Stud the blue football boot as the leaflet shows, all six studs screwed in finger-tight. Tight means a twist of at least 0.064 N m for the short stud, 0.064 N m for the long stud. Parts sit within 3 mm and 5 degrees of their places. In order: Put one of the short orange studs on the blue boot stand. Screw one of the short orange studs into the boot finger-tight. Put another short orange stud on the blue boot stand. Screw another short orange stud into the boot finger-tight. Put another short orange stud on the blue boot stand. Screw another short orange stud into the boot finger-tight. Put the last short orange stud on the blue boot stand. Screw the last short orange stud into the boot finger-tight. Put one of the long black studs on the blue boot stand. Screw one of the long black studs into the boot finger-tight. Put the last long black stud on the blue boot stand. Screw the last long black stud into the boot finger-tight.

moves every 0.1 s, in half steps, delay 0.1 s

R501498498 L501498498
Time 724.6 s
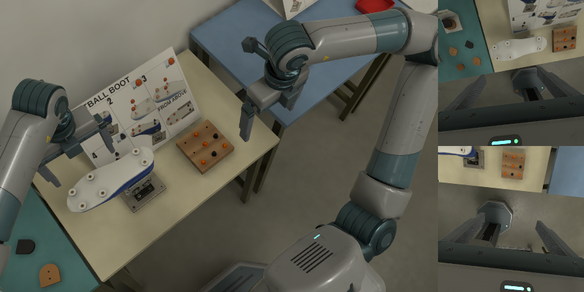C564 R541705365500600500579500561128e622654385 L436713340500600500579500561128e421660257

B500496498
B499484491
B498469483
B497457476
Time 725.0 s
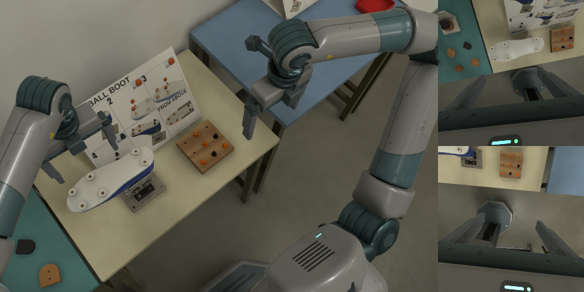C564 R545704367501600500580499559128e626654386 L439714343501600500580499560128e424660260

B496448471
B495443468
B495443469
B495449472
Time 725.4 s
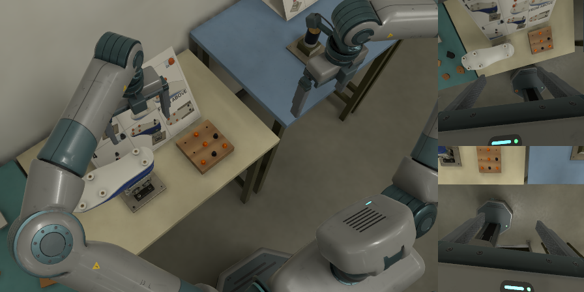C564 R577705382500600500585500552128e655655391 L470713368500600500585500552128e443660284

B496458476
B498471483
B499486491
hold
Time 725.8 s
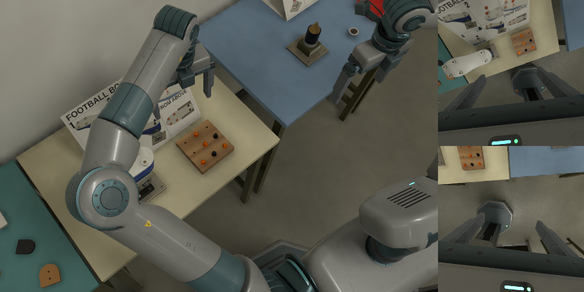C564 R600705389499600500589501547128e680654394 L491713382499600500588501547128e461660302

hold
hold
hold
hold
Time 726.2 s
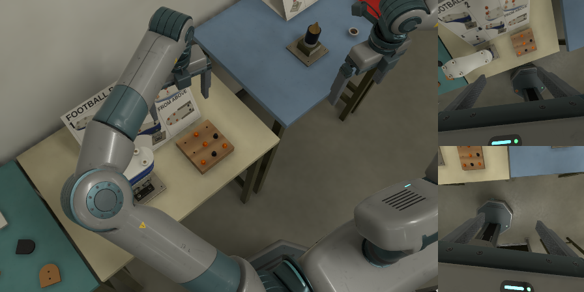C564 R597704388500600500589500546128e681654394 L489713381501600500588500547128e462660302

hold
hold
hold
hold
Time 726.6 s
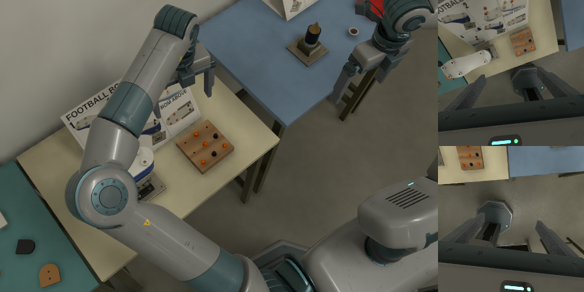C564 R599705389500600500589500546128e682654394 L490713382500600500589500546128e462660303

hold
hold
hold
E512500
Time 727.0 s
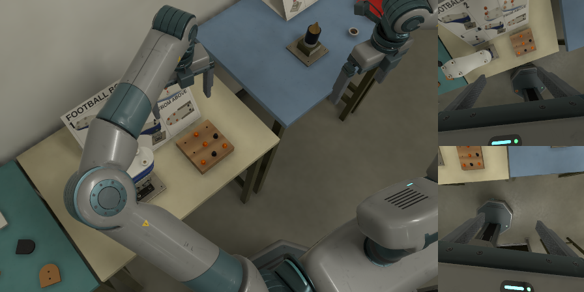C564 R599705389500600500589500546128e681654394 L490713382500600500589500547128e462660303

E539500
E572500
E598500
E606500
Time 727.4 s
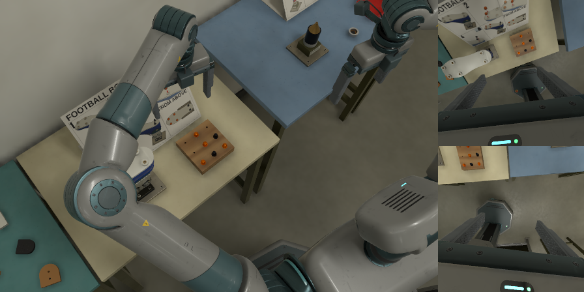C564 R598705389500600500589500546128e681654394 L490713382500600500589500547128e462660303

E594500
E563500
hold
hold
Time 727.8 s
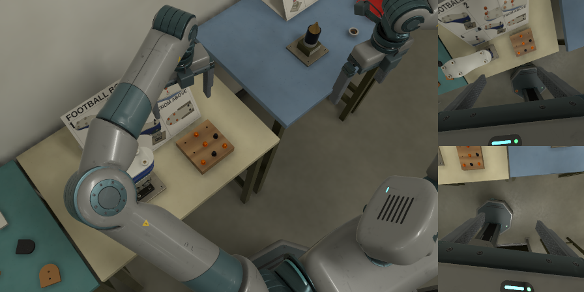C564 R598705389500600500589500546128e681654394 L490713382500600500589500547128e462660303

hold
hold
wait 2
L504514500500484500460
L507534500500468500460
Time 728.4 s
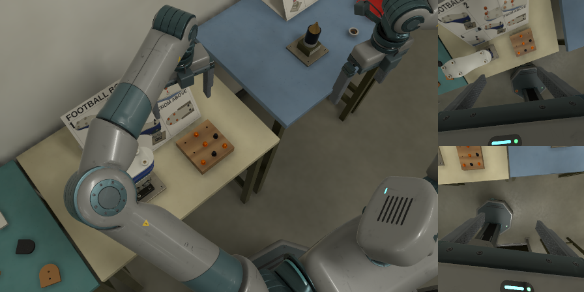C564 R599705389500600500589500546128e681654394 L490713382500600500589500547128e462660303

L514562503500444500460
L518584505500424500460e501504509
L523604507500404500460e504502514
L526614507500392500480e508502521
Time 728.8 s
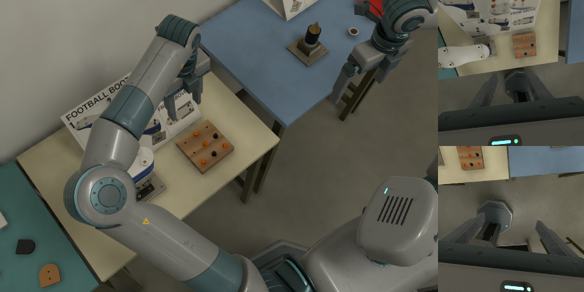C564 R598705389500600500589500546128e681654394 L492722383500600500573500568053e461661304

L529622508502386499500e512504526
L527626509502384499500e516504533
L527628509502382499500
L527626509500382500500
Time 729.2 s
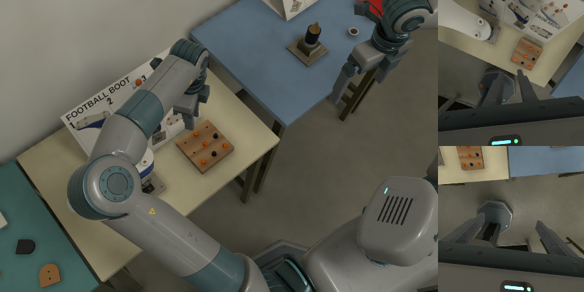C564 R599705389500600500589500546128e681654394 L496742385500600500519500598033e464661307

L527628509500380500500e531506556
L526628507501382502500e530510559
L522626505503382501500e520526561
L518624505503384501500e507544560
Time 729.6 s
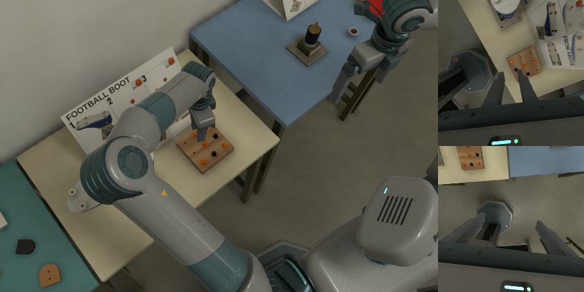C564 R599705389500600500589500546128e681654394 L500763386500600499453501589033e468661316

L513626501502384499500e486572556
L510626501502384499500e468598551
L507622500502390499500e456614542
L504612500503398501500e455618533
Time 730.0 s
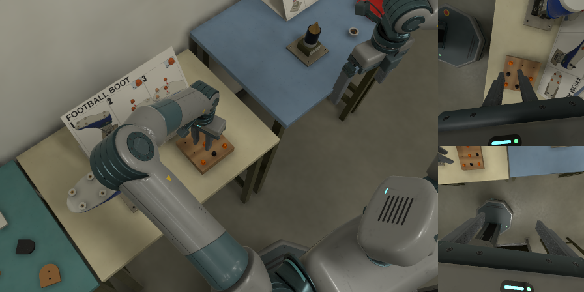C564 R599705389500600500589500546128e681654394 L503784387500600499409500541033e467671325

L502594499503414501500e461606525
L501572497501432502500e469586515
L501544497500456500500e479558508
hold
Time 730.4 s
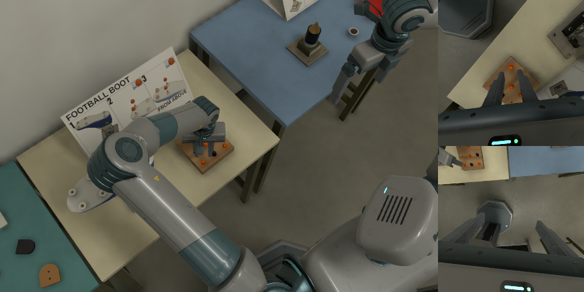C564 R598705389500600500589500546128e682654394 L503801388500600500400500491033e461688329

hold
hold
hold
hold
hold
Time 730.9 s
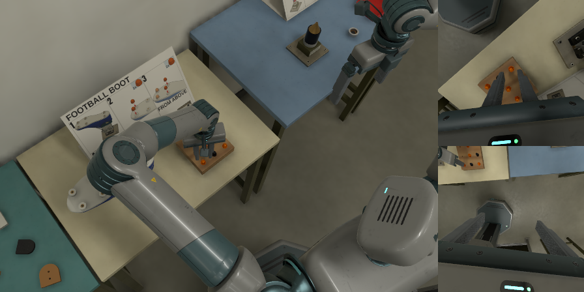C564 R599705389500600500589500546128e682654394 L503804388500600500402500481033e460692330

L501498497
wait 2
L501522497500502500500e490532504
L501544497e484556505
L498560497e485568510
L499558498e486566509
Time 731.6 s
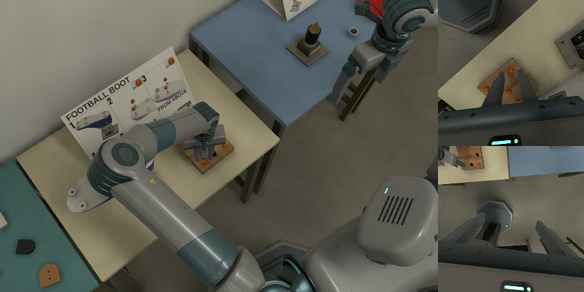C564 R599705389500600500589500546128e682654394 L503809387500600499402500482033e458698331

L499544498e485558502
L502530499503502501500e489548502
L499516498
hold
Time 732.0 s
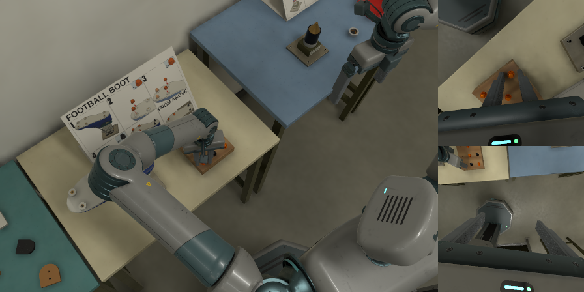C564 R599705389500600500589500546128e682654394 L503816387500600500402500482033e456705331

hold
hold
L502498499500498500468
hold
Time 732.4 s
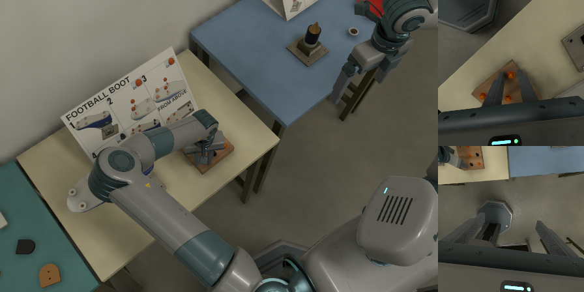C564 R599705389500600500589500546128e682654394 L503816387500600500402500483024e456706331

hold
L501498497
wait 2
L501484497500492500500
L499464498500484500500
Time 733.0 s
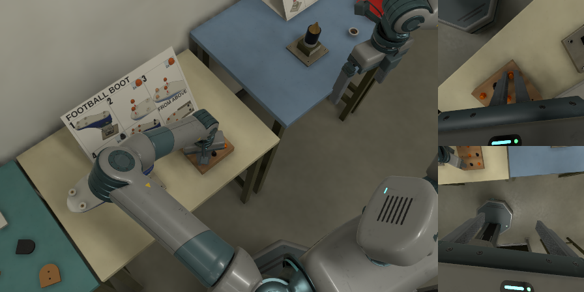C564 R599705389500600500589500546128e682654394 L503816387500600500402500482015e456706331

L499434498500468500500
L495406496500454500500
L488378489500438500500
L477358482500426500500e492414446
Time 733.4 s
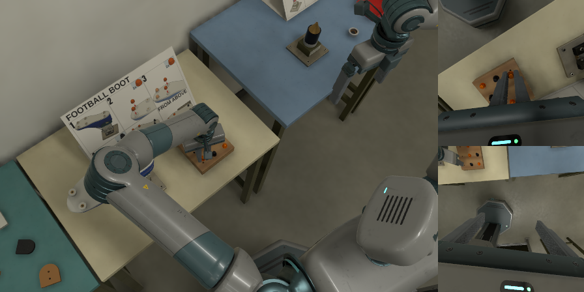C564 R599705389500600500589500546128e682654394 L503805387500600500407500463015e455701328

L463352471500420500500e488412432
L449352464497416499500e486412419
L438356454497416499500
L426364447497416499500
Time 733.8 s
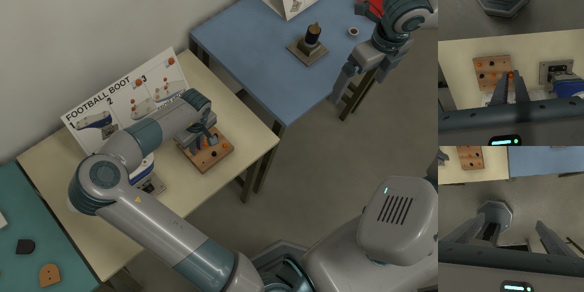C564 R599705389500600500589500546128e682654394 L496781383500600501433500426015e453687317

L414376439498416501500
L400392431498416501500
L388412424498416501500e464490383
L379430418500414500500e460512381
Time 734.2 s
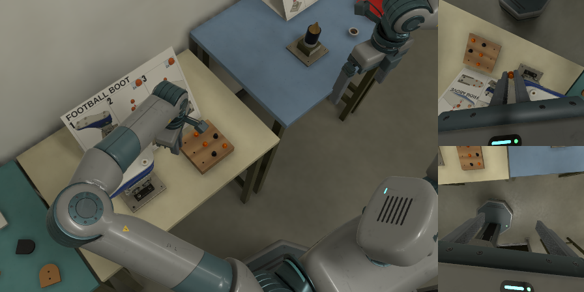C564 R599705389500600500589500546128e682654394 L482761373500600500475500403015e449677299

L372454413498414501500e457532383
L367472409498414501500e456552386
L363486407498416501500e464552390
L363496407498416501500e467564395
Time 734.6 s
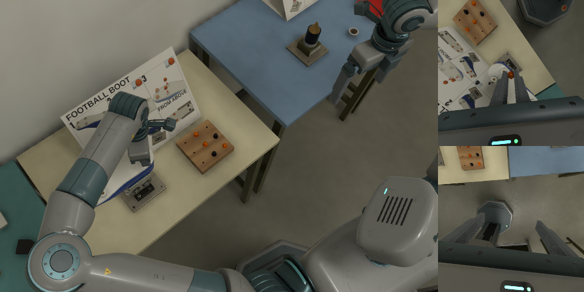C564 R598705389500600500589500546128e682654394 L461754359501600501523500403015e442680279

L363502407498416501500e473566406
L366504408498416501500
L372504413497420502500
L383504420497428502500
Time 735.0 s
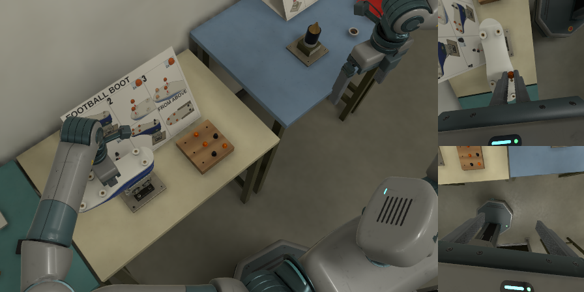C564 R598705389500600500589500546128e681654394 L439754345501600501565500424015e437691261

L403502433498440504500
L426502450499454503500
L455500467499472503500
L478500483
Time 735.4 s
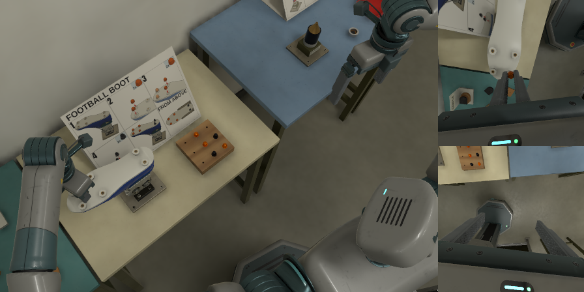C564 R598704389500600500589500546128e681654394 L423754334501600500586500450015e436697251

hold
L499498498498498501500
hold
hold
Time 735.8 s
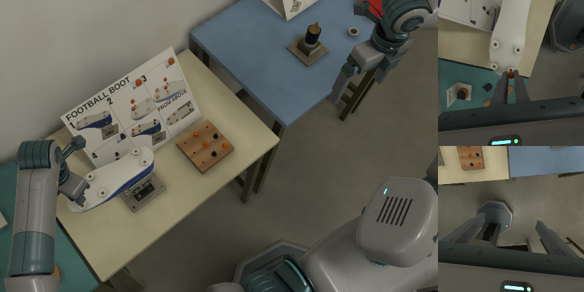C564 R598705389500600500589500546128e681654394 L421754333500600500588500453015e436698250

L502516496
L500534496
L500544496
L501544497
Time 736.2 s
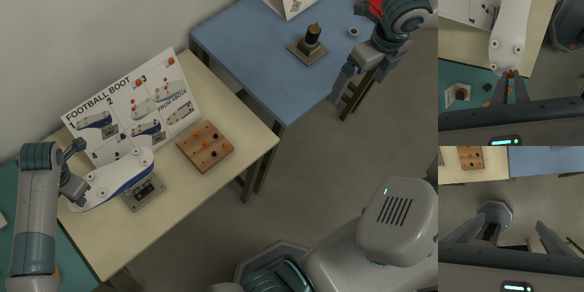C564 R598705389500600500589500546128e681654394 L421758333500600499588500453015e436699250

L503534498
L504524500
L504516500
L502512499
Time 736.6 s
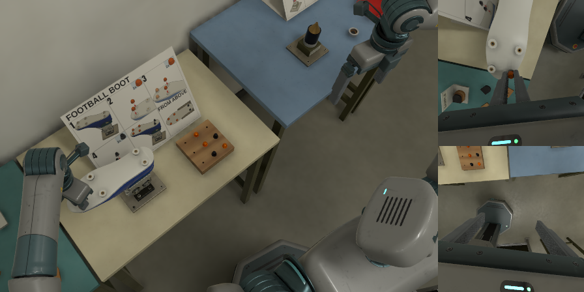C564 R598704389500600500589500546128e681654394 L421764333500600499588500453015e436702249

hold
hold
hold
L503500498500544500500
L503498498500590500500
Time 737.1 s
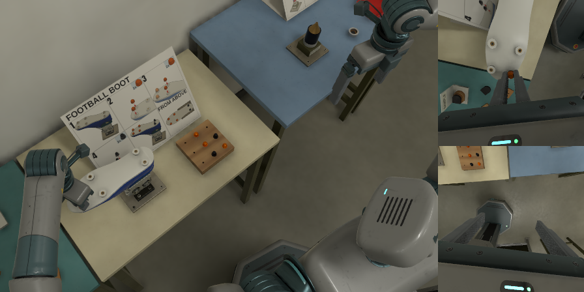C564 R598704389500600500589500546128e681654394 L421765333500600500588500453015e436702249

L503498498500624500500
L503498498500636500500
L503498498500640500500
L503498498500642500500
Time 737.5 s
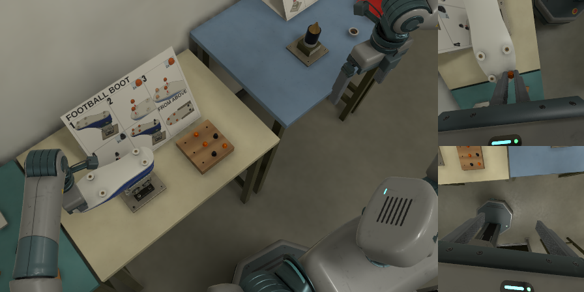C564 R598705389500600500589500546128e681654394 L421765332500600500548500412015e435704249

L503498498500642500500e499500503
L503498498500642500500
L502498496500642500500
L502498496500642500500
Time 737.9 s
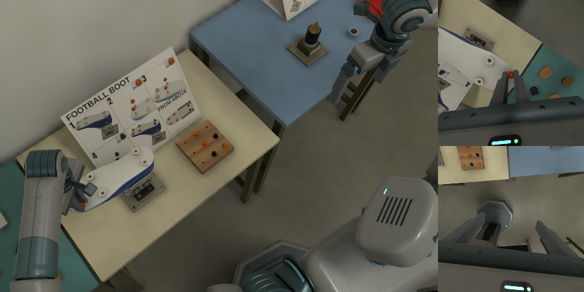C564 R598704389500600500589500546128e681654394 L421765332500600500470500404015e435705249

L502498496500642500500e499502503
L502498496500642500500
L502498499500642500500
L502498499500642500500
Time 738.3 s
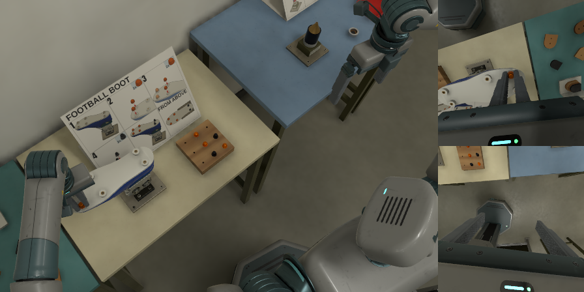C564 R598705389500600500589500546128e681654394 L421765332500600500410500455015e435706248

L502498499500640500500e499500506
L502498499500640500500
L502498499500642500500
L502498499500642500500
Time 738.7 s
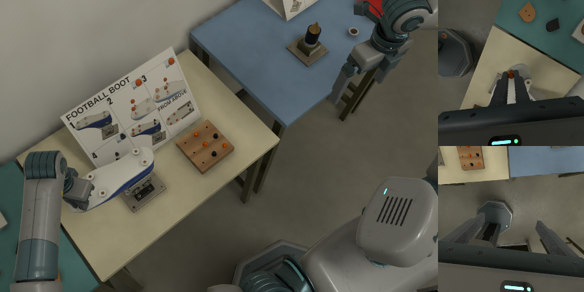C564 R598704389500600500589500546128e681654394 L421765332500600501406500533015e435707248

L502498499500642500500e499502506
L502498499498642501500
L502498499498642501500
L502498499500642500500e500496507
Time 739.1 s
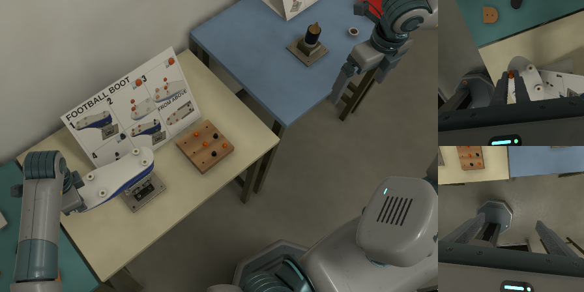C564 R598705389500600500589500546128e681654394 L420765332500600501459500591015e435707248

L503498501500642500500
L503498501500640500500
L504498500500640500500
L504498500500634500500
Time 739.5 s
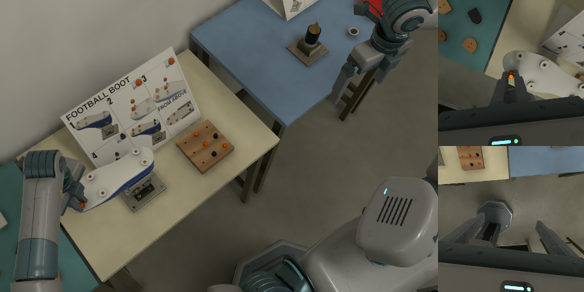C564 R598705389500600500589500546128e681654394 L420765332501600500546500589015e434708249

L503498498500598500500
hold
hold
hold
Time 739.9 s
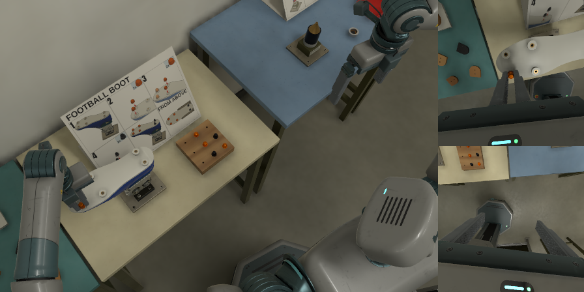C564 R598705389500600500589500546128e681654394 L420765333501600500583500555015e434708249

hold
hold
L502498499500500500510
hold
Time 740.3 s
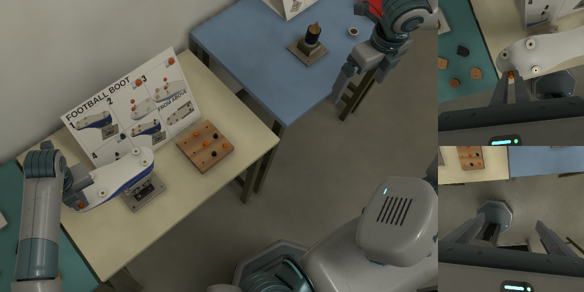C564 R598705389500600500589500546128e681654394 L420765332501600500585500553024e434709249

hold
hold
L504496500501476502500e500490504
L504496500499434503500
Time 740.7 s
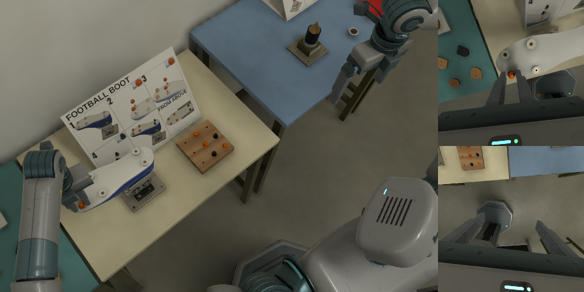C564 R598704389500600500589500546128e681654394 L420765332501600500584499554025e434709249

L504496500500394500500
L503498498500372500500
L503498498500362500500e501494502
L503498498500360500500
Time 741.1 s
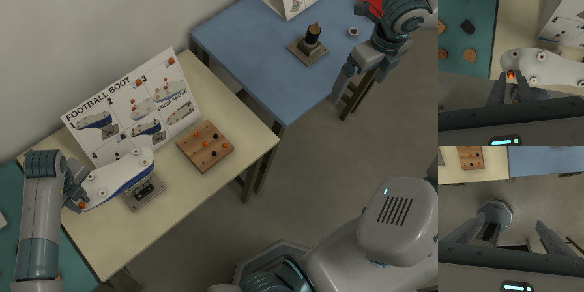C564 R598705389500600500589500546128e681654394 L421765332500600500542500591025e434708249

L503498498500358500500
L502496499500358500500
L502498499500358500500e501492502
L502498499500360500500
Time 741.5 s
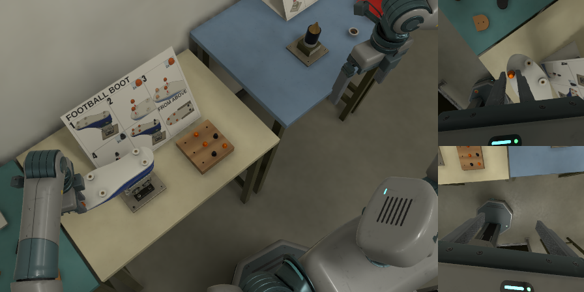C564 R598704389500600500589500546128e681654394 L421765332500600500463500593025e435707249

L504496500500360500500
L503496498500358500500
L503496498501358502500e501494502
L502498499500358500500
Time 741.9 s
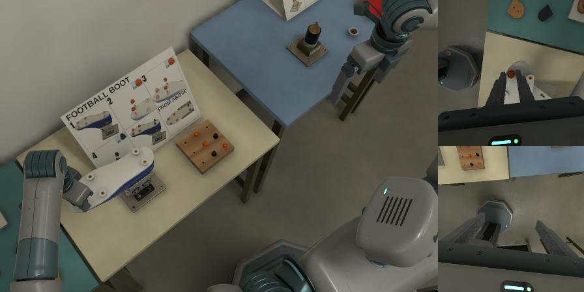C564 R598705389500600500589500546128e681654394 L421765332501600500408500538025e435707249

L502498499500358500500
L503498501500358500500
L503498498498358501500e500492504
L503498498498360501500
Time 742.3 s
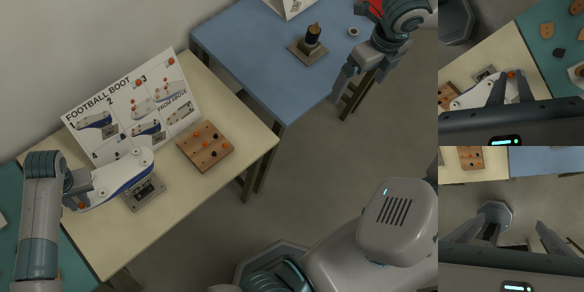C564 R598704389500600500589500546128e681654394 L421765332500600500408500460025e435706249

L503496498500360500500
L503496501501358502500
L503496501501358502500e500492504
L503498501500358500500
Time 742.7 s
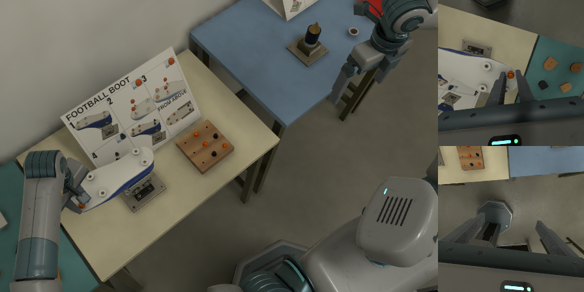C564 R598705389500600500589500546128e681654394 L421765332500600500465500406025e435706248

L503496501500358500500
L503498498500358500500e500494504
L503498498500358500500
L503498498500360500500
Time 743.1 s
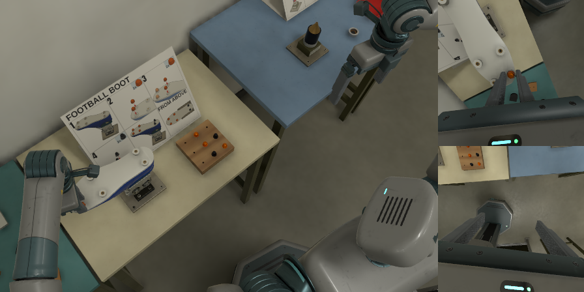C564 R598705389500600500589500546128e681654394 L421765332500600500544500410025e435705249

L503496498500384500500e502490506
L503496498500426500500
hold
hold
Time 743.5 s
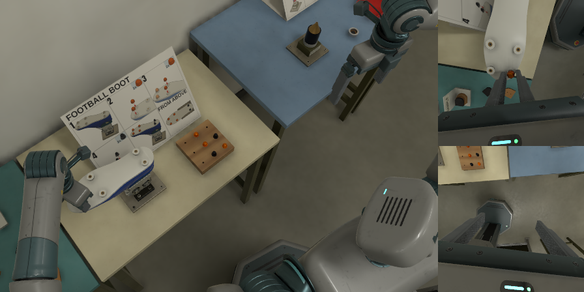C564 R598705389500600500589500546128e681654394 L421765332500600500588500452025e435704248

L502498499
hold
L502498499500500500475
hold
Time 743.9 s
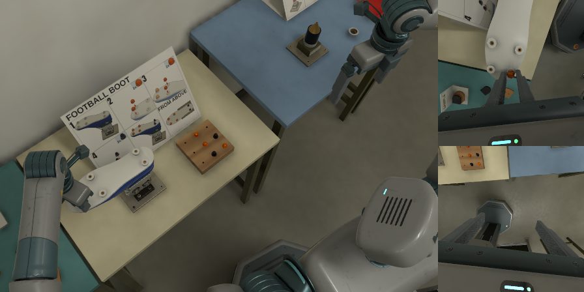C564 R598704389500600500589500546128e681654394 L421765332500600500588500453023e435704248

hold
hold
L504498500500524500500
L504498500500566500500
L504498500500606500500
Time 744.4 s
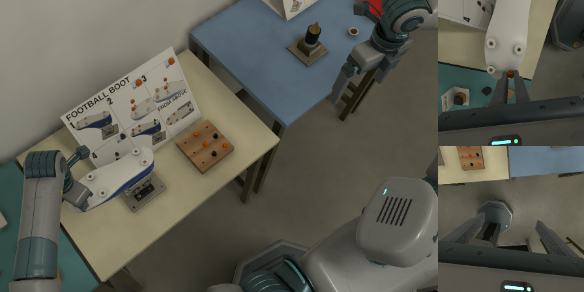C564 R598704389500600500589500546128e681654394 L420765332500600500585500447015e435704248

L504498500500628500500e499502506
L504498500500638500500
L504498500500640500500
L504498500500642500500
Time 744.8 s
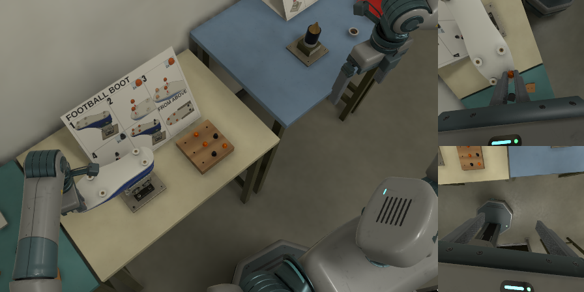C564 R598705389500600500589500546128e681654394 L420765332500600500530500405015e435704249

L503498498500642500500e499500503
L503498498500642500500
L503498498500642500500
L503498498500642500500
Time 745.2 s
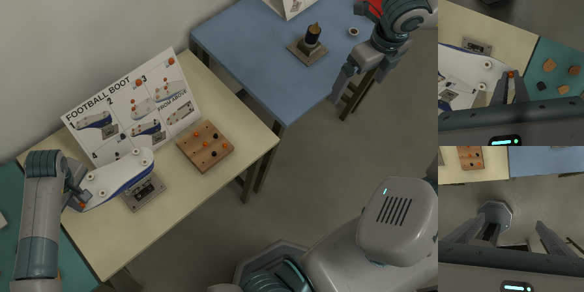C564 R598705389500600500589500546128e681654394 L420765332500600500452500412015e435705249

L503498498500642500500e499502503
L503498498500642500500
L503498498500642500500
L503498498500640500500
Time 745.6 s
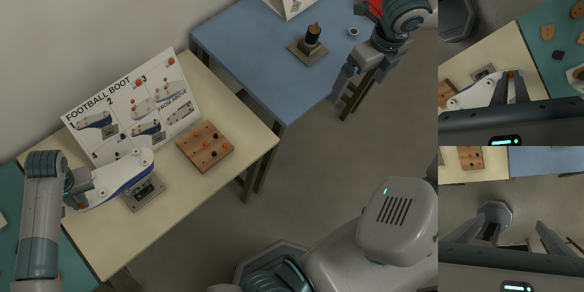C564 R598705389500600500589500546128e681654394 L421765333500600500403500474015e435706249

L503498498500640500500e499500506
L503498498500642500500
L503498498500642500500
L502498496500642500500
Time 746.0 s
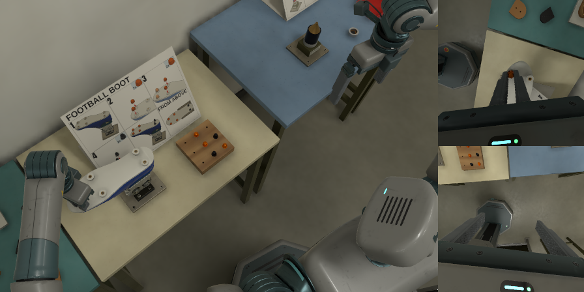C564 R598704389500600500589500546128e681654394 L421765333500600501414500552015e435707248

L502498496498642501500e500496507
L501498497498642501500
L502498499498642501500
L502498499500640500500
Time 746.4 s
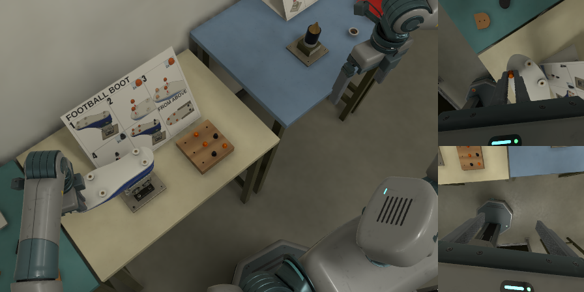C564 R598705389500600500589500546128e681654394 L421765332500600500478500598015e435707248

L502498499500640500500
L502498499500642500500e499500506
L502498499500642500500
L502498499500618500500
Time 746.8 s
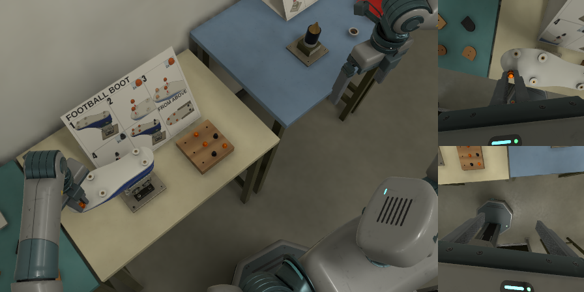C564 R598704389500600500589500546128e681654394 L421765332501600500555500584015e434708249

L502498499501574502500
L502496499501536502500
hold
hold
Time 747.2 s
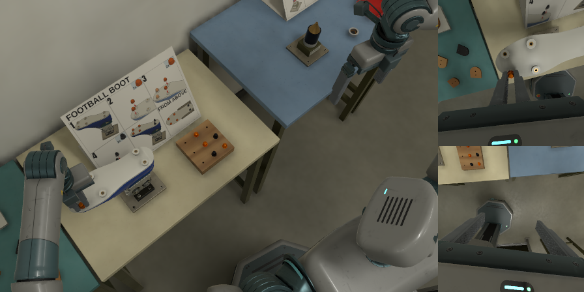C564 R598705389500600500589500546128e681654394 L421765332500600500585500553015e434708249

hold
L502496499500500500510
hold
hold
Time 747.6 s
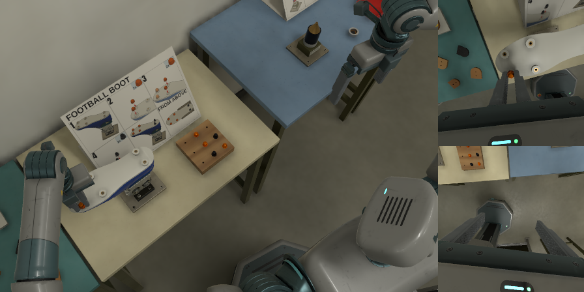C564 R598705389500600500589500546128e681654394 L421765332501600500585500553025e434708249

hold
L504498500501492502500
L504498500501454502500
L503498501500408500500e500494504
L502498499500374500500
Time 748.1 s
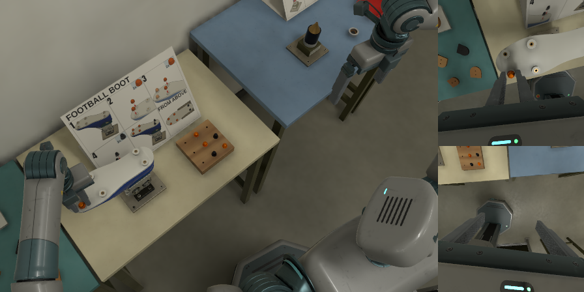C564 R598705389500600500589500546128e681654394 L421765332500600500581500559025e434708249

L502496499500360500500
L503498498500356500500e500492504
L503498498500354500500
L504498500500352500500
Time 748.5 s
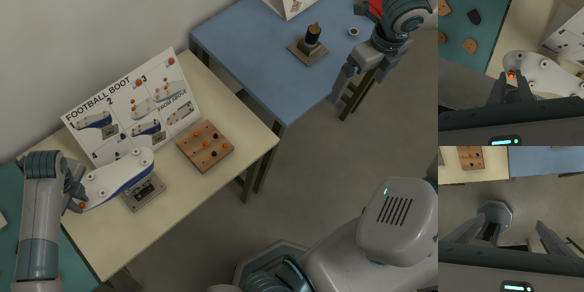C564 R598705389500600500589500546128e681654394 L421765332500600500520500598025e435708249

L503496498500352500500
L502498499500352500500e500494504
L502498499500354500500
L503496501500354500500
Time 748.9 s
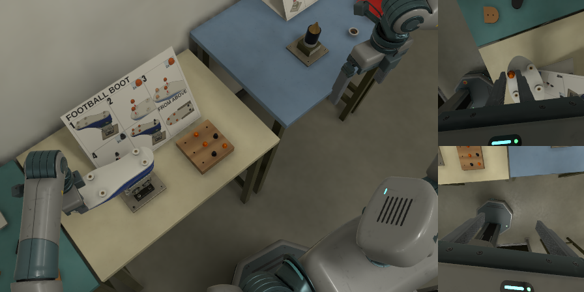C564 R598705389500600500589500546128e681654394 L421765332500600500441500580025e435707249

L504496500500352500500e500494504
L503498498500352500500
L502498499500352500500
L502498499501354502500e501492502
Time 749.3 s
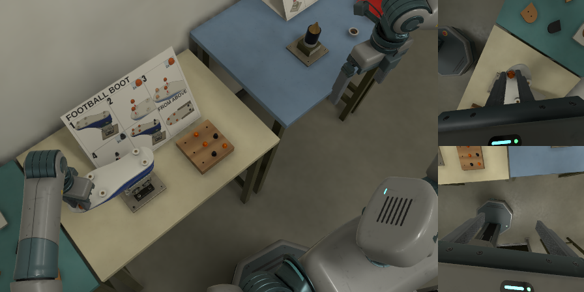C564 R598705389500600500589500546128e681654394 L421765332500600500400500510025e435706249

L502496499500352500500
L503496498500352500500
L503498498500352500500
L502498499498354501500e500494504
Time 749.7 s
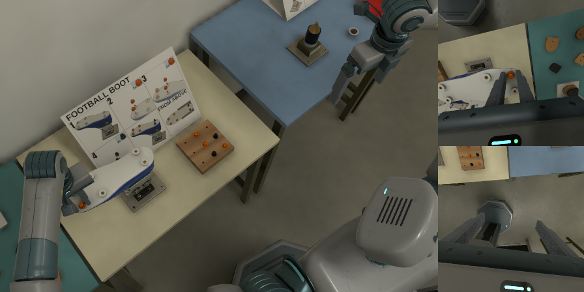C564 R598704389500600500589500546128e681654394 L421765332500600500426500432025e435706248

L503498501498362501500
L503496501500400500500
L504496500500444500500
hold
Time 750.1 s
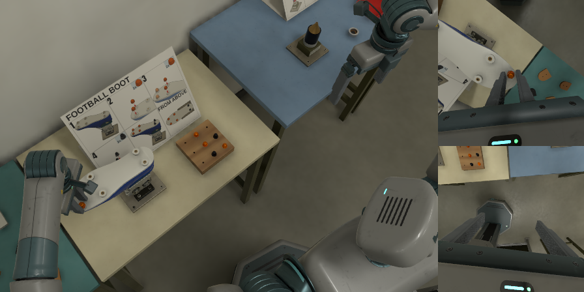C564 R598705389500600500589500546128e681654394 L421765332500600500494500400025e435705249

hold
hold
L502498499501500502475
hold
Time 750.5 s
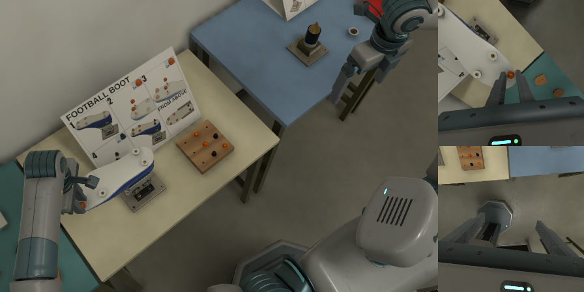C564 R598704389500600500589500546128e681654394 L421765332500600500503500400025e435705249

hold
L503496498500500500500
L503496498500508500500
L503496498500546500500e500494504
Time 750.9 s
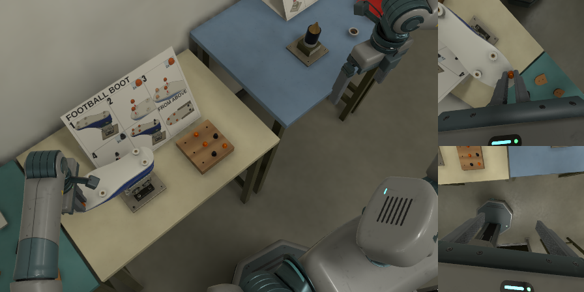C564 R598705389500600500589500546128e681654394 L421765332500600500502500400015e435705248

L503496498500590500500
L503496498500624500500
L503496498500640500500
L503498498500646500500e499500506
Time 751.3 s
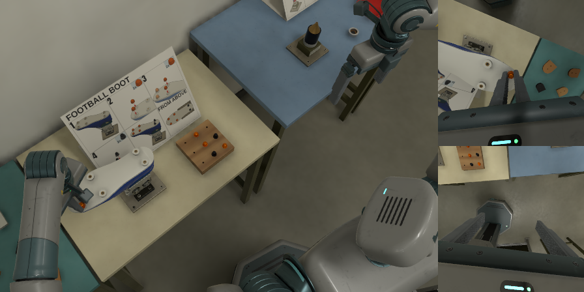C564 R598705389500600500589500546128e681654394 L421765332500600500455500411015e435705248

L502498499500646500500
L503498498500646500500
L503498498500646500500
L503498498500648500500e499502503
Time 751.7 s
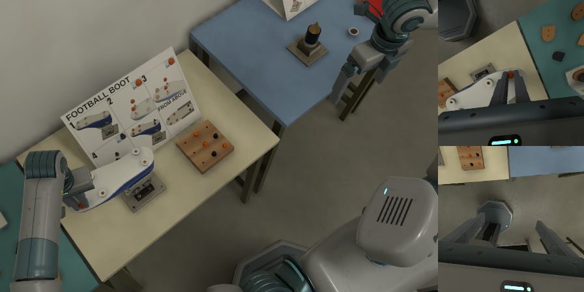C564 R598704389500600500589500546128e681654394 L421765332500600500404500473015e435706249

L503498498500648500500
L503498498500648500500
L503496498500648500500e499502506
L503498498500648500500
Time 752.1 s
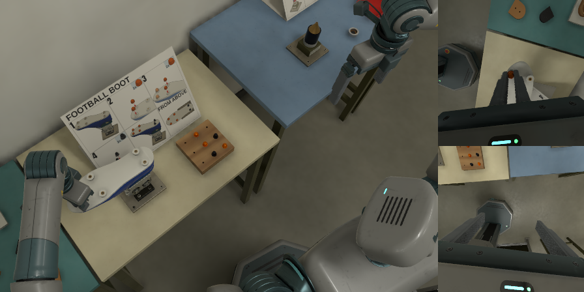C564 R598705389500600500589500546128e681654394 L421765332500600500416500554015e435707249

L503498498500648500500e500496504
L503498498500646500500
L503496498500646500500
L503496498500648500500
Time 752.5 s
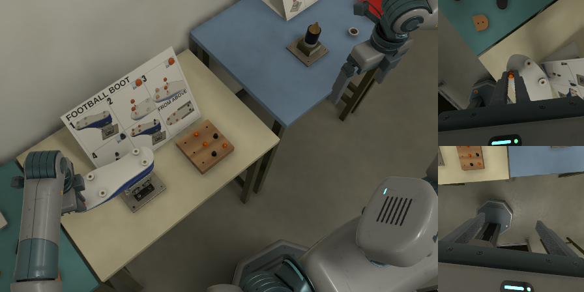C564 R598705389500600500589500546128e681654394 L421765332500600500493500600015e435707248

L503498498500648500500e499500506
L503496498500648500500
L503496498500640500500
L503496498498600501500
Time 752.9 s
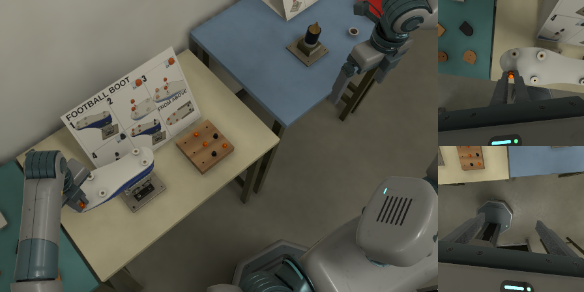C564 R598705389500600500589500546128e681654394 L421765332500600500569499572015e434708249

L503496498498556501500
hold
hold
hold
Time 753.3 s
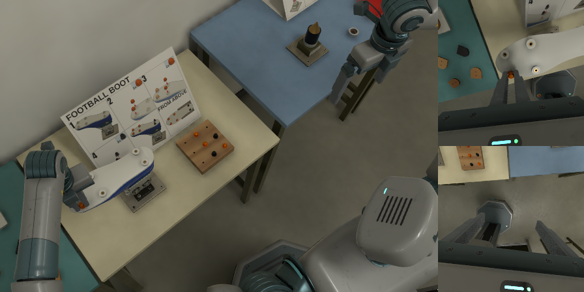C564 R598705389500600500589500546128e681654394 L421765332500600500585500553015e434708249

hold
L503496498500498500510
hold
hold
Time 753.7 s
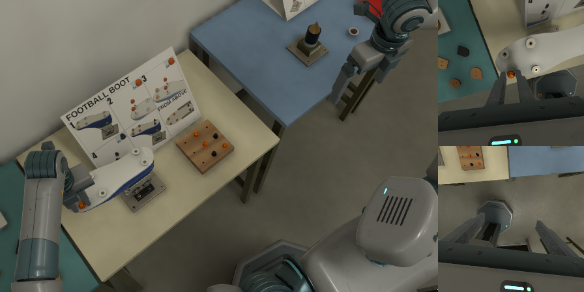C564 R598705389500600500589500546128e681654394 L421765332500600500585500553025e434708249

L503498501500500500500
L503498501500476500500
L503498501500430500500
L502496499500390500500e500494504
L503496498500366500500
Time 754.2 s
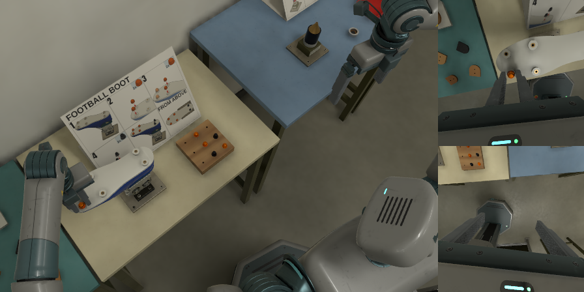C564 R598705389500600500589500546128e681654394 L421765332500600500577500564025e434708249

L503496498500356500500
L504498500500354500500e501492502
L502498499500352500500
L503498501500354500500
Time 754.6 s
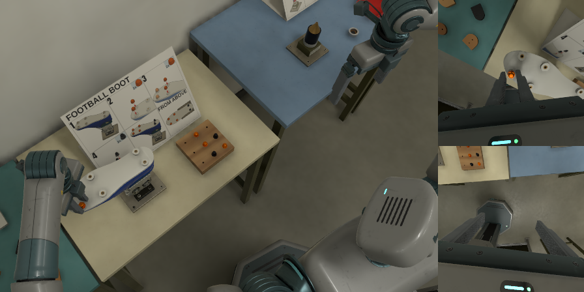C564 R598704389500600500589500546128e681654394 L421765332500600500510500600025e435708249

L502498499500352500500
L502498499500352500500e500492504
L502496499500352500500
L502496499500354500500
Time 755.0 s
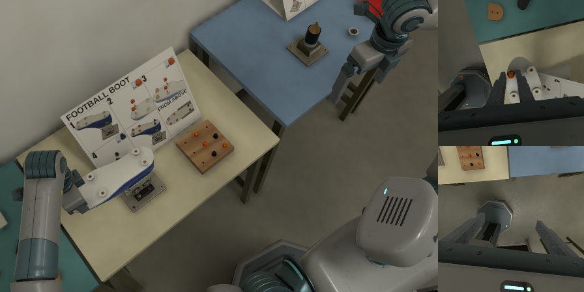C564 R598704389500600500589500546128e681654394 L421766332501600500432500574025e435707249

L503498498498354501500
L503498498498354501500e500494504
L503498498498352501500
L503496501501352502500
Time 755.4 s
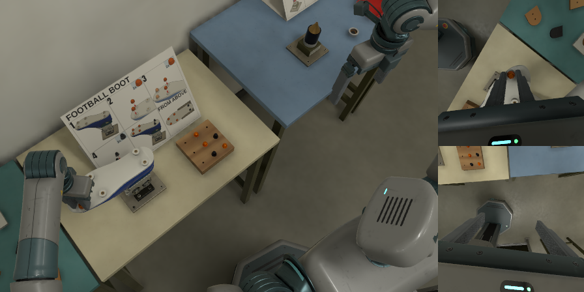C564 R598705389500600500589500546128e681654394 L421766332500600500400500500025e435707249

L503496501501352502500e501492502
L502496499501352502500
L503498498500354500500
L503498498500354500500e500494504
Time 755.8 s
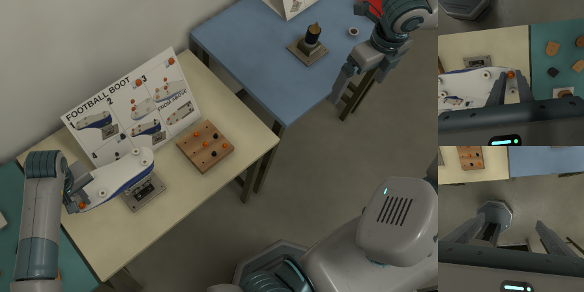C564 R598704389500600500589500546128e681654394 L421765332500600500434500425025e435706249

L504498500500378500500
L503496501500422500500
hold
hold
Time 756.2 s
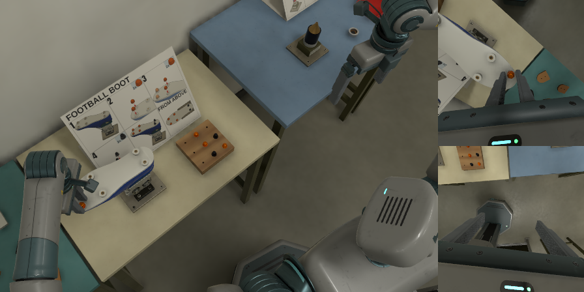C564 R598705389500600500589500546128e681654394 L421765332500600500498500400025e435705248

hold
hold
L503498498500500500475
hold
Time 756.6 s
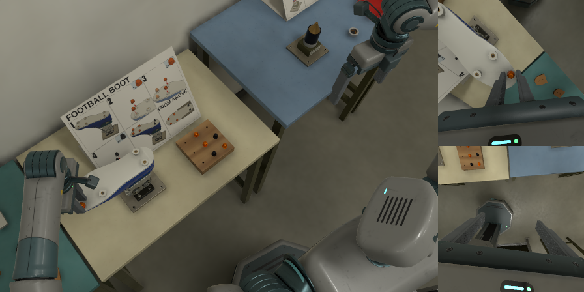C564 R598705389500600500589500546128e681654394 L421765332500600500503500400020e435705249

hold
hold
L503498498500524500500
L503498498500570500500
L503498498500610500500e500496504
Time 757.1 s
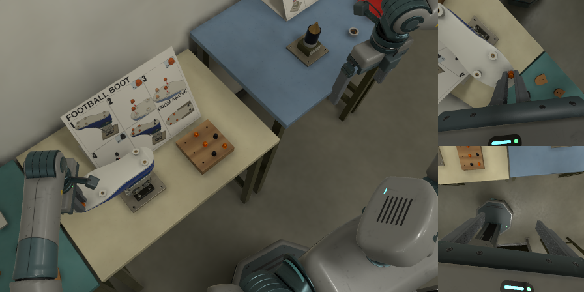C564 R598705389500600500589500546128e681654394 L421765332500600500501500400015e435705248

L503498498500634500500
L503498498500644500500
L503498498500646500500
L503498498500646500500
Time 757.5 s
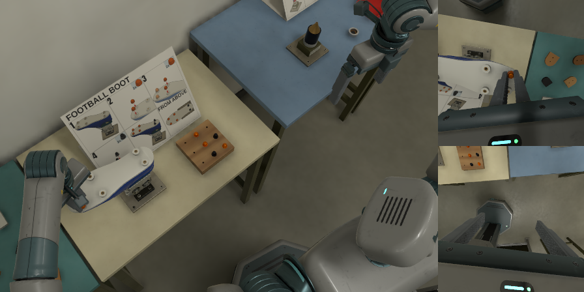C564 R598705389500600500589500546128e681654394 L421765332500600500430500429015e435706249

L503498498500646500500e499502503
L503498498500648500500
L503498498500648500500
L503498498500648500500e499500506
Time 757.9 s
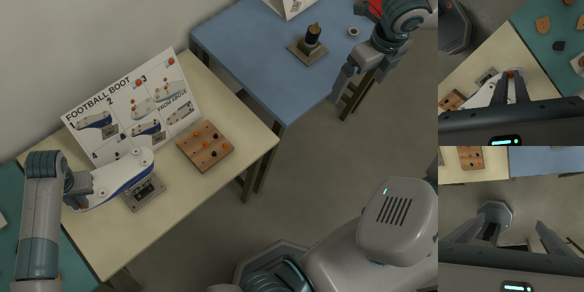C564 R598705389500600500589500546128e681654394 L421765332500600500400500494015e435706249

L503498498500648500500
L503498498500648500500
L503498498500646500500
L503498498500646500500e499502506
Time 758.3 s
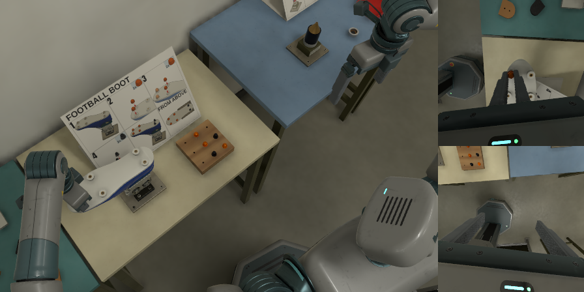C564 R598704389500600500589500546128e681654394 L421765332500600500429500570015e435707248

L503498498500646500500
L503498498500648500500
L503498498498648501500e500496507
L503498498498638501500
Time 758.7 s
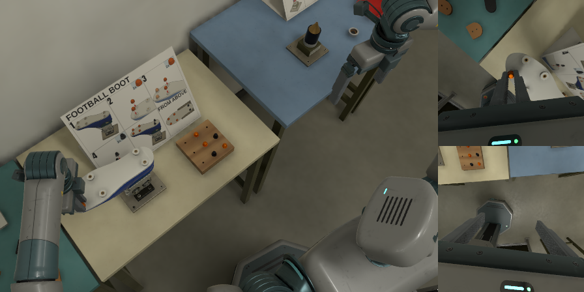C564 R598705389500600500589500546128e681654394 L421766332500600501504499600015e435708248

L503498498498618501500
L503498498500596500500
L503498498500574500500
L503498498500556500500
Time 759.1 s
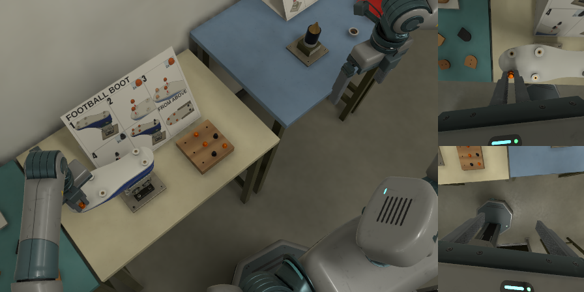C564 R598705389500600500589500546128e681654394 L421766332500600500568500573015e435708249

L503498498500540500500
L503498498498528501500
L503498498498520501500
L503498498500514500500
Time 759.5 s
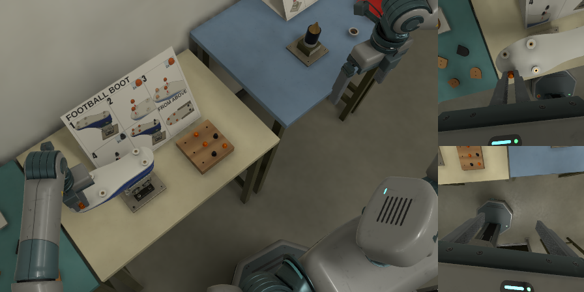C564 R598705389500600500589500546128e681654394 L421766332500600500586500552015e434709249

L502498499500500500500
hold
hold
hold
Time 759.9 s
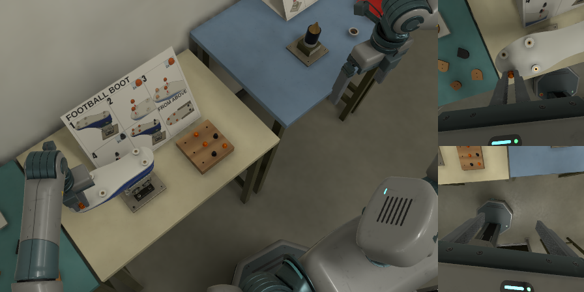C564 R598704389500600500589500546128e681654394 L421766332500600500587500550015e434709249

hold
L502498499500500500517
hold
hold
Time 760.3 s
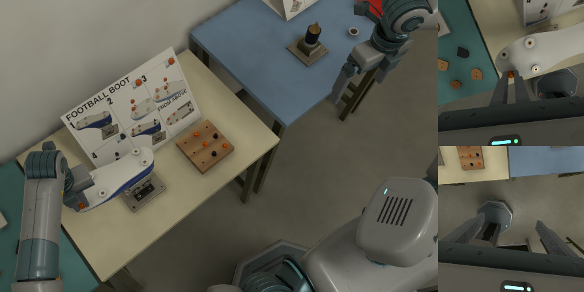C564 R598705389500600500589500546128e681654394 L421766332500600500586500551016e434709249

hold
L504496500
L506480501501492502500
L507460503501480502500
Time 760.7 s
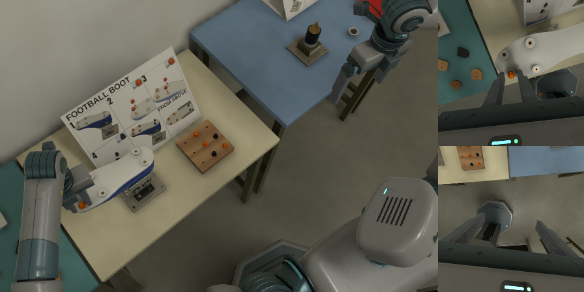C564 R598705389500600500589500546128e681654394 L421766332500600500586500551032e434709249

L523442521500462500500
L545434545500446500500
L573444574500432500500e502448574
L595464598498422501500e505444594
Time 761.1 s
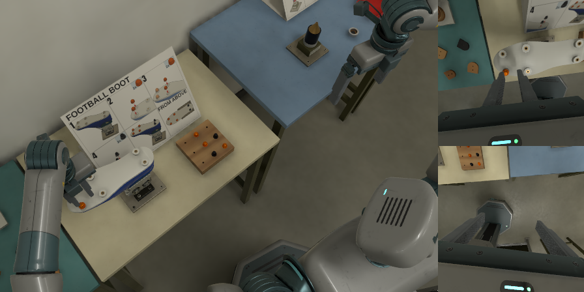C564 R598704388500600500589500546128e681654394 L425757337500600500573500568032e434706252

L609480613500416500500e510444612
L615490619500414500500e515448621
L616494620502412499500e521452626
L618496622502412499500e529452631
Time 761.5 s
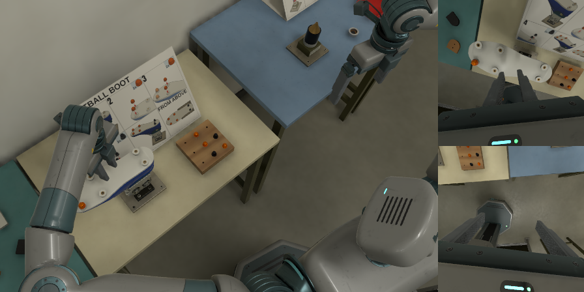C564 R598705389500600500589500546128e681654394 L441754355499600499534501594032e436696268

L618502622502410499500e536458636
L618510622502410499500e544462638
L616524620502410499500e551470636
L613538618502412499500
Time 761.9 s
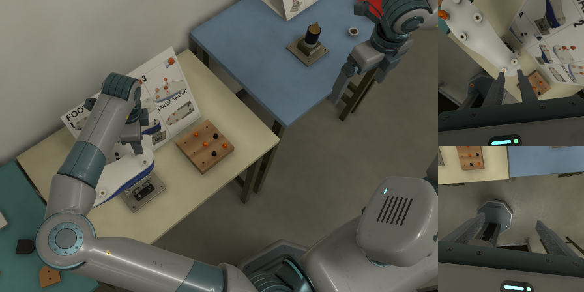C564 R598705389500600500589500546128e681654394 L460755376500600499484501599032e441689290

L608558611502412499500
L602576606503412501500
L594594599503410501500
L587608592503410501500e558532615
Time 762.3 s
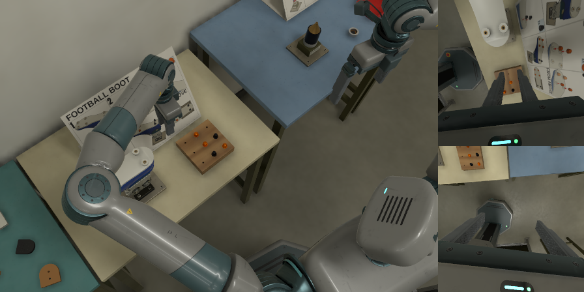C564 R599705389500600500589500546128e681654394 L479766396500600499433501574032e452688317

L581618586503410501500e561542611
L577622581503412501500e562550605
L565626570503416501500e557558594
L551624555503422501500
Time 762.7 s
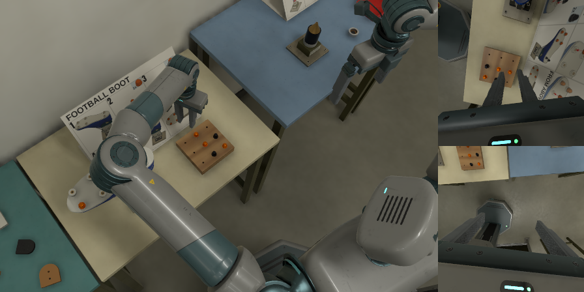C564 R599705389500600500589500546128e681654394 L491784409500600498408501538032e460692331

L534612535503434501500
L518592517503446501500
L506562506503464501500
hold
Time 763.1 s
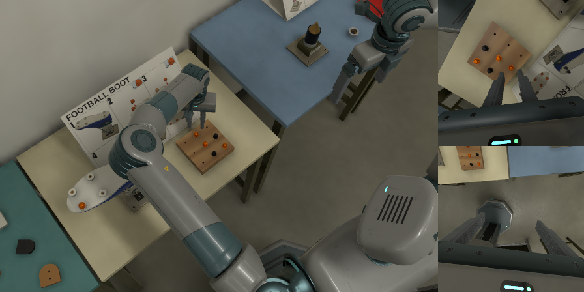C564 R599705389500600500589500546128e682654394 L497802415500600499400500500032e467702342

L499512498
L499502498502498499500
hold
hold
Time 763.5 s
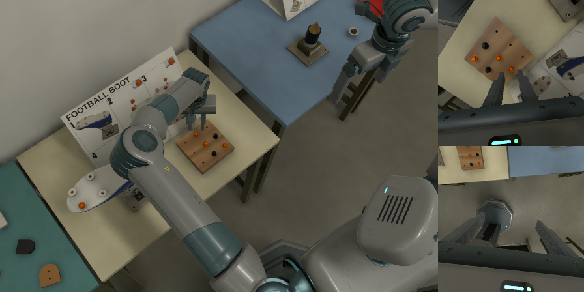C564 R599705389500600500589500546128e682654394 L497804415500600499400500497032e467703342

L499522498
L499544498500502500500
L501560497
L499558498
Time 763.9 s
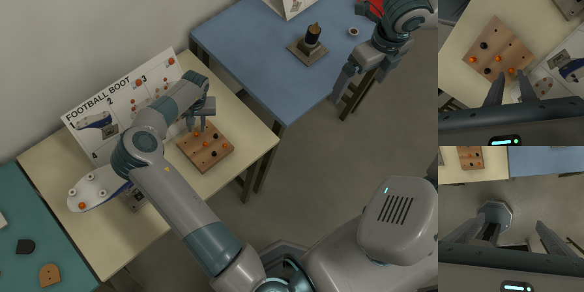C564 R599705389500600500589500546128e682654394 L497808415500600499400500498032e467705343

L499544498
L501530497
L501516497
hold
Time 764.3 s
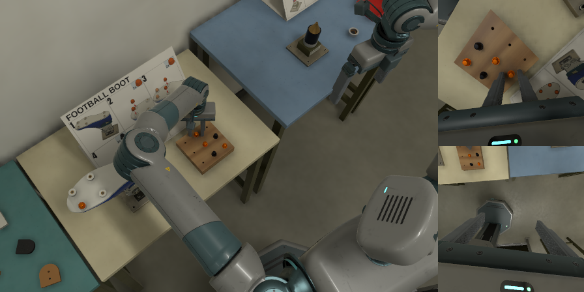C564 R599705389500600500589500546128e682654394 L497816415500600499400500498032e467711344

hold
hold
L501498497500500500468
hold
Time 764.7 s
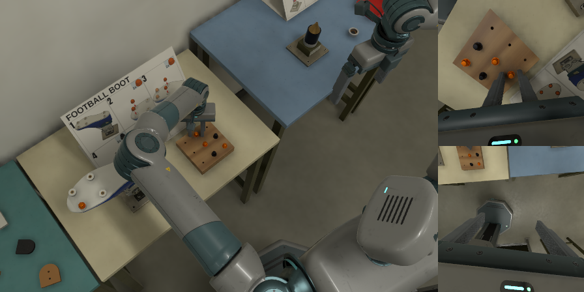C564 R599705389500600500589500546128e682654394 L497817415500600499400500498030e467711344

hold
hold
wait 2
L501482497503492501500
L499464498503482501500
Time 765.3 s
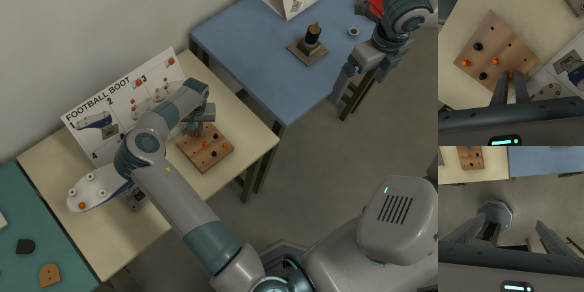C564 R599705389500600500589500546128e682654394 L497816415500600499400500498015e467711344

L498434497500466500500e502456492
L494408494500452500500e501440487
L486382485499438498500e496424474
L474366474500426500500e489412460
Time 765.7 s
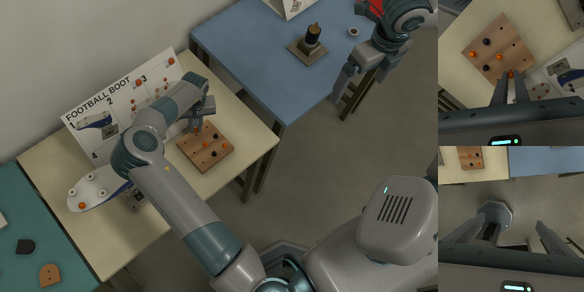C564 R599705389500600500589500546128e682654394 L496806415500600500402500478015e467705343

L458358460500420500500e481408444
L446360449497416499500e478408431
L434368440497416499500
L425376434497414499500e464438416
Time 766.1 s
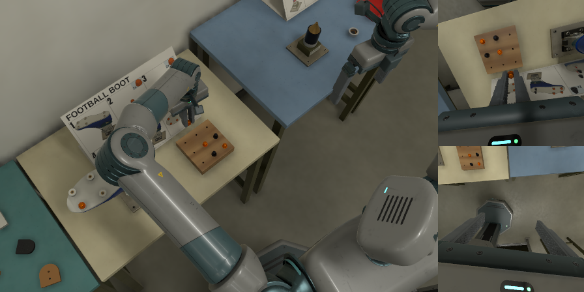C564 R599705389500600500589500546128e682654394 L489783409500600500422500437015e464689333

L415384426500414500500e454454406
L408394419500414500500
L402408413500416500500e448480396
L396422407497416499500e450490395
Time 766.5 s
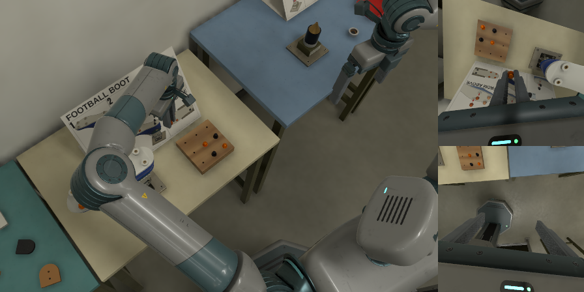C564 R599705389500600500589500546128e682654394 L475765397500600501461501408015e457679317

L390440401497416499500e448506396
L384456399497414499500e447520394
L382474395498414501500e451526393
L380486396498414501500e451542396
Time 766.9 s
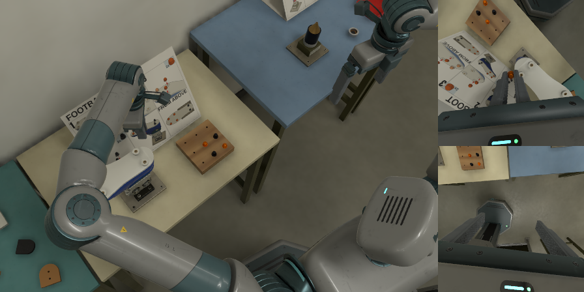C564 R598705389500600500589500546128e682654394 L457755381501600501509500400015e448678299

L380494393498416501500e457544399
L379498395498416501500e464544402
L381502395498416501500e469550406
L382502395498416501500
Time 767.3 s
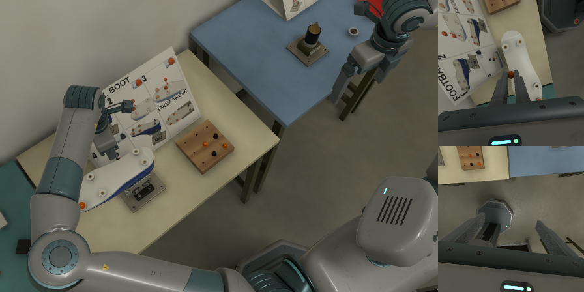C564 R598705389500600500589500546128e682654394 L437754364501600501554500416015e440685280

L387502401498420501500
L398502411498428501500
L418502426498440501500
L438500442498454501500
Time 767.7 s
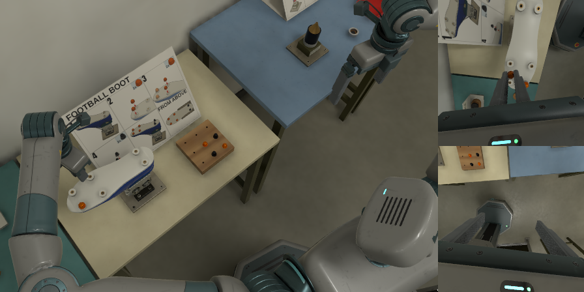C564 R598704389500600500589500546128e681654394 L417755347501600500587499451015e437693264

L463498464499472503500
hold
hold
hold
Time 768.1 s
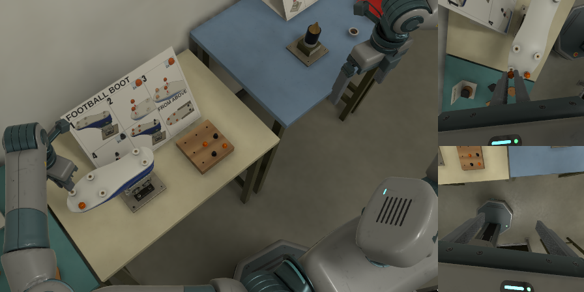C564 R598704389500600500589500546128e681654394 L412755343500600500592500462015e436694261

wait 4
L504496500
hold
hold
L504514500
L503532498
L502544496
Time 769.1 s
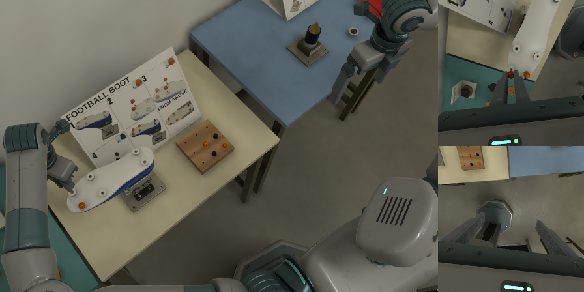C564 R598704389500600500589500546128e681654394 L412755343500600500592500462015e436695261

L501542497
L503532498
L504524500
L504516500
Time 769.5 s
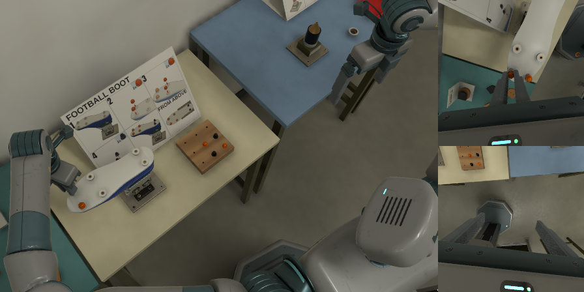C564 R598704389500600500589500546128e681654394 L412763342500600500593500462015e435698260

L503512501
hold
L502504499
hold
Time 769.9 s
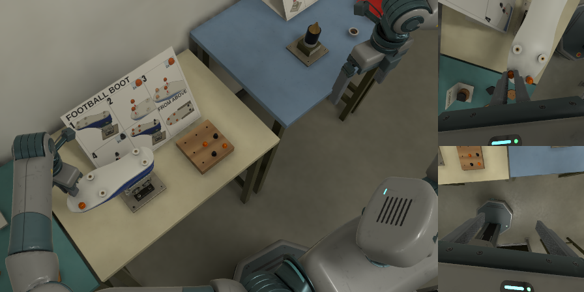C564 R598704389500600500589500546128e681654394 L412765342499600500593500462015e435699260

hold
L504498500500544500500
L504498500500588500500
L503498501500622500500
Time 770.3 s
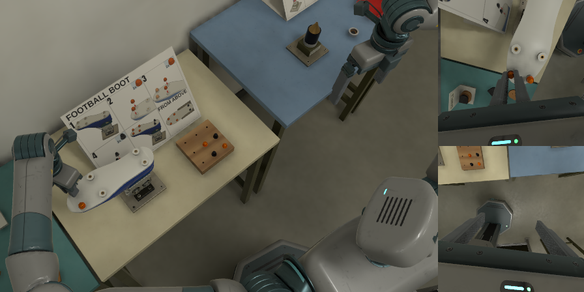C564 R598705389500600500589500546128e681654394 L412765342500600500587500452015e435699260

L503498501500636500500
L503498501500640500500e498508504
L503498501502642499500
L503498501502642499500
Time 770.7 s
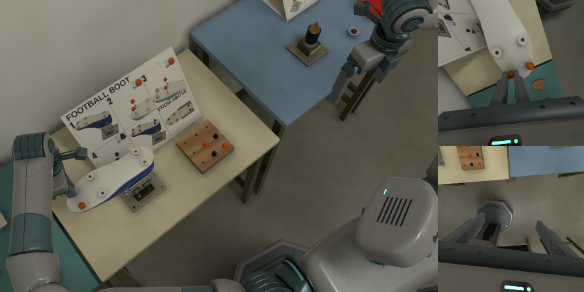C564 R598704389500600500589500546128e681654394 L412765342500600500530500405015e435701260

L503498501500642500500e499504506
L503498501500642500500
L503498501500642500500
L504498502500642500500e499506506
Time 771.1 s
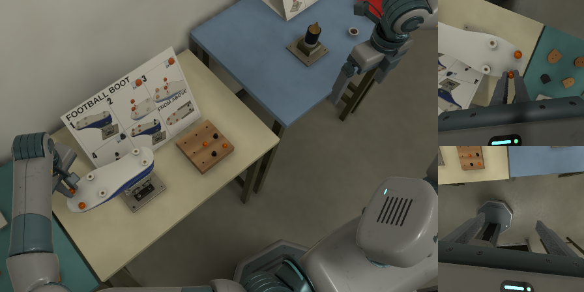C564 R598704389500600500589500546128e681654394 L412765342500600500443500418015e434702260

L504498502500642500500
L506498501502642499500
L506498501502642499500e499504506
L506498501502642499500
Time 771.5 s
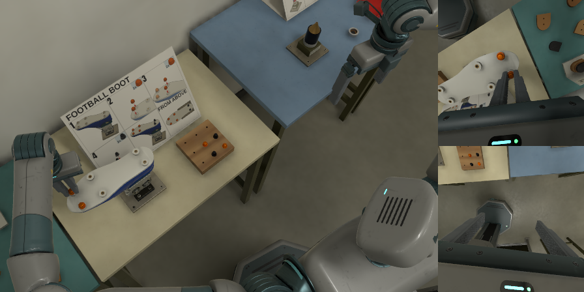C564 R598704389500600500589500546128e681654394 L412765342500600500403500474015e434703260

L506498501500640500500
L506498501500640500500e499504503
L506498501500642500500
L504498500500642500500
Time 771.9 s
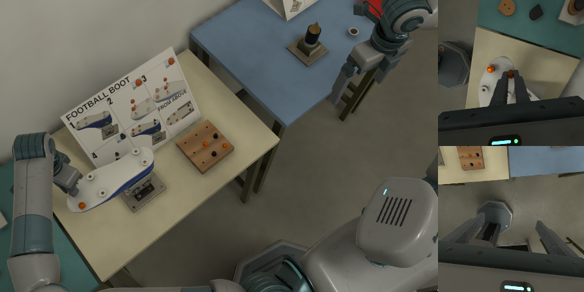C564 R598704389500600500589500546128e681654394 L412765342500600500414500551015e434704260

L504498500502642499500e499500503
L504498500499642498500
L504498500500642500500
L504498500500642500500
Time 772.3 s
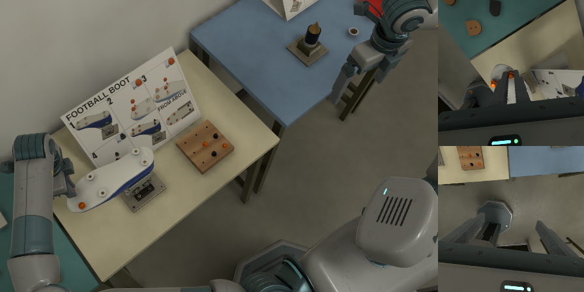C564 R598704389500600500589500546128e682654394 L412765342499600500488500599015e434705260

L504498500500642500500
L504498500500642500500e499504506
L504498500500634500500
L504498500500596500500
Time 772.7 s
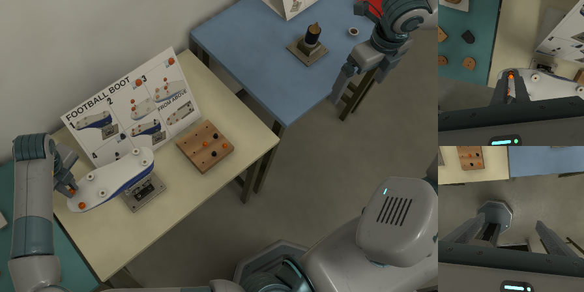C564 R598705389500600500589500546128e682654394 L412765342499600500555500584015e434706260

L504498500500554500500
hold
hold
hold
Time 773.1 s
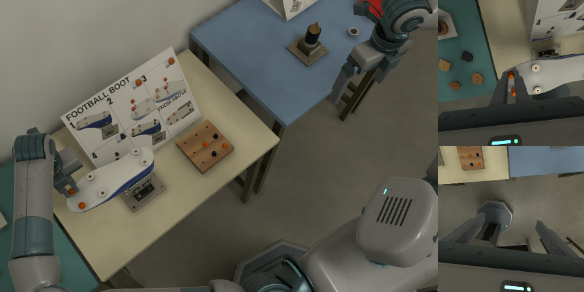C564 R598704389500600500589500546128e681654394 L412765342499600500579500562015e434706260

hold
L504498500500500500510
hold
hold
hold
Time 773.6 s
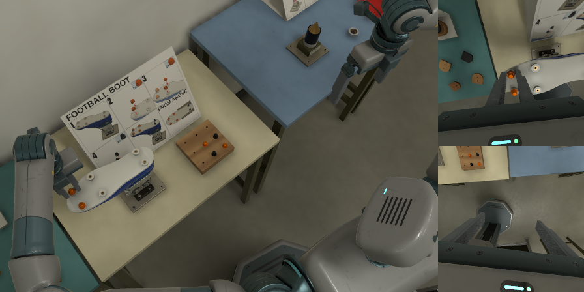C564 R598705389500600500589500546128e681654394 L412766342499600500579500561025e434706260

L502496499500476500500
L502496499500432500500
L502496499500394500500e502492506
L503496498500370500500
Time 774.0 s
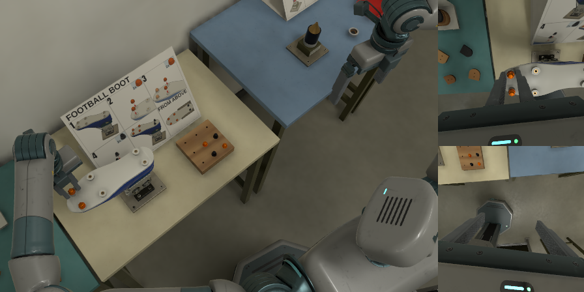C564 R598704389500600500589500546128e681654394 L412766342500600500565500576025e434706260

L503496498500362500500
L503496501500360500500
L502498499500360500500e502490506
L502496499500358500500
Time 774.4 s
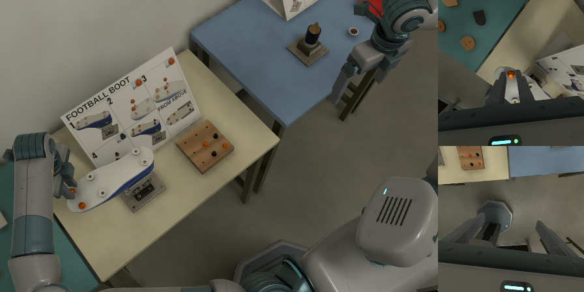C564 R598704389500600500589500546128e681654394 L412765342500600500493500600025e434705260

L502496499501358502500
L503496501501358502500
L504498500500358500500e500496504
L503498498500358500500
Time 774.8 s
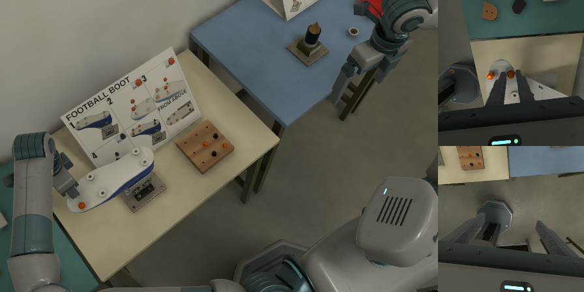C564 R598704389500600500589500546128e681654394 L412765342500600500417500556025e434704260

L502496499500358500500
L502496499500360500500e502490503
L503496501501360502500
L504496500501358502500
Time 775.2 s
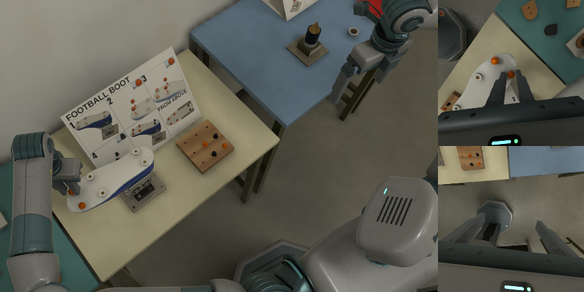C564 R598705389500600500589500546128e681654394 L412765342501600500401501489025e434703260

L504496500501358502500
L503498498500358500500e502490503
L502498499500358500500
L502498499500358500500
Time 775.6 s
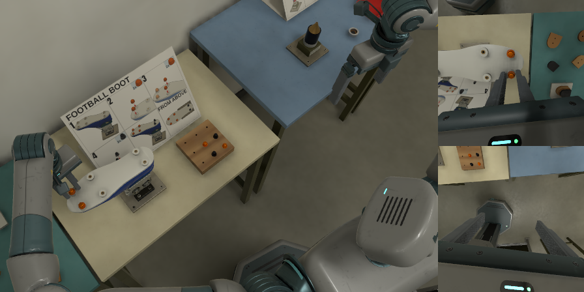C564 R598704389500600500589500546128e681654394 L412765342500600500439500421025e434702260

L503496501500358500500
L503496498500360500500e502490506
L503496498500360500500
L503498498500360500500
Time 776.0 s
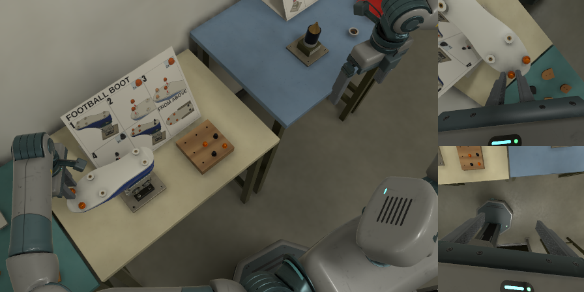C564 R598705389500600500589500546128e681654394 L412765342500600500515500401025e435701260

L503498501500358500500
L503498501500358500500e503488508
L502496499500382500500
L502496499500426500500
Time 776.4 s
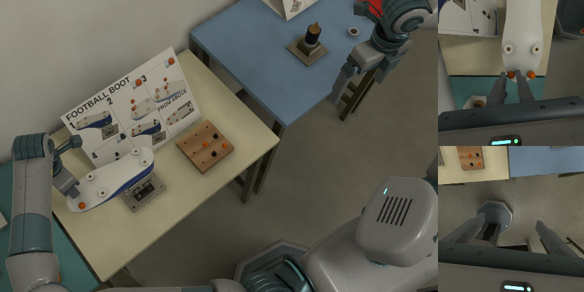C564 R598705389500600500589500546128e681654394 L412765343500600501581500442025e435700260

hold
L503496498500488500500
hold
hold
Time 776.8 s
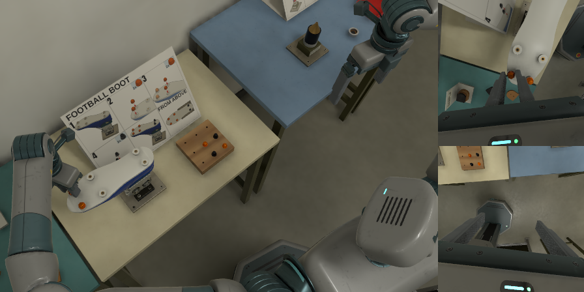C564 R598704389500600500589500546128e681654394 L412765342500600501593500462025e435699260

L502498499498500501475
hold
hold
hold
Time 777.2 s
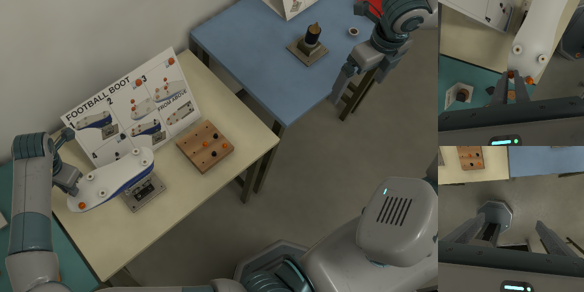C564 R598704389500600500589500546128e681654394 L412765342500600500593500462015e435699260

L504498500500524500500
L504498500500566500500
L504498500500606500500
L504498500500630500500e498508504
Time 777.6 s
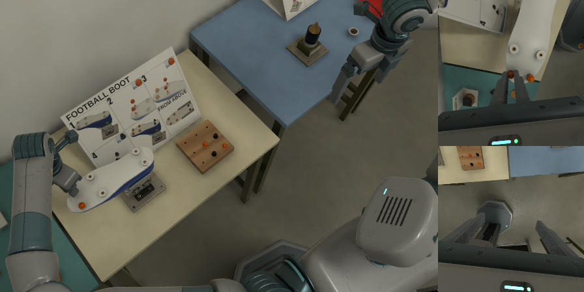C564 R598705389500600500589500546128e681654394 L412765342500600500583500444015e435699260

L504498500502638499500
L503498501502640499500
L503498501502640499500e499504503
L503498501500642500500
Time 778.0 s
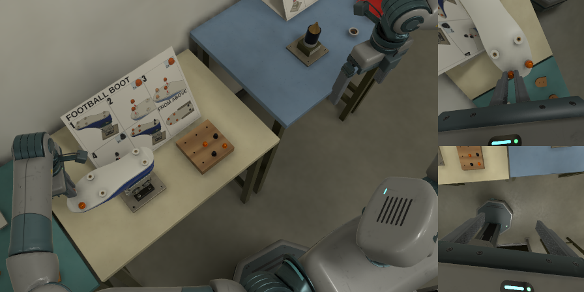C564 R598704389500600500589500546128e681654394 L412765342500600500520500402015e435701260

L503498501500642500500
L503498501500642500500
L503498501502642499500e499504503
L503498501502642499500
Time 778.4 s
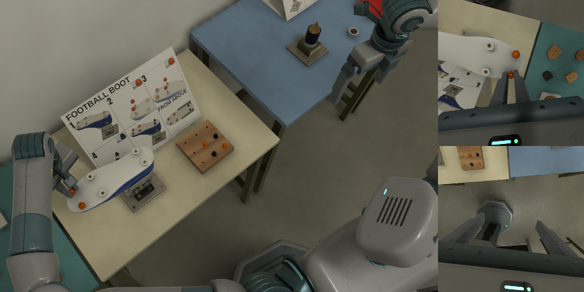C564 R598704389500600500589500546128e681654394 L412765342500600499443500417015e434702260

L503498501502642499500
L503498501502642499500
L503498501502642499500e499502503
L503498501500642500500
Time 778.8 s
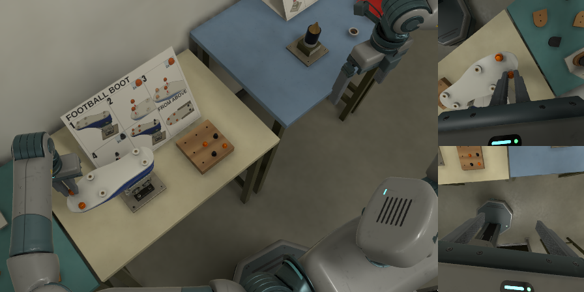C564 R598704389500600500589500546128e681654394 L412765342500600499401500484015e434703260

L503498501500642500500
L503498501500640500500
L503498501502640499500
L504498500502642499500e499502503
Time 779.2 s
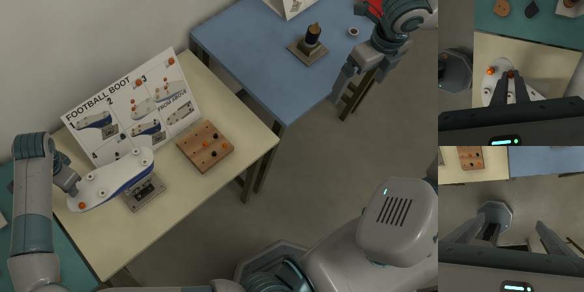C564 R598704389500600500589500546128e681654394 L412765342500600499420500560015e434704260

L504498500502642499500
L504498500500642500500
L504498500500642500500
L504498500500642500500
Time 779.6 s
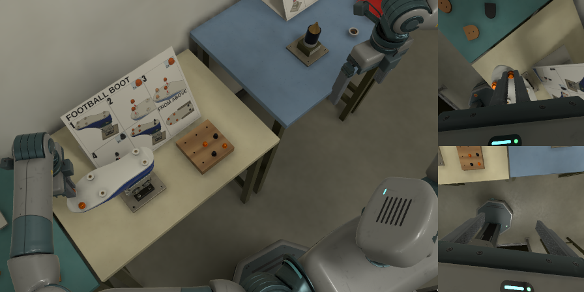C564 R598705389500600500589500546128e681654394 L412765342500600500488500599015e434705260

L504498500500642500500e499502506
L504498500500642500500
L504498500500618500500
L504498500500574500500
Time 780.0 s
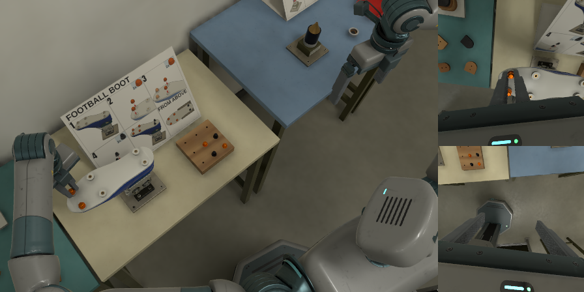C564 R598704389500600500589500546128e681654394 L412765342499600500563500578015e434706260

hold
hold
hold
hold
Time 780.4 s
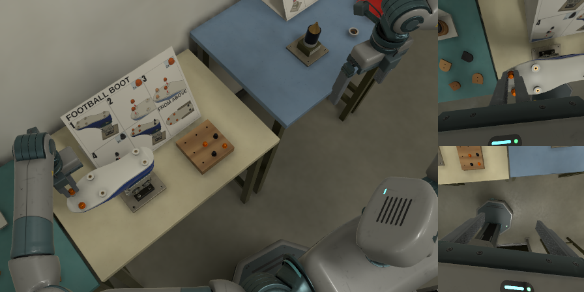C564 R598705389500600500589500546128e681654394 L412765342499600500579500562015e434706260

L504498500500500500510
hold
hold
hold
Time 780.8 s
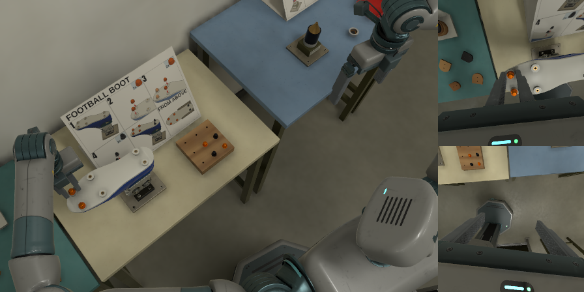C564 R598705389500600500589500546128e682654394 L412765343499600500579500561025e434706260

L502498499500492500500
L502498499500454500500
L502496499500410500500e500496504
L503496498500376500500
L503496498500360500500e502490503
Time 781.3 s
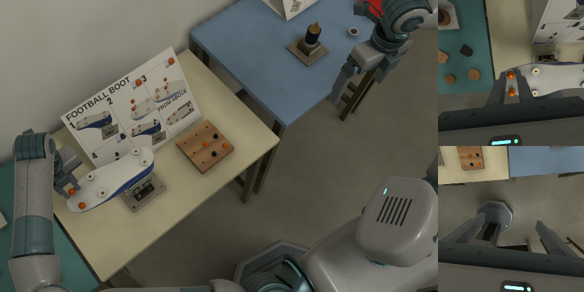C564 R598704389500600500589500546128e681654394 L412766342500600500564500577025e434706260

L503498498500354500500
L502496499500352500500
L502498499500352500500e502490506
L502498499500352500500
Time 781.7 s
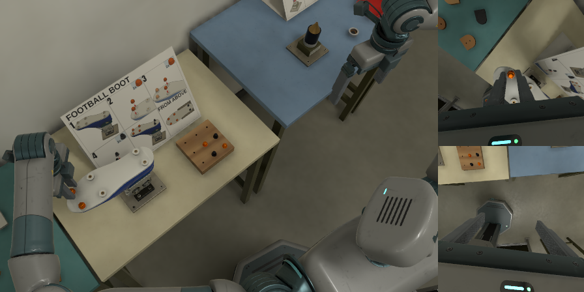C564 R598705389500600500589500546128e681654394 L412765342500600499479501598025e434705260

L503496501501354502500
L504496500501354502500
L504496500501354502500e501494502
L503498498500352500500
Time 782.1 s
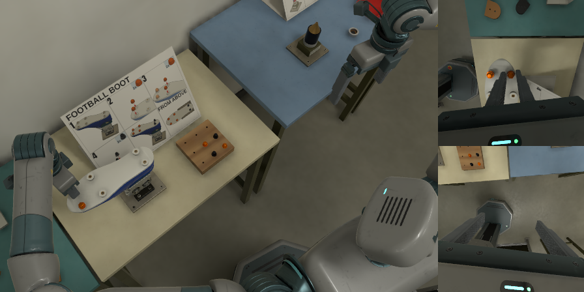C564 R598704389500600500589500546128e681654394 L412765342500600500419500558025e434704260

L502498499500352500500
L502498499500352500500e502492506
L502498499500352500500
L504496500501354502500
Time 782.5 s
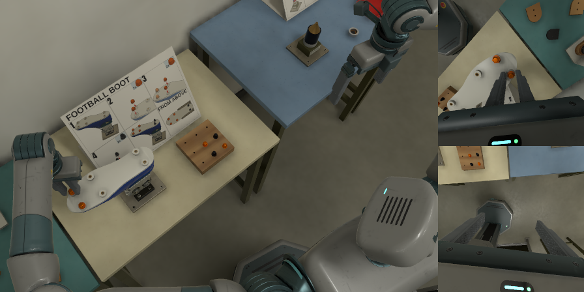C564 R598705389500600500589500546128e681654394 L412766342500600500402500479025e434703260

L504496500501354502500e502488503
L503496498500354500500
L502496499500352500500
L502496499500360500500
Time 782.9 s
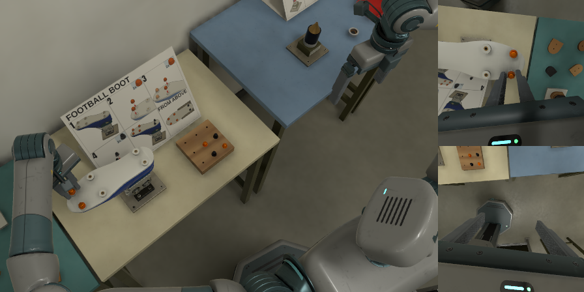C564 R598704389500600500589500546128e681654394 L412765342500600500450500413025e434702260

L502498499500398500500
hold
hold
hold
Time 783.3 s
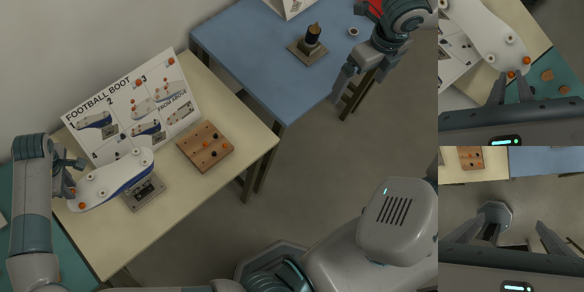C564 R598705389500600500589500546128e681654394 L412765342500600500512500401025e435701260

hold
L504498500500500500475
hold
hold
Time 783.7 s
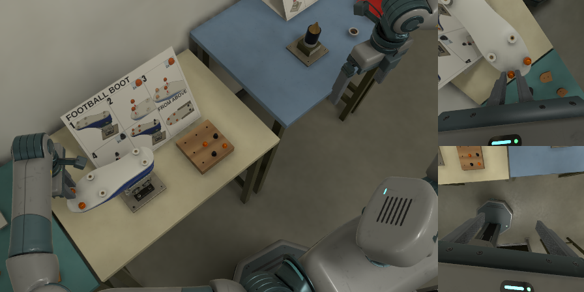C564 R598705389500600500589500546128e681654394 L412765342500600500514500401015e435702260

hold
L504498500500508500500
L504498500500546500500
L504498500500590500500e500498507
L504498500500624500500
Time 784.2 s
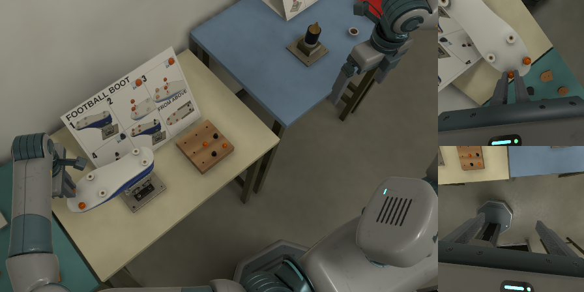C564 R598704389500600500589500546128e681654394 L412765342500600500507500400015e434702260

L504498500500640500500
L504498500500646500500
L504498500500648500500e499504506
L504498500500650500500
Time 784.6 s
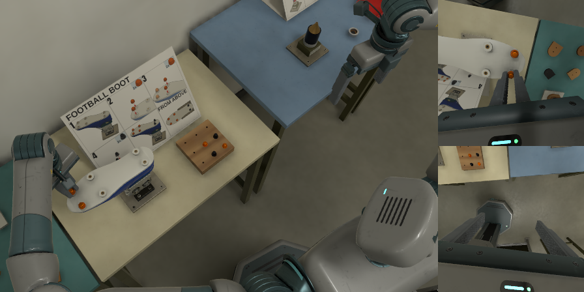C564 R598705389500600500589500546128e681654394 L412765342500600500439500421015e434702260

L504498500500650500500
L504498500500650500500
L504498500502648499500e499504506
L504498500501648497500
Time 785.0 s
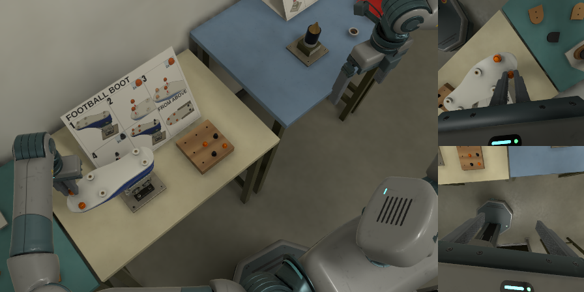C564 R598705389500600500589500546128e682654394 L412766342500600500400500493015e434703260

L504498500500648500500
L504498500500648500500
L503498501500648500500e499504506
L503498501500648500500
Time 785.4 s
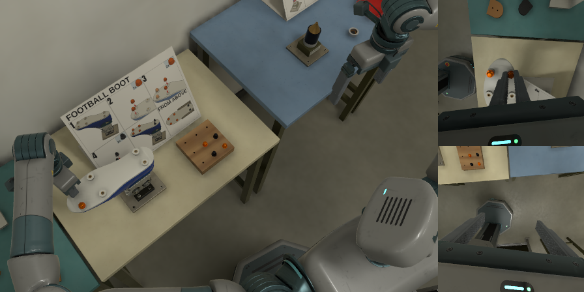C564 R598704389500600500589500546128e681654394 L412766342500600500436500577015e434705260

L503498501500648500500
L503498501500648500500e499504506
L503498501500648500500
L503498501500648500500
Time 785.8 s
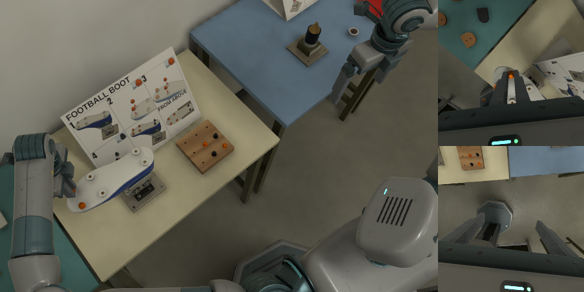C564 R598704389500600500589500546128e681654394 L412766342500600500515500599015e434705260

L503498501500640500500e500500504
L503498501500600500500
L503496501500556500500
hold
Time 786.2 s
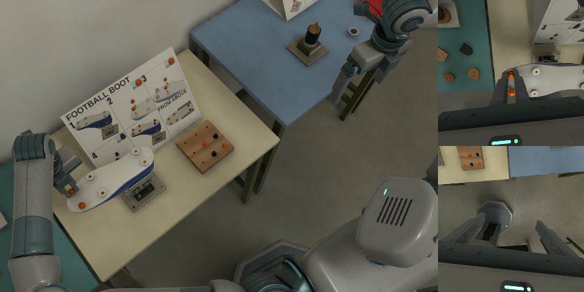C564 R598705389500600500589500546128e681654394 L412766342500600500573500569015e434706260

hold
hold
hold
L503496501500500500510
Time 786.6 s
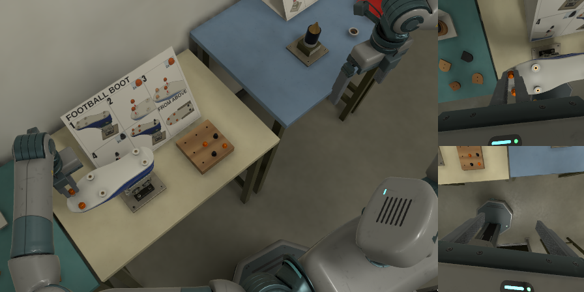C564 R598704389500600500589500546128e681654394 L412766342500600500579500561015e434705260

hold
hold
hold
L503498498500474500500
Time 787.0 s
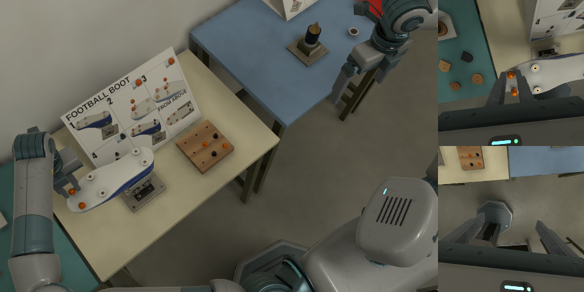C564 R598705389500600500589500546128e681654394 L412765343500600500579500561025e434705261

L503498498500430500500
L503498498501388502500
L502498499501366502500
L502498499501356502500e501494502
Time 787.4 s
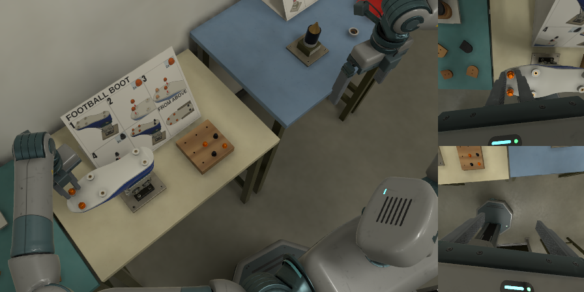C564 R598704389500600500589500546128e681654394 L412766342500600500557500582025e434706260

L502496499500354500500
L503496498500352500500
L503498498500352500500e500494504
L503498498500354500500
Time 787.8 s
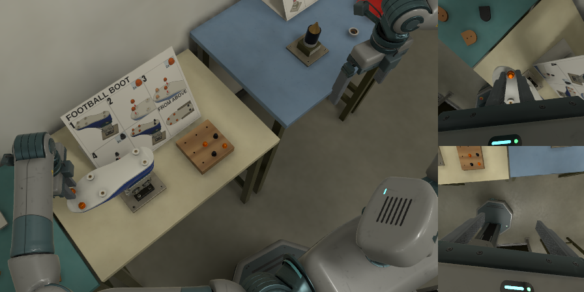C564 R598704389500600500589500546128e681654394 L412766342500600499479500598025e434705260

L502496499501354502500
L502496499501354502500e502490503
L503496501501352502500
L504496500500352500500
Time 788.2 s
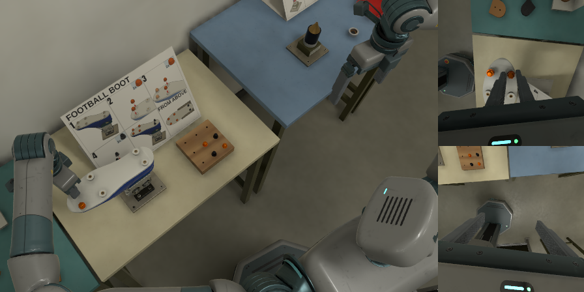C564 R598705389500600500589500546128e681654394 L412766342500600500413500550025e434704260

L504496500500352500500
L503498498500352500500e501494502
L502498499500354500500
L502498499500354500500
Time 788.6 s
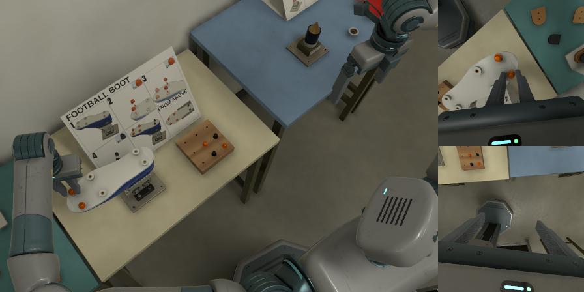C564 R598704389500600500589500546128e681654394 L412766342500600500405500468025e434703260

L503496501501354502500e502490503
L503496501501352502500
L504496500500352500500
L503496498500378500500
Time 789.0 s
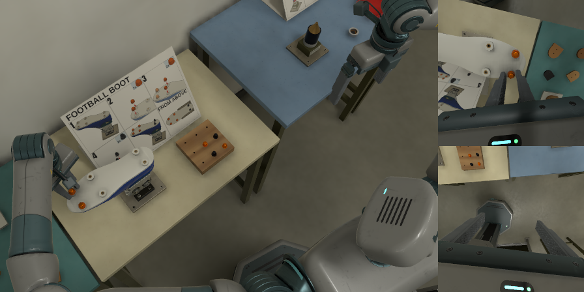C564 R598705389500600500589500546128e681654394 L412766342500600500470500405025e434702260

L503498498500422500500
hold
hold
hold
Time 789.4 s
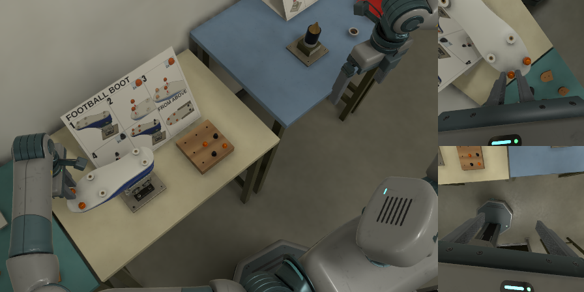C564 R598704389500600500589500546128e681654394 L412766342500600500512500401025e434702260

hold
L502496499500500500475
hold
hold
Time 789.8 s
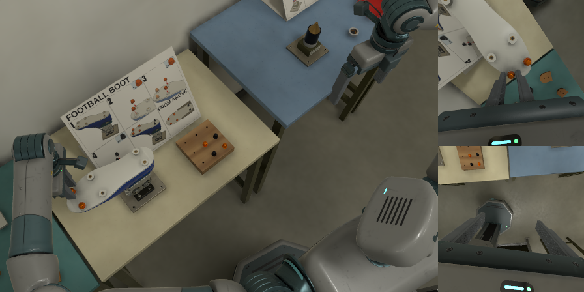C564 R598705389500600500589500546128e681654394 L412766342500600500514500401015e434702260

hold
L502496499500526500500e502492506
L502498499500570500500
L502498499500610500500
L502498499501634502500
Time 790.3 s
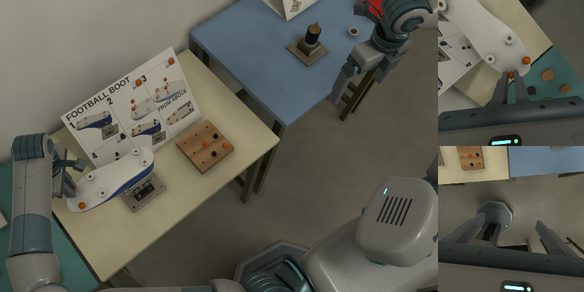C564 R598704389500600500589500546128e681654394 L412766342501600500500500400015e435701260

L502498499501642502500e499504506
L502498499501646502500
L503498501500646500500
L503498501500648500500
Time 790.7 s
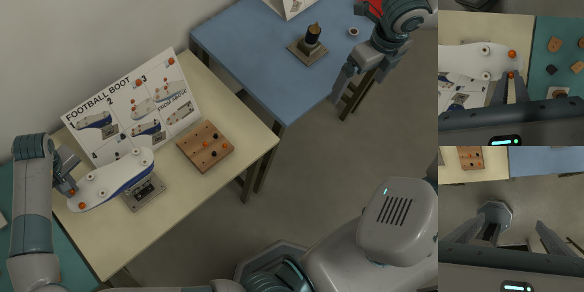C564 R598705389500600500589500546128e681654394 L412766342500600500430500429015e434702260

L503498501500648500500e499504506
L503498501500648500500
L503498501500648500500
L503498501500646500500e499504503
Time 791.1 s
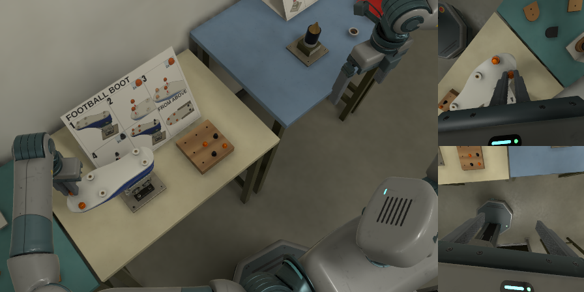C564 R598704389500600500589500546128e681654394 L412766342500600499400500504015e434704260

L504498500502646499500
L504498500502648499500
L504498500500648500500e499504503
L504498500500648500500
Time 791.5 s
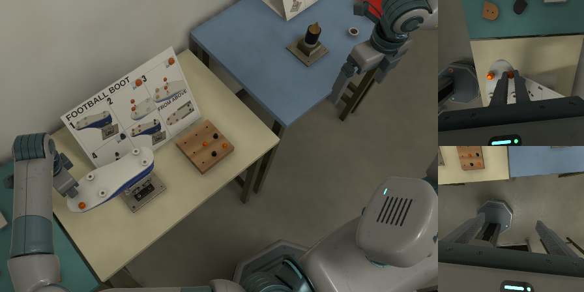C564 R598705389500600500589500546128e681654394 L412766342500600500436500577015e434705260

L504498500500648500500
L504498500500648500500e499502506
L504498500499636498500
L504498500500618500500
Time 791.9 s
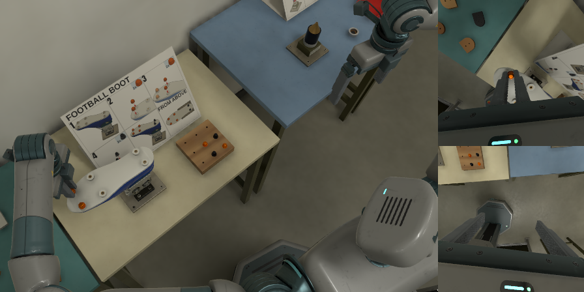C564 R598704389500600500589500546128e681654394 L412766342499600500515500599015e434706260

L504496500500594500500
L504496500500574500500
L504496500500556500500
L504496500500542500500
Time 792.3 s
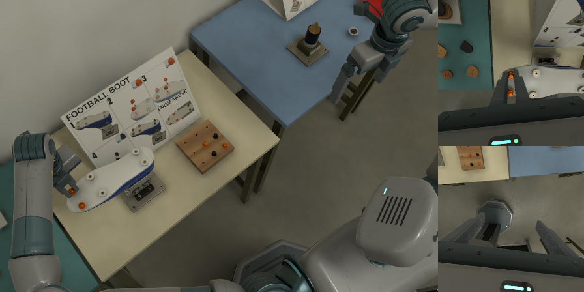C564 R598705389500600500589500546128e681654394 L412766342500600500571500571015e434706260

L503496498500530500500
L503496498500520500500
L503496498500514500500
L503496498500498500500
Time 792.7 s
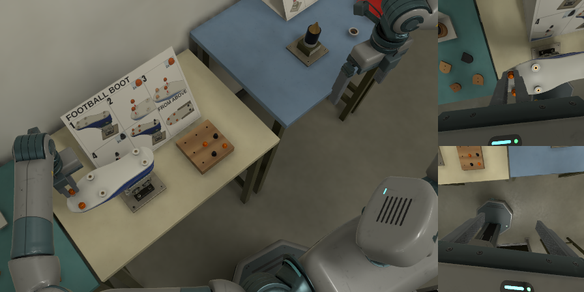C564 R598705389500600500589500546128e682654394 L412766342500600500581500559015e433707260

hold
hold
hold
hold
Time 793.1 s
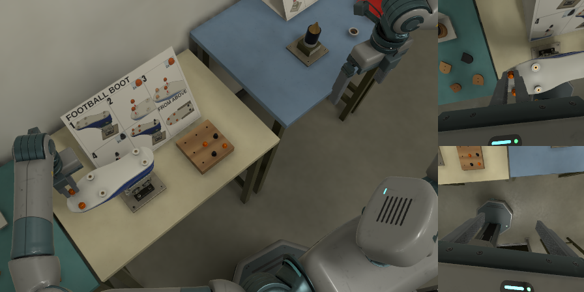C564 R598705389500600500589500546128e682654394 L412766342500600500581500559015e433707260

L503496501500500500517
hold
hold
hold
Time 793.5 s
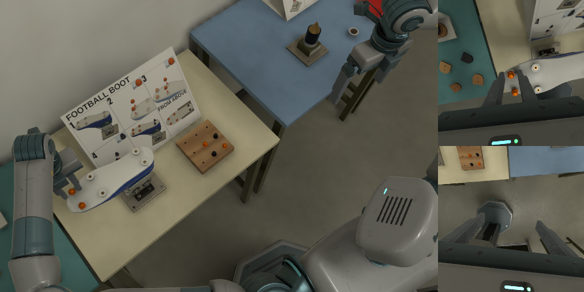C564 R598704389500600500589500546128e682654394 L412766342500600500580500559032e433707260

L503496498
L504480500500492500500
L509458504500482500500
L531438518500466500500
L560432538500452500500
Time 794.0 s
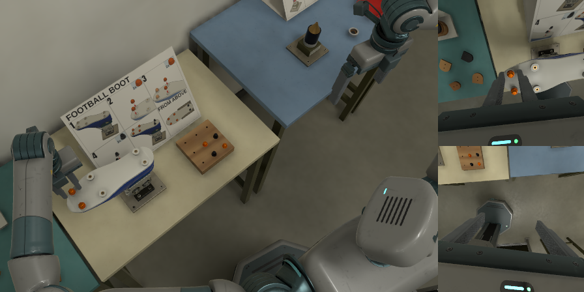C564 R598705389500600500589500546128e681654394 L412763343500600500578500562032e434706260

L595446560500440500500e508460554
L620466578498434501500e511458569
L636484587498428501500e514458581
L640490591500426500500
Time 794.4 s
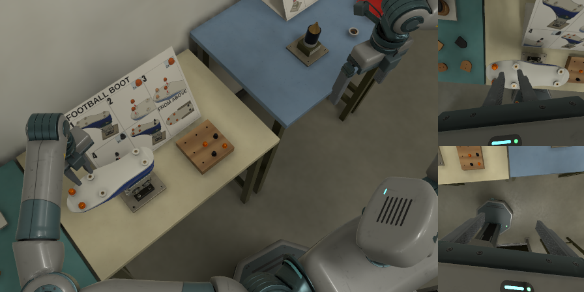C564 R598705389500600500589500546128e681654394 L425755351500600500556500583032e435700267

L642494593502424499500
L642496593502424499500
L642502593502424499500e534462609
L643510592502426499500e539464615
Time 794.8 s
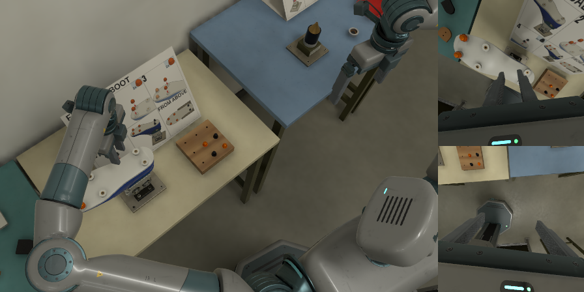C564 R598705389500600500589500546128e681654394 L450754368499600499511501599032e439692287

L639526589502426499500e545470616
L636544587502426499500e548482617
L629564584502424499500
L621580579502424499500
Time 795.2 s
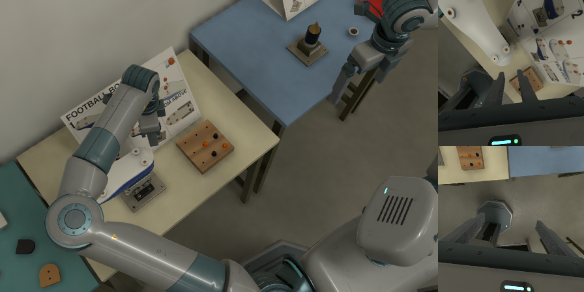C564 R598705389500600500589500546128e681654394 L470757382499600499474501597032e445688301

L613598573502424499500
L604610567502424499500
L599620563502424499500e554540603
L592624560502426499500
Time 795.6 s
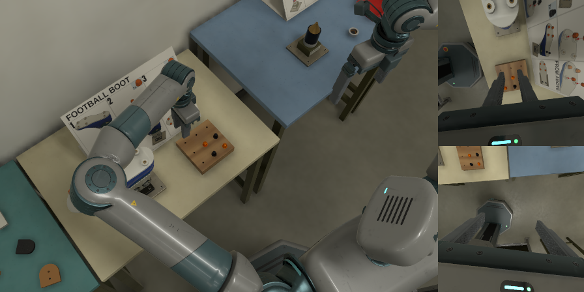C564 R599705389500600500589500546128e681654394 L489772395499600499436501577032e453691320

L577626551502430499500
L561622540503436501500
L538608523503446501500
L518588510503458501500
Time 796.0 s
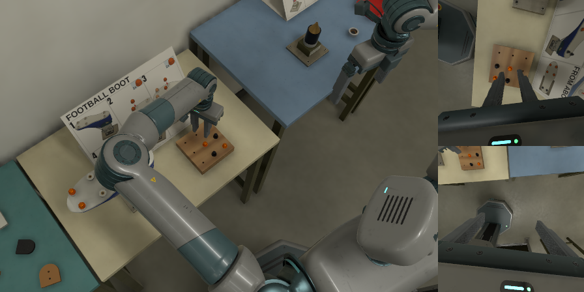C564 R599705389500600500589500546128e682654394 L503792404500600498411501545032e461699335

L507556503502472499500
hold
hold
hold
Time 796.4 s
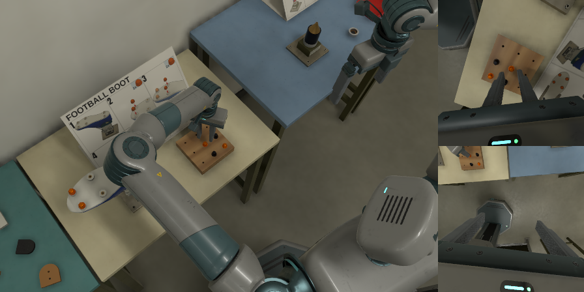C564 R599705389500600500589500546128e682654394 L505804405500600498404500527032e463705339

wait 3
L498500497
hold
hold
L498498497
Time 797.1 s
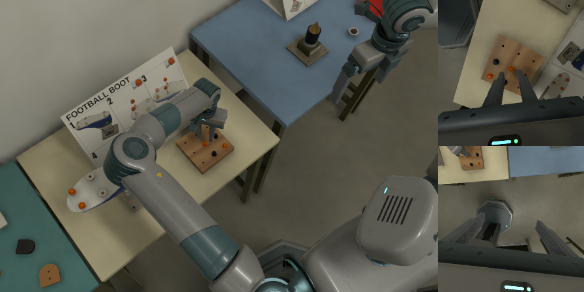C564 R599705389500600500589500546128e682654394 L505804405500600499404501527032e463705339

hold
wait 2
L501522497
L501544497e505524511
L501558497
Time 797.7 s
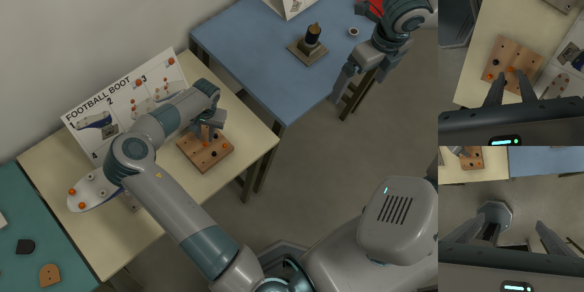C564 R599705389500600500589500546128e682654394 L504805405500600499404501527032e463705339

L501556497
L501544497
L501530497
L501514497503500501500
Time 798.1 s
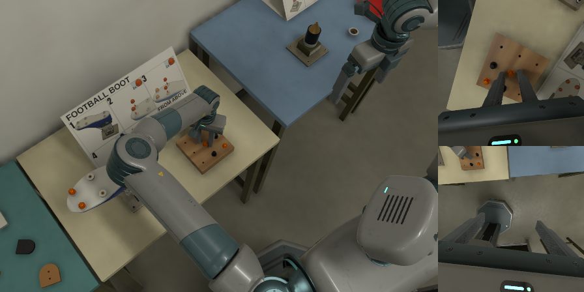C564 R599705389500600500589500546128e682654394 L505814405500600498404501527032e464710341

L501506497
hold
hold
hold
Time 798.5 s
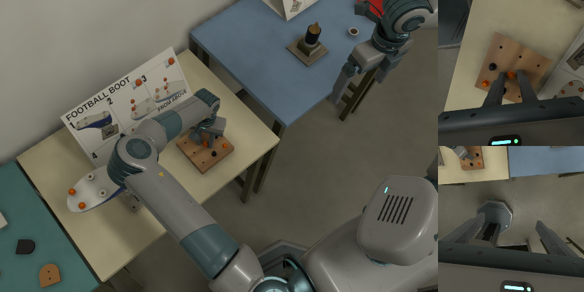C564 R599705389500600500589500546128e682654394 L505816405500600500404500527032e463711341

L499498498500500500468
hold
hold
L501498497
hold
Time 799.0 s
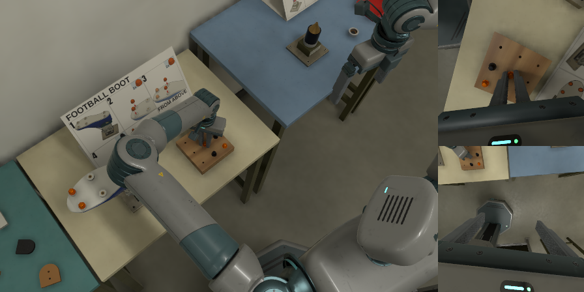C564 R599705389500600500589500546128e682654394 L505817405500600499404500527015e463711341

hold
L501484497500492500500
L499466498500480500500
L497436495500464500500
L491412489500448500500
L476390477500430500500
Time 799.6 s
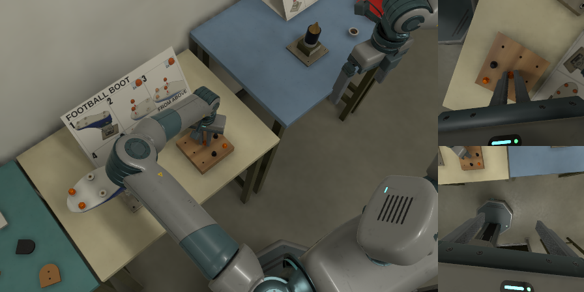C564 R599705389500600500589500546128e682654394 L504812405500600499402500518015e463709340

L462376462500418500500e476414444
L448370452500410500500
L440370443499406498500
L435372439497406499500
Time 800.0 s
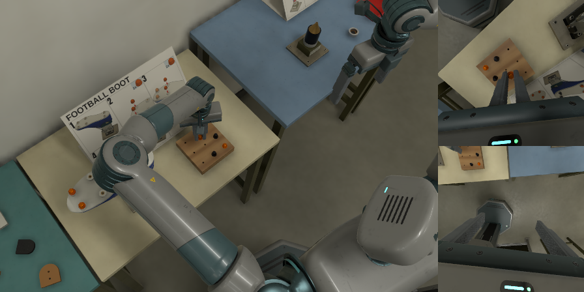C564 R599705389500600500589500546128e682654394 L499793400500600500403500475015e459695331

L432374437497406499500
L429378433497406499500e478426405
L423384428498404501500
L416396420498404501500
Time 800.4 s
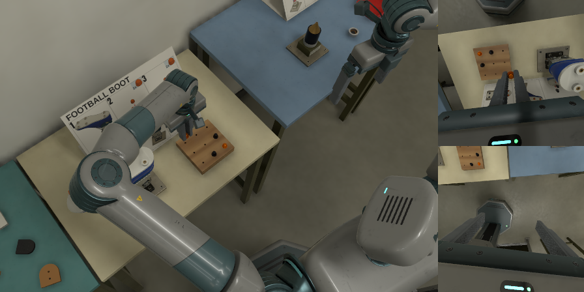C564 R598705389500600500589500546128e682654394 L488773391501600500430501429015e454682315

L408410414498404501500e465472389
L399428408497406499500e458496385
L393448402497406499500e452522383
L388468398498406501500e452536383
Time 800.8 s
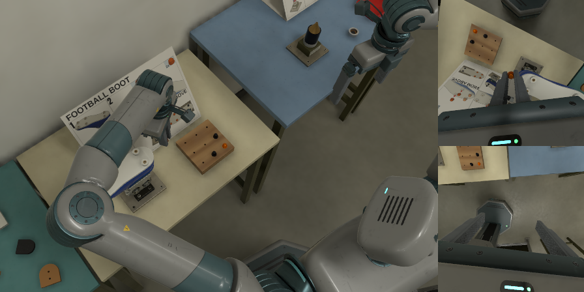C564 R599705389500600500589500546128e682654394 L471756376501600501484501401015e447676291

L387482396498406501500e457544383
L386492395498404501500e458558385
L386498395498406501500
L392502400498410501500
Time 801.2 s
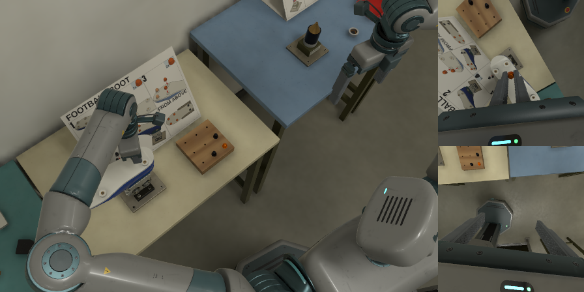C564 R598705389500600500589500546128e682654394 L455753361501600501530501405015e441682276

L402502408498418501500
L420502425498434501500
L440502443498450501500
L464502466498468501500
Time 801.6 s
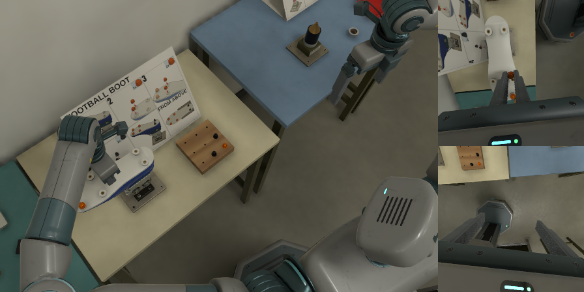C564 R598704389500600500589500546128e681654394 L439753346501600501571500429015e438690260

hold
L496498493
hold
hold
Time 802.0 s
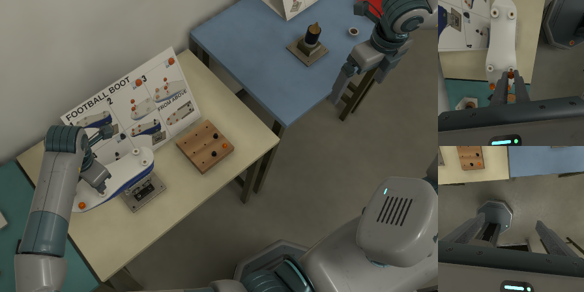C564 R598705389500600500589500546128e681654394 L434754342500600501580500440015e437692256

hold
hold
hold
L506496501
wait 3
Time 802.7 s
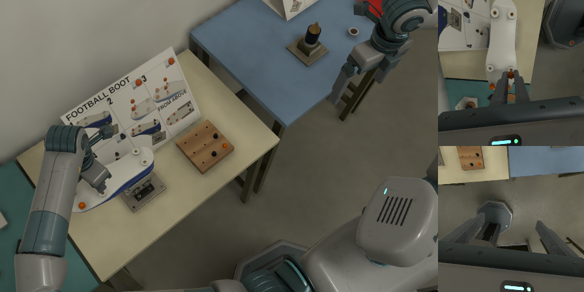C564 R598705389500600500589500546128e681654394 L434754342500600501580500440015e437692256

hold
L502516496
L502532496e492526503
L501544497
L501542497
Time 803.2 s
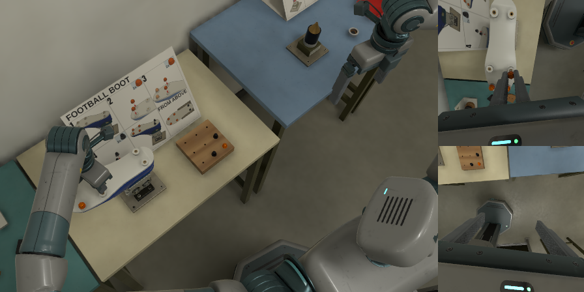C564 R598705389500600500589500546128e681654394 L434756342500600500580500440015e437694256

L501534497
L502524499
L502516499
L503512498
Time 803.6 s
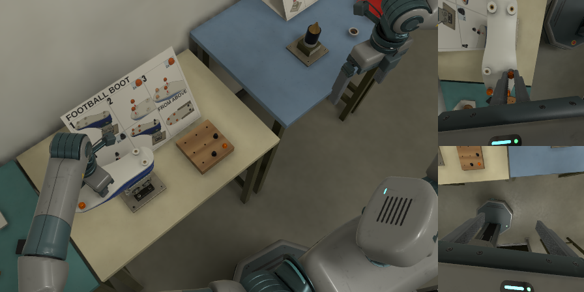C564 R598705389500600500589500546128e681654394 L434762341500600501580500440015e436697256

L503508498
hold
hold
L503498498500544500500
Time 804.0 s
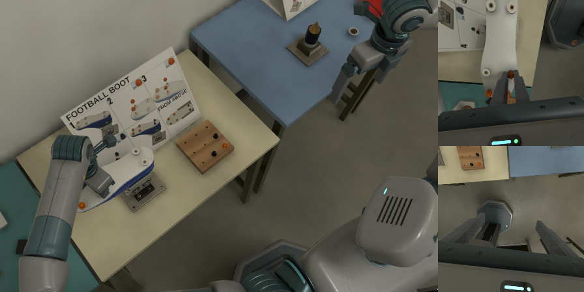C564 R598705389500600500589500546128e681654394 L434764341500600501580500440015e436698256

L503498498500590500500
L503498498500624500500e499504506
L503498498500636500500
L503498498500640500500
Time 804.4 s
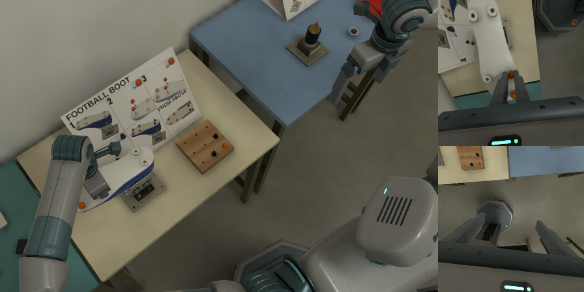C564 R598705389500600500589500546128e681654394 L434764341501600500543500410015e435699256

L503498498500642500500
L503498498500642500500e499504506
L503498498500642500500
L503498498500640500500
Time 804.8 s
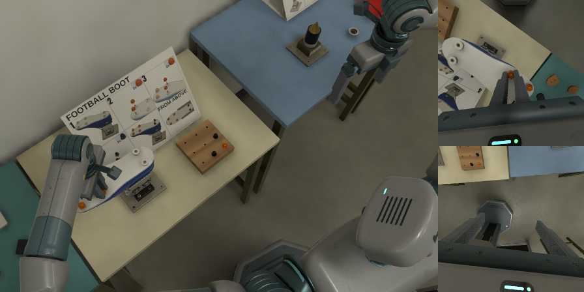C564 R598705389500600500589500546128e681654394 L434764341501600500474500403015e435700256

L503498498500640500500e498506504
L503498498500642500500
L503498498500642500500
L503498498500642500500e499504506
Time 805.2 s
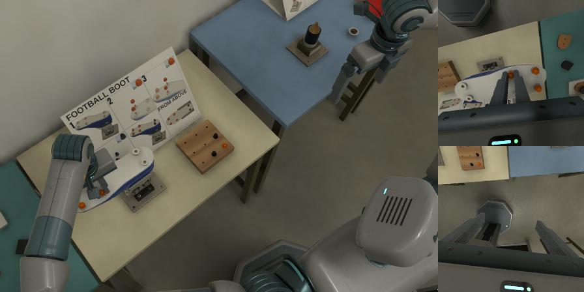C564 R598704389500600500589500546128e681654394 L434764341500600500413500451015e435701256

L503498498499642498500
L503498498499642498500
L503498498499642498500e499504506
L502498499500642500500
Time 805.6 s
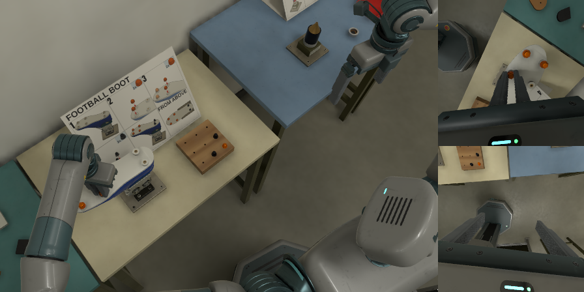C564 R598705389500600500589500546128e681654394 L434764341500600500404500529015e434703256

L502498499500642500500
L502498499500642500500e499504506
L502498499500640500500
L503498498500640500500
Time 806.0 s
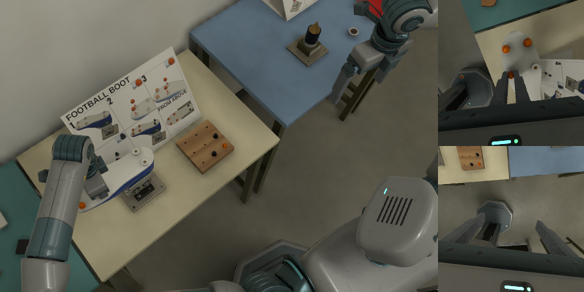C564 R598704389500600500589500546128e681654394 L433764341500600500464500593015e434704256

L503498498500640500500e499502503
L503498498500642500500
L504498500498642501500
L504498500498642501500
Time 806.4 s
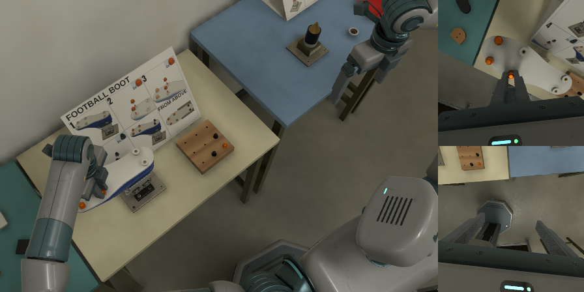C564 R598705389500600500589500546128e681654394 L433764341500600500533500594015e434704256

L504498500500634500500e499502503
L503498498500598500500
hold
hold
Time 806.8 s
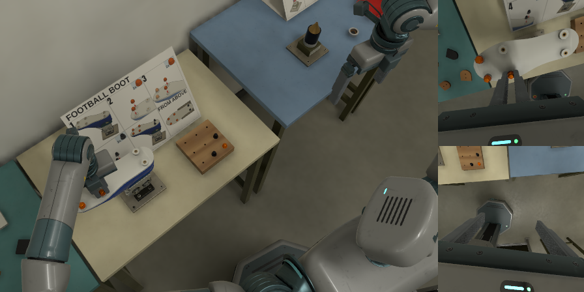C564 R598705389500600500589500546128e681654394 L434764341500600501588500548015e434705256

hold
hold
hold
L503498498500500500510
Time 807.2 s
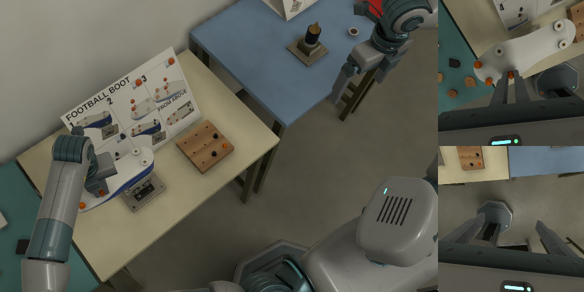C564 R598705389500600500589500546128e681654394 L434764341500600501592500539015e434705256

hold
hold
hold
L503498501500476500500
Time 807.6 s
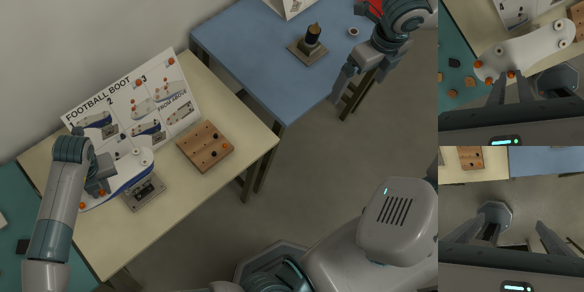C564 R598704389500600500589500546128e681654394 L434765341500600501592500539025e434705256

L503498501500434500500
L502496499500394500500
L502496499500372500500e501492509
L502496499500362500500
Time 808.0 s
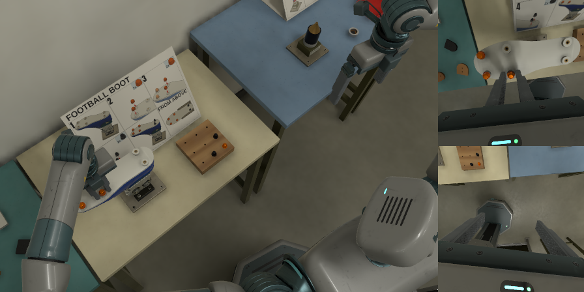C564 R598705389500600500589500546128e681654394 L434765341500600500571500571025e434705256

L502496499500360500500
L503496498500358500500e502492506
L503496498500358500500
L503496498500358500500
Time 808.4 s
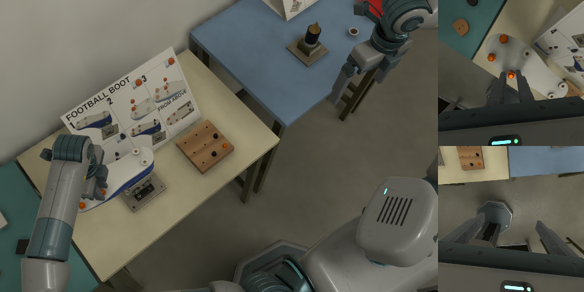C564 R598705389500600500589500546128e681654394 L434764341500600500489500599025e434704257

L502498499500358500500e502490506
L502498499500358500500
L503498501500360500500
L504498500500360500500
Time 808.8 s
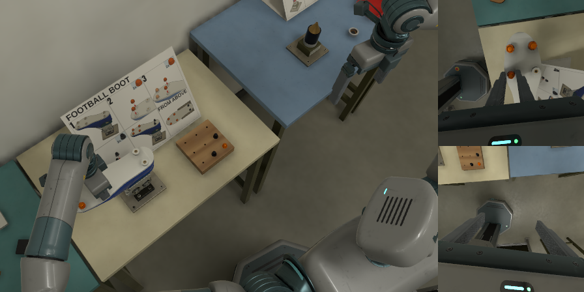C564 R598704389500600500589500546128e681654394 L434764341500600499427501568025e434703257

L504498500500358500500e502488503
L503496498500358500500
L502496499500358500500
L502496499500358500500
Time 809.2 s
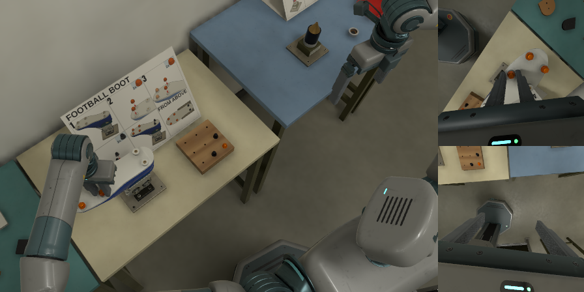C564 R598705389500600500589500546128e681654394 L434764341501600500400501495025e435702257

L502498499498358501500e501494502
L502498499498360501500
L504498500498360501500e502488503
L504498500501358502500
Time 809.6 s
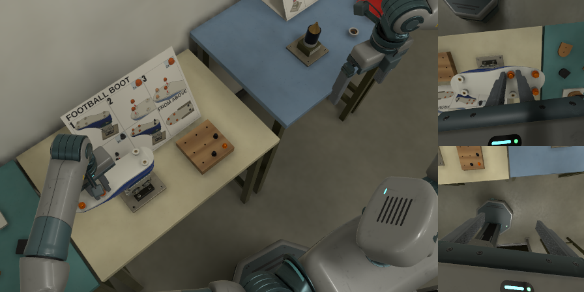C564 R598705389500600500589500546128e681654394 L434764341501600500435500424025e435701256

L504496500501358502500
L502498499500358500500e502490503
L502498499500358500500
L502498499500358500500
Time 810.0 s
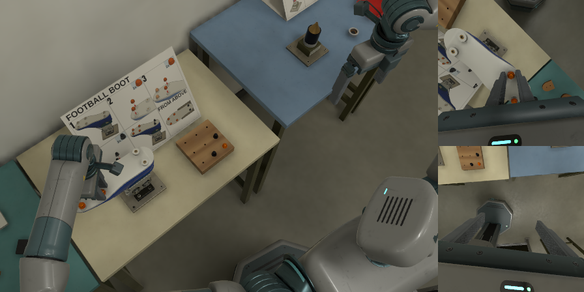C564 R598705389500600500589500546128e681654394 L434764341501600500509500400025e435700256

L502496499500358500500e503486505
L502496499500384500500
L502496499500426500500
hold
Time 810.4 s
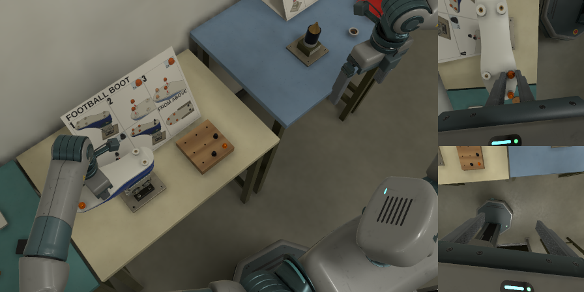C564 R598705389500600500589500546128e681654394 L434764341500600501574500433025e436698256

hold
hold
hold
L503498498500500500475
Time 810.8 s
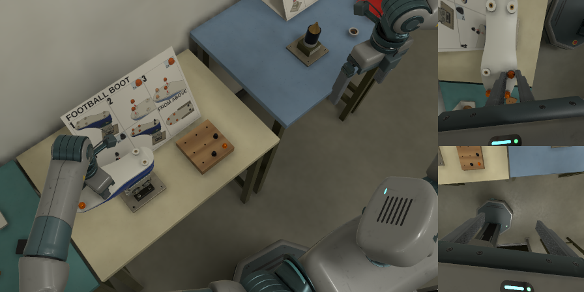C564 R598705389500600500589500546128e681654394 L434764341500600501580500440025e436698256

hold
hold
hold
L503498498500524500500
L503498498500566500500
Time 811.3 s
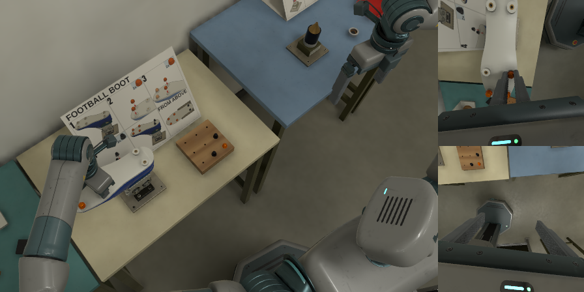C564 R598705389500600500589500546128e681654394 L434764341500600501580500440015e436698256

L503498498500606500500
L503498498500630500500e498504508
L503498498500638500500
L503498498500640500500
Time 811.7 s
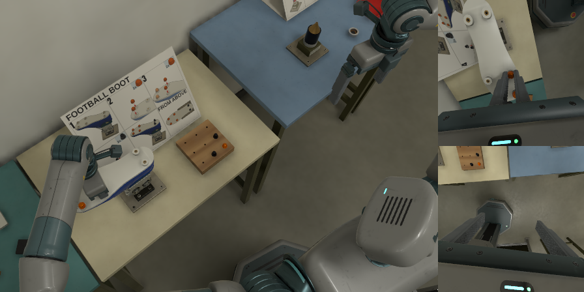C564 R598705389500600500589500546128e681654394 L434764341501600501543500410015e435699256

L503498498500640500500
L503498498500642500500e498506508
L503498498500642500500
L503498498500642500500
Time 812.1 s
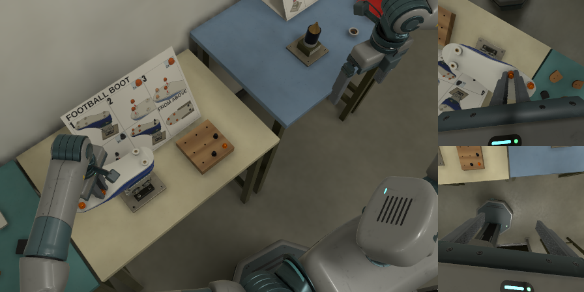C564 R598705389500600500589500546128e681654394 L434764341501600500465500406015e435701256

L503498498500642500500e499504506
L503498498500642500500
L503498498500642500500
L503498498500642500500e499504506
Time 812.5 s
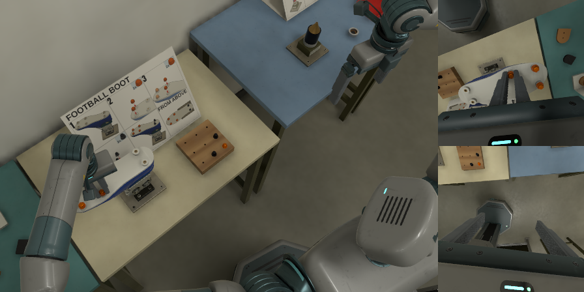C564 R598705389500600500589500546128e681654394 L434764341500600500408500460015e435702256

L503498498500640500500
L503498498500640500500
L503498498500642500500e499504506
L503498498500642500500
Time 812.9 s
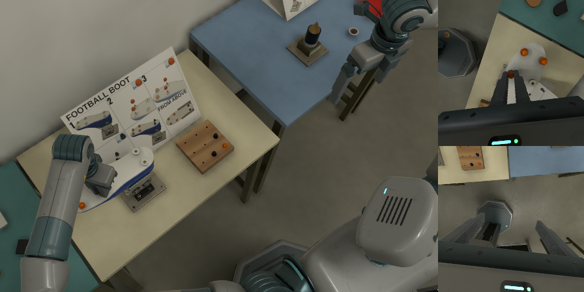C564 R598705389500600500589500546128e681654394 L434764341500600500408500538015e434703256

L503498498500642500500
L503498498499642498500e499504506
L503498498497642499500
L503498498500642500500
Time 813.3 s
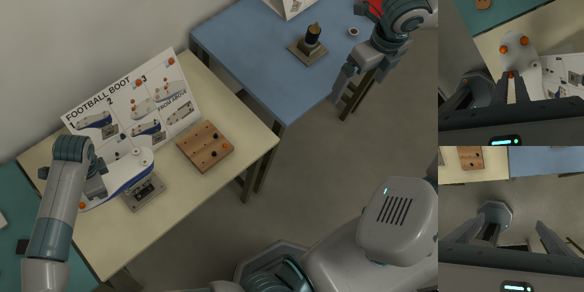C564 R598705389500600500589500546128e681654394 L434764341500600500464500593015e434704256

L503498498500642500500e499504506
L503498498500640500500
L503498498500640500500
L503498498500642500500e499502503
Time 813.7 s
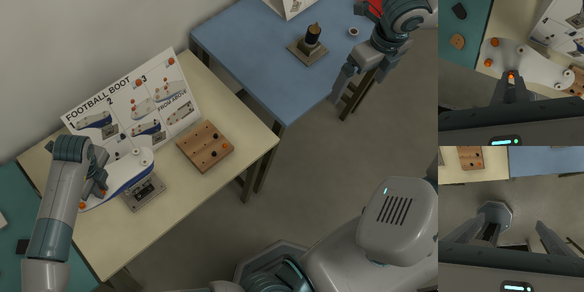C564 R598704389500600500589500546128e681654394 L434764341500600500543500591015e434705256

L503498498500618500500
L503498498498576501500
hold
hold
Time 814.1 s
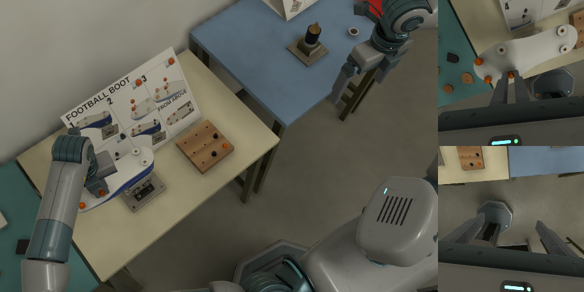C564 R598705389500600500589500546128e681654394 L434764341500600501590500544015e434705256

hold
L503498498500500500500
L503498498500500500510
hold
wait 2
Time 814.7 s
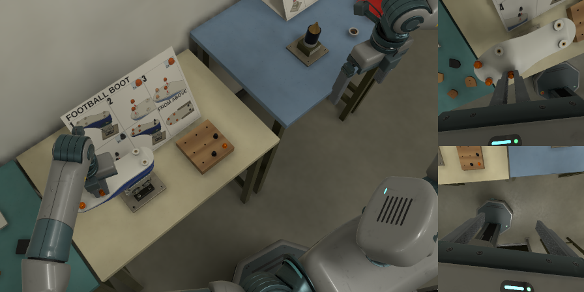C564 R598705389500600500589500546128e681654394 L434764341499600500592500539015e434705256

hold
hold
L502498499500492500500
L503498501500452500500
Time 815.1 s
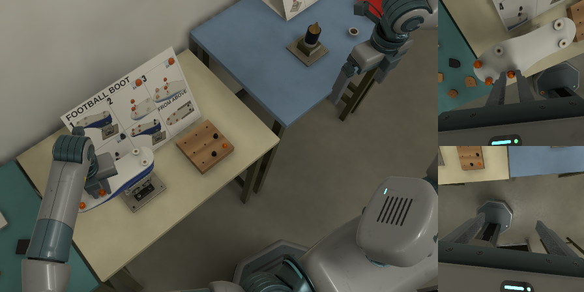C564 R598704389500600500589500546128e681654394 L434765341500600500592500539025e434705256

L503498501500408500500
L503496501500374500500e502490506
L502496499500360500500
L502496499500356500500
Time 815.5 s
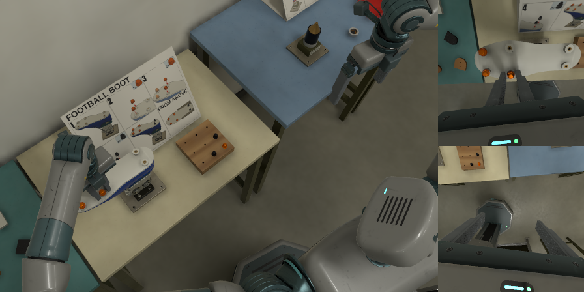C564 R598705389500600500589500546128e681654394 L434765341500600500562500579025e434705257

L502498499500354500500
L502498499500354500500e502490506
L502498499500352500500
L503496498501352502500
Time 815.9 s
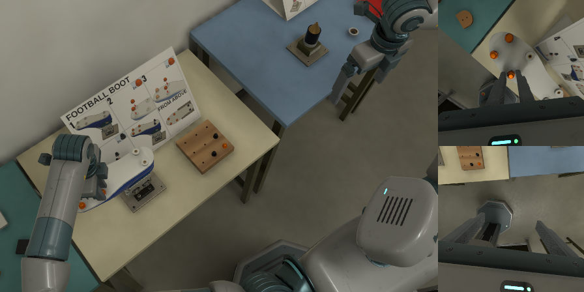C564 R598705389500600500589500546128e681654394 L434765341500600499484501599025e434704257

L503496498501352502500
L503498498500352500500e502492506
L502498499500354500500
L502498499500354500500
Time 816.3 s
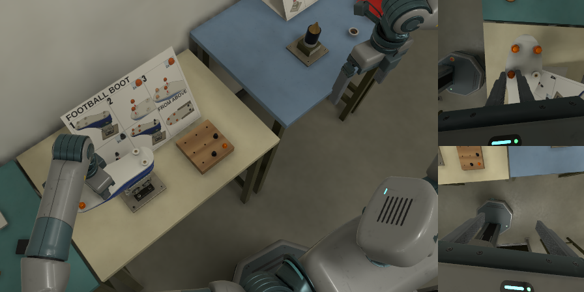C564 R598705389500600500589500546128e681654394 L434765341500600499416500554025e434703257

L503496501500354500500e502490503
L504498500500352500500
L504498500500352500500
L504496500500352500500e502488503
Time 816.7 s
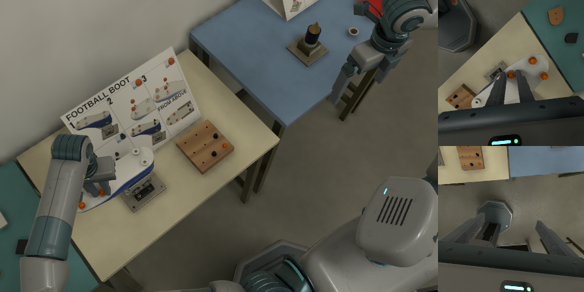C564 R598705389500600500589500546128e681654394 L434765341501600500407501463025e435702257

L502498499500352500500
L502498499498354501500
L502498499498360501500
L502496499500400500500
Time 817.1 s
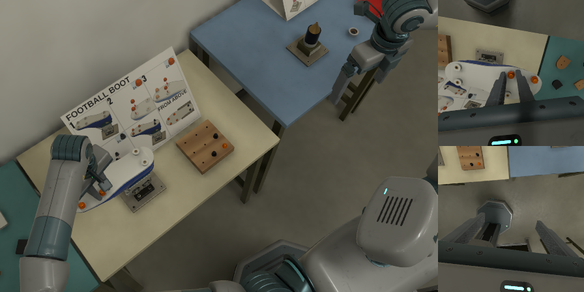C564 R598704389500600500589500546128e681654394 L434765341501600500464500407025e435701256

L502496499501444502500
hold
hold
hold
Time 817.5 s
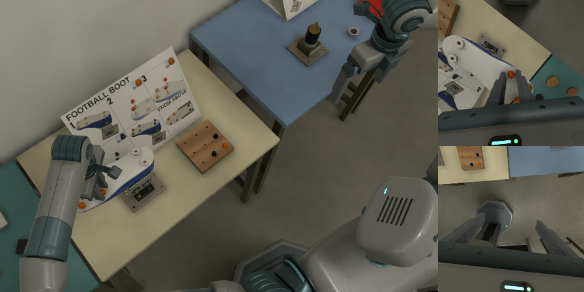C564 R598705389500600500589500546128e681654394 L434764341500600500488500401025e435701256

L503498498500500500475
hold
hold
hold
L503498498500508500500
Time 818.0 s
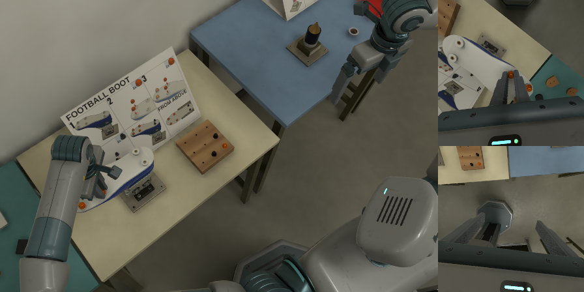C564 R598705389500600500589500546128e681654394 L434764341500600501488501401015e435701256

L503498498500546500500e501494509
L503498498500590500500
L503498498500624500500
L503498498500640500500
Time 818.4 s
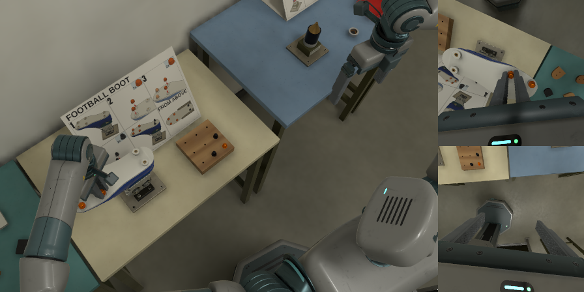C564 R598705389500600500589500546128e681654394 L434764341500600500459501409015e435701256

L503498498500646500500e499500510
L503498498500648500500
L503498498500648500500
L503498498500646500500
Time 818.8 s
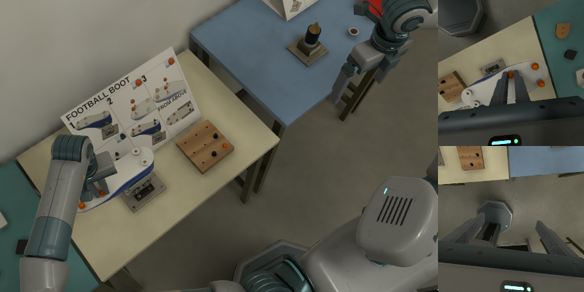C564 R598704389500600500589500546128e681654394 L434765341500600500405500468015e435701256

L503498498500646500500e498506508
L503498498500646500500
L502498499500648500500
L502498499500648500500e499504506
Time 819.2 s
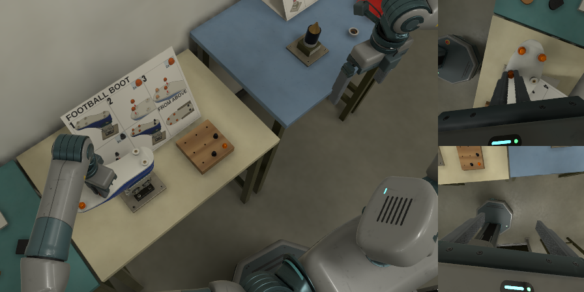C564 R598705389500600500589500546128e681654394 L434765341500600500413500549015e434703256

L502498499500648500500
L502498499500648500500
L502498499500648500500e499504506
L502498499500646500500
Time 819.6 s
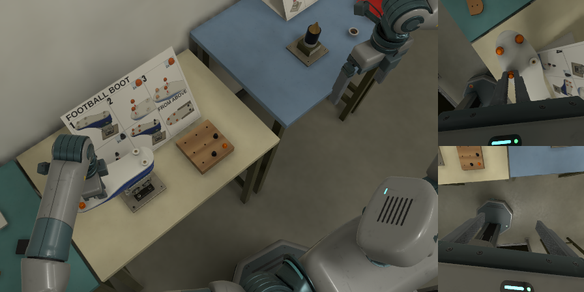C564 R598705389500600500589500546128e681654394 L434765341500600500478500598015e434704256

L502498499500646500500
L502498499500646500500e499504503
L502498499501648502500
L502498499501640502500
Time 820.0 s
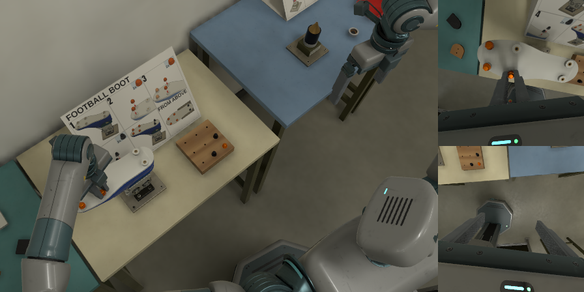C564 R598705389500600500589500546128e681654394 L434765341500600500558500582015e434705257

L502498499501602502500
hold
hold
hold
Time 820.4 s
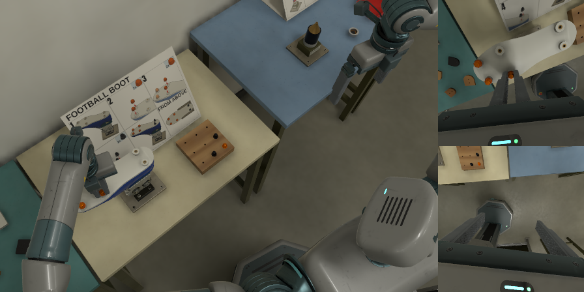C564 R598704389500600500589500546128e681654394 L434765341500600501591500541015e434706256

hold
hold
L502498499500500500510
hold
hold
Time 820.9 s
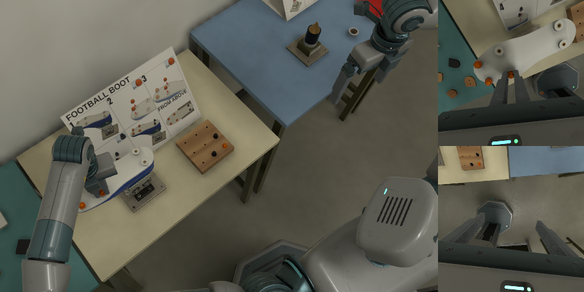C564 R598705389500600500589500546128e681654394 L434765341500600501592500539016e434706256

hold
L504498500500476500500
L504498500500432500500e502488506
L503498498500390500500
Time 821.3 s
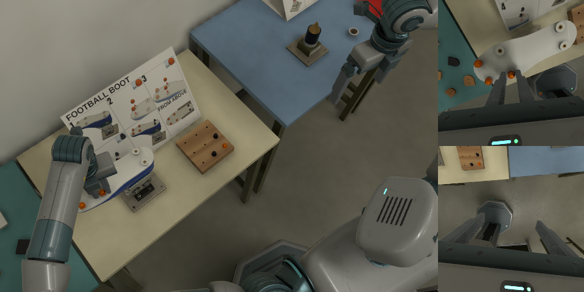C564 R598705389500600500589500546128e681654394 L434765341500600500589500546025e434706256

L502496499500366500500
L502496499500356500500
L502498499500354500500e502490506
L503498498500352500500
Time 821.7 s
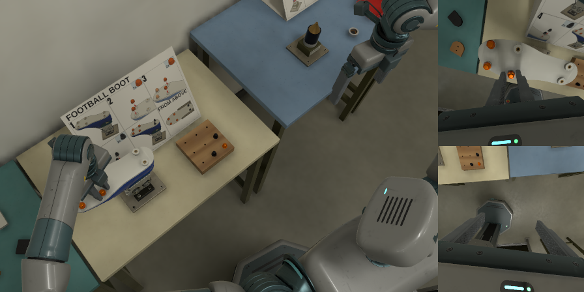C564 R598705389500600500589500546128e681654394 L433765341500600500535500594025e434705256

L503496498500352500500
L503496498500352500500
L502498499500354500500e502490506
L503498501500354500500
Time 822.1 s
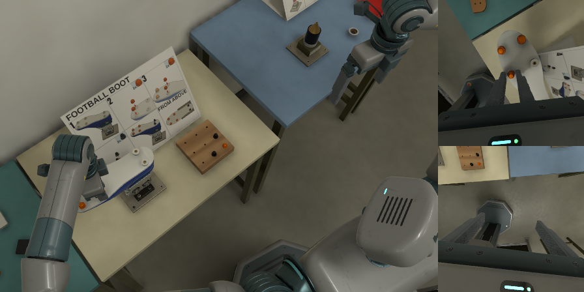C564 R598705389500600500589500546128e681654394 L434765341500600500454500589025e434704256

L503498501500354500500
L503496498500352500500
L503496498500352500500e502490503
L503496498500352500500
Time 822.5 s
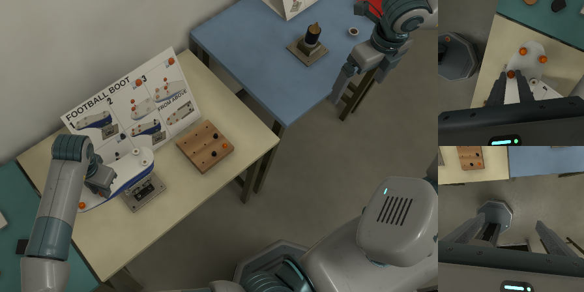C564 R598705389500600500589500546128e681654394 L434765341501600500401501515025e434703256

L503498501500354500500
L503498501500354500500e502490503
L503498501498352501500
L502496499498352501500
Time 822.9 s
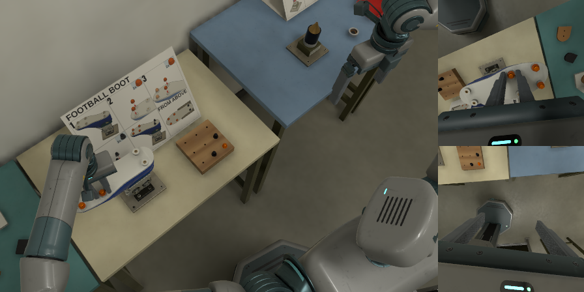C564 R598705389500600500589500546128e681654394 L434765341501600500416501445025e435702256

L503498498498352501500e502488503
L503498498501378502500
L503498498501422502500
hold
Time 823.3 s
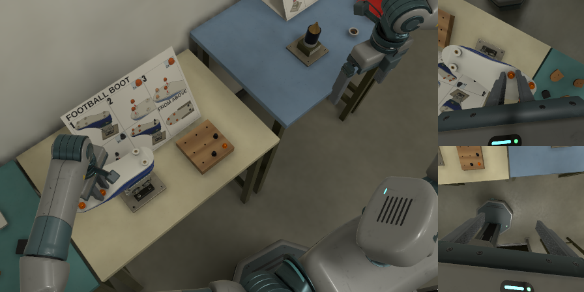C564 R598704389500600500589500546128e681654394 L434765341501600500478500402025e435700256

L502498499500488500500
hold
hold
L502496499500500500475
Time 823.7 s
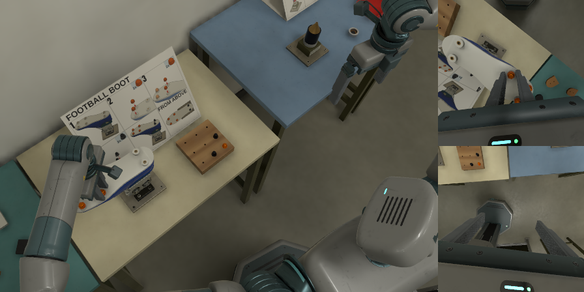C564 R598705389500600500589500546128e681654394 L434765341501600500488500401025e435700256

hold
hold
hold
L502496499500526500500
L502498499500570500500
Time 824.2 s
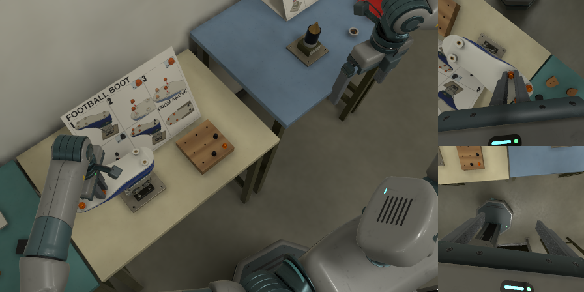C564 R598705389500600500589500546128e681654394 L434765341501600500488500401015e435700256

L502498499500610500500
L502498499500634500500e499504506
L502498499500642500500
L502498499500646500500
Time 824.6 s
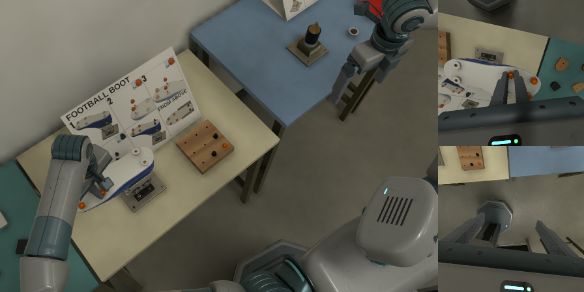C564 R598705389500600500589500546128e681654394 L434765341501600500442500419015e435701256

L502498499500648500500e499504506
L502498499502648499500
L502498499502648499500
L502498499502646499500e498506501
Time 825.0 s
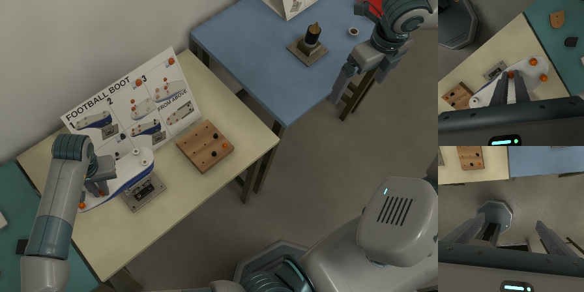C564 R598705389500600500589500546128e681654394 L434765341500600499401500489015e435702257

L502498499500646500500
L502498499500646500500
L502498499500648500500e499504506
L502498499500648500500
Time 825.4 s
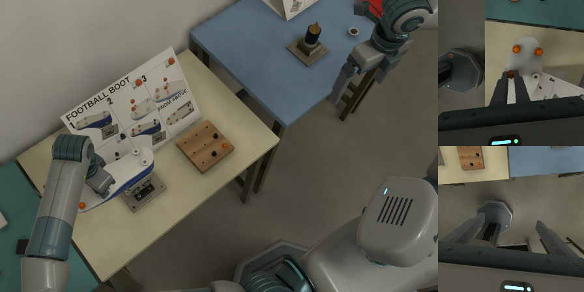C564 R598704389500600500589500546128e681654394 L434765341500600499425500566015e434703257

L503498498500648500500
L503498498500648500500e499504503
L503498498500648500500
L503498498500646500500
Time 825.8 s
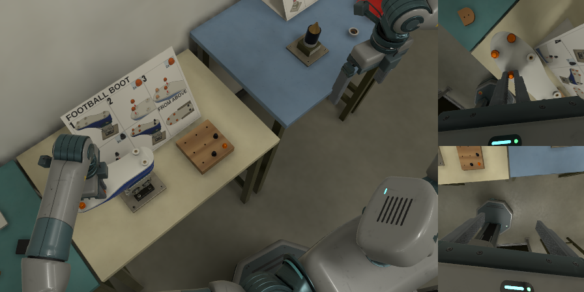C564 R598705389500600500589500546128e681654394 L434765341500600500499500600015e434704257

L503498498500636500500
L503498498500618500500e499502506
L503496498500596500500
L503496498500574500500
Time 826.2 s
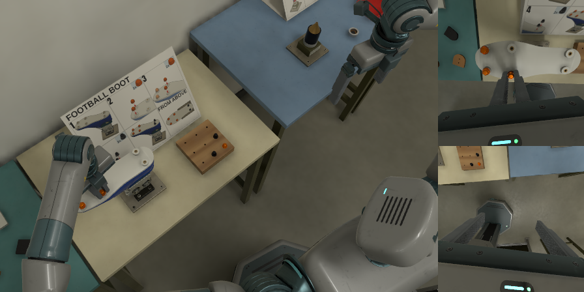C564 R598704389500600500589500546128e681654394 L434765341500600500570500572015e434706256

L503496498500556500500
L503496498500542500500
L503496498500530500500
L502496499500520500500
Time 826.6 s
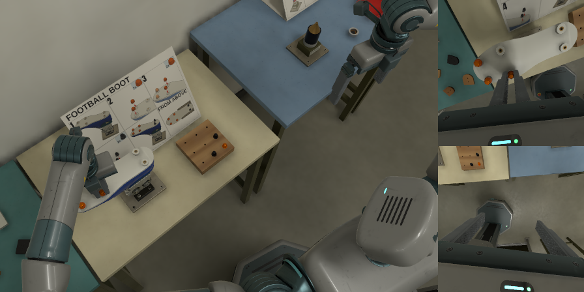C564 R598705389500600500589500546128e682654394 L434765341500600501592500540015e434706256

L503496498498512501500
L503498498500500500500
hold
hold
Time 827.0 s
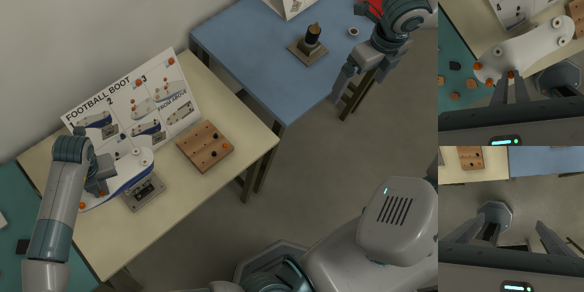C564 R598705389500600500589500546128e681654394 L434765341500600501594500535015e434706256

L503498498500498500500
hold
L502498499500500500517
hold
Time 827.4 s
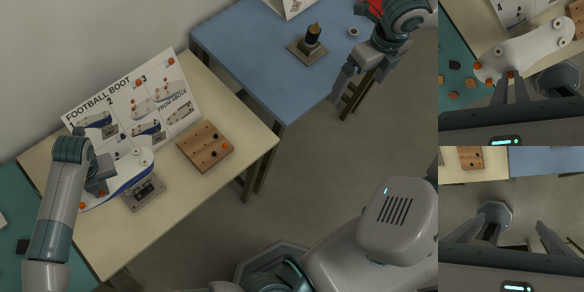C564 R598705389500600500589500546128e682654394 L434765341500600501593500536015e434706256

hold
hold
L504496500500498500500
L506480501500492500500
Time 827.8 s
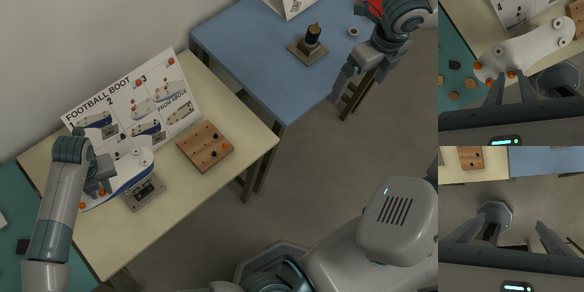C564 R598705389500600500589500546128e681654394 L433765341500600501593500536032e434706256

L509462504500482500500
L528444518500468500500
L553438535500456500500
L583448556498444501500e508452568
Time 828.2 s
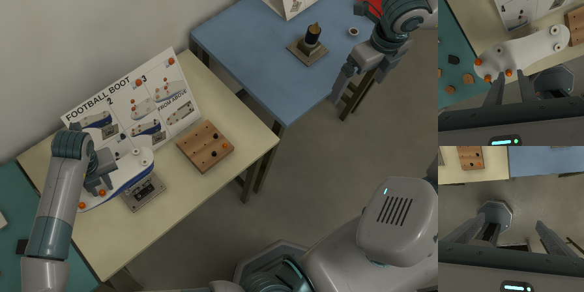C564 R598704389500600500589500546128e681654394 L436759343500600501588499547032e434705257

L609468571498434501500e511448585
L623484583498430501500e517446601
L630492586500426500500
L631500587502426499500
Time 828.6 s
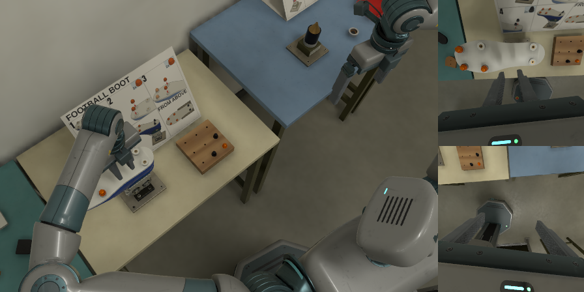C564 R598705389500600500589500546128e681654394 L452754355499600500566501575032e436697270

L631512587502426499500e532460617
L627524585502426499500e537468621
L626538583502426499500e542474622
L622554581501426497500e545482620
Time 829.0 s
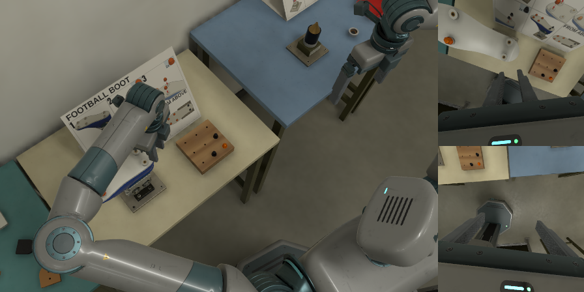C564 R598705389500600500589500546128e681654394 L473756369499600500529501596032e440689289

L617568577501426497500e548494621
L611580574502426499500
L604590571502426499500
L600598569502426499500
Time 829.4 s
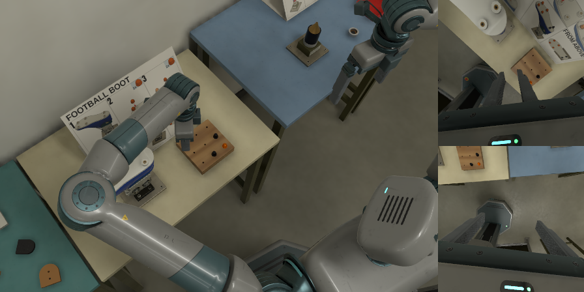C564 R598705389500600500589500546128e681654394 L492768383499600499487501599032e448687309

L597602567502426499500
L596604565503426501500e564538609
L596604565504426500500e569540605
L591602561504430500500e569546598
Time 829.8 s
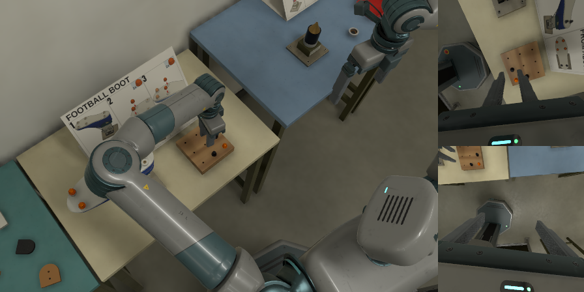C564 R599705389500600500589500546128e682654394 L508784394500600498448501585032e458692328

L582594555504434500500e567548588
L562582541502446499500e556544569
L542570528502458499500e536540546
L521548515502472499500
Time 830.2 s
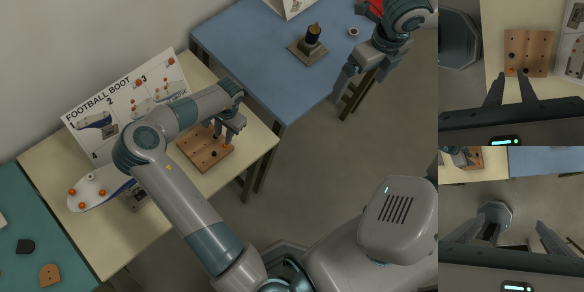C564 R599705389500600500589500546128e682654394 L521800403500600499421501561032e469698343

hold
hold
hold
hold
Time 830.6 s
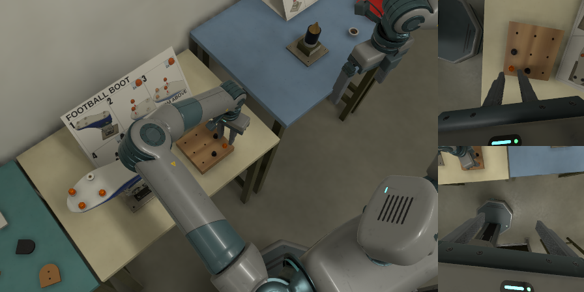C564 R599705389500600500589500546128e682654394 L523804404500600499416500554032e471702346

hold
hold
L498498497
L495500496
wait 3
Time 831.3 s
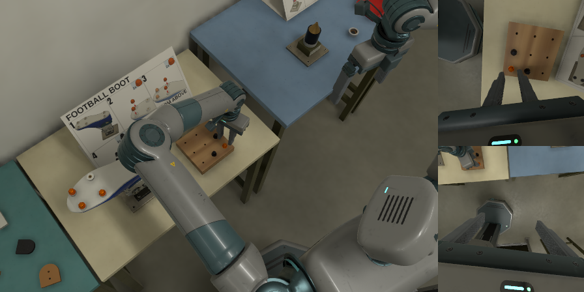C564 R599705389500600500589500546128e682654394 L522805404500600500416500554032e471702346

hold
L501520497
L501542497
L501558497
L499556498
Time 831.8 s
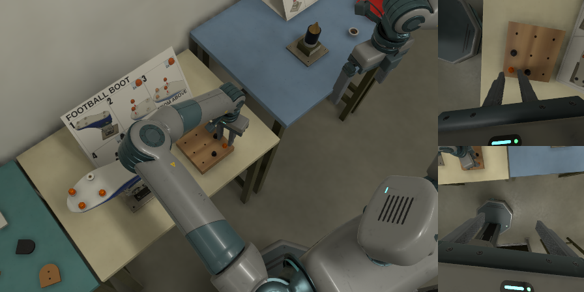C564 R599705389500600500589500546128e682654394 L522807404500600499416500554032e471704346

L499544498
L499528498
L501516497
hold
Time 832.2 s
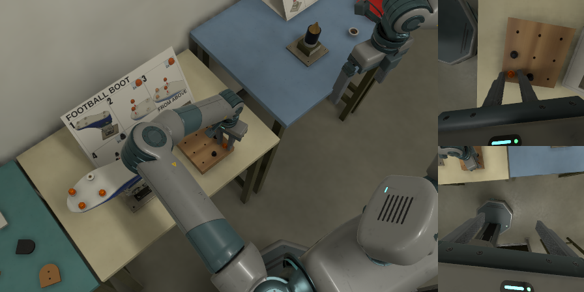C564 R599705389500600500589500546128e682654394 L522816404500600499416501554032e471709348

hold
hold
L499498498500500500468
hold
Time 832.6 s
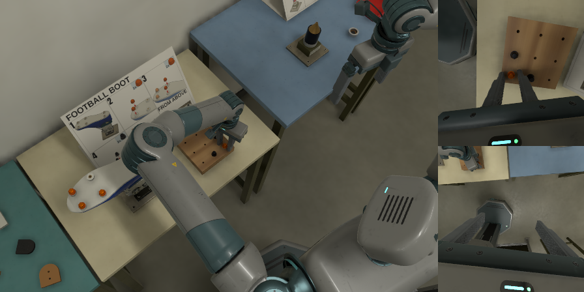C564 R599705389500600500589500546128e682654394 L522817404500600499416500554032e472710348

hold
hold
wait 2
L501482497500488500500
L498462497500476500500
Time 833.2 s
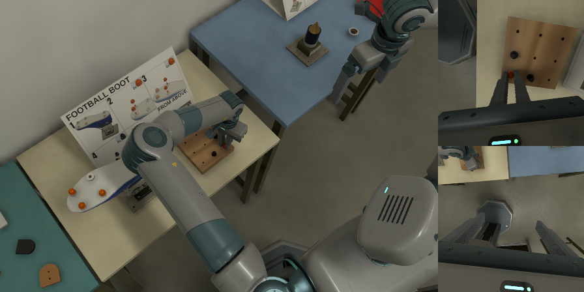C564 R599705389500600500589500546128e682654394 L522816404500600499415501553015e472709348

L487434491502456499500
L473412484500440500500e482436469
L449392471500420500500
L426380462500406500500
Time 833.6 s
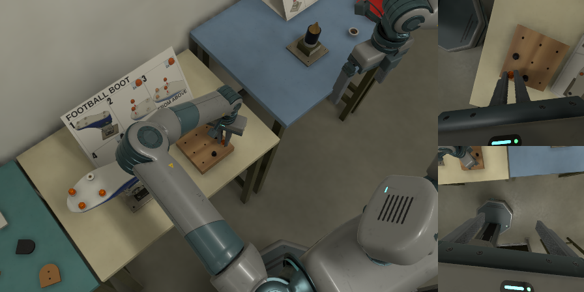C564 R599705389500600500589500546128e682654394 L518804402500600500403500525015e469700343

L411376452500396500500
L403374448498392501500
L399376445497392499500e458418401
L399376445497390499500
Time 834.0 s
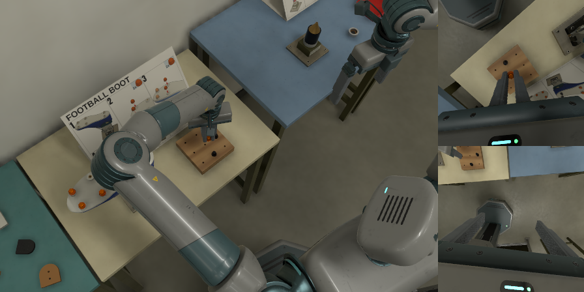C564 R599705389500600500589500546128e682654394 L503783394500600501406501465015e460685327

L396380445498390501500
L393384443498390501500
L383394439498392501500e461466394
L376408434498392501500e457484395
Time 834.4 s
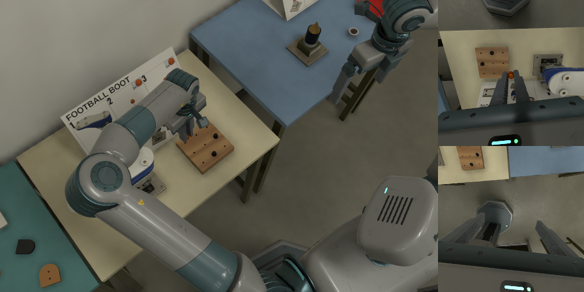C564 R599705389500600500589500546128e682654394 L488766387500600501438501421015e456676313

L366428431498390501500e451510396
L360444428498390501500e453520400
L356464426498390501500e451540403
L354478422498390501500e457542409
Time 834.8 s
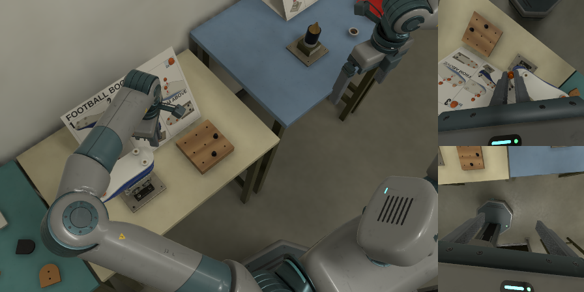C564 R598705389500600500589500546128e682654394 L463754374501600501503501400015e446677290

L351492422498390501500e457556414
L352498423498392501500e464554421
L359502426498398501500e473544434
L373502434498406501500
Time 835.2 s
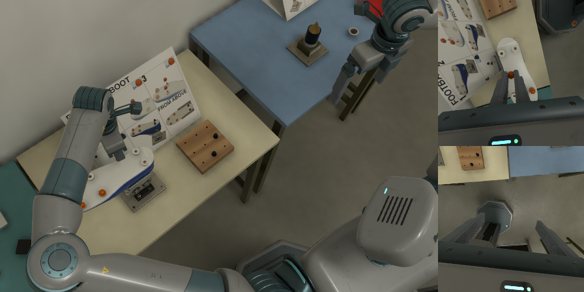C564 R598705389500600500589500546128e682654394 L442753363501600501555500416015e441684279

L396502445498424501500
L421502458498442504500
L452500473498464504500
L477498486499482503500
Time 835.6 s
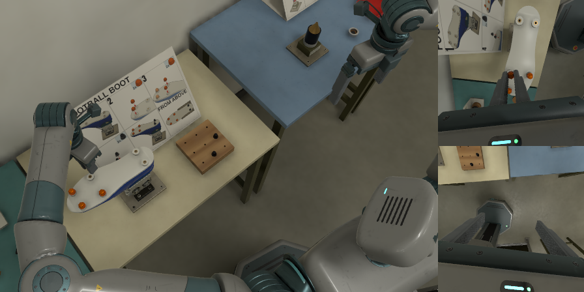C564 R598704389500600500589500546128e682654394 L425754355501600500584500446015e438688270

L494498494
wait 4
L504496500
L506496501
hold
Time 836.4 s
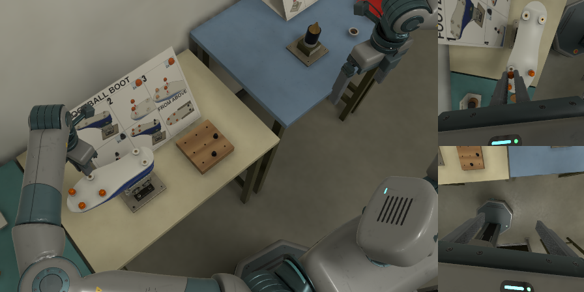C564 R598705389500600500589500546128e682654394 L423754354500600500587500451015e438689269

hold
hold
hold
L502516496
L502534496
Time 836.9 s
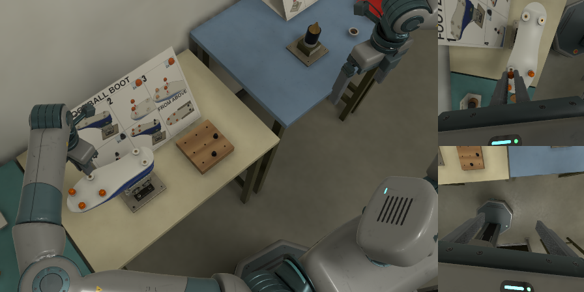C564 R598705389500600500589500546128e682654394 L423754354500600500587500451015e438689270

L502546496e489534502
L502544499e489534502
L502534499
L502524499
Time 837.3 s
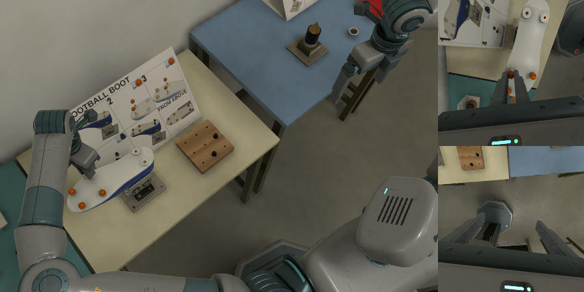C564 R598705389500600500589500546128e682654394 L423760354500600500587500450015e437693269

L503516498
L503512498
hold
hold
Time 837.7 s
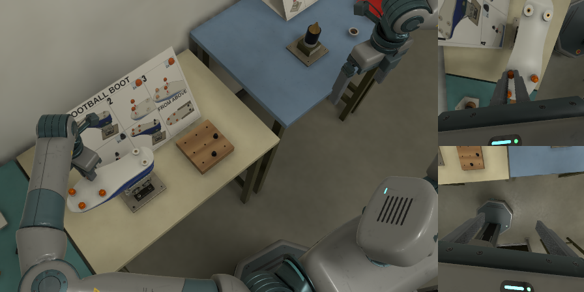C564 R598705389500600500589500546128e682654394 L423764354500600500587500451015e436695269

hold
hold
L503498498500544500500
L503498498500590500500
L503498498500624500500
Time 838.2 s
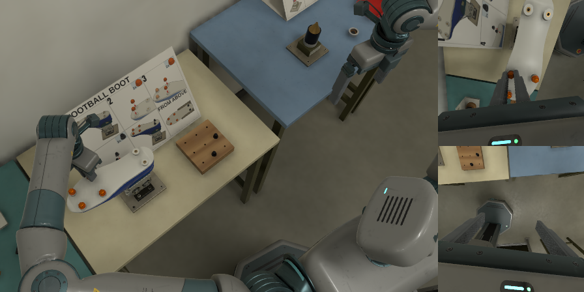C564 R598705389500600500589500546128e682654394 L423764354500600500584500446015e436695269

L502498499500636500500e498508508
L502498499500638500500
L503498501500640500500
L503498501500642500500
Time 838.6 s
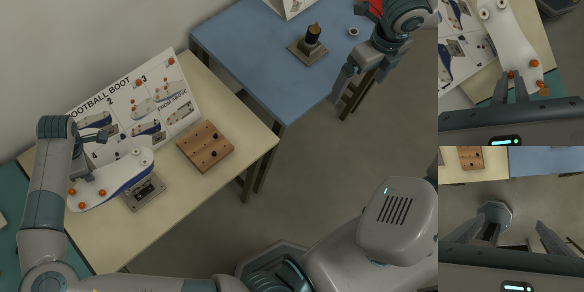C564 R598705389500600500589500546128e682654394 L423764354500600500518500402015e435697269

L503498501500642500500e499508506
L503498498500642500500
L503498498500642500500
L503498498500642500500e498508504
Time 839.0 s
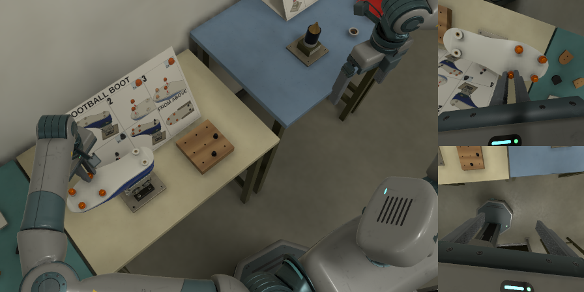C564 R598704389500600500589500546128e681654394 L423764354500600500450500414015e435699269

L503498498502642499500
L504498500502640499500
L504498500500640500500e499506506
L503498501500642500500
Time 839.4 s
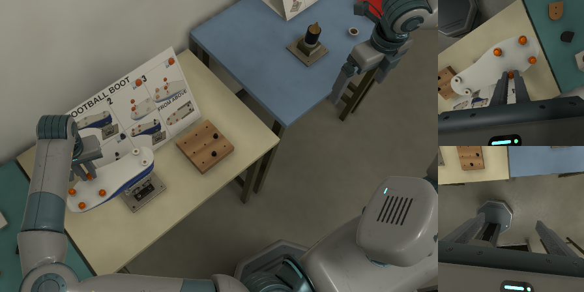C564 R598704389500600500589500546128e682654394 L423764354500600500401500486015e434701269

L503498501500642500500
L503498501500642500500
L503498498500642500500e499506506
L503498498500642500500
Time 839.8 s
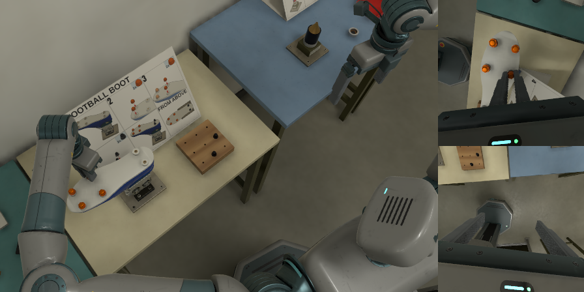C564 R598705389500600500589500546128e681654394 L423764354500600500416500554015e434702269

L504498500500642500500
L504498500500640500500
L504498500500642500500e500504507
L504498500500642500500
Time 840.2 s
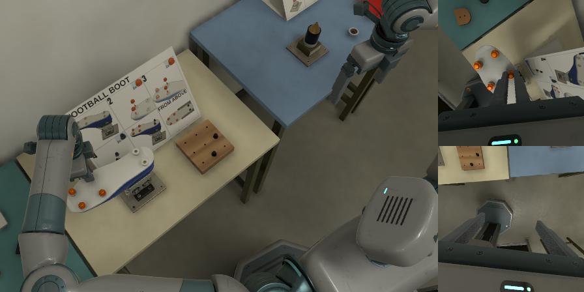C564 R598705389500600500589500546128e682654394 L423765354500600500490500600015e434703269

L504498500500642500500
L503498498500642500500
L503498498500634500500e499504506
L503498498500596500500
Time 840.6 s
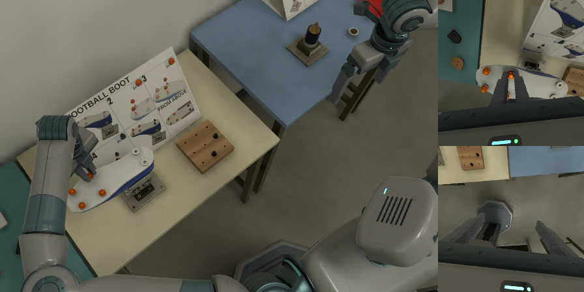C564 R598704389500600500589500546128e681654394 L423765354500600500565500576015e434705269

L503498498500554500500
hold
hold
hold
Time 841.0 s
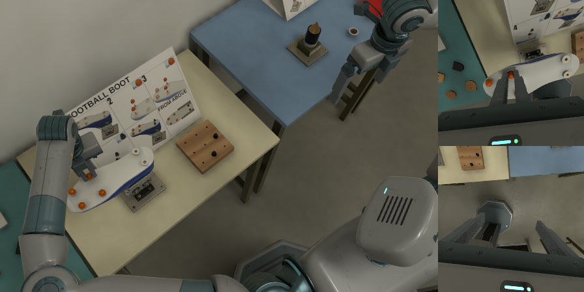C564 R598705389500600500589500546128e682654394 L423765354500600501586500551015e434704269

hold
L503498498498500501510
hold
L503498501
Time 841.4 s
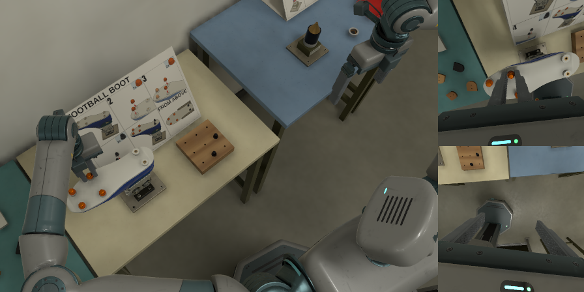C564 R598705389500600500589500546128e682654394 L423765353500600500586500551025e434704269

hold
L503498501500476500500
L502496499500432500500
L502496499500394500500
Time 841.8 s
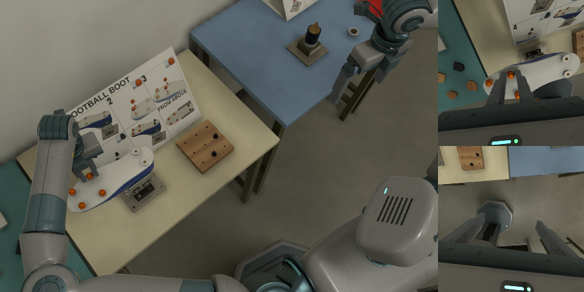C564 R598705389500600500589500546128e682654394 L423765354500600500583500556025e434704269

L502496499500370500500e502492503
L502496499500362500500
L503496498500360500500
L503496498500360500500e502492503
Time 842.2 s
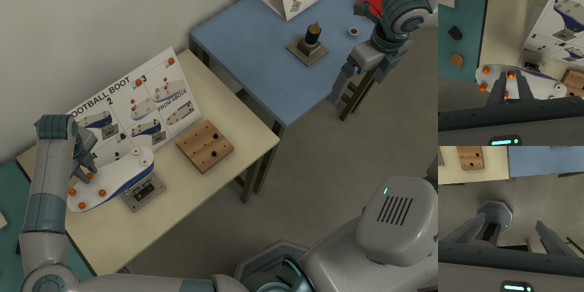C564 R598705389500600500589500546128e682654394 L423765354500600499535501594025e434704270

L503498498500358500500
L502496499501358502500
L502496499501358502500e502490503
L502498499500358500500
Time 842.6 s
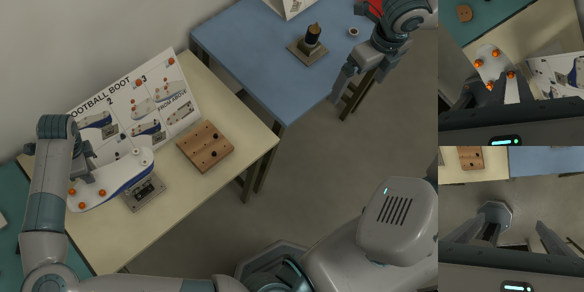C564 R598705389500600500589500546128e681654394 L423764354500600500457501590025e434703269

L504498500500358500500
L503496501500358500500e502490503
L502498499501360502500
L502498499501360502500
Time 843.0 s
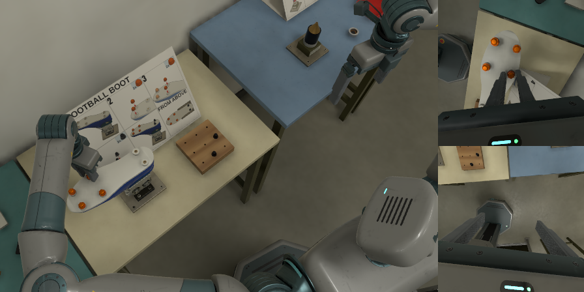C564 R598704389500600500589500546128e681654394 L423764354500600500402501522025e434701269

L503498498500358500500e502492503
L503496498500358500500
L503496498500358500500
L503496501500358500500e503488505
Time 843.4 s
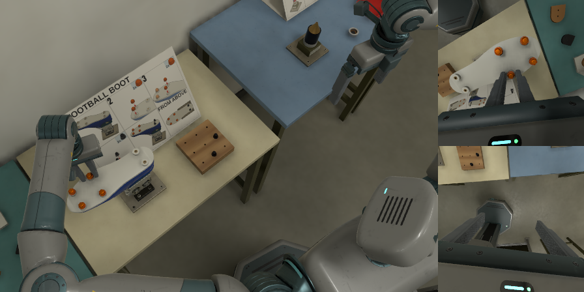C564 R598705389500600500589500546128e682654394 L423765354500600500412500453025e435700269

L502498499500358500500
L502498499500358500500
L502496499500360500500e503488505
L503498498498360501500
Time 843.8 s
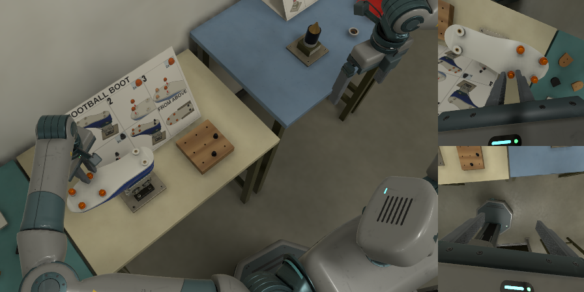C564 R598705389500600500589500546128e682654394 L423764354501600500473500404025e435698269

L504498500498358501500
L504498500500358500500
L503496501500358500500e505484504
L502496499500382500500
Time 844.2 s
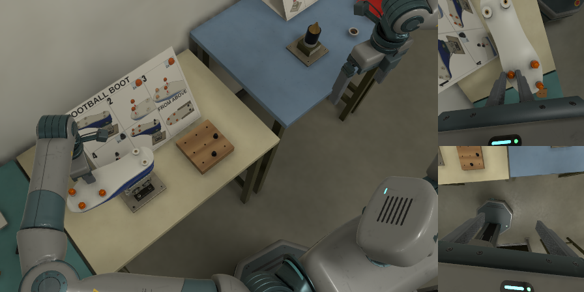C564 R598705389500600500589500546128e681654394 L423765354500600500559500419025e436696269

L502496499500426500500
hold
hold
hold
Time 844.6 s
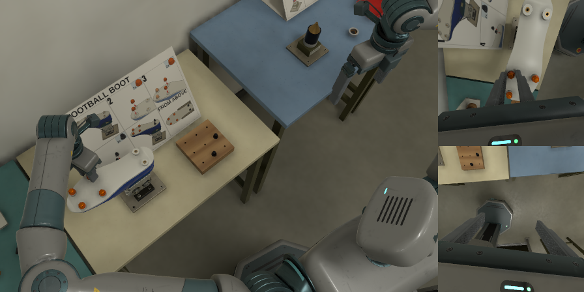C564 R598705389500600500589500546128e681654394 L423764354500600500586500450025e436695269

hold
L503498498498500501475
hold
hold
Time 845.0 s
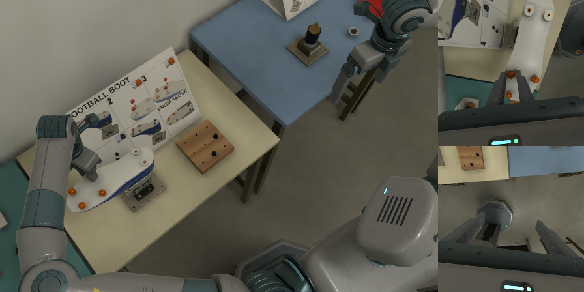C564 R598704389500600500589500546128e681654394 L423764354500600500587500451015e436695269

L502498499500500500500
L502498499500524500500
L502498499500566500500
L502498499500606500500
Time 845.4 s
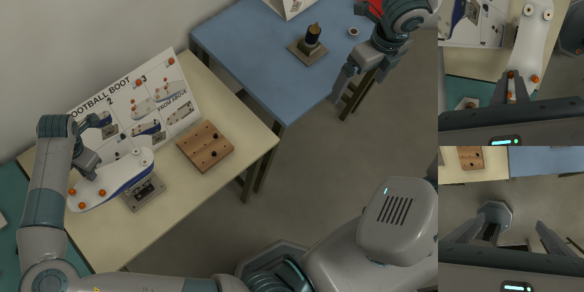C564 R598705389500600500589500546128e681654394 L423764354500600500586500448015e436695269

L502498499500628500500e498510504
L502498499500638500500
L502498499502640499500
L502498499502642499500e497512499
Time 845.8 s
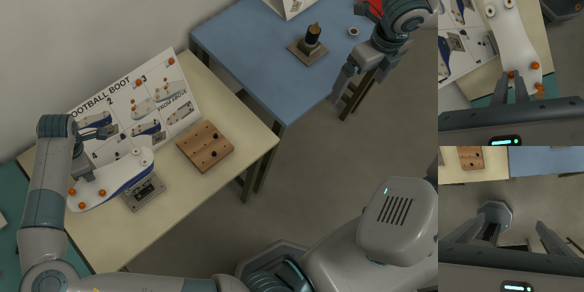C564 R598705389500600500589500546128e682654394 L423764354500600499537499407015e435697269

L502498499502642499500
L502498499501642502500
L502498499501642502500e499504506
L503498501502640499500
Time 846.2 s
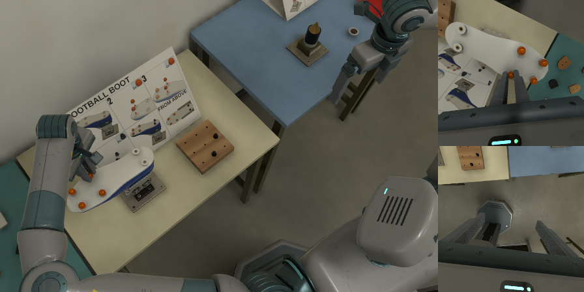C564 R598704389500600500589500546128e682654394 L423764354500600500458500409015e435699269

L503498501502640499500
L503498501502642499500
L503498501502642499500e499506506
L503498501500642500500
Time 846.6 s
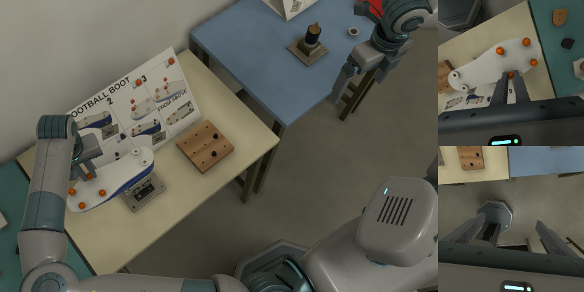C564 R598704389500600500589500546128e681654394 L423764353500600500403500477015e435700269

L503498501500642500500
L503498501500642500500
L503498501502642499500
L503498501502642499500e499504503
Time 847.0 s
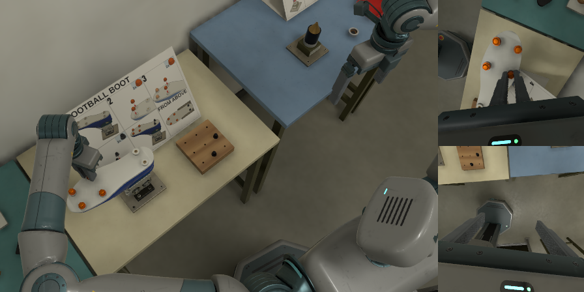C564 R598705389500600500589500546128e681654394 L423764353500600499411500545015e434701269

L504498500502642499500
L504498500500642500500
L504498500500642500500
L504498500500640500500
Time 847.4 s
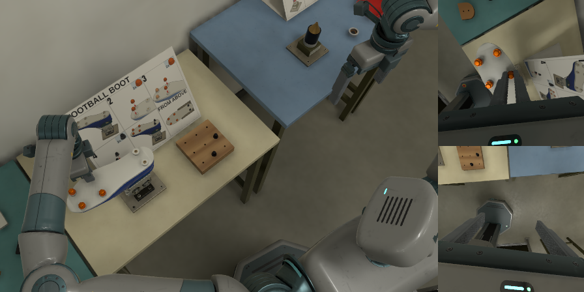C564 R598705389500600500589500546128e681654394 L423764354500600500471500596015e434702269

L504498500500640500500e499504506
L504498500500642500500
L504498500500642500500
L504498500500618500500
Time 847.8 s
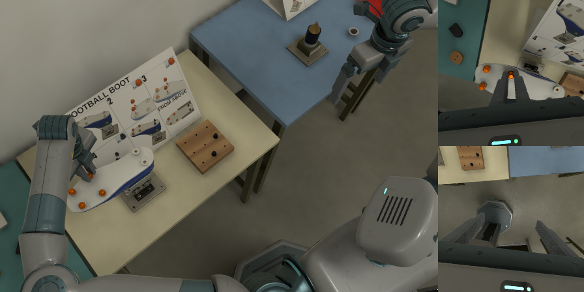C564 R598704389500600500589500546128e682654394 L423764354500600500549500587015e434704269

L503498498500574500500
L503498498500536500500
hold
hold
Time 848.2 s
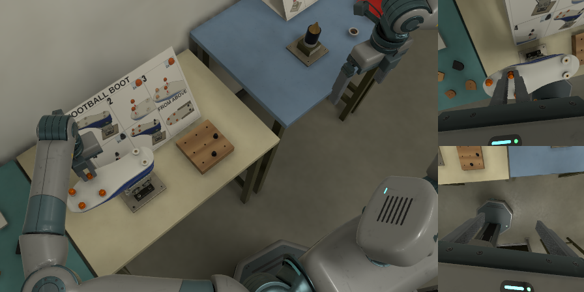C564 R598705389500600500589500546128e682654394 L423765354500600500586500551015e434705269

hold
L503498498500500500510
hold
hold
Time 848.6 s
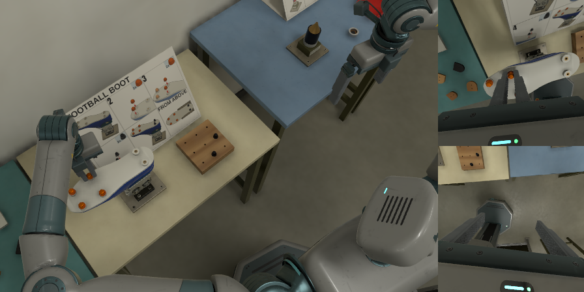C564 R598705389500600500589500546128e682654394 L423765354500600500586500550023e434705269

hold
L503498501500492500500
L503498501500454500500e503490508
L503496501500408500500
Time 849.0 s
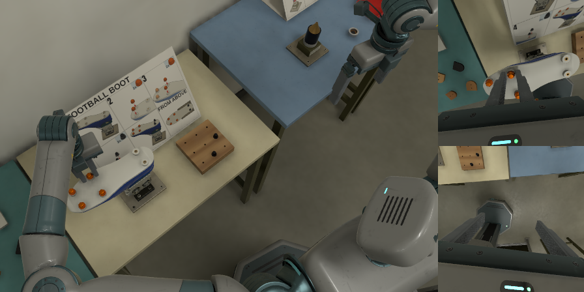C564 R598705389500600500589500546128e682654394 L423765354500600500585500553025e434705269

L502496499500374500500
L502496499500360500500
L503498498500356500500e502492506
L503498498500354500500
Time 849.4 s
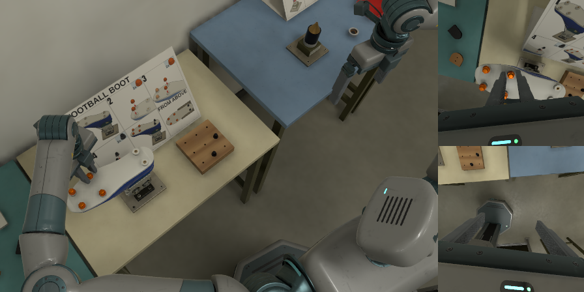C564 R598704389500600500589500546128e681654394 L423765354500600500533500595025e434704269

L503496498500352500500
L503496498500352500500e502492506
L502496499500352500500
L502498499500354500500
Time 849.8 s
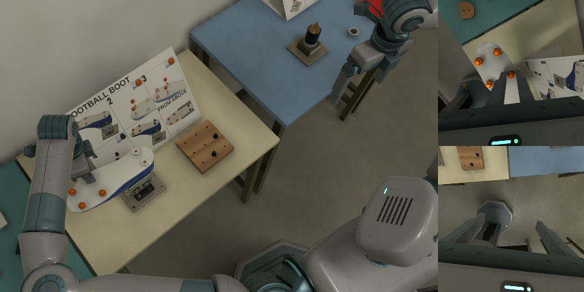C564 R598704389500600500589500546128e681654394 L423764354500600500452500588025e434703269

L502498499500354500500e502490503
L502498499500352500500
L503496501501352502500
L503498498501352502500e503486505
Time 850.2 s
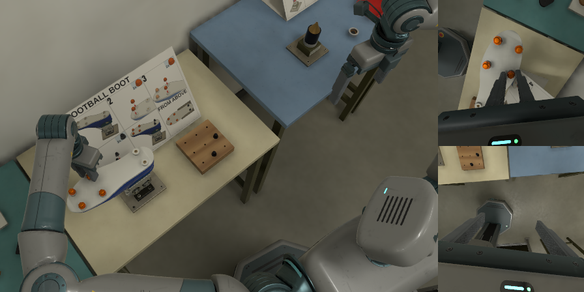C564 R598705389500600500589500546128e682654394 L423765354500600500401500512025e434701269

L503498498500354500500
L503498498500354500500
L503496501500352500500
L502498499500352500500
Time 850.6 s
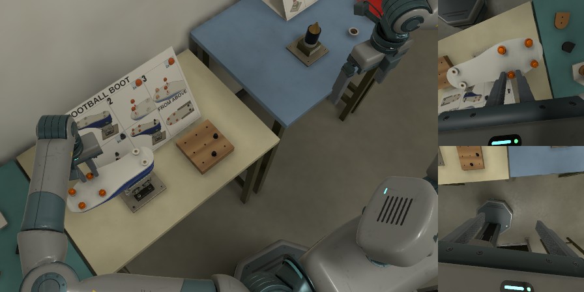C564 R598705389500600500589500546128e682654394 L423765354501600500418500443025e435700269

L502498499500352500500e503488505
L502498499500360500500
L502496499501400502500
L503496498498444501500
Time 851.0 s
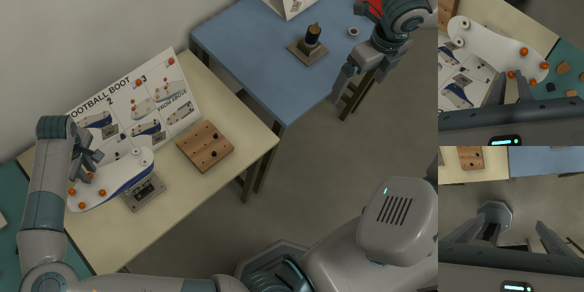C564 R598705389500600500589500546128e681654394 L423765354501600500485500401025e435698269

hold
L503498501500494500500
L503498501
L502498499500500500475
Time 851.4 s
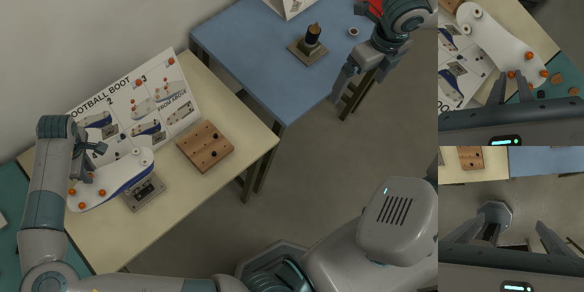C564 R598705389500600500589500546128e681654394 L423765354500600500501500400025e435698269

L503496498
hold
hold
L503496501501508502500
L503496501501546502500
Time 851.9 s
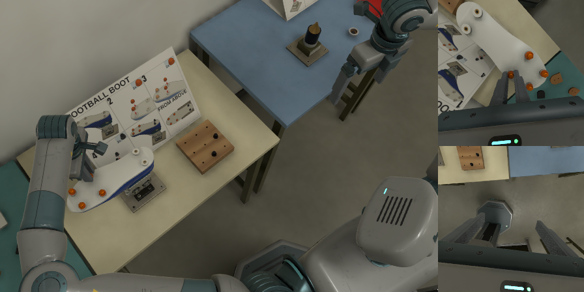C564 R598705389500600500589500546128e681654394 L423765354500600500501500400015e435698269

L503496501500592500500
L503496501500626500500e499506506
L504496500500640500500
L503496498502644499500
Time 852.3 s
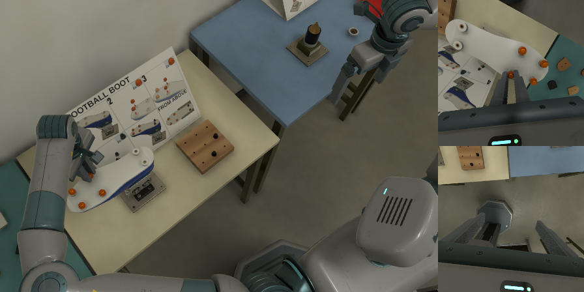C564 R598704389500600500589500546128e681654394 L423765354500600500462500408015e435699269

L503496498502646499500e498508504
L503496498502648499500
L503496501500648500500
L503496501500648500500e499506506
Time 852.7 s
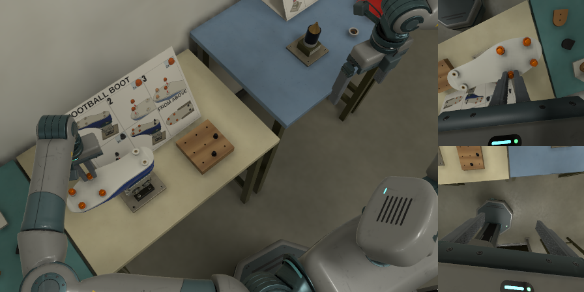C564 R598705389500600500589500546128e682654394 L423765354500600500406500466015e435700269

L503496501500646500500
L503496501500646500500
L502496499500646500500
L502496499500648500500e499506503
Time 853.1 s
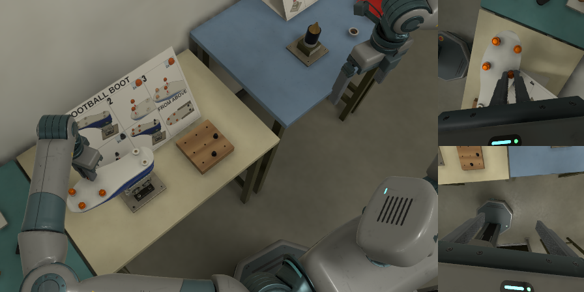C564 R598704389500600500589500546128e682654394 L423765354500600500412500547015e434702269

L502496499500648500500
L502496499500648500500
L502496499500648500500e500502507
L502496499500648500500
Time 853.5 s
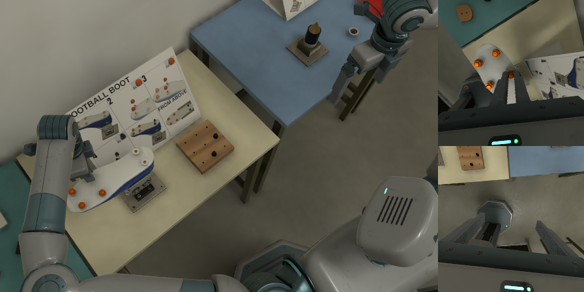C564 R598705389500600500589500546128e682654394 L423765354500600500486500599015e434703269

L503496501500646500500
L503496501500646500500
L503496501500640500500
L503496501500602500500e500500504
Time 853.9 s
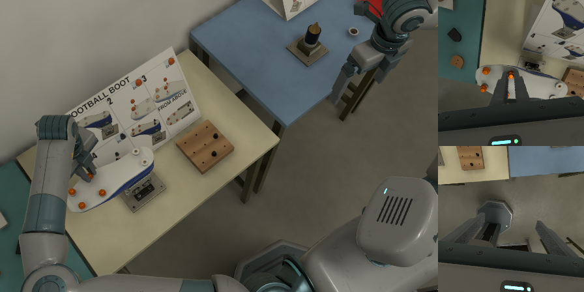C564 R598704389500600500589500546128e681654394 L423765354500600500556500583015e434704269

hold
hold
hold
hold
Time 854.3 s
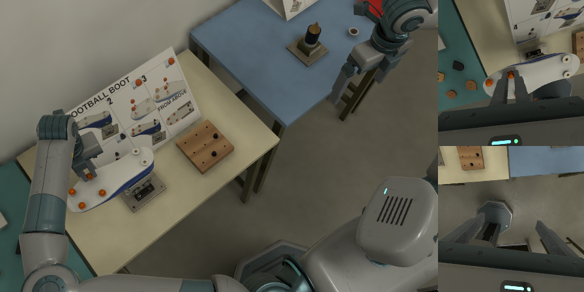C564 R598704389500600500589500546128e681654394 L423765354500600500586500551015e434704269

hold
L502496499500500500510
hold
hold
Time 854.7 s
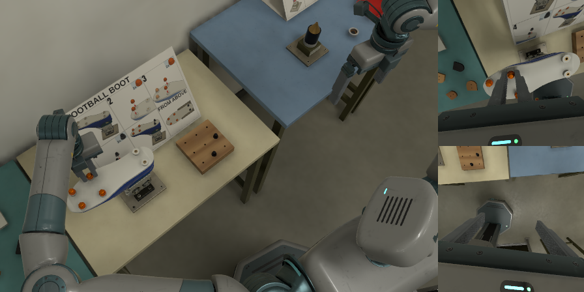C564 R598705389500600500589500546128e681654394 L423765354500600500586500551025e434704270

L503498498
L503498498501476502500
L503498498501430502500
L503498498500390500500
L502498499500366500500e502494506
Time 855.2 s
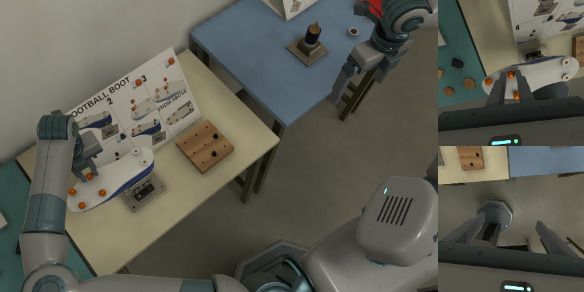C564 R598705389500600500589500546128e681654394 L423765354500600500579500562025e434704269

L502498499500358500500
L503498501500354500500
L503498498500352500500e502490503
L503498498500352500500
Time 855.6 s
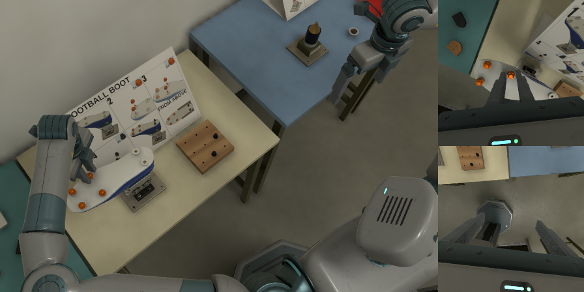C564 R598705389500600500589500546128e681654394 L423765354500600500513500599025e434704269

L503496498500352500500
L503496498500354500500
L502498499500354500500e502490503
L502498499500352500500
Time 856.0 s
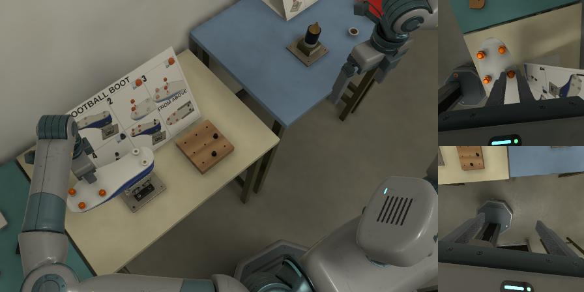C564 R598705389500600500589500546128e681654394 L423765354500600500435501576025e434702269

L503496501501352502500
L503496498501352502500
L503496498500354500500e502490503
L502498499500354500500
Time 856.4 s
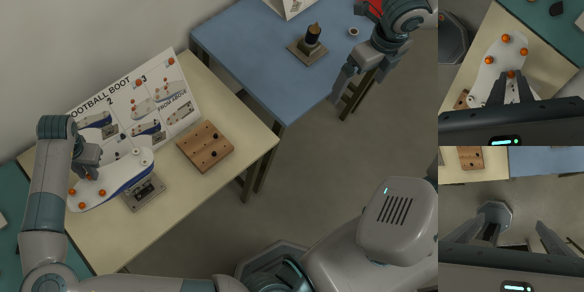C564 R598705389500600500589500546128e682654394 L423765354500600500400500502025e434701269

L502498499500352500500
L503498501500352500500e503488505
L503496501500352500500
L503496498500354500500
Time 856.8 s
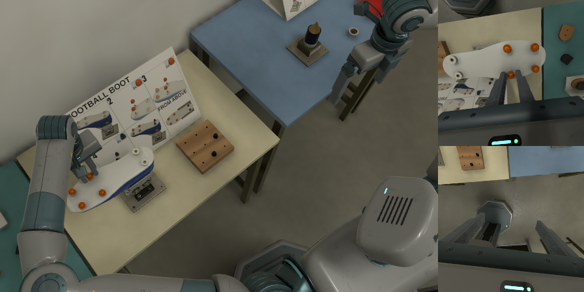C564 R598705389500600500589500546128e682654394 L423765354501600500432500427025e435700269

L503496498498378501500
L503498498498422501500
hold
L502498499
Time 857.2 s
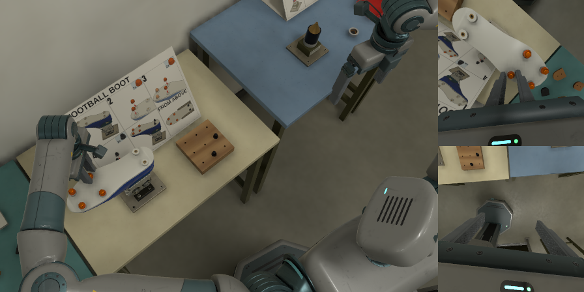C564 R598705389500600500589500546128e682654394 L423765354500600500495500400025e435698269

hold
hold
L502498499500500500475
hold
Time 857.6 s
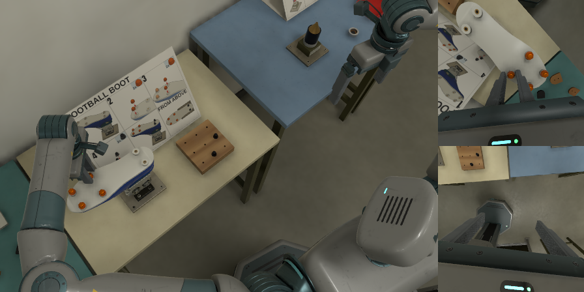C564 R598705389500600500589500546128e682654394 L423765354500600500501500400025e435698269

hold
hold
L502498499501526502500
L502498499501570502500e500498504
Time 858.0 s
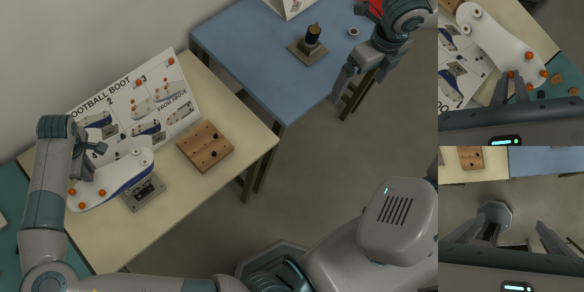C564 R598705389500600500589500546128e682654394 L423765354500600500500500400015e435698269

L502498499500610500500
L503498498500634500500
L504498500502642499500
L504498500502646499500e498510504
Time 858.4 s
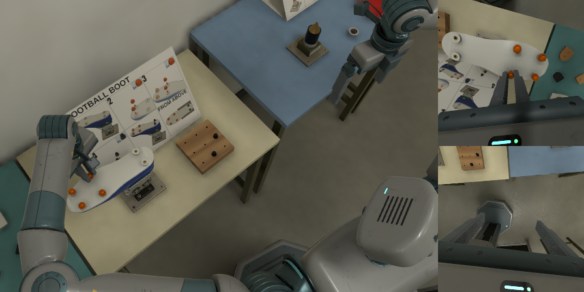C564 R598705389500600500589500546128e682654394 L423765354500600500444500417015e435699269

L504498500502646499500
L503498498500648500500
L503498498500648500500e499506506
L503498498500648500500
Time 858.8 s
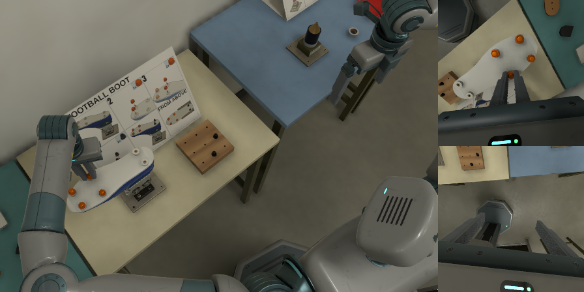C564 R598705389500600500589500546128e682654394 L423765354500600500400500496015e434701269

L503498498500648500500
L503498498500646500500
L504498500499646498500e500504507
L504498500499646498500
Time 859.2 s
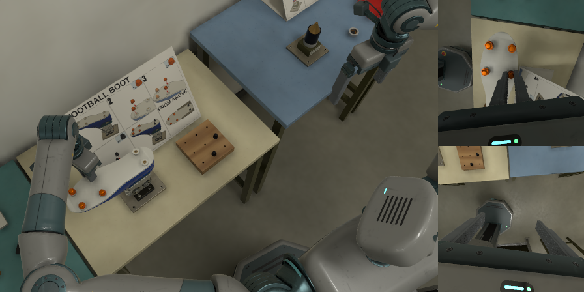C564 R598705389500600500589500546128e682654394 L423765354500600500423500564015e434702269

L504498500500648500500
L504498500500648500500
L503498498500648500500e499506506
L503498498500648500500
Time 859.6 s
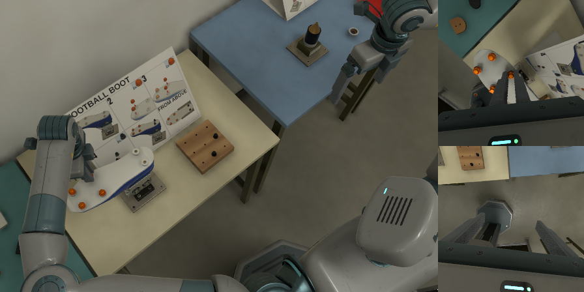C564 R598704389500600500589500546128e682654394 L423765354500600500496500600015e434703269

L503498498500638500500
L503498498500618500500
L503498498500594500500
L503496498498574501500e501498509
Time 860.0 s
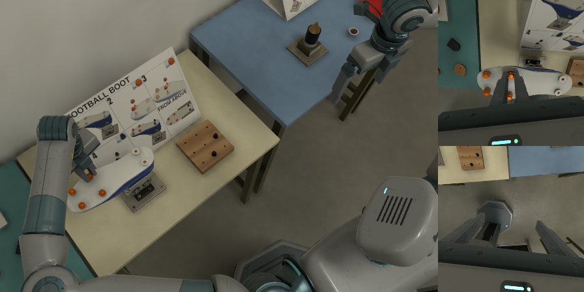C564 R598705389500600500589500546128e682654394 L423765354500600500565500576015e434705269

L504496500498556501500
L503496501498542501500
L503496501500530500500
L502496499500520500500
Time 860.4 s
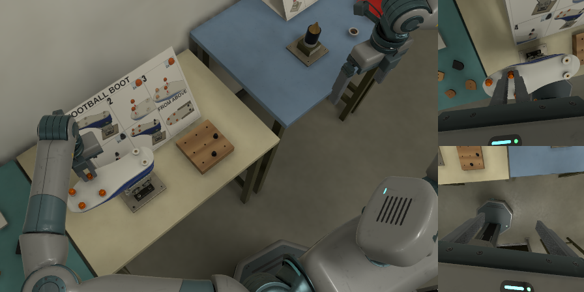C564 R598705389500600500589500546128e682654394 L423765354500600500586500552015e434705269

L502496499500512500500
L502498499500500500500
hold
hold
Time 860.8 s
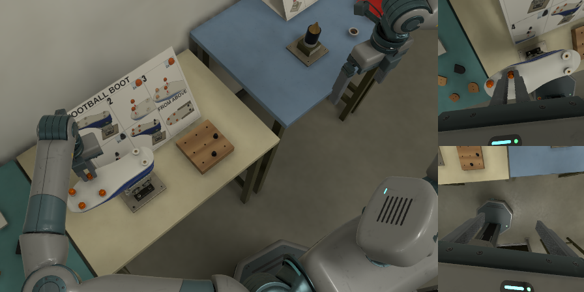C564 R598704389500600500589500546128e681654394 L423765354500600500588500547015e434705269

hold
hold
L503498501500500500517
hold
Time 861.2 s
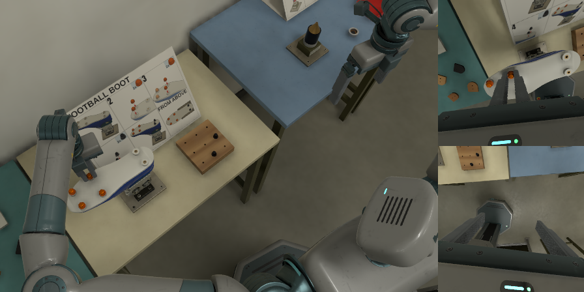C564 R598705389500600500589500546128e681654394 L423765354500600500588500548020e434705269

L503496498
L506482498501494502500
L510462501501484502500
L531444511500470500500
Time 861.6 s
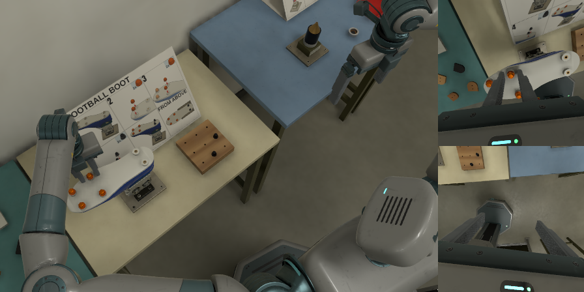C564 R598705389500600500589500546128e681654394 L423764354500600500587500549032e434705269

L561438525500458500500
L596450543500446500500
L624466557500438500500e515460561
L642482564500432500500e519460575
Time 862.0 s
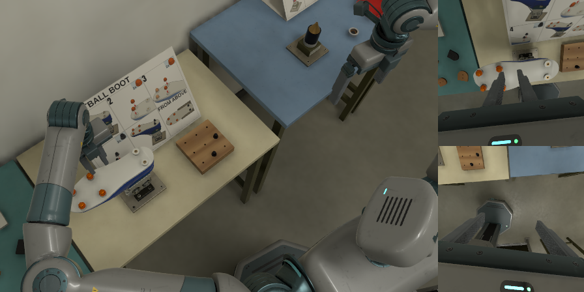C564 R598704389500600500589500546128e681654394 L434755359500600500572500569032e435701273

L650492566499430498500e523462585
L652500567499428498500e527464592
L652510567499428498500e533464597
L649526567502428499500
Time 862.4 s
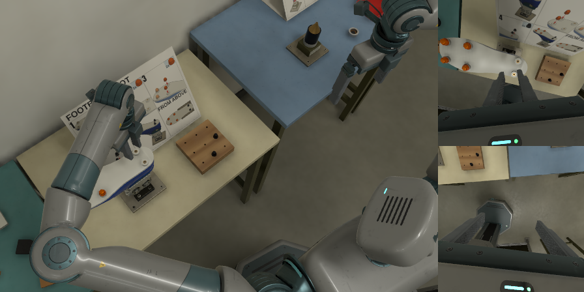C564 R598705389500600500589500546128e681654394 L457754370499600499540501592032e438694286

L645542564502428499500
L639564559502430499500
L631582557502430499500
L620600552502428499500e541518602
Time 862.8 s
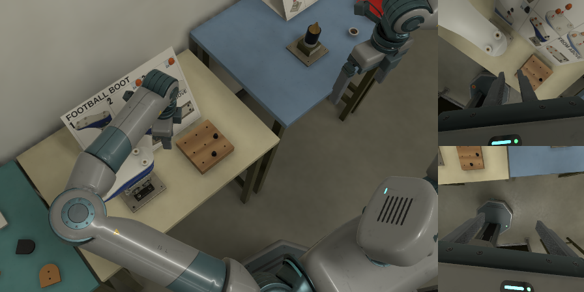C564 R598705389500600500589500546128e681654394 L481762381499600499501501600032e444690302

L609612549502428499500e543526601
L602622545502428499500e543536598
L596626543502430499500e544548595
L588624539502432499500e546554592
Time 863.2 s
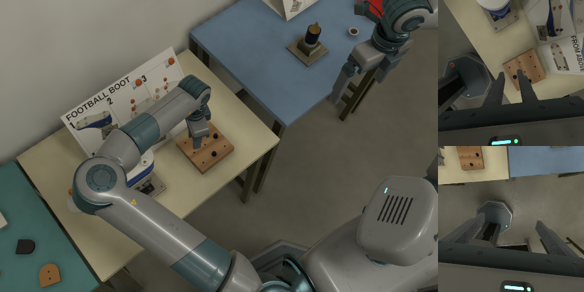C564 R599705389500600500589500546128e681654394 L498780389499600499461501592032e451693319

L582616536503436498500e545556583
L565600528503446498500e540550567
L544582517502458499500
L523556509502472499500
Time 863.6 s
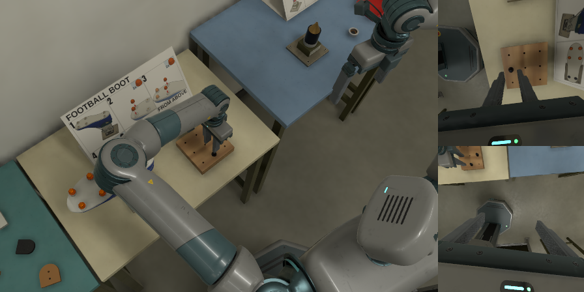C564 R599705389500600500589500546128e682654394 L511799395500600499432501573032e459701333

hold
hold
hold
L501500497
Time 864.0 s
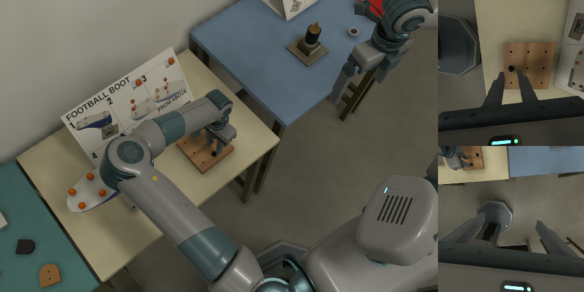C564 R599705389500600500589500546128e682654394 L513804396500600499425501567032e461705337

hold
hold
hold
L498498497
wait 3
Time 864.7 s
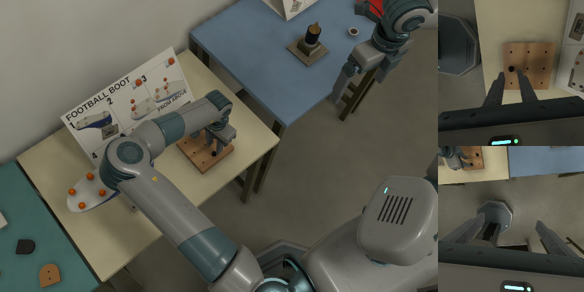C564 R599705389500600500589500546128e682654394 L513804396500600499425501567032e461705336

L499522498
L499544498
L501560497
L499556498
L501544497
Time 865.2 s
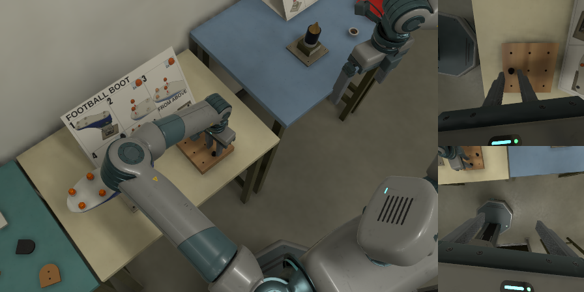C564 R599705389500600500589500546128e682654394 L513810396500600499425501567032e461709337

L499530498
L501516497
hold
hold
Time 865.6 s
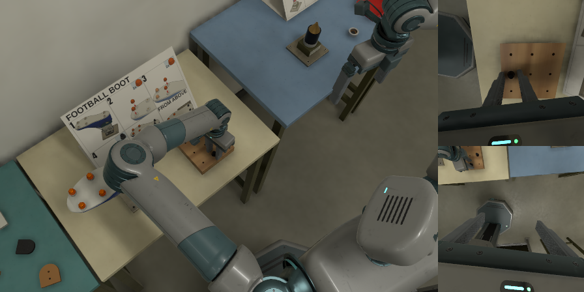C564 R599705389500600500589500546128e682654394 L513816396500600499425501567032e461713338

hold
L499498498500500500468
hold
hold
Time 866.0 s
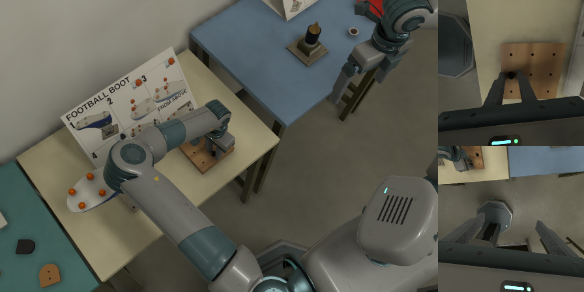C564 R599705389500600500589500546128e682654394 L513817396500600499425501567015e461713338

hold
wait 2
L501484497500488500500
L501468497500474500500
L499444498501452502500
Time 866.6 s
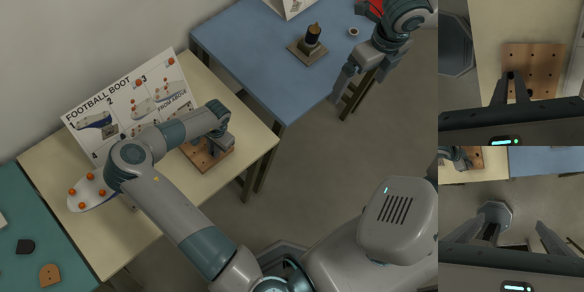C564 R599705389500600500589500546128e682654394 L513816396500600499423501564015e461713338

L497422495500432500500e499446487
L486398490500408500500
L475382483500392500500
L458376475500382500500
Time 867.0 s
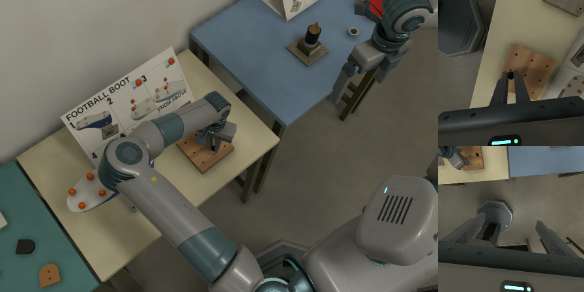C564 R599705389500600500589500546128e682654394 L511803395500600500404500529015e460705336

L446378468500378500500e477416434
L433382462500376500500
L427388459498374501500
L422394455497374499500
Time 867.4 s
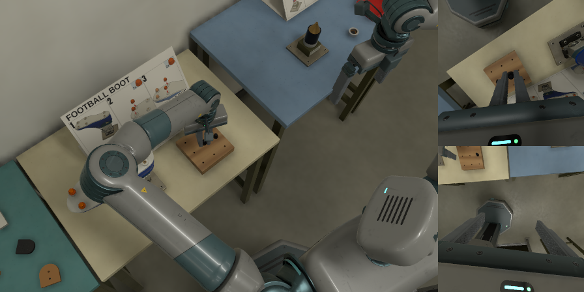C564 R599705389500600500589500546128e682654394 L501781389500600501412501452015e455688321

L418398453497376499500e479436414
L413404449500376500500
L406412446498376501500
L399426441498376501500
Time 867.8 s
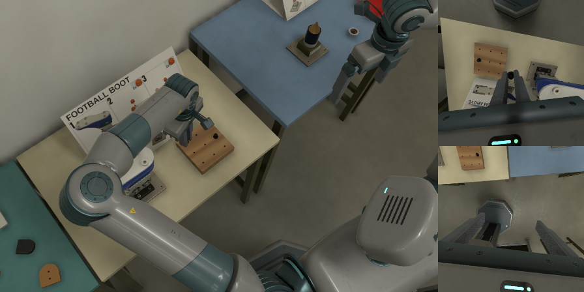C564 R598705389500600500589500546128e682654394 L488767383501600501456501410015e452680310

L393442440498376501500e473484408
L393462440498382501500e469506413
L400480443500394500500e469518425
L417496451498412501500e469532439
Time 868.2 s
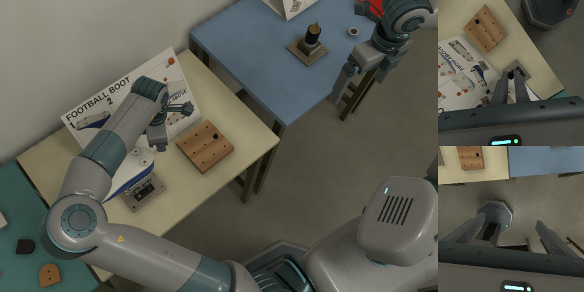C564 R598705389500600500589500546128e682654394 L469758372501600501531500405015e446677290

L437502464498434501500e473534458
L462504477498458501500
hold
hold
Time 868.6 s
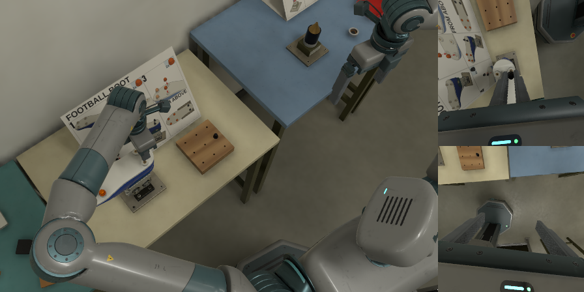C564 R598704389500600500589500546128e682654394 L461758367501600500557500418015e443681285

hold
hold
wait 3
L504498500
hold
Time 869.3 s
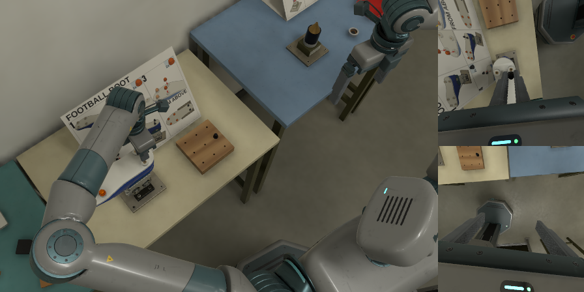C564 R598705389500600500589500546128e681654394 L460758367500600500558500419015e443682284

hold
hold
hold
L501516497
L500534496
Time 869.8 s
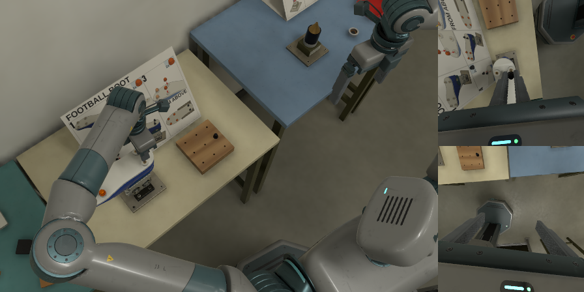C564 R598705389500600500589500546128e681654394 L461758367500600500558500419015e443681284

L498544497
L500542496
L501534497
L502524499
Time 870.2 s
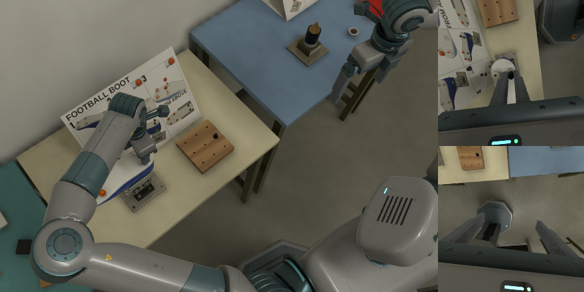C564 R598705389500600500589500546128e681654394 L460765367500600500558500419015e441684285

L502518499
L502512499
hold
hold
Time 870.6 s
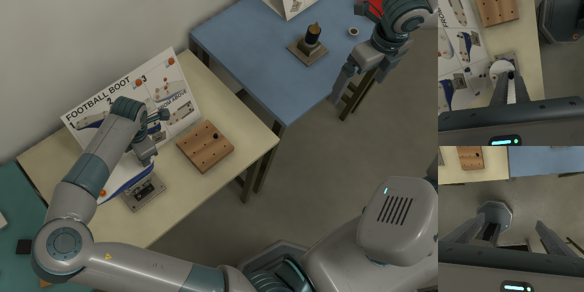C564 R598705389500600500589500546128e681654394 L460769367500600500558500419015e441686285

L502500499
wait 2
L502500499500544500500
L502500499500590500500e497512502
L501500497500624500500
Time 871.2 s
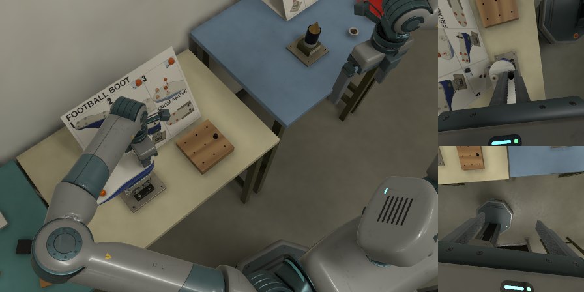C564 R598705389500600500589500546128e681654394 L460769367500600500554500416015e441686285

L501500497500636500500
L501500497502640499500
L502500499502642499500e493520500
L501500497502644499500
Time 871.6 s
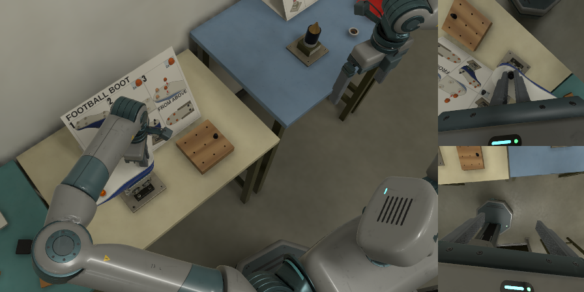C564 R598705389500600500589500546128e681654394 L460769367500600500475500403015e439691285

L501500497500644500500
L502500499500642500500
L502500499500642500500e495516503
L502500499502642499500
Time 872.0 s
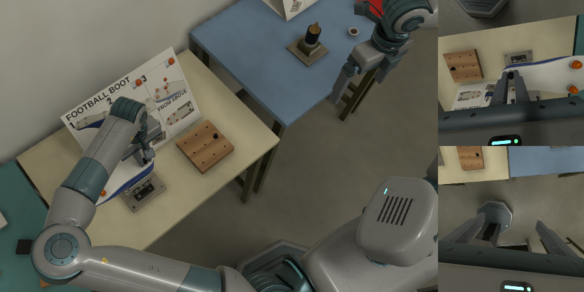C564 R598705389500600500589500546128e681654394 L460769367500600500418500443015e438693285

L502500499502642499500
L502500499500642500500e496516505
L502500499500642500500
L502500499500642500500
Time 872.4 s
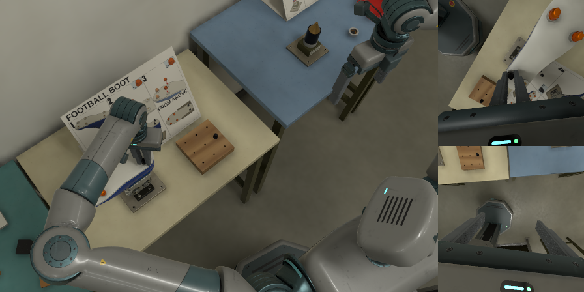C564 R598705389500600500589500546128e681654394 L460769367500600500402500519015e438696285

L502500499500642500500e497514502
L502500499500642500500
L502498499500642500500
L502500499500642500500e498514504
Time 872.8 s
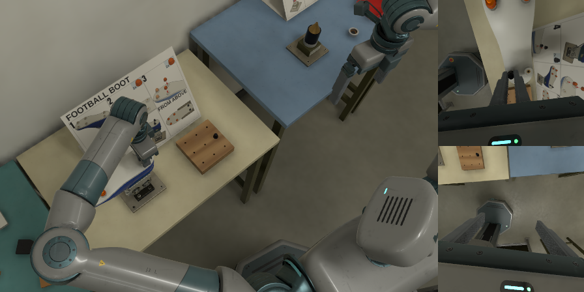C564 R598705389500600500589500546128e681654394 L460769367500600500455500589015e437699285

L502500499499642498500
L502500499500642500500
L502498499500642500500e498512504
L502498499500642500500
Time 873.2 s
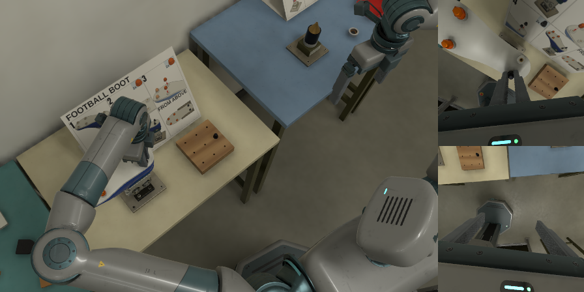C564 R598705389500600500589500546128e681654394 L460769367500600500533500594015e436701285

L502500499500640500500
L502498499500640500500e499512506
L502498499500634500500
L502498499500598500500
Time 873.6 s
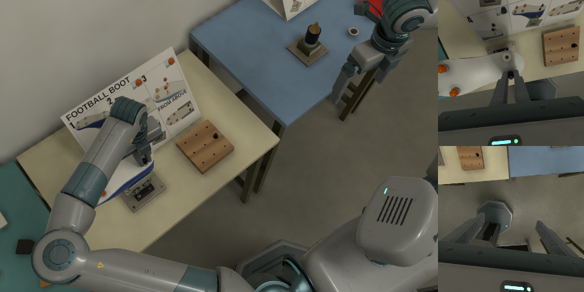C564 R598705389500600500589500546128e681654394 L460769367500600500586500551015e436702285

hold
hold
hold
hold
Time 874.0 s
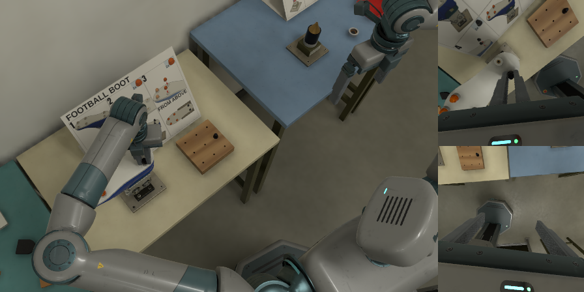C564 R598705389500600500589500546128e681654394 L460769367500600500599500510015e436704286

hold
L502498499500500500510
hold
hold
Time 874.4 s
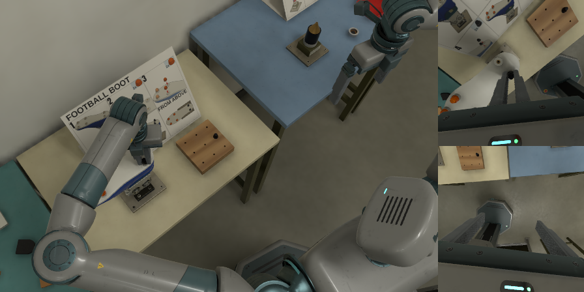C564 R598705389500600500589500546128e681654394 L460769367500600500599500510025e436704286

hold
L503498498501476502500
L502498496501434502500e502492503
L501498497500394500500
L501496497500372500500
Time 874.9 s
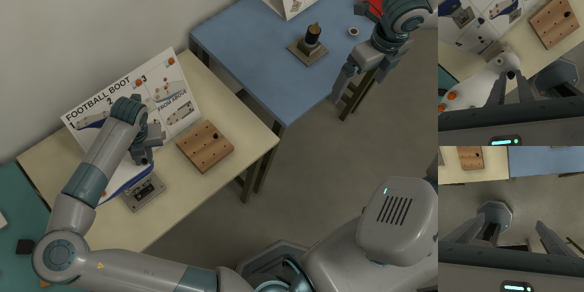C564 R598705389500600500589500546128e681654394 L460769367500600500597500523025e436703285

L502498499500362500500e504486507
L502498499500360500500
L502496499500358500500
L503496498500358500500e504486502
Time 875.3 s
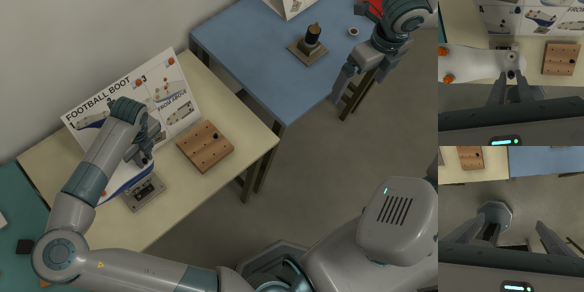C564 R598705389500600500589500546128e681654394 L460769367500600500556500583025e436701286

L503496498500358500500
L503498498500358500500
L502498499500360500500e504486502
L502498499500360500500
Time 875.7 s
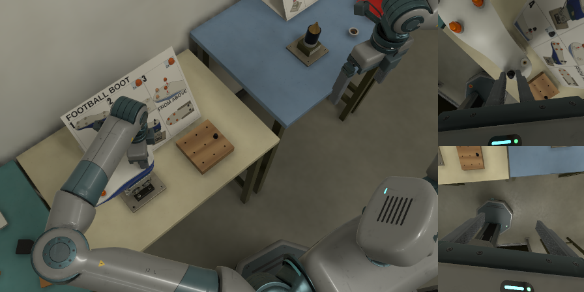C564 R598705389500600500589500546128e682654394 L460769367500600499479501598025e437699286

L501498497500358500500
L502498499500358500500e504484500
L502498499500358500500
L502498499501358502500
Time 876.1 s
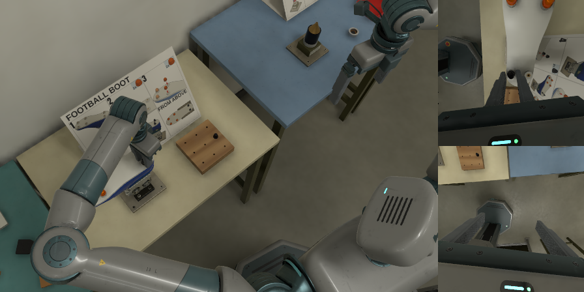C564 R598705389500600500589500546128e681654394 L460769367500600499415501552025e437697285

L502498499501358502500e506482501
L502496499501360502500
L501498497500360500500
L502498499500358500500e507480503
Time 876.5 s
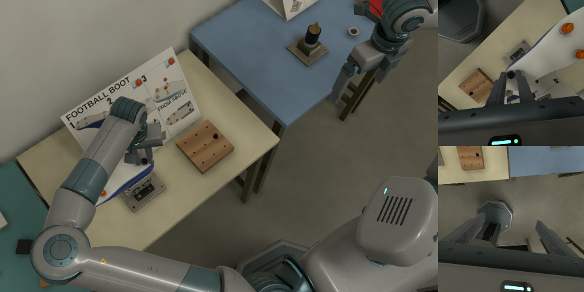C564 R598705389500600500589500546128e681654394 L460769367500600500403500475025e438694285

L502498499500358500500
L502498499500358500500
L502496499500358500500
L502498499500358500500e508480505
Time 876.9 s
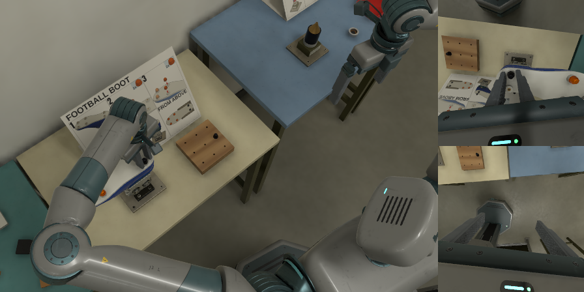C564 R598705389500600500589500546128e681654394 L460769367500600500451500413025e439691285

L502498499500358500500
L502498499500360500500
L503498498500384500500e509480506
L502498496498426501500
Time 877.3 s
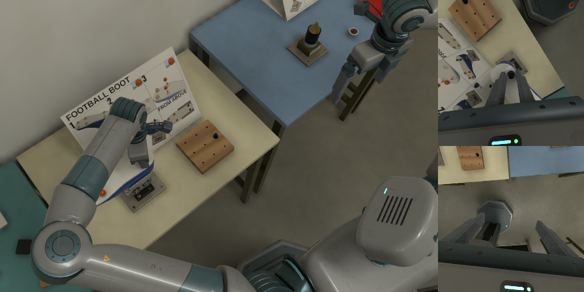C564 R598705389500600500589500546128e681654394 L460769367500600501529500404025e440688285

hold
L502498499500488500500
hold
hold
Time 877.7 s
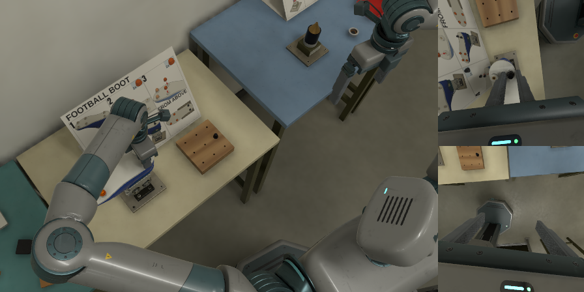C564 R598705389500600500589500546128e681654394 L460769367500600500558500419025e441686285

L501498497500500500475
hold
hold
hold
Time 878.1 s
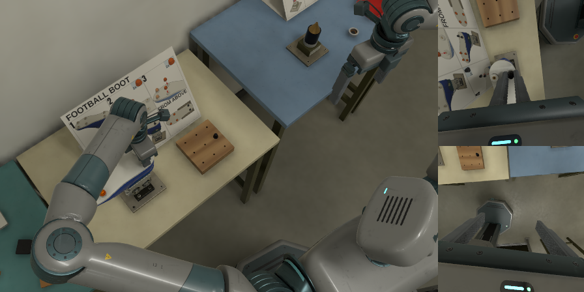C564 R598705389500600500589500546128e681654394 L460769367500600500558500419015e441686285

L502498499500524500500
L502498499500566500500
L502498499501606502500
L502498499501630502500e494518502
L502498499500638500500
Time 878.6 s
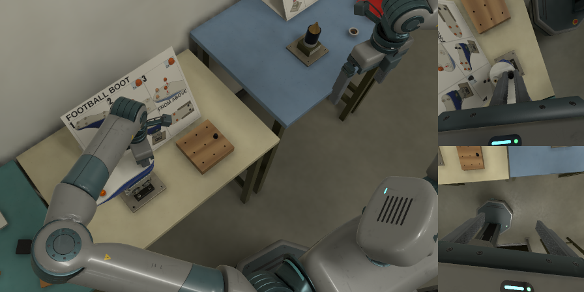C564 R598705389500600500589500546128e682654394 L460769367500600500532500405015e440688285

L502498499500640500500
L502498499500640500500
L502498499502642499500e494518502
L502498499502642499500
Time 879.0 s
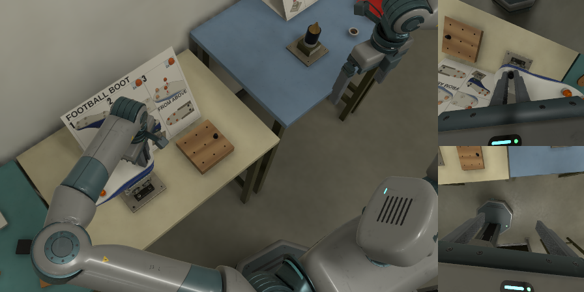C564 R598705389500600500589500546128e681654394 L460769367500600500456500410015e439691285

L502498499500642500500
L502498499500642500500
L502498499500642500500e496516505
L502498499500640500500
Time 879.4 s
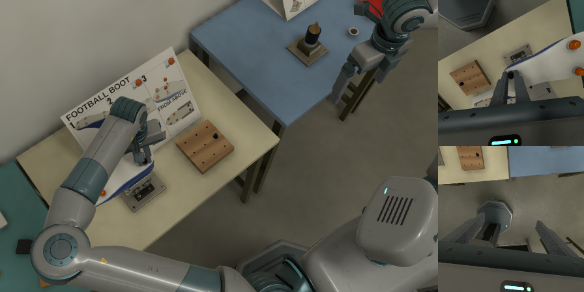C564 R598705389500600500589500546128e681654394 L460769367500600500402500480015e438695285

L502498499500640500500
L502498499500642500500e497514502
L502498499500642500500
L502498499500642500500
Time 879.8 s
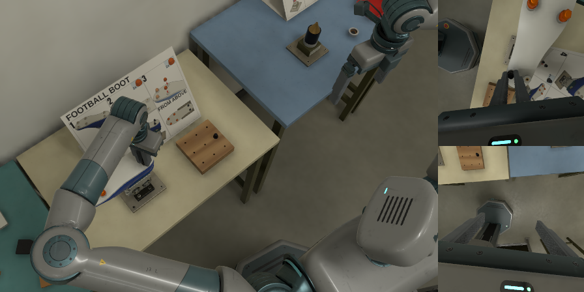C564 R598705389500600500589500546128e682654394 L460769367500600500417500556015e437697285

L502498499499642498500e497514502
L502498499499642498500
L502498499500642500500
L502498499500640500500e498512504
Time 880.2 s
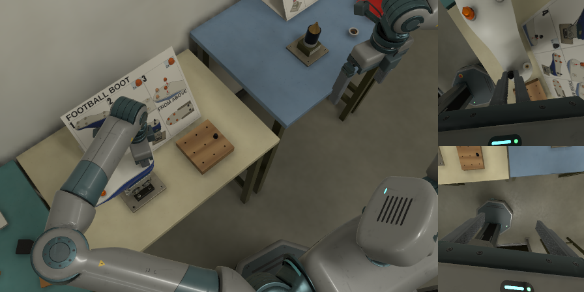C564 R598705389500600500589500546128e682654394 L460769367500600500474500597015e437699285

L502498499500640500500
L502498499500642500500
L502498499500642500500e498512504
L502498499500642500500
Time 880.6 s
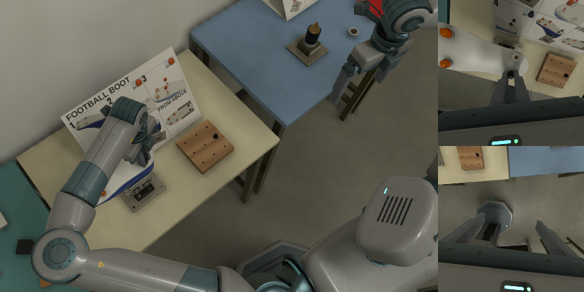C564 R598705389500600500589500546128e682654394 L460769367500600500560500580015e436702285

L502498499500642500500
L502498499500618500500
L502498499500574500500
hold
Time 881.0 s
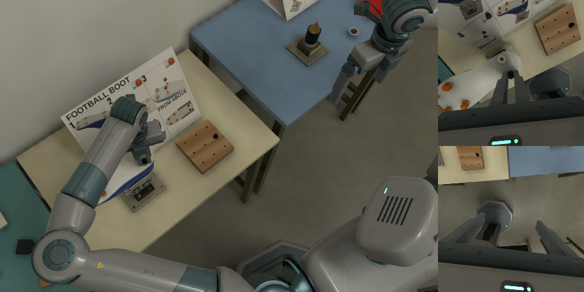C564 R598705389500600500589500546128e682654394 L460769367500600500597500525015e436703286

L502498499500512500500
hold
hold
hold
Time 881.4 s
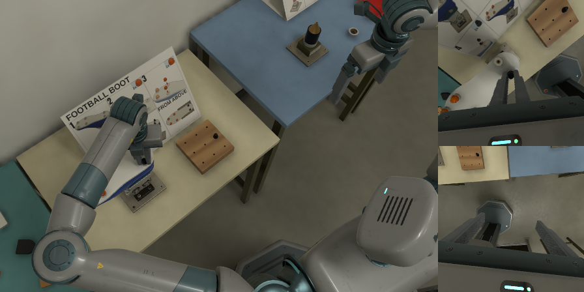C564 R598705389500600500589500546128e682654394 L460769367500600500600500510015e436704286

L501498497500500500510
hold
hold
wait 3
L502498499500492500500e502492503
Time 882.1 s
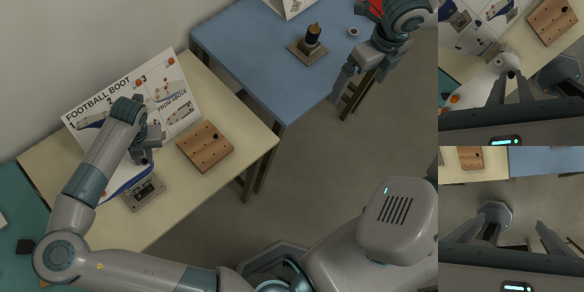C564 R598705389500600500589500546128e682654394 L460769367500600500600500510025e436704286

L503498498500454500500e504488507
L504498500501408502500
L503496501501376502500
L502496499500360500500e504488507
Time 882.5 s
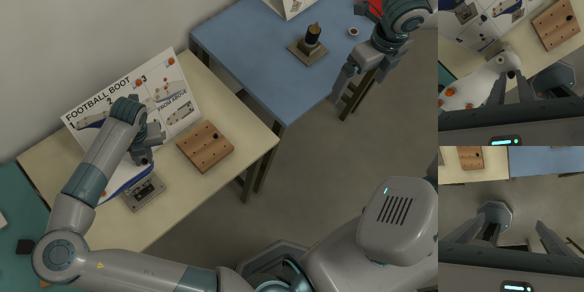C564 R598705389500600500589500546128e681654394 L460769367500600500595500531025e436703285

L501498497500356500500
L501498497500354500500
L502498499500352500500e504486502
L503498498500352500500
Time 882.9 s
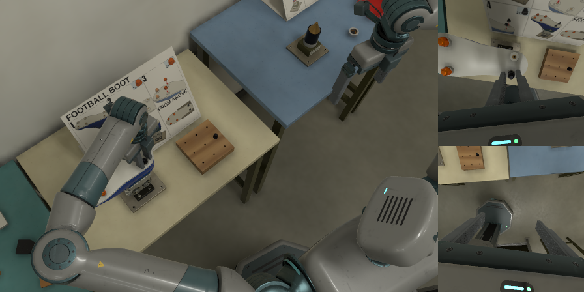C564 R598705389500600500589500546128e681654394 L460769367500600500534501594025e436701285

L503498498500352500500
L503498498500352500500e504486502
L502496499500354500500
L502498499500354500500
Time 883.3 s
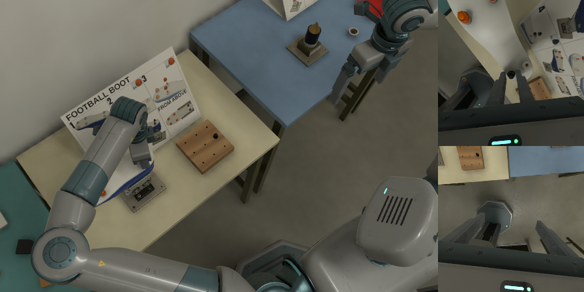C564 R598705389500600500589500546128e681654394 L460769367500600499462501593025e437699285

L502498499501354502500e504482500
L502498499501352502500
L502496499500352500500
L502498499500352500500e504484500
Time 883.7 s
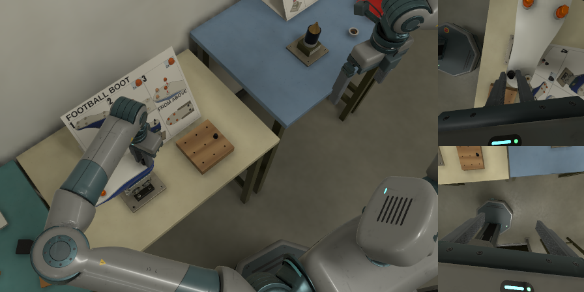C564 R598705389500600500589500546128e681654394 L460769367500600500406500534025e437696285

L502498499500352500500
L502498499500352500500
L502498499500354500500e507480503
L502498499501362502500
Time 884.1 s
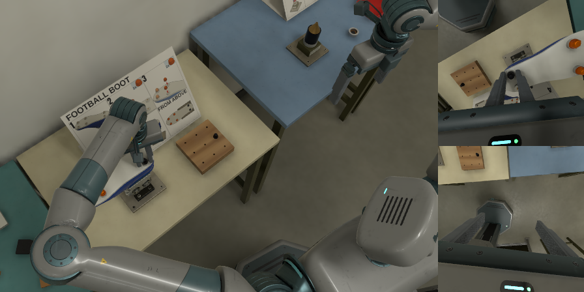C564 R598705389500600500589500546128e681654394 L460769367501600500417501444025e438693285

L502498499500400500500
L502498499500444500500
hold
hold
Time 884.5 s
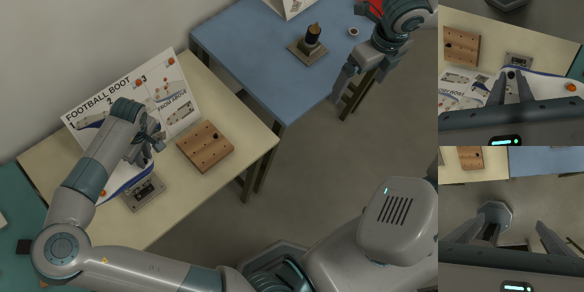C564 R598705389500600500589500546128e681654394 L460769367501600500457501410025e439691285

hold
L501498497500500500475
hold
hold
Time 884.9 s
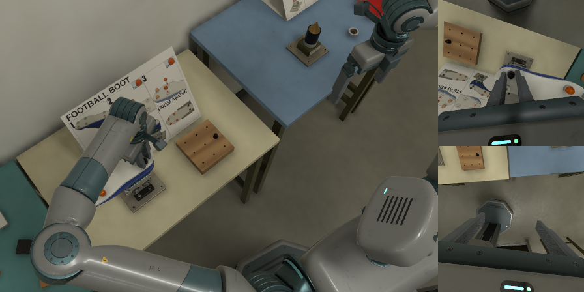C564 R598705389500600500589500546128e681654394 L460769367501600500459501409015e439691285

hold
L503498498501508502500
L503498498501546502500
L503498498500590500500
L503498498500624500500e497514507
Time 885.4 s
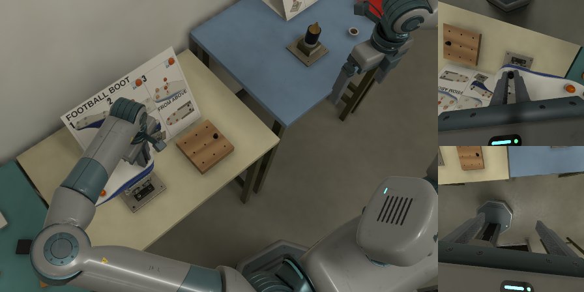C564 R598705389500600500589500546128e682654394 L460769367500600501452501412015e439691285

L503498498500640500500
L503498498500646500500
L503498498500646500500e497516507
L503498498500646500500
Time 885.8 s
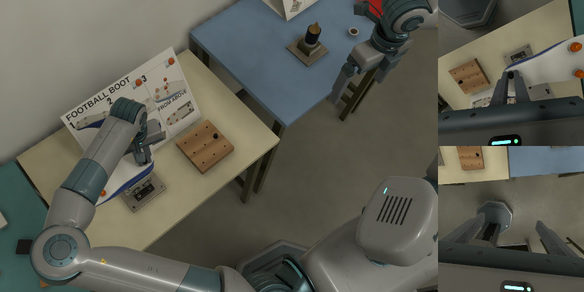C564 R598705389500600500589500546128e682654394 L460769367500600500406500467015e438694285

L503498498500648500500
L501498497500648500500e497516507
L501498497500648500500
L501498497500646500500
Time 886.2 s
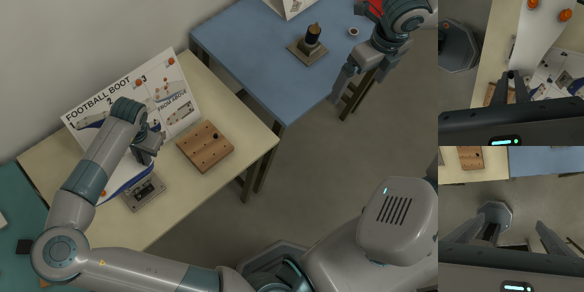C564 R598705389500600500589500546128e682654394 L460769367500600500412500548015e437697285

L502498499500646500500e497514507
L502498499500648500500
L502498499500648500500
L502498499500648500500e499512506
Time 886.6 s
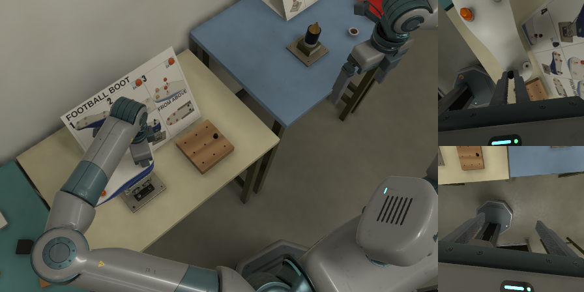C564 R598704389500600500589500546128e682654394 L460769367500600500487500599015e436700285

L502498499500646500500
L502498499500646500500
L502498499500648500500e498512504
L502498499500648500500
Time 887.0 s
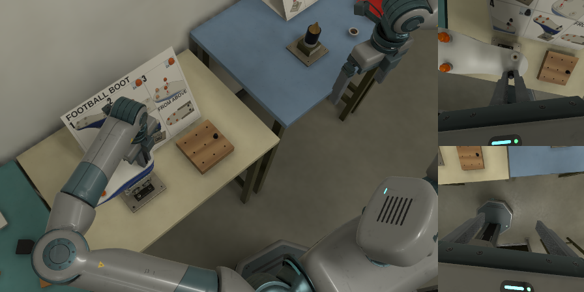C564 R598705389500600500589500546128e681654394 L460769367500600500557500582015e436702285

L502498499501640502500
L502498499501600502500
L502498499500556500500
hold
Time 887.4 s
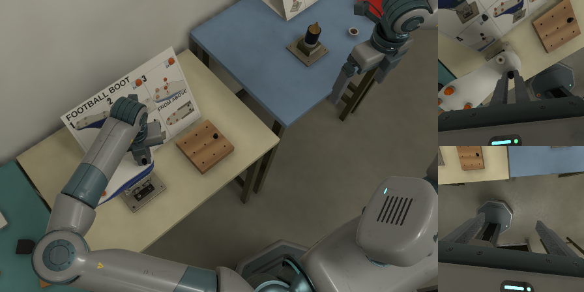C564 R598705389500600500589500546128e681654394 L460769367500600500598500520015e436704286

hold
hold
hold
L502496499501500502510
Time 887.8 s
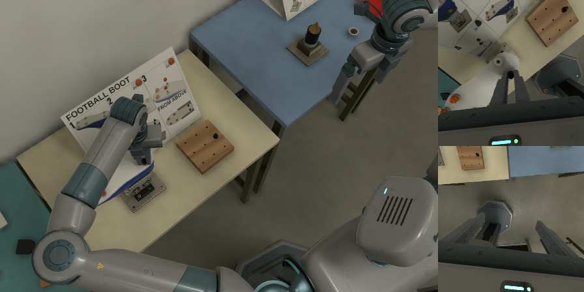C564 R598705389500600500589500546128e681654394 L460769367500600500600500510015e436704286

hold
hold
L502498496500500500500
L502498496500476500500e502494503
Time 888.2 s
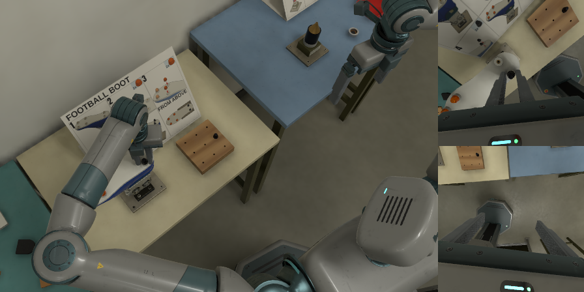C564 R598705389500600500589500546128e681654394 L460769367499600500600501510025e436704286

L501498497500430500500
L502498499500390500500
L502498499500366500500e504486507
L502498499500358500500
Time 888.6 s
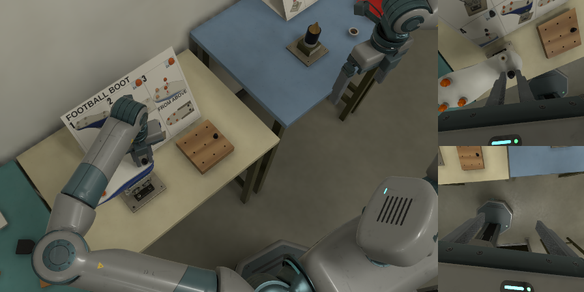C564 R598705389500600500589500546128e681654394 L460769367500600500583500556025e436703286

L502498499500354500500
L502498499500352500500e504486502
L502498499500352500500
L502496499500352500500
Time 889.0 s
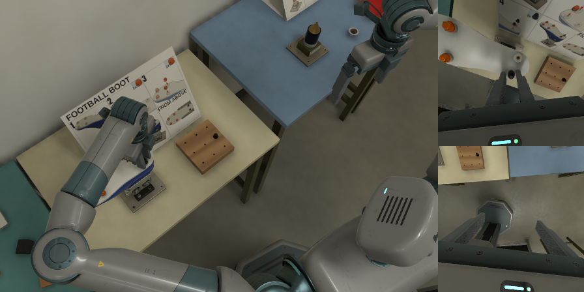C564 R598705389500600500589500546128e681654394 L460769367500600499524501597025e436701286

L503498498500352500500e504486502
L503498498500354500500
L502498499501354502500
L502498499501354502500e505484504
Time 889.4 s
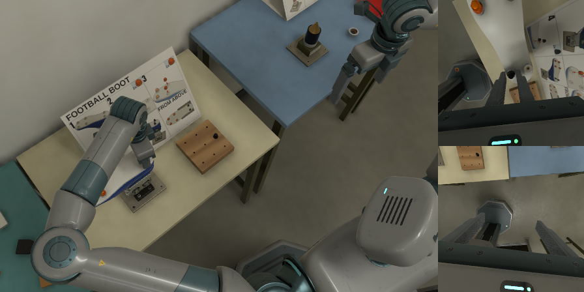C564 R598704389500600500589500546128e681654394 L460769367500600499444501583025e437698286

L502498499501352502500
L502498499500352500500
L503498498502352499500e506484501
L502498499500352500500
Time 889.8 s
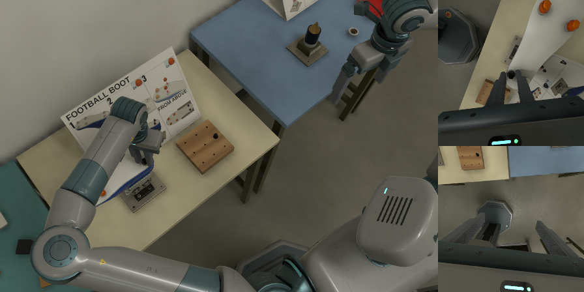C564 R598705389500600500589500546128e681654394 L460769367500600499401500514025e437696285

L502496499500354500500
L501498497500354500500e507480503
L502498499501354502500
L502498499501378502500
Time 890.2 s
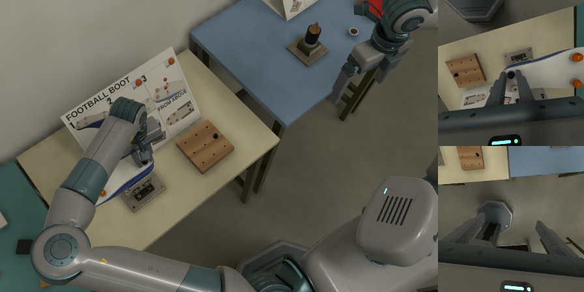C564 R598704389500600500589500546128e681654394 L460769367501600500423501436025e438693285

L502498499500422500500
L502496499500462500500
hold
hold
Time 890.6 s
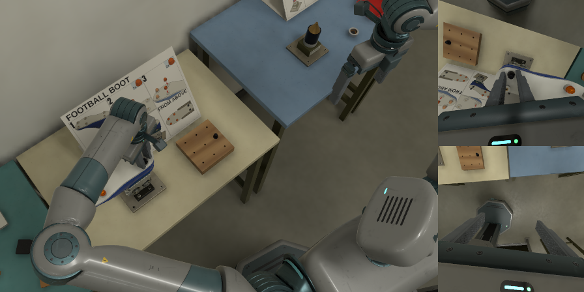C564 R598705389500600500589500546128e681654394 L460769367500600500458500409025e439691285

hold
L502498499500500500475
hold
hold
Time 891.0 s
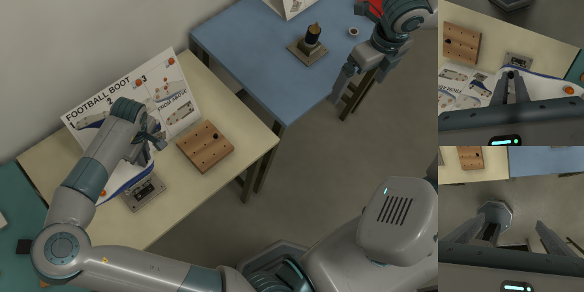C564 R598705389500600500589500546128e681654394 L460769367500600500459500409015e439691285

hold
L502498499500526500500
L502498499500570500500
L502498499500610500500e497512502
L502498499500634500500
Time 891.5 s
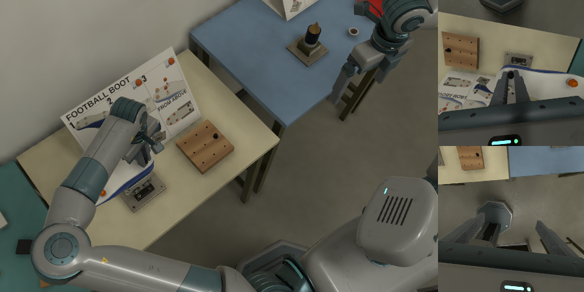C564 R598705389500600500589500546128e681654394 L460769367500600500440500420015e439692285

L502498499500644500500
L502498499500646500500e495518503
L502498499502646499500
L502498499500646500500e496516505
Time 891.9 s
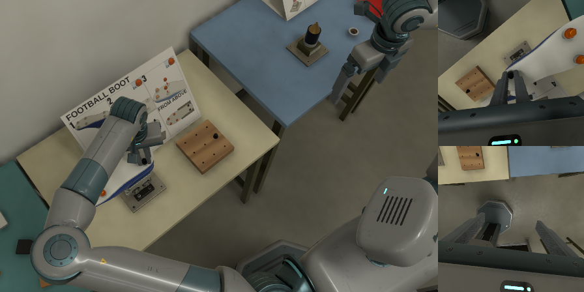C564 R598705389500600500589500546128e681654394 L460769367500600500401500487015e438695285

L502498499500648500500
L503498498500648500500e497512502
L503498498500648500500
L503498498500648500500
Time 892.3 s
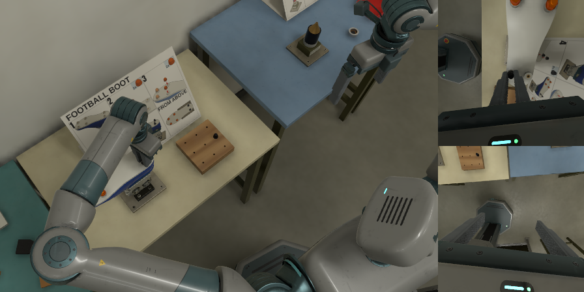C564 R598705389500600500589500546128e681654394 L460769367500600500431500573015e437698285

L503498498499648498500e497518507
L503498498499646498500
L503498498499646498500e499510506
L503498498500648500500
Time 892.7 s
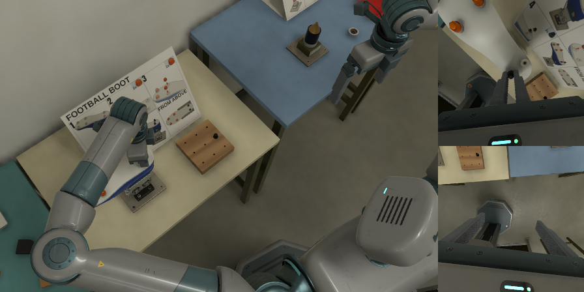C564 R598705389500600500589500546128e682654394 L460769367500600500498500600015e437700285

L503498498500648500500
L503498498500648500500e499512506
L503498498500636500500
L503498498500618500500
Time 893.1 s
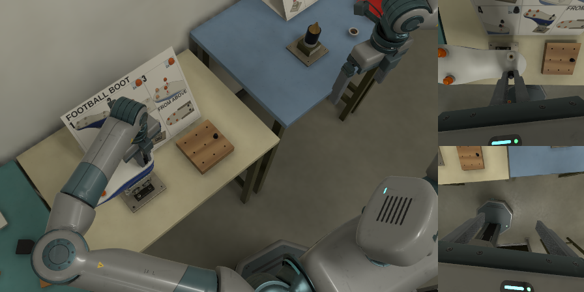C564 R598705389500600500589500546128e682654394 L460769367500600500579500562015e436702285

L502498499500596500500
L502498499500574500500
L502498499500556500500
L501498497500540500500
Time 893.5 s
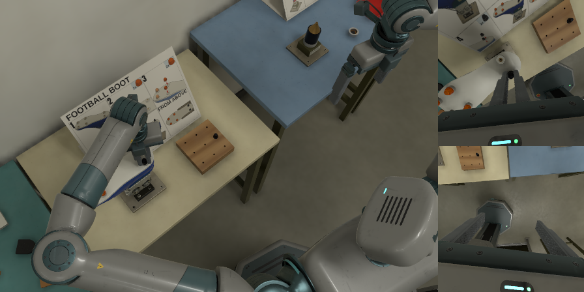C564 R598704389500600500589500546128e682654394 L460769367500600500598500519015e436704285

L501498497500528500500e502498506
L501498497500520500500
L502498499500514500500
L502498499500500500500
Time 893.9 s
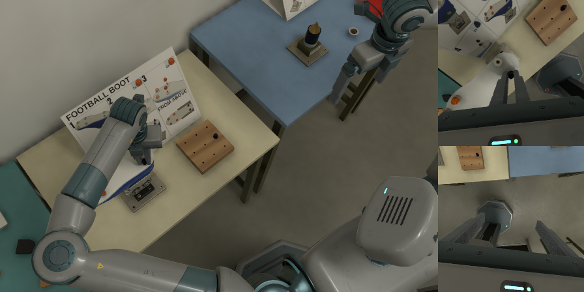C564 R598705389500600500589500546128e681654394 L460769367500600500600500506015e436704285

hold
hold
hold
hold
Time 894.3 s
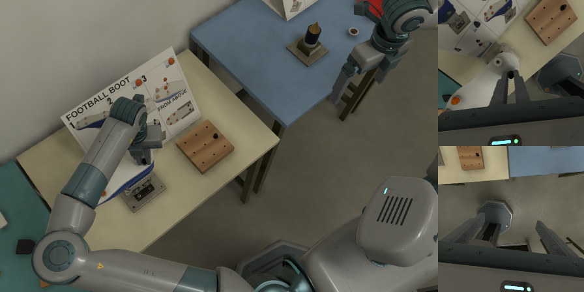C564 R598705389500600500589500546128e681654394 L460769367500600500600500507015e436704285

L502498499500500500517
hold
hold
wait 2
L502484499500490500500
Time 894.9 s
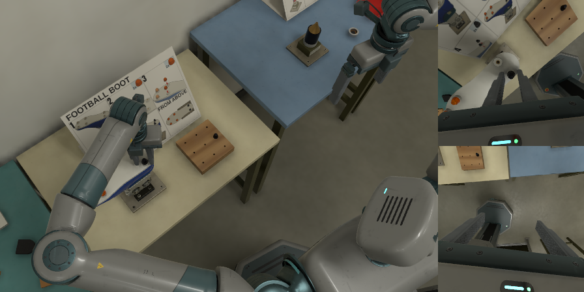C564 R598705389500600500589500546128e681654394 L460769367500600500600500507032e436704286

L502464499500474500500
L515438509501452502500
L532418525501428502500
L560426547500408500500e529448564
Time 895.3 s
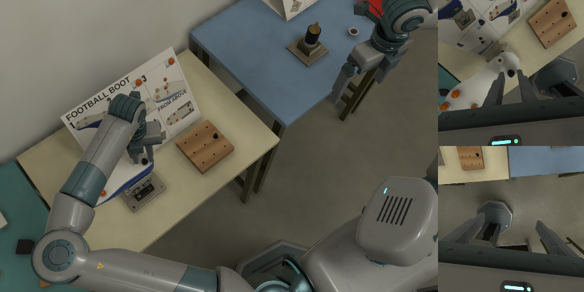C564 R598705389500600500589500546128e681654394 L460764368500600500598500519032e436702286

L587454570500394500500e542444592
L607498586500386500500
L613538592500380500500
L609570590500376500500
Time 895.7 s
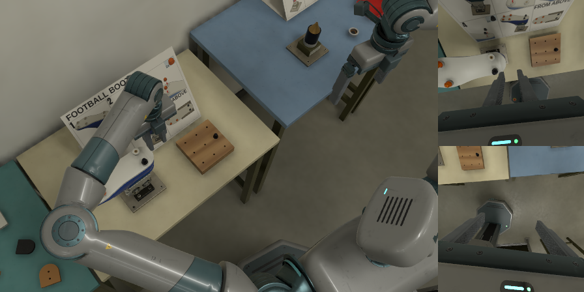C564 R598705389500600500589500546128e681654394 L475757380500600500567500574032e444692303

L604592586502376499500e552512616
L599604582502376499500e556522614
L596612577502376499500e561526611
L593616576503374501500
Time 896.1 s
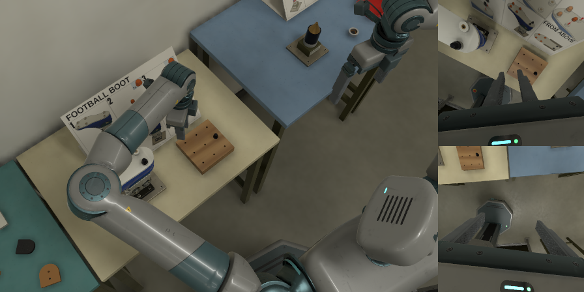C564 R598705389500600500589500546128e681654394 L490769393500600499511501599032e450694318

L593616576503374501500
L589612574503378501500
L582608566503386501500
L566596553503402501500
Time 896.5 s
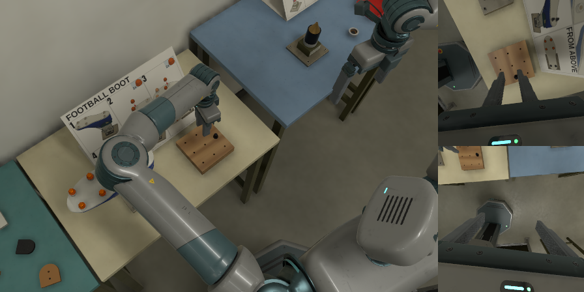C564 R599705389500600500589500546128e682654394 L507790407499600499437501578032e465702340

L547582537503422501500
L526560522504446500500
hold
L504514502502486499500
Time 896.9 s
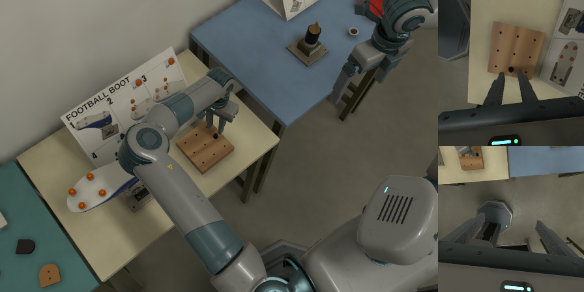C564 R599705389500600500589500546128e682654394 L514803413499600499412500547032e470707346

L502504499502496499500
hold
hold
hold
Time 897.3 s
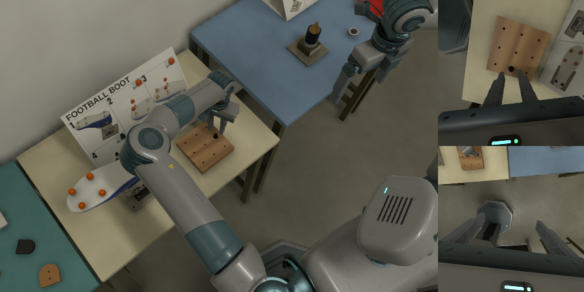C564 R599705389500600500589500546128e682654394 L514805414500600500409500542032e470708347

hold
L498498497
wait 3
L498520497
L498542497e506524510
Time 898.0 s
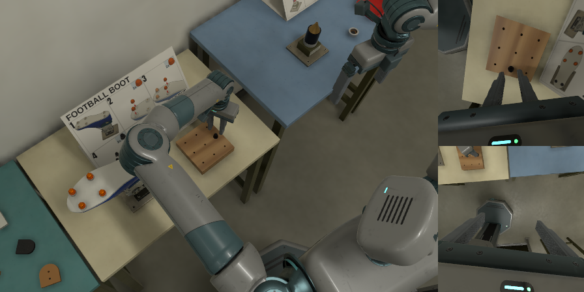C564 R599705389500600500589500546128e682654394 L514805413500600500409500542032e470708346

L498556497
L499554498
L501542497
L501530497
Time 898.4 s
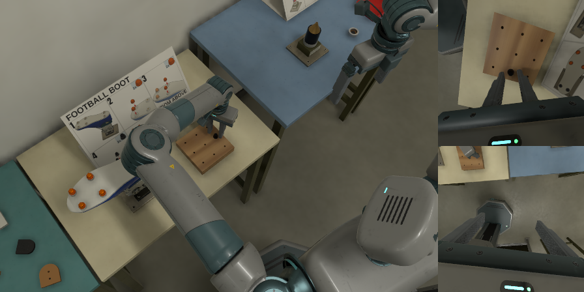C564 R599705389500600500589500546128e682654394 L514813413500600500409500542032e471713348

hold
hold
hold
L501500497500500500468
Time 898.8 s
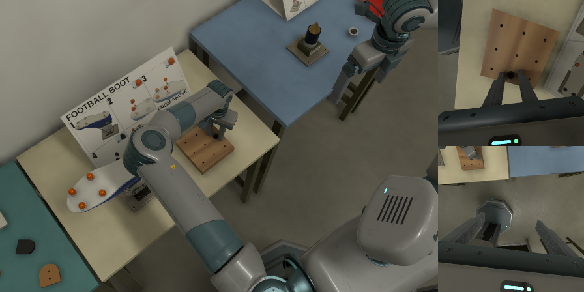C564 R599705389500600500589500546128e682654394 L514816413500600500409500542032e471714348

hold
hold
hold
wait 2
L499484498500488500500
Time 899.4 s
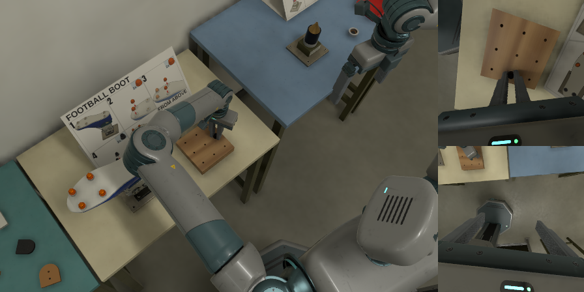C564 R599705389500600500589500546128e682654394 L514816413500600500409500542015e471714348

L498466497500476500500
L494440494500454500500
L486416490500436500500
L467396478500414500500
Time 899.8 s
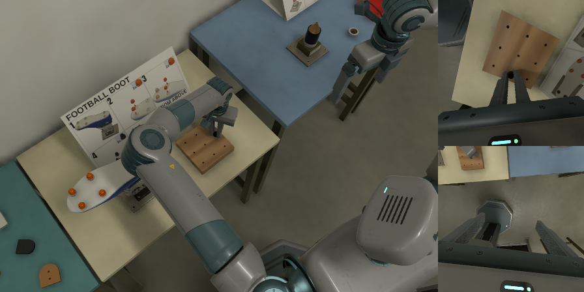C564 R599705389500600500589500546128e682654394 L514811413500600500404500527015e471712347

L448384467500400500500e468416449
L429382455500390500500e461412435
L419386447500386500500
L414390443497384499500
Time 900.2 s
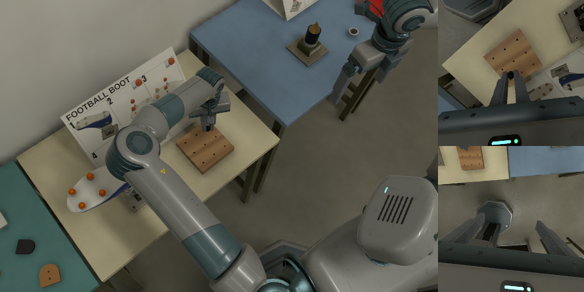C564 R599705389500600500589500546128e682654394 L505792408500600501404500471015e466698340

L413390444497382499500
L411392442497382499500
L409394442498384501500e471432414
L404400438498384501500e475434412
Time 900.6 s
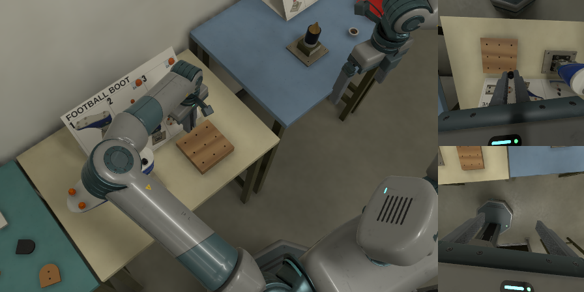C564 R599705389500600500589500546128e682654394 L489773398500600500450500413015e457683321

L399408434498384501500
L392424431500384500500e464472407
L388440429500384500500e457496406
L388462429498390501500e450526413
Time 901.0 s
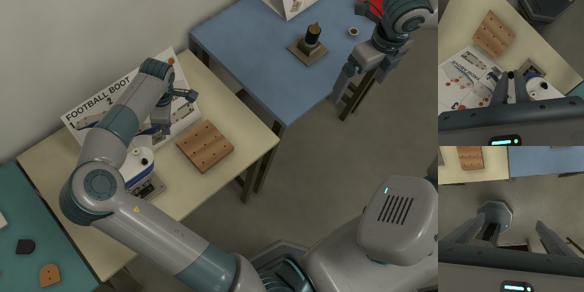C564 R599705389500600500589500546128e682654394 L474760389500600500506500400015e454676309

L393480433498400501500
L413496444498418501500
L434502456498438501500
L461504472498462501500
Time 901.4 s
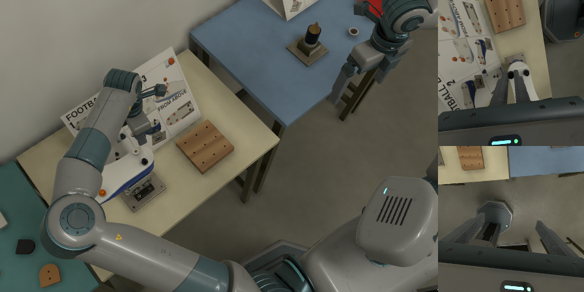C564 R598705389500600500589500546128e682654394 L457757378501600500557500418015e446680295

hold
hold
hold
hold
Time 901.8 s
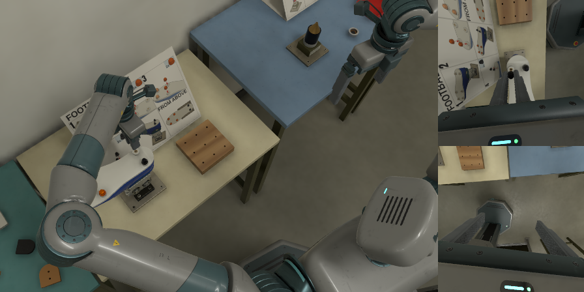C564 R598705389500600500589500546128e682654394 L453758376500600500567499426015e445680292

hold
hold
hold
L503498498
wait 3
L502514499
L501532497
L501544497
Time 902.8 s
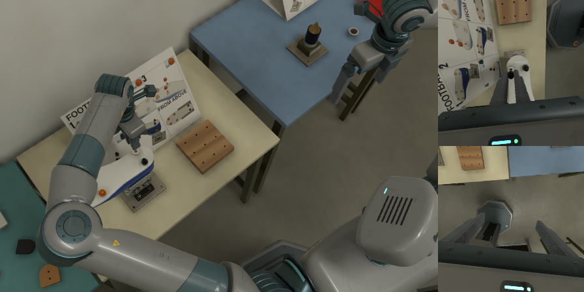C564 R598705389500600500589500546128e682654394 L453759376500600500567500425015e444681292

L501544497
L501534497
L501524497
L502516499
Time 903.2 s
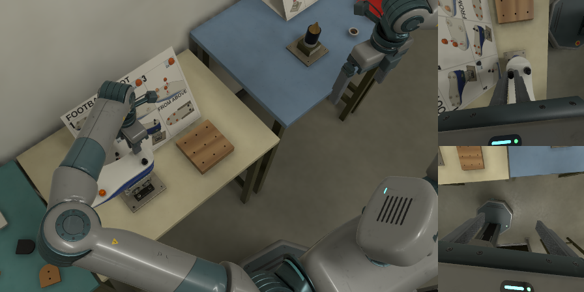C564 R598705389500600500589500546128e682654394 L453766376500600499567499425015e444684292

L502512499
hold
hold
hold
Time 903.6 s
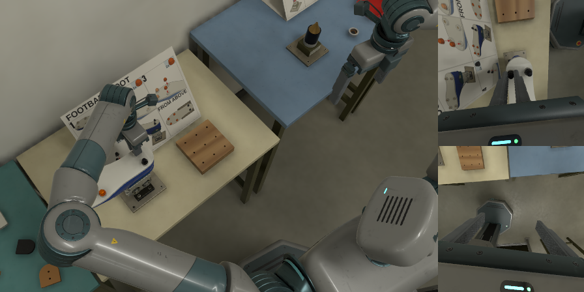C564 R598705389500600500589500546128e682654394 L453768376500600500567500425015e443685293

L502500499500544500500
L502500499500588500500e495514503
L502500499502622499500
L502500499502636499500
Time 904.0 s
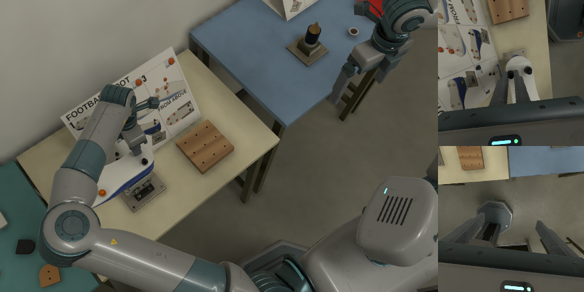C564 R598705389500600500589500546128e682654394 L453768376500600499551499414015e443686293

L502500499502640499500
L502500499500642500500e494520502
L502500499500642500500
L501500497500642500500
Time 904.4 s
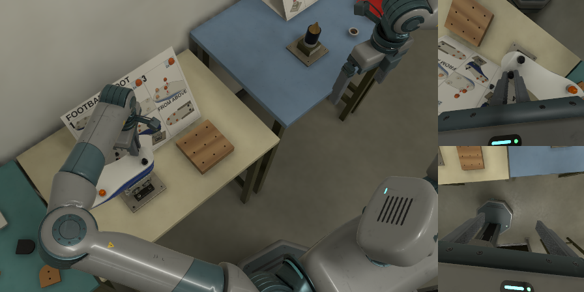C564 R598705389500600500589500546128e681654394 L453768376500600499466500406015e441690292

L502500499500640500500
L502500499502640499500e494518502
L502500499502642499500
L502500499500642500500
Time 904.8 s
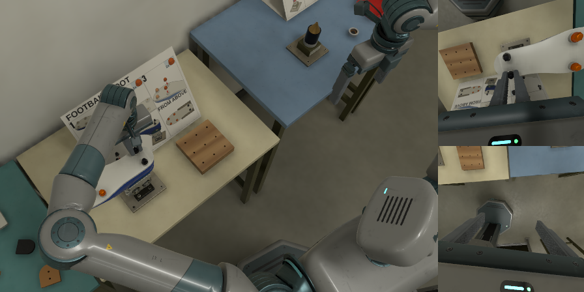C564 R598705389500600500589500546128e681654394 L453768376500600499413499450015e440693292

L502500499500642500500
L502500499500642500500e496518500
L502500499500642500500
L502500499500642500500
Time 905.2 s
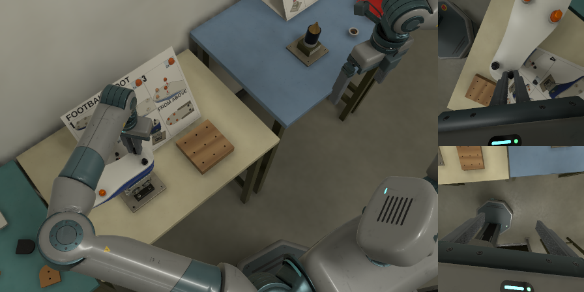C564 R598705389500600500589500546128e682654394 L453768376500600500408500538015e439696292

L502500499500642500500e497516502
L502498499500642500500
L502500499500640500500
L502500499500640500500e498514508
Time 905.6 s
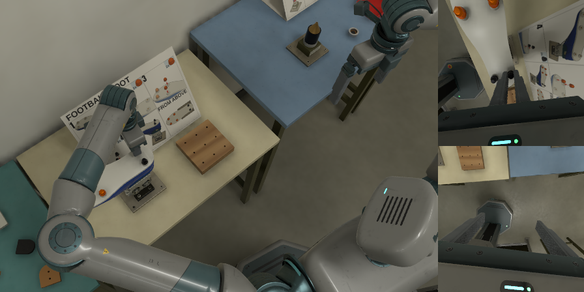C564 R598705389500600500589500546128e681654394 L453768376500600500454500589015e438698291

L502500499500642500500
L502498499500642500500
L502498499500642500500e499512506
L502500499500642500500
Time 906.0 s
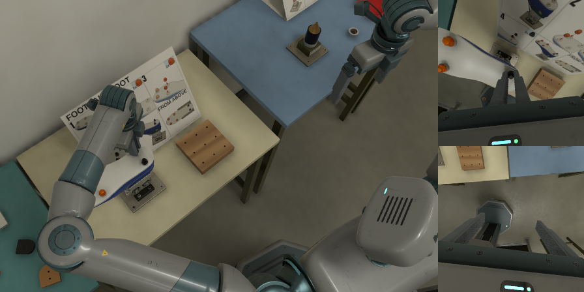C564 R598704389500600500589500546128e682654394 L453768376500600501532500595015e438701291

L502498499500642500500
L502498499500634500500
L502498499500596500500
L502498499500554500500
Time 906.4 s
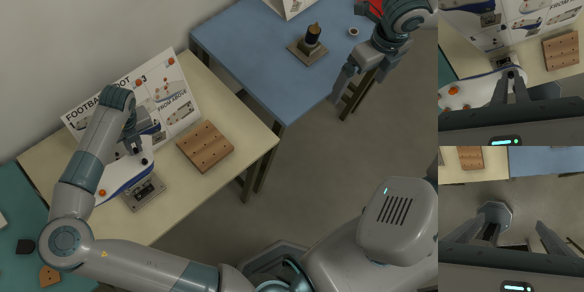C564 R598705389500600500589500546128e682654394 L453768376500600500594499535015e437703292

hold
hold
hold
hold
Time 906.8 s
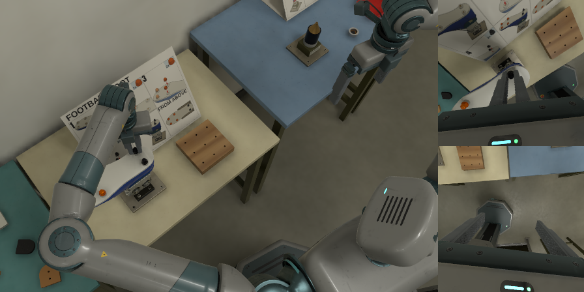C564 R598705389500600500589500546128e682654394 L453768376501600500598499521015e437704292

L502498499500500500510
hold
hold
hold
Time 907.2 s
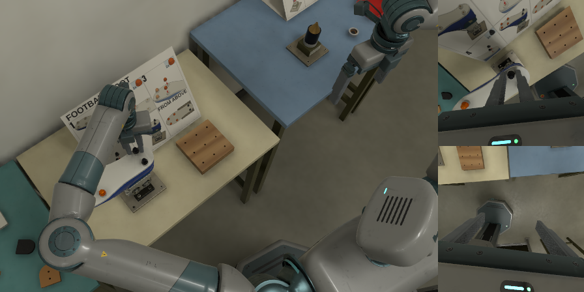C564 R598705389500600500589500546128e681654394 L453769376501600500598499520025e437704292

L503498498501476502500e502492503
L503498498501432502500
L502498499500394500500
L501498497500370500500e504486502
L501498497500362500500
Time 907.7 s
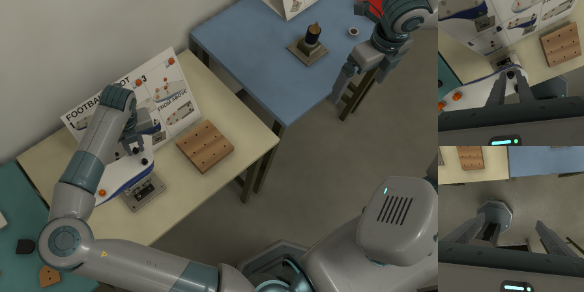C564 R598705389500600500589500546128e681654394 L453768376500600501588500548025e437703292

L502496499500360500500
L502496499500360500500e505486504
L502496499500358500500
L502498499500358500500
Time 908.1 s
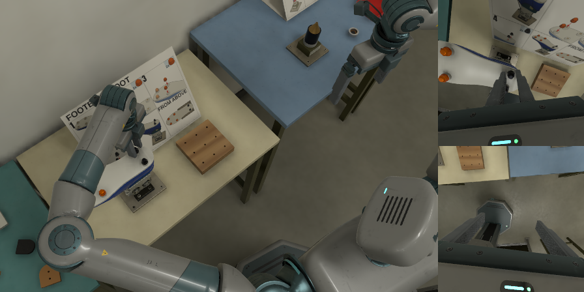C564 R598705389500600500589500546128e682654394 L453768376500600500528500596025e438700292

L503498498500358500500e505486504
L502498496500358500500
L501498497500358500500
L502496499500358500500e505484504
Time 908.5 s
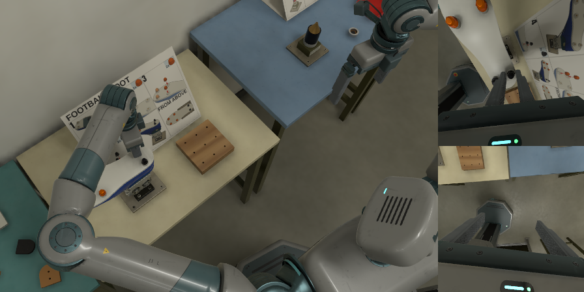C564 R598705389500600500589500546128e681654394 L453768376500600500441500581025e439697292

L502498499500360500500
L502498499500360500500
L502498499501358502500e507482503
L502498499501358502500
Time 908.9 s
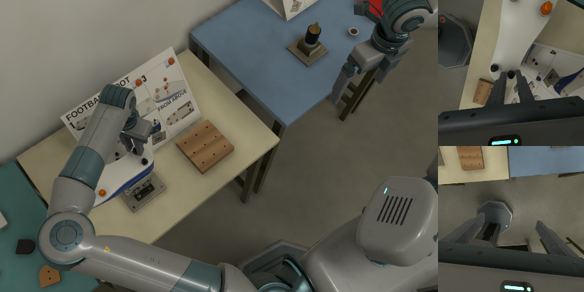C564 R598705389500600500589500546128e682654394 L453768376500600499401500514025e439695292

L503498498501358502500
L503498498500358500500e507482503
L502496499500358500500
L502496499500360500500
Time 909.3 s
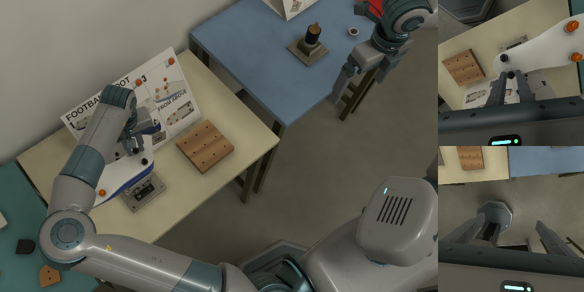C564 R598704389500600500589500546128e682654394 L453768376500600500421500438025e440692292

L501498497500360500500e509480506
L502498499500358500500
L502498499500358500500
L502496499500358500500
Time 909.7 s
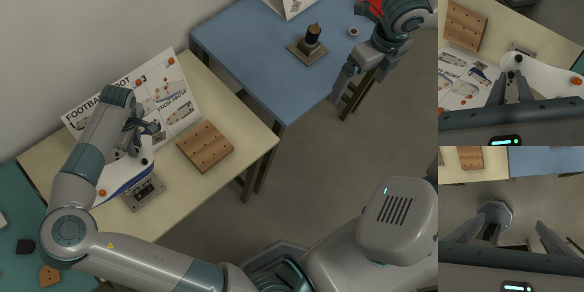C564 R598705389500600500589500546128e681654394 L453768376500600500480500402025e441689292

L502498499500358500500e511476507
L501498497500382500500
L501498497500426500500
hold
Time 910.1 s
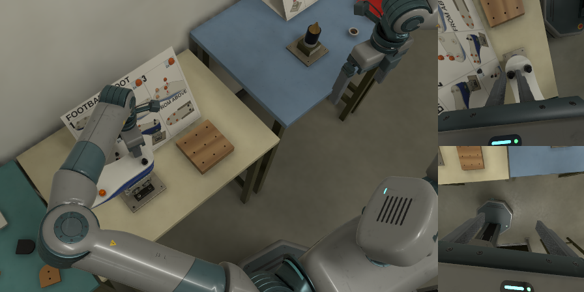C564 R598705389500600500589500546128e681654394 L453768376500600500555500416025e443686292

hold
hold
hold
L502496499500500500475
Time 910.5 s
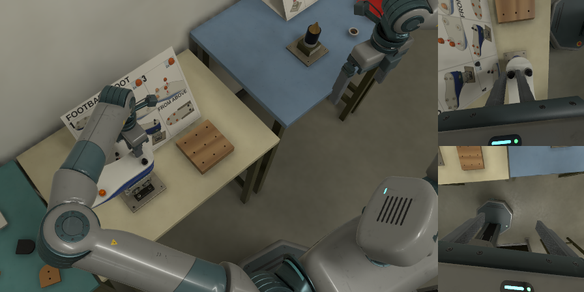C564 R598705389500600500589500546128e681654394 L453768376501600500567500426025e443685292

hold
hold
hold
hold
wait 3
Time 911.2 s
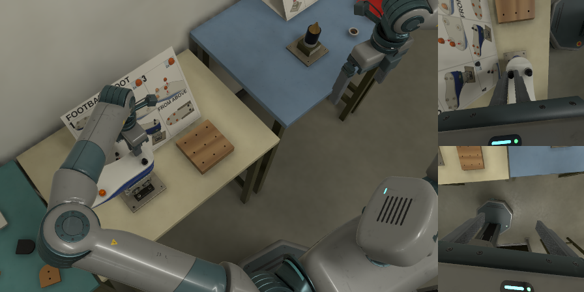C564 R598705389500600500589500546128e681654394 L453768376501600500567500426015e443685292

L502498499500524500500
L502498499501566502500
L502498499500606500500
L502498499500628500500e493520504
L502498499500638500500
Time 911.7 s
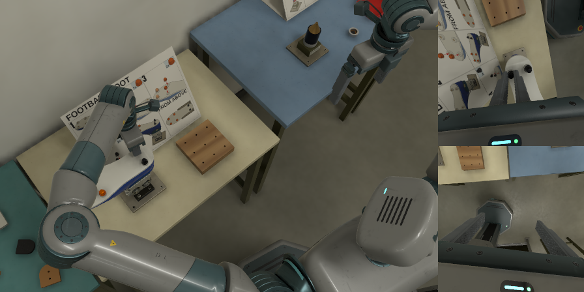C564 R598705389500600500589500546128e681654394 L453768376501600500542500409015e442687292

L502498499501640502500
L502498499500642500500
L502498499500642500500e494520502
L502498499502642499500
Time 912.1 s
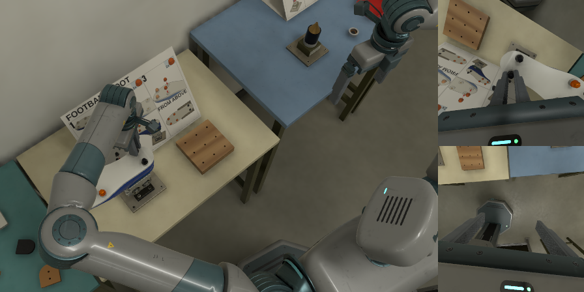C564 R598705389500600500589500546128e682654394 L453768376500600499466499406015e441690292

L502498499502640499500
L502498499500640500500e495518503
L502498499500642500500
L502498499500642500500
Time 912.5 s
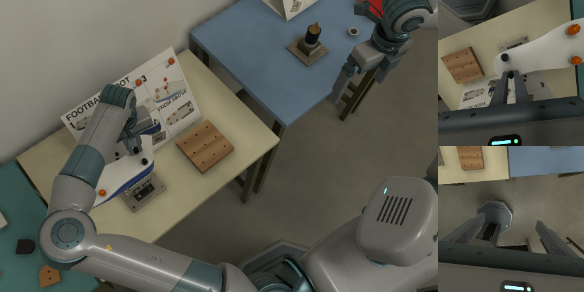C564 R598705389500600500589500546128e682654394 L453768376500600500409500459015e440693292

L502498499500642500500e496516500
L502498499500642500500
L502498499500642500500
L502498499500642500500e497514502
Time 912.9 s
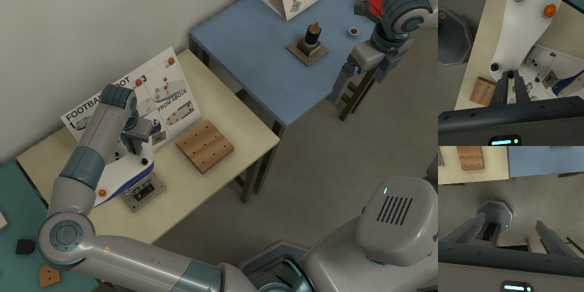C564 R598705389500600500589500546128e681654394 L453768376499600500408500538015e439696292

L502498499500640500500
L502498499500640500500
L502498499500642500500e498514504
L502498499500642500500
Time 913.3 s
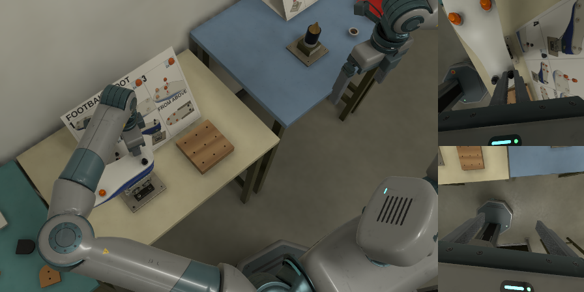C564 R598705389500600500589500546128e682654394 L453768376499600500463500593015e438699292

L502498499500642500500
L502498499500642500500e498514504
L502498499500642500500
L502498499500642500500
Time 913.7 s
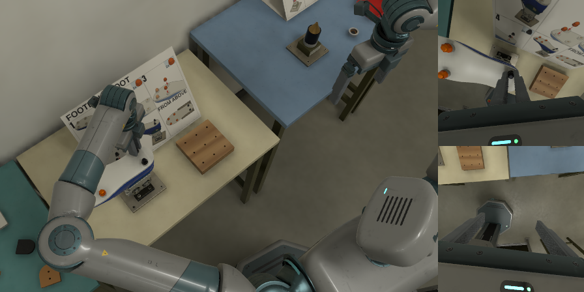C564 R598705389500600500589500546128e682654394 L453768376500600500542500591015e438701292

L502498499500642500500e499512506
L502498499500618500500
L502498499500574500500
hold
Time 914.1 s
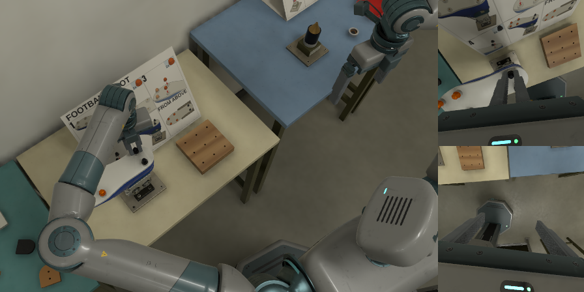C564 R598705389500600500589500546128e681654394 L453768376500600500594500535015e437703292

hold
hold
hold
L502498499500500500510
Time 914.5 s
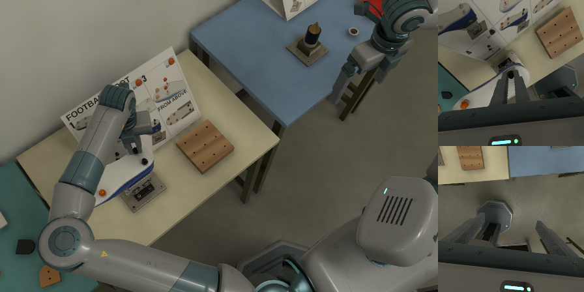C564 R598705389500600500589500546128e681654394 L453768376500600500598500521015e437703292

hold
hold
hold
L503498498500492500500
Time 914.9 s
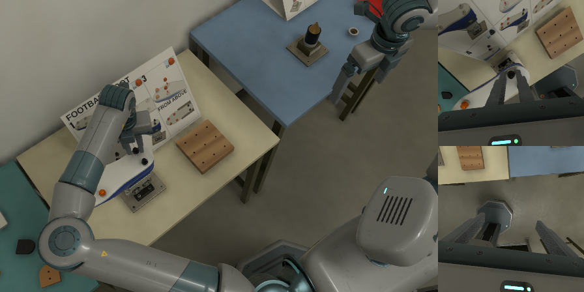C564 R598705389500600500589500546128e682654394 L453768376500600500598500521025e437703292

L503498498500454500500
L502498499500410500500
L502498499500376500500e503488501
L502498499500360500500
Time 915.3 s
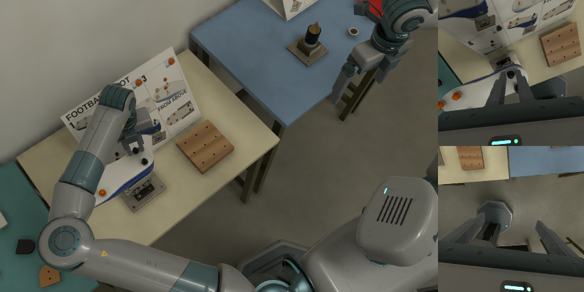C564 R598705389500600500589500546128e682654394 L453769376500600500587500549025e437703292

L501498497500354500500
L502498499500354500500e505484504
L502498499500354500500
L502498499500354500500
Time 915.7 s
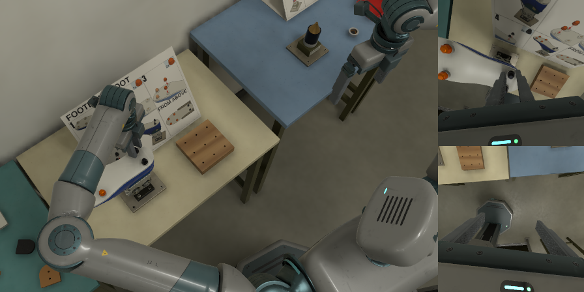C564 R598705389500600500589500546128e682654394 L453769376500600500524500597025e438701292

L501496497500352500500
L502496499500352500500e505484504
L503498498500352500500
L503498498500352500500
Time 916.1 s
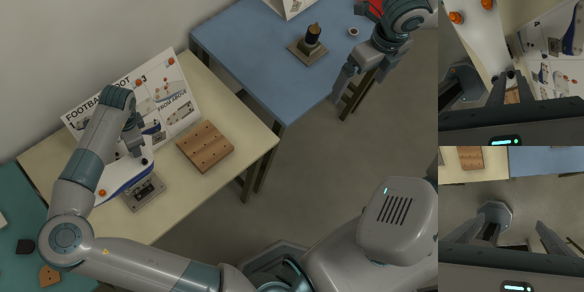C564 R598704389500600500589500546128e682654394 L453769376500600500444500583025e438699292

L502498496500352500500e506484506
L501498497500354500500
L502498499500354500500
L502496499500354500500e508480509
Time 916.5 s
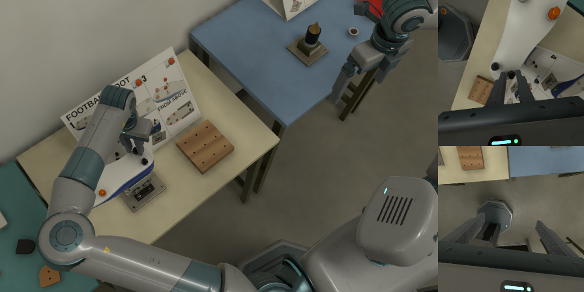C564 R598705389500600500589500546128e682654394 L453769376500600500401500513025e439696292

L502498499498352501500
L502498499498352501500
L502498499501352502500
L502498499501360502500e508480505
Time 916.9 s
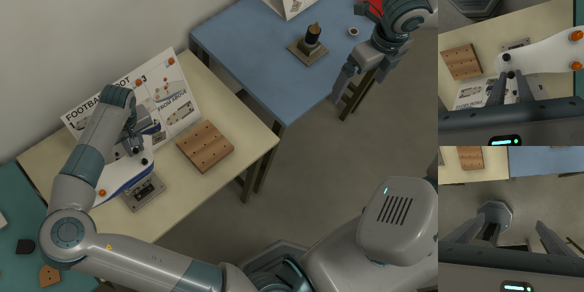C564 R598705389500600500589500546128e682654394 L453769376500600499424500435025e440693292

L501498497500400500500
L502496499500444500500
hold
hold
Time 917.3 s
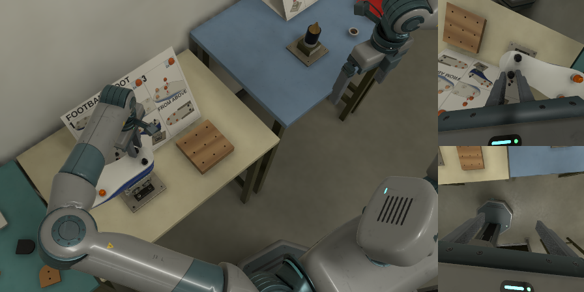C564 R598705389500600500589500546128e682654394 L453769376500600500468500405025e441690292

hold
L501498497500500500475
hold
hold
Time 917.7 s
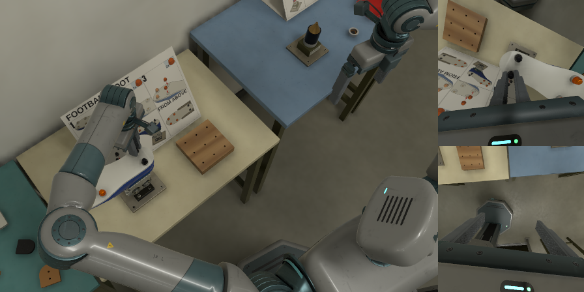C564 R598705389500600500589500546128e682654394 L453769376500600500469500405015e441690292

hold
L502498499500508500500
L502498499500546500500
L502498499500592500500
L502498499500626500500e495518503
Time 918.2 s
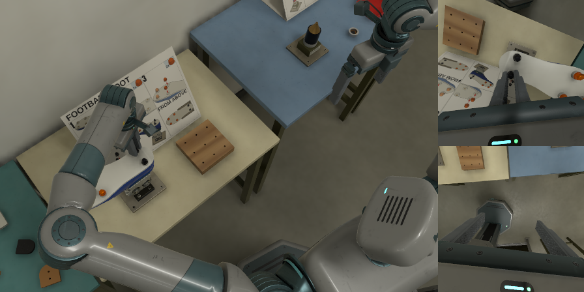C564 R598705389500600500589500546128e682654394 L453769376500600499457500410015e441690292

L502498499500640500500
L502498499500644500500
L502498499502646499500e496518500
L502498499502646499500
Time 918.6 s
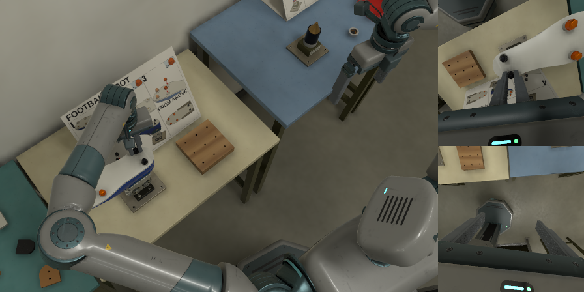C564 R598705389500600500589500546128e682654394 L453769376500600499403500476015e440694292

L502498499502648499500
L502498499500648500500
L502498499500648500500e496516500
L502498499500646500500
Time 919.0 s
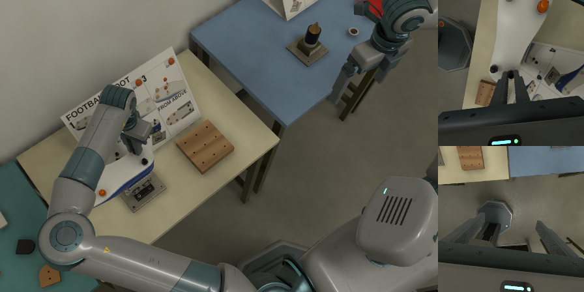C564 R598705389500600500589500546128e681654394 L453769376500600500412500548015e439697292

L502498499500646500500
L502498499500648500500e498514504
L502498499500648500500
L502498499500648500500
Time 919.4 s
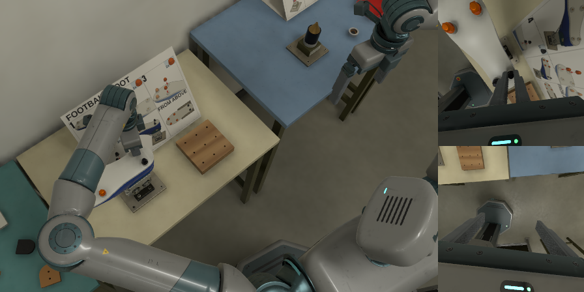C564 R598705389500600500589500546128e682654394 L453769376500600500477500597015e438699292

L502498499500646500500e498514504
L502498499500646500500
L502498499500648500500
L502498499500648500500e499512506
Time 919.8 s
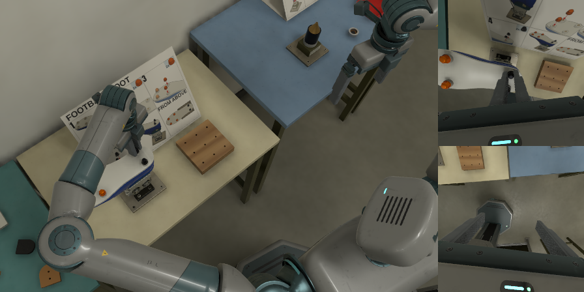C564 R598705389500600500589500546128e681654394 L453769376500600500556500583015e438701292

L502498499500640500500
L502498499500600500500
L502498499500556500500
hold
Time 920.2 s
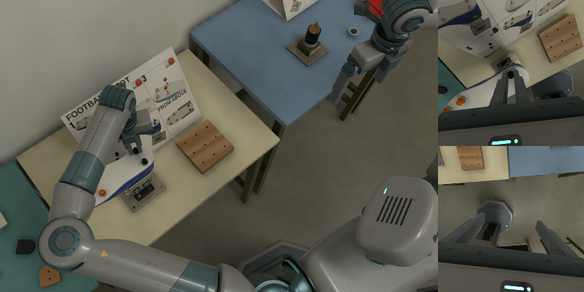C564 R598705389500600500589500546128e681654394 L453769376500600500596500526015e437703292

hold
hold
hold
L502498499500500500510
hold
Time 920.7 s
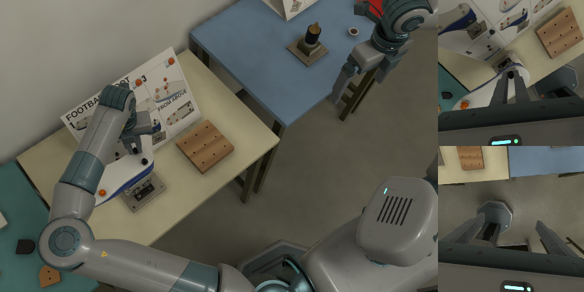C564 R598705389500600500589500546128e681654394 L453769376500600500598500521015e437703292

hold
hold
L503498498500476500500
L503498498500430500500
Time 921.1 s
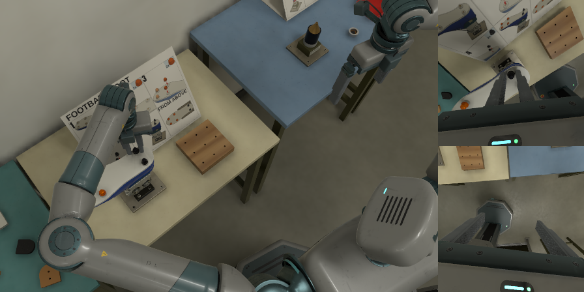C564 R598705389500600500589500546128e681654394 L453769376500600500597500523025e437703292

L503498498500390500500e503488501
L501498497500366500500
L501496497500358500500
L502496499500354500500e504486502
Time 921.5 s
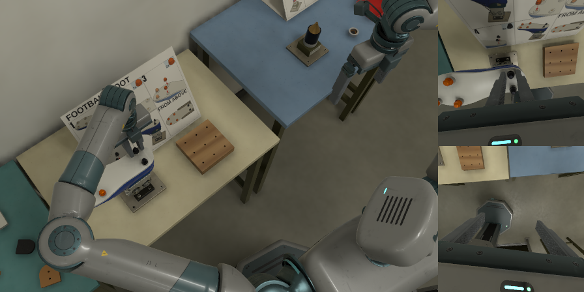C564 R598705389500600500589500546128e681654394 L453769376500600500569500572025e437702292

L502498499500352500500
L502498499500352500500
L502498499500352500500e505484504
L502496499500354500500
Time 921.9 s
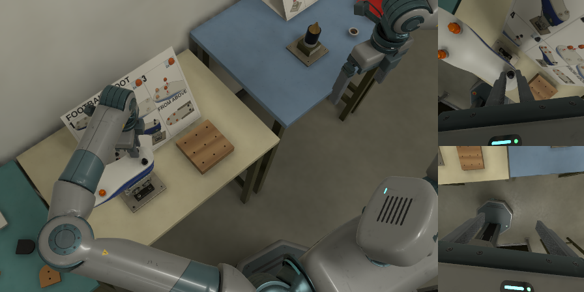C564 R598705389500600500589500546128e681654394 L453769376500600500492500600025e438700292

L502496499500354500500
L502498499500352500500
L502498499500352500500e506484506
L502498496500352500500
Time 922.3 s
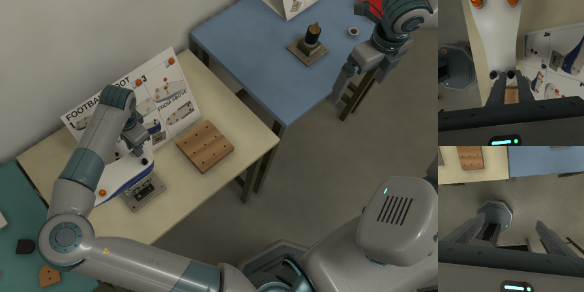C564 R598705389500600500589500546128e682654394 L453769376500600500421500561025e438698292

L502498496500354500500
L502498496500354500500e506484506
L502498499500352500500
L502498499498352501500
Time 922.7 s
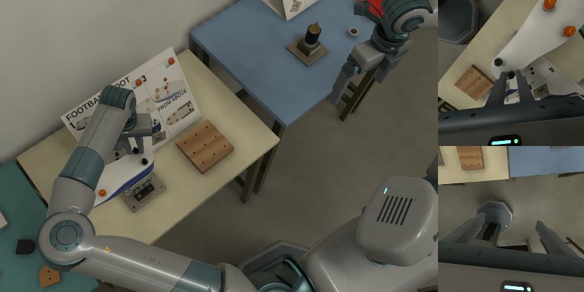C564 R598705389500600500589500546128e682654394 L453769376500600500402500482025e439695292

L502498499500352500500e509478506
L502496499500354500500
L502496499501378502500
L502496499500422500500
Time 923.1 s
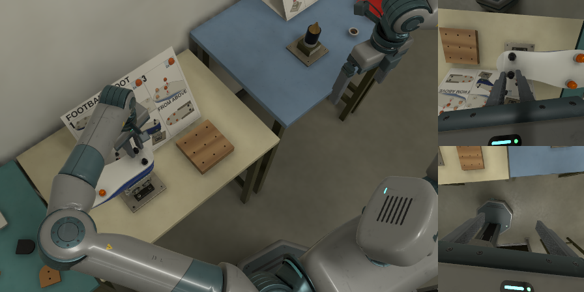C564 R598705389500600500589500546128e682654394 L453769376501600500447500415025e440692292

hold
hold
hold
hold
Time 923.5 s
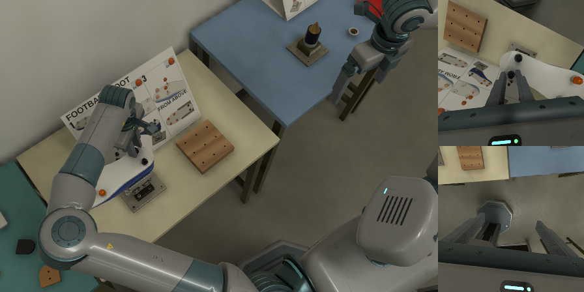C564 R598705389500600500589500546128e682654394 L453769376501600500469500405025e441690292

L503498498500500500475
hold
hold
hold
L502498499501526502500
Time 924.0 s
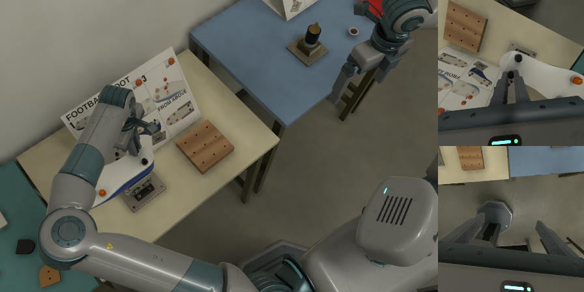C564 R598705389500600500589500546128e681654394 L453769376501600500469500405015e441690292

L502498499501570502500
L502498499500610500500e496514505
L502498499500634500500
L502498499500642500500
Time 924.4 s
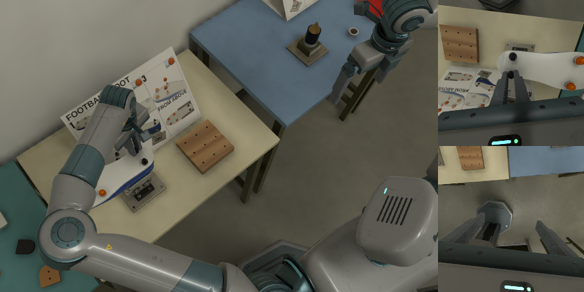C564 R598704389500600500589500546128e682654394 L453769376500600500427500431015e440692292

L502498499500646500500
L502498499500646500500e496518505
L502498499500648500500
L502498499500648500500
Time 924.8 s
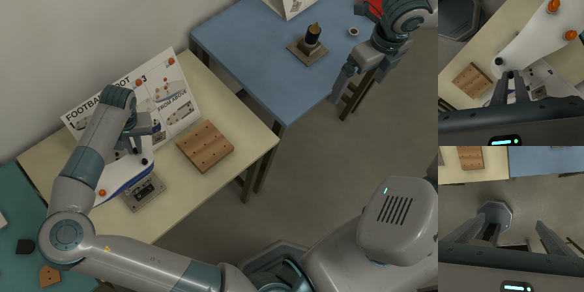C564 R598705389500600500589500546128e682654394 L453769376500600500400500508015e439695292

L502498499500648500500e497516502
L502498499500646500500
L502498499500646500500
L502498499500648500500e498514504
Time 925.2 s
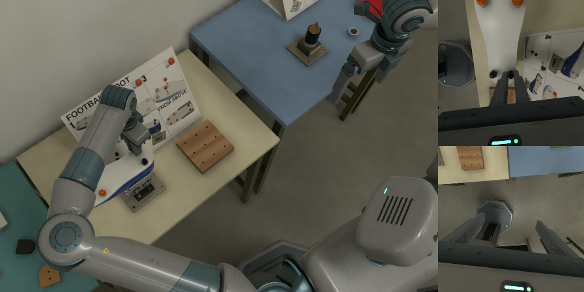C564 R598705389500600500589500546128e682654394 L453769376500600500431500572015e439697292

L502498499500648500500
L502498499500648500500
L503498498500646500500e498514504
L503498498500646500500
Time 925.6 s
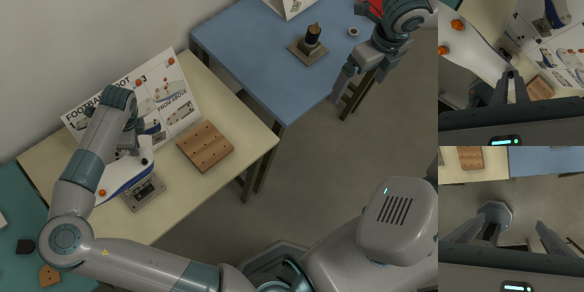C564 R598705389500600500589500546128e682654394 L453769376500600500508500600015e438700292

L503498498500648500500
L503498498500638500500e499512506
L503498498500618500500
L503498498500594500500
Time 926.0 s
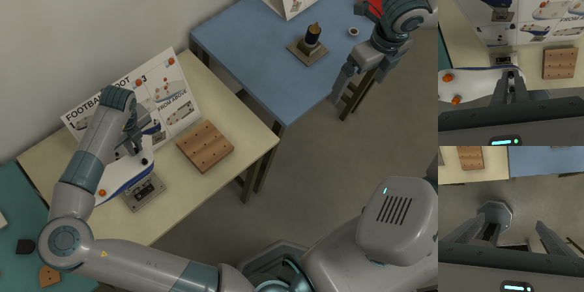C564 R598705389500600500589500546128e682654394 L453769376500600500582500557015e437702291

L503498498500574500500
L502498499500556500500
L502498499500542500500
L502498499500530500500
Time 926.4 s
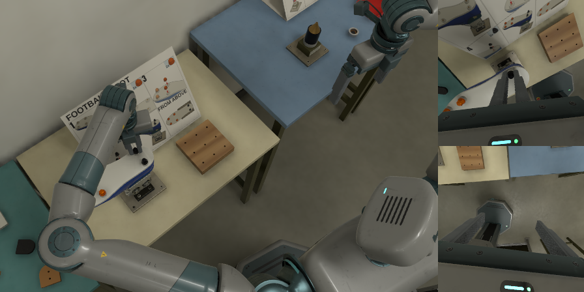C564 R598705389500600500589500546128e682654394 L453769376500600500596500526015e437703292

L502498499500520500500
L502498499500512500500
L502498499500500500500
hold
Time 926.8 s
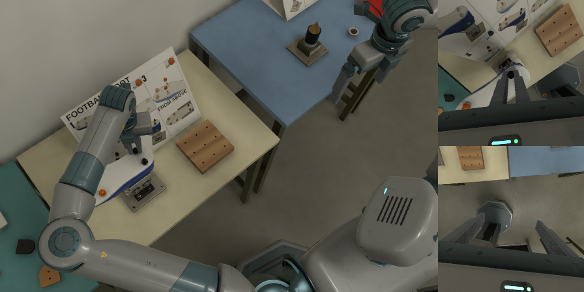C564 R598705389500600500589500546128e682654394 L453769376500600500599500516015e437704292

hold
hold
hold
L502498499500498500517
hold
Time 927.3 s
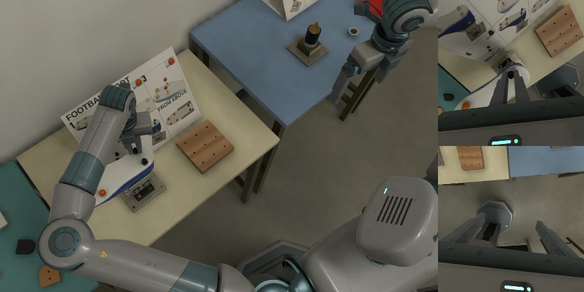C564 R598705389500600500589500546128e682654394 L453769376500600500598500518015e437704292

hold
hold
hold
L503484498
L503466498
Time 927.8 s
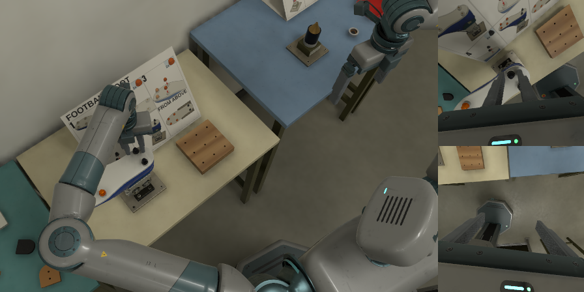C564 R598705389500600500589500546128e681654394 L453769376500600500598500518032e437704292

L507432496
L512402490500500500540
L529386479500500500540
L546384468500502500525e514444491
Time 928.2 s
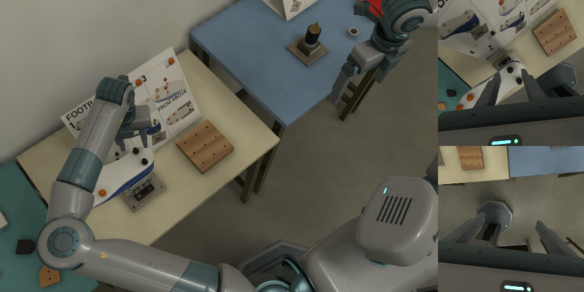C564 R598705389500600500589500546128e682654394 L454758375500600501598500519067e438701292

L550404466
L545428469
L529456479
hold
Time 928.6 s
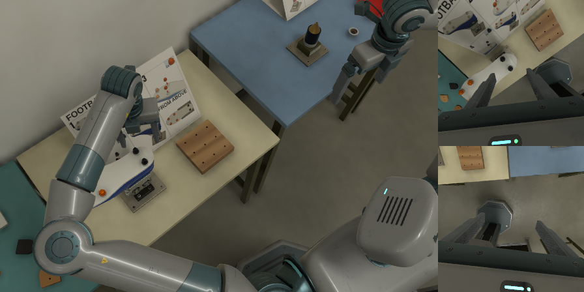C564 R599704389500600500589500546128e681654394 L461743370500600501598500518077e439693289

hold
hold
hold
hold
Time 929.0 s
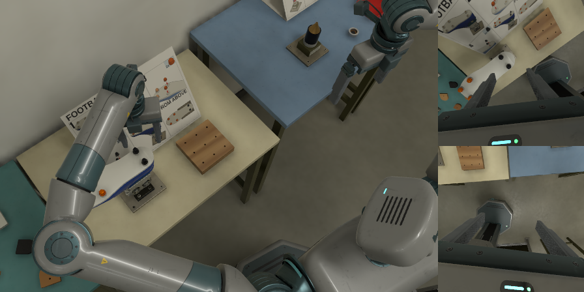C564 R598705389500600500589500546128e681654394 L462741369500600500598500518077e440692289

hold
hold
hold
hold
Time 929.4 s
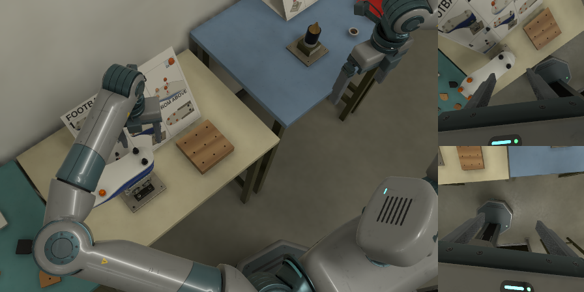C564 R598705389500600500589500546128e681654394 L462741369500600500598500518077e440692289

hold
hold
hold
hold
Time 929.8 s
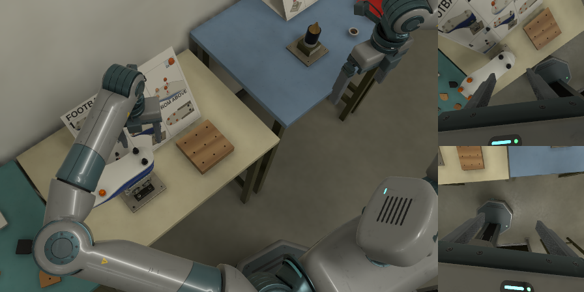C564 R598705389500600500589500546128e681654394 L462741369500600500598500518077e440692289

done
